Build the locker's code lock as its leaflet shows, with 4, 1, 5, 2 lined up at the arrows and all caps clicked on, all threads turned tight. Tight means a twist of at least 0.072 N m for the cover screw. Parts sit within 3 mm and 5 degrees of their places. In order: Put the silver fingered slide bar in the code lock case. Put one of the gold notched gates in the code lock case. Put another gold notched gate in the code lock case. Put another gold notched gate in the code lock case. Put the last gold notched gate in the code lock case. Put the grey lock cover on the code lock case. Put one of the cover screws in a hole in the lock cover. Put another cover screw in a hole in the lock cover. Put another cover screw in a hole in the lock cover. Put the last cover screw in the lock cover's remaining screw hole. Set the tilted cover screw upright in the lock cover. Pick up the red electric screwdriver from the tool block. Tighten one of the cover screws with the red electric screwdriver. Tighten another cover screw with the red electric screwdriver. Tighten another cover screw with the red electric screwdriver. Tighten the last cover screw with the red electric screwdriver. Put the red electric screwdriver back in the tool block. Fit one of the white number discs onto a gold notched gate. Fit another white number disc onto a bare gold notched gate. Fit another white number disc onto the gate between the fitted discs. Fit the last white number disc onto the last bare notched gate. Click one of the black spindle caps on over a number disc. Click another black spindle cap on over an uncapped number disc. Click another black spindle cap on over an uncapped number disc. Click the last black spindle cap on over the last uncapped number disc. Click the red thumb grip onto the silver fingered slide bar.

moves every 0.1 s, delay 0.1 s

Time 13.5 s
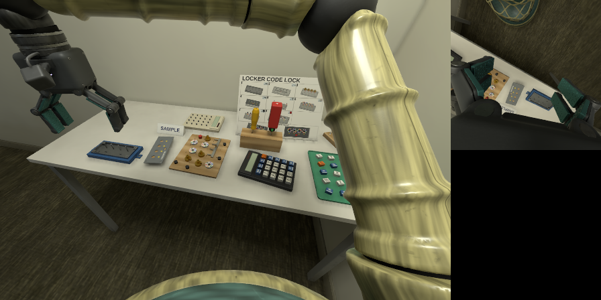C541 R423549331500600500400500496112e542503345

hold
B500500502
B500500509
B500500518
B500500527
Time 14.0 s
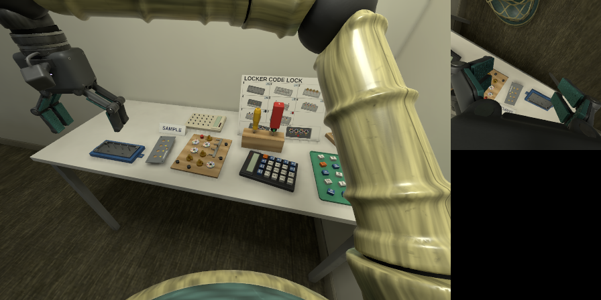C541 R423549331500600500400500496112e543503344

R499500499 B500500536
R499500499 B500500545
B500500552
B500500558
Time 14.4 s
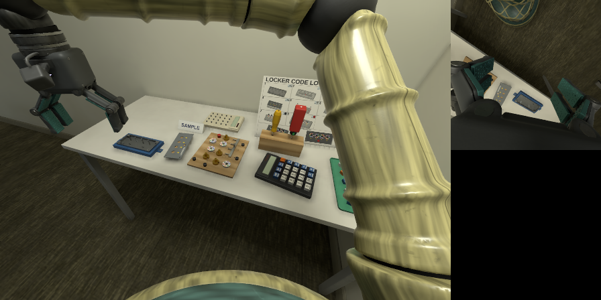C541 R423549331500600500400500496112e544503344

B500500564
R499500499 B500500570
B500500575
B500500578
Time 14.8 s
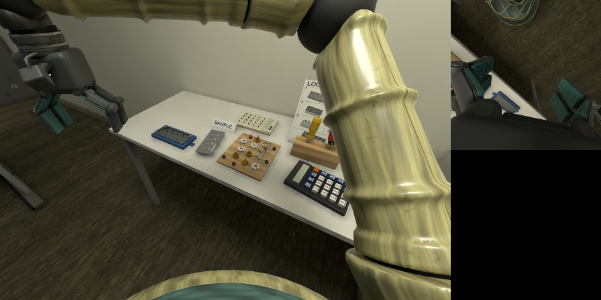C541 R423549331500600500400500496112e545503343

B500500581
B500500583
B500500584
R499500500 B500500582
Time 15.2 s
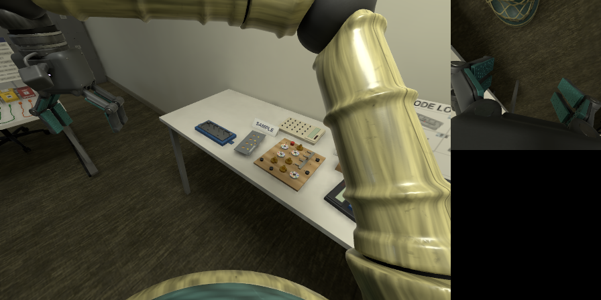C541 R423549331500600500400500496112e546503343

B500500581
B500500579
B500500574
B500500569
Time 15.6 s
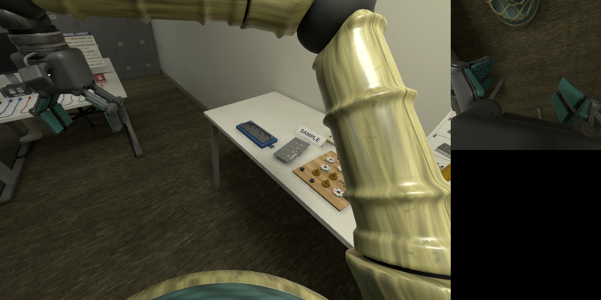C541 R423549331500600500400500496112e545503343

B500500564
B500500559
B500500551
R501500500 B500500544
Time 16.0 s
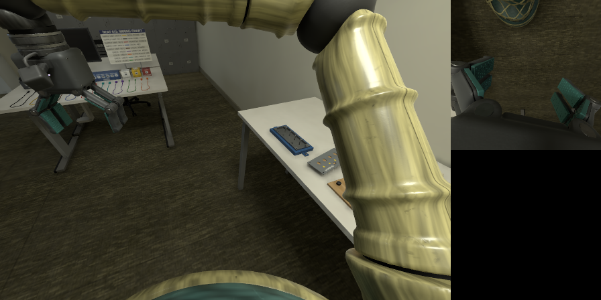C541 R423549331500600500400500496112e544503343

B500500536
B500500527
R501499500 B500500517
R502499500 B500500508
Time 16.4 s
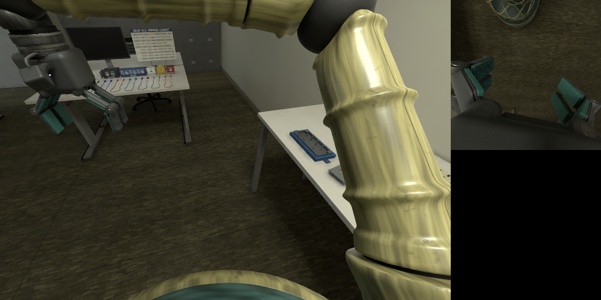C541 R423549331500600500400500496112e543503344

B504500502
B513500500
B525500500
B536500500
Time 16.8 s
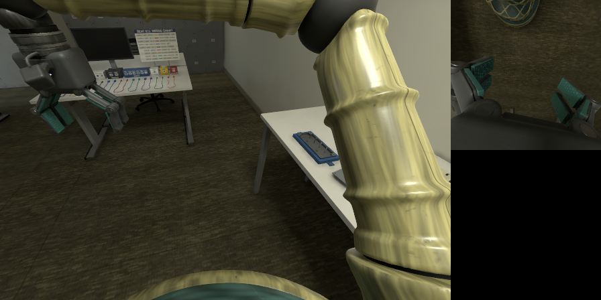C540 R423549331500600501400500496112e542503344

B546500500
B555500500
B560500501
B564500501
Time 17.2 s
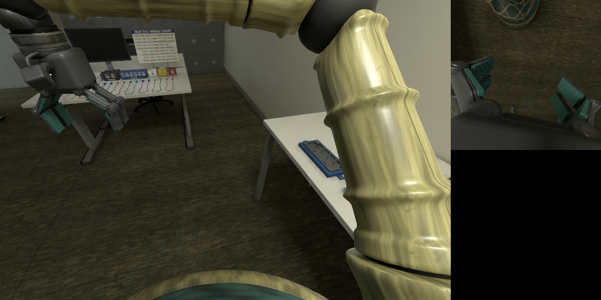C540 R423549331500600500400500496112e542503341

B566500501
B565500501
B562500501
B557500501
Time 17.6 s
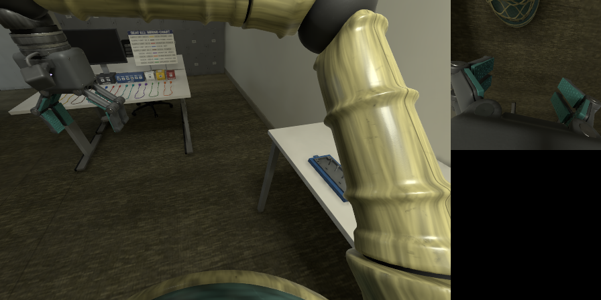C541 R423549331500600500400500496112e542503341

B549500500
B539500500
R500499498 B528500500
B516500500
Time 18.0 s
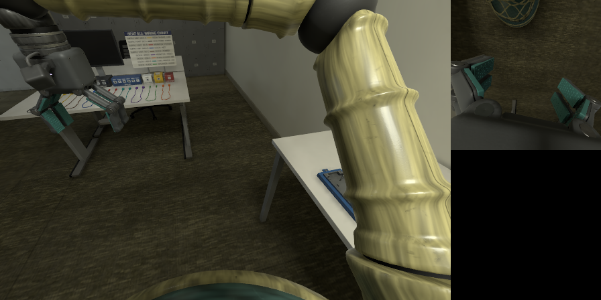C541 R423549331500600500400500496112e542503343

B506500499
B501500494
B499500487
B499500479
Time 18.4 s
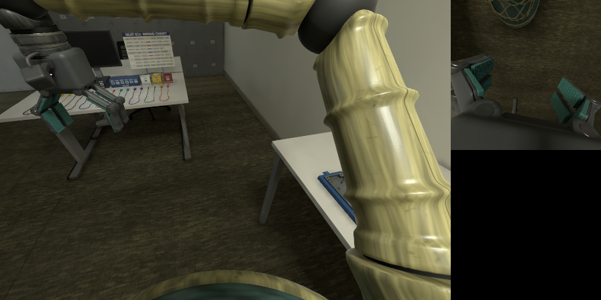C540 R423549331500600500400500496112e542503345

B499500471
B499500463
R501500500 B500500456
B500500451
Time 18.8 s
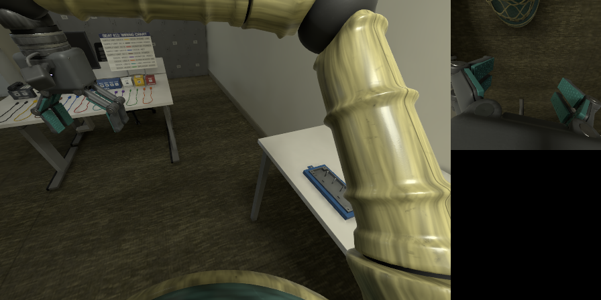C541 R423549331500600500400500496112e540503345

R501500501 B500500444
B500500438
B500500433
B500500429
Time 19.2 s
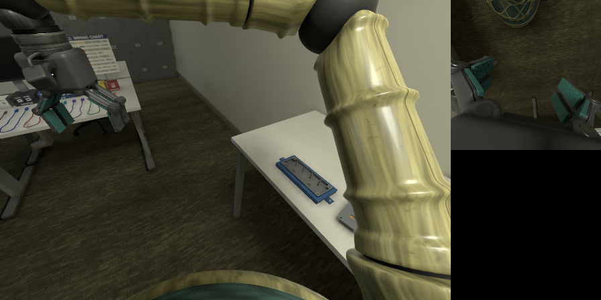C541 R423549331500600500400500496112e539503346

B500500425
B500500422
B500500419
B500500417
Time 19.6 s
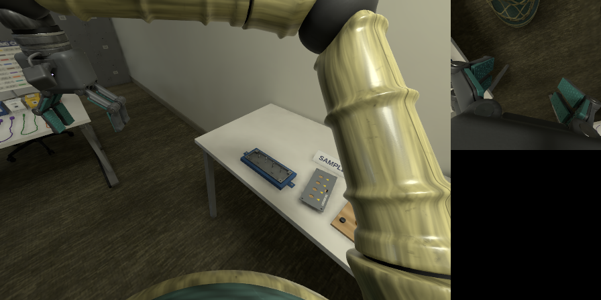C541 R423549331500600500400500496112e539503346

B500500417
B500500415
B500500415
R501499500 B500500416
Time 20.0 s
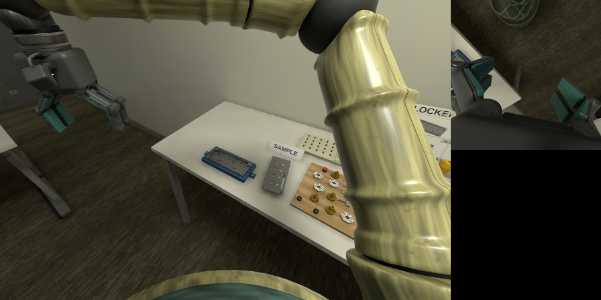C541 R423549331500600500400500496112e539503346

B500500418
B500500421
B500500424
B500500427
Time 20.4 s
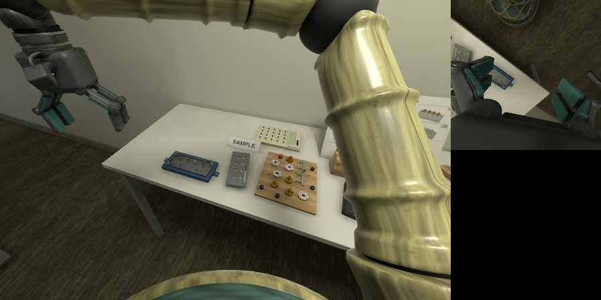C541 R424549331500600500400500496112e539503346

B500500431
B500500437
R499500499 B500500441
R499500499 B500500447
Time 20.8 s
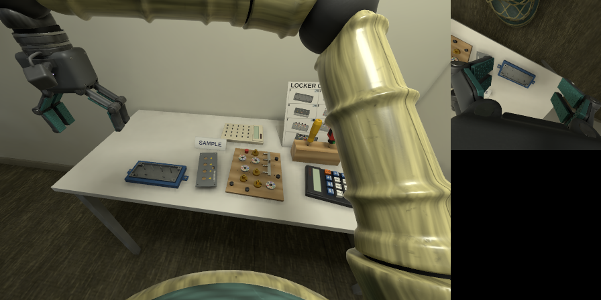C541 R424549331500600500400500496112e540503346

B500500454
B500500461
B500500467
R499500500 B500500475
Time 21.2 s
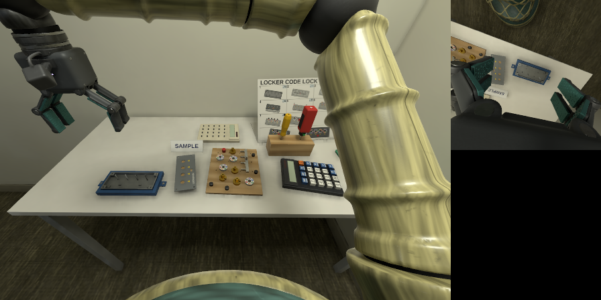C541 R424549331500600500400500496112e541503345

B500500483
R498500499 B500500490
hold
hold
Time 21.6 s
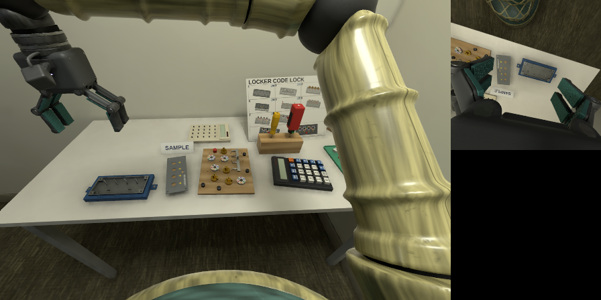C541 R423549331500600500400500496112e542503345

hold
R506503504500502500460
R513507509500504500460
R525514516500508500460
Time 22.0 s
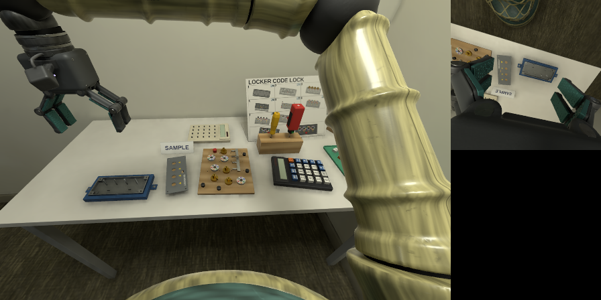C541 R425550332500600500400500498109e543503345

R533519522500511500460
R538521525500512500460
R540521526500512500460
R540522527500512500466
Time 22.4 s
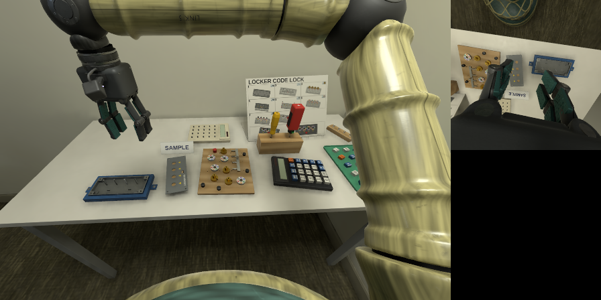C541 R439558342499600501401499514046e557506347

R541522527500513500500
R541522526500513499500
R540522526499513499500
R539522526500513500500
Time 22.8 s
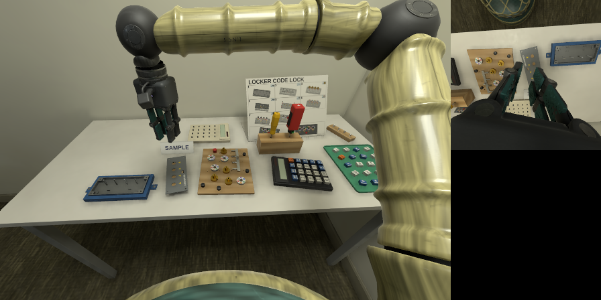C541 R457568353500600500406500533024e575511347

R540523527500512500500
R540522526500512499500
R540522527500513499500
R540523526500513499500
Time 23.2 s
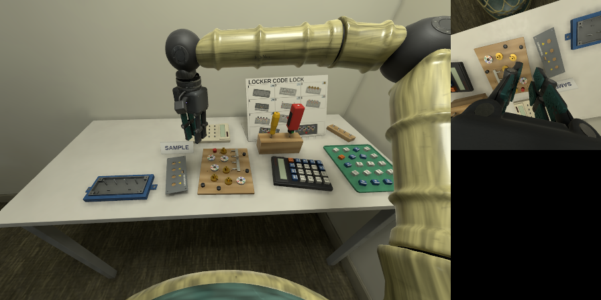C541 R474578365500600500413500550024e591517346

R541523526500513500500
R540522527501513500500
R539522526501512499500
R538522526500512499500
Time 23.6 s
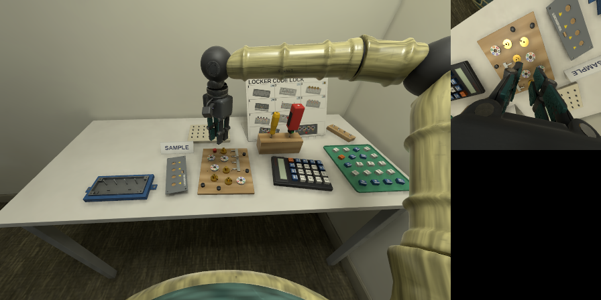C541 R492588376499600500425500566024e606524343

R537523525500512500500e526518493
R533528522500511500500e523520495
R528532518500509499500
R519535512501506499500
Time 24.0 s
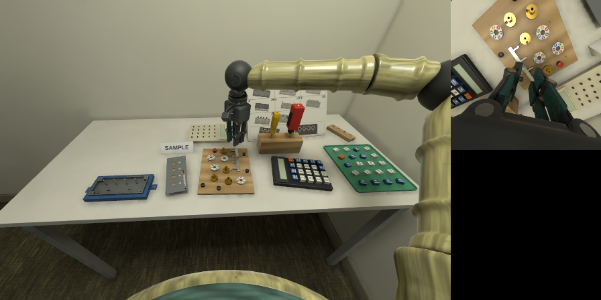C541 R506597386499600499436500577024e617531340

R511535507501504500500
R505529503
R502521501
R500510500
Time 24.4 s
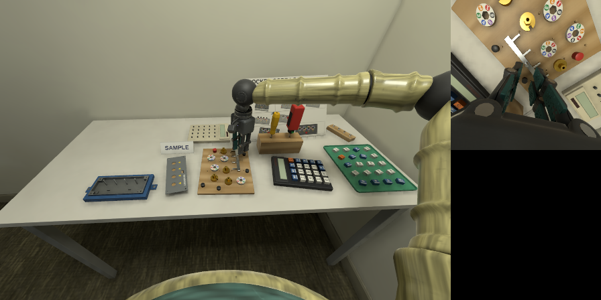C541 R512613390500600500441500581024e620538340

hold
hold
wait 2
R500507499
R501514498
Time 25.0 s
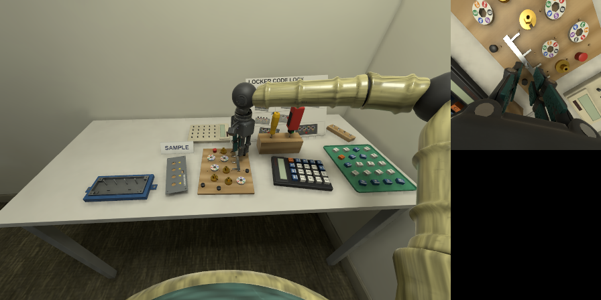C541 R512614390500600500441500581024e620539340

R501517498
R501513499
R500507500
R500502500
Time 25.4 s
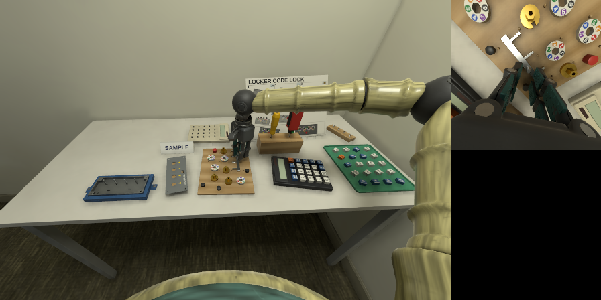C541 R512621389500600500441500581024e620541341

hold
R500500500500500499476
hold
R499500500500500500500
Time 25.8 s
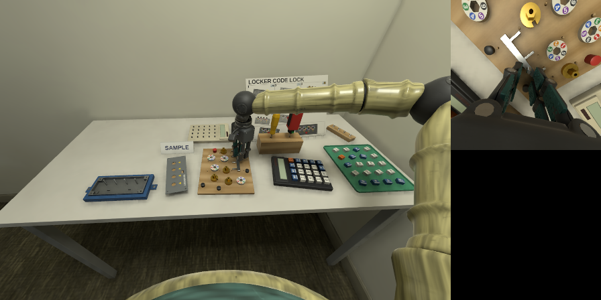C541 R513621389500600500441500581023e620541341

hold
hold
hold
R499492500
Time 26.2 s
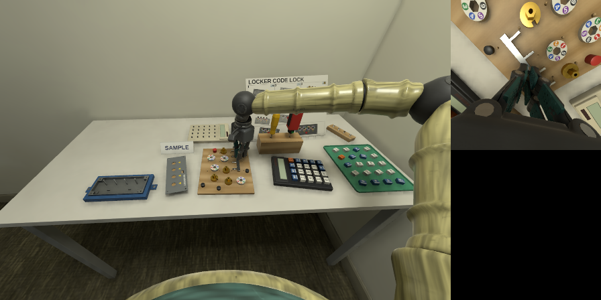C541 R513621389500600500441500581007e620541341

R499482499
R494468498500502500500e497489498
R486460495500505500500
R472465490500510500500
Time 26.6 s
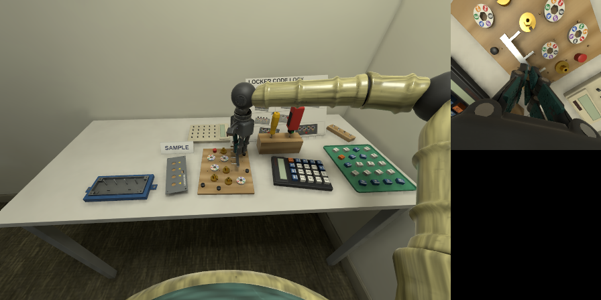C541 R511612389500600500443500582007e620538340

R460476485500515499500
R452488482500518499500
R450495482500519500500
R451499482500519501500
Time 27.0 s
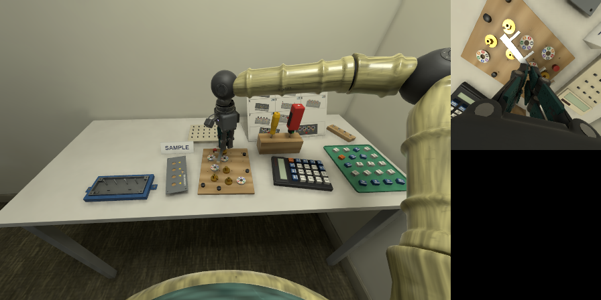C541 R494603382501600500463500593007e608529344

R450500481500519501500
R450500481500518501500e458491512
R450499481500518501500
R450499482500519501500
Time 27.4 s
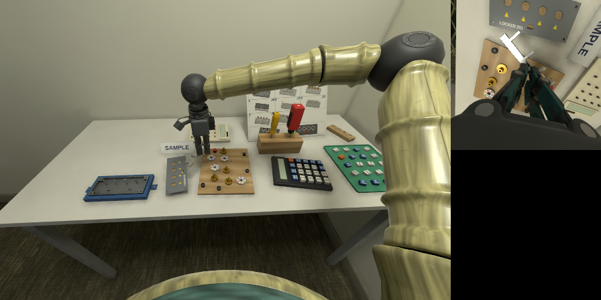C541 R472603374501600500490500600007e590523350

R450499482500519500500
R450500481500519500500
R451500481500518501500
R451499481500518501500
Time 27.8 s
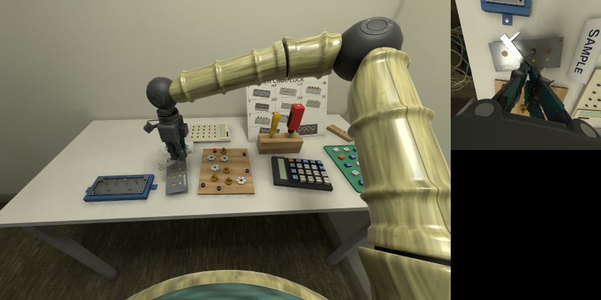C541 R450603366501600500519500598007e568518352

R450499482500519501500
R450500482500519501500
R451500482500518500500
R451499482501518500500
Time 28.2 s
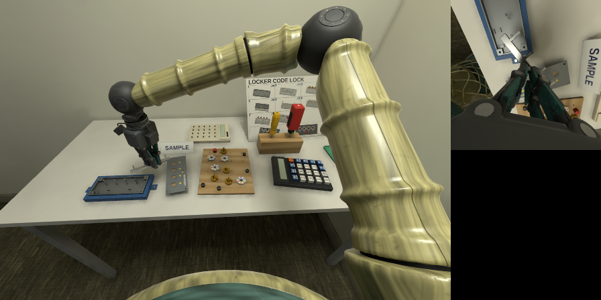C541 R429603358500600499546501589007e547514352

R450499482501519501500
R451499482500519501500
R454501483500518501500
R461507486500515501500
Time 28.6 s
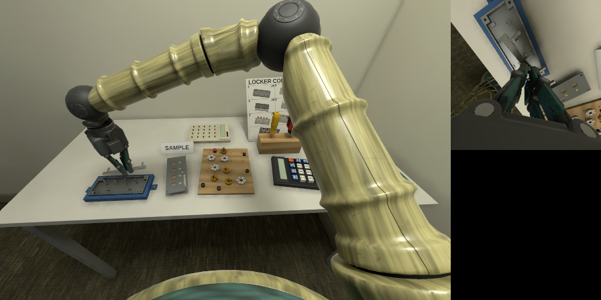C541 R407603351500600499569501573007e525512347

R469513489501511501500
R482517493501506501500
R493516497500503500500
R499509500
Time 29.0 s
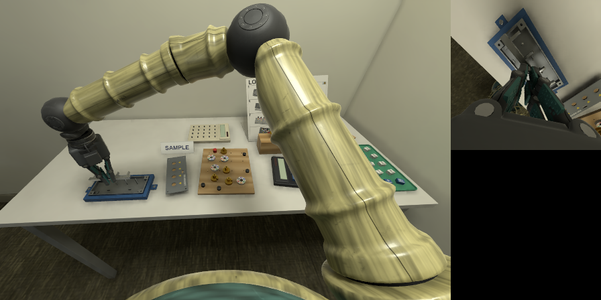C541 R396609346500600500578500562007e511513344

hold
hold
hold
R505502495
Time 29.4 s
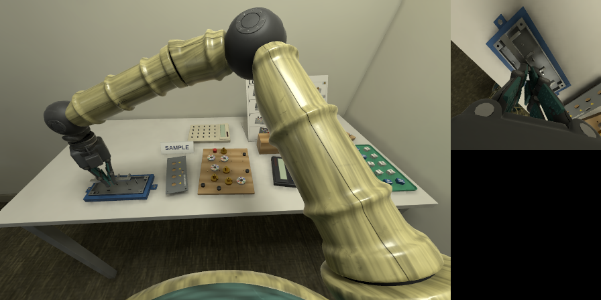C541 R396611347500600499579501562007e510514344

R510504490501499500500
R512507488501498500500
R510510490
R506515494
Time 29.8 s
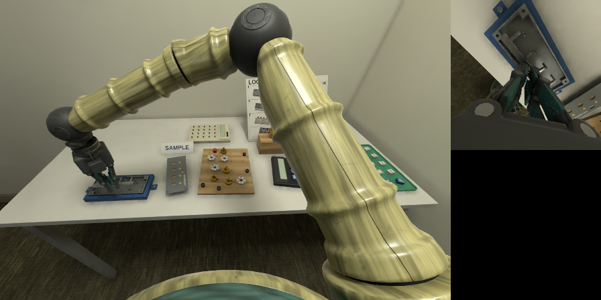C540 R399613343500600500578500563007e511513344

R502517498
R500515500
R500511500
hold
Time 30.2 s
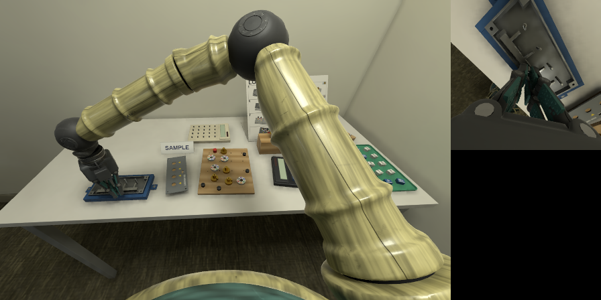C541 R400620342500600500578500563007e511515345

R501504499
hold
hold
hold
hold
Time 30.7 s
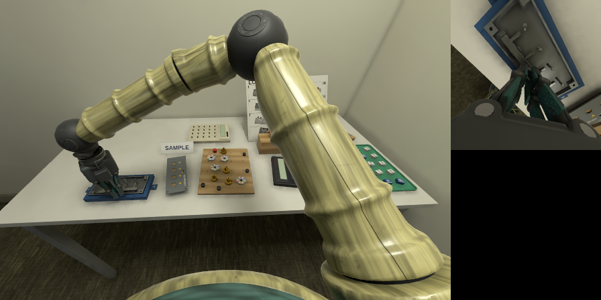C540 R400620342500600501577500563007e511515345

hold
hold
R500500500500500500510
R500500500500500500508
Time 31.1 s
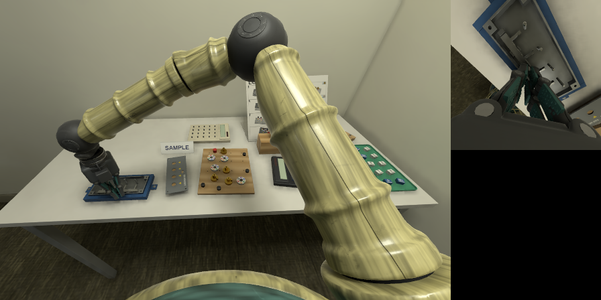C541 R400621342500600500578500563007e511516346

hold
hold
hold
hold
R500492500
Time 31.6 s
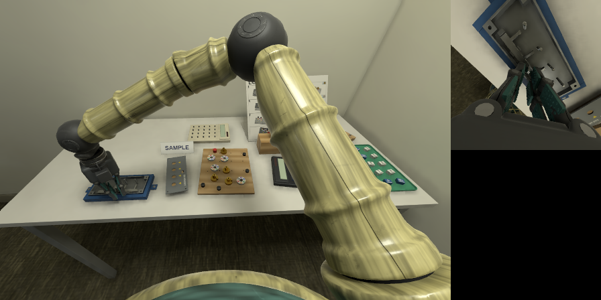C541 R400621342500600500578500563015e511516346

R501483501
R507474502500499500500
R515472503500499500511
R527479505500498500500
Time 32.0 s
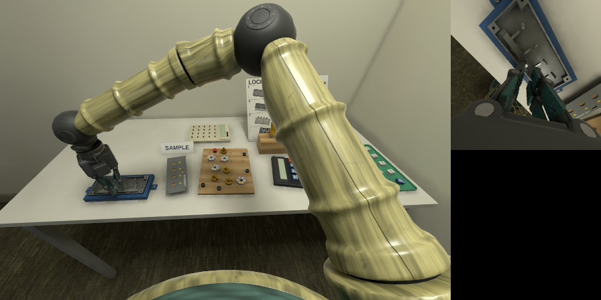C541 R403613342500600500577500564015e514513345

R539490507500497500500
R547498509499497500500
R551500510499497500500
R553500510500497499500
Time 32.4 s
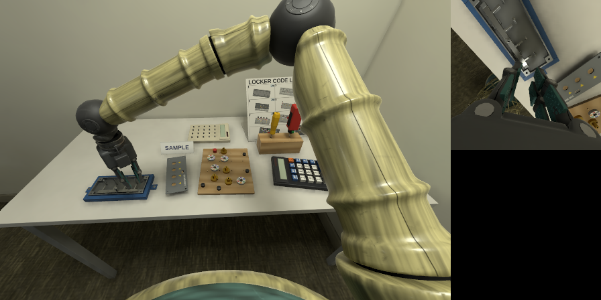C541 R420609345499600500574501567026e530509347

R552499510500496499500
R552500510500496499500
R552500510499496499500
R552500510499497499500
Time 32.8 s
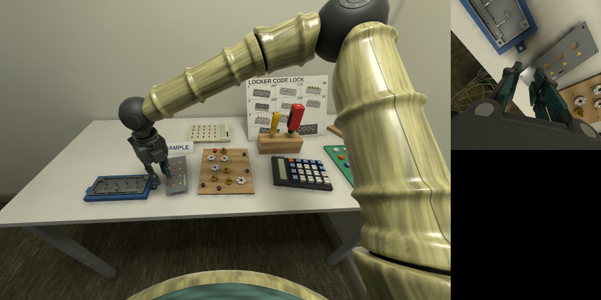C541 R442609350500600500571500571026e552507348

R552499510500497500500
R552500510500496500500
R552500510500496499500
R550500511500497499500
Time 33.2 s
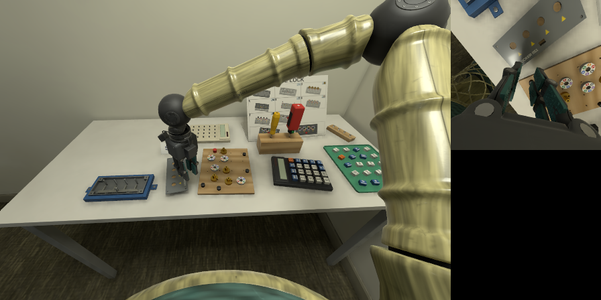C541 R465609354499600500567501575026e575508346

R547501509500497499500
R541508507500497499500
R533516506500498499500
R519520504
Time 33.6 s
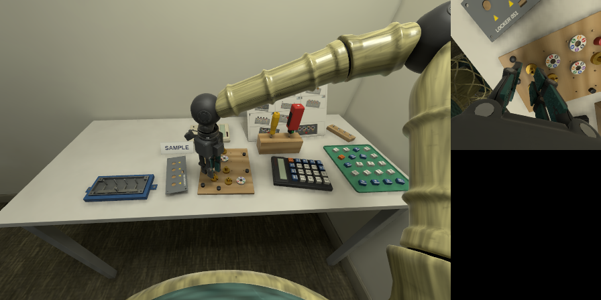C541 R484611358499600500563500577026e594511341

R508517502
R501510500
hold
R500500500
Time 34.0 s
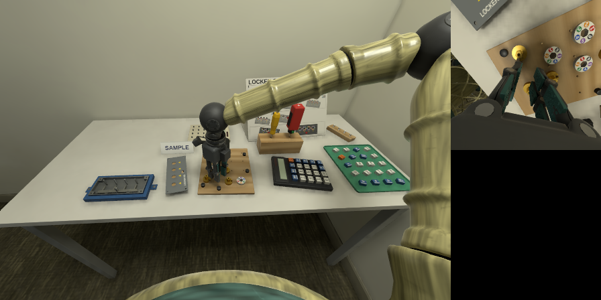C541 R488617358500600500563500578026e598514341

hold
R498500500500499500500
R492500499500495500500
R486500498500491500500
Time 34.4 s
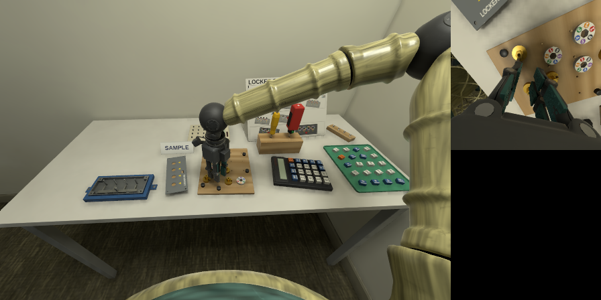C541 R487617358500600500562500578026e597514341

R483500498500490500500
R485500498500490500500
R491500498
hold
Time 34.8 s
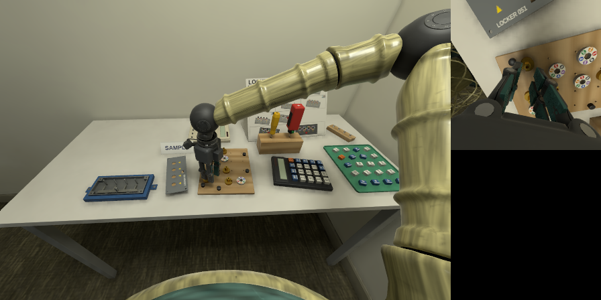C541 R481617357500600500550500587026e592515344

hold
hold
R499500499500503500500
R499501499500506500500
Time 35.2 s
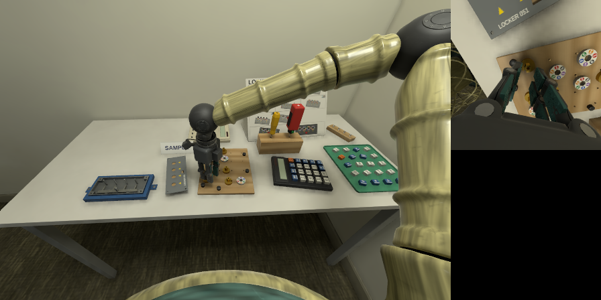C541 R481617357500600500550500586026e591515344

R499503499500509500500
R499506499500509500500
R500508499500506500500
R500509499
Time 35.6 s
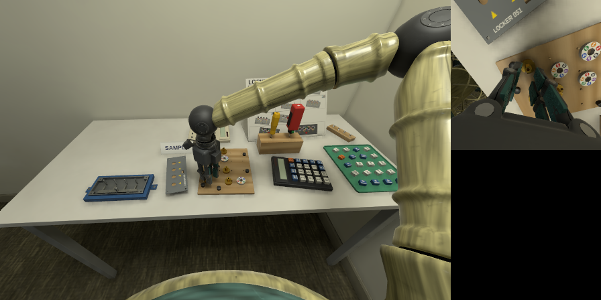C541 R480619357500600500560500580026e590514344

R500506500
hold
hold
R500499499500500500474
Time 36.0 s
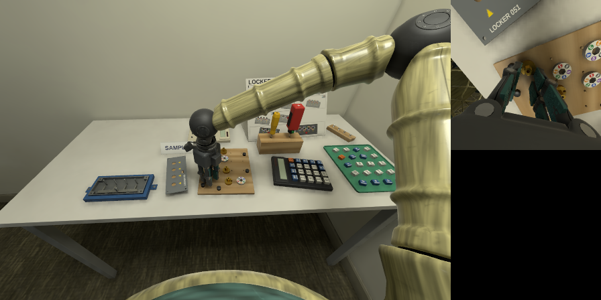C541 R481621357500600500561500579026e590515345

hold
hold
hold
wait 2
R499492500
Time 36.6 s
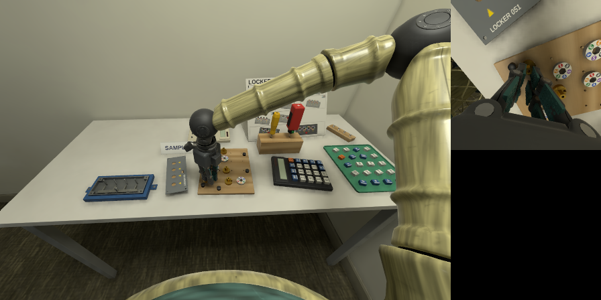C541 R481621357500600500561500579011e590515345

R498483500
R492471499500503500500
R483464498500507500500
R469470497500511500500
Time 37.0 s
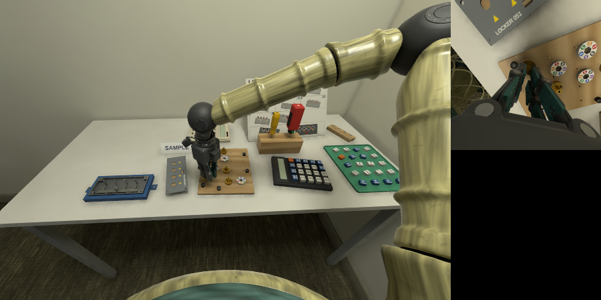C541 R479614357500600500562500578011e590512343

R457483496500515500500
R449494495500518500500
R447498495500519500500
R447500494500519500500
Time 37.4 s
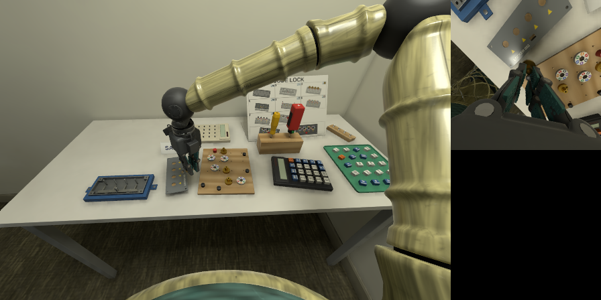C541 R462606355500600500577500563011e573504343

R447500494501519500500
R447500495501520501500
R446500494501520501500
R447500495500519501500
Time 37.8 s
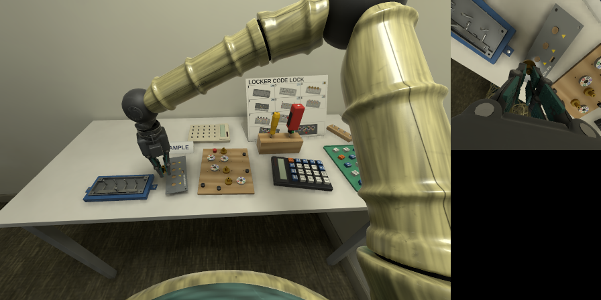C541 R439605353501600500593500538011e549500343

R448501495500518501500
R457503496501516501500
R467507496501513500500
R480512498500508501500
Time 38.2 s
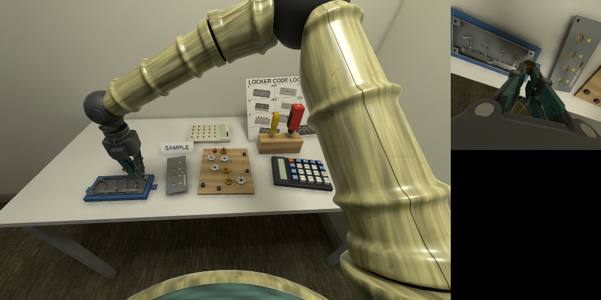C541 R418606351500600500599500512011e527500340

R490515500500503501500
R498510500
R499502499
R500499500
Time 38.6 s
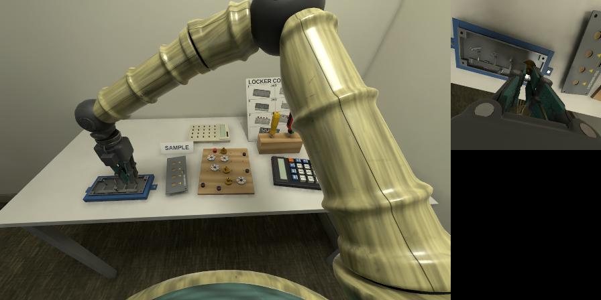C541 R412611350500600500600500505011e520503340

hold
R501500500500501500500
hold
R500501500
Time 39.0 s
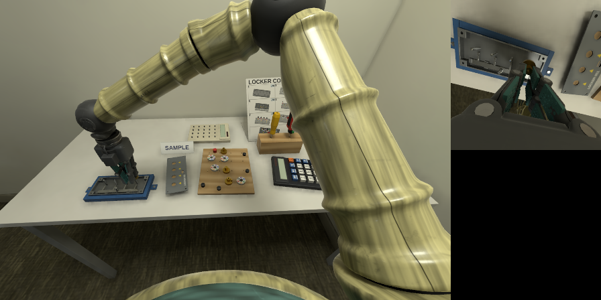C541 R412611350500600500600500504011e520502340

R500505501
R500507501
R500507500
R500505499
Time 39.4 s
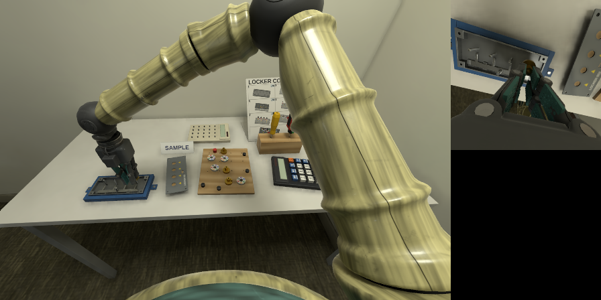C541 R412613350500600500600500504011e520503341

hold
hold
hold
R500503500
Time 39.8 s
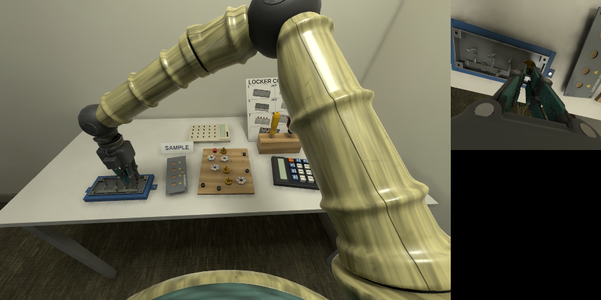C541 R412614350500600500600500504011e519504341

R500507500
R500511500
R500512500
R500511500
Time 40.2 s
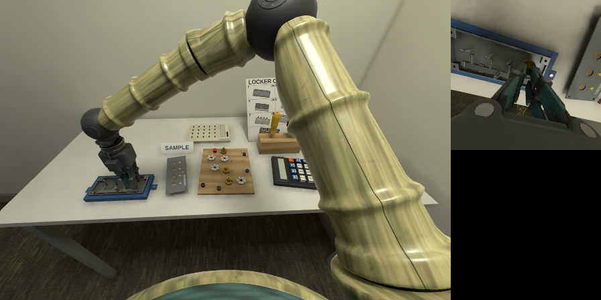C541 R412618350500600500600500504011e519505342

R500508500
R500504500
hold
R500501500
hold
R500501500500500500510
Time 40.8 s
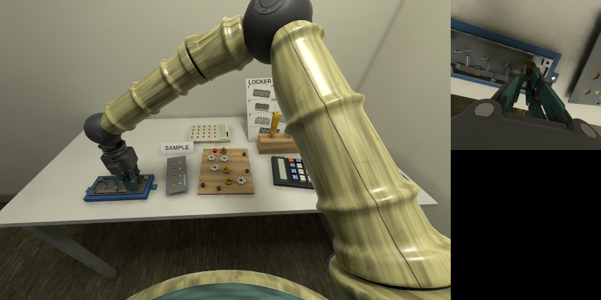C541 R412621350500600500600500504011e518507342

R500501500500500500507
hold
hold
hold
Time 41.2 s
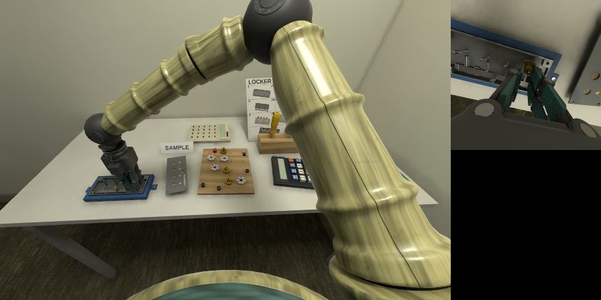C541 R412621350500600500600500504018e518507342

hold
R500491499
R501482500
R507474504
R515472509500500500508
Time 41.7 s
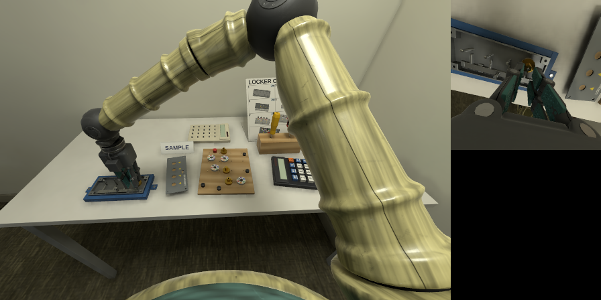C541 R412616350500600500600500504018e519505342

R527480515500499500500
R536492520
R543498525500498500500
R547500527
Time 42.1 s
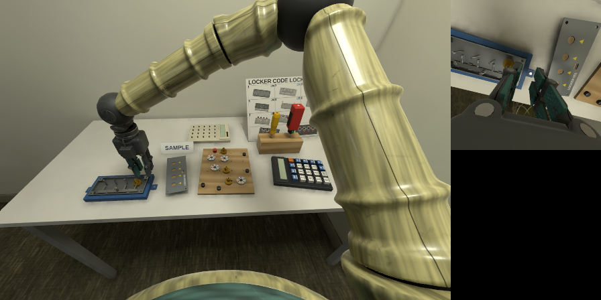C541 R425609357499600500600501505026e531501342

R548499527500499499500
R548500527500498499500
R549500528
R550500528500498500500
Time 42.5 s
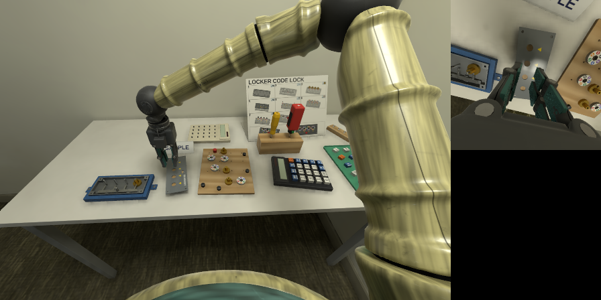C541 R446609369500600501600500508026e550502344

R549500528
R548500527500499499500
R548500527500498499500
R548500527
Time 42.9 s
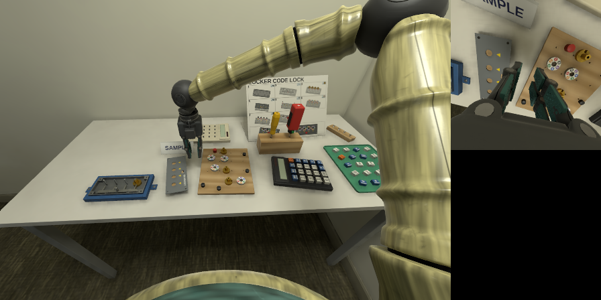C541 R467609381499600500599501510026e570504344

R548500527500499499500
R546501526500498499500
R539507522
R532514518
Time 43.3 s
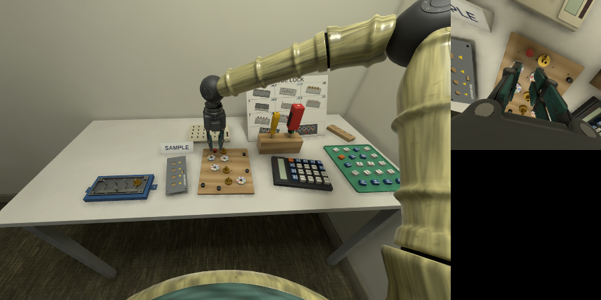C541 R488609393499600500599501513026e586508342

R519518512
R507518505
R501512500
hold
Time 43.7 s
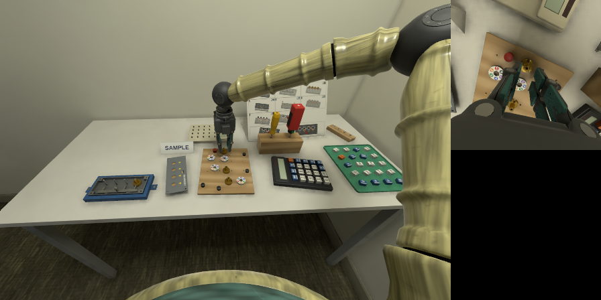C541 R495617397500600500599500513026e592513343

hold
R500499500500499500500
hold
hold
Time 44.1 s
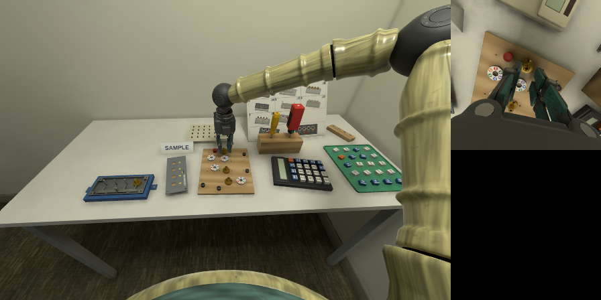C541 R495617397500600500599500514026e592513343

R498504499500499500500
R498508498500498500500
R499510498
R500509499
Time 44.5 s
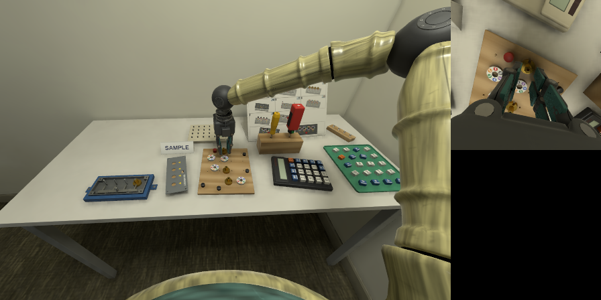C541 R495619396500600500599500516026e592514344

hold
R499502500
R499500500500500500474
hold
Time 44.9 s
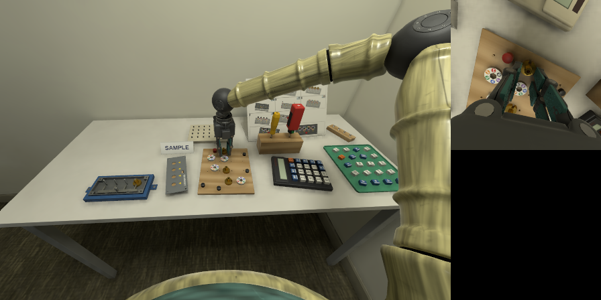C541 R495621396500600500599500516026e591515345

hold
hold
hold
hold
R500492500
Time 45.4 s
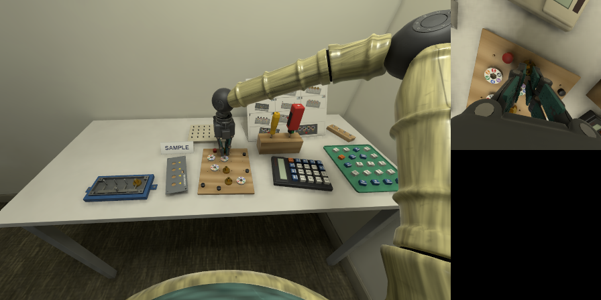C541 R494621396500600500599500516011e591515345

R499482499500499500500
R493469497500494500500
R485462494500487500500
R473469490500478500500
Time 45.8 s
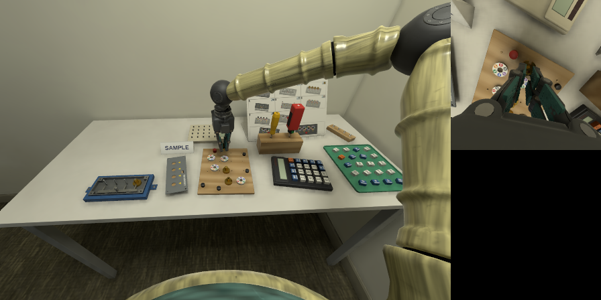C541 R492612395500600500598500522011e592512343

R463484486500470500500
R458495484500465500500
R457499483500463500500
R458499483500464500500
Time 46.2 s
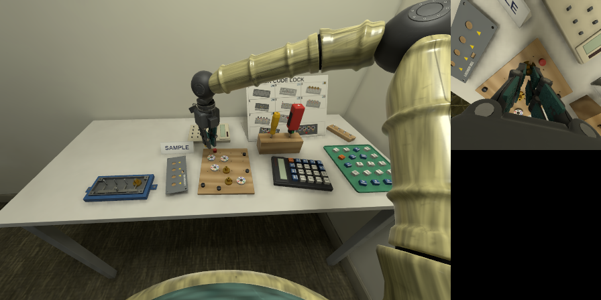C541 R477605389500600500578500563011e584512345

R457500483499464501500
R457500484499464501500
R458500484500464501500
R457500483500464501500
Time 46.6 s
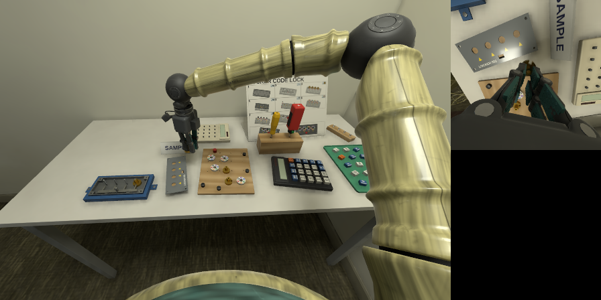C541 R459605382500600499534500594011e572517351

R457500483500464501500
R458500484500465500500
R458500483500464501500
R458500483500464501500
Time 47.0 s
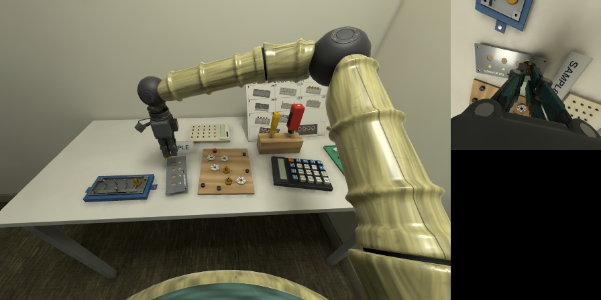C541 R440605375500600499480501598011e557522355

R458500484500464501500
R458500484500465500500
R457500483500464501500
R457500483500464501500
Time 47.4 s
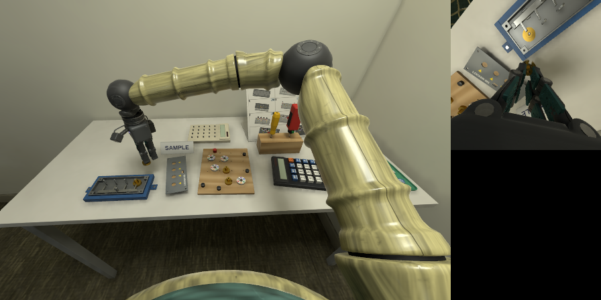C541 R424605369500600499438501578011e542528358

R458500483500464501500
R458500483501464501500
R459500483501465501500
R464503485500469501500
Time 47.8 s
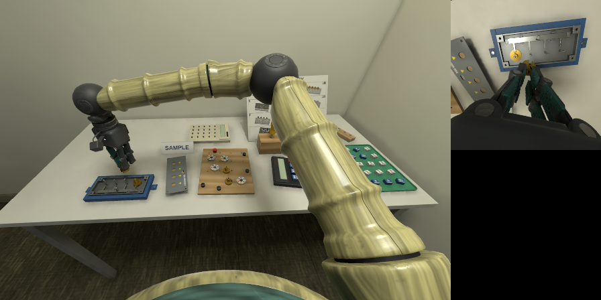C541 R403605361500600499404500528011e525534358

R471508488500475500500
R482513493500484500500
R491514497500493501500
R498509499500498501500
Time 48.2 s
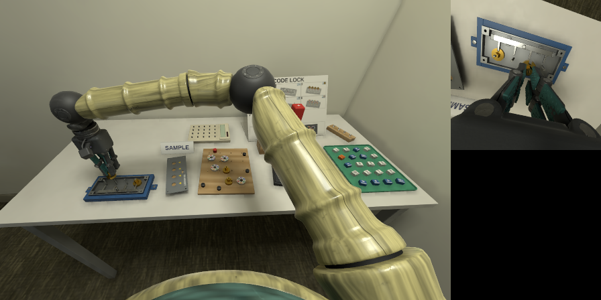C541 R393610357501600499400501497011e513540357

R499503499
hold
R500500499
hold
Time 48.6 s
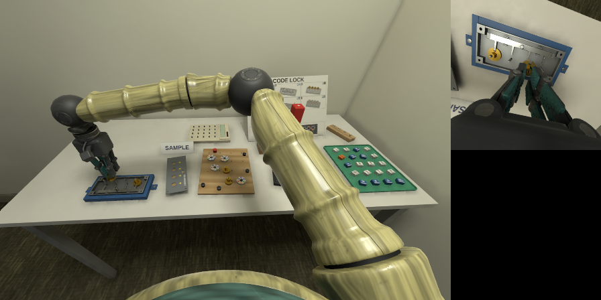C541 R392611357500600499400500496011e512542357

hold
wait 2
R501500500
hold
hold
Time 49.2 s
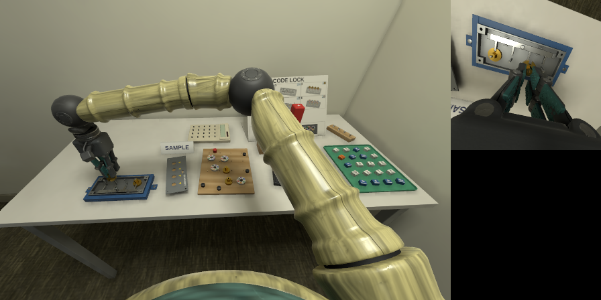C541 R392611357500600499400500496011e512542357

R500502501
R501505501501499500500
R501507501
R500506500
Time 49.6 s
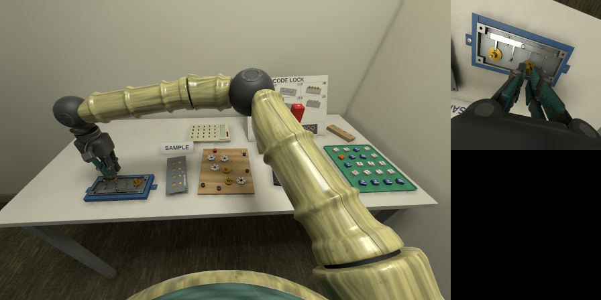C541 R393612357500600500400500496011e512542357

R500503500
R500502500
R500500500
hold
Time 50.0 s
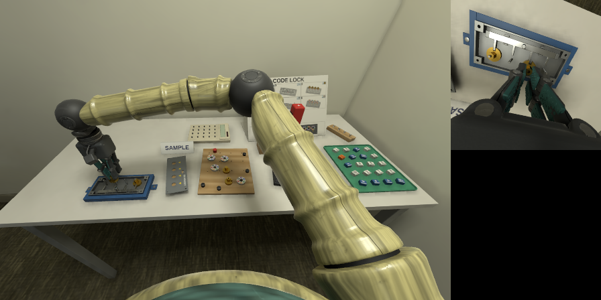C541 R393614357500600500400500496011e512543357

R500500500
R500503500
R500507500
R500510499
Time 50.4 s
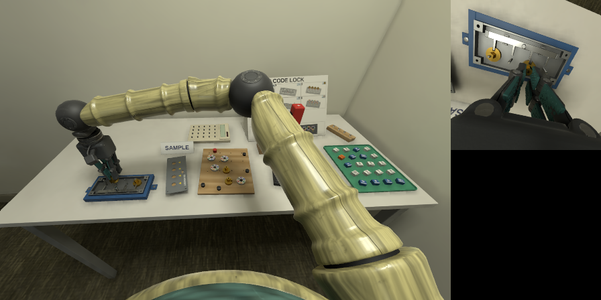C541 R393615358500600500400500496011e512543357

R500512499
R500511500
R500509500
hold
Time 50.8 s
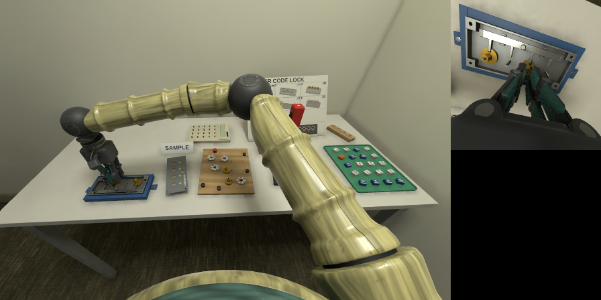C541 R393620358500600500400500496011e512546358

hold
hold
hold
R500500500500500500510
R500500500500500500507
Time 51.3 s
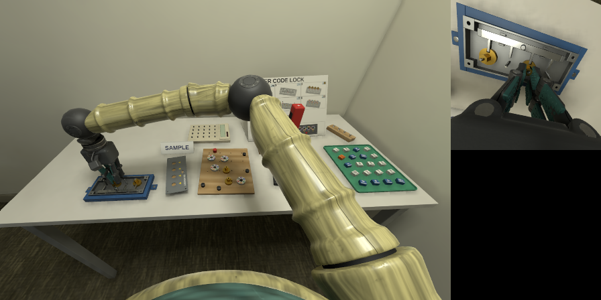C541 R393621357500600500400500496011e512546358

hold
hold
hold
hold
R500492499
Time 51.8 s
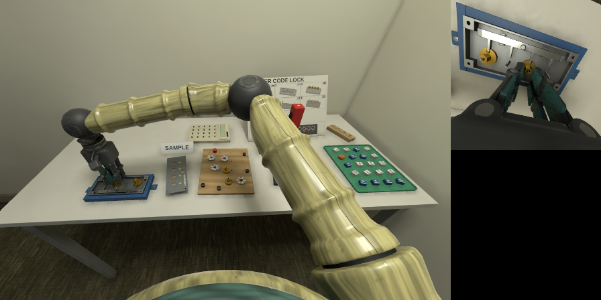C541 R393621358500600500400500496018e512546358

R501484500500501500500
R506475500500503500500
R513472500500505500508
R525479500500510500500
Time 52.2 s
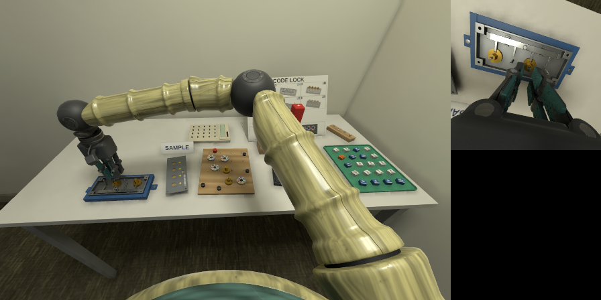C541 R394613357500600500400500499018e513543358

R536490500500515500500
R546497500499519500500
R550499499499520500500
R554500499499521500500
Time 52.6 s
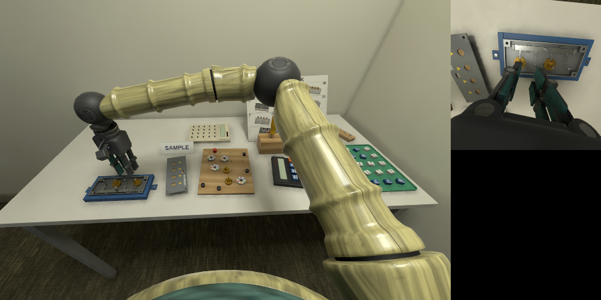C541 R411609357499600500402499522026e528537359

R554500499499522499500
R554500500499522499500
R553500500500522499500
R554500500500522499500
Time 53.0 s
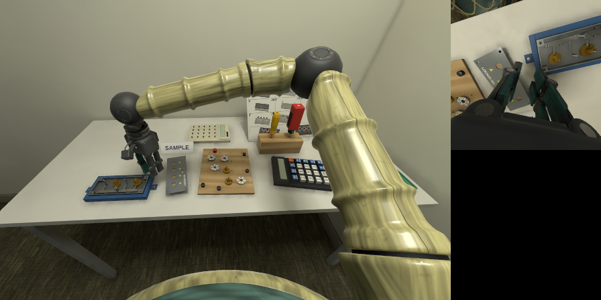C541 R434609357499600500414499551026e550531360

R554499499499522499500
R553500500499521499500
R553500500499521499500
R553500499499522499500
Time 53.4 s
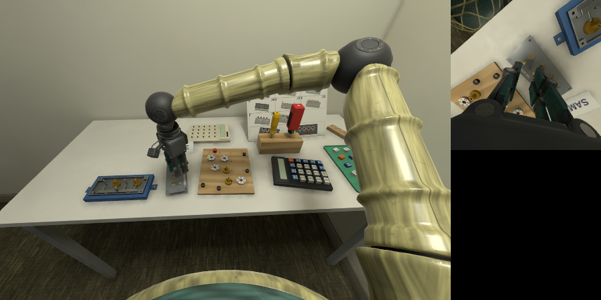C541 R456609357499600500435499576026e571527356

R553500499500522500500
R553500500500521499500
R553500500499522499500
R550499500499521499500
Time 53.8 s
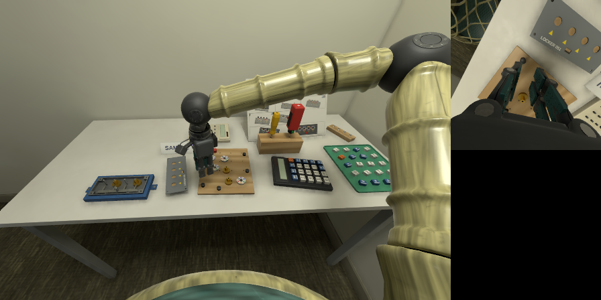C541 R479609356499600501462499593026e594524348

R548501499500520499500
R541508499500517499500
R532516500499513499500
R519519501499507499500
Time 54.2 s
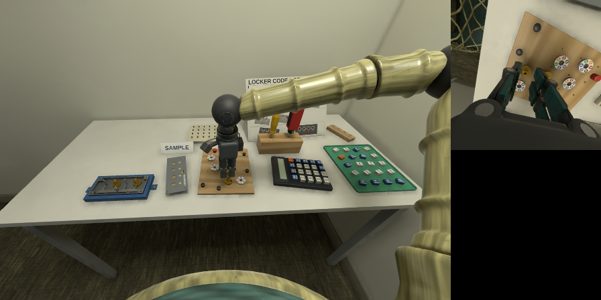C540 R499611356499600500489500599026e612523339

R508517500500503500500
R501510499
hold
R500500500500500499500
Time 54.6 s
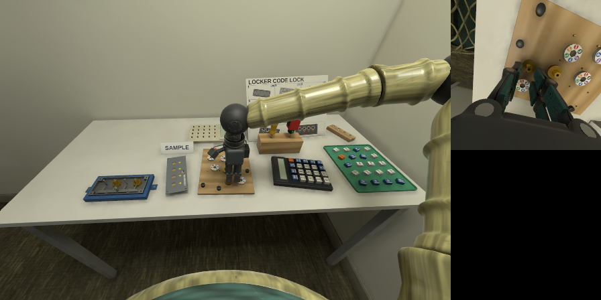C541 R502617356499600500494500600026e617526338

hold
hold
R500503500500503500500
R500506501500506500500
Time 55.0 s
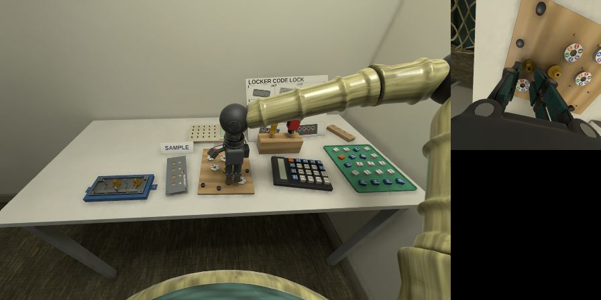C541 R502617356500600500495500600026e616526338

R500509501
R500510500
hold
hold
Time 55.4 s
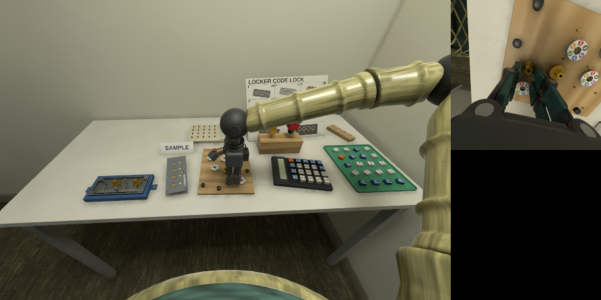C541 R503621356500600500500500600026e616527339

hold
R500500500500500500474
hold
hold
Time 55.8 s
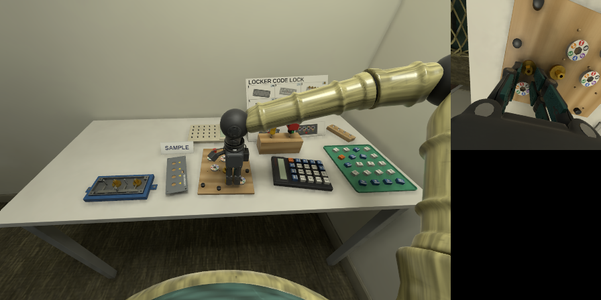C541 R503621356500600500500500600021e616527339

hold
hold
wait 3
R499491500e502499498
R498482500500501500500e502495496
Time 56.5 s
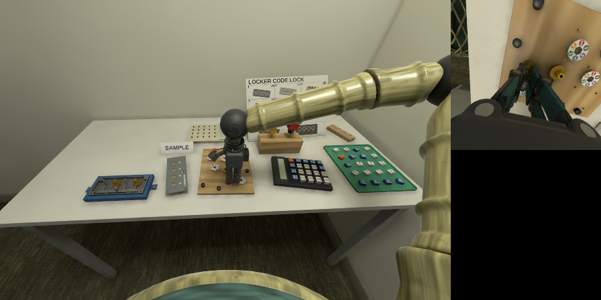C541 R503621356500600500500500600011e616527339

R491470500500504500500e496486496
R481463499500507500500
R466470498500512500500
R455483497500516499500
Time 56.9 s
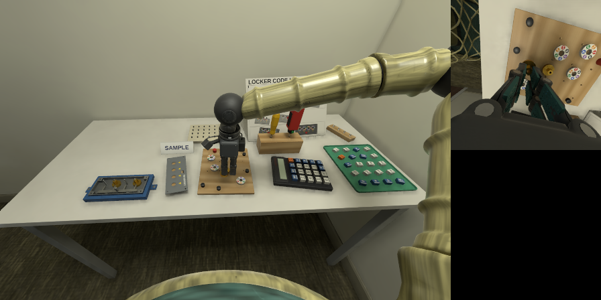C541 R499610356500600500505500600011e613522337

R448495497500519500500
R445498497500520500500
R445500496500520501500
R445500496501520501500e446491512
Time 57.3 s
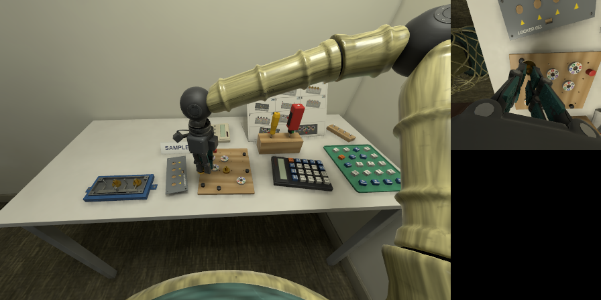C541 R475605355501600499535500594011e592513343

R445500497501520501500e446492509
R445500497500521501500
R444501496500521501500
R444501496500520501500
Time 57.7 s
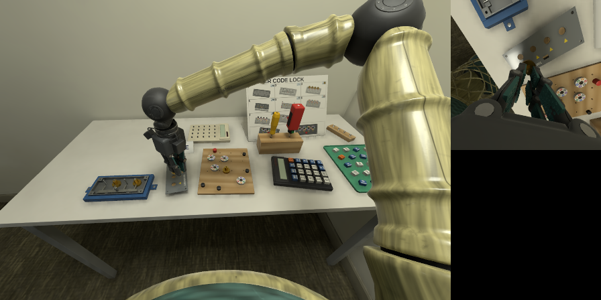C541 R451605353500600499562500579011e567509347

R445500497501520501500
R446500497501520501500
R445500497501521501500
R445500497500521501500
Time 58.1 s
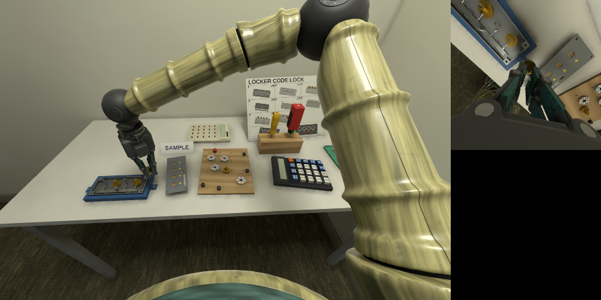C541 R427605352500600500582500557011e542506347

R445500497500521501500
R445500497501520501500
R446500498501520501500
R447501497500520501500
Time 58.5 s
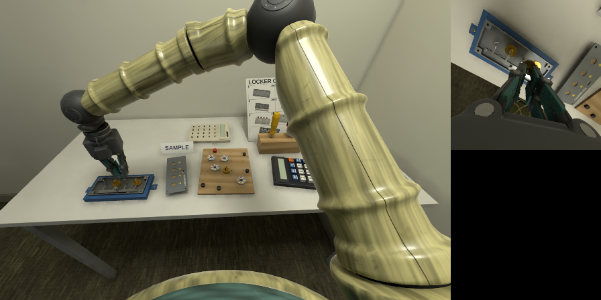C541 R406605351500600500594500533011e519507343

R454504498500517501500
R464507499501513501500
R478512499501508501500
R490515500501504501500
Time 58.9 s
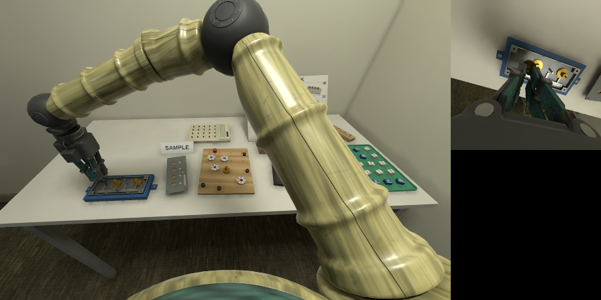C541 R385607349500600500600500507011e500510338

R497510501
hold
R501499500500500500500
hold
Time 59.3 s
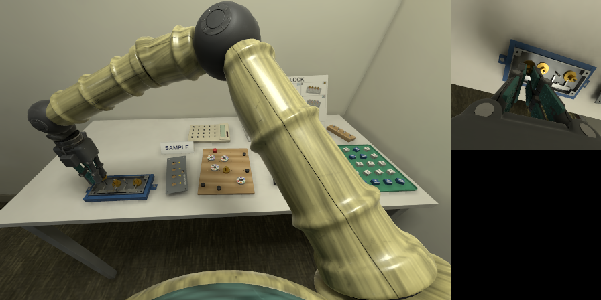C541 R383611349499600500600501505011e496513337

hold
hold
R500503499500500499500
R499506498e498508504
R499507498e500511507
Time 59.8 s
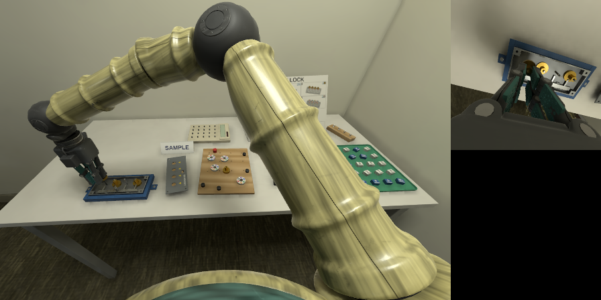C541 R383612349500600500600500505011e496513337

R500506499e502511508
R500503499500501500500e501507505
R500501500
hold
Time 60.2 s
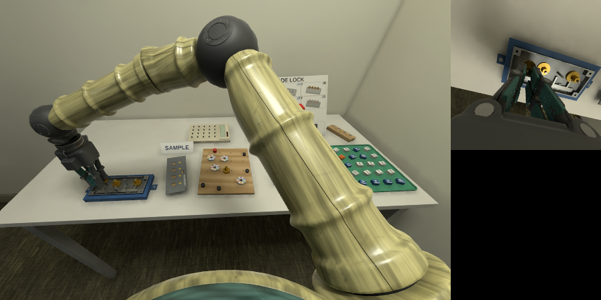C541 R383614349500600500600500504011e496517340

hold
R500503500
R500507499
R500511499
R500512500
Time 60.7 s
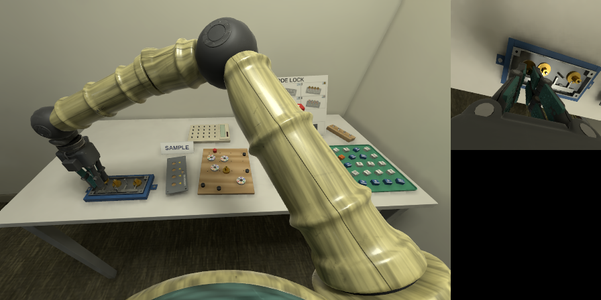C541 R383616349500600500600500504011e496518340

R500511500
R500508500
R500504500
hold
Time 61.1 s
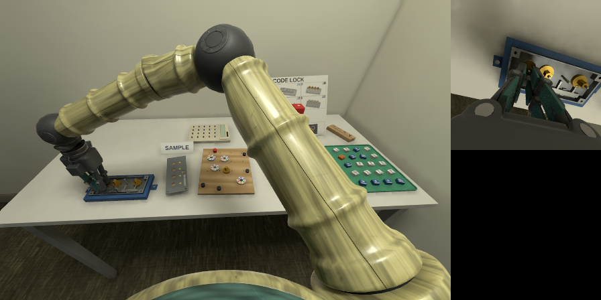C541 R383620349500600500600500504011e495520341

R500500500
hold
R500500500500500500510
R500500500500500500507
hold
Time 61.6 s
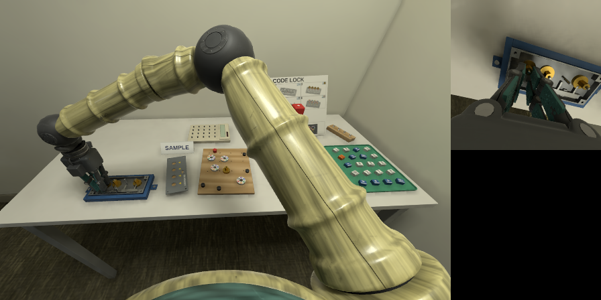C541 R383621349500600500600500504020e495520341

hold
hold
hold
R500492500
R501483500
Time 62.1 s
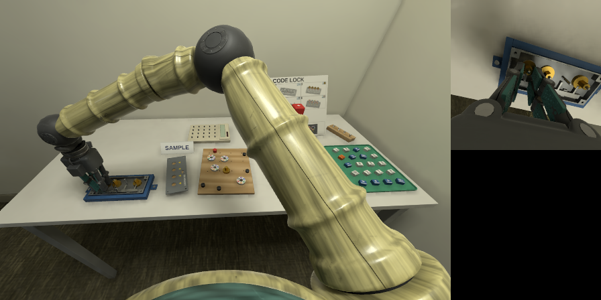C541 R383621349500600500600500504018e495520341

R507474501
R515472502500500500508
R527480505
R539491507500501500500
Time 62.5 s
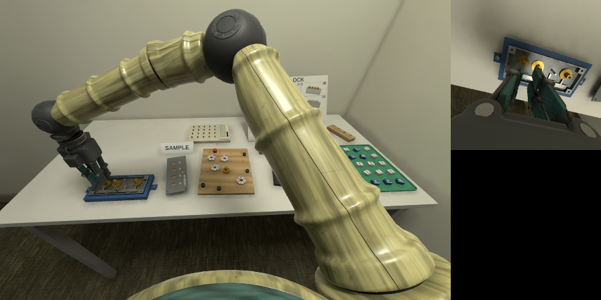C541 R388610350500600501600500504023e500515341

R547497508
R552499508499501500500
R554500509499501499500
R555500509499502499500
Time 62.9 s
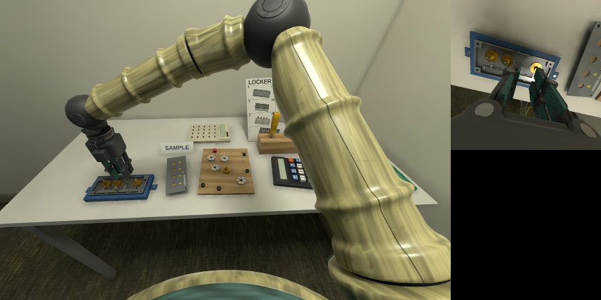C541 R408609353499600501600501502026e518509344

R554500509e547488501
R554500509e547489500
R554499508500501499500e548492500
R554500509500502499500e549494498
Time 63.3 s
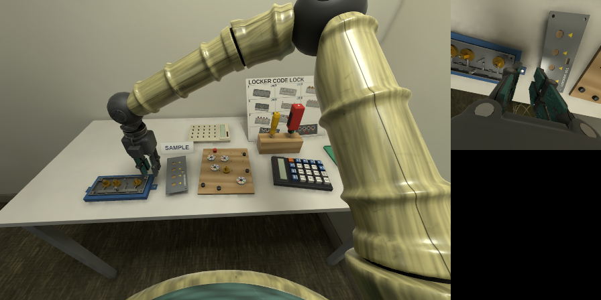C541 R432609357499600500600501500026e539504345

R554500509
R553500509499501499500
R554499509499502499500
R553500509
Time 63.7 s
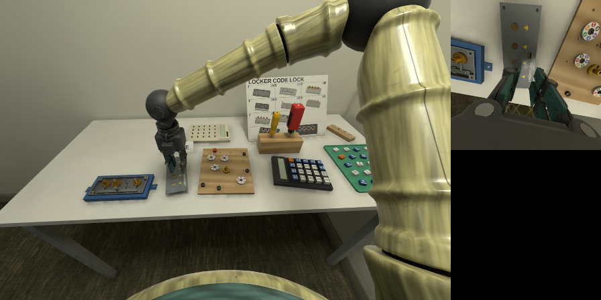C541 R455609360500600500600500498026e561502343

R553500509500501500500
R554500509500501500500
R553500509500502499500
R550501508
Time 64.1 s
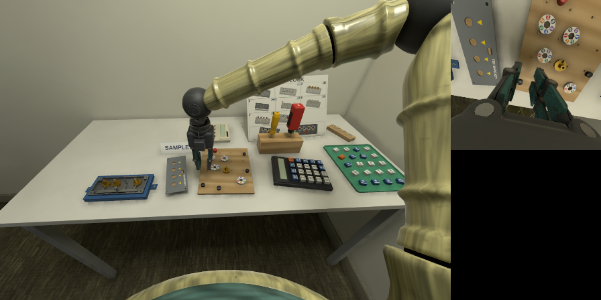C541 R479609364499600500600501496026e583502339

R542507507500501499500
R534515506
R520519504
R508518501
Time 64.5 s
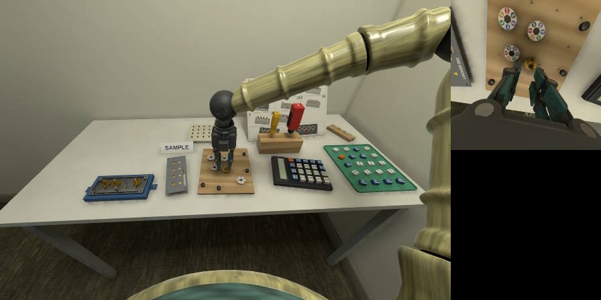C541 R496613367499600500600501495026e599504334

R501510500
R500503500
hold
hold
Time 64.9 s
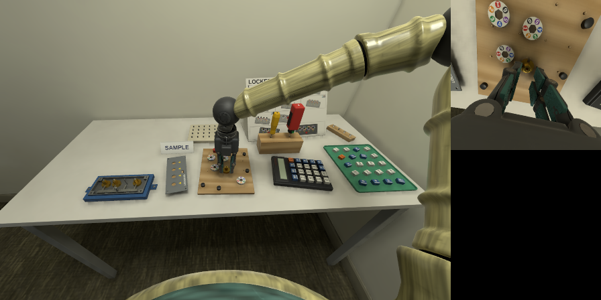C541 R497617367500600500600500495026e600506335

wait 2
R499504499500501500500
R498508498
R498510498
R499509499
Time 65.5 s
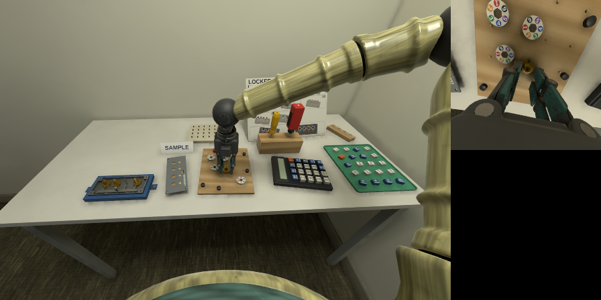C541 R496619367500600500600500494026e599507336

R500506499
hold
hold
R499499500500500500474
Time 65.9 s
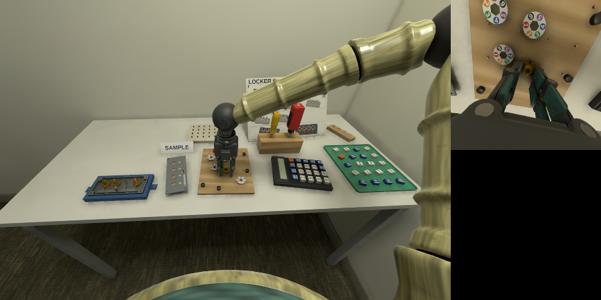C541 R496621367500600500600500494026e598508337

hold
hold
R500500500
hold
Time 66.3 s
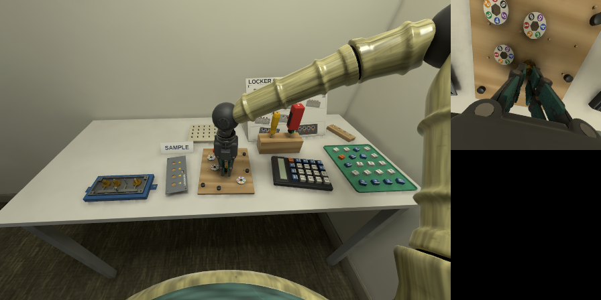C541 R496621367500600500600500494011e598508337

hold
R500491500
R498481500500499500500
R492467499500492500500
R484460498500484500500e498493496
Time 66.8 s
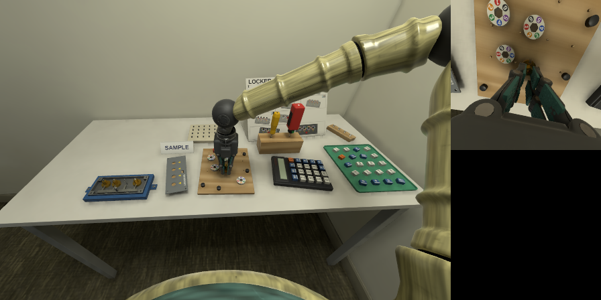C541 R496617367500600500600500494011e599506335

R473470498500474500500e488500506
R465486496500466500500e478508516
R461497496500463500500
R461500496500462500500
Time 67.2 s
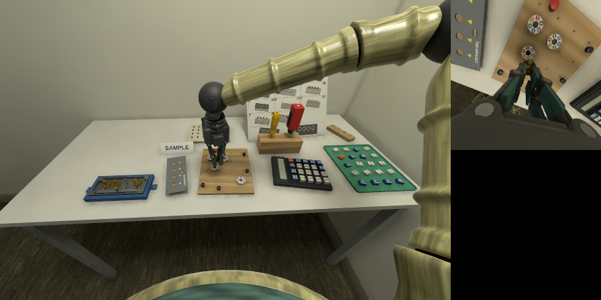C541 R486605366500600500595500530011e594506337

R461500496500462500500
R461500496500462501500
R461500496500462501500
R462500495500462501500
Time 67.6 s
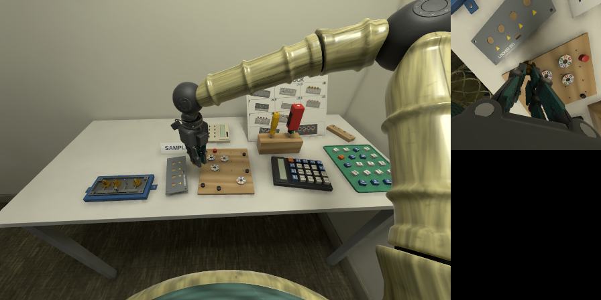C541 R469605364501600500564500577011e582511346

R461500495500462501500
R462501496500463500500
R461500496500462500500
R461500496500462501500
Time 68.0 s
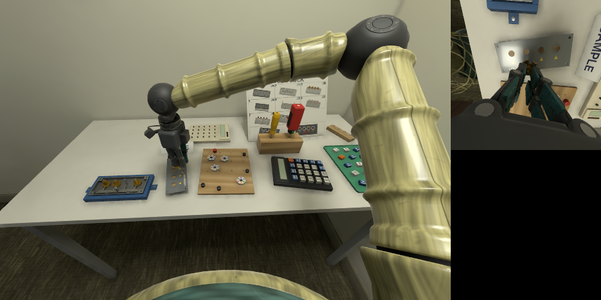C541 R452605362500600500512500599011e568518352

R462500495500462501500
R463500496501462501500
R461500496501462501500
R461500496500462500500
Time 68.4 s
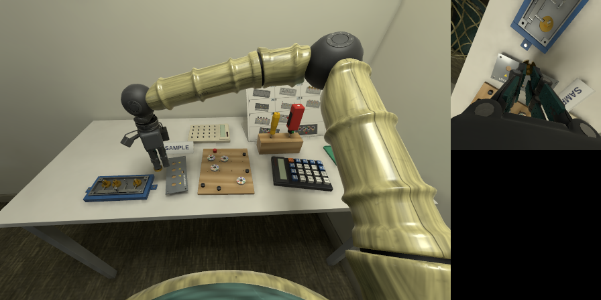C541 R436605361500600500457500590011e554525357

R461500495500462500500
R462500495501462500500
R462500496501462501500
R463500496500463501500
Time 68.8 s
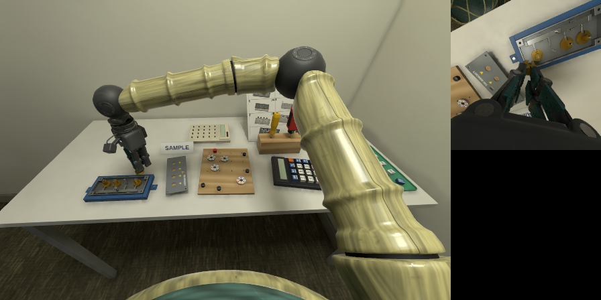C541 R419605359501600500415500552011e538532359

R466503496500466500500
R471506496501471500500
R481512497500481501500
R491515499500491501500
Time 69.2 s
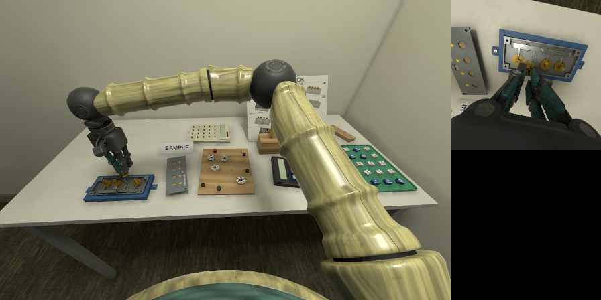C541 R405607357501600500400501504011e524539359

R498511500
hold
R500500499500500500500
hold
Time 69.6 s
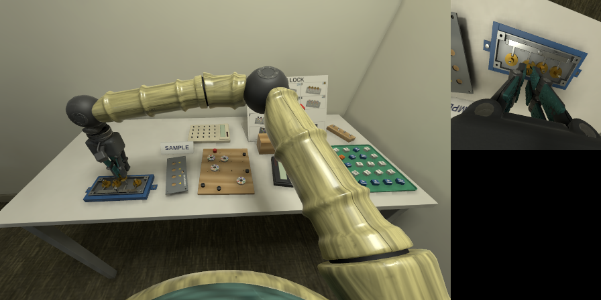C541 R402611357500600501400500496011e522542360

R500500501
R501502502
R501505503
R501507502
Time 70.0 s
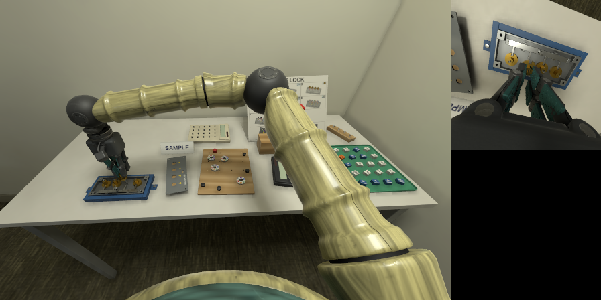C541 R402611357500600500400500496011e522542360

R500507500
hold
hold
hold
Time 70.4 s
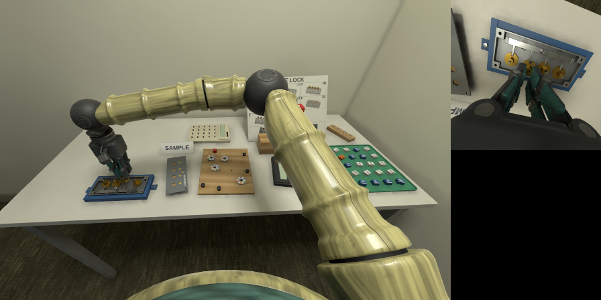C541 R402614358500600501400500496011e522543360

R500503500
R500507500
R500511500
R500512499
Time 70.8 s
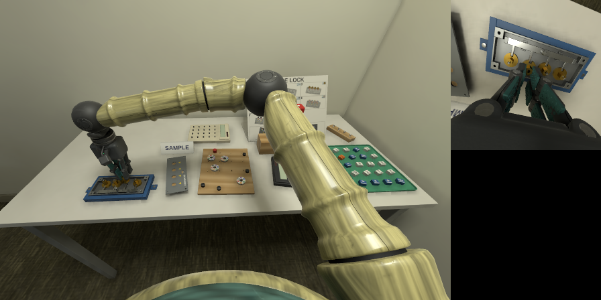C541 R402616358500600500400500496011e522544360

R500511499
R500509500
R500505500
hold
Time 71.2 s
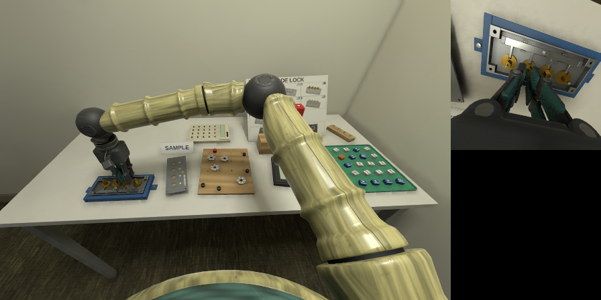C541 R402621358500600500400500496011e521546361

hold
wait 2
R500500500500500500510
R500500500500500500507
hold
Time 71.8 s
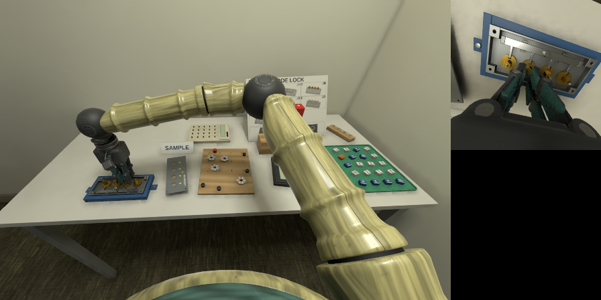C541 R402621358500600500400500496017e521547361

hold
hold
hold
R500491500
R501483500
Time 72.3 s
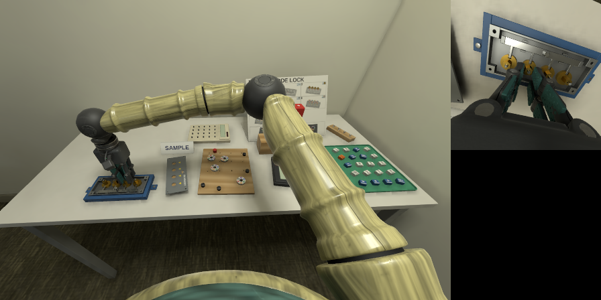C541 R402621358500600500400500496018e521547361

R507477501
R515478503500498500540
R528485506500497500540
R539494508500496500540
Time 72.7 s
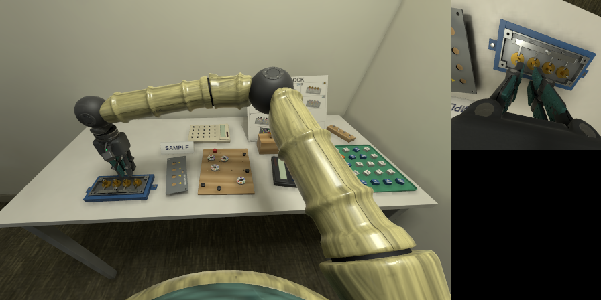C541 R407611359500600501400500494023e525542360

R548499510499495500540
R551500511499493500531
R553500511500493499500
R553501511500494499500
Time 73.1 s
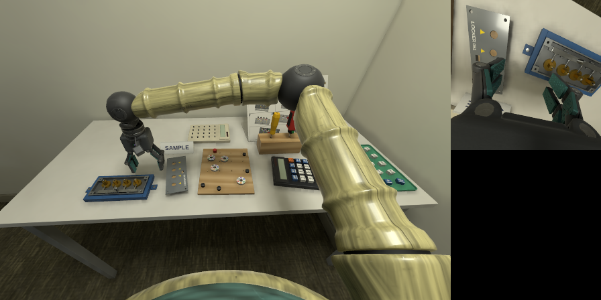C541 R427611363499600500401499486088e545541363

R546503510499495499500e545507500
R537508508499496499500
R522513505
R510515502500499499500
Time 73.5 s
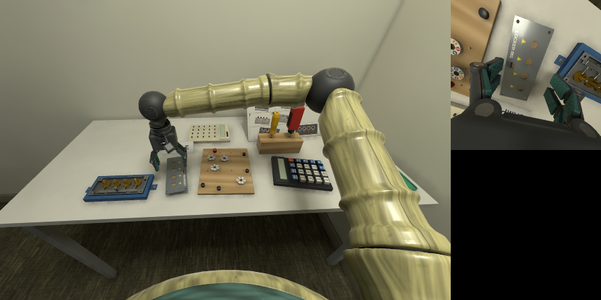C541 R445613367499600500402499479088e564543362

R503511500
hold
hold
hold
R499505499
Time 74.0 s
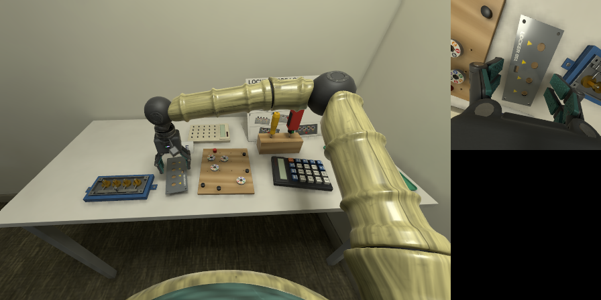C541 R447617367500600500402500478088e566545363

R499511499
R499515499
R499516500500501500500
R499513500
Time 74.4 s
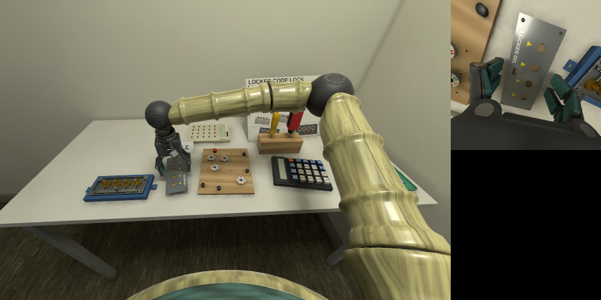C541 R447621367500600500402500479088e566547363

R500510500
R500506500
hold
hold
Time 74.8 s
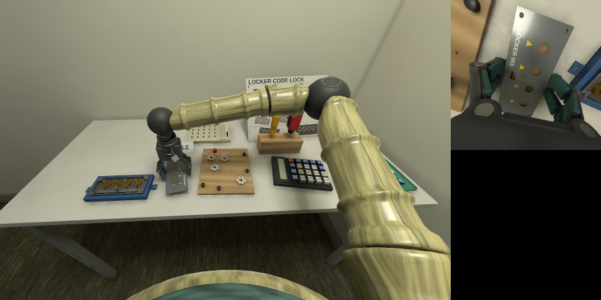C541 R447625367500600500402500479088e565549364

R500499499500500500482
hold
hold
hold
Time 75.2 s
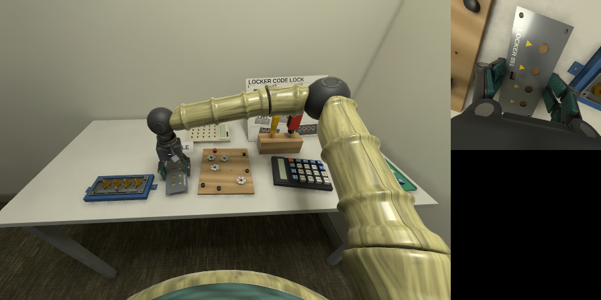C541 R447625367500600500402500479080e565549364

hold
hold
R500491500
R499481500500501500500
R494466498500506500500
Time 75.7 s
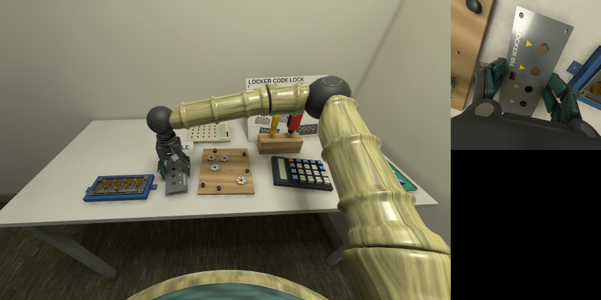C541 R447623367500600500402500480079e565549363

R486458496500513500500
R475465492500524500500
R467480489500533500500e469483497
R464492488500537500500
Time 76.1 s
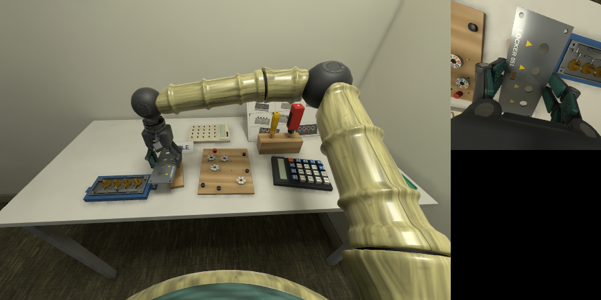C540 R439608365500600500400500506079e560539362

R464497488500537500500
R464499488500537501500
R463500488501537501500
R463499488501537500500
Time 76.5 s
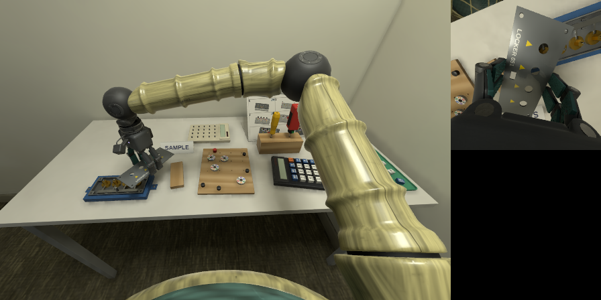C541 R423607360500600500419500559079e544534360

R463499487500537500500
R464499488500537501500
R465501488500536501500
R468507489500533501500
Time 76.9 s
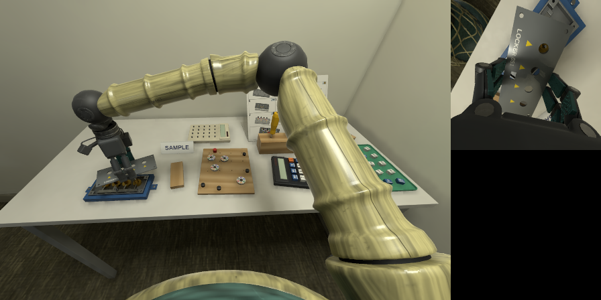C541 R407607354500600500462500593079e528528356

R473515491500528501500
R484519495500517501500
R494518498500507501500
R499512499
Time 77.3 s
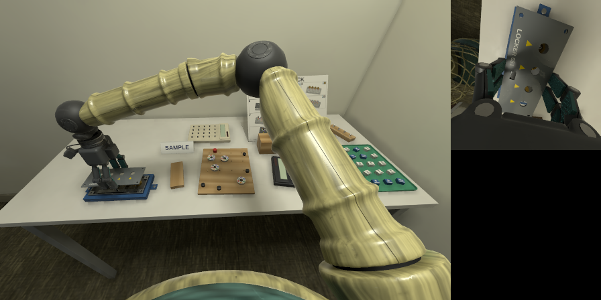C541 R398613351499600500496500600079e515528353

hold
hold
hold
hold
R501505500
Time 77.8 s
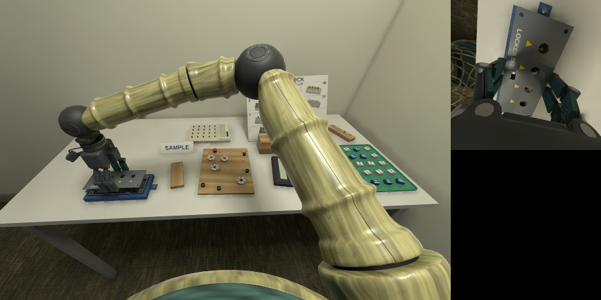C541 R397616351499600500496500600079e515529353

R501510500
R500513500
R500511500
R500507500
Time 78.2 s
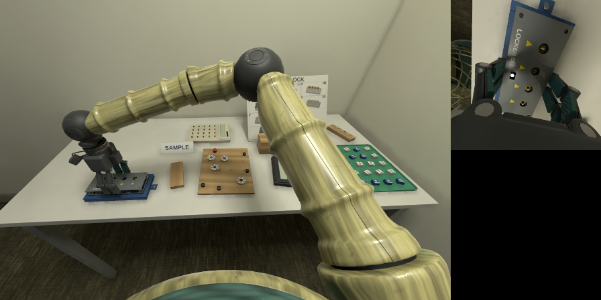C541 R398620351499600500496500600079e515531354

hold
hold
hold
R500503500
R500507500
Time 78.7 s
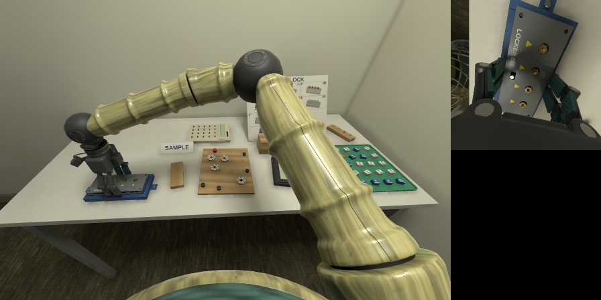C541 R398621351499600500496500600079e514532354

hold
R500503500501500500500
hold
hold
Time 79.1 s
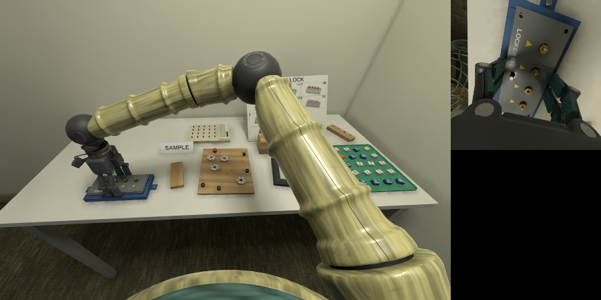C541 R398622351499600499496501600079e514533355

R500503500501500500510
R500503500501500500509
hold
hold
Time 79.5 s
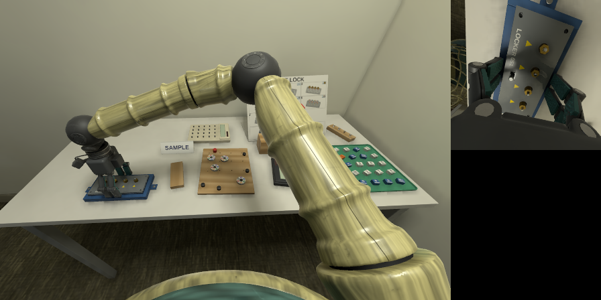C541 R398623351499600499496501600089e514533354

hold
hold
hold
R500491500
R502481500
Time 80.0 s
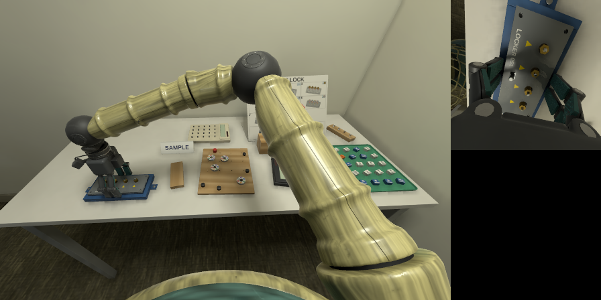C541 R398623351499600500496500600089e514532354

R509468501
R519461504500500500460
R532465507500499500460
R543474509500499500460
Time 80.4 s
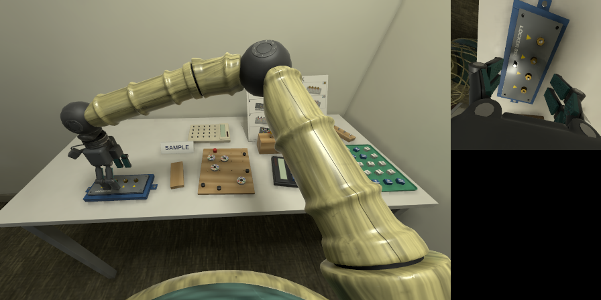C541 R402611352499600500496500600086e519526353

R550481510499499500460
R552483510499499499473
R553484510
R552484510500499499500
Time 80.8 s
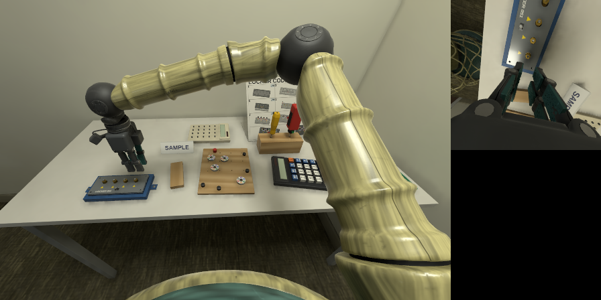C541 R422601356499600500494500600018e540520354

R553485511
R553485511499498499500
R552485511
R552484510
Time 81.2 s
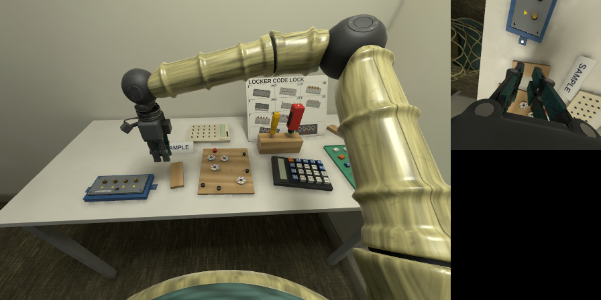C541 R445595360499600501493499600018e563517352

R552484510500499499500
R552485511
R552485511499499499500
R553485511499498500500
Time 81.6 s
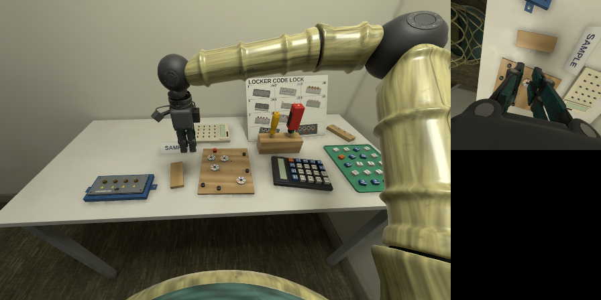C541 R467588365499600501491499600018e586516347

R553485511
R552485510500499499500
R552485510
R552484511500499499500e541508479
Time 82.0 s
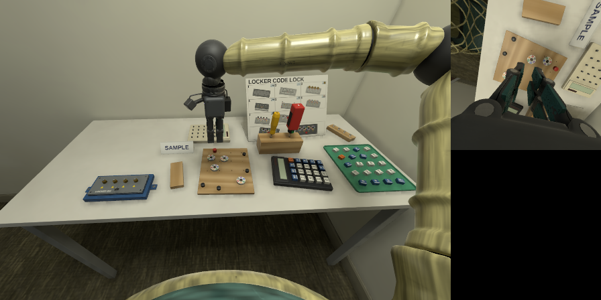C541 R490581369499600500489500599018e606517339

R553485511e540510479
R553485511499499499500e538510478
R552485511499498499500
R552485511500498499500
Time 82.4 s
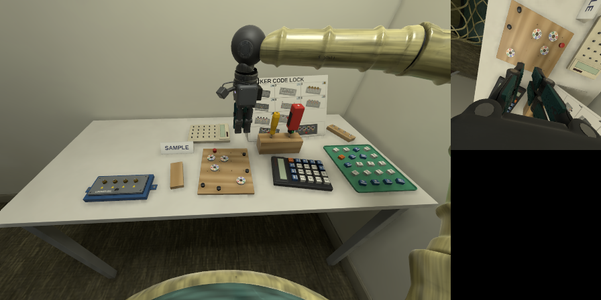C541 R512575374499600500488500599018e624521329

R552484511
R552484511500499499500
R552486513
R553487514500499499500
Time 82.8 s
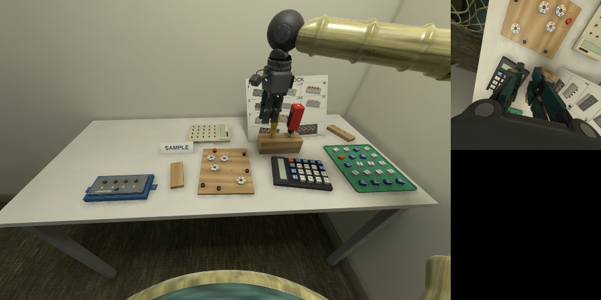C541 R535568378499600500486500599018e638525318

R553489516500499499500e522513481
R552491517500498499500e519514484
R551495520e516513486
R550497522500499499500e513511489
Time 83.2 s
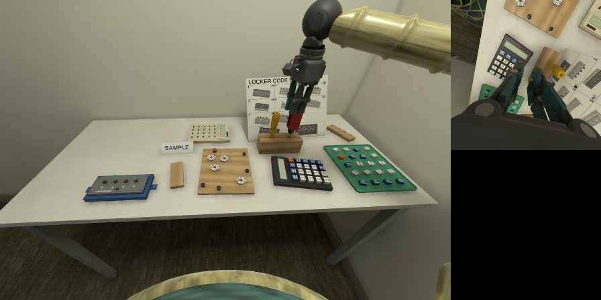C541 R558563384499600500484500599018e649530309

R549500525500499499500
R548503527500499499500
R547507529500499499500
R546509531500499499500
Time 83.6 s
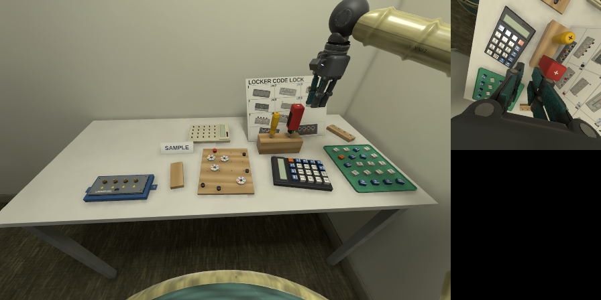C541 R579563394499600500482500598018e653535304

R544512533
R542513535501499498500
R541515535501498498500
R540516535e495509512
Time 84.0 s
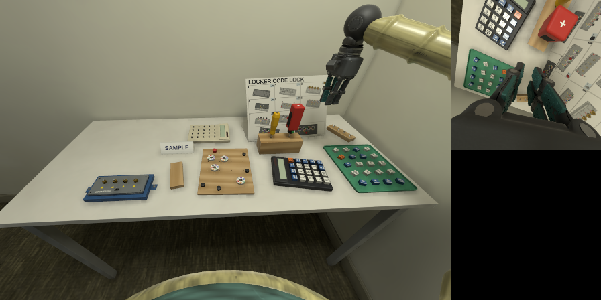C541 R598567408499600499481500598018e654538305

R540517536501499499500
R540517536501499499500
R540516536501499499500
R539516536501499499500
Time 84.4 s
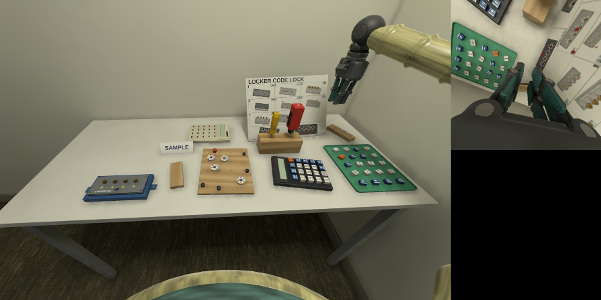C541 R616574423499600499479501598018e651541311

R540517536501499499500
R540517536501498499500
R539519534
R535522532
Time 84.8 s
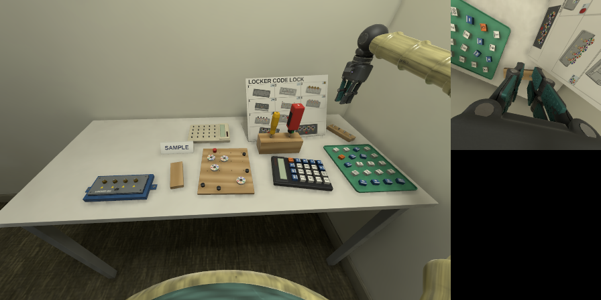C541 R633580438499600499477500597018e645543320

R528528526501499498500
R520534519
R512537511
R506539506
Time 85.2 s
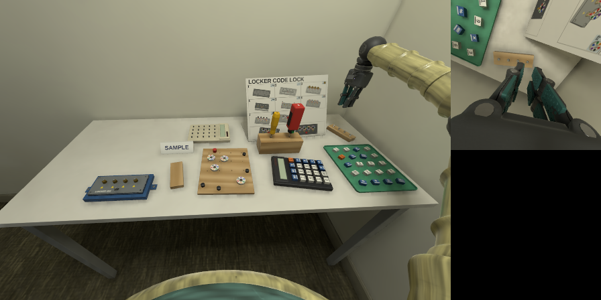C541 R646592449499600499476501597018e637548330

R502538502
R500535500
R499529500
R499521500
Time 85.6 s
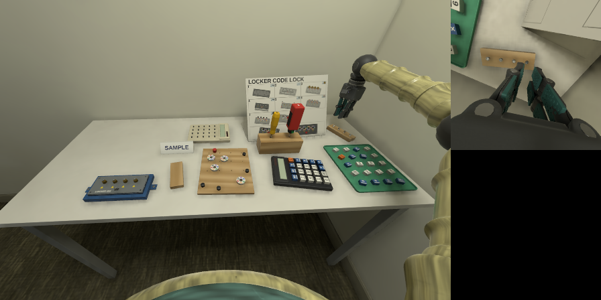C541 R648608450500600500476500597018e638555331

R499511500
R499503499
hold
hold
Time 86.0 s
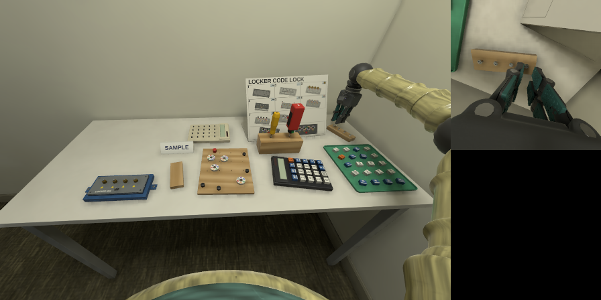C541 R648615450500600500476500597018e639557330

hold
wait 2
R499498500
hold
hold
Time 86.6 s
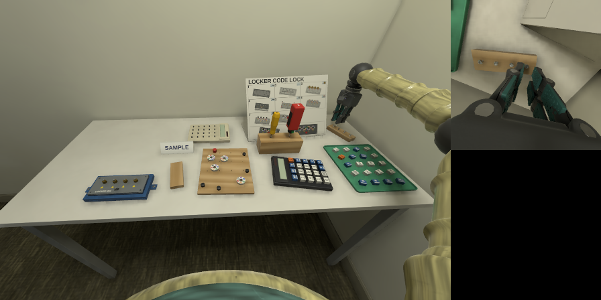C541 R648614450500600500476500597018e639557330

hold
R500506499
R501513498
R501516498
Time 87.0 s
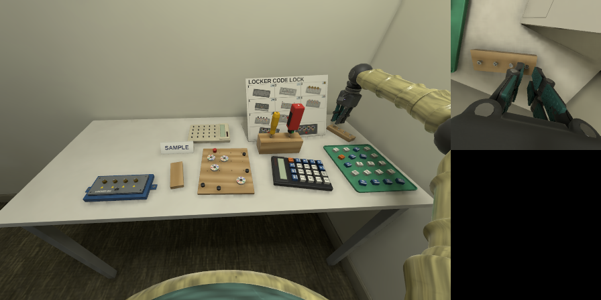C541 R648616450501600500476500597018e639557330

R501514499
R500508499
hold
hold
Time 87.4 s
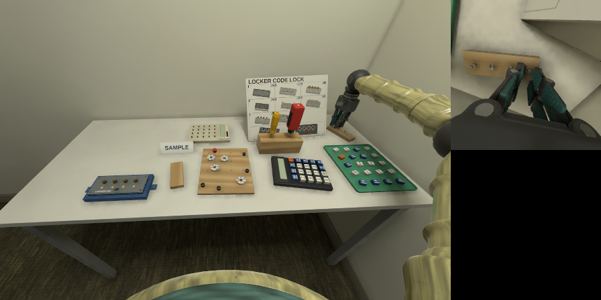C541 R648621450500600500476500597018e640560330

R499498500500500500482
hold
hold
hold
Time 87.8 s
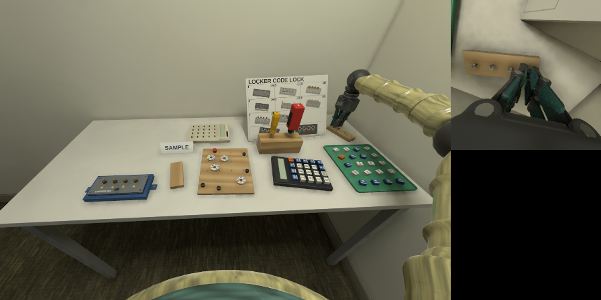C541 R648621450500600500476500597008e640560330

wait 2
R500491500
R499481499
R494467495
R487458488
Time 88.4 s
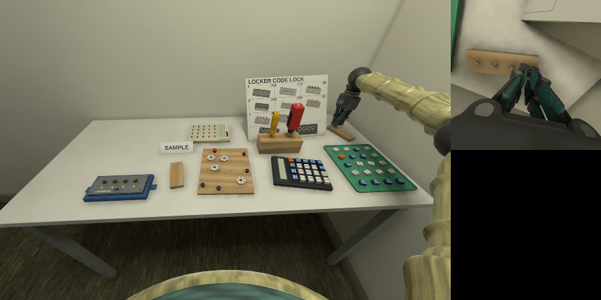C541 R648618450500600500476500597007e640558330

R477459479
R469468472e520489476
R465474468
R463478466
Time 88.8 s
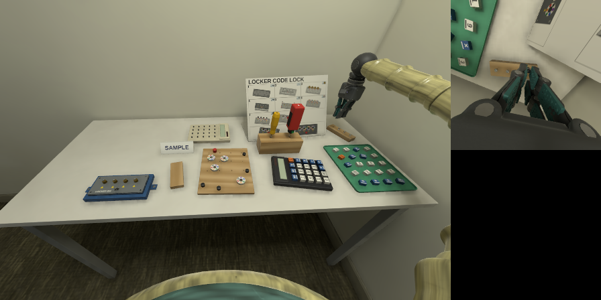C541 R640602442501600501476499597007e646551322

R461478464
R461478464
R461478464
R461479465
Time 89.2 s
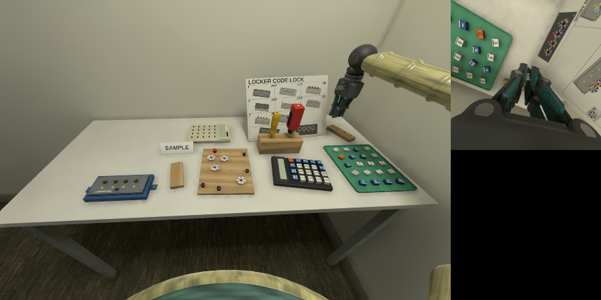C541 R626594429501600501476499597007e654548311

R461479465
R461478465
R460480466
R458481467
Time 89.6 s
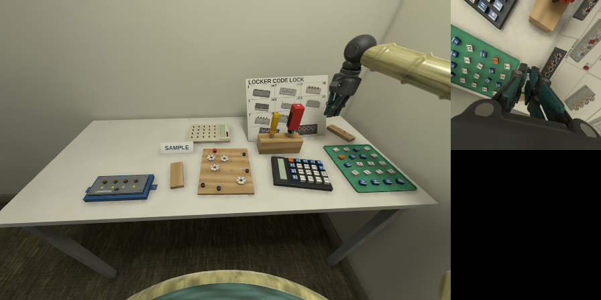C541 R608583412501600501476499597007e657545304

R456484468499500501500e500496498
R454486469
R453490472
R451492474
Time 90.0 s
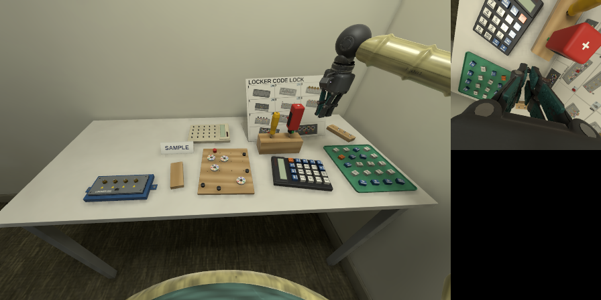C541 R589576398501600501476499597007e658542302

R448496476
R447499478
R446503482
R446505484e481491521
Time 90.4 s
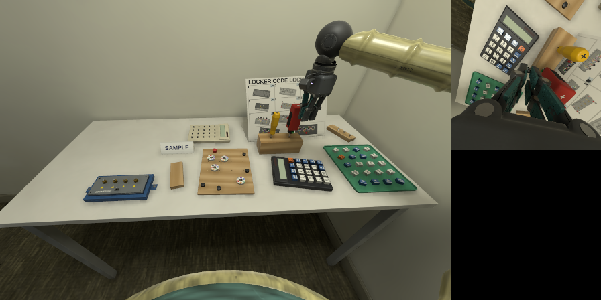C541 R568574388501600501476499597007e653537306

R446508486e479493524
R445511488
R444512490
R445513490
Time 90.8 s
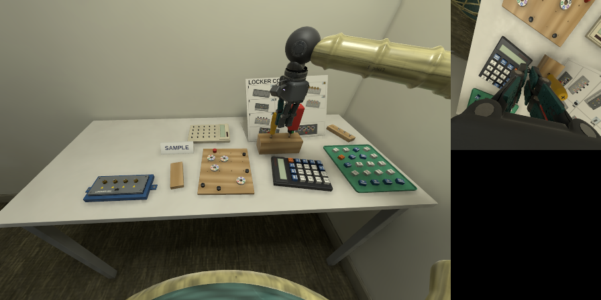C541 R545578382501600500476500597007e644532316

R446513490
R445513490e467494528
R444513491
R445513491
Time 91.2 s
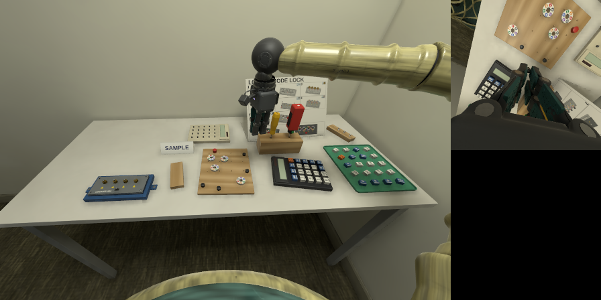C541 R522583378501600500476500597007e630528328

R446513490
R446513490
R446513490
R445514491e456500524
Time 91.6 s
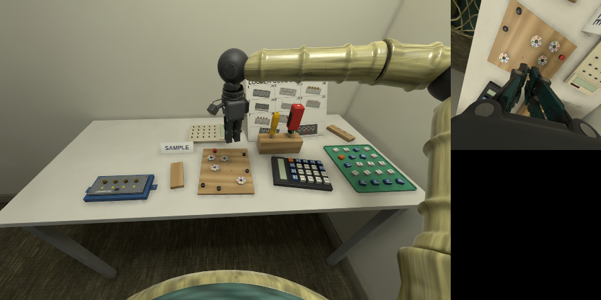C541 R499588374501600500476500597007e613524339

R446513491
R446513491
R445513490
R445513490
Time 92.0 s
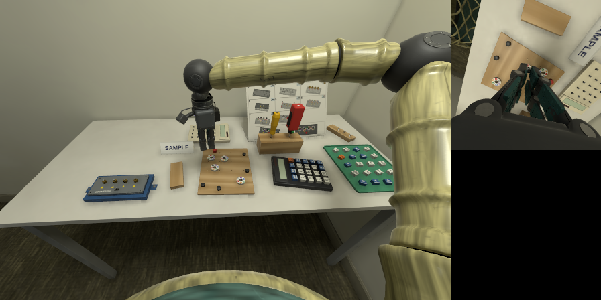C541 R476594370501600500476500597007e593523348

R446513490
R446513490
R445513490
R445513491
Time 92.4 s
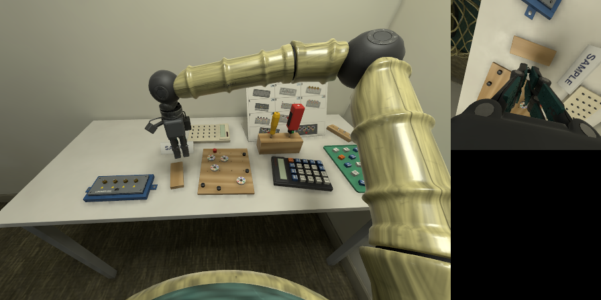C541 R453599366501600500476500597007e571523354

R447513491e450511508
R450513491e453512506
R459519493e461511504
R470524495
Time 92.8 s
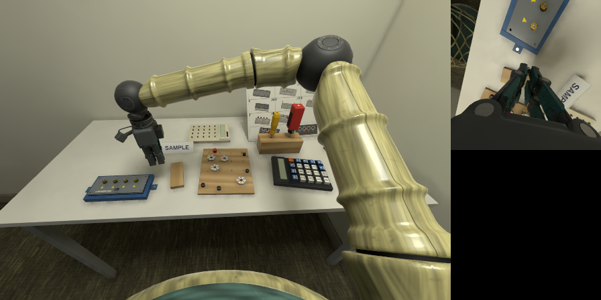C541 R431604362501600500476501597007e549526357

R483525497
R494521499
R499512499
R499504499
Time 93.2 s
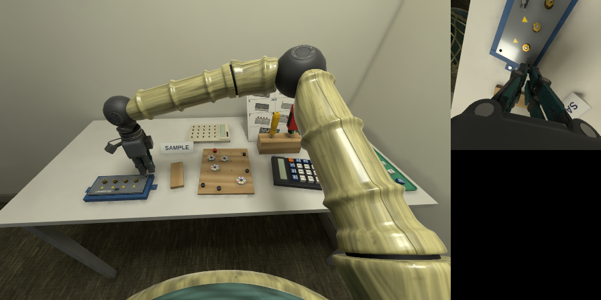C541 R423614361501600500476500597007e540531359

R500500500
hold
hold
hold
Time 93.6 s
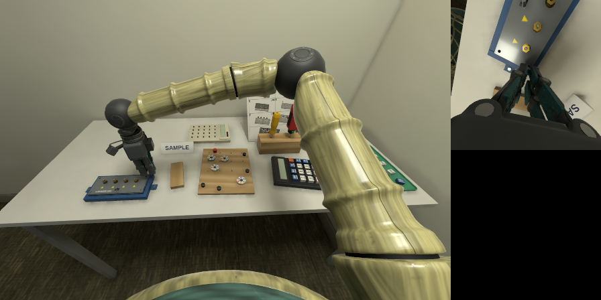C541 R423615361500600500476500597007e540531359

hold
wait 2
R500505500
R500509500
R500510500
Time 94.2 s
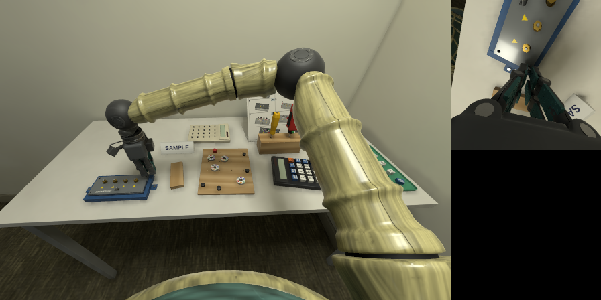C541 R423617361500600500476500597007e540532359

R500507500
R500504500
R500502500
hold
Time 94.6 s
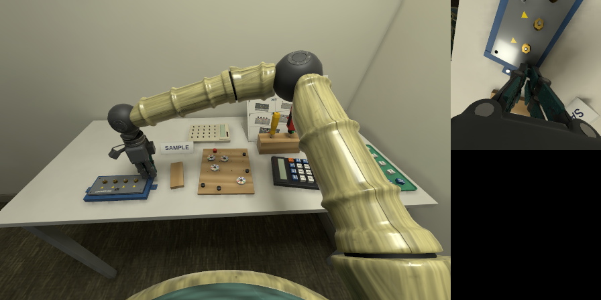C541 R423619361500600500476500597007e539533360

hold
R500501500
R500503500500500500510
R500502500500500500507
hold
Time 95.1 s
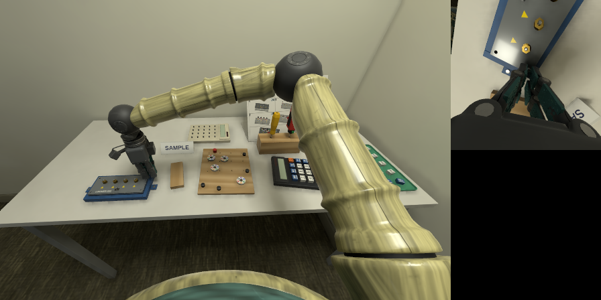C541 R423620361500600500476500597007e539534360

hold
hold
hold
R500492500
R502483500
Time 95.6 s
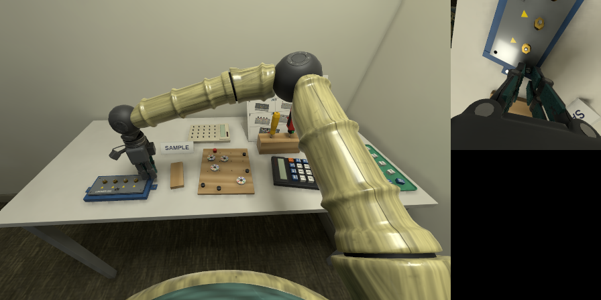C541 R423620361500600500476500597015e539534360

R509473501
R519468502500500500503
R532473505
R542482507
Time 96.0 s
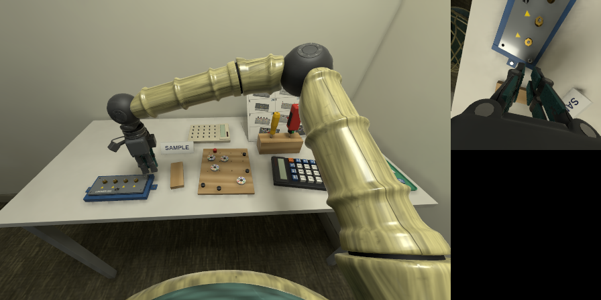C541 R427610362500600500475500597017e545528358

R548487508
R551488507
R553488507
R554487508
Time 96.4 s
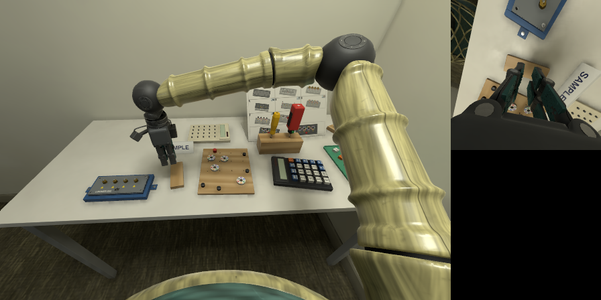C541 R447603365500600500476499597018e565525356

R553488507
R552488507
R553488508e550502484
R553487508e550505483
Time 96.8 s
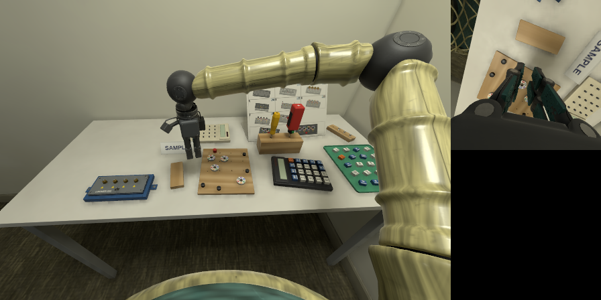C541 R470598368499600500475499597018e588523350

R553488508
R552488508
R553488508
R554488508
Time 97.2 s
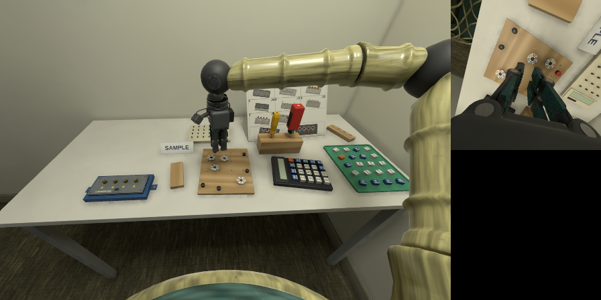C541 R493593371499600500475499597018e609525342

R553487508
R552487508e540509474
R552487508
R553488509
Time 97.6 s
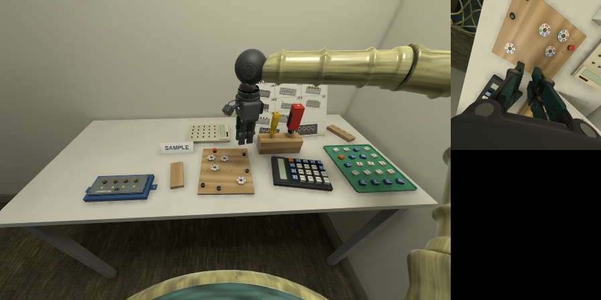C541 R516587374499600500475500597018e628528330

R553488508
R553487508
R553487509e530512473
R553488509e527513474
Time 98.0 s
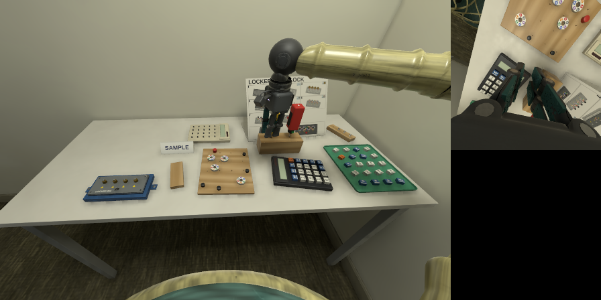C541 R539582377499600500475500597018e643532317

R553491511e524513475
R552492512
R552495515
R552498518
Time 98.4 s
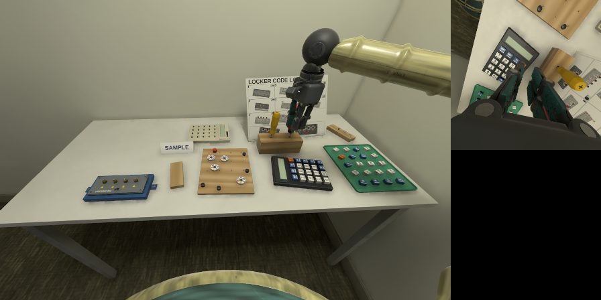C541 R561577381499600500475500597018e654537306

R551501520
R549503522
R548507525
R547510527e506512496
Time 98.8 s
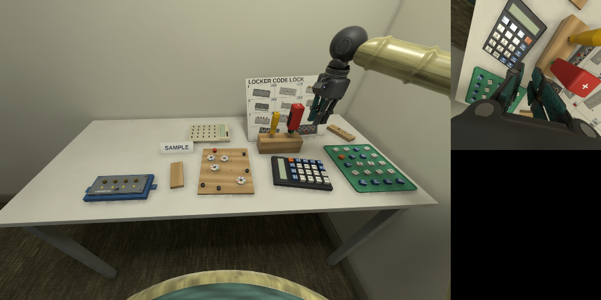C541 R583577389499600500475500597018e659542299

R545513529
R543516530
R541518532
R539520533
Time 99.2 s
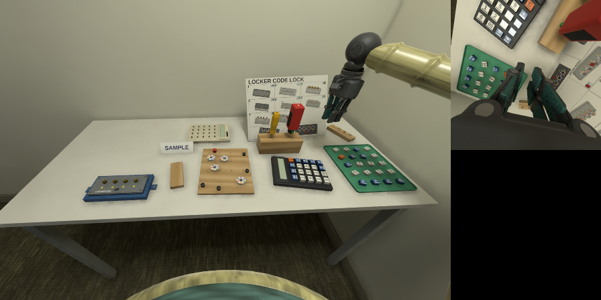C541 R603583401499600500476500597018e661546298

R538521534
R538522534
R538521534
R538521534
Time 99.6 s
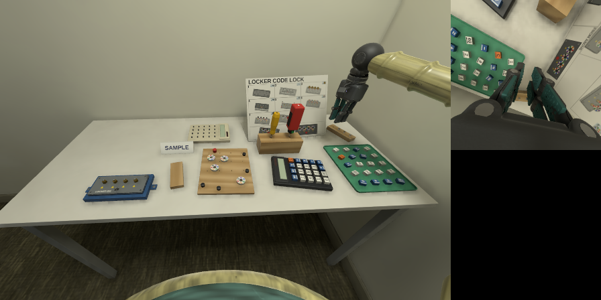C541 R620592415499600499476501597018e659548303

R538521534e489509520
R538521535
R537521534
R535521532
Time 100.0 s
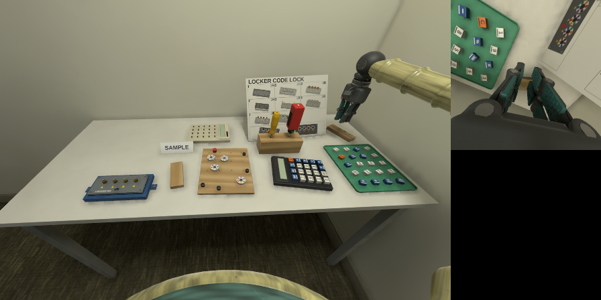C541 R637600430499600499476501597018e654551311

R531525528
R524528522
R514526513
R505520506
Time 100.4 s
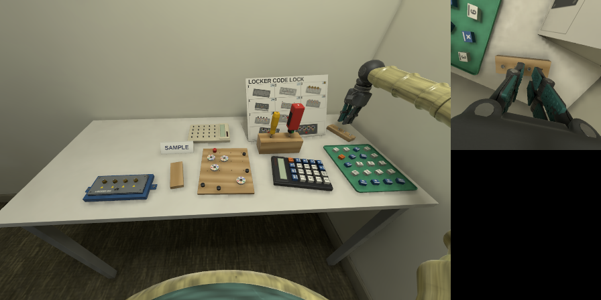C541 R651611441499600499476501597018e647556321

R500510502
hold
hold
hold
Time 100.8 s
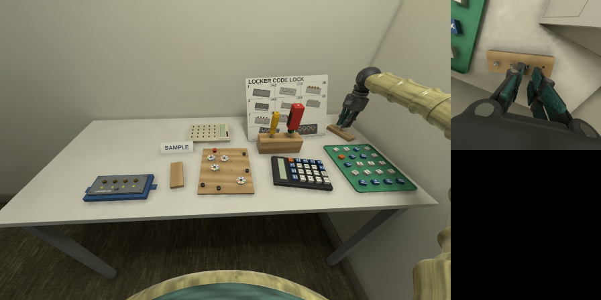C541 R652617443500600500476500597018e646558323

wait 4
R498499499
hold
hold
hold
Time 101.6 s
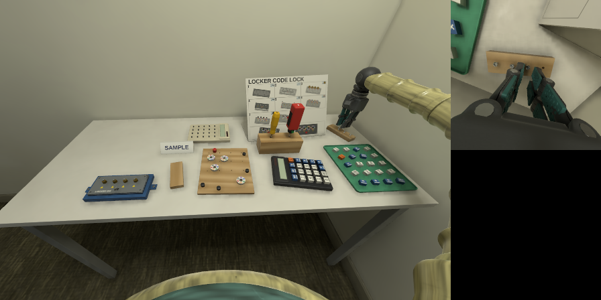C541 R652617443500600500476500597018e647558322

R500503500
R500508500
R499510500
R499509500
hold
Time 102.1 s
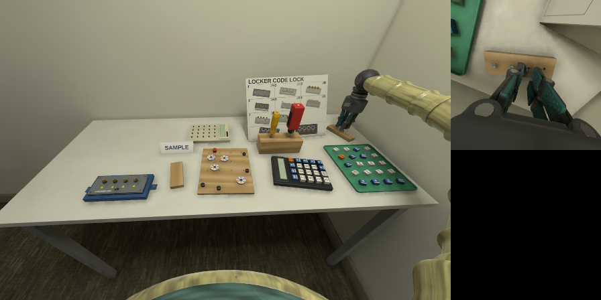C541 R652620443500600500476500597018e647559323

hold
R499499500500500500482
hold
hold
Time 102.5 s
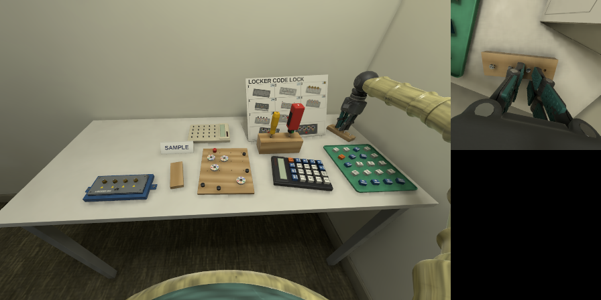C541 R652621443500600500476500597014e647559323

hold
hold
hold
R499491500
R499481499
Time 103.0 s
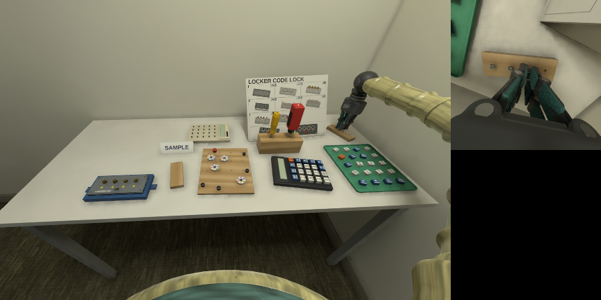C541 R652621443500600500476500597007e647559323

R494470494
R487465487
R477472479
R469485470
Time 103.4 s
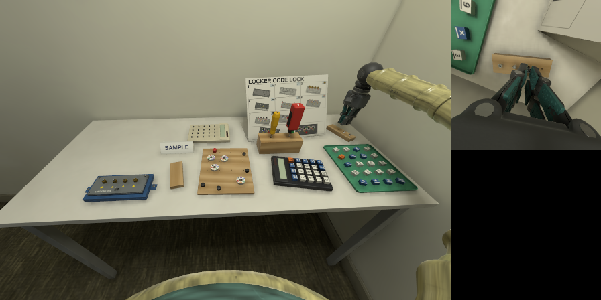C541 R649610440500600500476500597007e648555320

R464495465
R461499462
R460499461e518504475
R460500461e516506477
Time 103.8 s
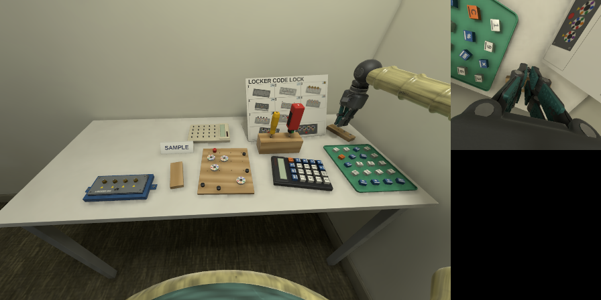C541 R635606427501600501476499597007e657552308

R460500461
R459500461
R459500461
R459500461
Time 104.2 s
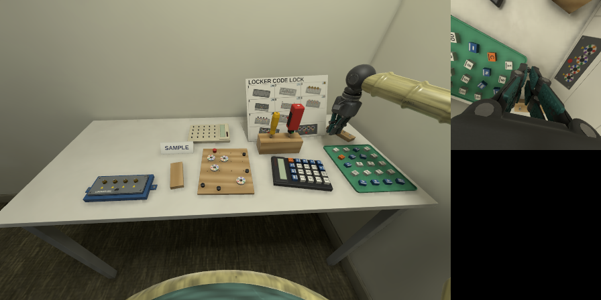C541 R618606410501600501475499597007e663554299

R458500462
R457500464
R455501467
R453500469
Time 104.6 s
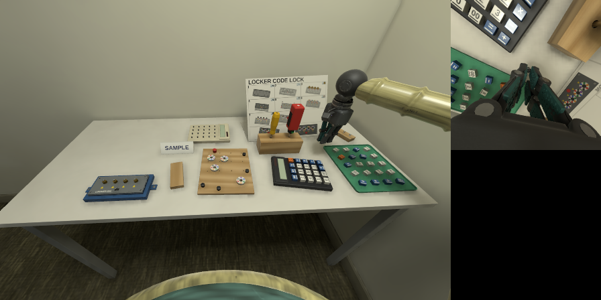C541 R600606395501600501476499597007e665554294

R452500471e496498507
R451500473e494498511
R450501475
R449500478
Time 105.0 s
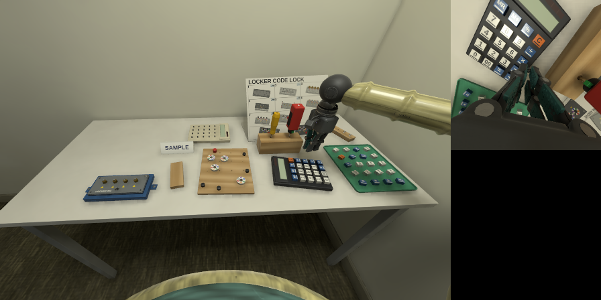C541 R580606382501600501476500597007e664553296

R448500480
R447500482
R446500485
R445500487e475489532
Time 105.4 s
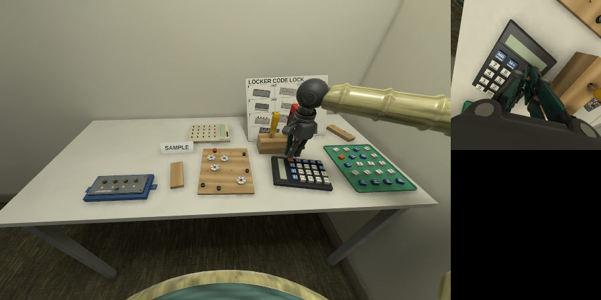C541 R558606374501600500476500597007e657547306

R445500488
R446501488
R446500488
R445500488
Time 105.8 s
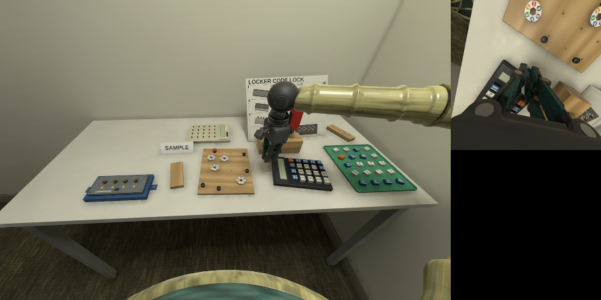C541 R535607368501600500476500597007e644541320

R445500489e462490532
R446500489
R445501488
R445500488500500501500
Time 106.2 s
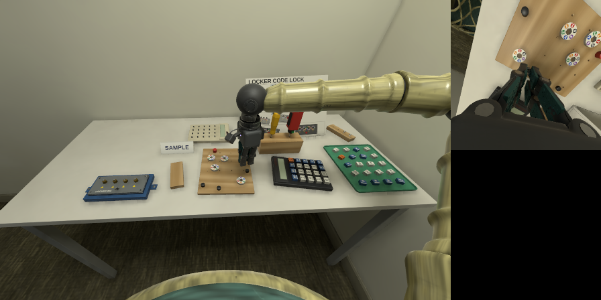C541 R512606364501600500476500597007e627535334

R445500488
R447500489e453494524
R446500489e451496523
R445500489
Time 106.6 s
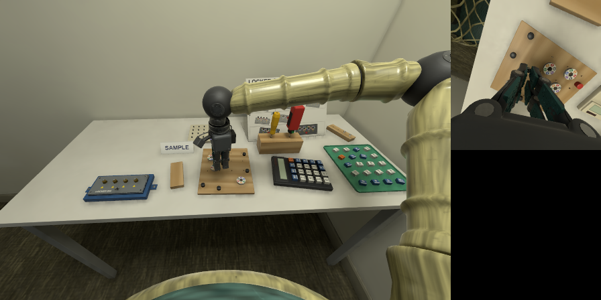C541 R489606359501600500476500597007e606530345

R446500488
R446500488
R446500489
R445500488
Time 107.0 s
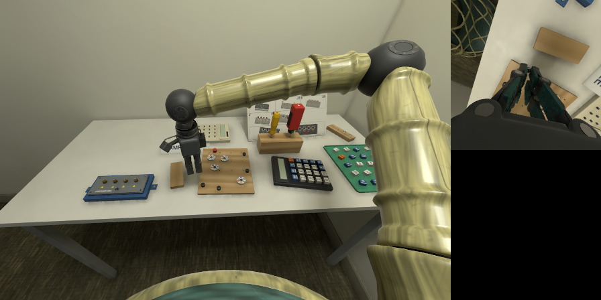C541 R465606354501600500476500597007e583527353

R446500488e448500509
R447500489e449502507
R449500490
R452502490
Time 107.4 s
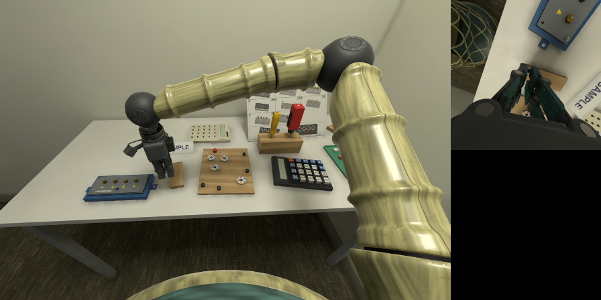C541 R442606349500600500476500597007e559526357

R461509491
R472517494
R485520498
R494518499
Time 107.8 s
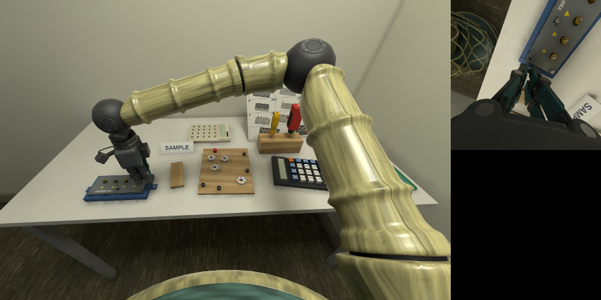C541 R425610345500600500476500597007e542528358

R499511499
hold
hold
hold
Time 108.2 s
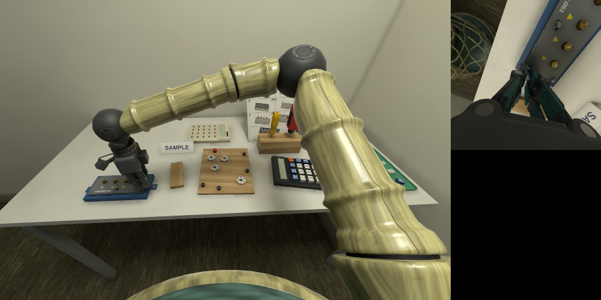C541 R423615345500600500476500597007e540530359

hold
hold
R501501500
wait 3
R500504500
R500508500
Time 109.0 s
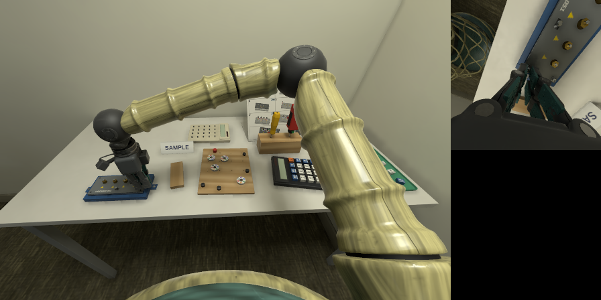C541 R424615345500600500476500597007e540530359

R500510500
R500508500
hold
hold
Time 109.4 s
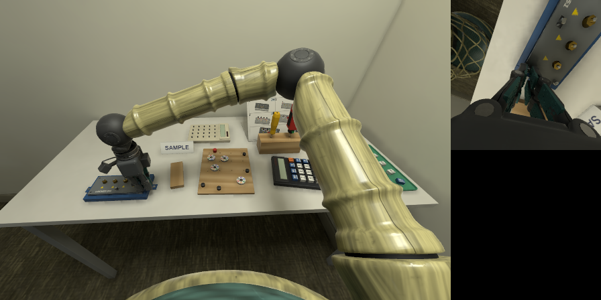C541 R424619345500600500476500597007e540532359

hold
R500501500500500500500
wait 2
R500501501
R499501501
R499501500
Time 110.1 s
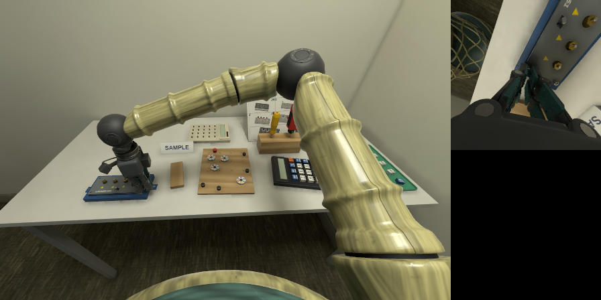C541 R424619346499600500475500597007e540532359

R499501499
hold
R500501498
R501501499
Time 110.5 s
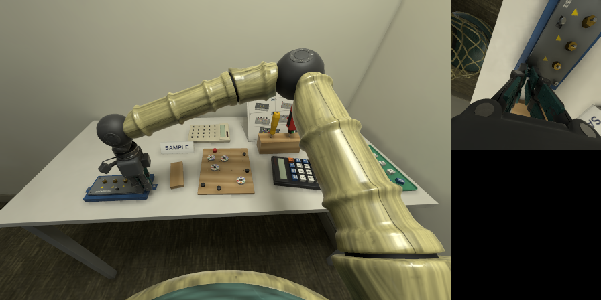C541 R424619345499600500476500597007e540532359

hold
R501500501
hold
R501500501
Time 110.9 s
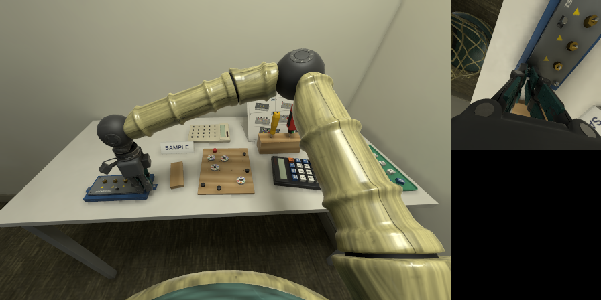C541 R424619345499600500476500597007e540532359

R500500501
hold
R500500500
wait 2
R500501500
R500503500500500500510
R500503500500500500507
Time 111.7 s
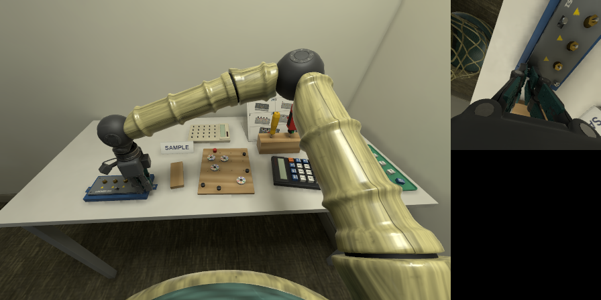C541 R424620345499600500476500597007e540532359

hold
R500500500
hold
hold
R500491500
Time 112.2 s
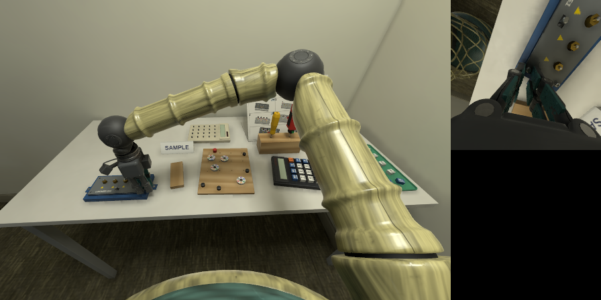C541 R424620345499600500475500597015e540533360

R502482500
R510474502
R521473504500499500503
R534482507
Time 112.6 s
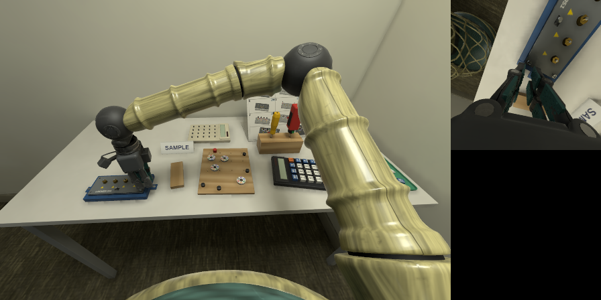C541 R427612346499600500475500597015e543529359

R545493508
R551499509500499500500
R554500510500498499500e555504497
R555500510
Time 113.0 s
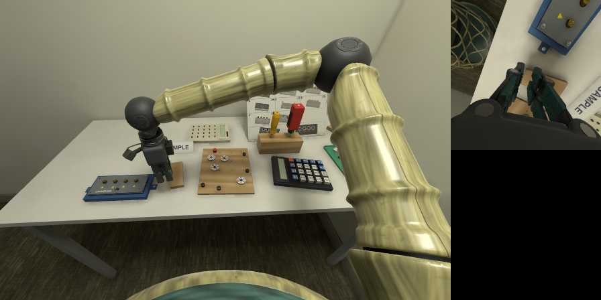C541 R446609349499600501474499596018e561527357

R556500510499499499500
R556500510
R556500510500499500500
R555500510500498499500e555508483
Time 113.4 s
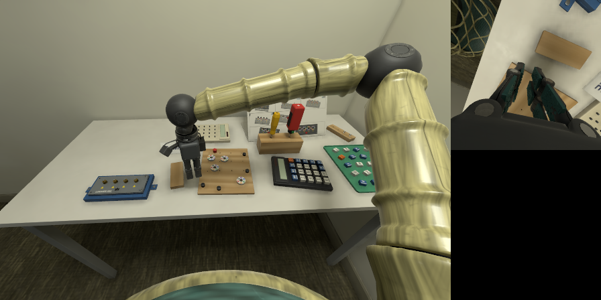C541 R470609354499600500472500596018e586529353

R555500510e554510481
R555501510500499499500
R556500511500499499500
R555500510500498499500
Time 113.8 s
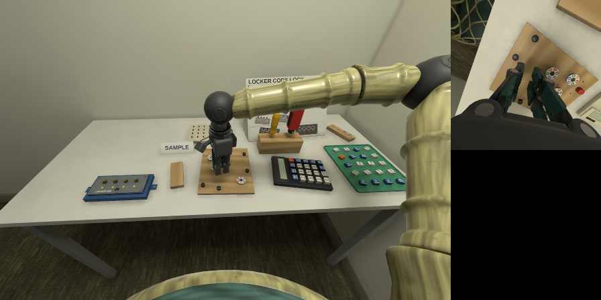C541 R495609358499600500470499595018e610532344

R555500511
R555500510500499499500e547515470
R555499510500499499500
R555500511
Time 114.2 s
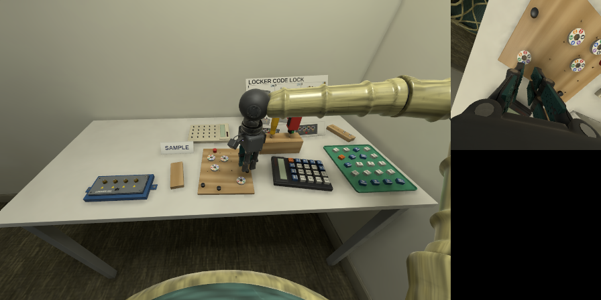C541 R519609362499600500468499595018e632538331

R555500511500499499500
R555500510500498499500
R555500510e534517464
R554500512500499499500e532520465
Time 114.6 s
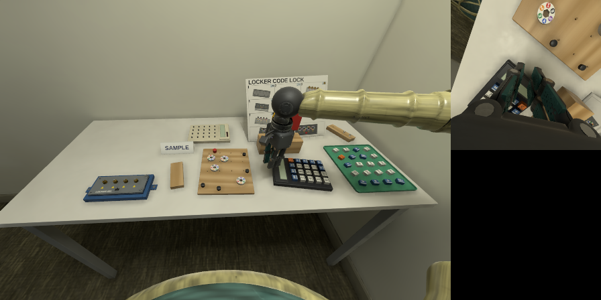C541 R543609366499600500466499594018e649544316

R554500513500498499500e527518467
R554500515e522512469
R553500517500499499500e519513472
R552500519500499499500
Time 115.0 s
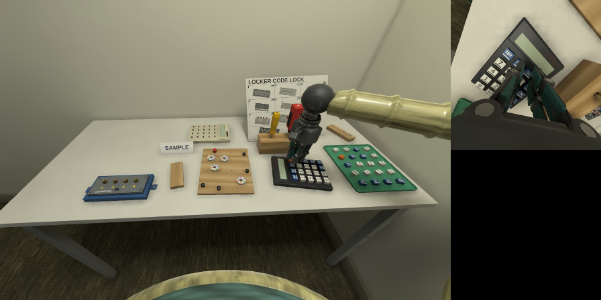C541 R566609372499600500464500593018e661551300

R552500522500499499500
R551500524500499499500
R549499527500498499500
R547499530
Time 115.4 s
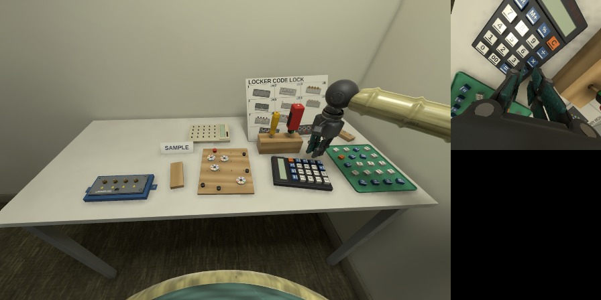C541 R589609381499600500462500593018e667556291

R546500532
R545500534501499499500
R544499536501498499500
R543499538e494501513
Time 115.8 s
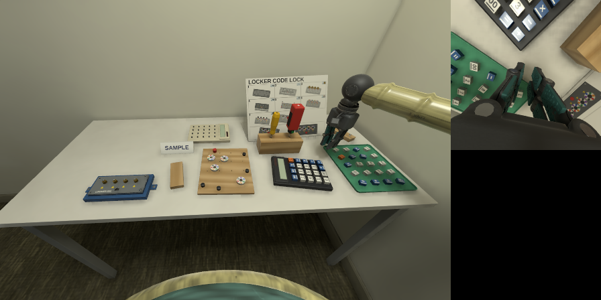C541 R609609395499600500460500592018e668557289

R541499539500499499500
R541500539501499499500
R541499540501499499500
R541499539501499499500
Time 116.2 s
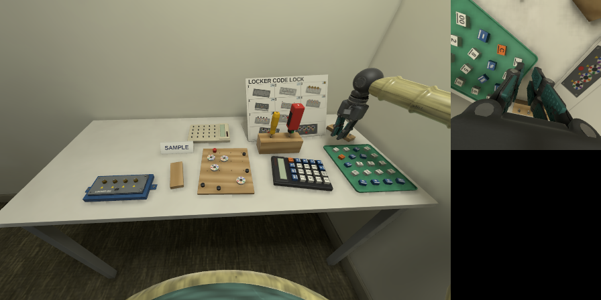C541 R627609411499600499459500591018e665556295

R541499540501498498500
R540499539
R538500538501499499500
R533506532501499499500
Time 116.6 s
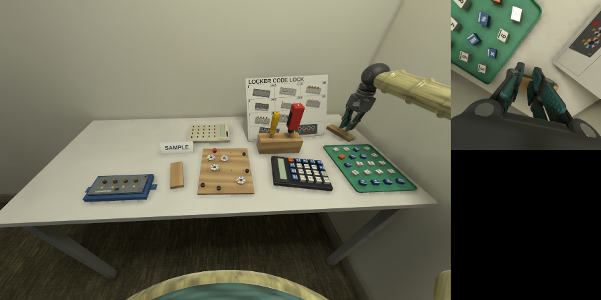C541 R645609427499600499457500590018e658555306

R526512526
R516517517
R506517508
R500510502
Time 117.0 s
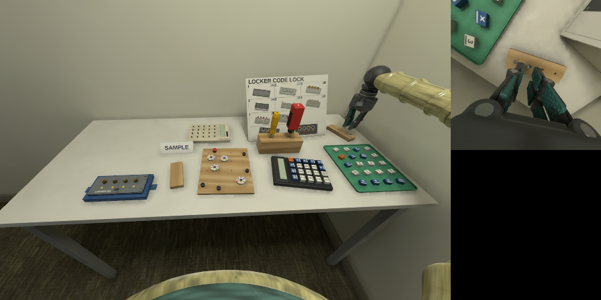C541 R656615436499600499456500590018e652556316

hold
R497500501
R498500500
hold
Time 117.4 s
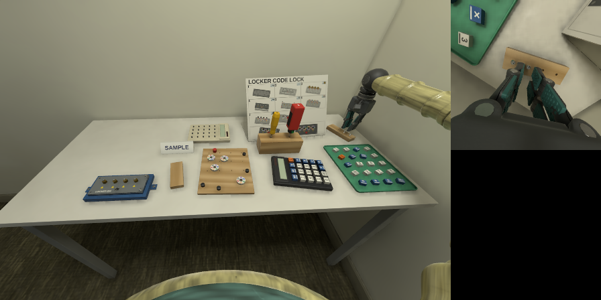C541 R655617436500600500456500590018e652557316

hold
R500498500
hold
R499499500
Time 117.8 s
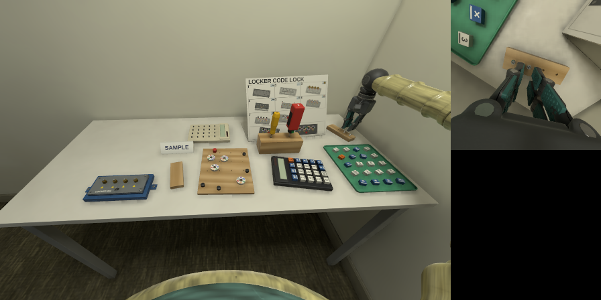C541 R656617436500600500456500590018e652557316

hold
R499503500
R499507501
R499509501
R499509500
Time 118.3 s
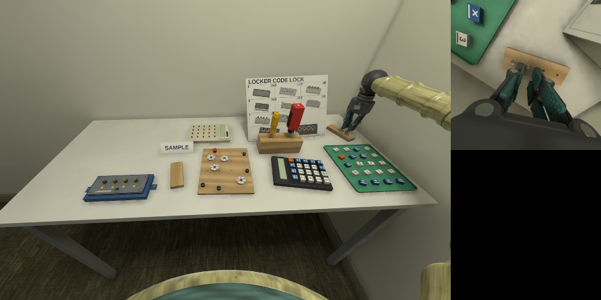C541 R655618437500600500456500590018e652558317

R499505499
hold
hold
R499499500500499500482
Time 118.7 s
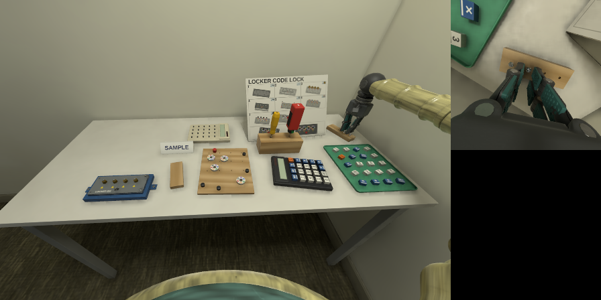C541 R655621437500600500456500590018e652559317

hold
hold
hold
hold
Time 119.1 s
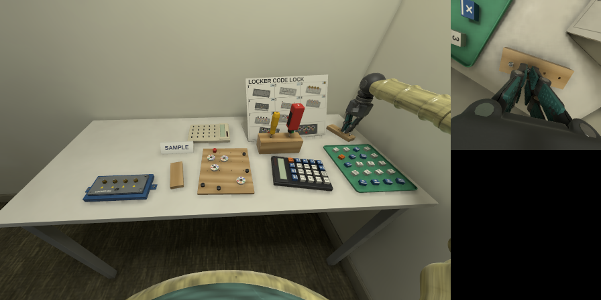C541 R655621437500600500455500590008e652559317

hold
hold
hold
R498498499
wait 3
R500491500
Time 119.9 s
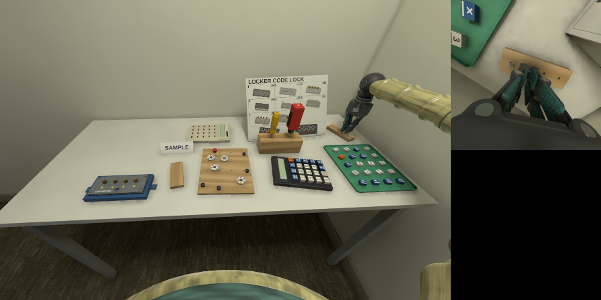C541 R655621437500600500455500590008e652559317

R498480499
R493467496e502493495
R486460491500498499500e504489492
R475463484500496500500
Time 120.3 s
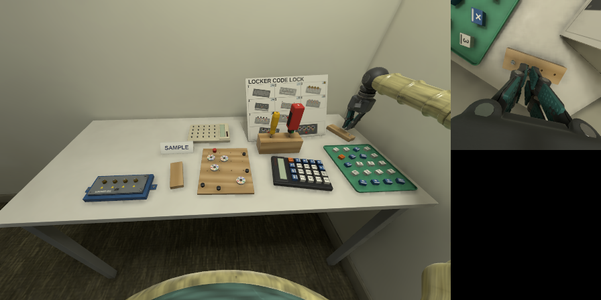C541 R654613436500600500455500590008e652557316

R465471478500494500500
R459478473499493500500
R456481472499493501500
R456482471499493501500
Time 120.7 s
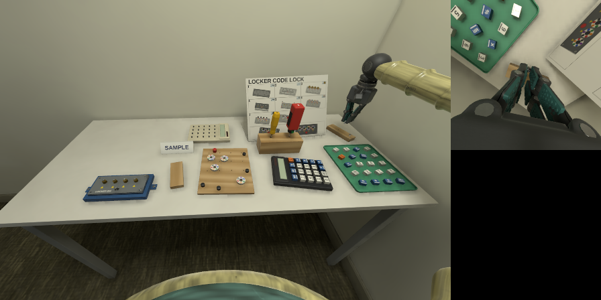C541 R640600427501600501448500586008e656552308

R455481471499493501500
R455481471499493501500
R455482471499493501500
R455481471499493501500
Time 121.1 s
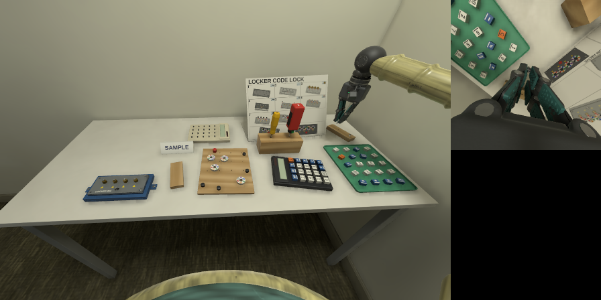C541 R622592415501600501440500580008e660549302

R456481472499493501500e501496497
R455481472499492501500e500496499
R455483471498492500500
R455483471498493500500
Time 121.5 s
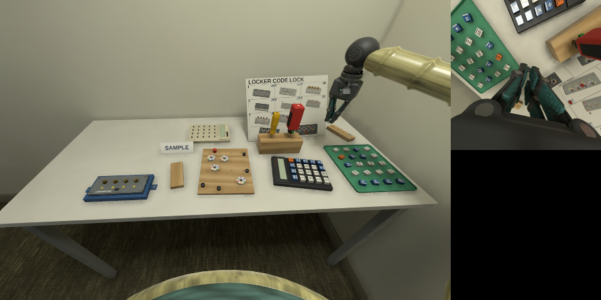C541 R603584403500600501431499573008e661547299

R454483472499493501500
R453485474499493501500
R451487476499492501500
R449489478499492501500
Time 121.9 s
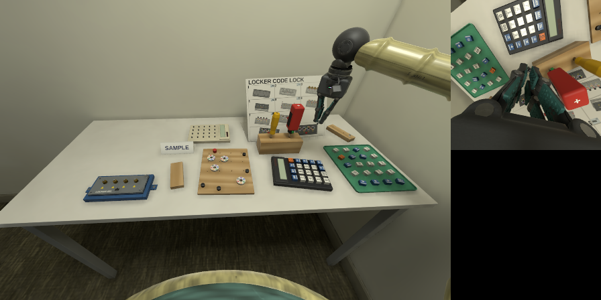C540 R584578391501600501424500565008e659542301

R448491478499492501500e486490516
R447495480499492500500
R446498483499492501500
R446500486499492501500
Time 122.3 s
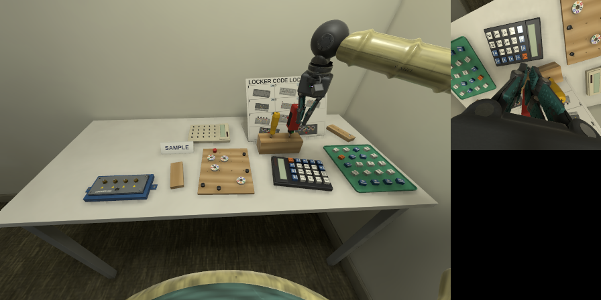C541 R562573382501600500417501556008e653537307

R445502487500492501500
R445505489500492501500
R445507492500492501500e470492529
R445510493499492501500
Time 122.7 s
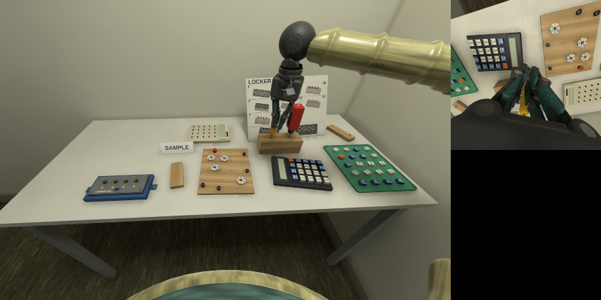C541 R542574378501600500412500547008e642530317

R445511494499492501500
R446511495500492501500
R445510495500492501500
R444511495500492500500
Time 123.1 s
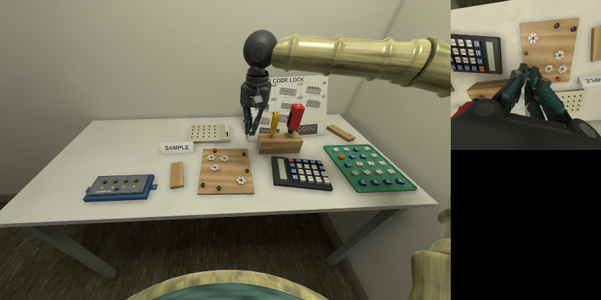C541 R516578375500600500406500535008e627527330

R445511495500492500500e456498528
R446511494500492501500
R446511495500492501500
R445511495500492501500
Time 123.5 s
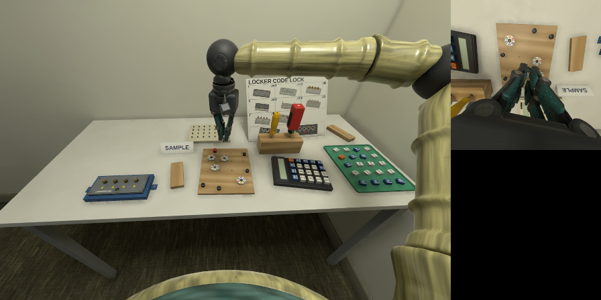C541 R492583372501600499403501523008e608525342

R445511495501493501500
R446511494501493501500
R446511494500492501500
R445511495500492501500
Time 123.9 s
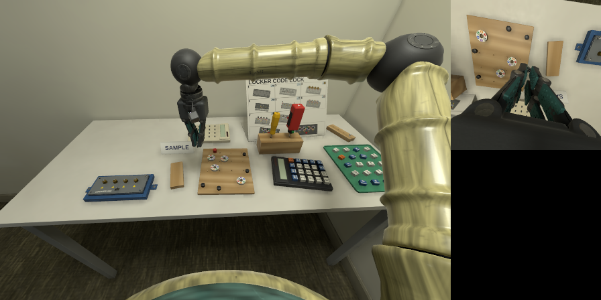C541 R472587371501600500401501514008e587524351

R444511495500492501500
R446511495500492501500
R446511495500492501500
R446511495501492501500
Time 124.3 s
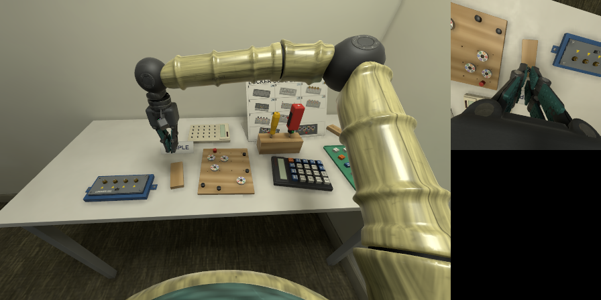C541 R446592368501600499400501500008e565526357

R445511495501493501500
R445511495501493501500
R445512495500492501500
R445511495500492501500
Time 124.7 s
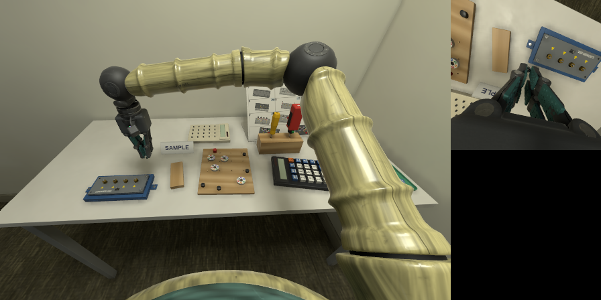C541 R423597366500600500401500489008e542529359

R445511495501492501500
R446511494501492501500
R446511495501492501500
R447510496501493501500
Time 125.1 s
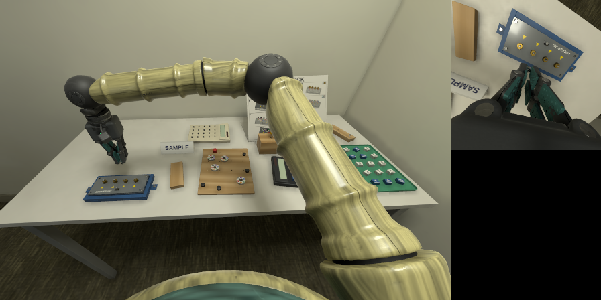C541 R399601364500600499403500477008e519535357

R450511495501493500500
R460517496501494500500
R471522497500496501500
R484522499
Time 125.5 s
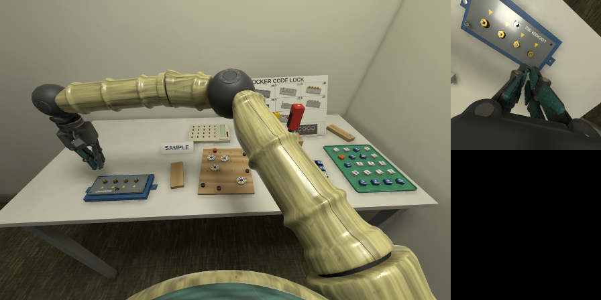C540 R379607362501600500406501467008e498542351

R494520500501499501500
R499512500
hold
hold
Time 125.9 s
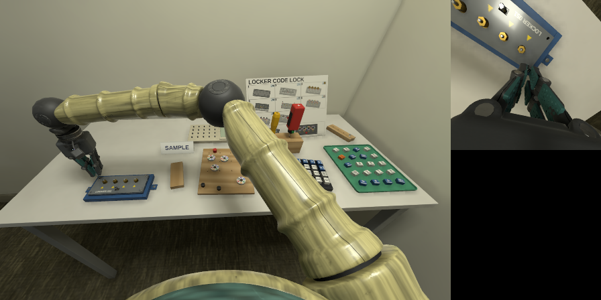C541 R374615361500600500406500465008e494547351

R500499501
hold
hold
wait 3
R500505500
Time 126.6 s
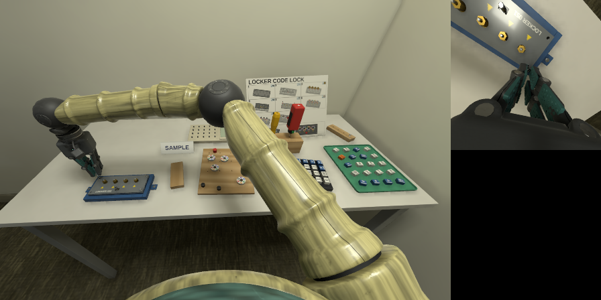C541 R374615362500600500406500465008e494547351

R500510499499500500500
R500511499
R500508500
hold
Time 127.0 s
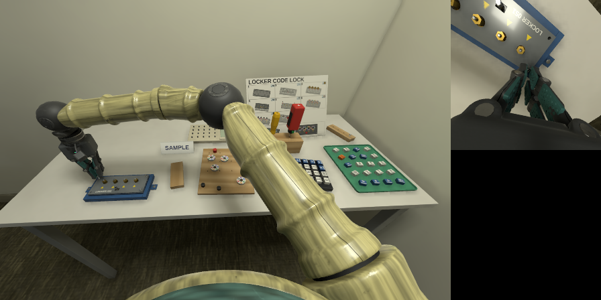C541 R374618362500600499406500465008e493549351

R500503500
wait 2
R500502500
R500500500
hold
R499500501
hold
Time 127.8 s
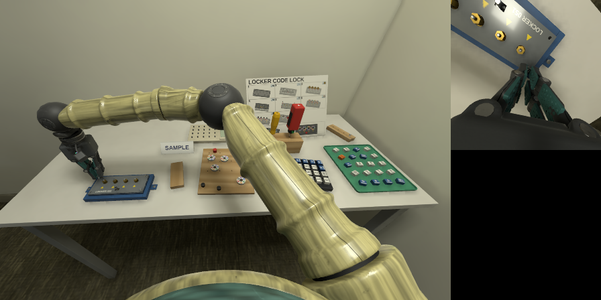C541 R374618362500600499406500465008e493549351

R499500499
hold
R500500498
R501500499
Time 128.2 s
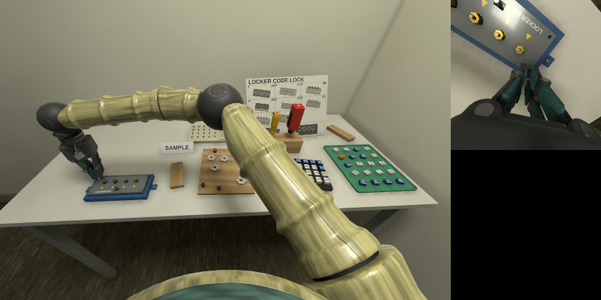C541 R374618362500600499406500465008e493549351

hold
hold
R501500500
R501500501
hold
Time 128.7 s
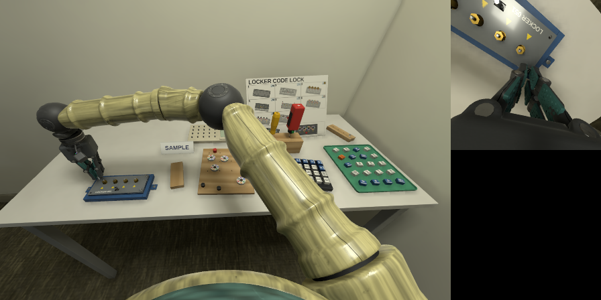C541 R374619361500600499406500465008e493549351

hold
R499500500
hold
hold
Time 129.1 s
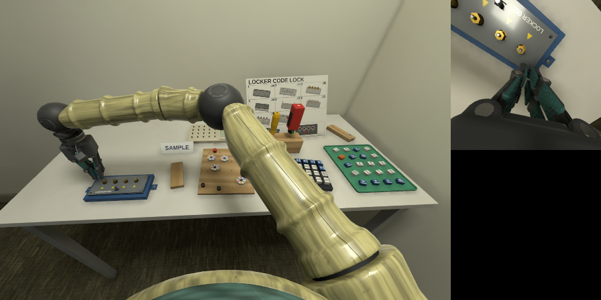C541 R374619362500600499406500465008e493549351

R500499499
hold
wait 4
R501501500
hold
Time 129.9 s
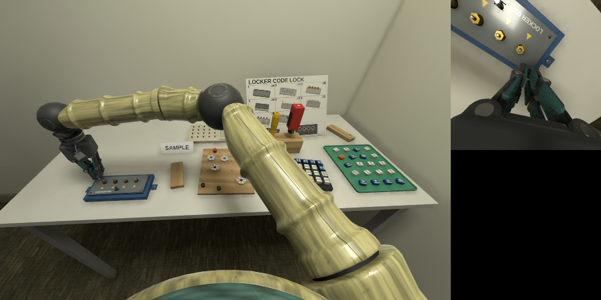C541 R374618362500600499406500465008e493549351

hold
hold
R500501500
R500502500
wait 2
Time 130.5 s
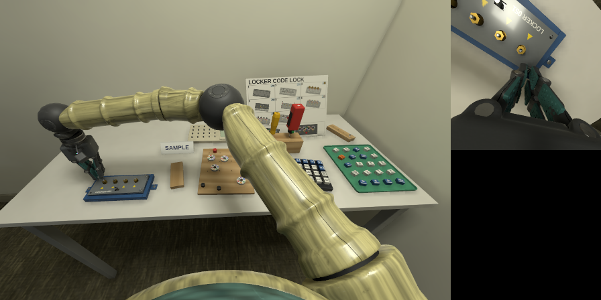C541 R374619362500600499406500465008e493549351

R500502500
R500504500500500500510
R500504500500500500507
hold
hold
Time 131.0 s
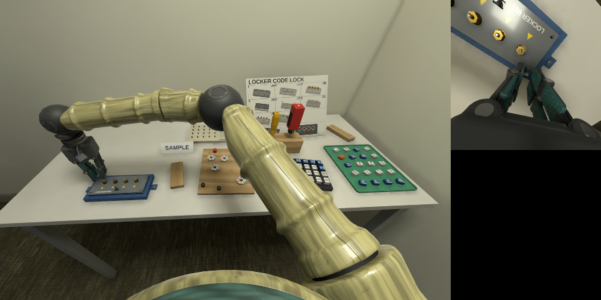C541 R374620362500600499406500465015e493550351

hold
hold
R500491500
R502481501
R510472504500501500500
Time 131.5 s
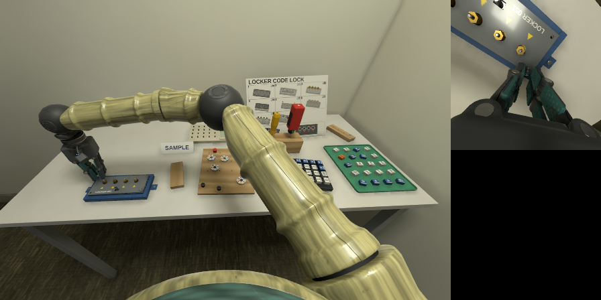C541 R374619362500600499406500465015e494549351

R519470508500502500503
R532476515500504500500
R541484518500505500500
R548489521500505500500
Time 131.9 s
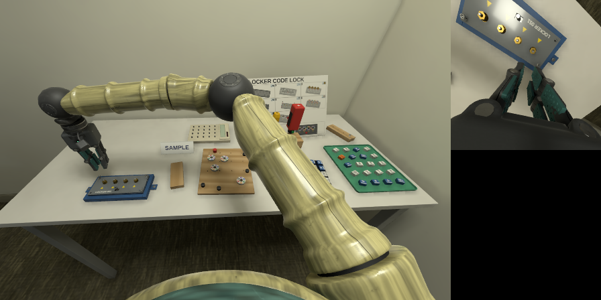C541 R382608365500600500405500468018e502543353

R550489522500505499500
R552489523499506499500
R552489523499506499500
R552489523500506500500e548488505
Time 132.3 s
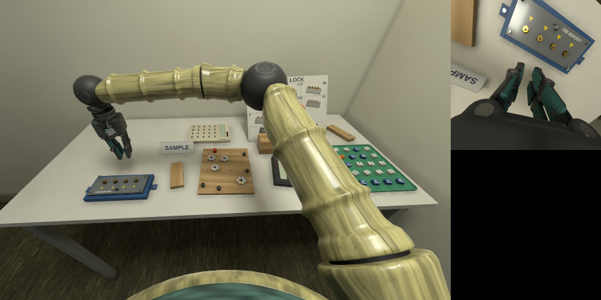C541 R403603374500600500403500476018e523538359

R551489522500506500500e547489503
R551489522499506499500
R551490522499505499500
R551490523500505499500
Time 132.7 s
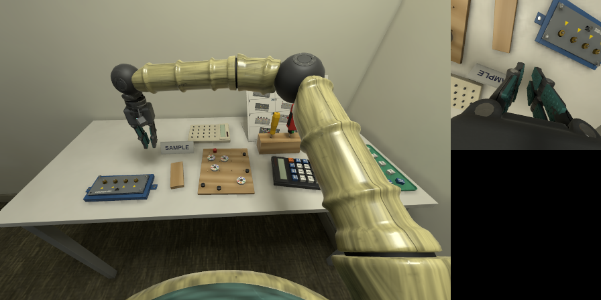C541 R426598384500600500401500485018e544534361

R551489522500506499500
R551489522500506499500
R550490522499506499500
R550489523499506500500
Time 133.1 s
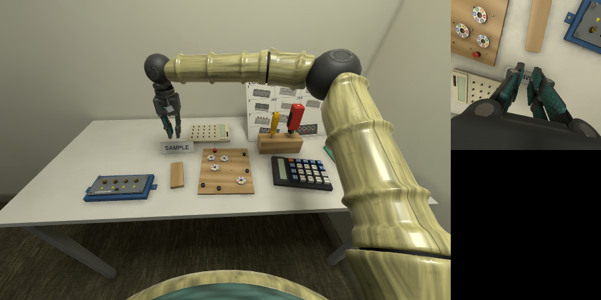C541 R448593393500600500400500493018e563532359

R550489522500505500500
R551488522500505499500
R550489522500506499500
R550489523500506499500
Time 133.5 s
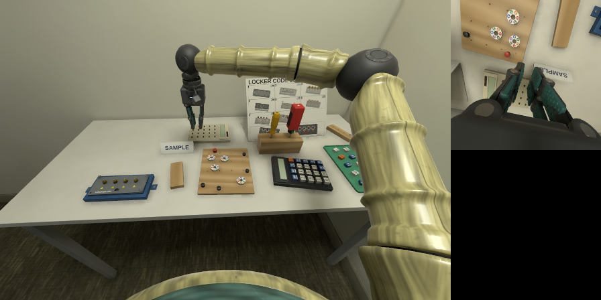C541 R470589403500600499400500501018e580532356

R551490522500506499500
R551489522500506500500
R550489522500505500500
R550489523500505499500
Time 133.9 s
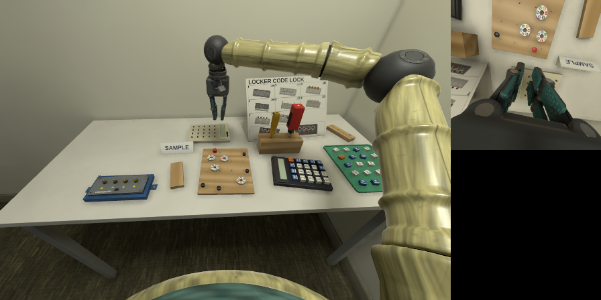C541 R492584412500600499401500510018e595531351

R550489522501506499500
R550489522501506499500
R551489522500506500500
R551491521500506500500
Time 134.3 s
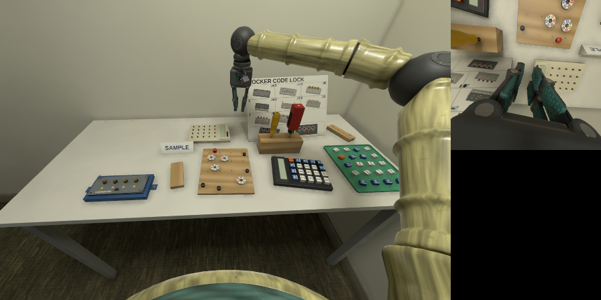C541 R514579422500600500402500519018e606531346

R552493519500506499500e521505490
R552495517500505499500e521507490
R553498515500505499500
R554501512500506499500
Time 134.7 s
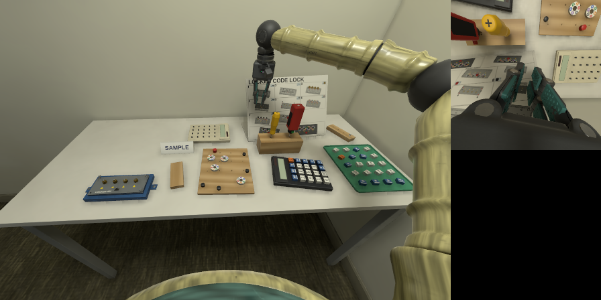C541 R537576430500600499404500527018e616534341

R555503511501506500500
R554506508501506500500
R554509506500506499500
R554511503500505499500
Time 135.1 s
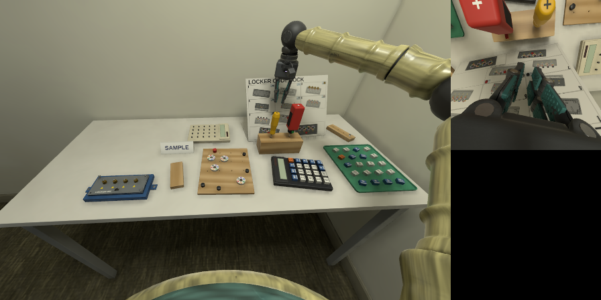C541 R561578435499600500406499535018e626536335

R554513501500505499500
R554515499500506500500
R552517497500506500500
R552518496500505499500
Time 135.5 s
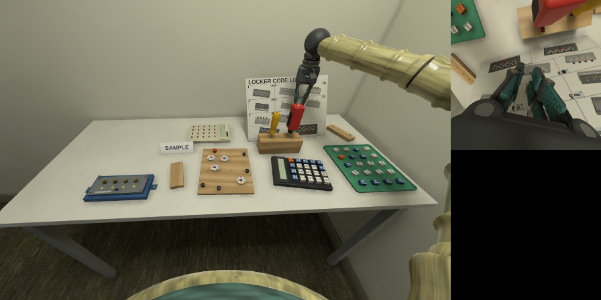C541 R584583436499600500410500543018e636540328

R553518496500505499500e522515482
R553517496500505500500
R553518496500505500500
R553518496500505499500
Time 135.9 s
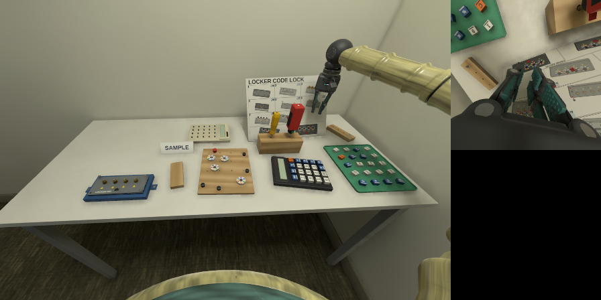C541 R607591434499600499413500550018e645546321

R552518496501506499500
R552518496501506499500
R553518496500505500500
R552518497500505500500
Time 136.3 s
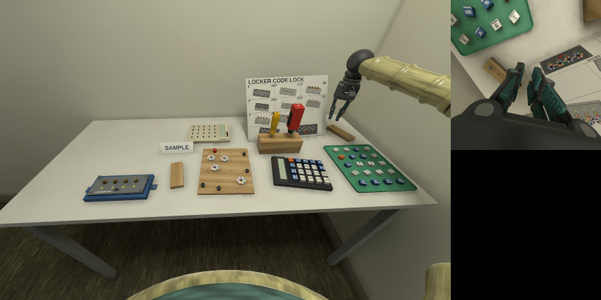C541 R630599432500600500418500557018e652551314

R550518497500505499500
R544521496500504499500
R534524497500503499500
R519523499
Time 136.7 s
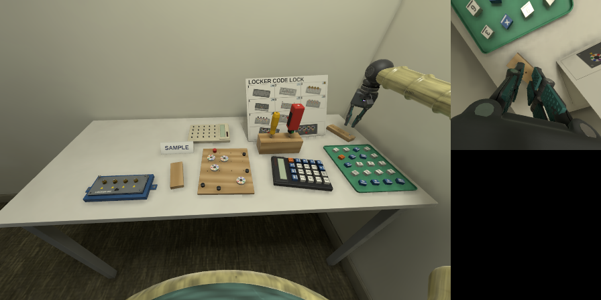C541 R652608431499600499422500562018e655555311

R508519499501501499500
R501511499
hold
R498498500500500500500
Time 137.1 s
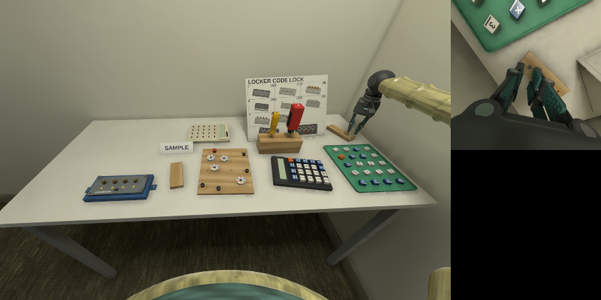C541 R658617430500600500423500564018e656558310

hold
R499500500
R499504500
R499508499e502507498
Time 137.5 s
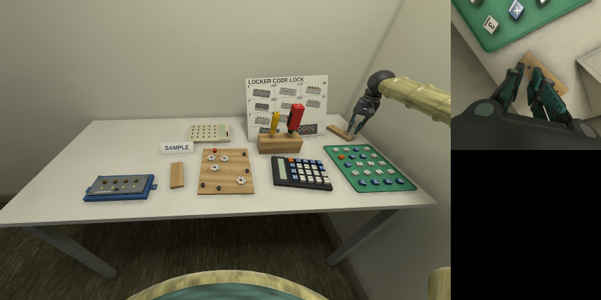C541 R658617431500600500423500564018e656558310

R499509499
R499508499
R498505500
hold
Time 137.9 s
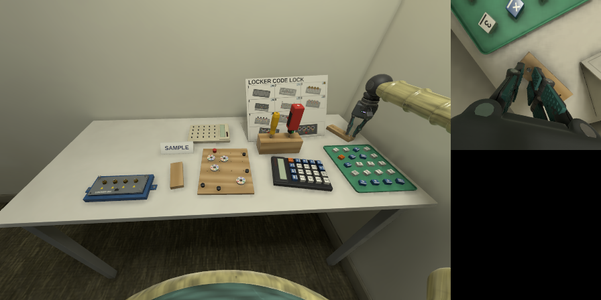C541 R657621430500600500423500564018e657560310

hold
R500499500500500500482
R500499500
hold
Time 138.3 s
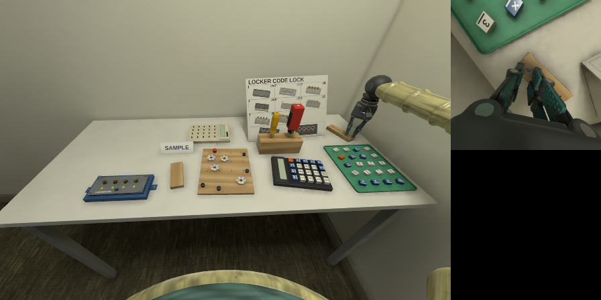C541 R657621430500600500423500564014e657561310

hold
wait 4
R498498499
hold
hold
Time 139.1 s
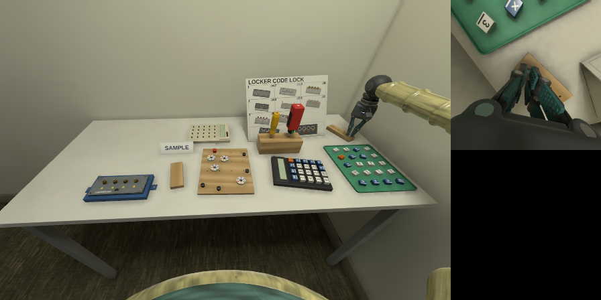C541 R657621430500600500423500564007e657561310

hold
R499490500
R498480499
R491469495500499500500
R483465489500497500500
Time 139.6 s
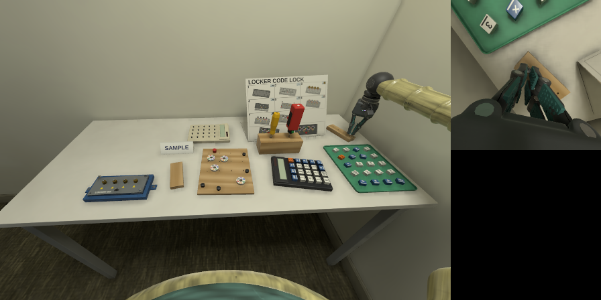C541 R657619430500600500423500564007e656559310

R472473481500494500500
R462487474500493500500
R457496470499492500500
R454499468499491501500
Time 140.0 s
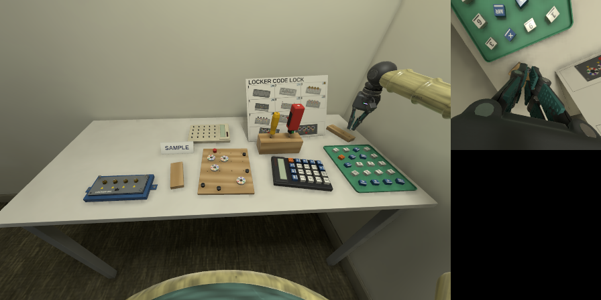C541 R646607423501600501419500558007e660556303

R452500467499491501500
R452499467499491501500
R452500467499490501500
R453501467499490501500e506506490
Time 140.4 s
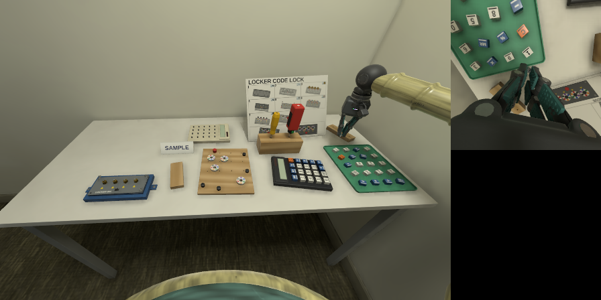C541 R626606409501600501412500547007e665556296

R453500467499491501500
R452500467499491501500
R452500468499491501500
R451500467499491501500
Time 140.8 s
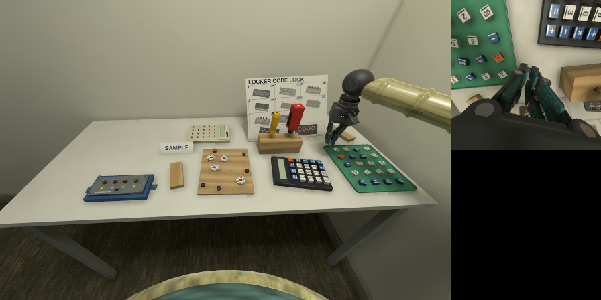C541 R606606395501600501406500534007e667557292

R451500469499491501500
R450500470499490501500
R449500473499490501500
R448500474499490501500e489494518
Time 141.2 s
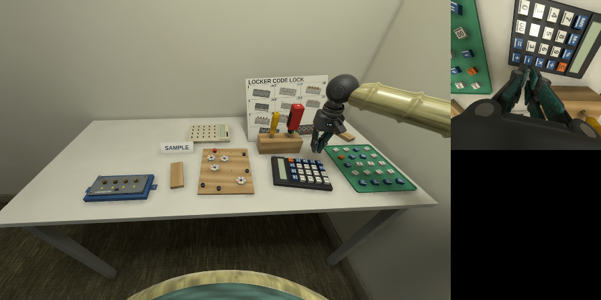C541 R585606382501600501402500521007e666555293

R447500476499491500500e487494522
R447500479499491501500
R445500481499490501500
R444500483499490501500
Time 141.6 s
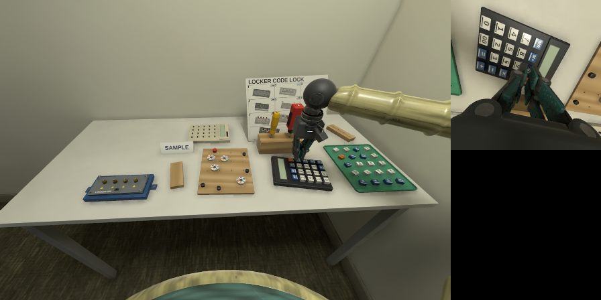C541 R563606372501600500400501507007e660551302

R443500485500490501500
R444500487500491501500e470488535
R444500489500491501500e466490537
R442500491500490501500e462489538
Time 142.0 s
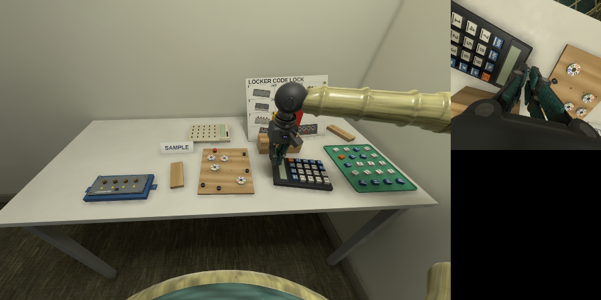C541 R539606366501600500400501492007e649545316

R442500492499490501500e458487537
R443500492499490500500e456489536
R443500493500491501500e453492535
R442500493500491501500e452492533
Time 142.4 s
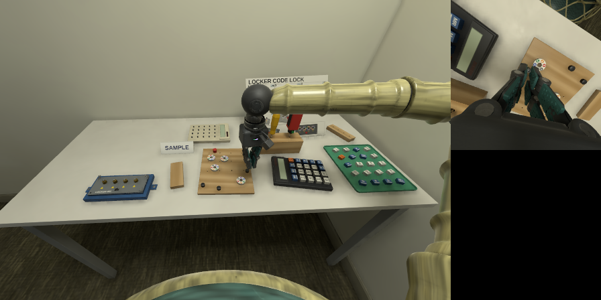C541 R515606362501600499403501478007e631539333

R442500492500490501500e450491530
R443500492500490501500e448495528
R443500493500491501500
R443500493500491501500
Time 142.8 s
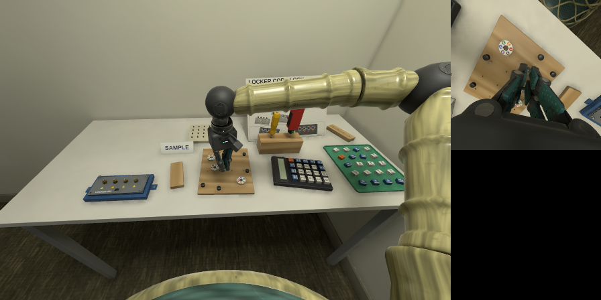C541 R491606359501600499407501464007e609536346

R443500492500490501500
R444500492501490501500
R443500493501491501500
R443500493500491501500
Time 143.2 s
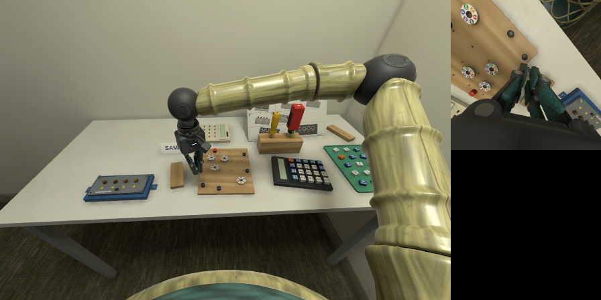C541 R466606356501600499413500451007e585534355

R443500493500491501500e444504511
R443500493500490501500e444506509
R443500493500490501500e444506506
R443500492501491501500
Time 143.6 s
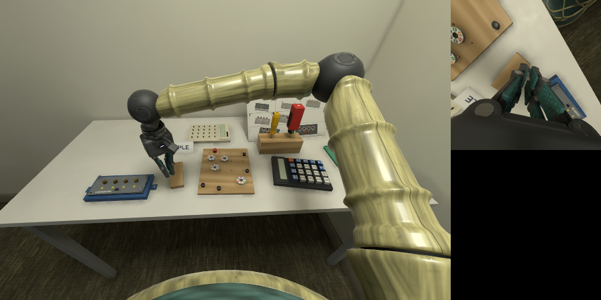C541 R442606353501600499420500440007e561535360

R443500492501491501500
R444500493500491501500
R444500493500490501500
R444501493501490501500
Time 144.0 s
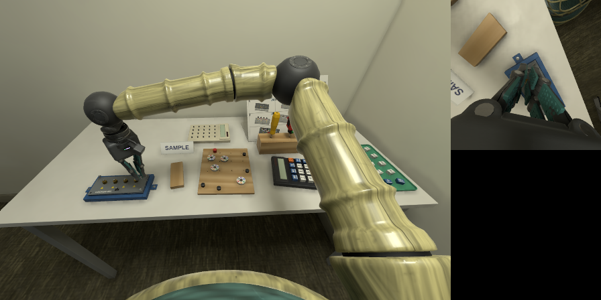C541 R420606350501600499428500430007e536537361

R443500492501491501500
R443500493501491501500
R445500493501491501500
R448501494500491501500
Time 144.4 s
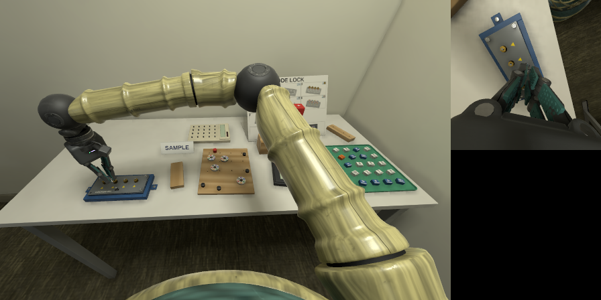C541 R393606346501600499440500420007e512540356

R457508495500493501500
R468516496501495501500
R482519498501497501500
R494518500
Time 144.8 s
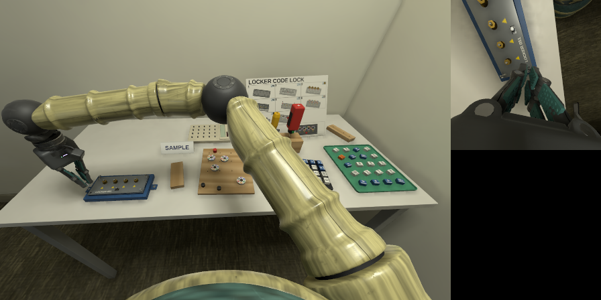C541 R375610344501600499449500414007e494545351

R500512501
R500504500
R500500500
hold
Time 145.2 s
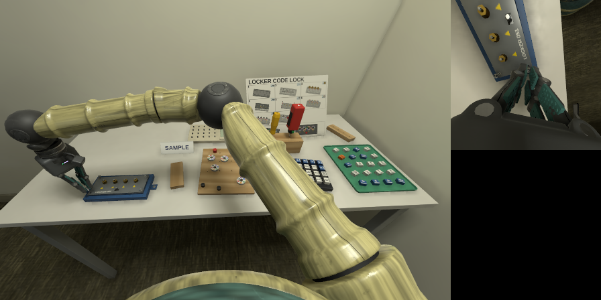C541 R373615344500600499450500413007e492548350

R501500501
hold
R501500501
R501500501
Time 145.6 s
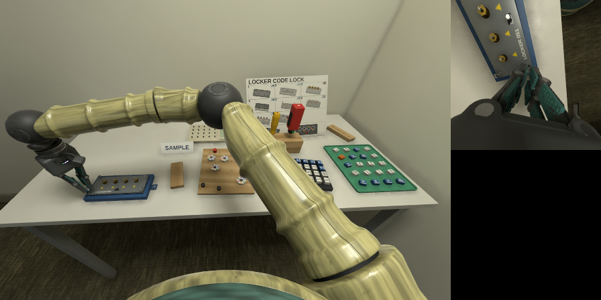C541 R373615344500600500450500413007e493548351

hold
hold
hold
R500505499
R500509499
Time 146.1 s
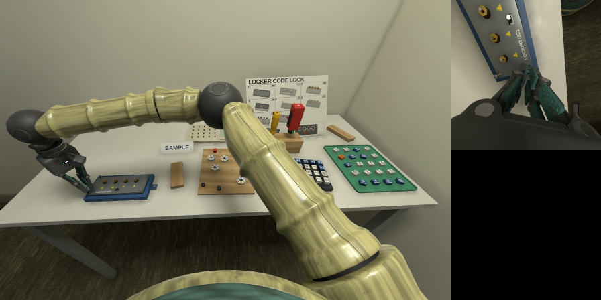C541 R373615344500600500450500413007e493548351

R500511499
R500509500
hold
hold
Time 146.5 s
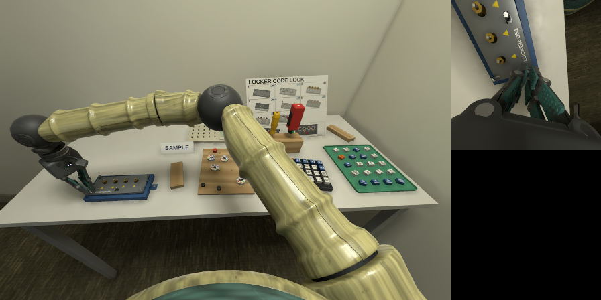C541 R373618344500600499450500413007e492550351

R500502500
R500501500
hold
R500500501
R499500501
R499501500
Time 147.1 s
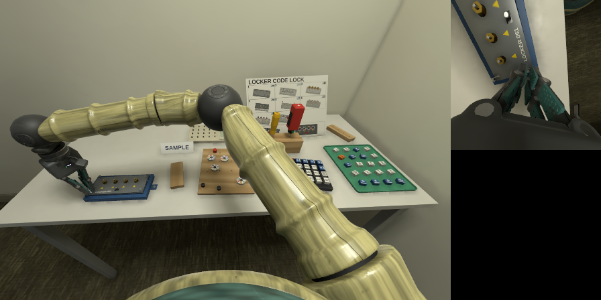C541 R373618344500600500450500413007e493550351

hold
R500501498
hold
R501500499
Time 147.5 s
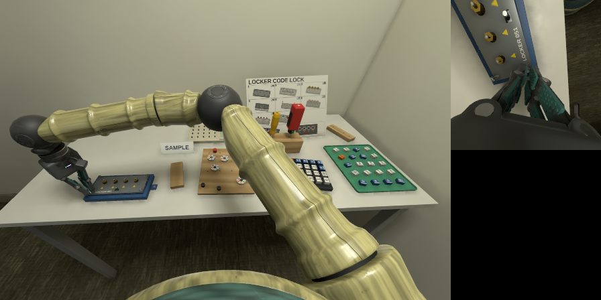C541 R373619344500600500450500413007e492550351

R502499500
R502499501
R501500501
R500500501
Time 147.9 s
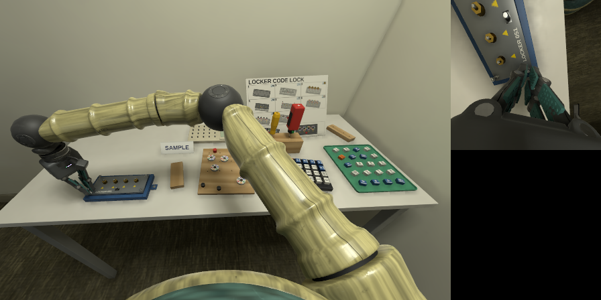C541 R373618344500600500450500413007e493550351

hold
R500500500
hold
R500501499
hold
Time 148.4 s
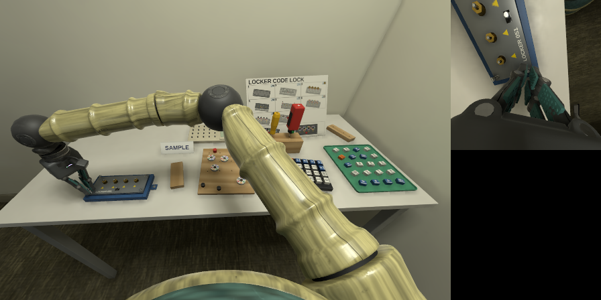C541 R373619344500600500450500413007e493550351

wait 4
R499500500
hold
hold
hold
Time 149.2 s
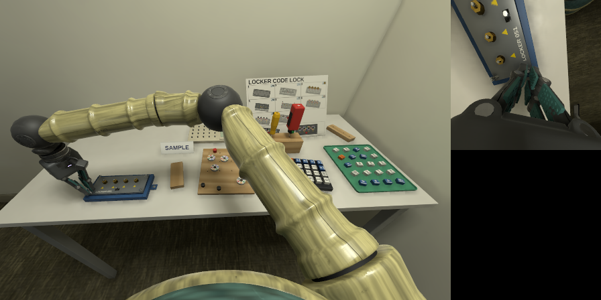C541 R373619344500600500450500413007e492550351

R500501499
R500502499
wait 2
R500501500
hold
R501500500
R502500500
R501501501
R499501501
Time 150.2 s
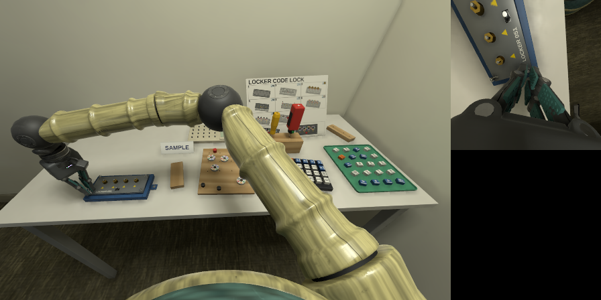C541 R373619344500600500450500413007e493550351

hold
R498501500
hold
R499501499
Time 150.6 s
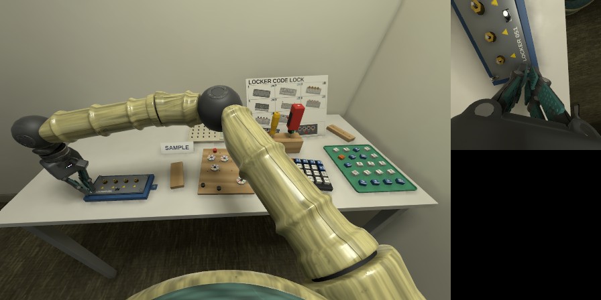C541 R373619344500600499450500413007e492550351

R500500498
R501499498
hold
R502500498
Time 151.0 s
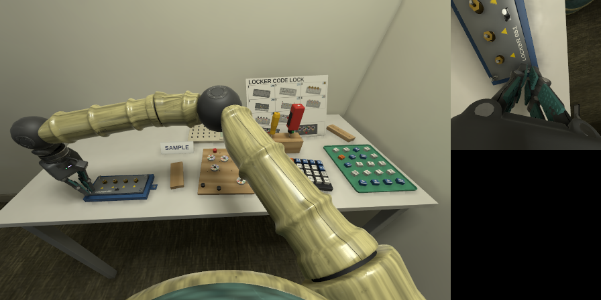C541 R373619344500600500450500413007e492550351

R501500499
R500500500500500499500
hold
hold
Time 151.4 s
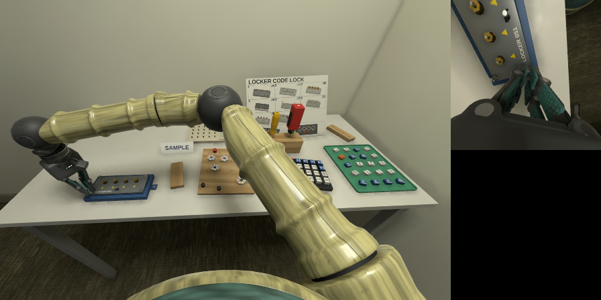C541 R373619344500600500450500413007e492550351

hold
R500502500
R500503500500500500510
R500502500500500500507
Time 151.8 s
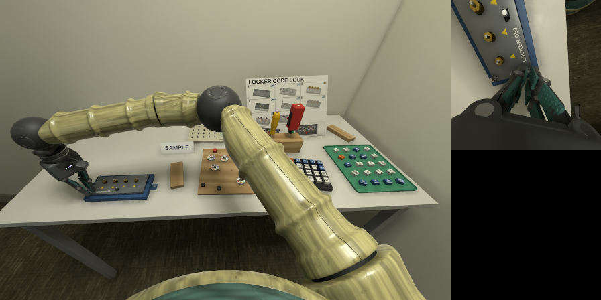C541 R373620344501600500450501413008e492550351

hold
hold
hold
hold
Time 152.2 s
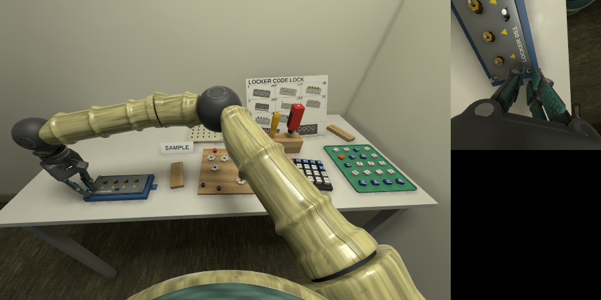C541 R373620344501600500450500413015e492550351

R500492499
R500484500500501500503
R501482504498506501500
R502485509496512501500
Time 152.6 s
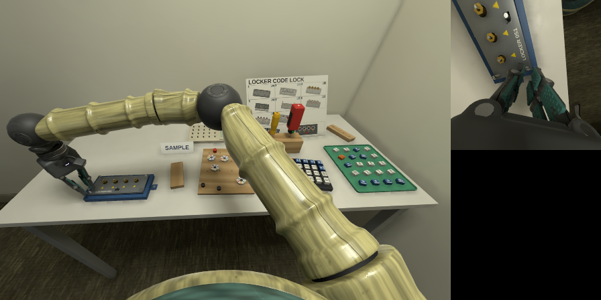C541 R373616344501600500449500414018e492549351

R502492512494517500500
R502498513492520500500
R502501514492521499500e505504503
R503501515492521499500e505503503
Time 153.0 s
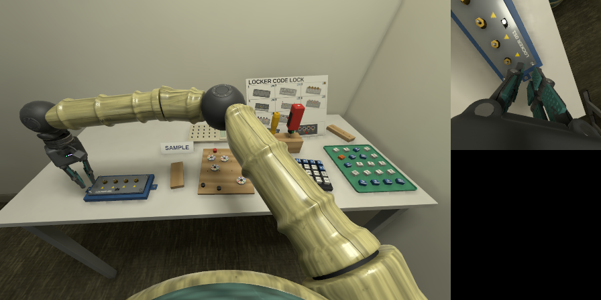C541 R374613349499599490428492431018e495550352

R503500514492521498500e506508504
R503501514492521498500e504509504
R502501514492521497500e503509503
R502500514492520497500e502509503
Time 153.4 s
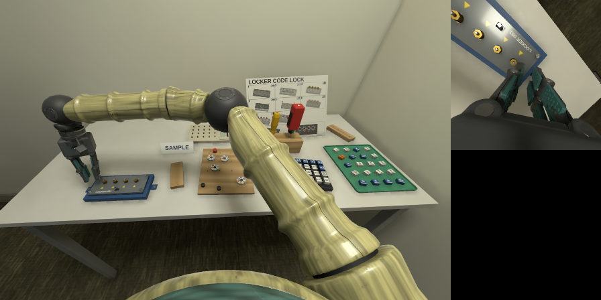C541 R375613355496598479410488458018e496552353

R502500514492520496500e501508502
R503501514492520495500e500506501
R503501514492520494500
R503501514492520494500
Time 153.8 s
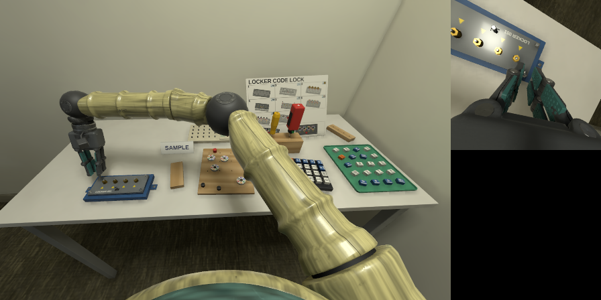C541 R376614362495595468401491489018e497556354

R502502512492519494500
R502504510492517495500
R501509504495511496500
R500511499
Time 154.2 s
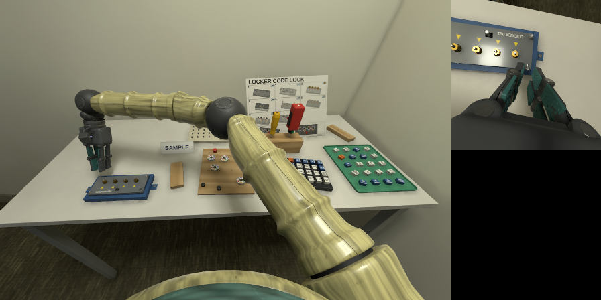C541 R377615367492591459401499516018e497559355

R499507496500501500500
hold
hold
R500500500
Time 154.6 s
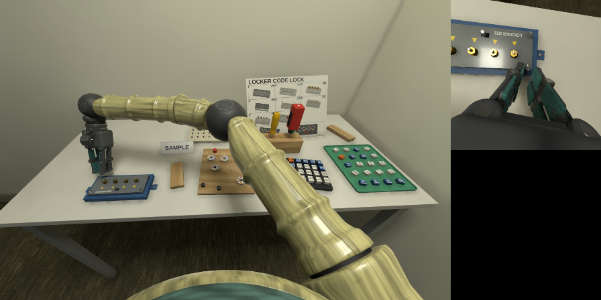C541 R377618366492591458402500518018e497561355

hold
R499502500497498500500
R499504500494496501500
R498506499492495501500
R499506499492494501500
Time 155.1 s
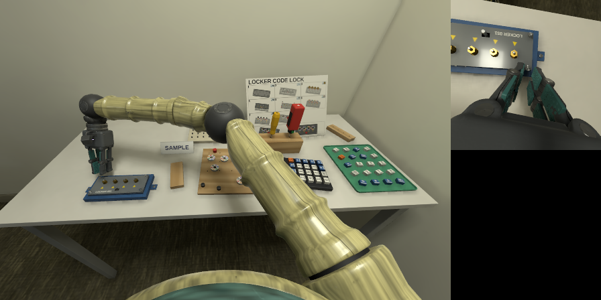C541 R377619366493589454401500515018e495564355

R499507497494496501500
R499507496
R500504497
hold
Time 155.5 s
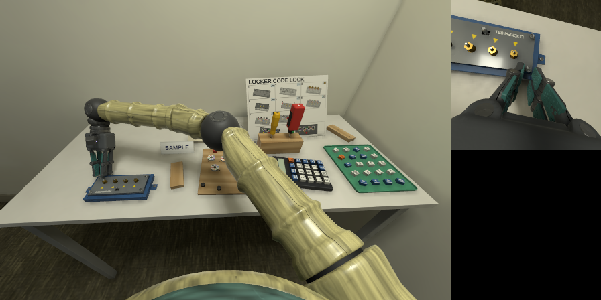C541 R376622365495584446400500509018e492569354

hold
R500500500500500500482
hold
hold
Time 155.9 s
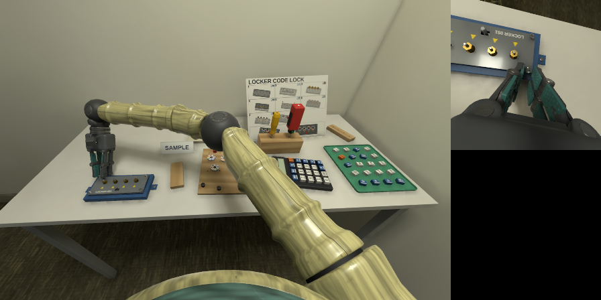C541 R376622364495584447400500509016e492569354

hold
hold
hold
R500499499504500499500
R500498499508500499500
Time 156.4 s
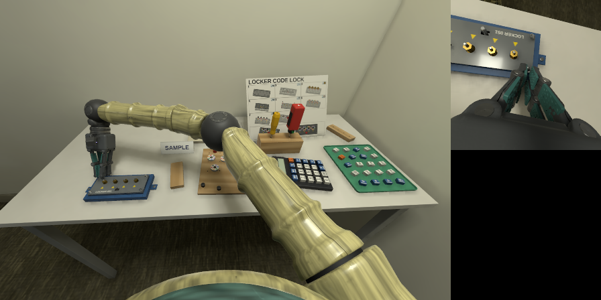C541 R376622364495584447400500509008e492569354

R500497498512500499500
R500496498515500499500
R500496497516500499500
R500496497516500498500
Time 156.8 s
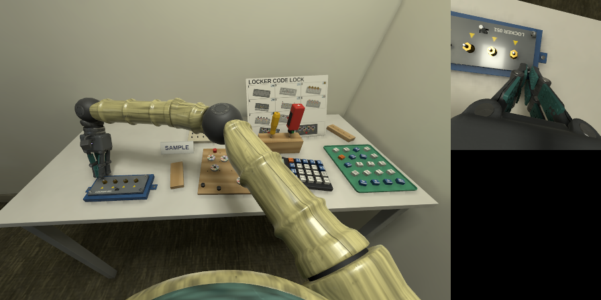C541 R376621364496592461400500509008e494562354

R500496497516500498500e501468494
R500496497516500499500e500469494
R500497497515500499500
R500497498513500499500
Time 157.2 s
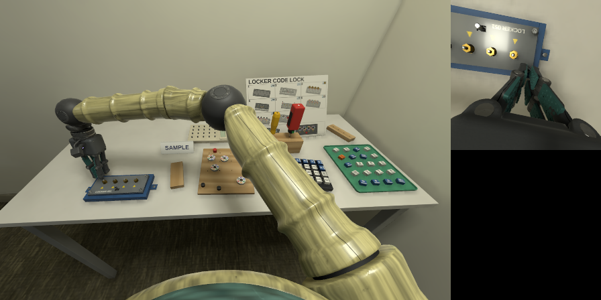C541 R376619363499599485400500509008e495549352

R500498498509500499500
R500498498506500499500
hold
hold
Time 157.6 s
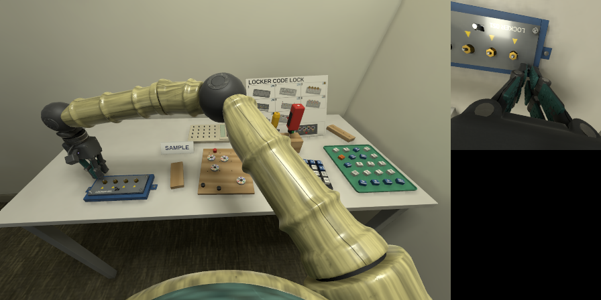C541 R376619362500600499400500510008e494542350

hold
hold
R499501500
hold
R500502500
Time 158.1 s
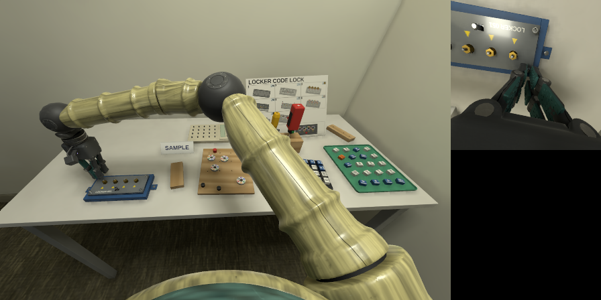C541 R376619362500600500400500510008e494542350

hold
R500502500
hold
hold
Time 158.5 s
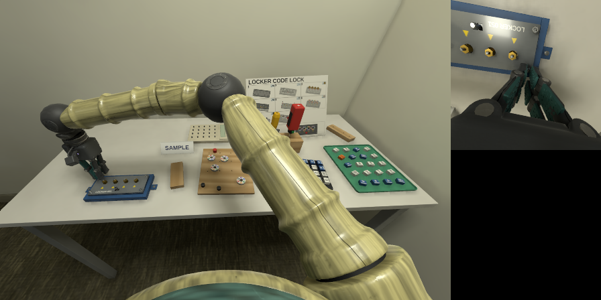C541 R376620362500600500400500510008e494542350

hold
R500501499
R500502499500500500510
R500502500500500500507
hold
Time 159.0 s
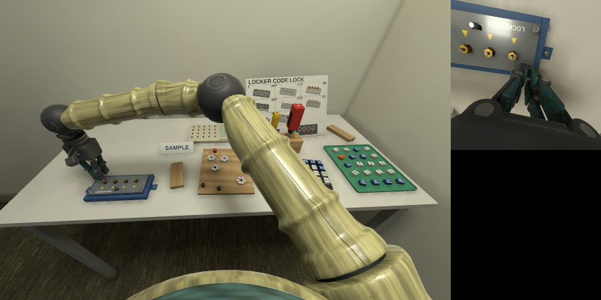C541 R376620362500600500400500510009e494543350

hold
hold
hold
R500492500
R501484499
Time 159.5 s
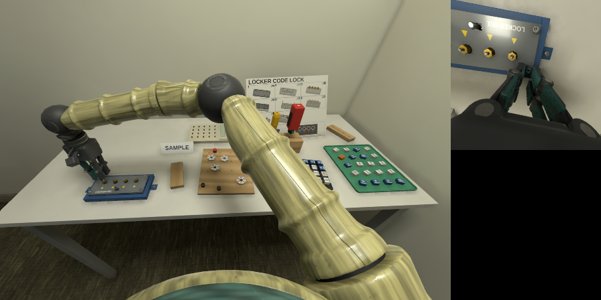C541 R376620362500600500400500510015e494543350

R506478498500505502500
R513478496500510504503
R523485494500518506500
R530495490499524507500
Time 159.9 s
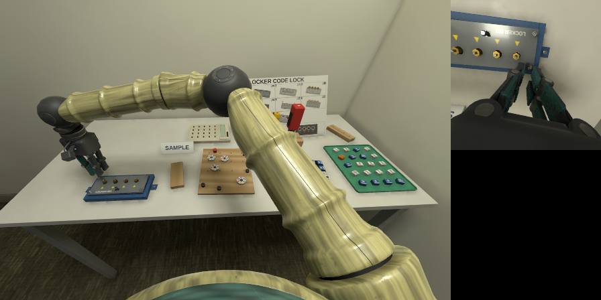C541 R378614361498600500401498514015e499538350

R535501488498528508500e548479509
R537501487497531509500
R538500487495531510500
R539500487494531510500
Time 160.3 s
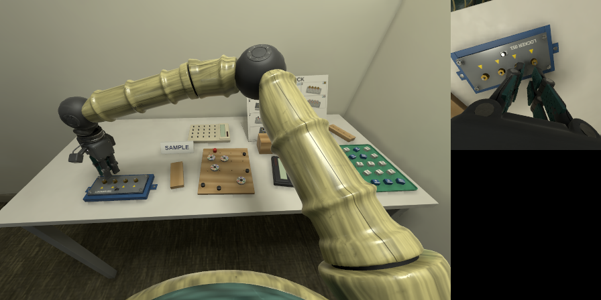C541 R392611356486599502417487554018e518528354

R539501487493531510500
R538500487492530509500
R539501487491530509500
R539501487490529510500
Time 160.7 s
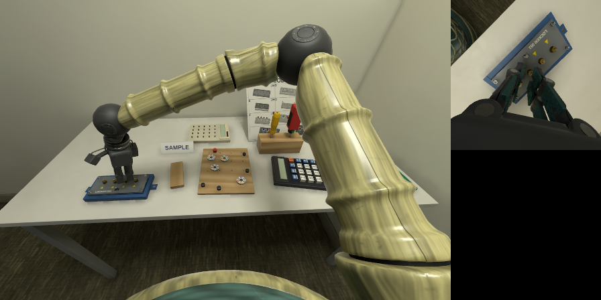C541 R409611350472596503452483586018e540520354

R537501487489528510500e545483492
R534501488489526509500
R526506490490522507500
R516511493492516505500
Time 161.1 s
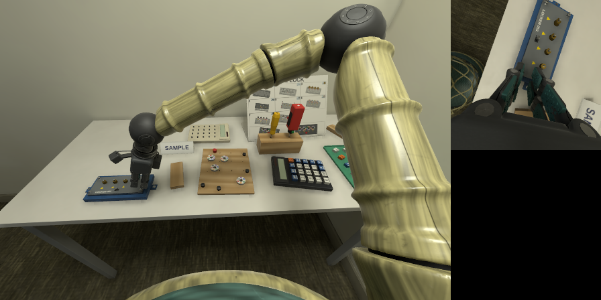C541 R425612345459591504494493600018e559513351

R504514498496509503500
R497513500
R496508500
R498503500
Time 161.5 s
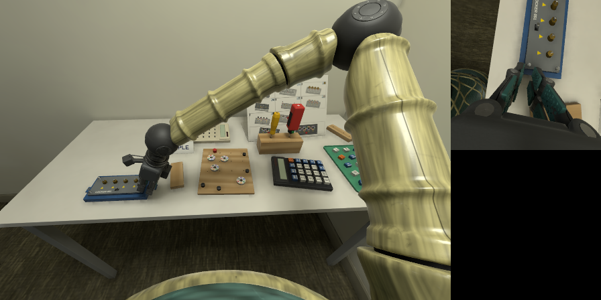C541 R428617343454589505510500600018e561512350

hold
hold
R500491500
R502482502500500500540
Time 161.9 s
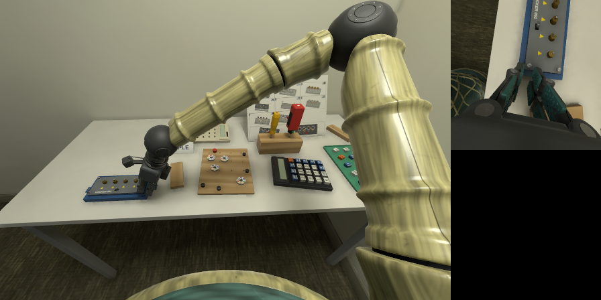C541 R428618343455589504509500600018e560512350

R509476508500500498540
R518474516500499496540
R529478525500499495540
R537483531500499493540
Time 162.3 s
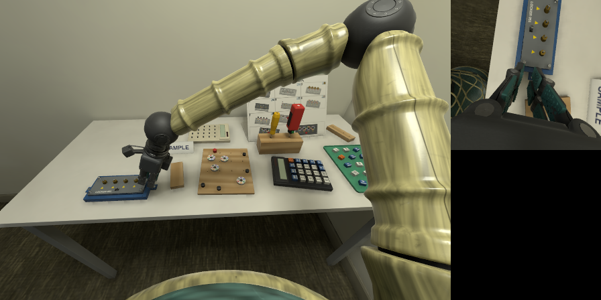C541 R432609347457590504509499600018e567510348

R540485535500499492540
R541485536500498492519
R542486535500498492500
R543485534500499491500
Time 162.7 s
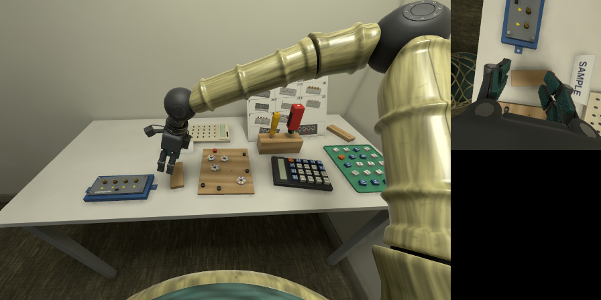C541 R449602361466594504507499600065e582513346

R544485533501499491500
R545485530501499491500
R548484528500499491500
R548484526500499491500
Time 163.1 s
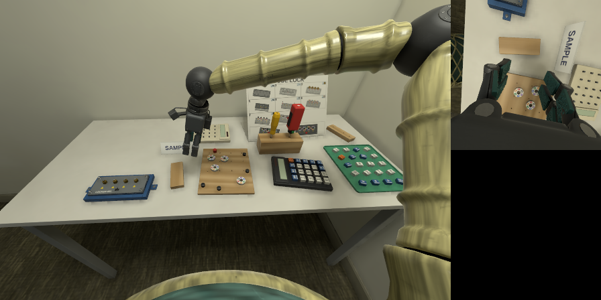C541 R468595375478597503505498600065e594513342

R549484525501498491500
R550485522500498491500
R552484520500499491500
R552484518500499491500
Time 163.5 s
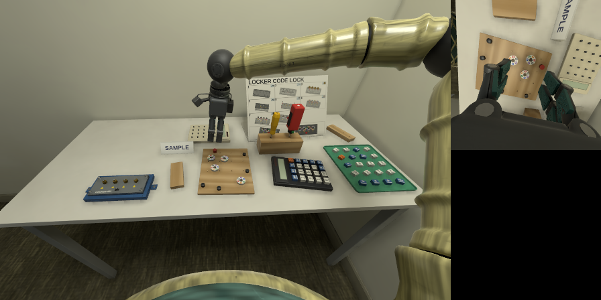C541 R489588385489599503502497600065e605512336

R552484517500499491500
R553484517500499491500
R553484517500499491500
R553485516500498490500
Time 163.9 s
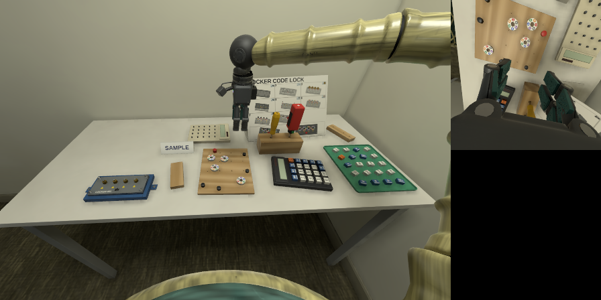C541 R512581392500600502500498600065e614510329

R553484516500498490500
R552484517500499491500
R553484517500499491500
R553484517500499491500
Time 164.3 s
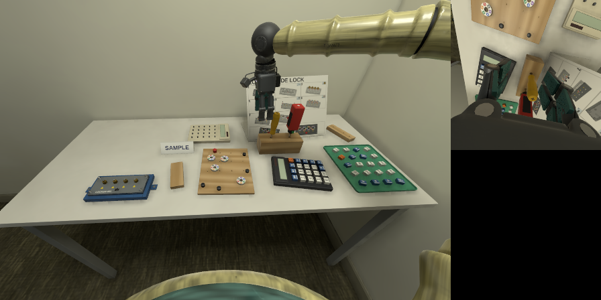C541 R532575398511599502498498600065e622509323

R552484517500499491500
R552484516500499490500
R546486514500499491500
R537490512500499493500
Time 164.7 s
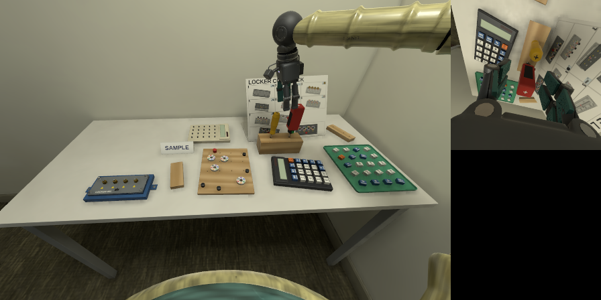C541 R558567406524597502496499600065e627509318

R524499508500499495500
R513507505
R505507502500500498500
R501503501
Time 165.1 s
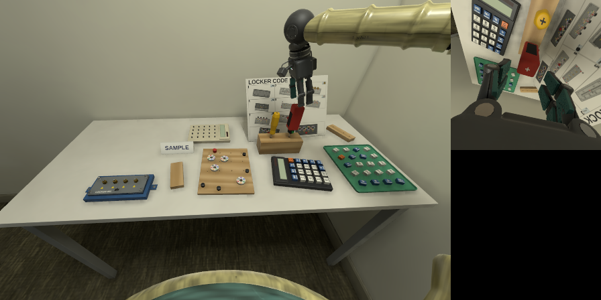C541 R569567409530595501494500600065e629509316

hold
hold
hold
R500505500
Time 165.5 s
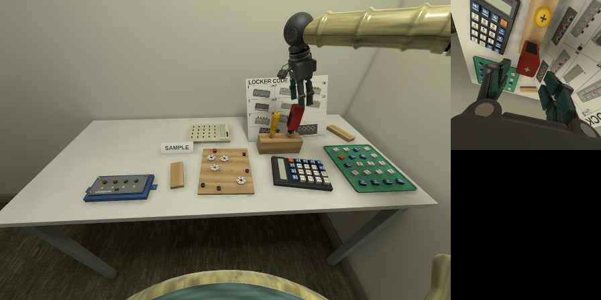C541 R570568409531595501495500600065e629509317

R501511499
R502516499500501500500
R502519499
R500520499
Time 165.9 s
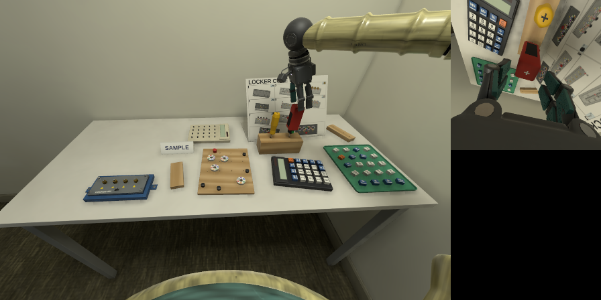C541 R570572409531595501495500600065e630511317

R499519499e504510503
R500516499
R500512500
R499506500
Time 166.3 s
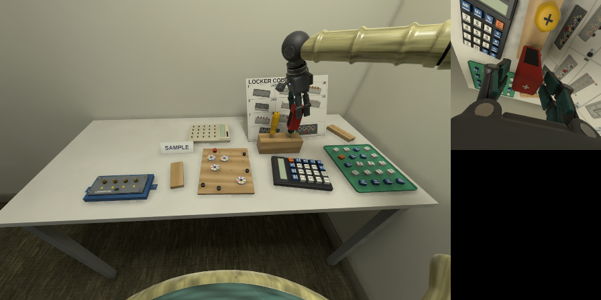C541 R571579409531595501496500600065e631514318

R499502499
hold
R500500500500501501460
R499500500500501501460
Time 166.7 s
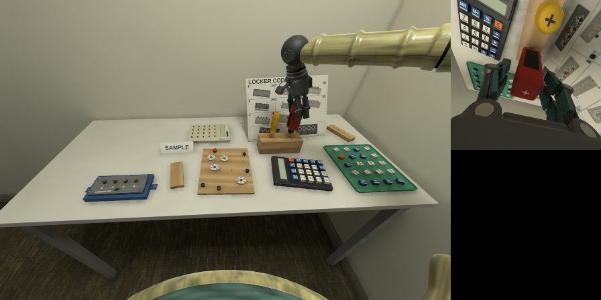C541 R571581409531595501495500600065e631515319

R499499500500500500460
R500499500500500499460
R500499500
hold
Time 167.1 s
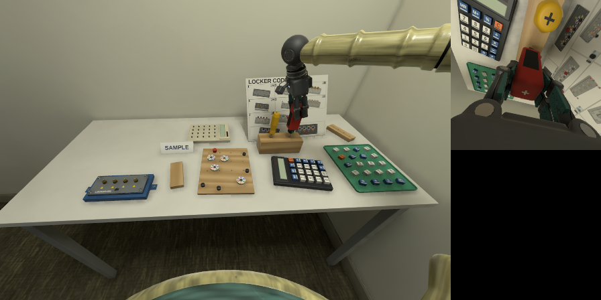C541 R571581409531595501496501600041e631515319

hold
R500490500
R499479500
R499462500
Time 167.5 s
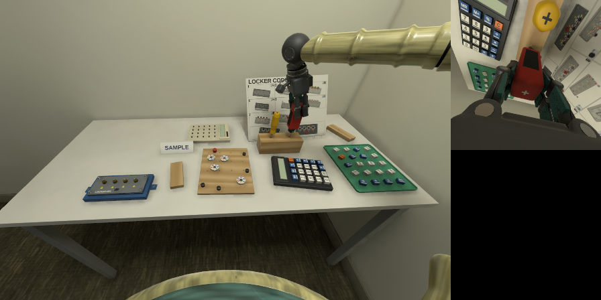C541 R571579409531595500496501600041e631514318

R498449499501499500500
R494443497500498500500
R488447493500497500500
R475459486499493501500
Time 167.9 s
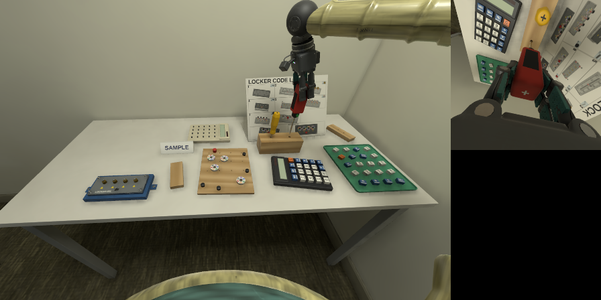C541 R569558408530595501494501600041e628507315

R463471478499489502500
R455484473499486502500
R451491470499485503500e494494501
R450495470498485503500
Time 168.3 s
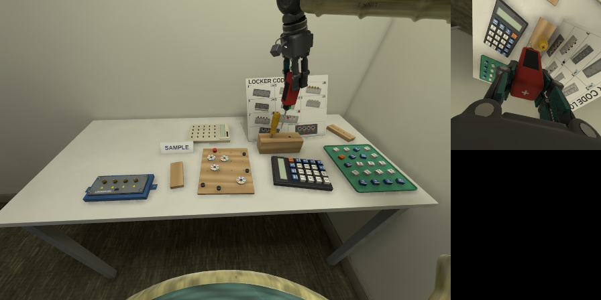C541 R554548399528596505477501597041e625501313

R451496470498484503500
R451496470499484502500
R451495469499485502500
R450495470499485502500
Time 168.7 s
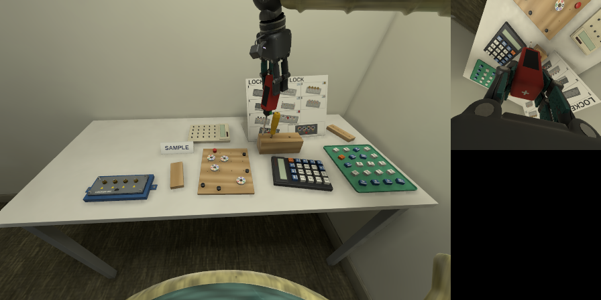C541 R533546386523597510455501590041e620498314

R450496470499484502500
R450496470500484502500
R451495470500484502500
R451496471500484502500
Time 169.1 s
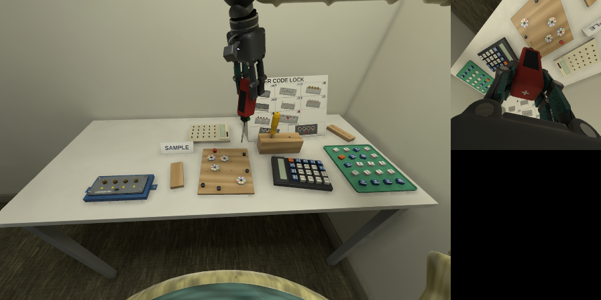C541 R511545373519597515436501577041e612493316

R450498472500484501500
R449500473500484501500
R448502475500485501500
R448505477501485501500
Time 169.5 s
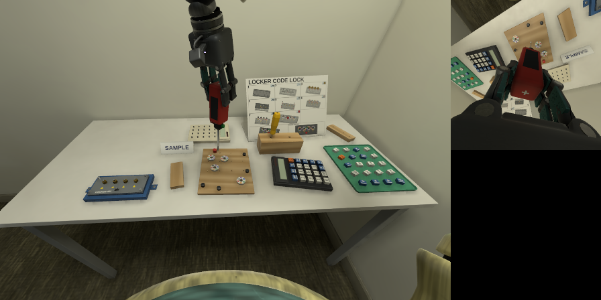C541 R493544363514597519421500562041e600488319

R447507479501484501500
R446510481501484501500
R446512484501484500500
R446515486502485500500
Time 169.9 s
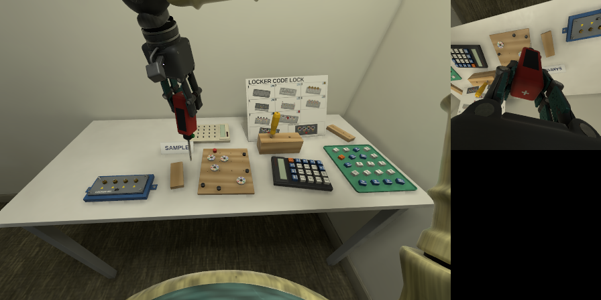C541 R467547353509597523408499540041e584486325

R446517488502485500500
R446518490502485500500
R446520491502485500500
R447521492502486500500
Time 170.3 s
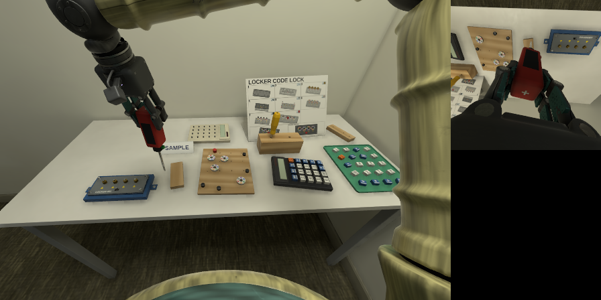C541 R444555349504596527402499518041e564486331

R449520492502486500500
R455523492502488500500
R464525494502490500500
R478524496502494500500
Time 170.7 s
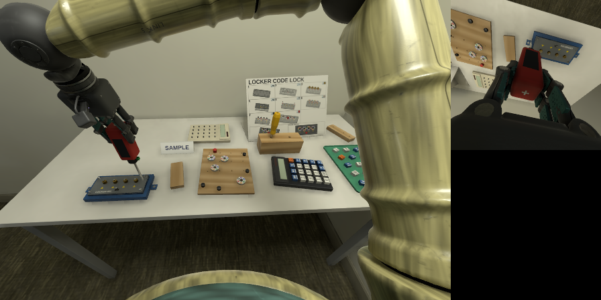C541 R424565345500595531400500500041e544490335

R491520499
R498511500500499501500
hold
hold
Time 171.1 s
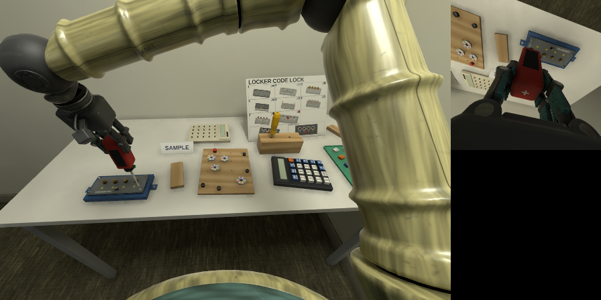C541 R420572345499595532400500496041e538493337

hold
R500503499
R500506499
R500507499
R500506499
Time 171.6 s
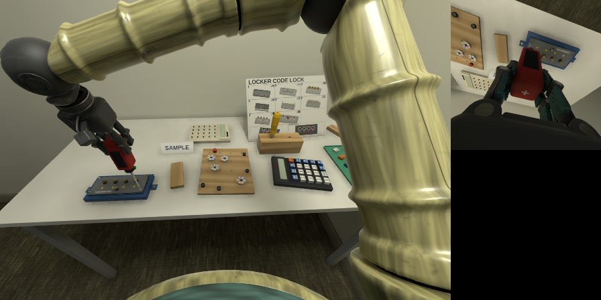C541 R420573345499595532400500496041e538494337

R500505499
R500504499
R500503499
hold
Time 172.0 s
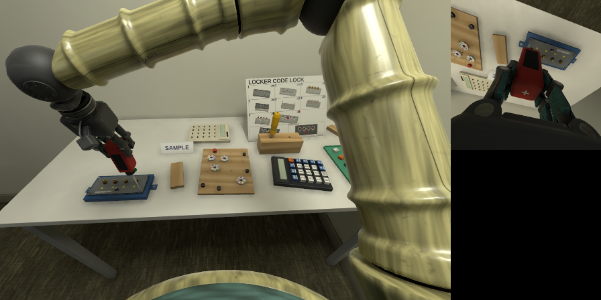C541 R420575345498595532400500496041e537495338

hold
R500504500
R500505499
hold
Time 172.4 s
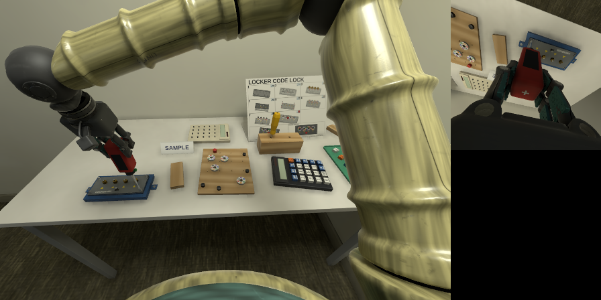C541 R420575345498595532400500496041e537494338

hold
R500505500
R500506500
hold
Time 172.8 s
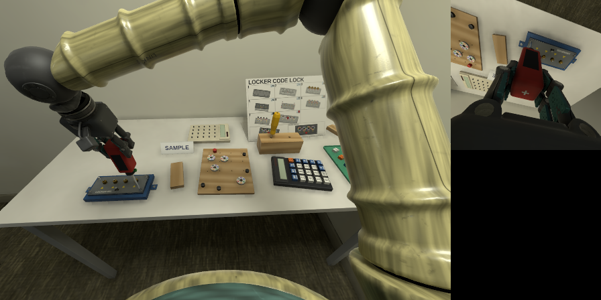C541 R420575345498594533400500496041e537494338

hold
R500506500
hold
hold
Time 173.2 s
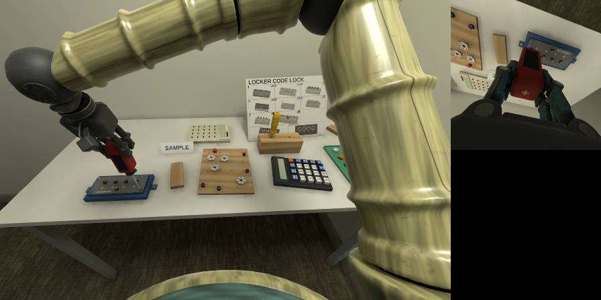C540 R420576345498594533400500496041e537494338

R500506500
hold
R500506500
R500507500
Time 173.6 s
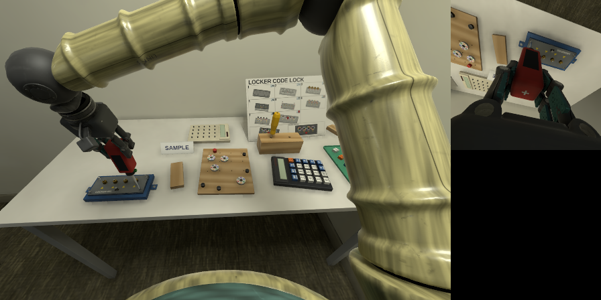C540 R420576345498594533400500496041e537494338

hold
hold
hold
hold
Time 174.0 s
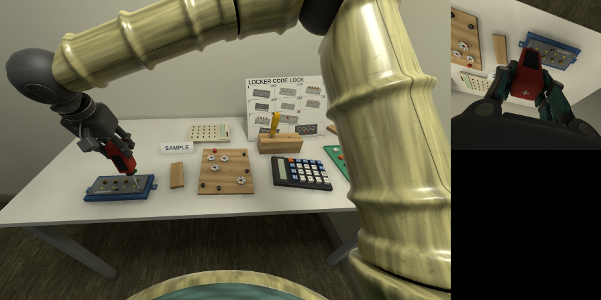C540 R420576345498594533400500496041e537495338

hold
hold
R500506500
hold
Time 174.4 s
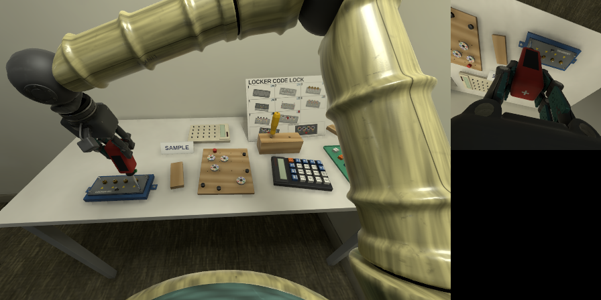C540 R420576345498595533400500496041e537495338

hold
hold
hold
hold
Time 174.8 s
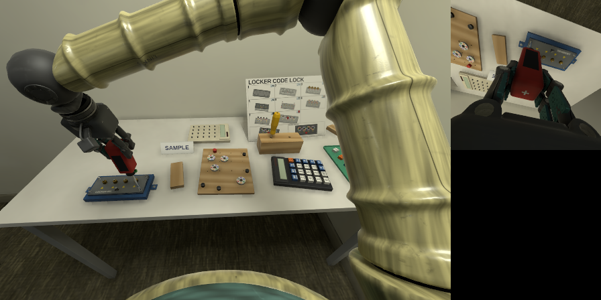C540 R420576345498595533400500496041e537495338

hold
hold
hold
hold
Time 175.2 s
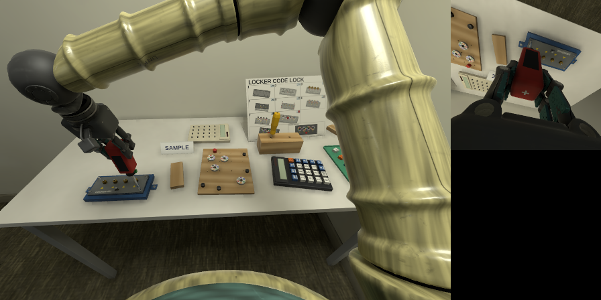C541 R420576345498595533400500495041e537495338

hold
hold
R501502500499499500500
R501501500499497500500
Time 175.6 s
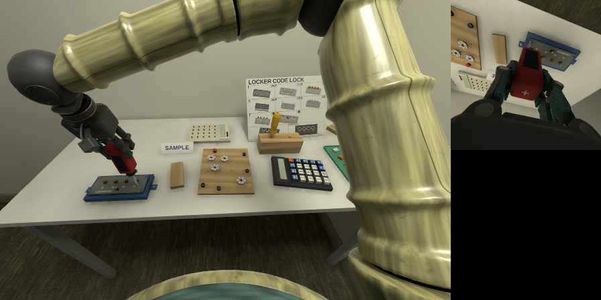C541 R420576345498595533400500494041e537495338

R501500500499497500500
R500499500499496500500
R500497499
R500495499
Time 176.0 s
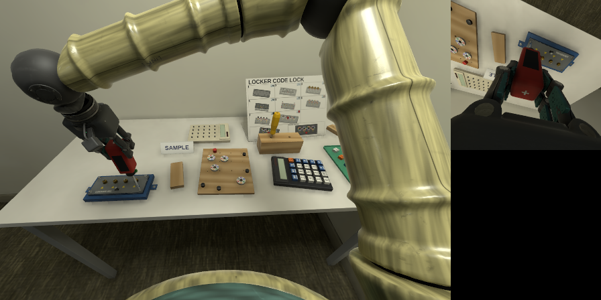C541 R420576345496595532401500488041e539496339

R500495499500505500500
R500496500500509500500
R500498500500507499500
R500499500500503500500
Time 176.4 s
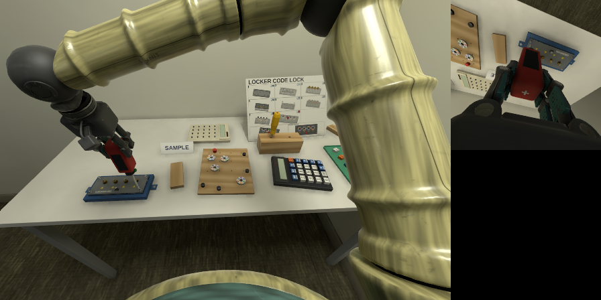C541 R420575344498595532400500494041e538495338

R500499500
R500499500500500500500
R500498499
R499492499
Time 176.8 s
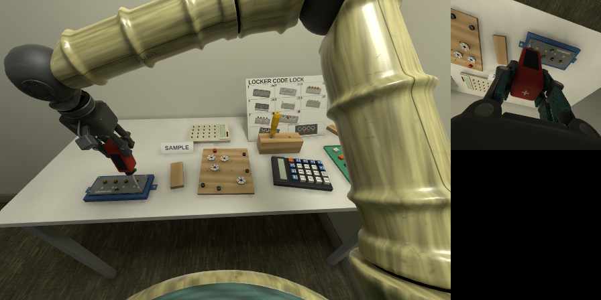C541 R420575345499595532400500497041e537494338

R497484501
R489477504
R478476507
R465483510
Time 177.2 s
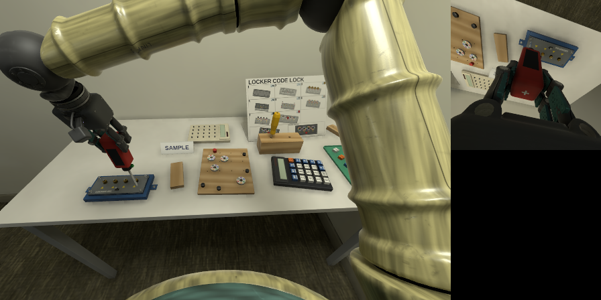C541 R418569345499595532400500497041e536493337

R457493513
R452499515
R450500515
R451500515501499501500
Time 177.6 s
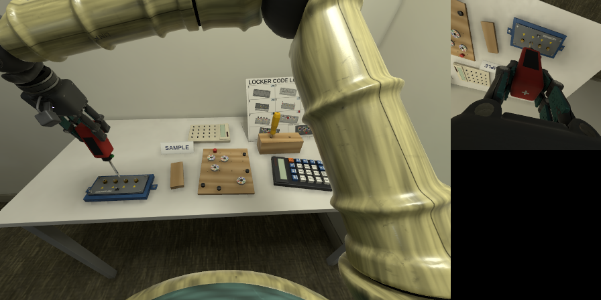C541 R401565351500595531400501497041e520496335

R453500514
R460505512
R468512510
R481515506
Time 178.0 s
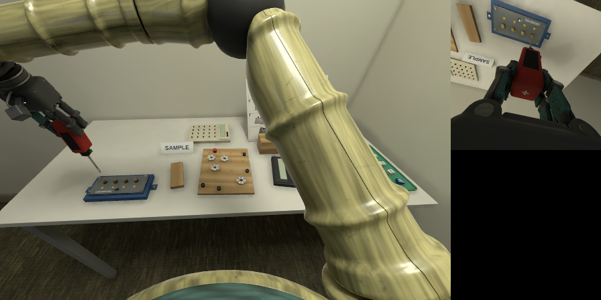C541 R381566357499595531400501496041e501503333

R492515503e491506499
R498509500
hold
R500499499
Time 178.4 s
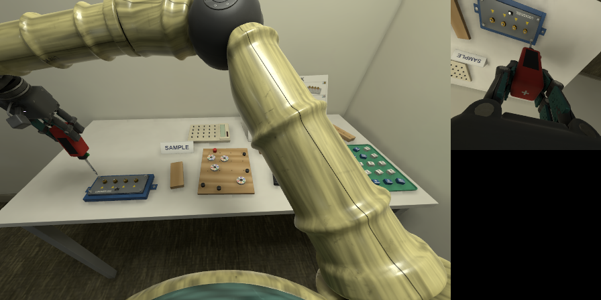C541 R375572359499595532400500496041e496507333

R501499500
hold
hold
R501504499
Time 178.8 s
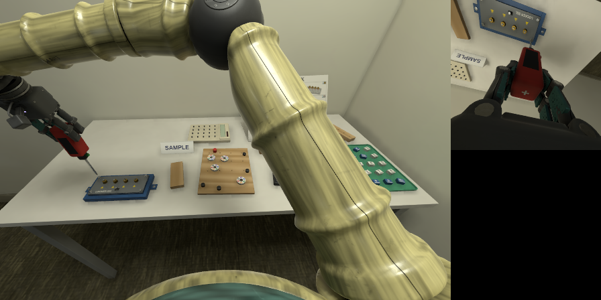C541 R376572359499595532400500496041e496507333

R501508499
R501509500
R501507500
R501504500
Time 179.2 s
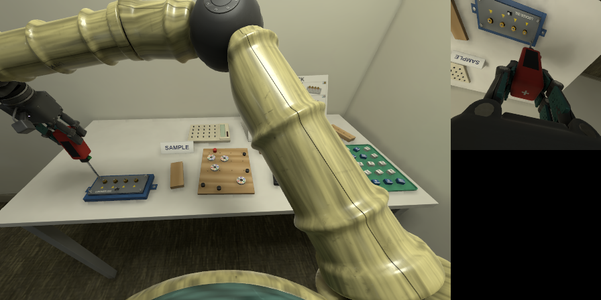C541 R376575359498595532400500496041e496508334

hold
hold
hold
R500504499
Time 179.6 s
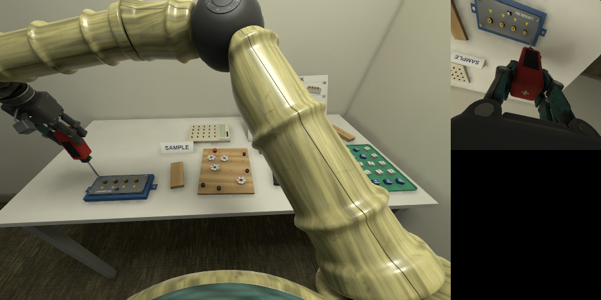C541 R376575359498595532400499496041e496508334

hold
R500505500
hold
hold
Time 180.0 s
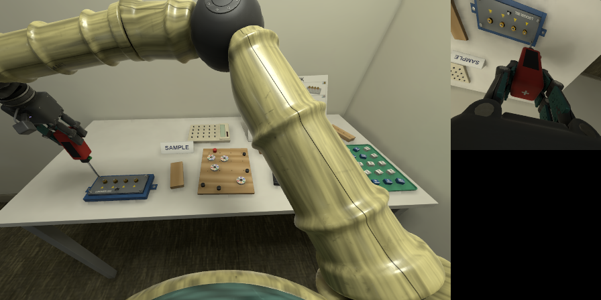C540 R376575359498595532400499496041e496508334

R500505500
R500506500
hold
hold
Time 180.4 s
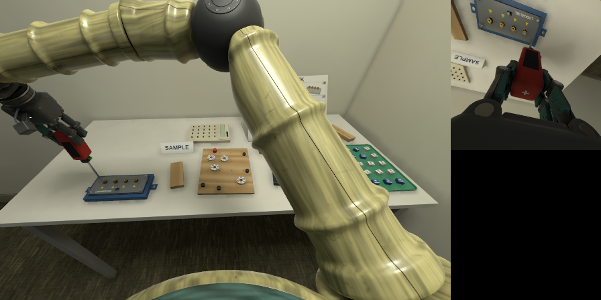C540 R376575359498595532400499496041e496508334

R500506500
hold
R500506500
hold
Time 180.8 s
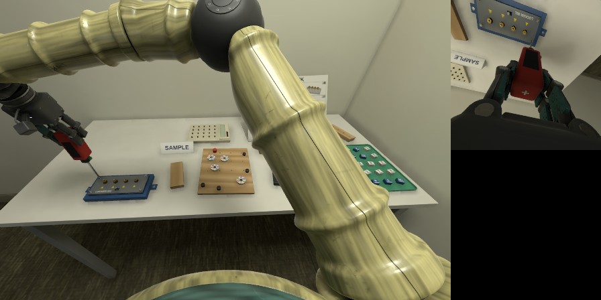C540 R376575359498595532400499496041e496508334

R500506500
R500507500
hold
hold
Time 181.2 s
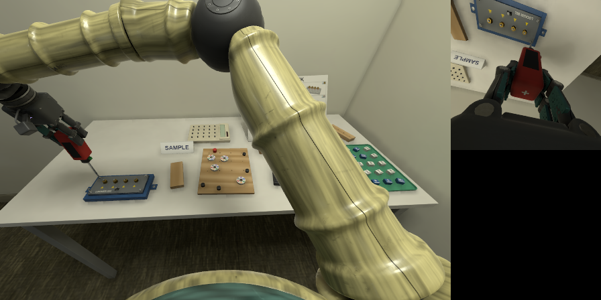C540 R376575359498595532400499496041e496508334

hold
hold
hold
hold
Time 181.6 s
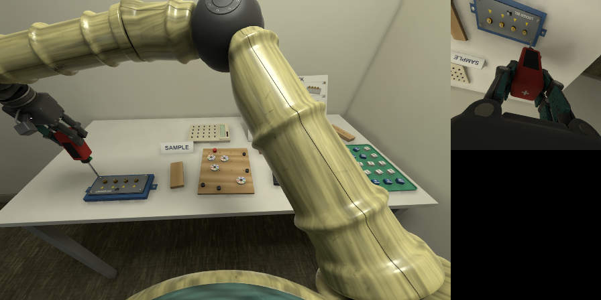C540 R376576359498595532400499496041e496508334

hold
R500506500
hold
hold
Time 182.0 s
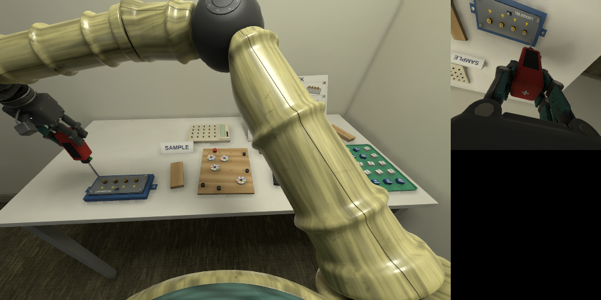C540 R376576359498595532400499496041e496508334

hold
hold
hold
hold
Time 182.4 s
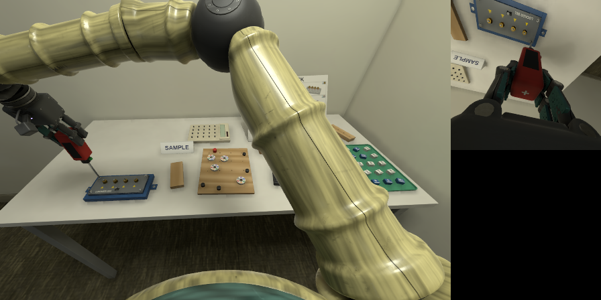C540 R376576359498595532400499496041e496508334

hold
R500504500499500499500
hold
hold
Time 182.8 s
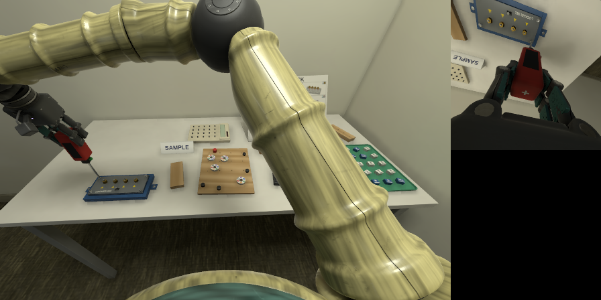C541 R376576359498595532400499496041e496508335

hold
hold
hold
hold
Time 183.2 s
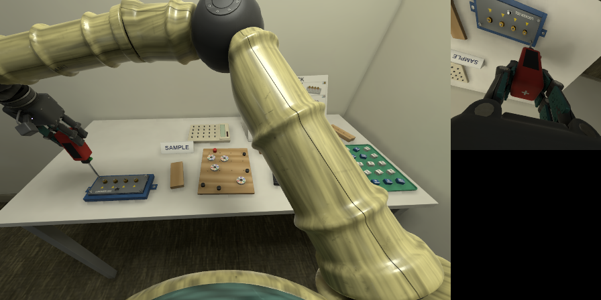C541 R376576359498595532400500494041e496508335

hold
hold
R501502500499500499500
R500500500499497499500
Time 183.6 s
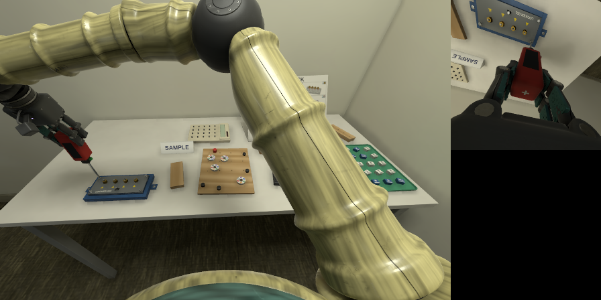C541 R376576359497595532400499494041e497508335

R500499500499495499500
R500498499500494499500
R501497499
R501495499500500499500
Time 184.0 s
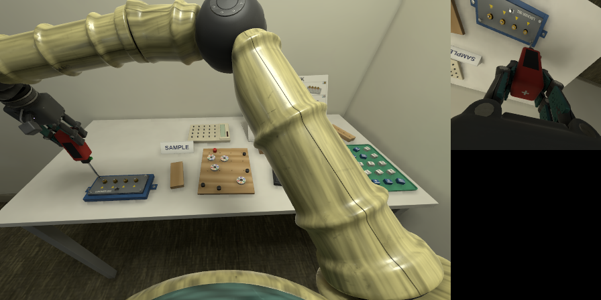C541 R376576359495595532401500487041e498509335

R501495500499505499500
R500496499500510500500
hold
R500498499500503500500
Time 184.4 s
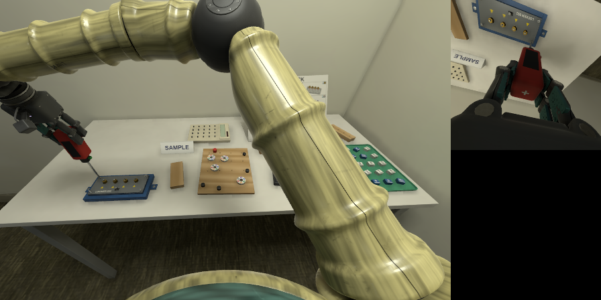C541 R376575358499595532400500496041e497508334

hold
hold
R500491499
R500484496
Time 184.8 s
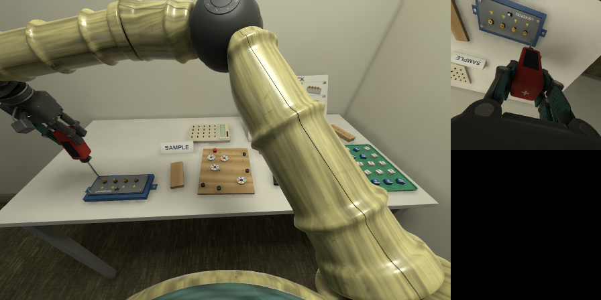C541 R376574359499595531400500497041e496508334

R501482486
R502486475
R502493469501499500500
R501500468
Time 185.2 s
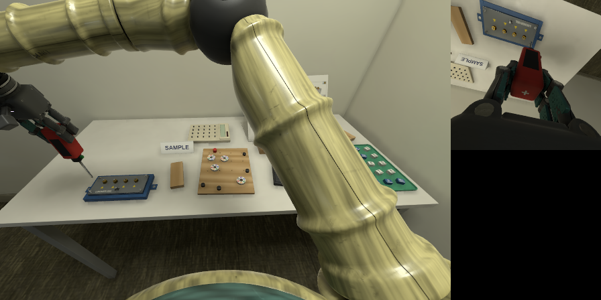C541 R376568351499595532400500497041e497504332

R501507477e499502502
R500511488e499514511
R500509496
R500503499499500500500
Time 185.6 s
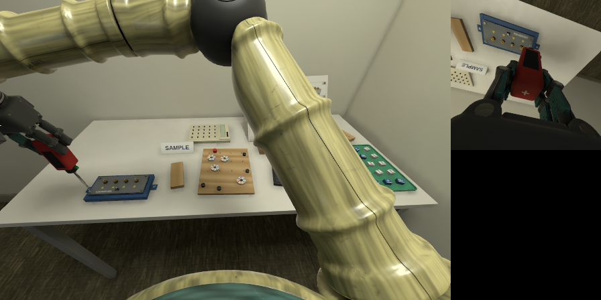C541 R377572343499595532400500496041e497505332

hold
hold
R501504499
R501508498
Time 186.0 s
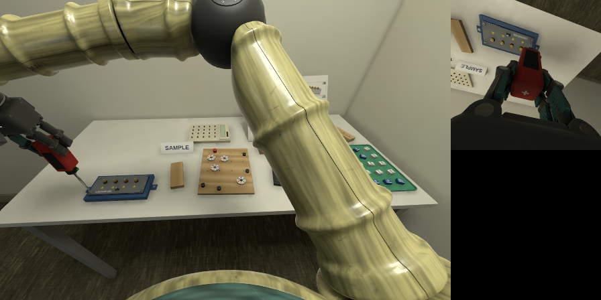C541 R377572343499595532400500496041e497506333

R500509498
R500507499
hold
R500503499
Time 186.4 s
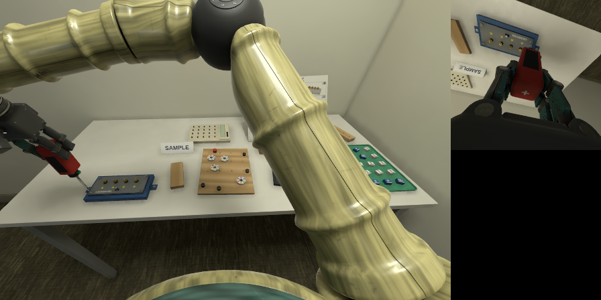C541 R377575343498595532400499496041e497507334

hold
hold
R500504500
R501505500
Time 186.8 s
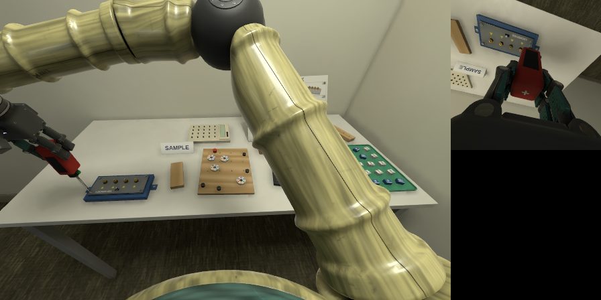C541 R376575343498594533400499496041e496507334

hold
hold
R500505499
hold
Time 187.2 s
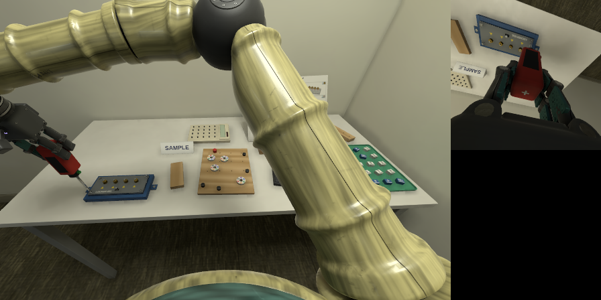C541 R377575343498595533400499496041e497507334

hold
R500506500
hold
hold
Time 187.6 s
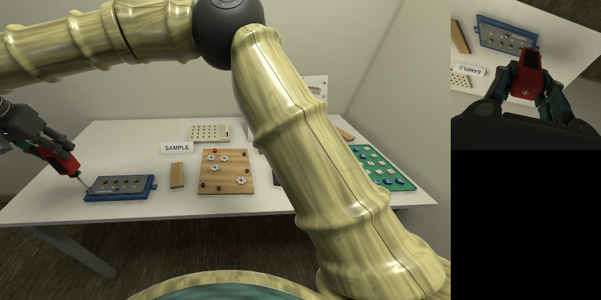C540 R377576343498594533400499496041e497507334

hold
hold
R500506500
hold
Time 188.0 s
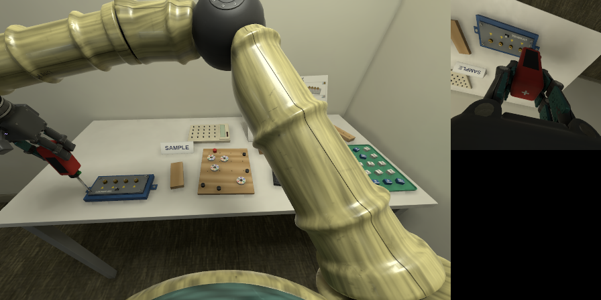C541 R377576343498595533400499496041e497507334

R500506499
hold
hold
R500506500
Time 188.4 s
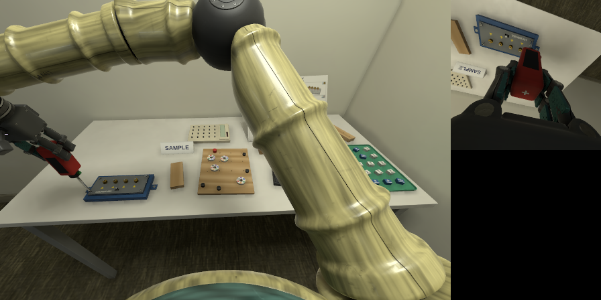C540 R377576343498594533400499496041e497507334

hold
hold
hold
hold
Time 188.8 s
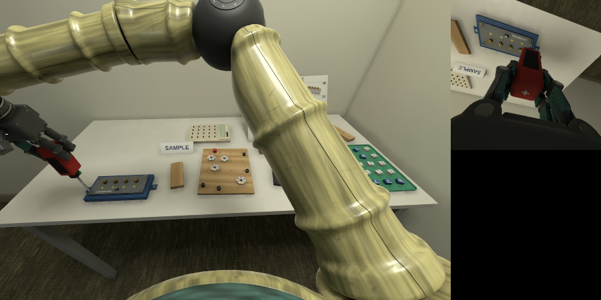C540 R377576343498595533400499496041e497507334

hold
hold
hold
hold
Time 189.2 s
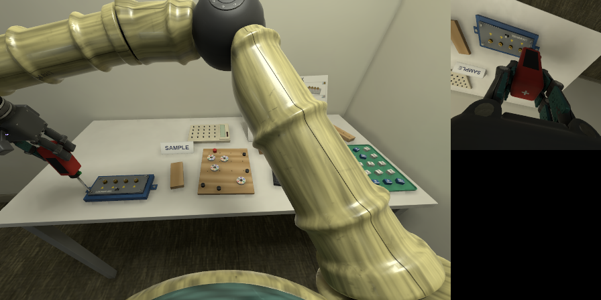C541 R377576343498595533400499496041e497507334

hold
hold
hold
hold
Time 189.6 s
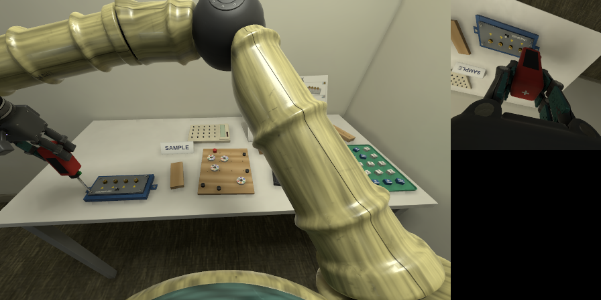C541 R377576343498595533400499496041e497507334

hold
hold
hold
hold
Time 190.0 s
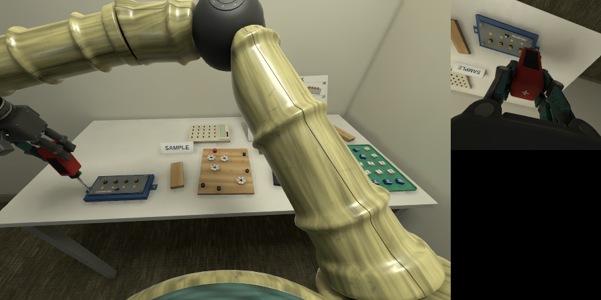C541 R377576343498595533400499495041e497507334

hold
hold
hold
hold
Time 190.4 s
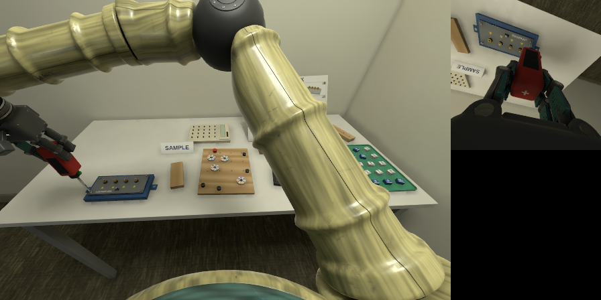C541 R377576343497595533400499494041e497507334

R500502500499499499500
R500500500499497499500
R500499500499495499500
R500498499499495499500
R501497499500497500500
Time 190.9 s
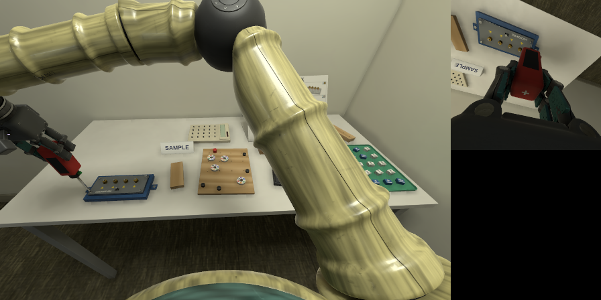C541 R377576343496595532401500490041e498508335

R501495499
R500495499499505499500
R500496500499510499500
R500498500500507500500
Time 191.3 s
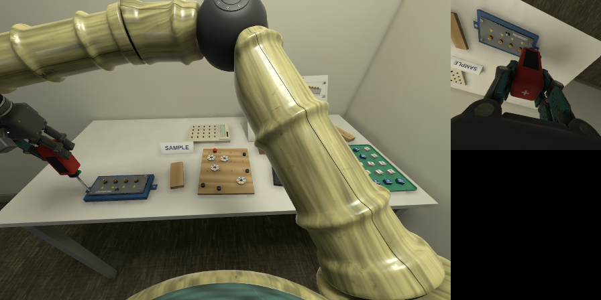C541 R377575342497595531400500490041e497508335

hold
hold
hold
R500502499500498500500
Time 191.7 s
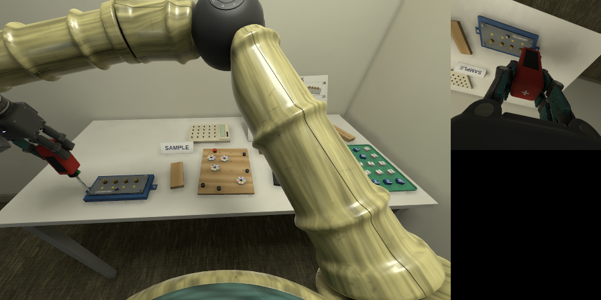C541 R377575343499595531400500496041e497507334

R500505499500495500500
R500503500500493500500
R500501500500494500500
R500499500500496500500
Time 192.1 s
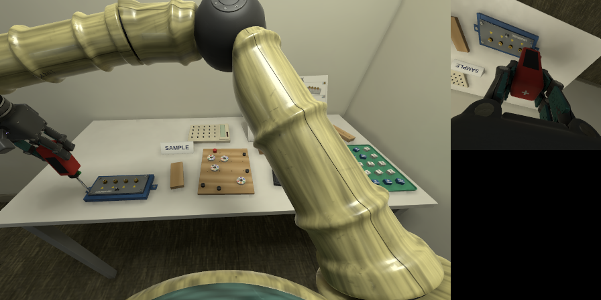C541 R377576342497595531400500490041e498508335

R500498500500499500500
R500497500500505500500
R500496500500510500500
R500497499501508500500
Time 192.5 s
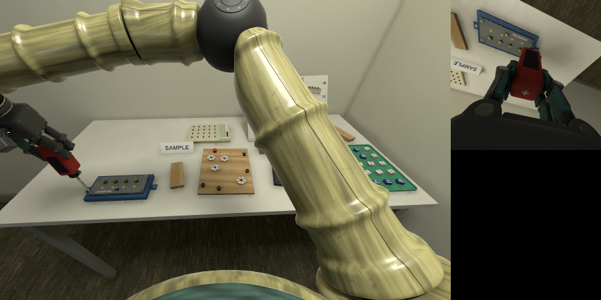C541 R377575343496595531401500488041e498508335

hold
hold
hold
R501491500
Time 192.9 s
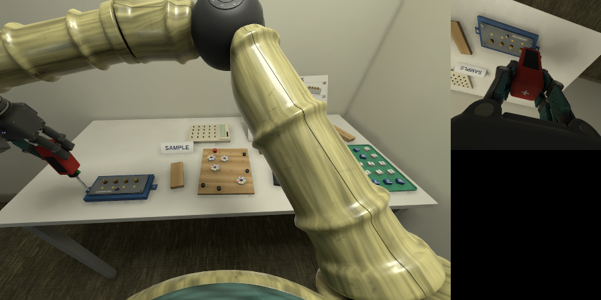C541 R377575342499595532400500497041e497507334

R503483501
R512476505
R522476509
R533483514
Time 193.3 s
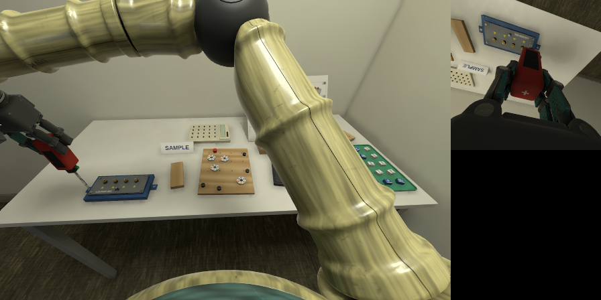C541 R379569343499595532400500497041e499505333

R541492517
R546498520
R548499521499500499500
R548499520
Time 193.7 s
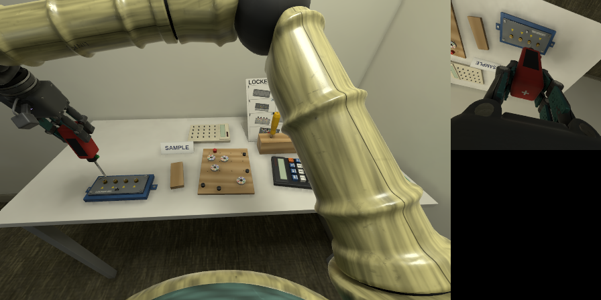C541 R395565350498595533400499497041e516502338

R545500519
R539506516
R531512513500499500500
R518515507
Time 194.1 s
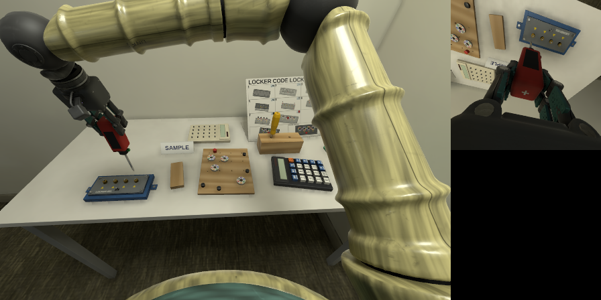C541 R414566359498595532400500496041e535502343

R507515503
R501510500
hold
hold
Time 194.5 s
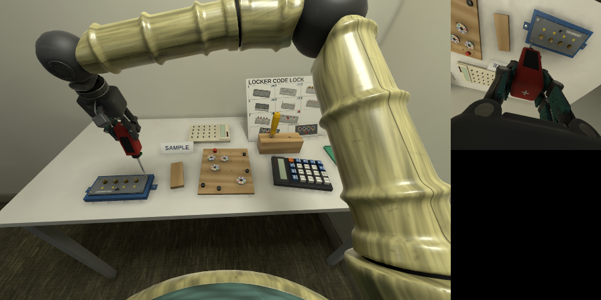C541 R420572361498595532400500496041e540505346

hold
R500502500
R499506500500500499500
R499508499
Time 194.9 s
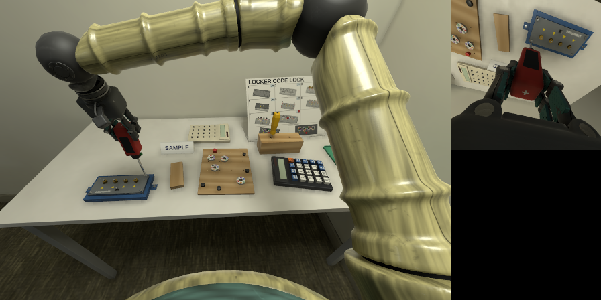C541 R419573361498595532400500496041e540505346

R499506499
R500503499
R501502500
hold
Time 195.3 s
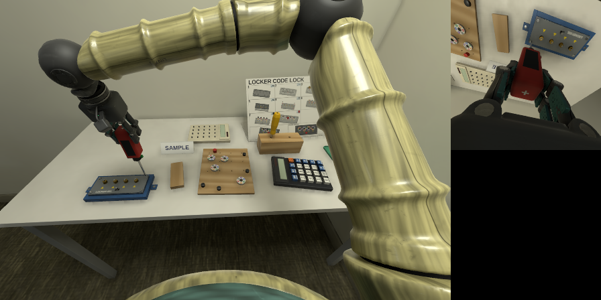C541 R419575361499595532400500496041e539506346

hold
R500503500
R501504500
R501505500
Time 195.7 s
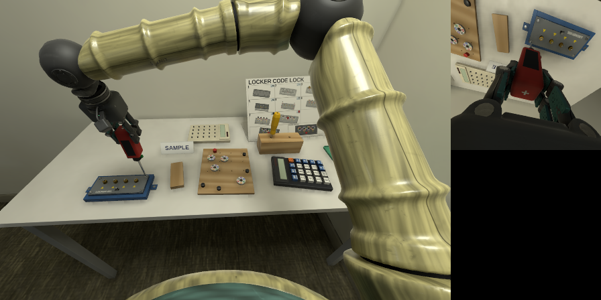C541 R419575361498595532400500496041e539506346

R500505500
hold
R500505500
hold
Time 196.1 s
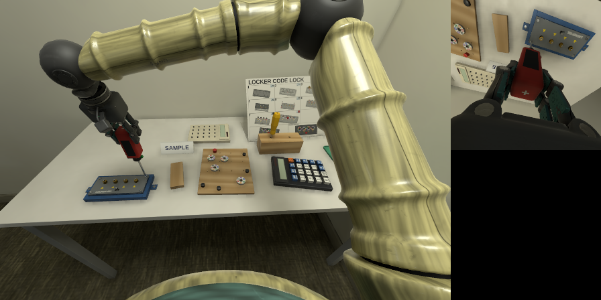C540 R419575361498595532400500496041e539506346

hold
R500506501
hold
R500506500
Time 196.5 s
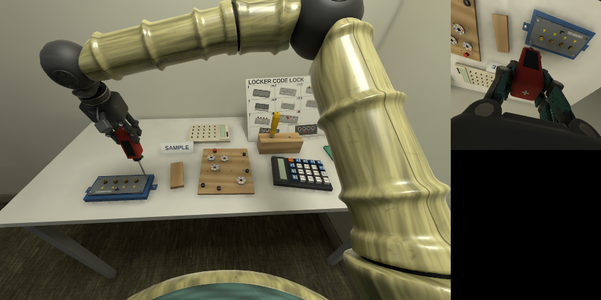C540 R419575361498595532400500496041e539506346

hold
hold
R500506501
hold
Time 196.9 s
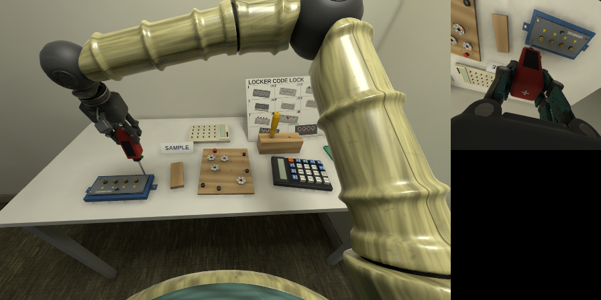C540 R419576361498595533400500496041e539506346

R500507500
hold
hold
hold
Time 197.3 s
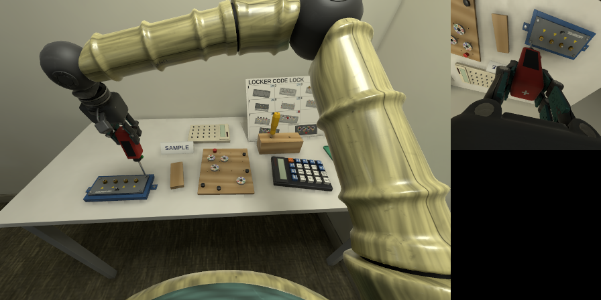C540 R419576361498594533400500496041e539506346

hold
hold
hold
hold
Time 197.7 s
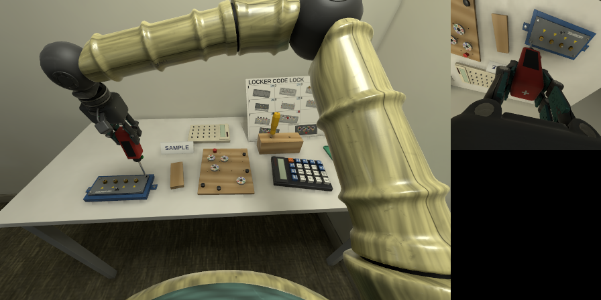C540 R419576361498595533400500495041e539506346

hold
hold
hold
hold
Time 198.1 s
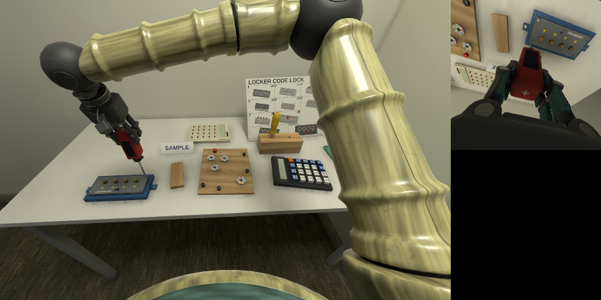C540 R419576361498595533400500495041e539506346

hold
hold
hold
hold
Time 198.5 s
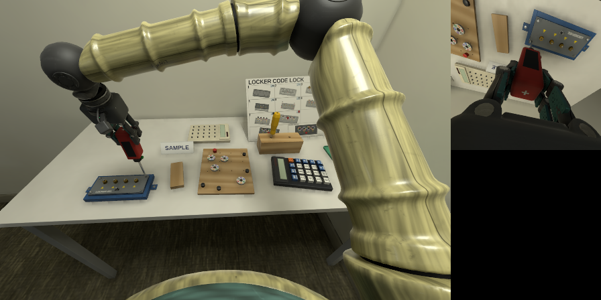C541 R419576361498595533400500495041e539506346

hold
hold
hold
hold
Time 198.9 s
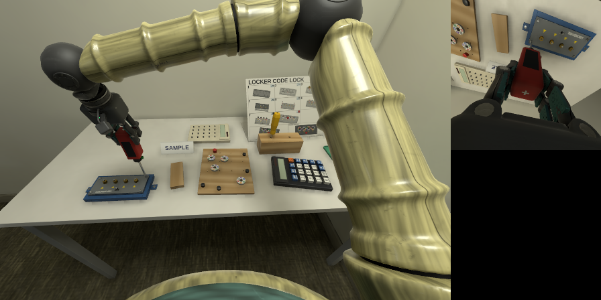C541 R419576361498595533400500495041e539506346

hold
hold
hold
R501502501499500500500
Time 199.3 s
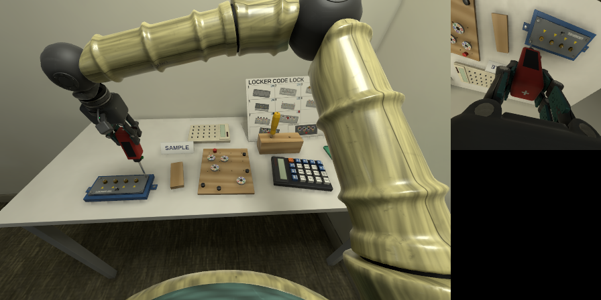C541 R419576361498595533400500494041e539506347

R501500500499498500500
R501499500499496500500
R500498500499495499500
R500497500
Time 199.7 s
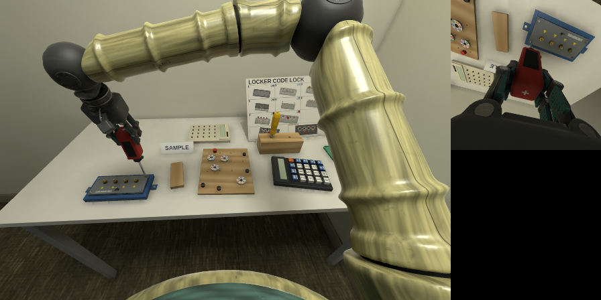C541 R419576361496595532401500490041e541507347

R500495499
R501495499500505499500
R500496499500510500500
R500498500500507500500
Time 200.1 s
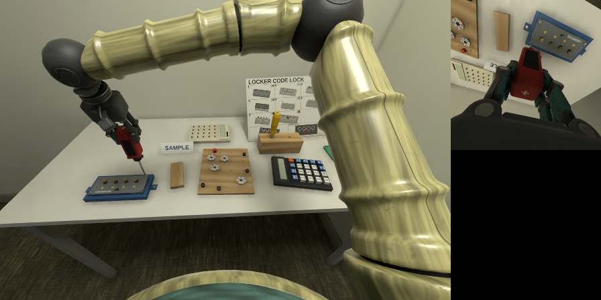C541 R419575361498595531400501490041e540506347

hold
hold
hold
R500490499
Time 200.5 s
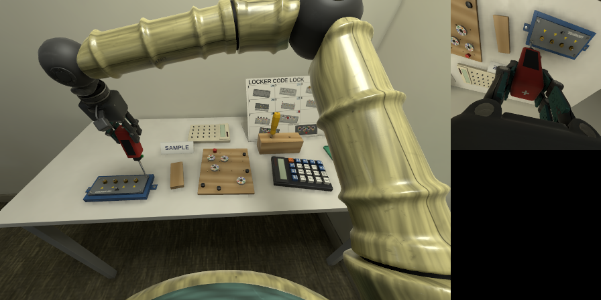C541 R419575361499595531400501497041e539505346

R503481499500501500500
R515474499500504501500
R528474500499508501500
R541481501498511501500
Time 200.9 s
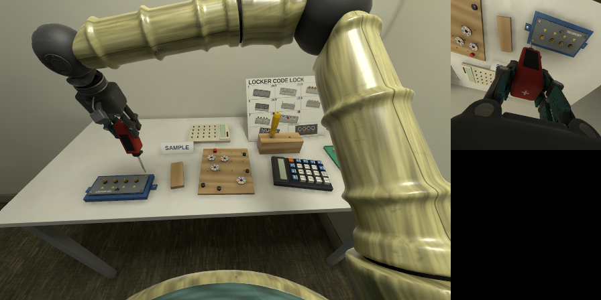C541 R422568360500595532400500499041e542502344

R549489501497513501500
R554493501497514501500
R556493500497515500500
R557493500497516500500
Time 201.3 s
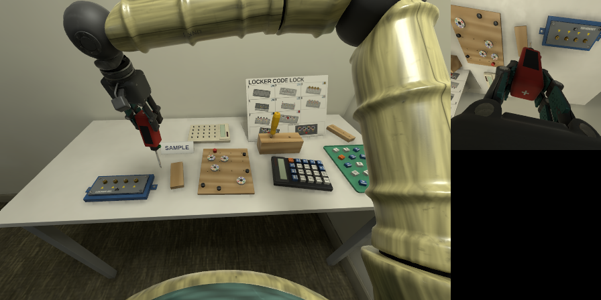C541 R442563361503596528401498517041e560499342

R557493500497516500500
R557494501498516500500
R557494501498516499500
R556493500498515499500
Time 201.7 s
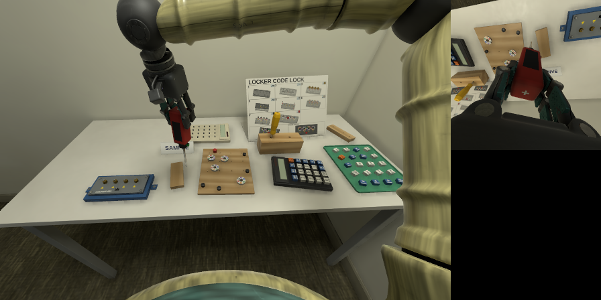C541 R466560361508597524408498540041e581498336

R556493500498515500500
R557493500498516499500
R557493501499516499500
R556493504499516499500
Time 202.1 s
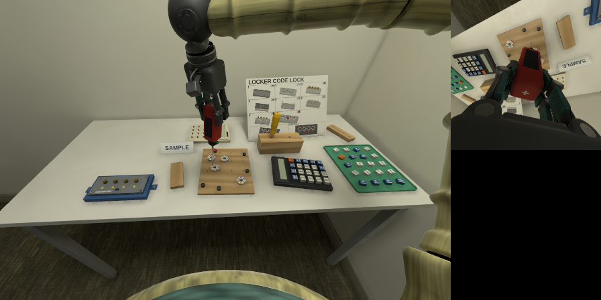C541 R491557361513597519419499559041e601498328

R556493507499516498500
R556494511499516498500
R553493515500516498500
R551493520500516498500
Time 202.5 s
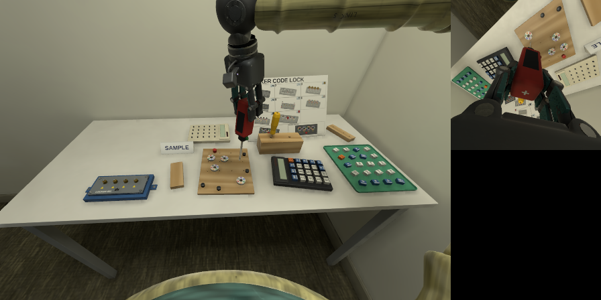C541 R515555364518597514435501576041e619501318

R550493525500516498500e523511488
R548493531500516498500e518509490
R545494534501516497500e508495486
R542493537501515497500e502491489
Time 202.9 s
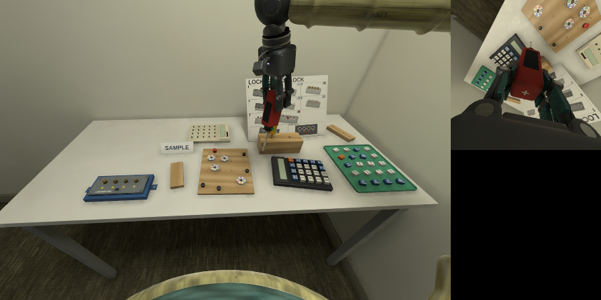C541 R537552374522597509455502589041e629505312

R538492539502514497500e499494496
R538494543502514497500e492489497
R538496543502514497500e489489500
R535497540502513497500e491496506
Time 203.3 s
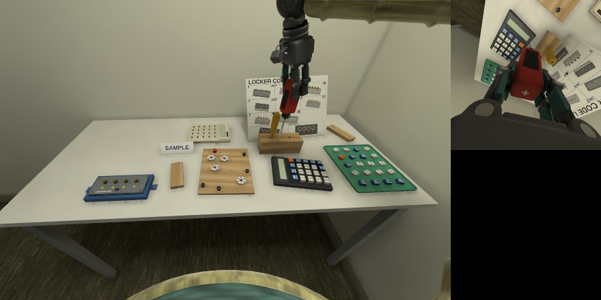C541 R554550391527596505476502597041e629501309

R533503538502512497500
R526518531502509497500
R517529521501506498500
R508528510501503499500
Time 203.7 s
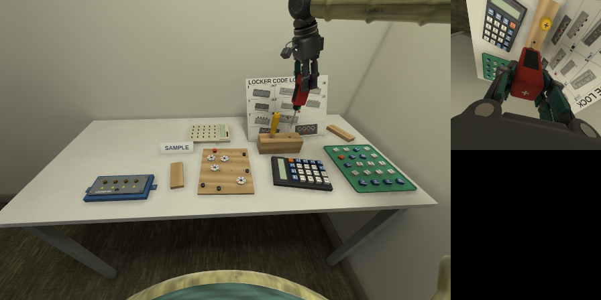C541 R568553406530595501493501600041e626502312

R502521503
R499511500
hold
hold
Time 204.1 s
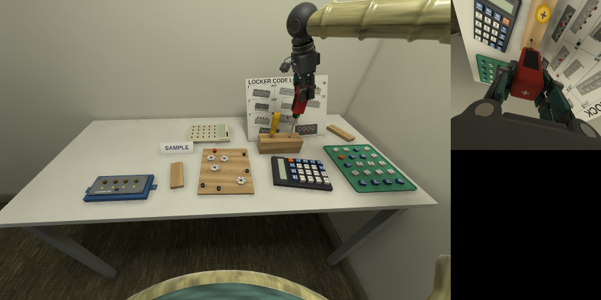C541 R571563409531595501496500600041e627506315

hold
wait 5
R499503499
R500508499
R501511500
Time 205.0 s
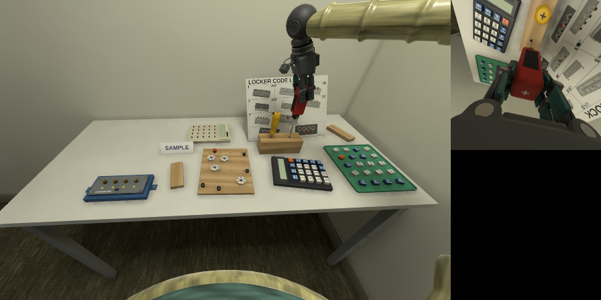C541 R571564409531595501496500600041e628506315

R500512500
R499517499
R499522499500501499500
R500525499
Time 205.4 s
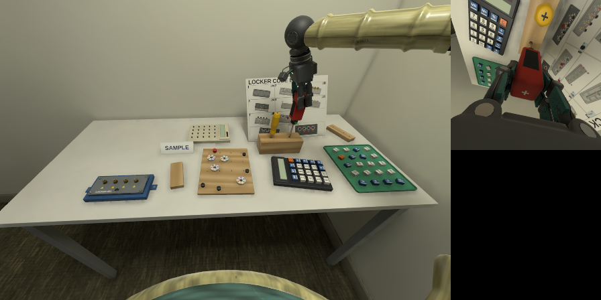C541 R571571409531595501496500600041e629508316

R500524499
R500519499
R500512499
R500506499
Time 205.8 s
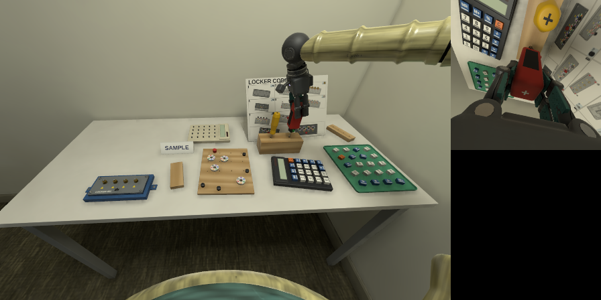C541 R571581409531595501497500600041e629511317

hold
R499499500
hold
hold
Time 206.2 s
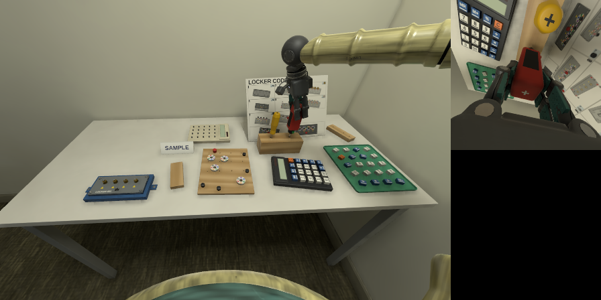C541 R571582409531595501497500600041e630512318

hold
R500500499500499500520
hold
hold
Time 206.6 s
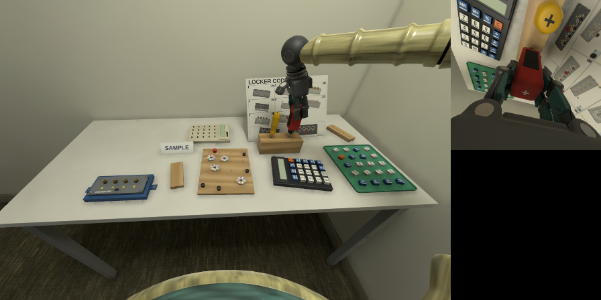C541 R571582409531595501496500600046e630512318

hold
hold
hold
hold
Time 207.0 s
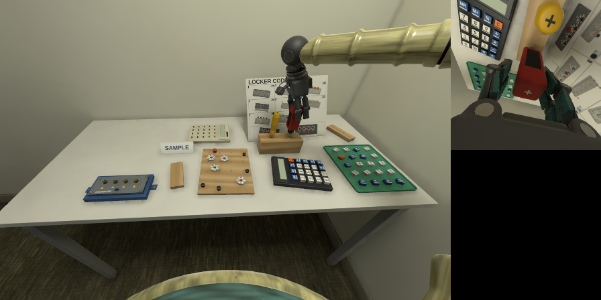C541 R571582409532595501496500600062e630512318

hold
R500491500
R500480500
R499468500
R498461500
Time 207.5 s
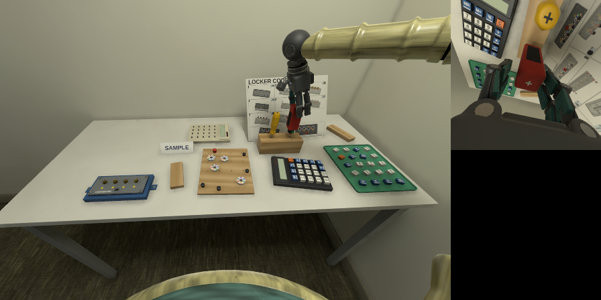C541 R571576409531595501496501600062e629510317

R493467498
R485481495500501501480
R472496493500501503500
R461506490500500505500
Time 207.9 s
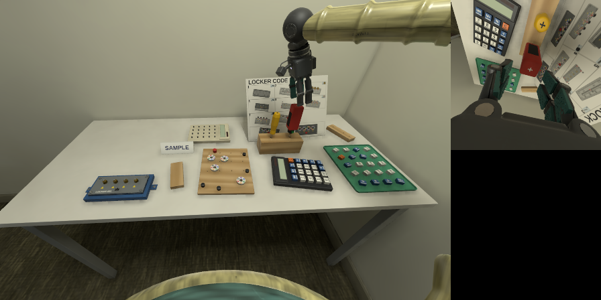C541 R568565408531595501496500600059e627505315

R453511486500500506500
R448512484500500506500e487501512
R446514484499500507500
R446516485499500507500
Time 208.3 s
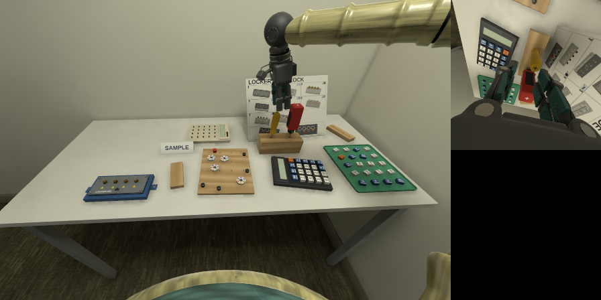C541 R546569402522597501496500600042e622504319

R448519485500500507500
R449523485500500507500
R451528486499500507500
R455532487499500507500
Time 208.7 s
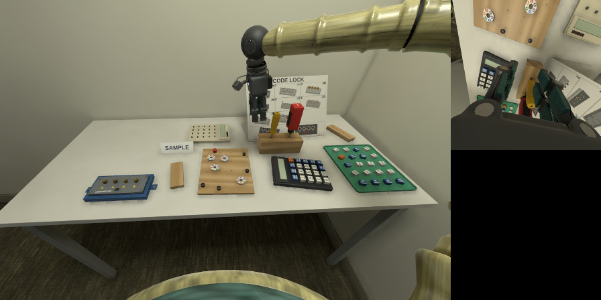C541 R524578396513599501496500600042e614505326

R458538487500500506500
R461540488500500506500
R462543489500500505500
R466544490500500505500
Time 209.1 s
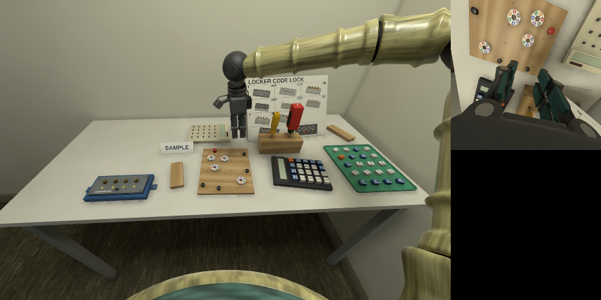C541 R507594391506600500496500600042e606509334

R471545491500500505500
R479543493
R488535496500500502500
R494525498
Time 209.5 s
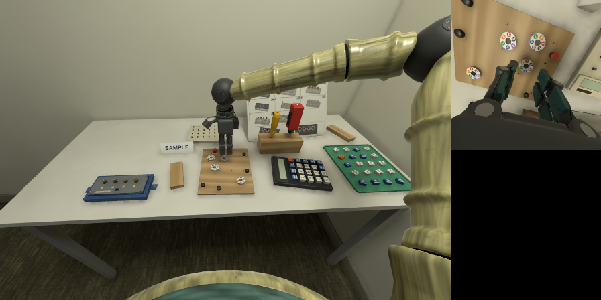C541 R495612388501600500496500600042e599515341

R498513499
hold
hold
hold
R507502500500503501500
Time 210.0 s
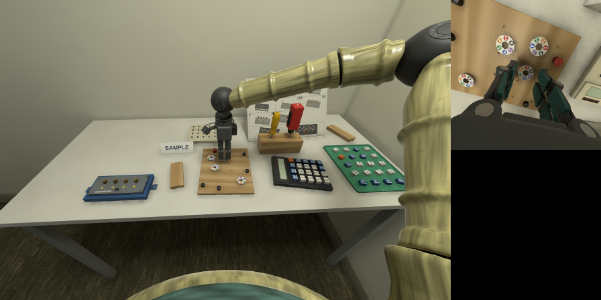C541 R495617388500600500496500600042e598518344

R512504500500505500500
R511508500500505500500
R505512500500503500500
R502514500
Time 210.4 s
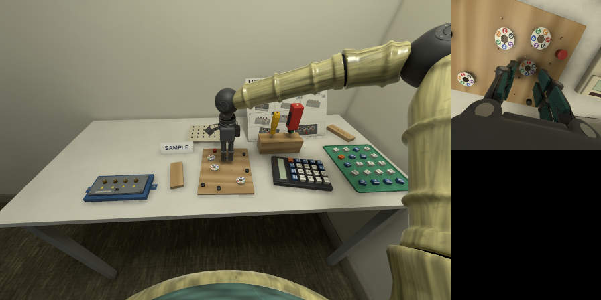C541 R498619388500600500502500600042e601519343

R501513500
R500508499
hold
hold
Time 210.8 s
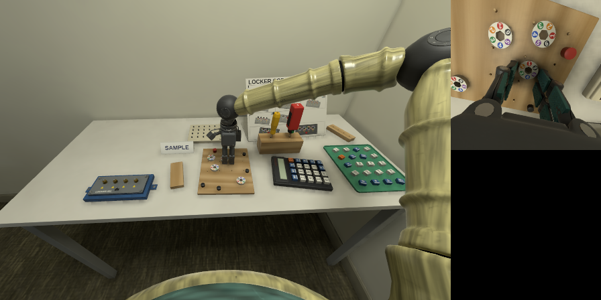C541 R499624388500600500503500600042e601521344

R500499500500500500460
R500499500500500500460
R500500500500500500460
R499500500
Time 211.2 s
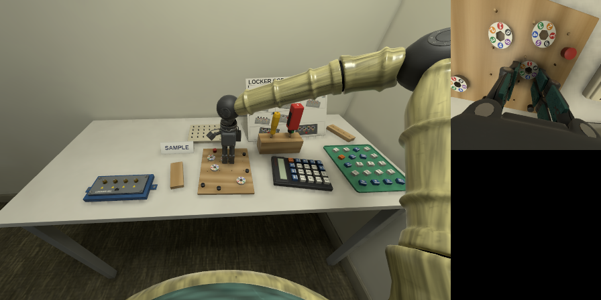C541 R499624388500600500503500600033e601521344

hold
hold
hold
R500492500
R499483499
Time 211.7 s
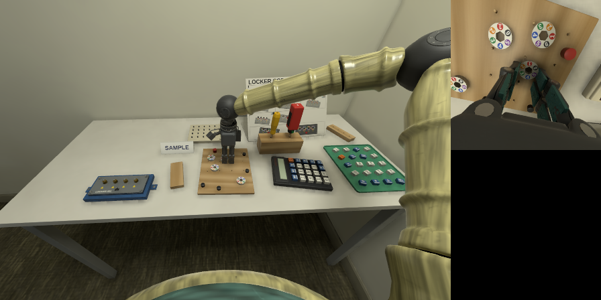C541 R499624388500600500503500600033e601521344

R493471497500499500500
R485465495500498500500
R472469490500496500500
R462481485500495499500
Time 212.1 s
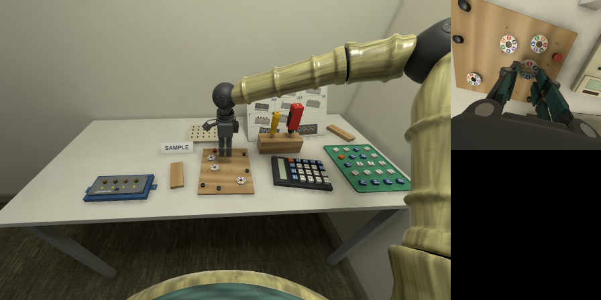C541 R494611386500600500501500600033e600516342

R454492483500494499500
R451498482500493500500
R451500481500493501500
R452500481500493501500
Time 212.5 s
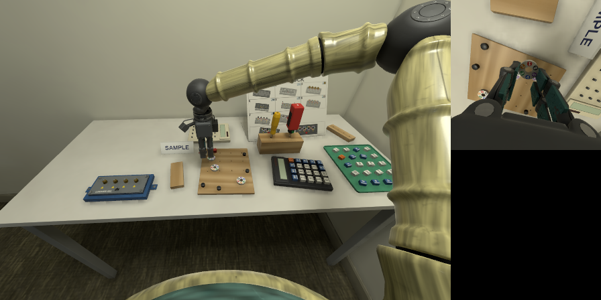C541 R475608379501600500491500600033e585512345

R451500481499493500500
R450500481499493500500
R451500481500492501500
R451500481500492501500
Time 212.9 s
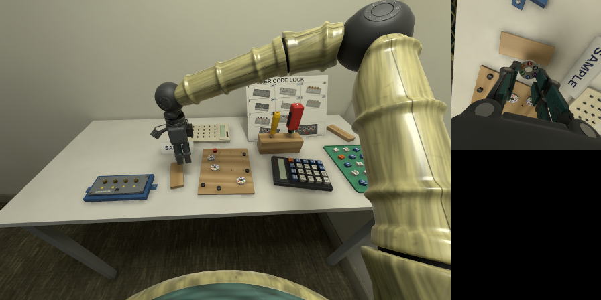C541 R453608371501600499481501598033e567512349

R451500481500493501500
R451500481500493500500
R451500481500493500500
R453501481500493501500
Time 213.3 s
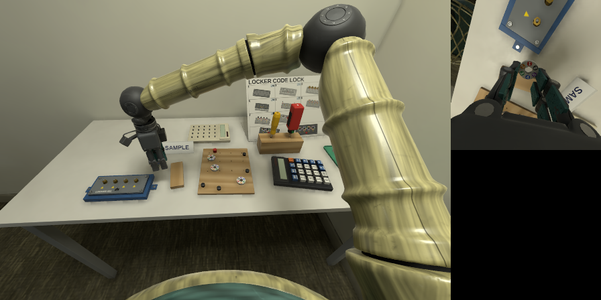C541 R432608362501600499470501595033e548513351

R460503485500494501500
R469506489500496501500
R482511493500498501500
R492514496
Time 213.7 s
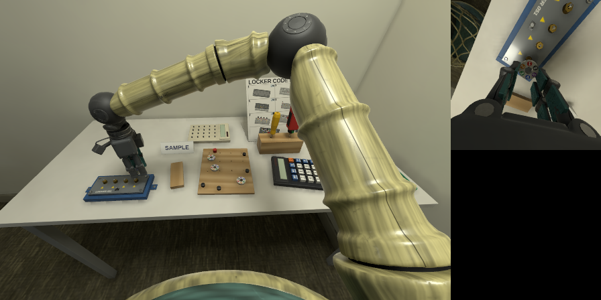C541 R416610357501600499463502593033e531516351

R498510499
R499504499500499500500
R500500499
hold
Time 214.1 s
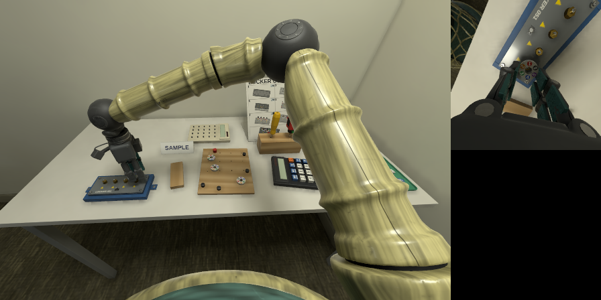C541 R415614356501600499461501592033e529519352

hold
hold
R501500500
hold
R501500501
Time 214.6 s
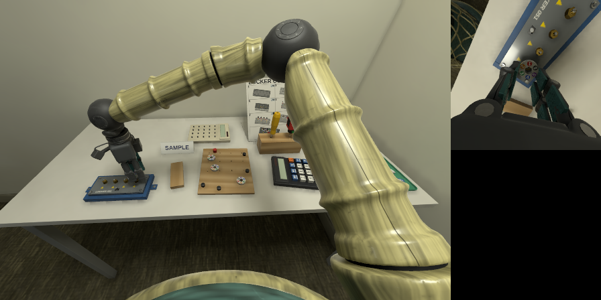C541 R415613356501600499461501592033e529519352

hold
hold
hold
R500503499501500496500
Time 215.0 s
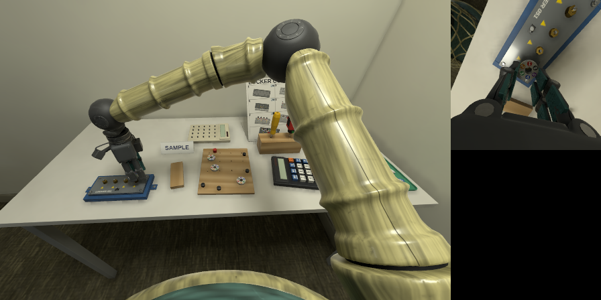C541 R415614356501600499461501592033e529519352

R499506499501500492500
R497506499501500492500
R497505499501501493500
R499504499
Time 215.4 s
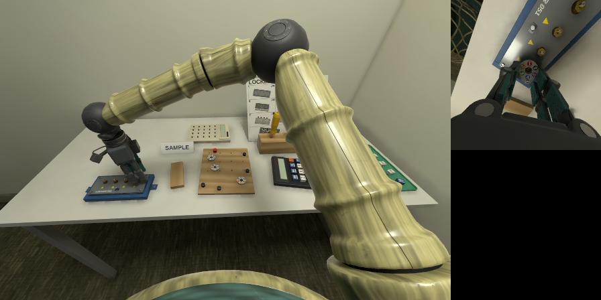C541 R415616356510599500462504592033e523519351

R499504500500500499500
R501503501
R503502501
R503500500
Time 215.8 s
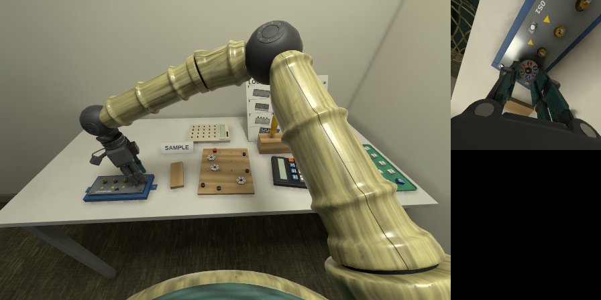C541 R415617356512599500462505593033e520519350

R503500499
R502501500500500503500
R503503500500500506500e513499503
R502503500499500508500
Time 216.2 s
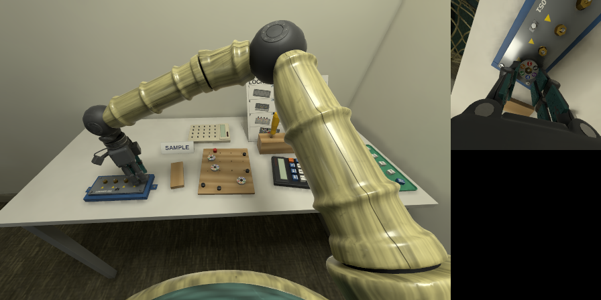C541 R416618356509600500462503593033e522519351

R501503500499500507500
hold
R500501500500500501500
hold
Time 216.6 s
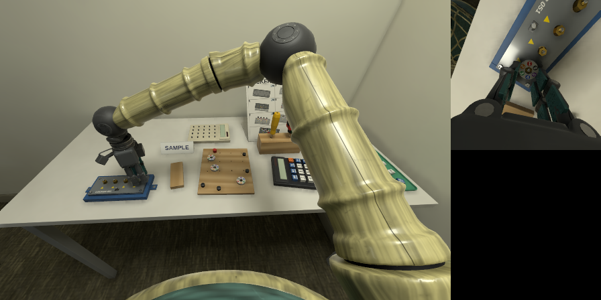C541 R416619356501600499462501592033e528520353

hold
R500502499
R500504499500500500510
R500503500500500500505
hold
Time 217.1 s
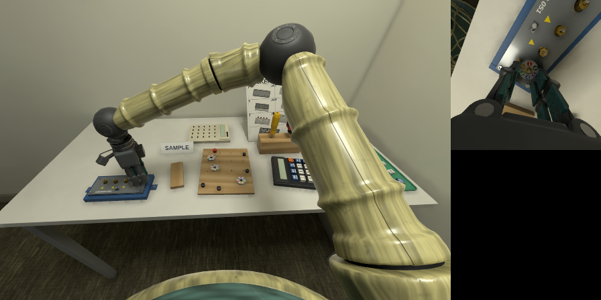C541 R416620356501600499462501592033e528520353

hold
hold
hold
R500492500
R502483500500501500500
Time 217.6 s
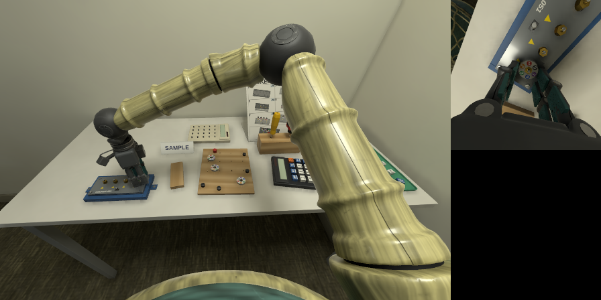C541 R416620356501600499462501592038e528521353

R511475503500507500500
R521474505500513500504
R533481509501521500500
R543492511500528500500
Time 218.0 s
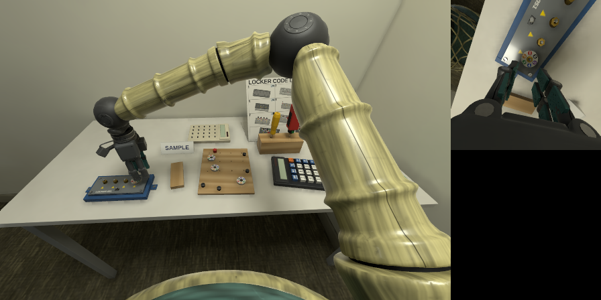C541 R420611357501600499471501596041e534515351

R550498514500532500500e540479490
R553500515500533500500
R554500514500534499500
R553499514500534499500
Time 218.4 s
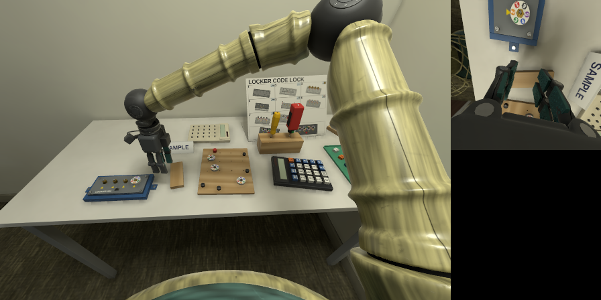C541 R441609363500600500516500599042e551506347

R553499515500534499500
R553500514500534499500
R553500514500533499500
R551501514500532500500e531484481
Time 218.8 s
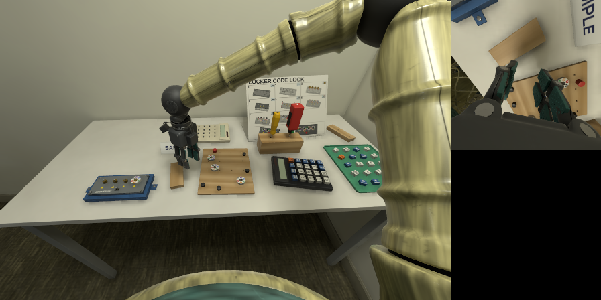C541 R464609369500600500562500578042e568499341

R542507511500527500500e523489486
R533514508500522499500
R520520506500514499500
R509518503
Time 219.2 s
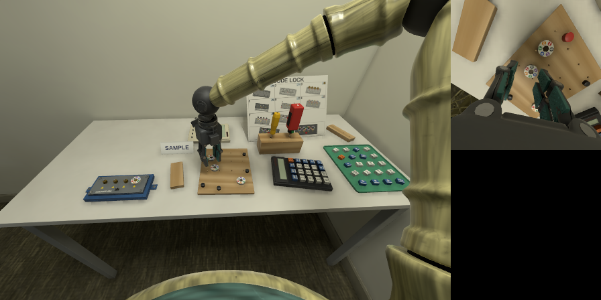C541 R483612374499600500589501546042e579495335

R502511500500501499500
hold
hold
hold
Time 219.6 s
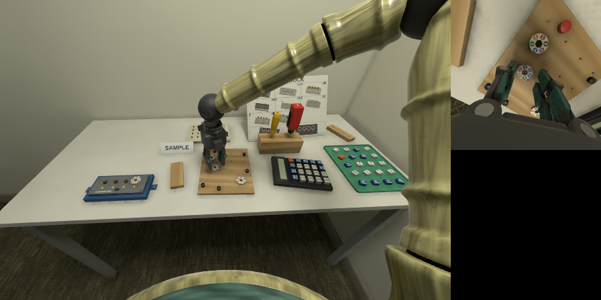C541 R485617374500600500591500541042e579496336

hold
R499500500
R498500500
hold
hold
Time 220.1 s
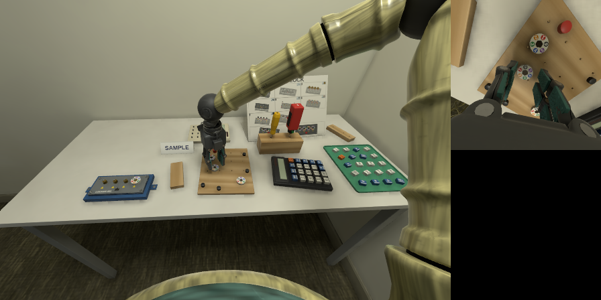C541 R485617374500600500591500541042e578496336

hold
R500507499
R499514498
R499517499
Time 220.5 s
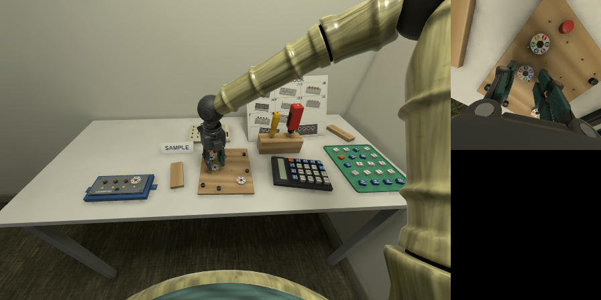C541 R485619374500600500591500541042e578496336

R500514499
R500508499
hold
hold
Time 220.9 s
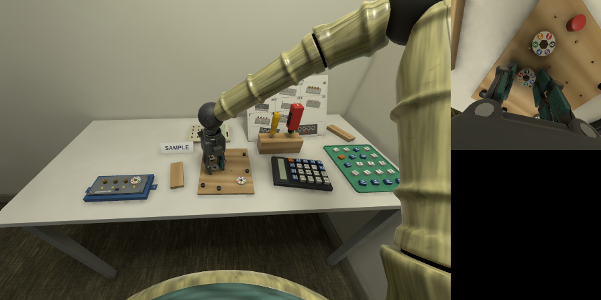C541 R484624374500600500591500541042e576499338

R500500500501500500460
R500500500501500500460
R500500500500500500460
R500500500
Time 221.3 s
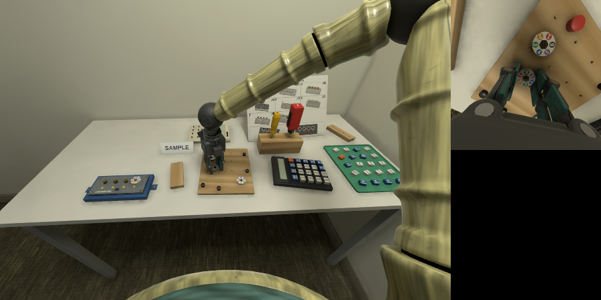C541 R484624374500600500591500541032e576498338

hold
hold
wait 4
R500492500
R499482500500499500500
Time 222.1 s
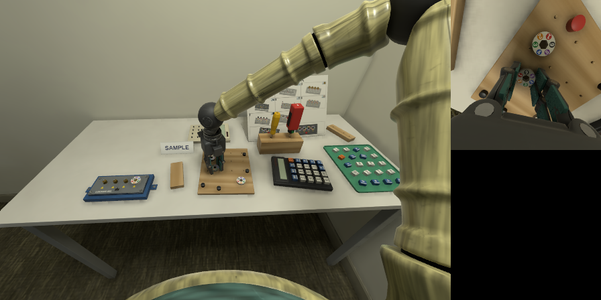C541 R484624374500600500591500541031e576498338

R492469498500496500500
R483463495500492500500
R469471493500486500500
R457484491500480500500
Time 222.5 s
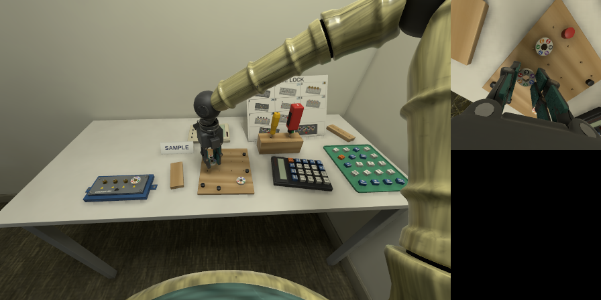C541 R481613373500600500588500547031e577495335

R449495490500477500500
R446499488500476500500
R447500487500475500500e460511513
R447500488500475501500e460512512
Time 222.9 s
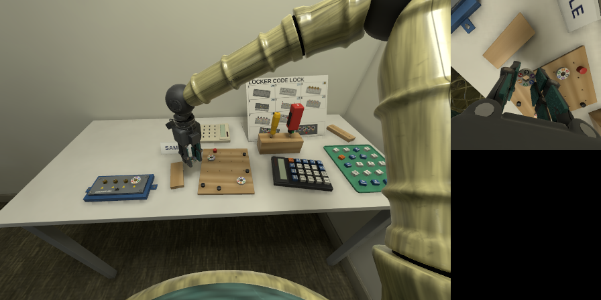C541 R461608369501600500569499572031e564497340

R446500488500476501500
R446500488500475501500
R447501488500475501500
R447501487500475501500
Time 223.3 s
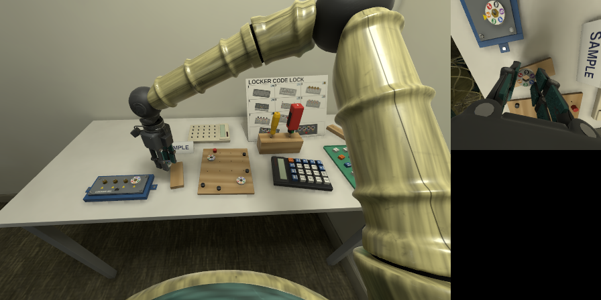C541 R438608364501600500537499593031e546503345

R447500488500476500500
R447500488500476500500
R447500488500476501500e456517500
R449501488501476501500
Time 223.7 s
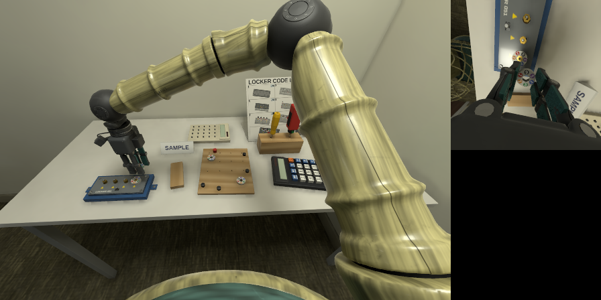C541 R415608359501600500501500600031e527512348

R457503489501480501500
R466507492500484501500
R479512496500490501500
R490515498500495500500
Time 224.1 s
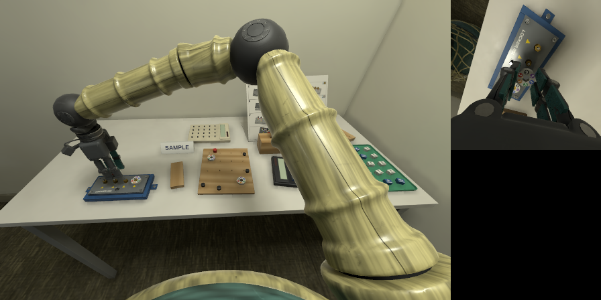C541 R396610354500600500471500596031e511519348

R497510499
R500504499
hold
hold
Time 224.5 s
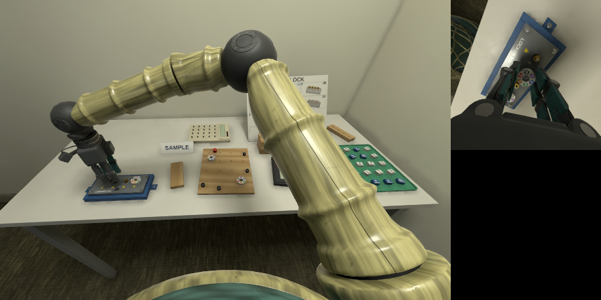C541 R393614354500600500466500594031e508523348

R499503500501500497500
R498506500501499493500
R497507499500499492500
R497506500500500493500
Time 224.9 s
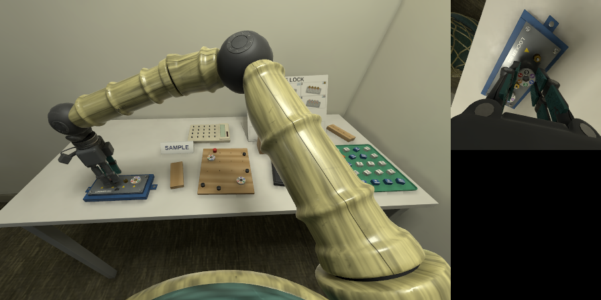C541 R393615354505600501466501594031e504523347

R499505500
R500504499
R502503500
R503501500
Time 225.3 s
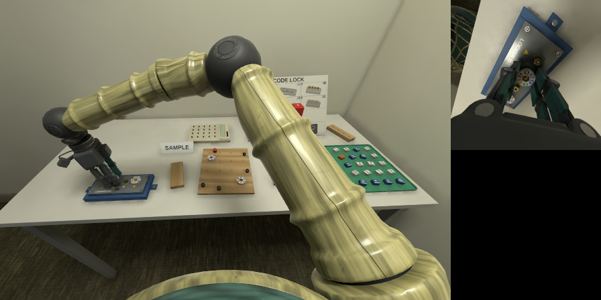C541 R392618353511599501466503594031e500525346

R503501500
R503501500
R502501500500500502500
R502502500500500506500
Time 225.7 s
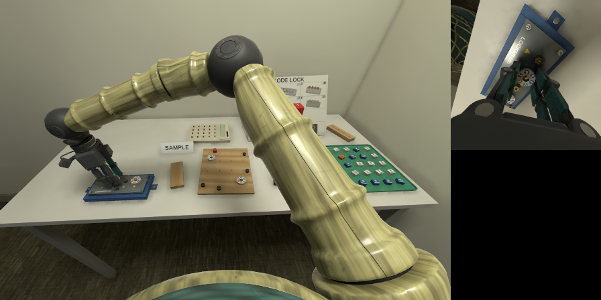C541 R393618353511599501466503594031e501524346

R502502500500500508500
R501502500500500507500
R500502500499500504500
R500501500
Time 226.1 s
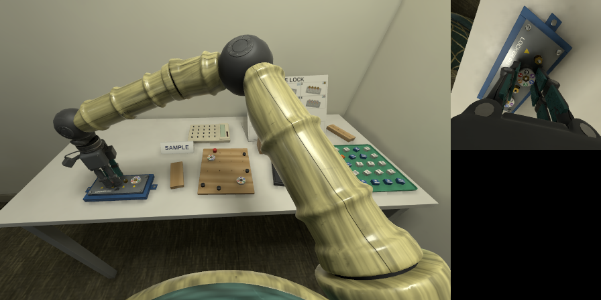C541 R393619353501600501466499594031e507525349

hold
hold
R500502500
R500503500500500500510
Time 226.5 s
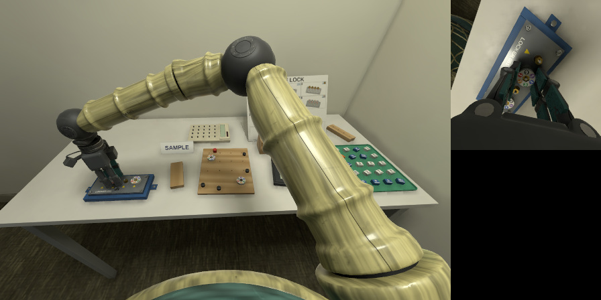C541 R393619354500600500466500594031e508525349

R500503500500500500505
hold
hold
hold
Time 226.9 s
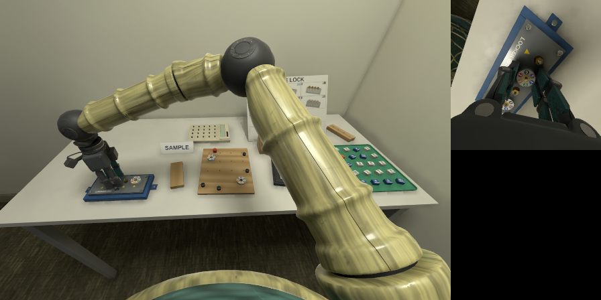C541 R393620354500600500466500594036e508526350

hold
R500492500
R502483500
R510475504500497500500e513485498
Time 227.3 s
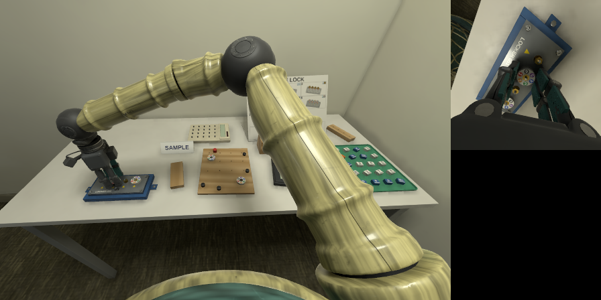C541 R393618354500600500466500594036e508525349

R520473508500494500505
R531481513500491500500
R541492517500489500500
R547499519500488500500
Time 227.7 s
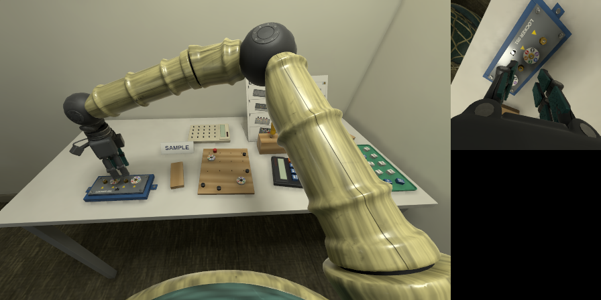C540 R401609357499600501458499591041e517520350

R549500520500487499500
R550500521499486499500
R551500521499486499500
R551500521500486500500
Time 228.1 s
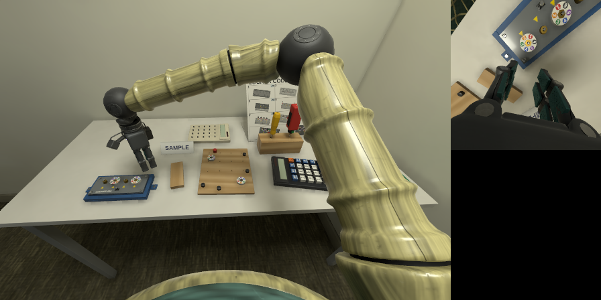C541 R425609367499600500439499579041e538521355

R550499520500486500500
R550500521500486499500
R550501521499486499500
R550500521499486499500
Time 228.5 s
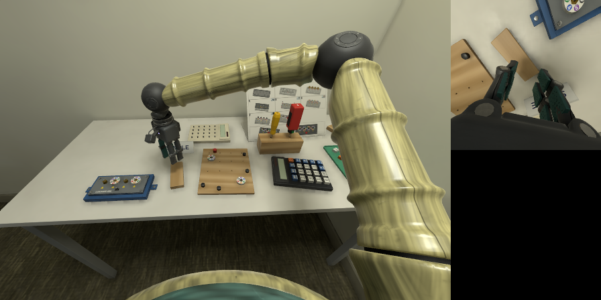C541 R447609375499600500424499565041e560524356

R550499521500486499500
R549499520500487499500
R546501519500487500500
R540508517500489500500
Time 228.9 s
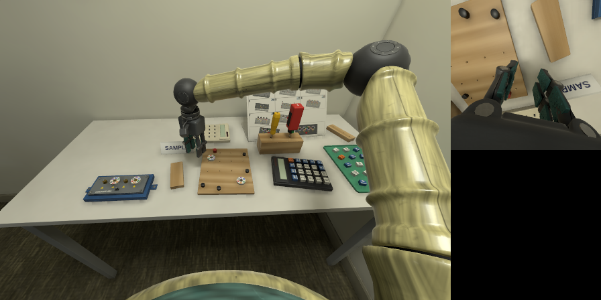C541 R468609384499600500412499548041e580528354

R533516513500491499500
R519519507500495499500
R508518503500498499500
R501510501
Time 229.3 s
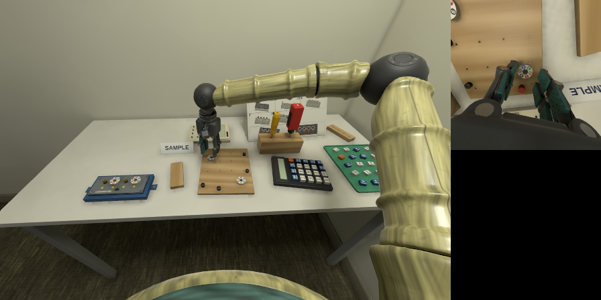C541 R480615389499600500407500538041e592533353

R499503500
hold
R500500499
R500502500
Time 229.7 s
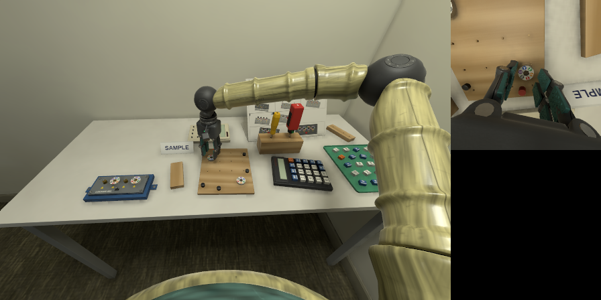C541 R480617389500600500407500538041e592534353

R500507501
R500513501
R500516501
R500515501
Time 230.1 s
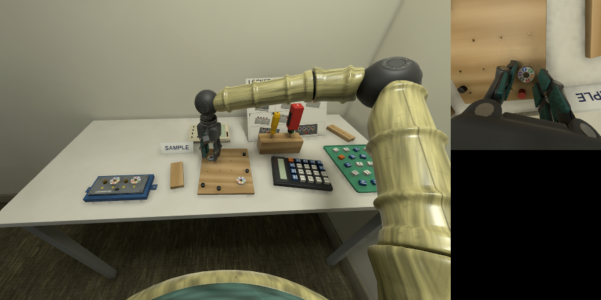C541 R480621389500600500407500538041e592535354

R500509500
hold
hold
R500500500500500500460
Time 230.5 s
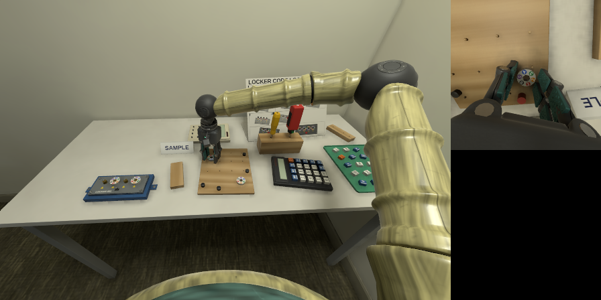C541 R480624390500600500407500538041e591537355

R500500500500500500460
R500500500500500500461
hold
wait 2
R499492500
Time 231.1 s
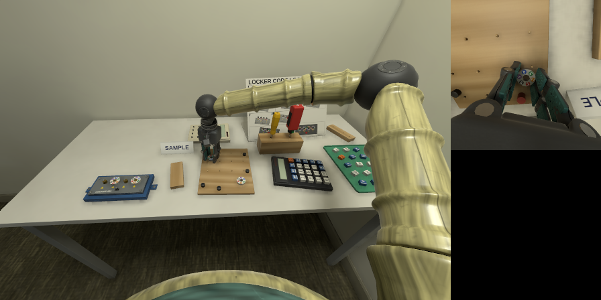C541 R481624390500600500407500538031e591537354

R498482499
R491468496500503500500
R483462492500508500500
R469470486500514500500
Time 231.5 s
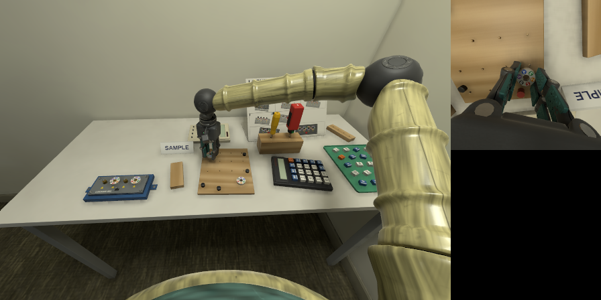C541 R479617389500600500408500539031e591534353

R457483480500519500500
R451494478500521500500
R449498477500522500500
R450500476500522500500
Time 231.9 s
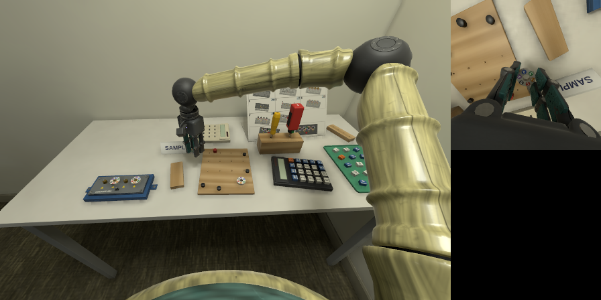C541 R462608381500600500421500562031e577525354

R450500476500522500500
R449500476500523501500
R449500476501523501500
R449500476501523501500
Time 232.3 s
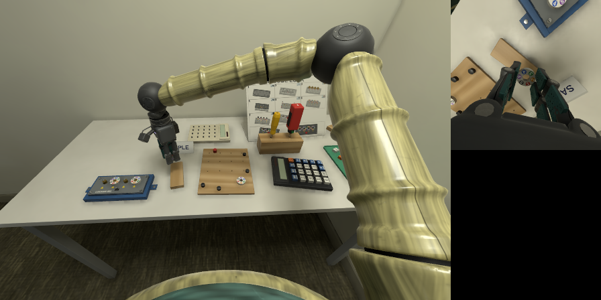C541 R441608371500600500446500584031e555520355

R449500476500522501500
R450499477500522501500e449490489
R451500478500522501500e450490486
R457503480500519500500
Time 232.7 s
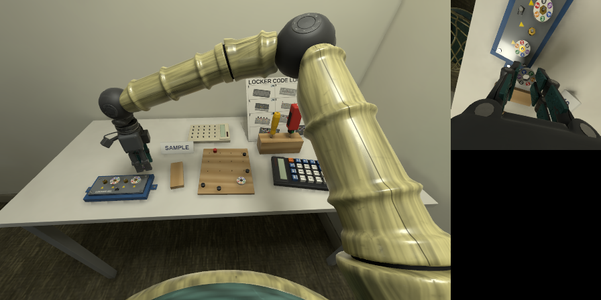C541 R418608361500600500478500597031e533515351

R466507484500515500500
R479512490501509501500
R490515495501504501500
R498510498500501501500
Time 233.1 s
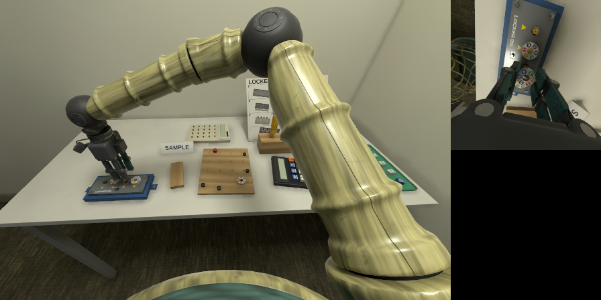C541 R403611354500600501500499600031e517514347

R500503500
hold
hold
R499503500500501496500
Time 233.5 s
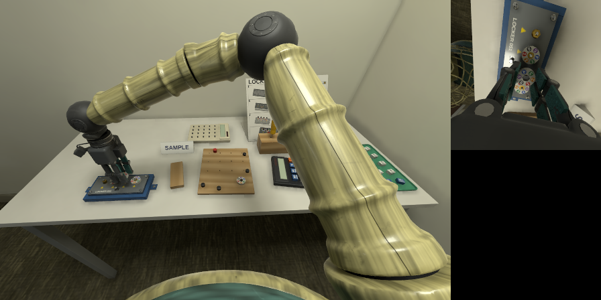C541 R402614354499600501501499600031e516516347

R498506500500501492500
R497507499501500491500
R497505499501500493500
R499504500500500496500
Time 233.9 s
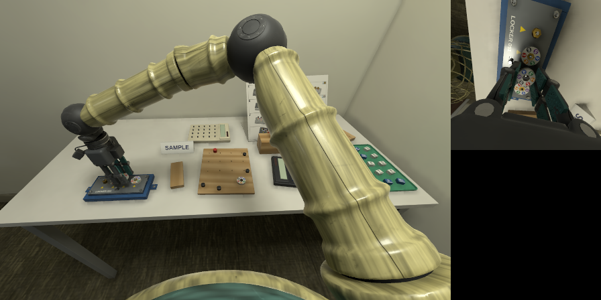C541 R402616354508600501502499600031e510517346

R500504500
R501503500
R503501500
R504500500
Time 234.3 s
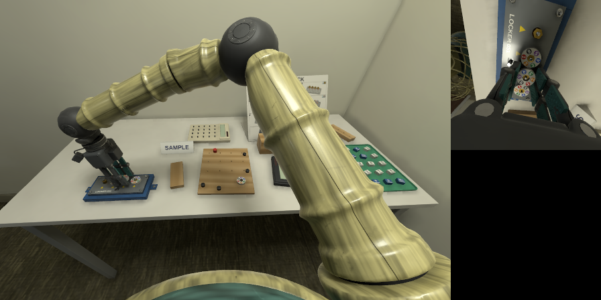C541 R402617354512599500502499600031e507518345

R503501500
R502501500500500503500
R502502500500500506500
R502502500500500508500
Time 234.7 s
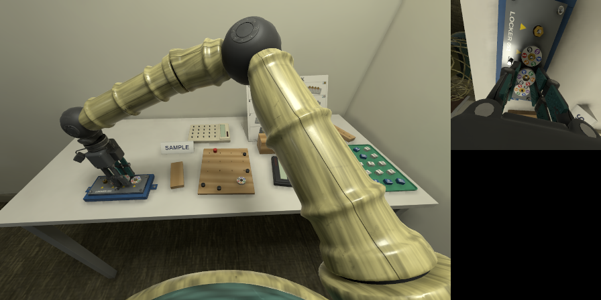C541 R403618354510600501502499600031e509517346

R501503500500500507500
R500502500499500504500
hold
hold
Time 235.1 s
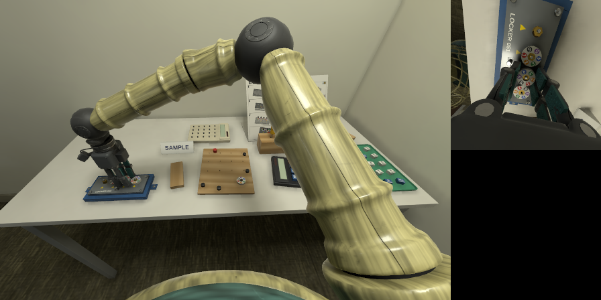C541 R403619354500600501502499600031e515518348

hold
R500501499
R500503500500500500510
R500503500500500500505
hold
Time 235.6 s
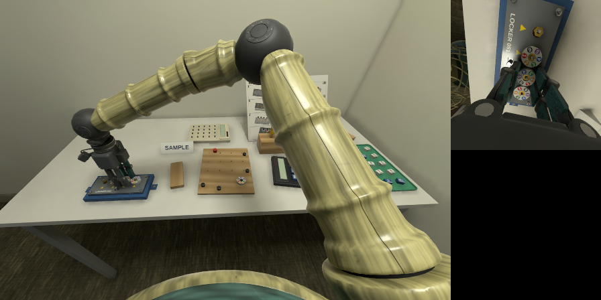C541 R403619354500600500502500600033e515519349

hold
hold
hold
R500491500
R502482500500499500500
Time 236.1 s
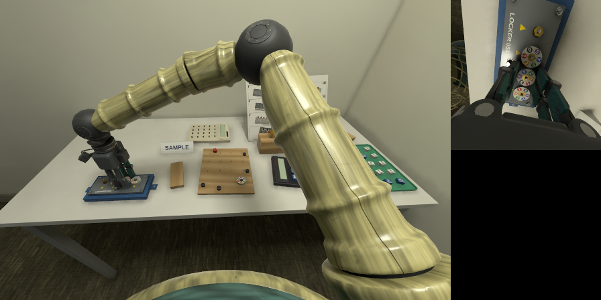C541 R403620354500600500502500600036e515519349

R511475500500494500500
R523475500500488500506
R536483501500482500500e538490504
R545493502500477500500
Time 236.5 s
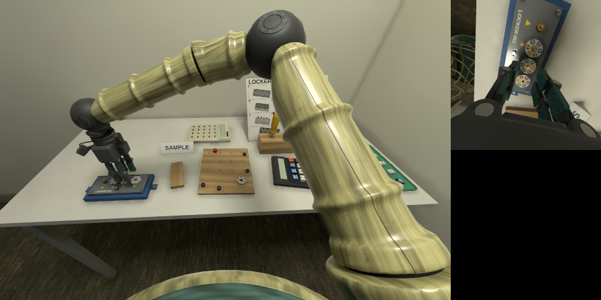C541 R408610354500600500493500600038e522515348

R551499502500474500500
R555500502500472499500
R556500501499471499500
R555500501499471499500
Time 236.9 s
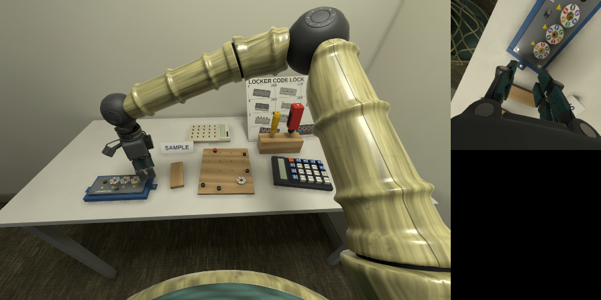C541 R429609355499600501457499590042e544514352

R555501501499471499500
R555500501500471499500
R555500501500471499500
R556500502499471499500
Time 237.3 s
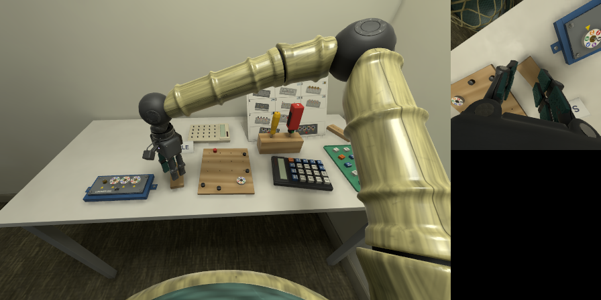C541 R453609355499600501423499563042e569519353

R556501502499471499500
R555501502500472499500
R555500501500472500500
R555499501499471499500
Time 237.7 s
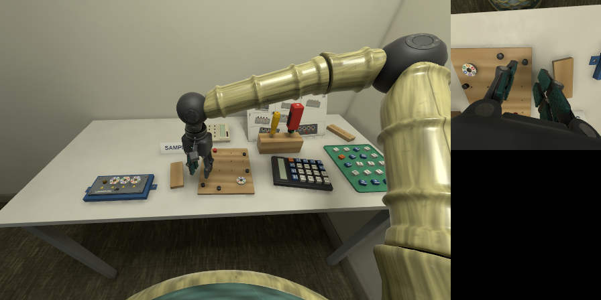C541 R477609356499600501403499525042e594525348

R555500502499471499500
R552502502500472499500
R545508501500476499500
R535515501500482499500
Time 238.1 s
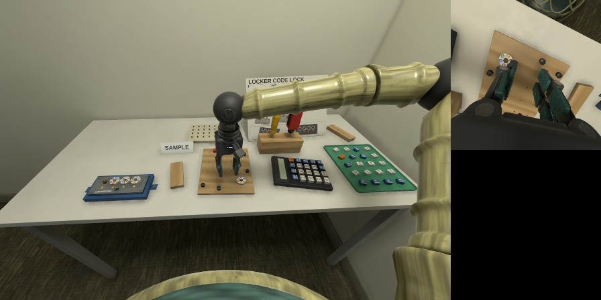C541 R498609356499600500401499488042e618532339

R521520501499489499500
R510519501500495499500
R502511499
R500503499
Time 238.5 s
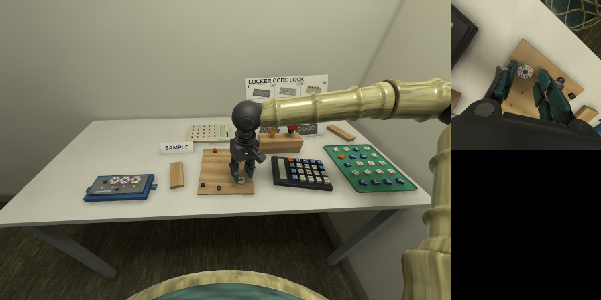C541 R511616357499600500407499465042e627538335

hold
hold
R499507501
R498514502
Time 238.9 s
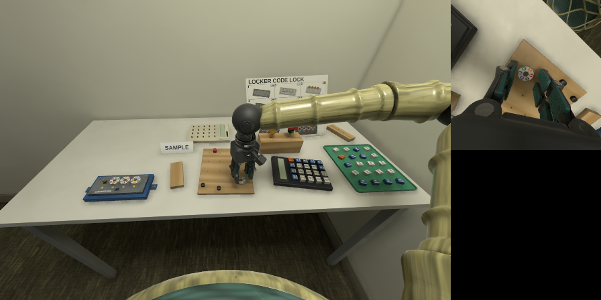C541 R511617356500600500407500464042e627538335

R499516502
R500514501
R500508500
hold
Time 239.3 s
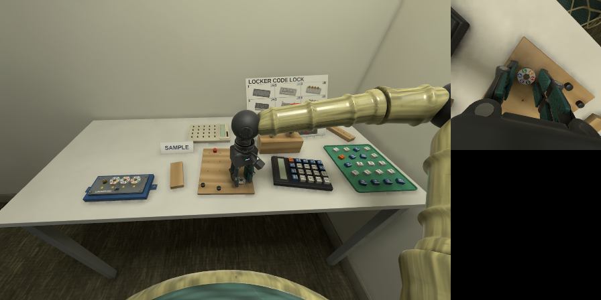C541 R511623357500600500406500465042e627541337

hold
R500500499500500500460
R500500499500500500460
R499500500500500500462
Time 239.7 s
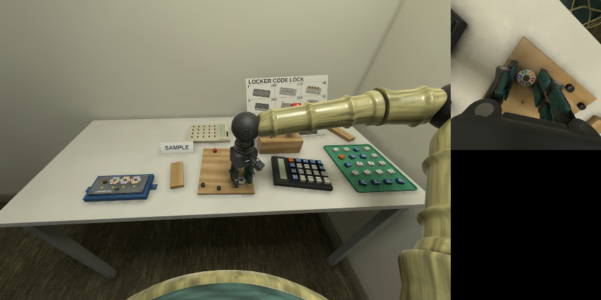C541 R511624357500600500406500465037e627541337

hold
hold
hold
R500492500e502500499
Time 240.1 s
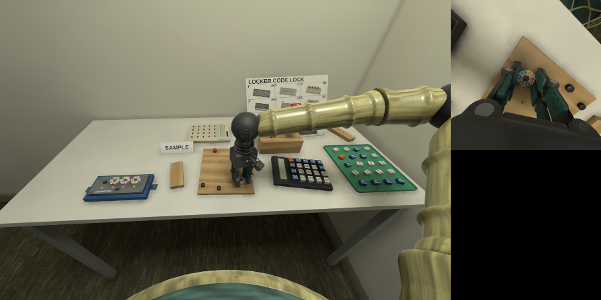C541 R511624357500600500406500465030e626541337

R499482500
R492470499500503500500
R483464499500508500500
R468471499500514500500
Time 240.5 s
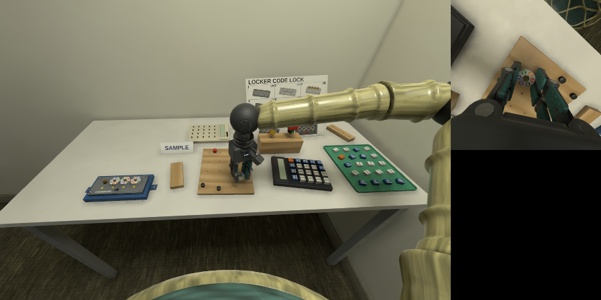C541 R508615357500600500405500468030e626539336

R457483499499519500500
R449493499499522499500
R447498499500523500500e447488523
R446500498501523501500
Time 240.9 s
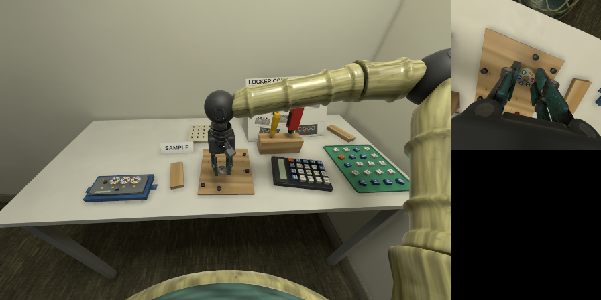C541 R490608357501600499400501496030e610529343

R447500498501523501500
R446500497501524500500
R445500497500524501500
R445500498500524501500
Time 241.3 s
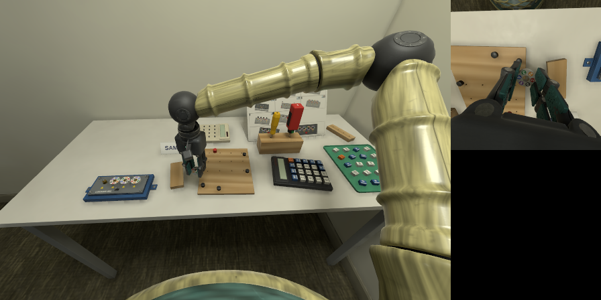C541 R467608356501600500405501531030e586523351

R445500499501524501500
R446500499501523501500
R446500498501523501500
R447500498501524501500
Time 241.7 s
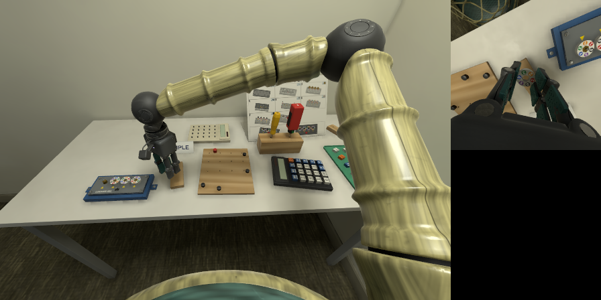C541 R443608355501600500422501562030e561519354

R446500498501524501500
R446500499501524501500
R446500499501524501500
R447500499500524501500
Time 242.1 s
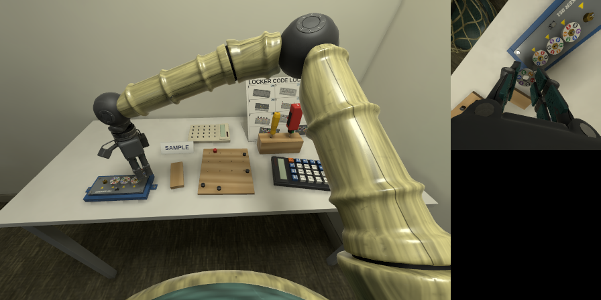C541 R420608354501600500449500586030e538516352

R446500499500524501500
R447501499501523500500
R449501499501522500500
R456503499501519501500e457503485
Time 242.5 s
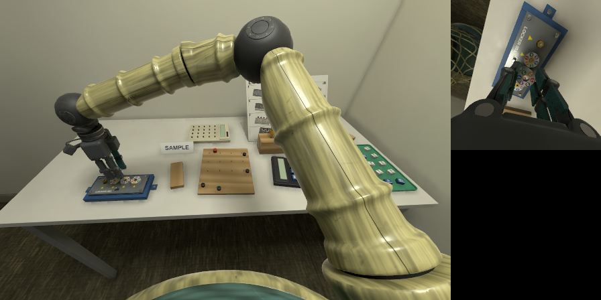C541 R397608353501600500482500598030e514517348

R465507499501515501500
R479512500501510501500
R491515501501505501500
R498510501
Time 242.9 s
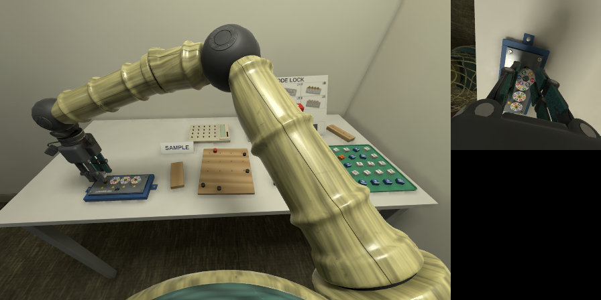C541 R384612353501600501501499600030e499520343

hold
hold
hold
hold
hold
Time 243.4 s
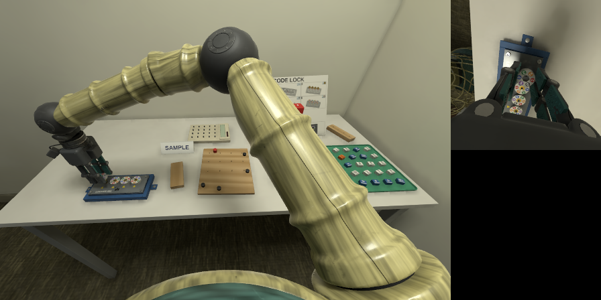C541 R383614353500600501502499600030e498521343

Re502505504
Re505515510
Re507521513
Re507524514
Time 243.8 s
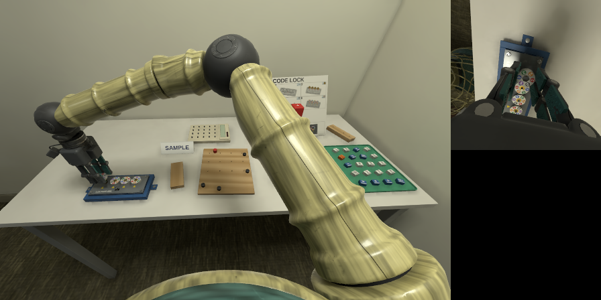C541 R383614353500600501502499600030e499524345

Re507525514
Re506526513
Re505527512
Re504528511
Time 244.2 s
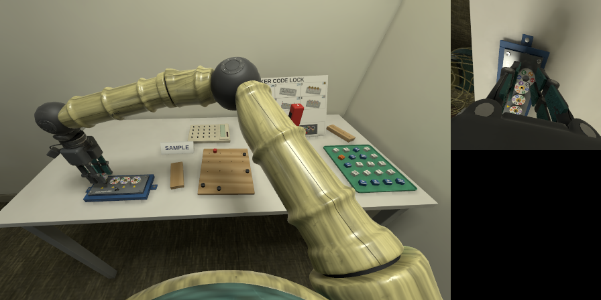C541 R383614353500600501502499600030e502535351

Re503529510
R499502500500500497500e496522504
R499506500500500494500
R497508498500499492500
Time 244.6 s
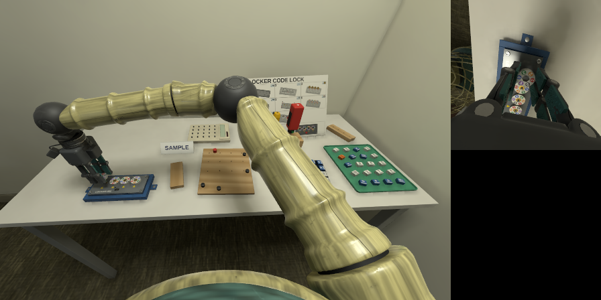C541 R383614353503600500502500600030e502546354

R497507499501499492500
R498505500501500495500
R499505500
R501504500
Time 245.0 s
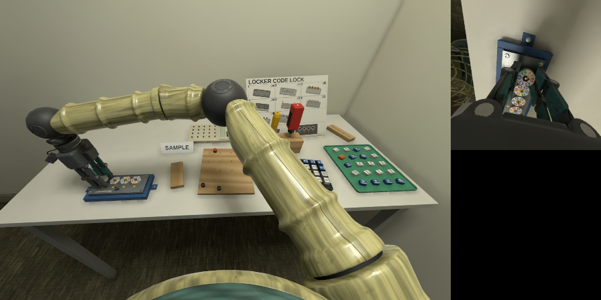C541 R382617353512599501501499600030e495547352

R502502500
R503502500
R504502500
R504503500500500501500
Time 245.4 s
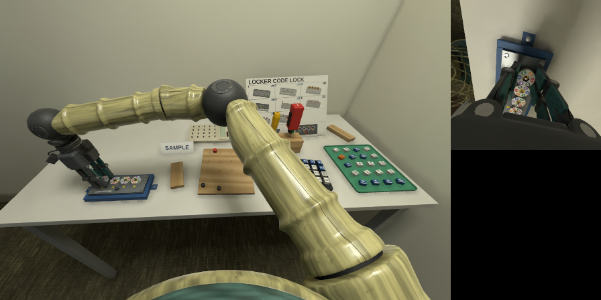C541 R383618353511599501501498600030e496547352

R503503500499500504500
R502502500499500507500
R501503500499500508500
R501502500500500506500
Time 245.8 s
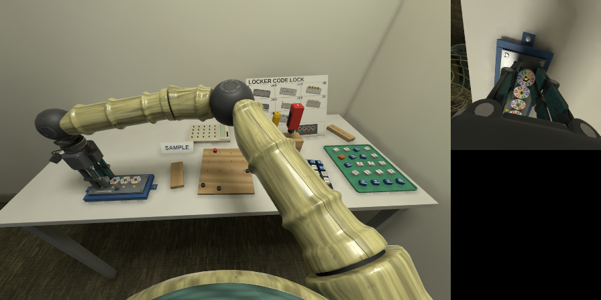C541 R383619353504600501501499600030e500548354

hold
hold
hold
R500500500
R500502500
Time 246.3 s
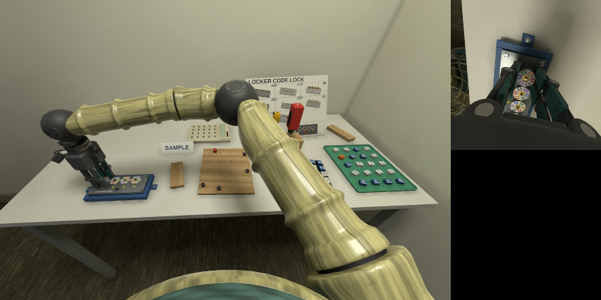C541 R384619353500600501501499600030e503548355

R500503499500500500510
R500503499500500500505
R500501500
hold
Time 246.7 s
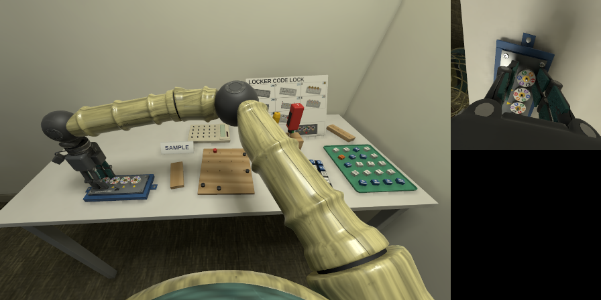C541 R384620353500600501501499600038e503549356

hold
hold
R500492500
R502483500
R511474499
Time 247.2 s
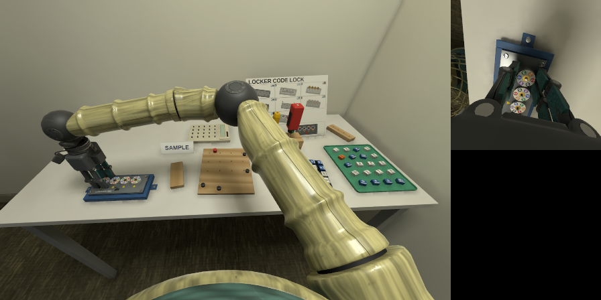C541 R384619353500600501501499600035e503548355

R523472499500500500489
R537481499
R546493499
R552499498
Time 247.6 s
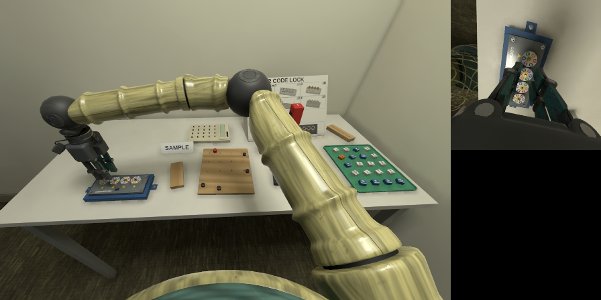C541 R393609353500600501501499600024e513542357

R555500497
R557500497
R557500498499500499500e554499506
R557500498e555501504
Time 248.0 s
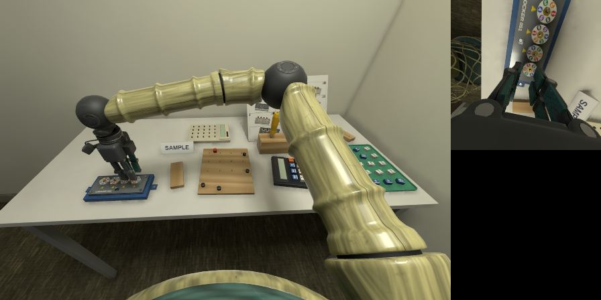C541 R416609352499600502501498600024e535539361

R557500498
R557500498
R557500498499500499500
R557500498e556501493
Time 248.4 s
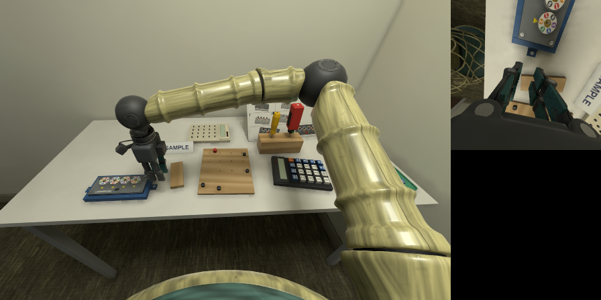C541 R437609351499600501501499600024e560538361

R556500497e556503491
R556500497e556506489
R557500498499500499500e557504485
R556501498e556504482
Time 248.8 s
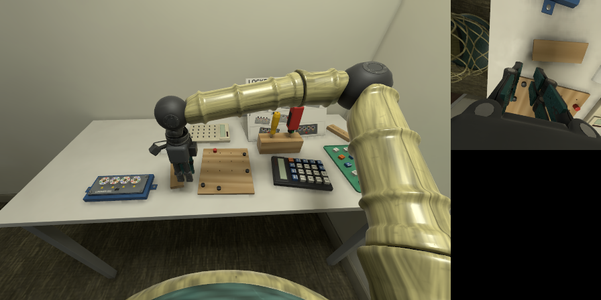C541 R465608350499600501502499600024e585539357

R554502498e554505480
R546508498e547508482
R536516498e536511486
R522520499e521513493
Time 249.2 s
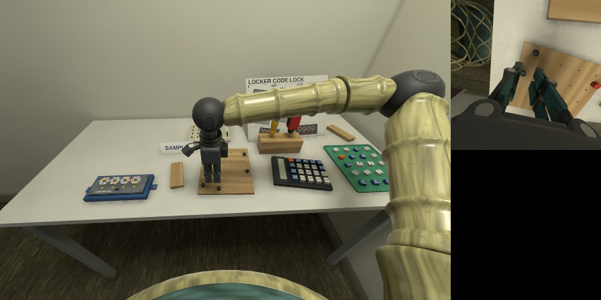C541 R487610349499600501502499600024e607542349

R510519500
R503512499
hold
hold
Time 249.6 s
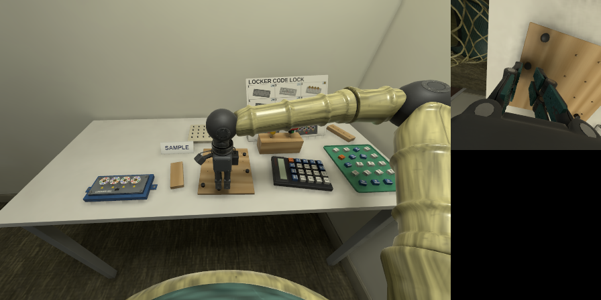C541 R494617348500600500501500600024e613546347

hold
R499507501
R499514500
R500516500
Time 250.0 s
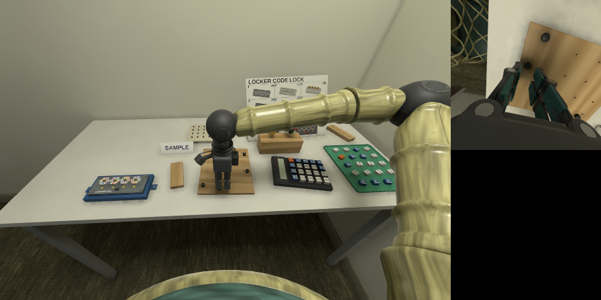C541 R493618349500600500501500600024e613547348

R500513500
R500507500
hold
hold
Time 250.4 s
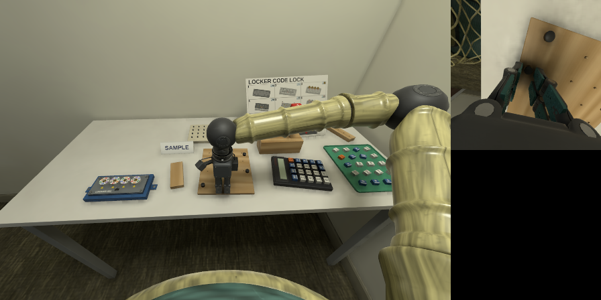C541 R493624348500600500502500600024e612549348

R500500499500500500475
hold
hold
hold
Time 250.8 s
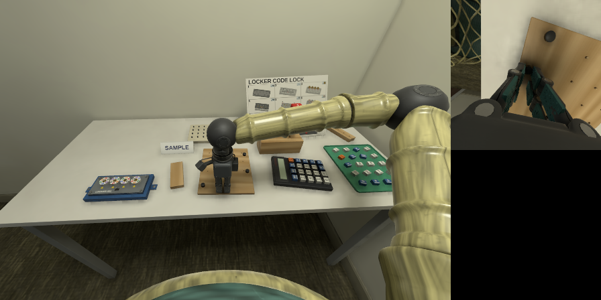C541 R494624348500600500502500600014e612549348

hold
hold
R499492500
R498482501
R491470501e494486500
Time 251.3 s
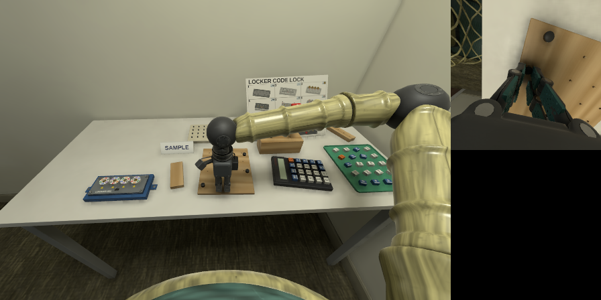C541 R493622348500600500502500600014e612549348

R482463501e484484504
R468472501e469483511
R455484502500499500500e456488517
R448494502
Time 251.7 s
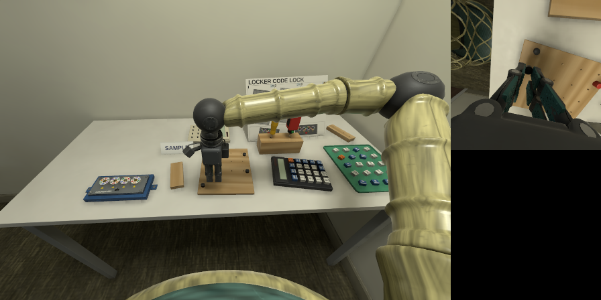C540 R483609349500600500501500600014e605542350

R446499502500499500500
R445500502500499501500
R444501502500499501500
R445501502501499501500e446501511
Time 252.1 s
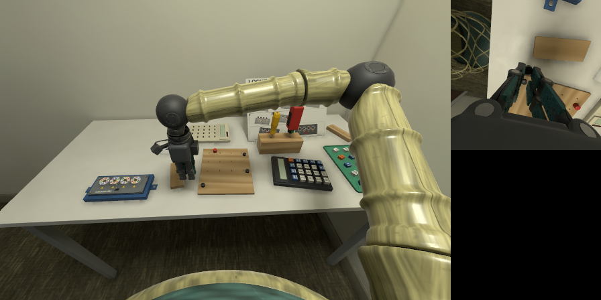C541 R460608350500600499500501600014e582539358

R445501502501498501500e446503509
R445500502e446502506
R444500502e444501503
R446500502501499501500e447503501
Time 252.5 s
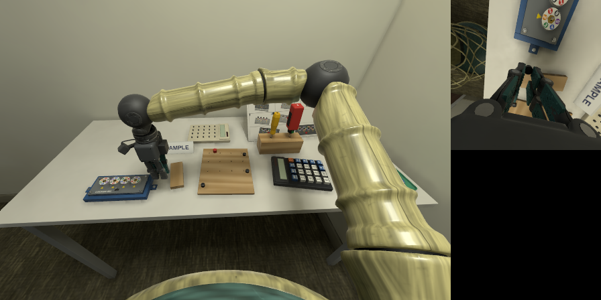C541 R436608351501600500498500600014e558539362

R446500503
R445500503500499501500
R445501502
R445501502501499501500
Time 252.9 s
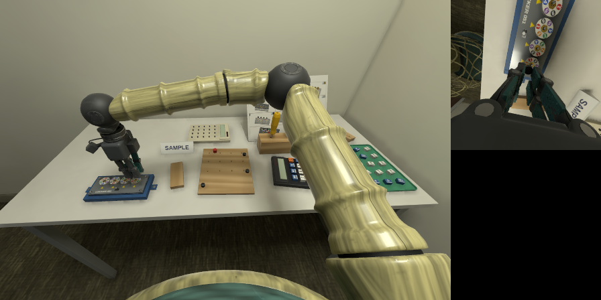C541 R413608352501600499496501600014e535540361

R447501502
R454503502501499501500
R464507502
R478512502501499501500
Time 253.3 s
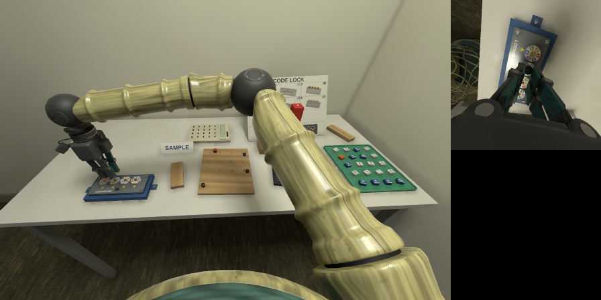C541 R392609353501600499495501600014e513542357

R490515501
R498510501
R500504500
hold
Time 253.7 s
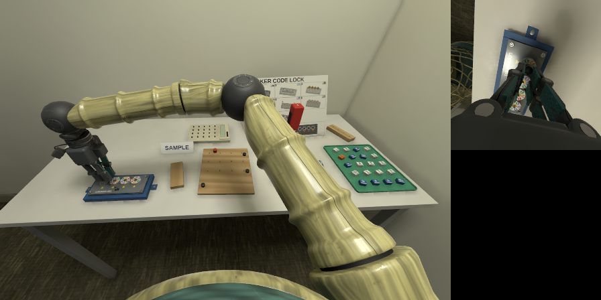C541 R388614353500600500494500600014e507545356

R500500500
hold
hold
R501503501
R501507501
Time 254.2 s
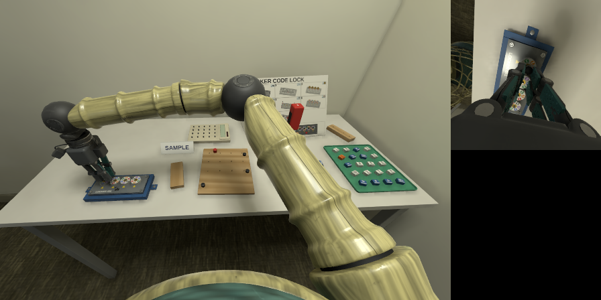C541 R387614353500600500494500600014e507545356

R500508500
R500506500
hold
R500502500
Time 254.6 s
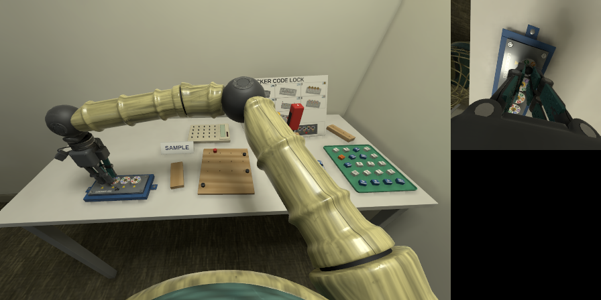C541 R388617354500600500494500600014e507547357

hold
hold
R500503500
R500505500
R500507500
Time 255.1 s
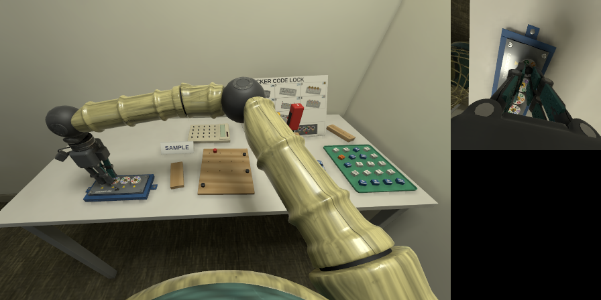C540 R387617354499600500494500600014e507547357

R500508500
hold
hold
R500503500
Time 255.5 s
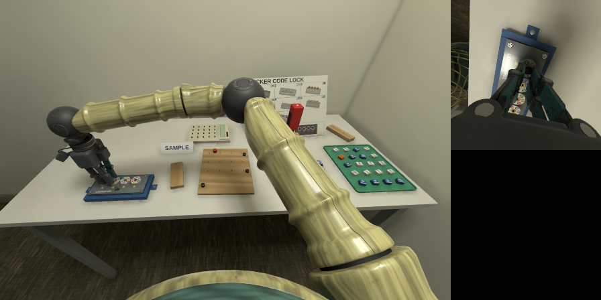C540 R387617354499600500494500600014e507547357

R500499500
hold
R501498500
hold
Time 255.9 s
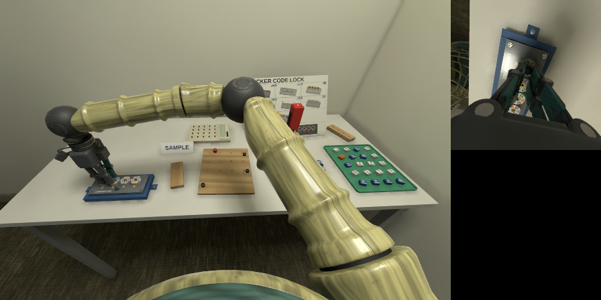C541 R388617353500600500494500600014e507547357

hold
R501499500
R500500501500500500510
R501500501500500500507
hold
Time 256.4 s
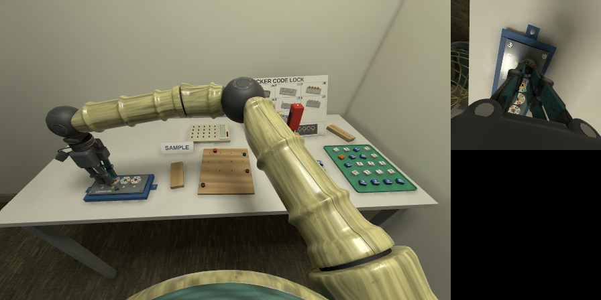C541 R387617354500600500494500600020e507547357

R500499499
hold
hold
hold
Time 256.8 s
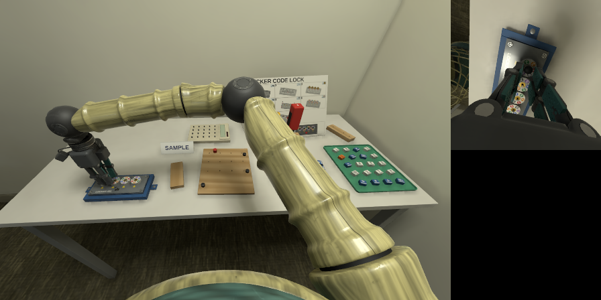C541 R388617354500600500494500600021e507547357

R500493500
R502485500500500500504
R510480500
R520482500
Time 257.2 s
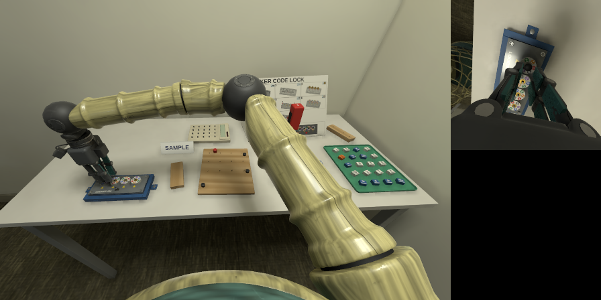C541 R388613354500600500494500600025e508545357

R533488500
R542495500e541496510
R549499500e547499511
R552501499
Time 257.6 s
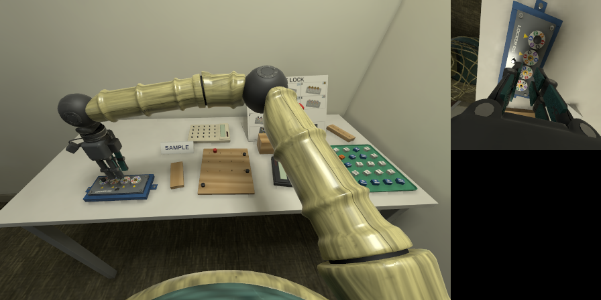C541 R403608353499600501494499600025e521541359

R554500500
R554500500
R554500500
R554500500
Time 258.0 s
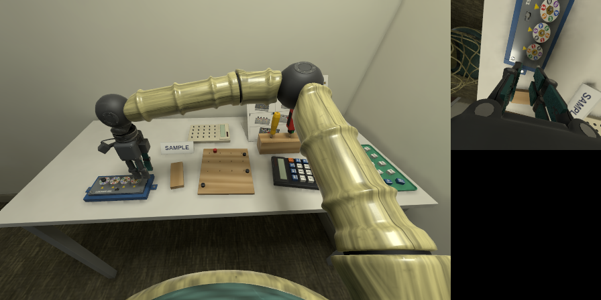C541 R426609353499600501494499600025e543540362

R554500500e551501498
R554500499e552502496
R554501499e552503494
R554500500e552503491
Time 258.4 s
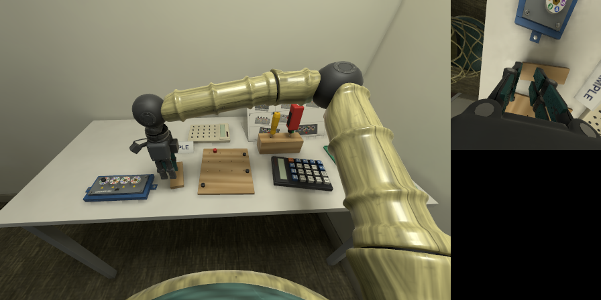C541 R449609353499600501494499600025e566540361

R552500500e551503489
R549502500e548504488
R543509500
R534516500
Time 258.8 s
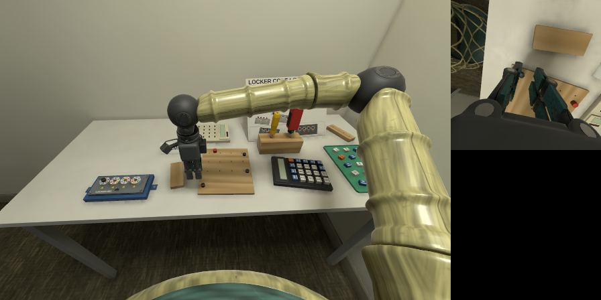C541 R471609353499600501494499600025e589541357

R520519500
R508517499
R502511499
hold
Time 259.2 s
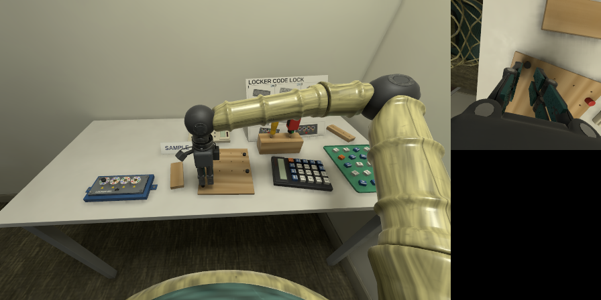C541 R479617353499600500494500600025e598545354

hold
hold
R499507500
R499514500
R499516499
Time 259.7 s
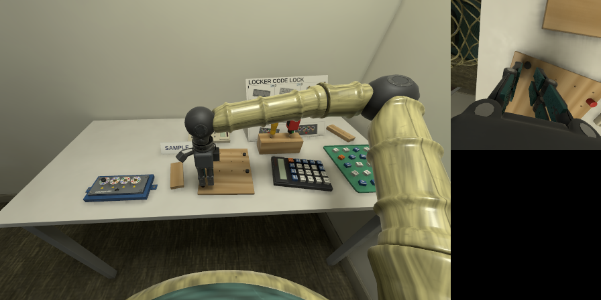C541 R479618353500600500494500600025e598546355

R500514499e497511503
R500509499
hold
hold
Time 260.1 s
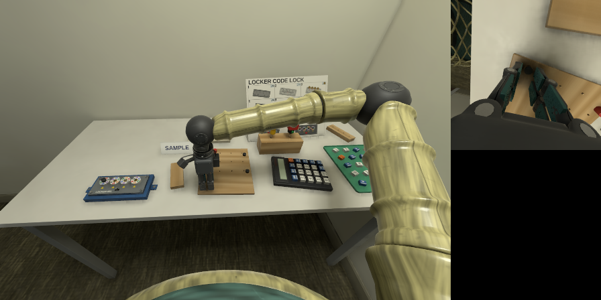C541 R478624352500600500494500600025e597550356

R500499500500500500475
hold
hold
hold
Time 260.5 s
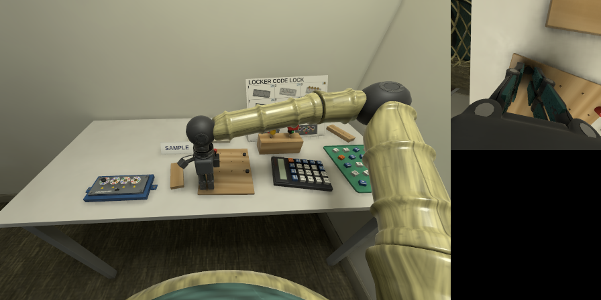C541 R478624353500600500494500600014e598550356

hold
hold
R499492500
R498482500
R492470500
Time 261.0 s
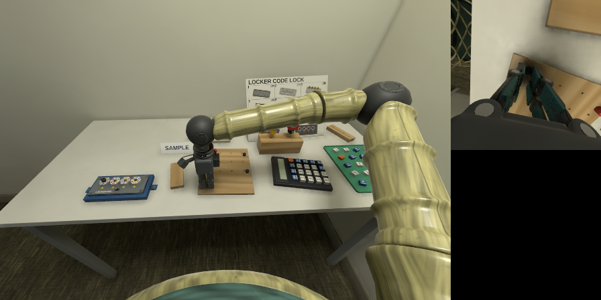C541 R478623353500600500494500600014e598549355

R483464500
R468471500e468484506
R456484501e456491511
R449495501e448496513
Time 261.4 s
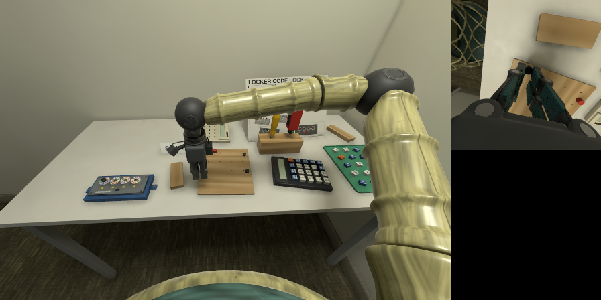C540 R471610353500600500494500600014e591541356

R446498501e446498512
R445500500e445498509
R445501500e447500507
R445501500e446502505
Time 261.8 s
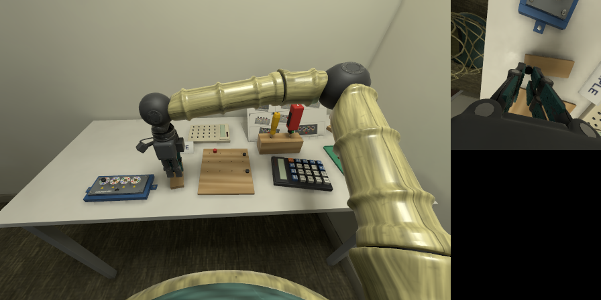C541 R452608353501600500494501600014e568540361

R446501501e447502502
R445500501e447503500
R445500500
R445501500
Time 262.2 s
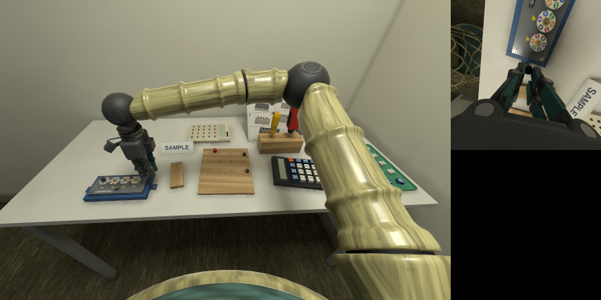C541 R425608354501600499494501600014e544540362

R448502500
R456504501
R464507501
R478512501
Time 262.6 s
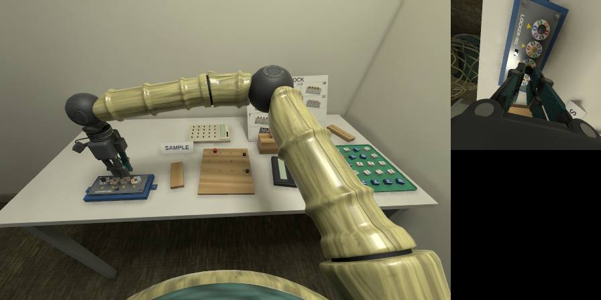C541 R403609354501600499494501600014e523542360

R490515500
R498510500
R499503500
R500500500
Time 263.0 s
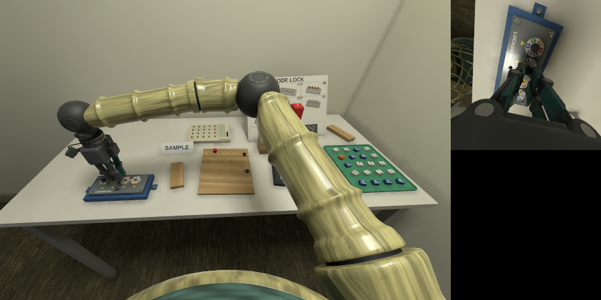C541 R397614354500600500494500600014e517544359

hold
hold
hold
R500504500
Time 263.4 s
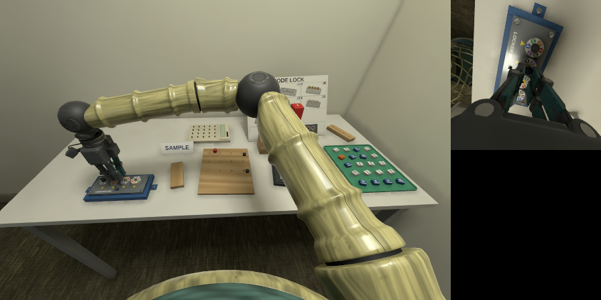C541 R397614354500600500494500600014e517545359

R501507501
R501507500
R500505500
R500504499
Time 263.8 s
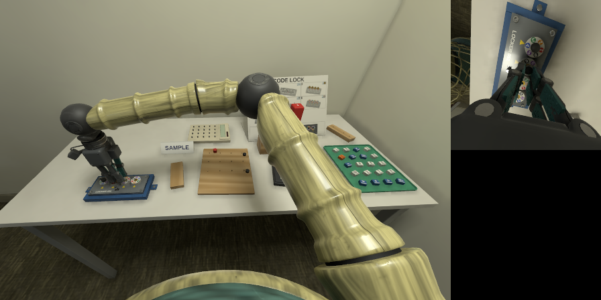C541 R397616354500600500494500600014e517546359

hold
hold
hold
R500503500
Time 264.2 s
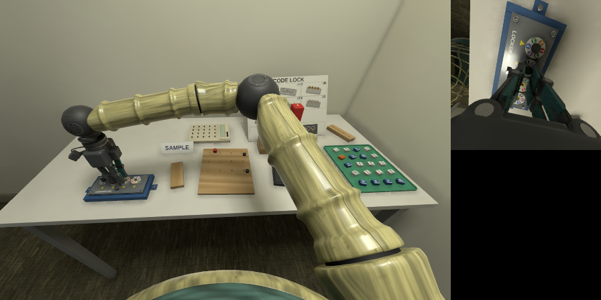C541 R397617354499600500494500600014e517546360

R500505500
R500507500
R500508500
hold
hold
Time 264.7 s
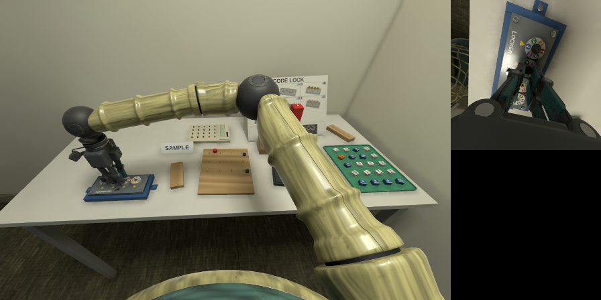C540 R397617354499600500494500600014e517547360

R501503500
R501499500
R501498500
hold
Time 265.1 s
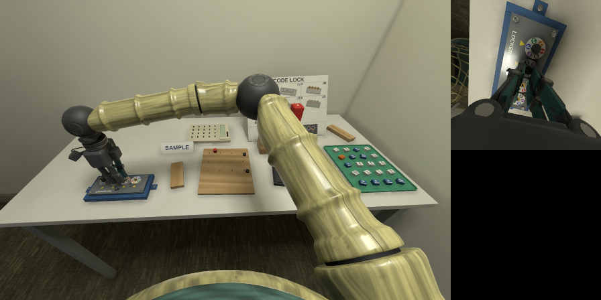C541 R397617354499600500494500600014e517546359

hold
R501499500
R501500500500500500510
R501500500500500500507
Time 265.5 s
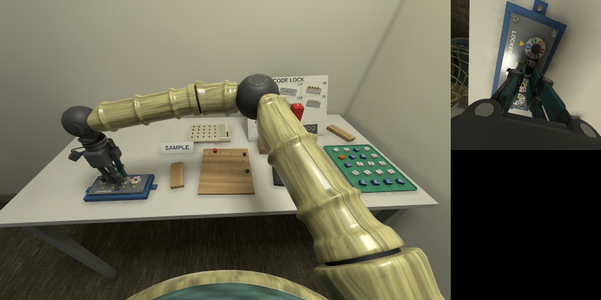C541 R397617354499600500494500600014e517546359

hold
hold
hold
R499499499
hold
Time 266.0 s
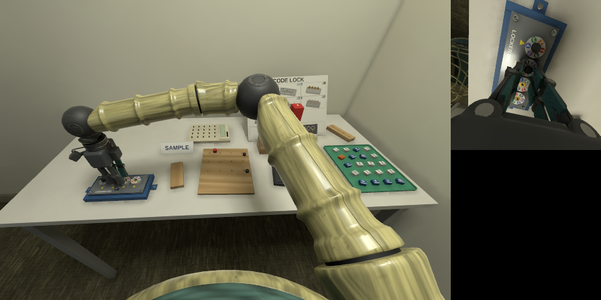C541 R397617354499600500494500600021e517546360

hold
R500500500
R501499501
R501493501
R502485500500500500504
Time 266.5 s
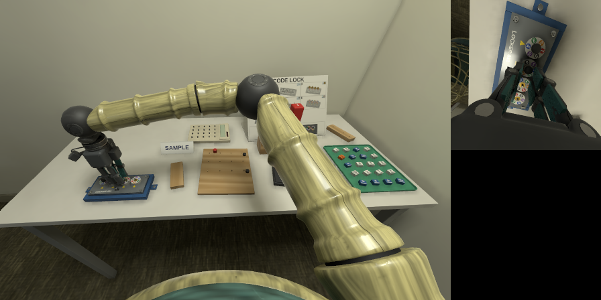C541 R397617354499600500494500600021e517546359

R510481501500501500500
R520482503
R533488505500502499500
R542495505500502499500e541497507
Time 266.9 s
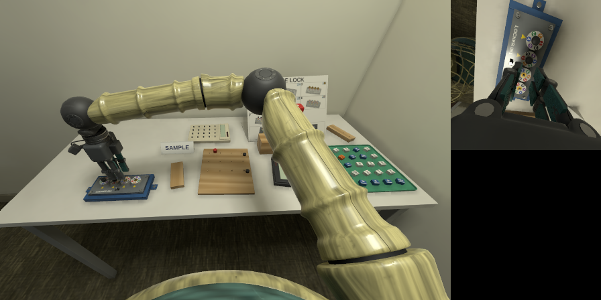C541 R402610355499600500495500600025e522542360

R548499505500502500500
R552501506499503500500
R554500507
R553500507499502499500
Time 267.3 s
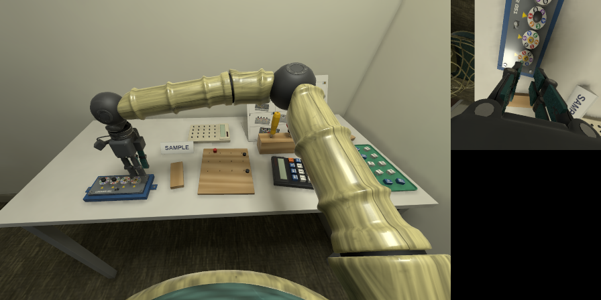C541 R422609357499600501499499600025e542540362

R554500507500503499500
R554500507500503499500e553502497
R553500506499503499500
R553501507499503499500
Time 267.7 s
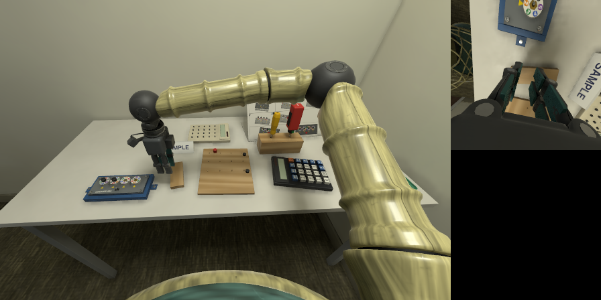C541 R445609360499600501502499600025e565540362

R553500507
R554499507500502499500
R553500506500503499500e552504485
R553500506499503499500e552506483
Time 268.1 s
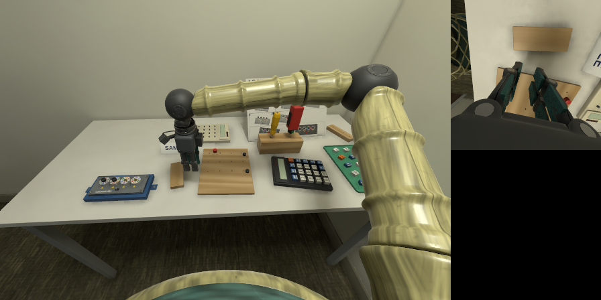C541 R468609363499600501506499600025e588540357

R553500507499503499500e551507481
R553500507
R553500506500502499500
R553500507500503499500
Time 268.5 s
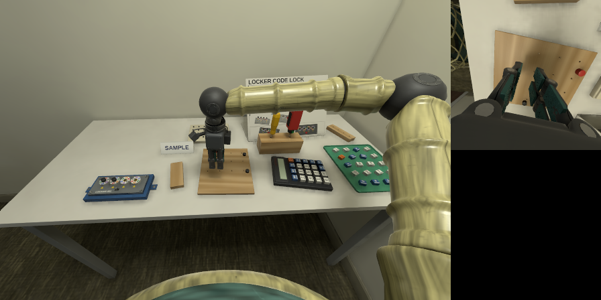C541 R491609365500600500510500600025e610543348

R552500507500503500500e544510473
R549502506500502500500
R542508505500502499500
R533515504499502499500
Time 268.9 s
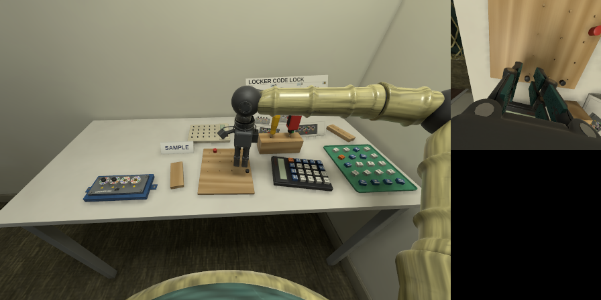C541 R513609368499600500514500599025e629546336

R519519502
R508518501
R501510500
R499503500
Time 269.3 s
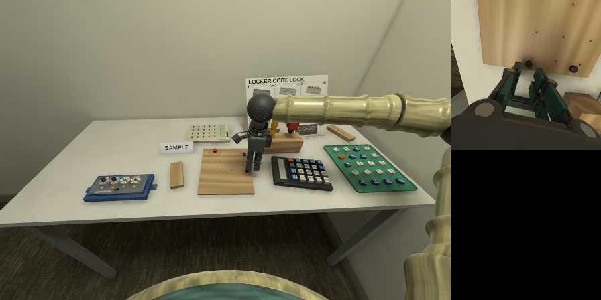C541 R523616369500600499515501599025e636550331

hold
hold
R499507500501503500500
R498514500501506500500
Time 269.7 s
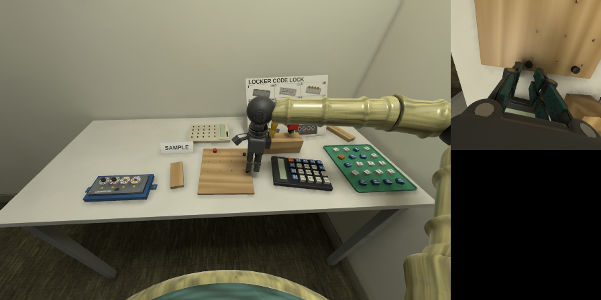C541 R523617369500600500515501599025e636551331

R498516500500505500500e498510504
R498514501500503500500
R500509500
hold
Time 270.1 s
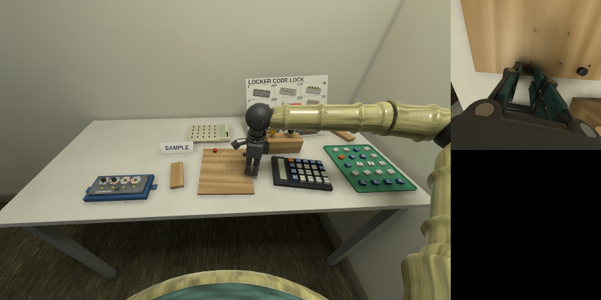C541 R522624369500600500522500598025e636554332

hold
R500500500500500500475
hold
hold
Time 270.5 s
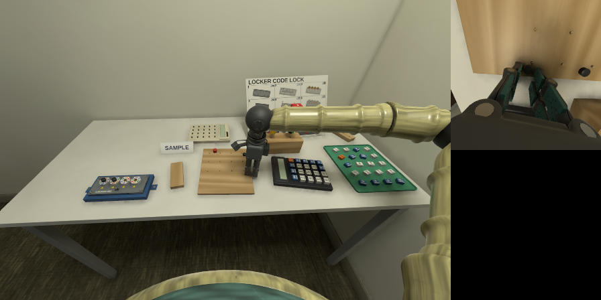C541 R522624369500600500522500598025e636554332

hold
hold
hold
R499491500
R498481500
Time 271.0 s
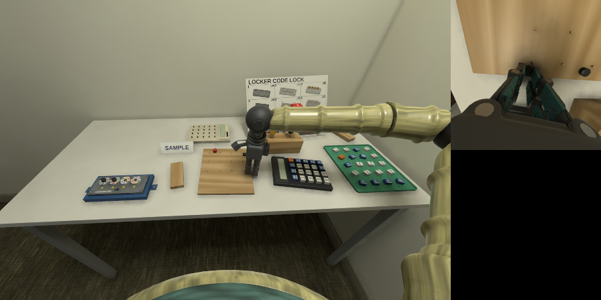C541 R522624369500600500522500598014e636554332

R491469499
R481463497
R467471495e473483517
R455484493e463488525
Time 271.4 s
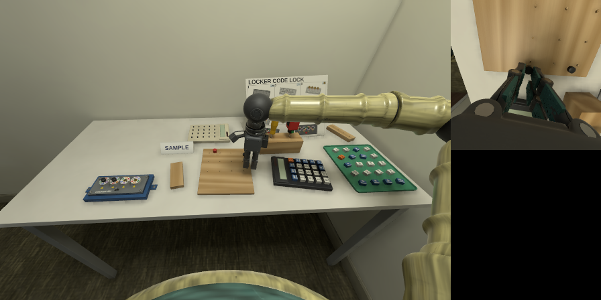C541 R519613369500600501522500598014e633548333

R448495493e455490529
R446498492e453491528
R445500491e450494527
R445500491
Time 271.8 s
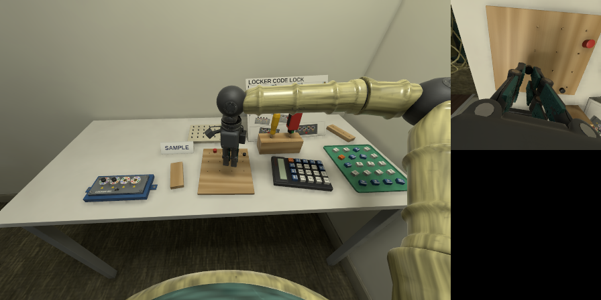C541 R498608366501600500522500598014e615543345

R445500492
R445500491
R444500491e446498518
R444500492
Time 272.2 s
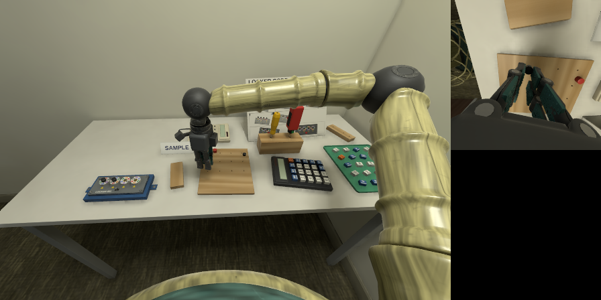C541 R474608362501600500522500598014e593539354

R446501492
R447500492
R446500491e447498507
R445500492e446502506
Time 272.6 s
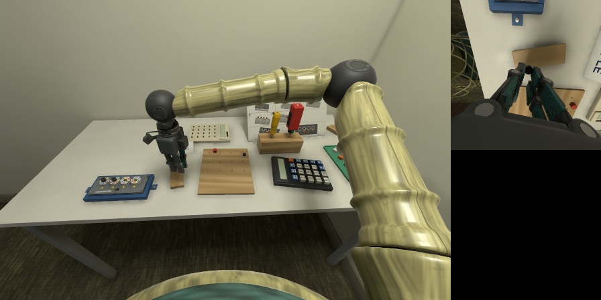C541 R450608359500600500522500598014e570538360

R446500492e446502503
R448500492e449500500
R455503493e456502499
R464506495e464504499
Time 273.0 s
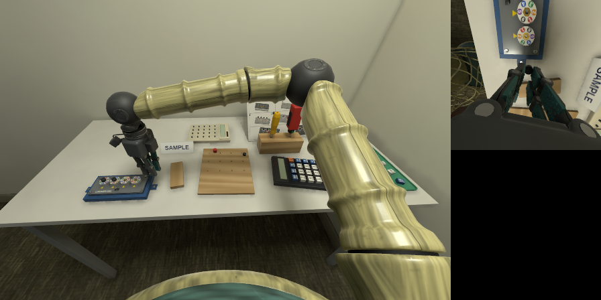C541 R427608355501600500522500598014e546538362

R479512497e479507500
R491514499e490508501
R497510500e497506501
R499503500501500500500e498501500
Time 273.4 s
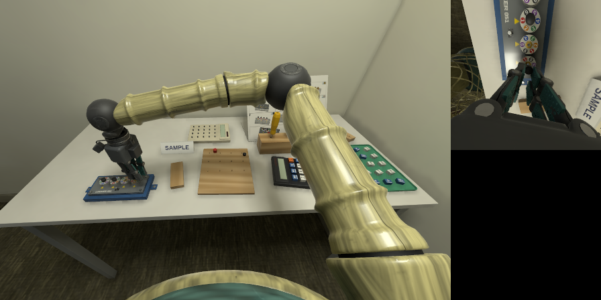C541 R416613354500600500522500598014e535541362

hold
hold
hold
hold
R500503500
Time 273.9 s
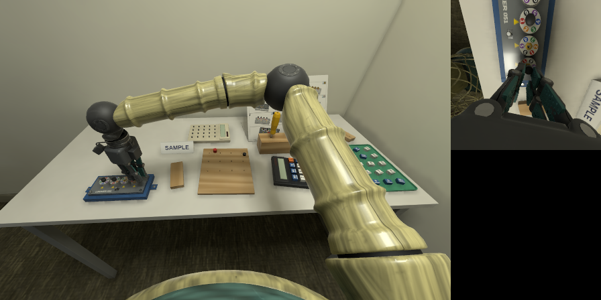C541 R416614354500600501522499598014e535541362

R500506500
R500508500
R500506500
R501503500
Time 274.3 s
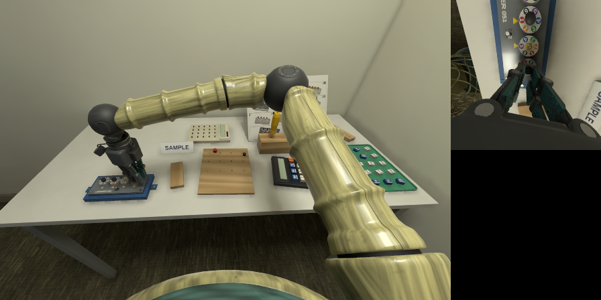C541 R416616354500600501522499598014e535542362

hold
hold
R500503500
R500506500
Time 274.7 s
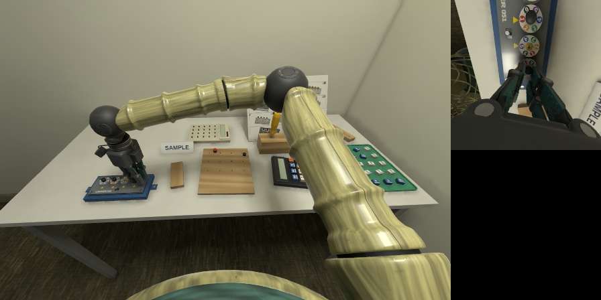C541 R416617354500600501522499598014e535542362

R500506500
R501506501
hold
hold
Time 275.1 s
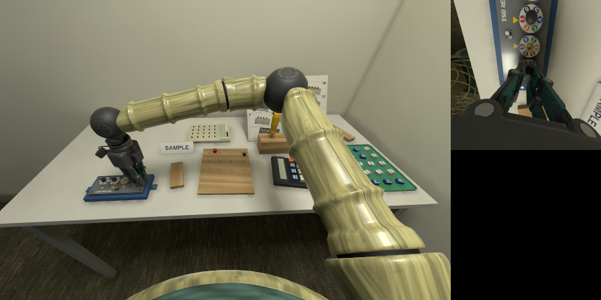C540 R416618354499600501522499598014e535543362

R501502501
R500498501
R501497501
R501497500500501500500
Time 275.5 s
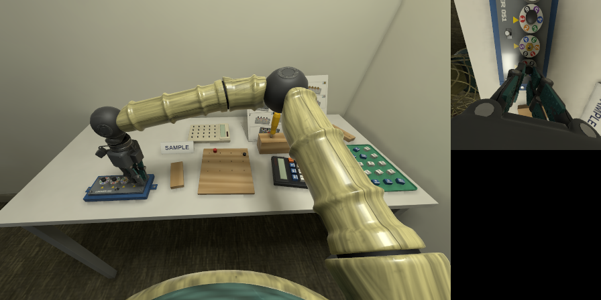C541 R416617354500600501522499598014e535543362

hold
hold
R501498500
R501499500500500500510
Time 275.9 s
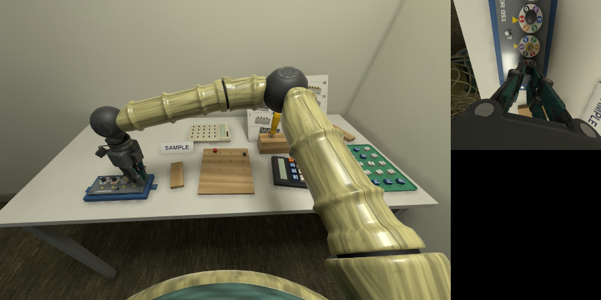C541 R416617354500600500523500597014e535543362

R501500500500500500507
hold
hold
R499499500
hold
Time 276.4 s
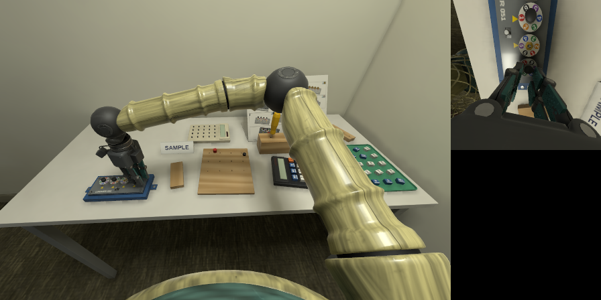C541 R416618354500600500523500597021e535543362

hold
hold
R500492500
R502483501500500500504
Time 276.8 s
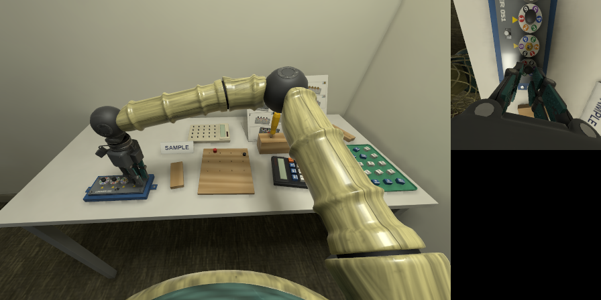C541 R416617354500600500523500597021e535543362

R511479504500502500500
R522481508500505500500
R535489513500507500500
R544496517500509500500e545497501
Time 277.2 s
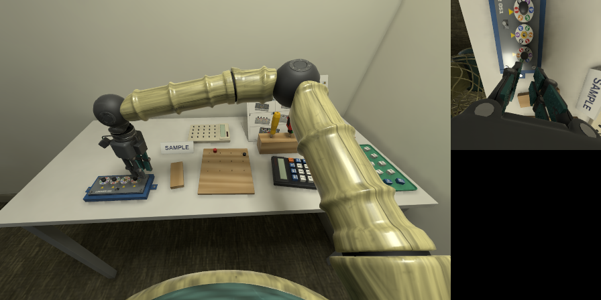C541 R421610356500600501526499597025e540538361

R550500519500511500500e550500500
R551500519499511500500e551501498
R552500520499511499500e551501496
R554500521500511499500e551500493
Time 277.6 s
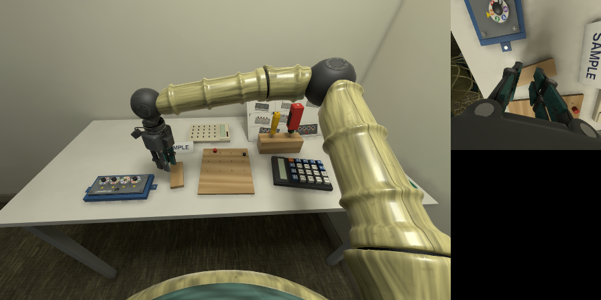C541 R444609364499600500542500591025e561537361

R553500520500511500500e550500491
R552500519500511500500e549501489
R552500520500512499500e548501487
R552500520499511499500e545503486
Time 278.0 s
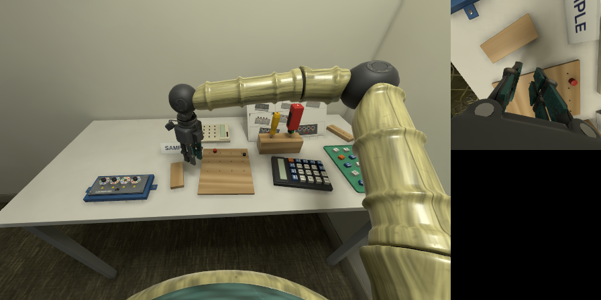C541 R467609373499600501557500582025e584538357

R552499521499511499500e544504485
R552500520500511499500
R552500520500511499500
R553499520500511499500
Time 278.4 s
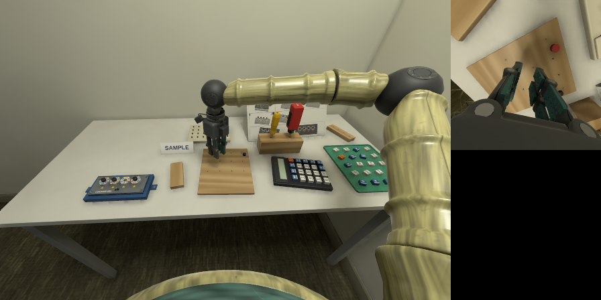C541 R490609382500600500570500572025e603540350

R552499520500511499500
R549502519500511499500e535508481
R542508516500509500500
R534516513500507500500
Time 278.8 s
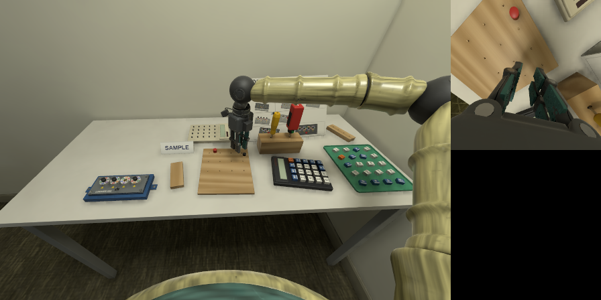C541 R512609390500600500580500559025e620541342

R521519508500505499500
R509519503
R501511501
hold
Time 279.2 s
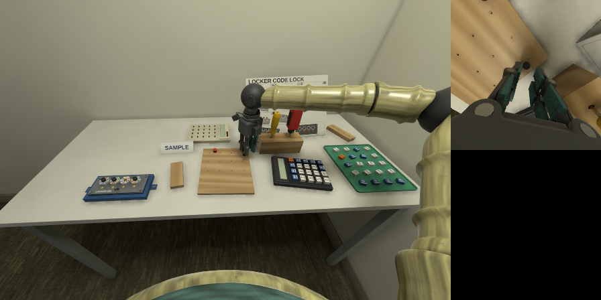C541 R520617393500600500584500555025e626546338

hold
R499507498
R499514497
R499517498
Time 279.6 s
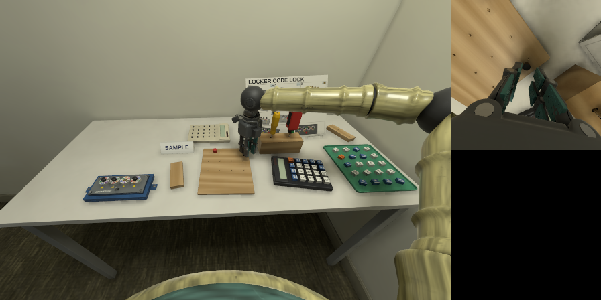C541 R520619393500600500584500555025e626546339

R499514499
R499508499
hold
hold
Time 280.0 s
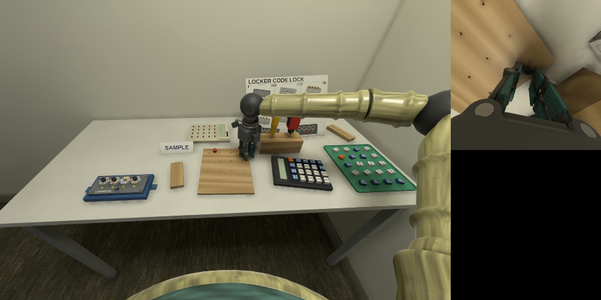C541 R520624392500600500584500555025e626548339

R500500500500500500475
hold
hold
hold
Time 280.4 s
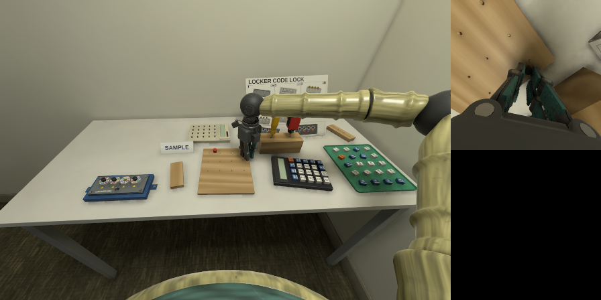C541 R520624392500600500584500555014e626548339

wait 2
R499492500
R498481499e501494498
R491468496e496489500
R481462493500501500500
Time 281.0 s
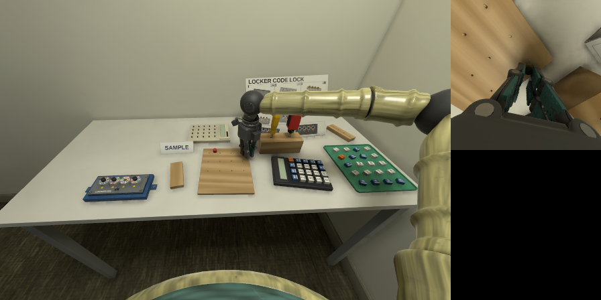C541 R520620392500600500584500555014e626547339

R466470489
R455483484500502500500
R449495481
R448499481500502500500e461493520
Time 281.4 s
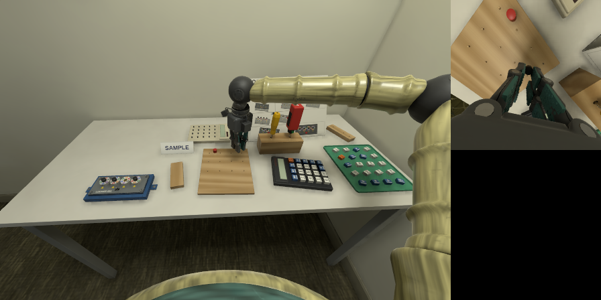C541 R507608387500600500585500553014e618540343

R447500481500502500500e459496520
R446500481
R446500481500502501500
R447499481
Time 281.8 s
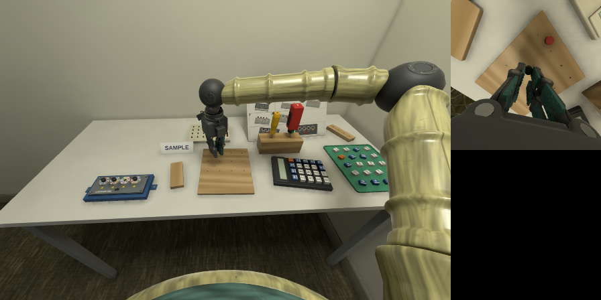C541 R484608379501600500586499551014e599536351

R447499480500502501500e453494513
R447500481500502500500e452497512
R447500481500502500500e450497510
R447500481e450497508
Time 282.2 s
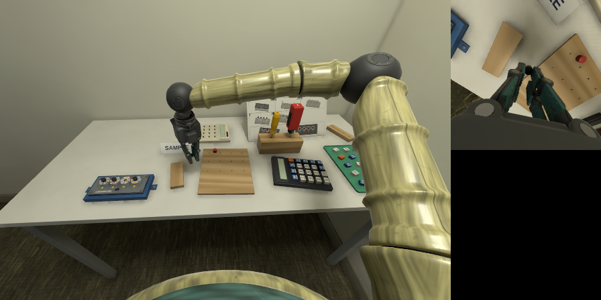C541 R461608371501600500588499548014e579534357

R447500480500502501500e450497506
R447500480e450499504
R447500481500502501500
R447500481
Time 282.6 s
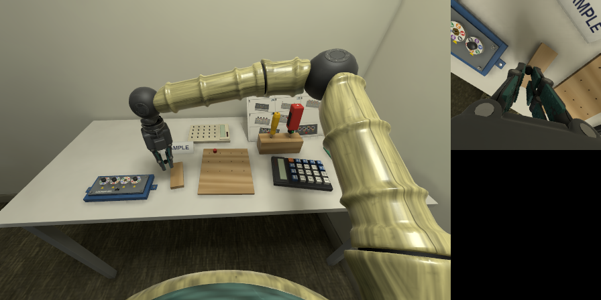C541 R438608363501600500589500546014e556533360

R448500481501502501500
R449500481501502500500
R455502484
R464506487500501501500
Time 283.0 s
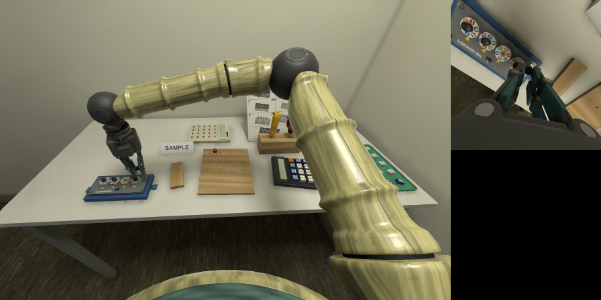C541 R415608355501600500590499544014e533532358

R479512493
R491515497
R497510499
R499504499
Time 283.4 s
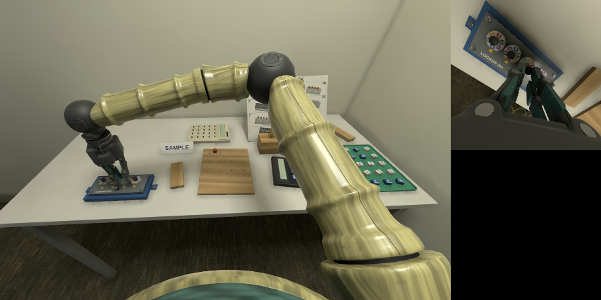C541 R404613351500600500590500543014e522534357

hold
hold
R501502500
R500505499
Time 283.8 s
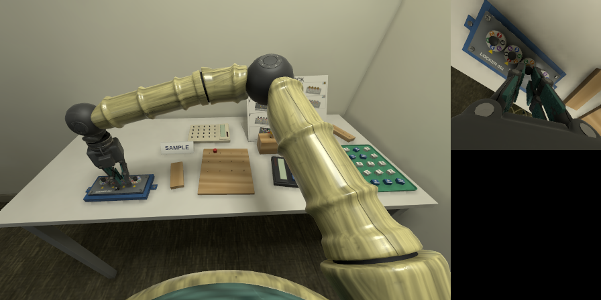C541 R404614351500600500590500543014e522535357

R500507499
R500506500
hold
hold
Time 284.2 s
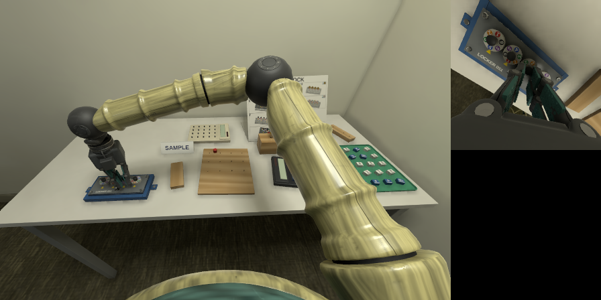C541 R404616351500600500590500543014e522536358

R500500500
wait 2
R500503500
R500505500
R500506500
R500505500
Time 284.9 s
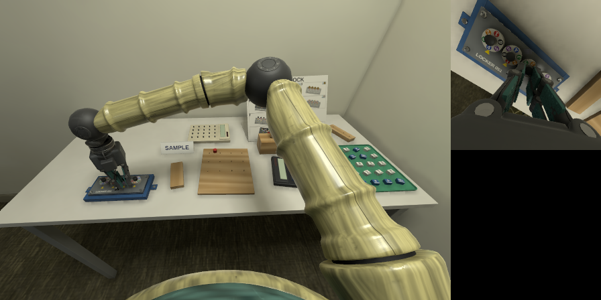C541 R404617351500600500590500543014e522536358

R500505500
R500504501
R500500501
R500496501
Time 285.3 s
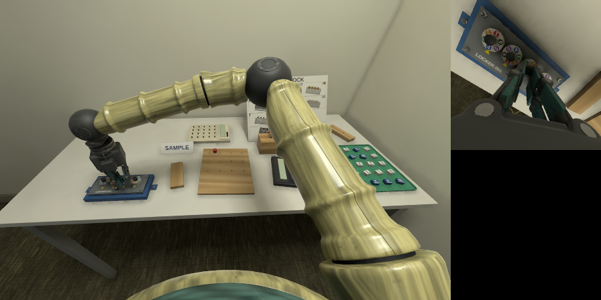C540 R404618351500600500590500543014e522536358

hold
hold
R500497500
R500499501501501500510
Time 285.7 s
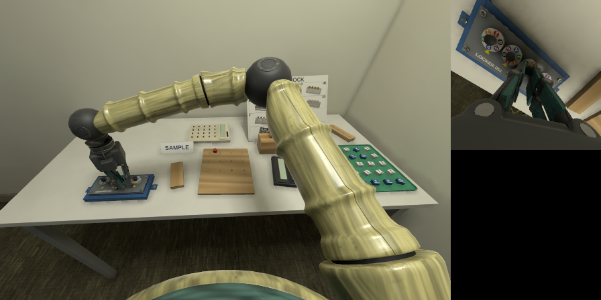C541 R404618350500600500590500543014e522536358

R500500501501500500507
hold
hold
R500500499
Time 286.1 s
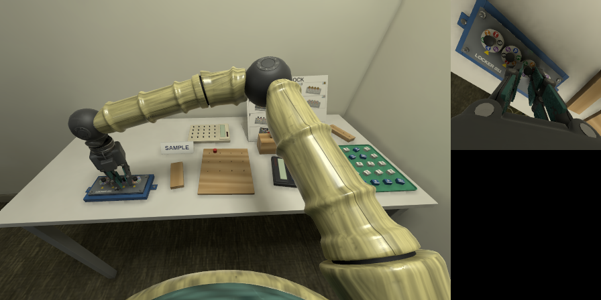C541 R404618351500600500590499543021e521536358

hold
hold
hold
R500492500e502499500
R502483501500500500505e505496500
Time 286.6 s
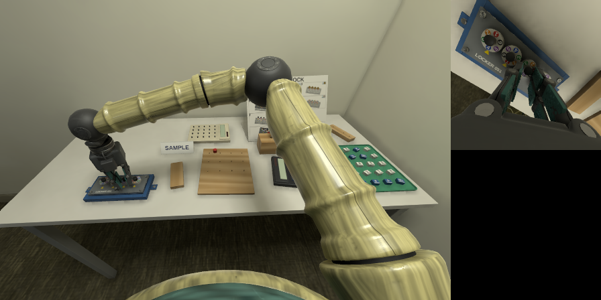C541 R404618351500600501590500543021e521536358

R509479506
R518481511
R530488518
R539496522
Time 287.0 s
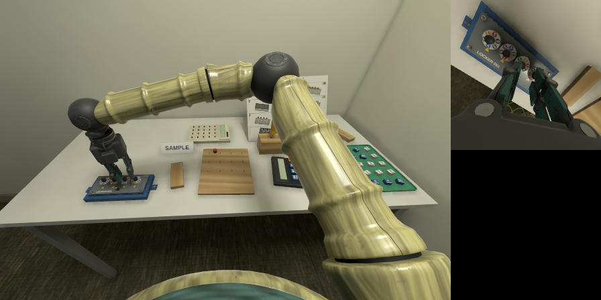C541 R408610353500600501590500543026e527533358

R544500525
R545500526
R547500528
R547500528
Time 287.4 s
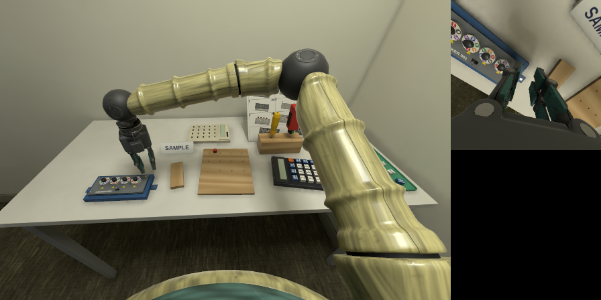C541 R426609364500600501590500543026e545532360

R548500528e546506500
R547500527
R547500528
R547500528
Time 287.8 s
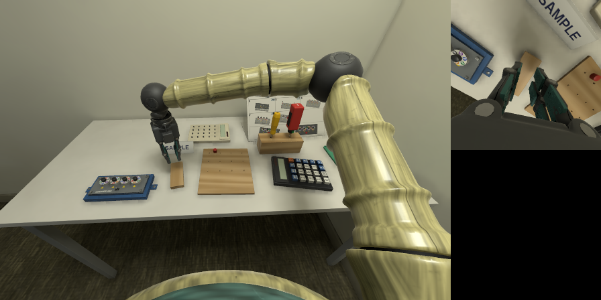C541 R447609375500600501590500543026e565534360

R547500527
R547500527e539507493
R546500527
R543502526
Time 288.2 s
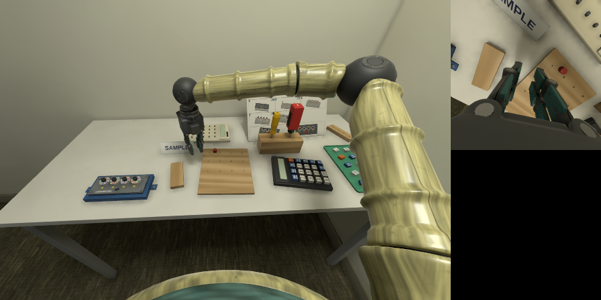C541 R467609387500600501590500543026e583536357

R537508522
R529516517
R517519511
R507518505
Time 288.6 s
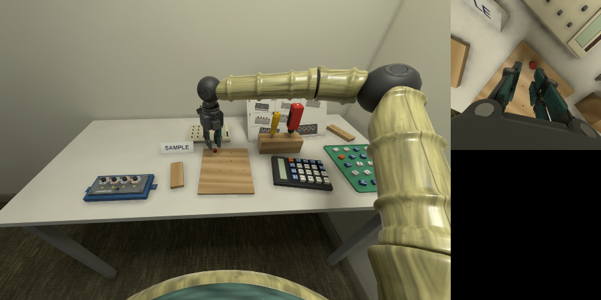C541 R484612397500600500590500543026e595540354

R501511500
hold
hold
hold
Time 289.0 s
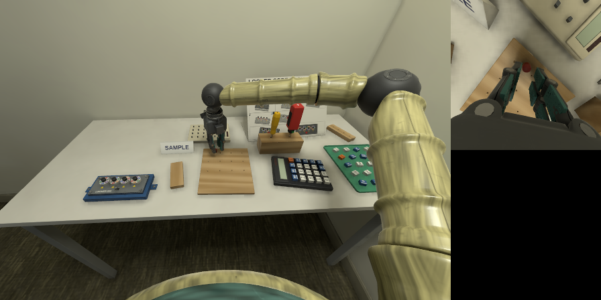C541 R486617398500600501590500543026e596542354

R499505499
R499510498499500500500
R499512498
R500510499e501508502
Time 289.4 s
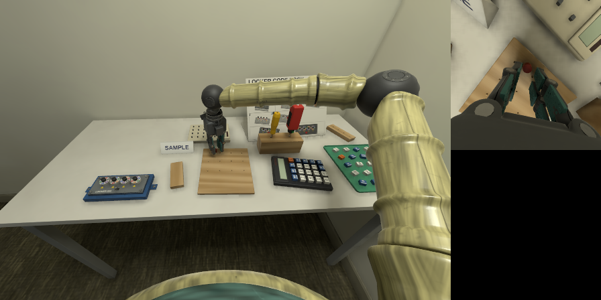C541 R486619398500600500590500543026e596543355

R500506499
hold
hold
R500499500500500500473
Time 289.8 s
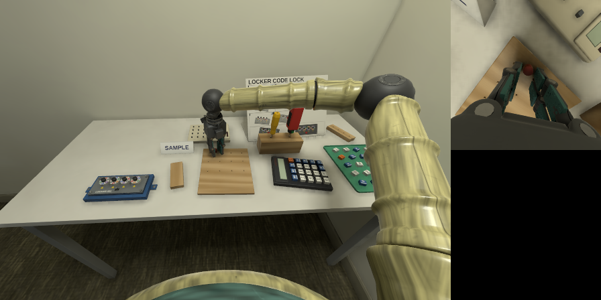C541 R486623397500600500590500543026e596545355

hold
hold
hold
hold
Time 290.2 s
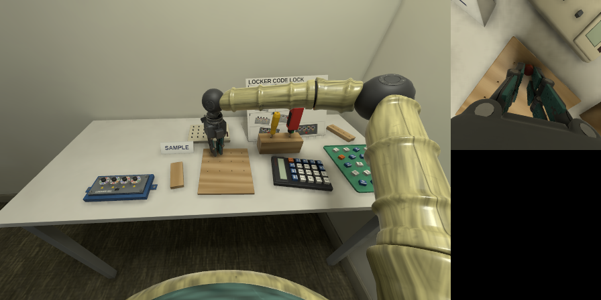C541 R486622398500600500590500543017e596545355

hold
R499492500
R498483499
R493470496500501500500
R486464491
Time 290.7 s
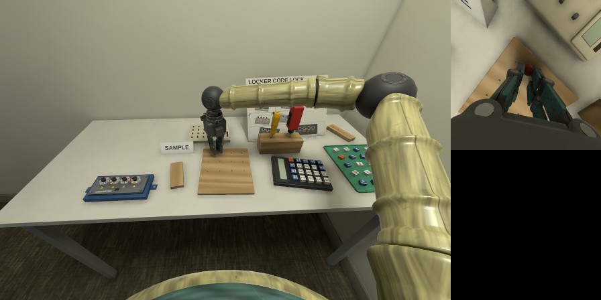C541 R485619397500600500590500543016e596543355

R474471483500502500500
R464483476500503500500e475489505
R458493473500503500500
R456498472500503500500
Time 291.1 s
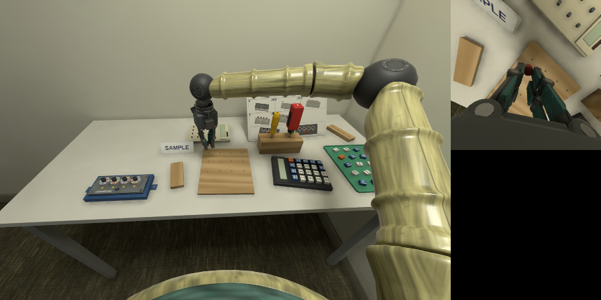C541 R475607391500600500592500540016e589536355

R455500471500503500500
R455500470500503500500
R455500470500503500500
R455499471500503501500e460496504
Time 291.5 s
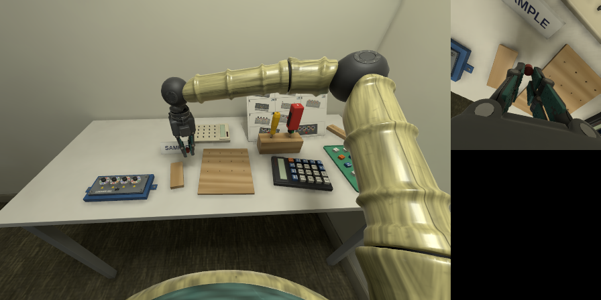C541 R456607378501600500593499536016e573532358

R455499471500503501500e460500504
R455500470500503501500e458498502
R455500471500503500500
R455499470500503500500
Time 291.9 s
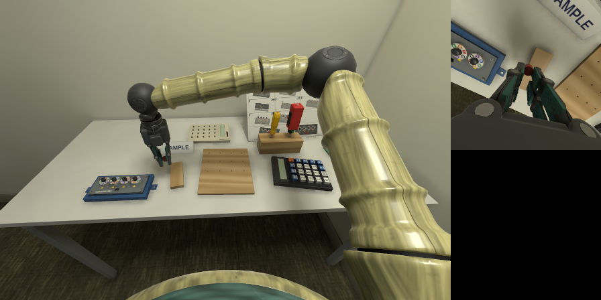C541 R436607366500600500595500531016e555531359

R456500471500503500500
R455500470500503501500
R455500471500503501500
R457500471500503501500
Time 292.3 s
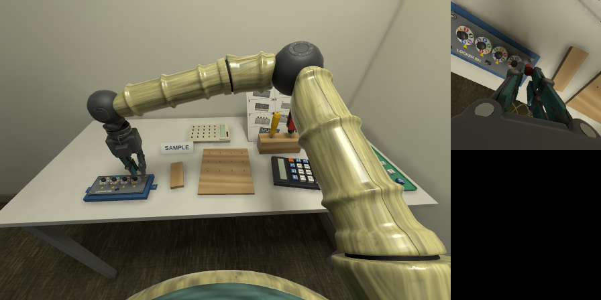C541 R419607355501600500596499527016e535528357

R464504476500503501500
R472508481
R483513490500501500500e482510499
R492515495
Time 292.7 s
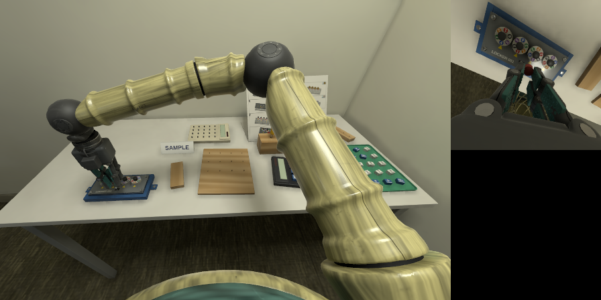C541 R401609343500600500597500523016e519528354

R498510498
hold
hold
hold
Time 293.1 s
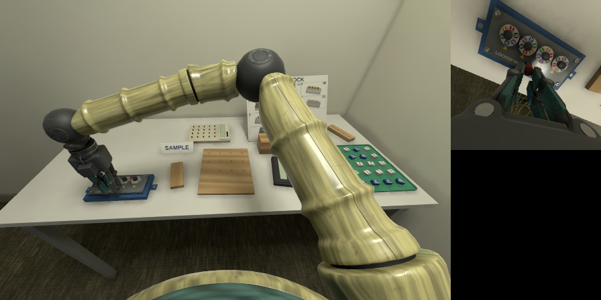C541 R399613341501600500597500523016e516531354

R500502501
R501503500
R501504500
R500504500
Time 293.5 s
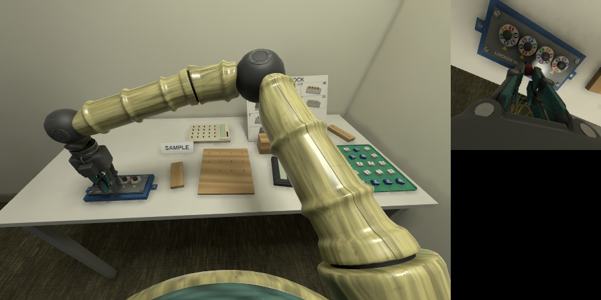C541 R399614341501600500597499523016e516532355

R500504500
R500503500
R500502500
hold
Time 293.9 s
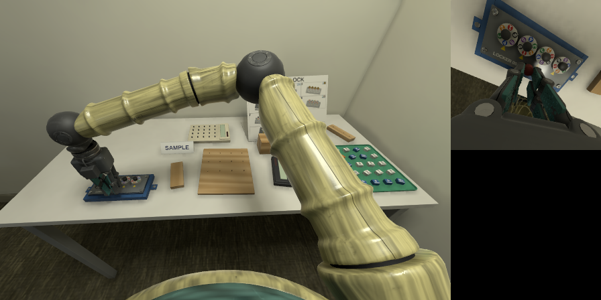C541 R399615342501600500597499523016e516532355

R499501499
R499502499
R500502500
R501502500
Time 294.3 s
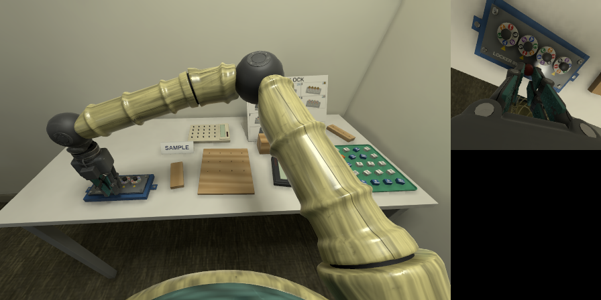C541 R399616341501600500597499523016e515533355

hold
hold
hold
R500504500
R500508500
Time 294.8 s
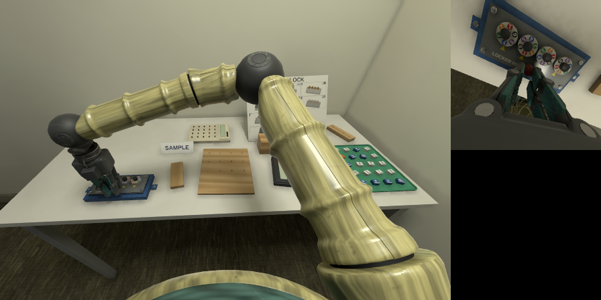C541 R399616341500600500597500523016e515533355

R500508500
R500506500
hold
hold
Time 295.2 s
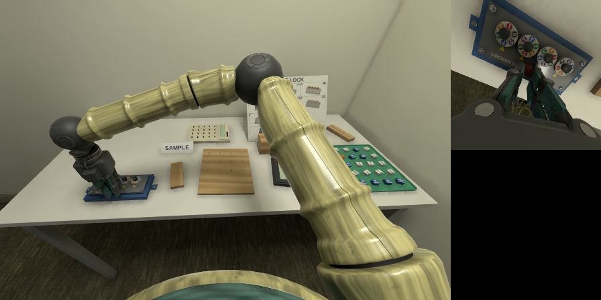C540 R399618342500600500597500523016e515534355

R500499500
R500494500
R501493500
R501495500
hold
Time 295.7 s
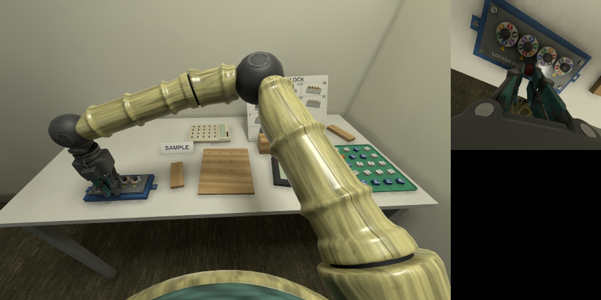C541 R399617341500600499597500523016e516533355

hold
R500500500
R500502500501500500510
R501502500500500500507
R501501500500500500500
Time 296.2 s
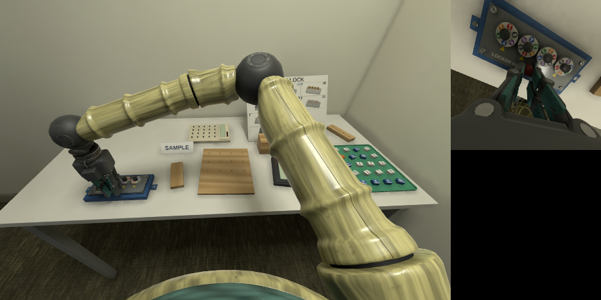C541 R399617341500600500597500523021e515533355

hold
hold
hold
R500493500
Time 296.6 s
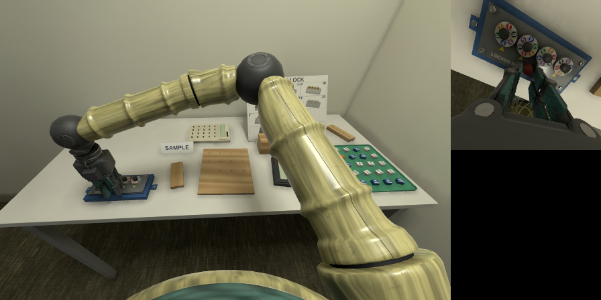C541 R399618342500600500597500523024e516533355

R500484500500500500536
R499470500
R499459500
R500454500
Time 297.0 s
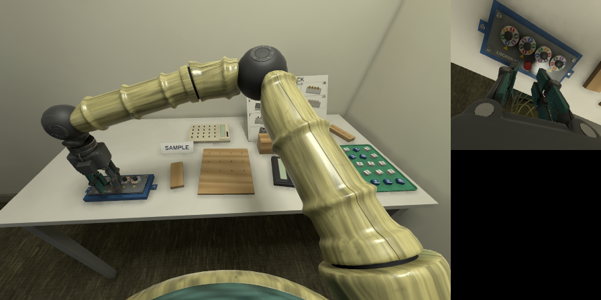C541 R399608341500600500597500523047e516530354

R500455500
R500467500
R500478500
R500490500
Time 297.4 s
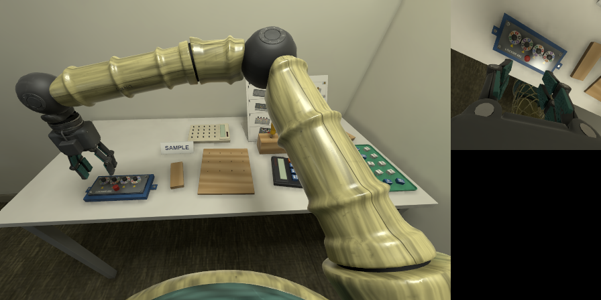C541 R399592341500600500597500523060e518522351

hold
hold
hold
hold
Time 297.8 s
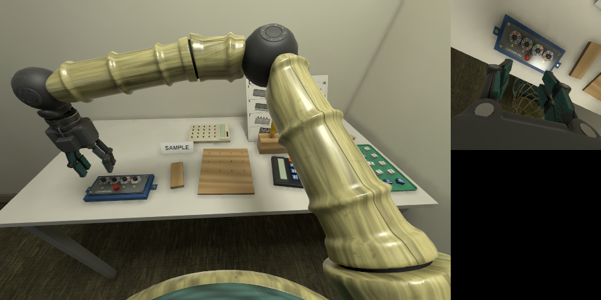C541 R399590341500600500597500523060e518520351

hold
hold
hold
R500500500
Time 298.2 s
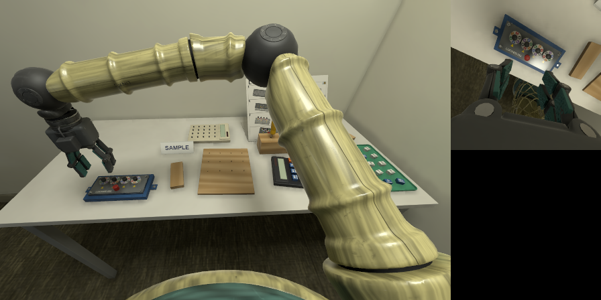C541 R399590341500600500597500523060e518520351

hold
hold
hold
hold
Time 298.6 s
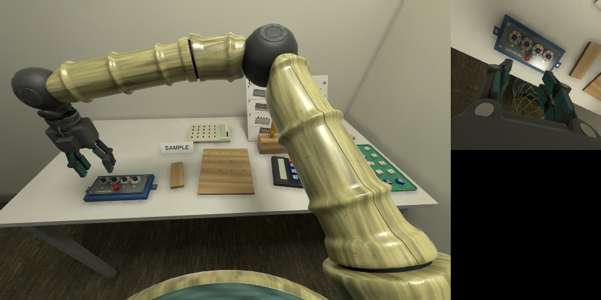C541 R399590341500600500597500523060e518520351

done
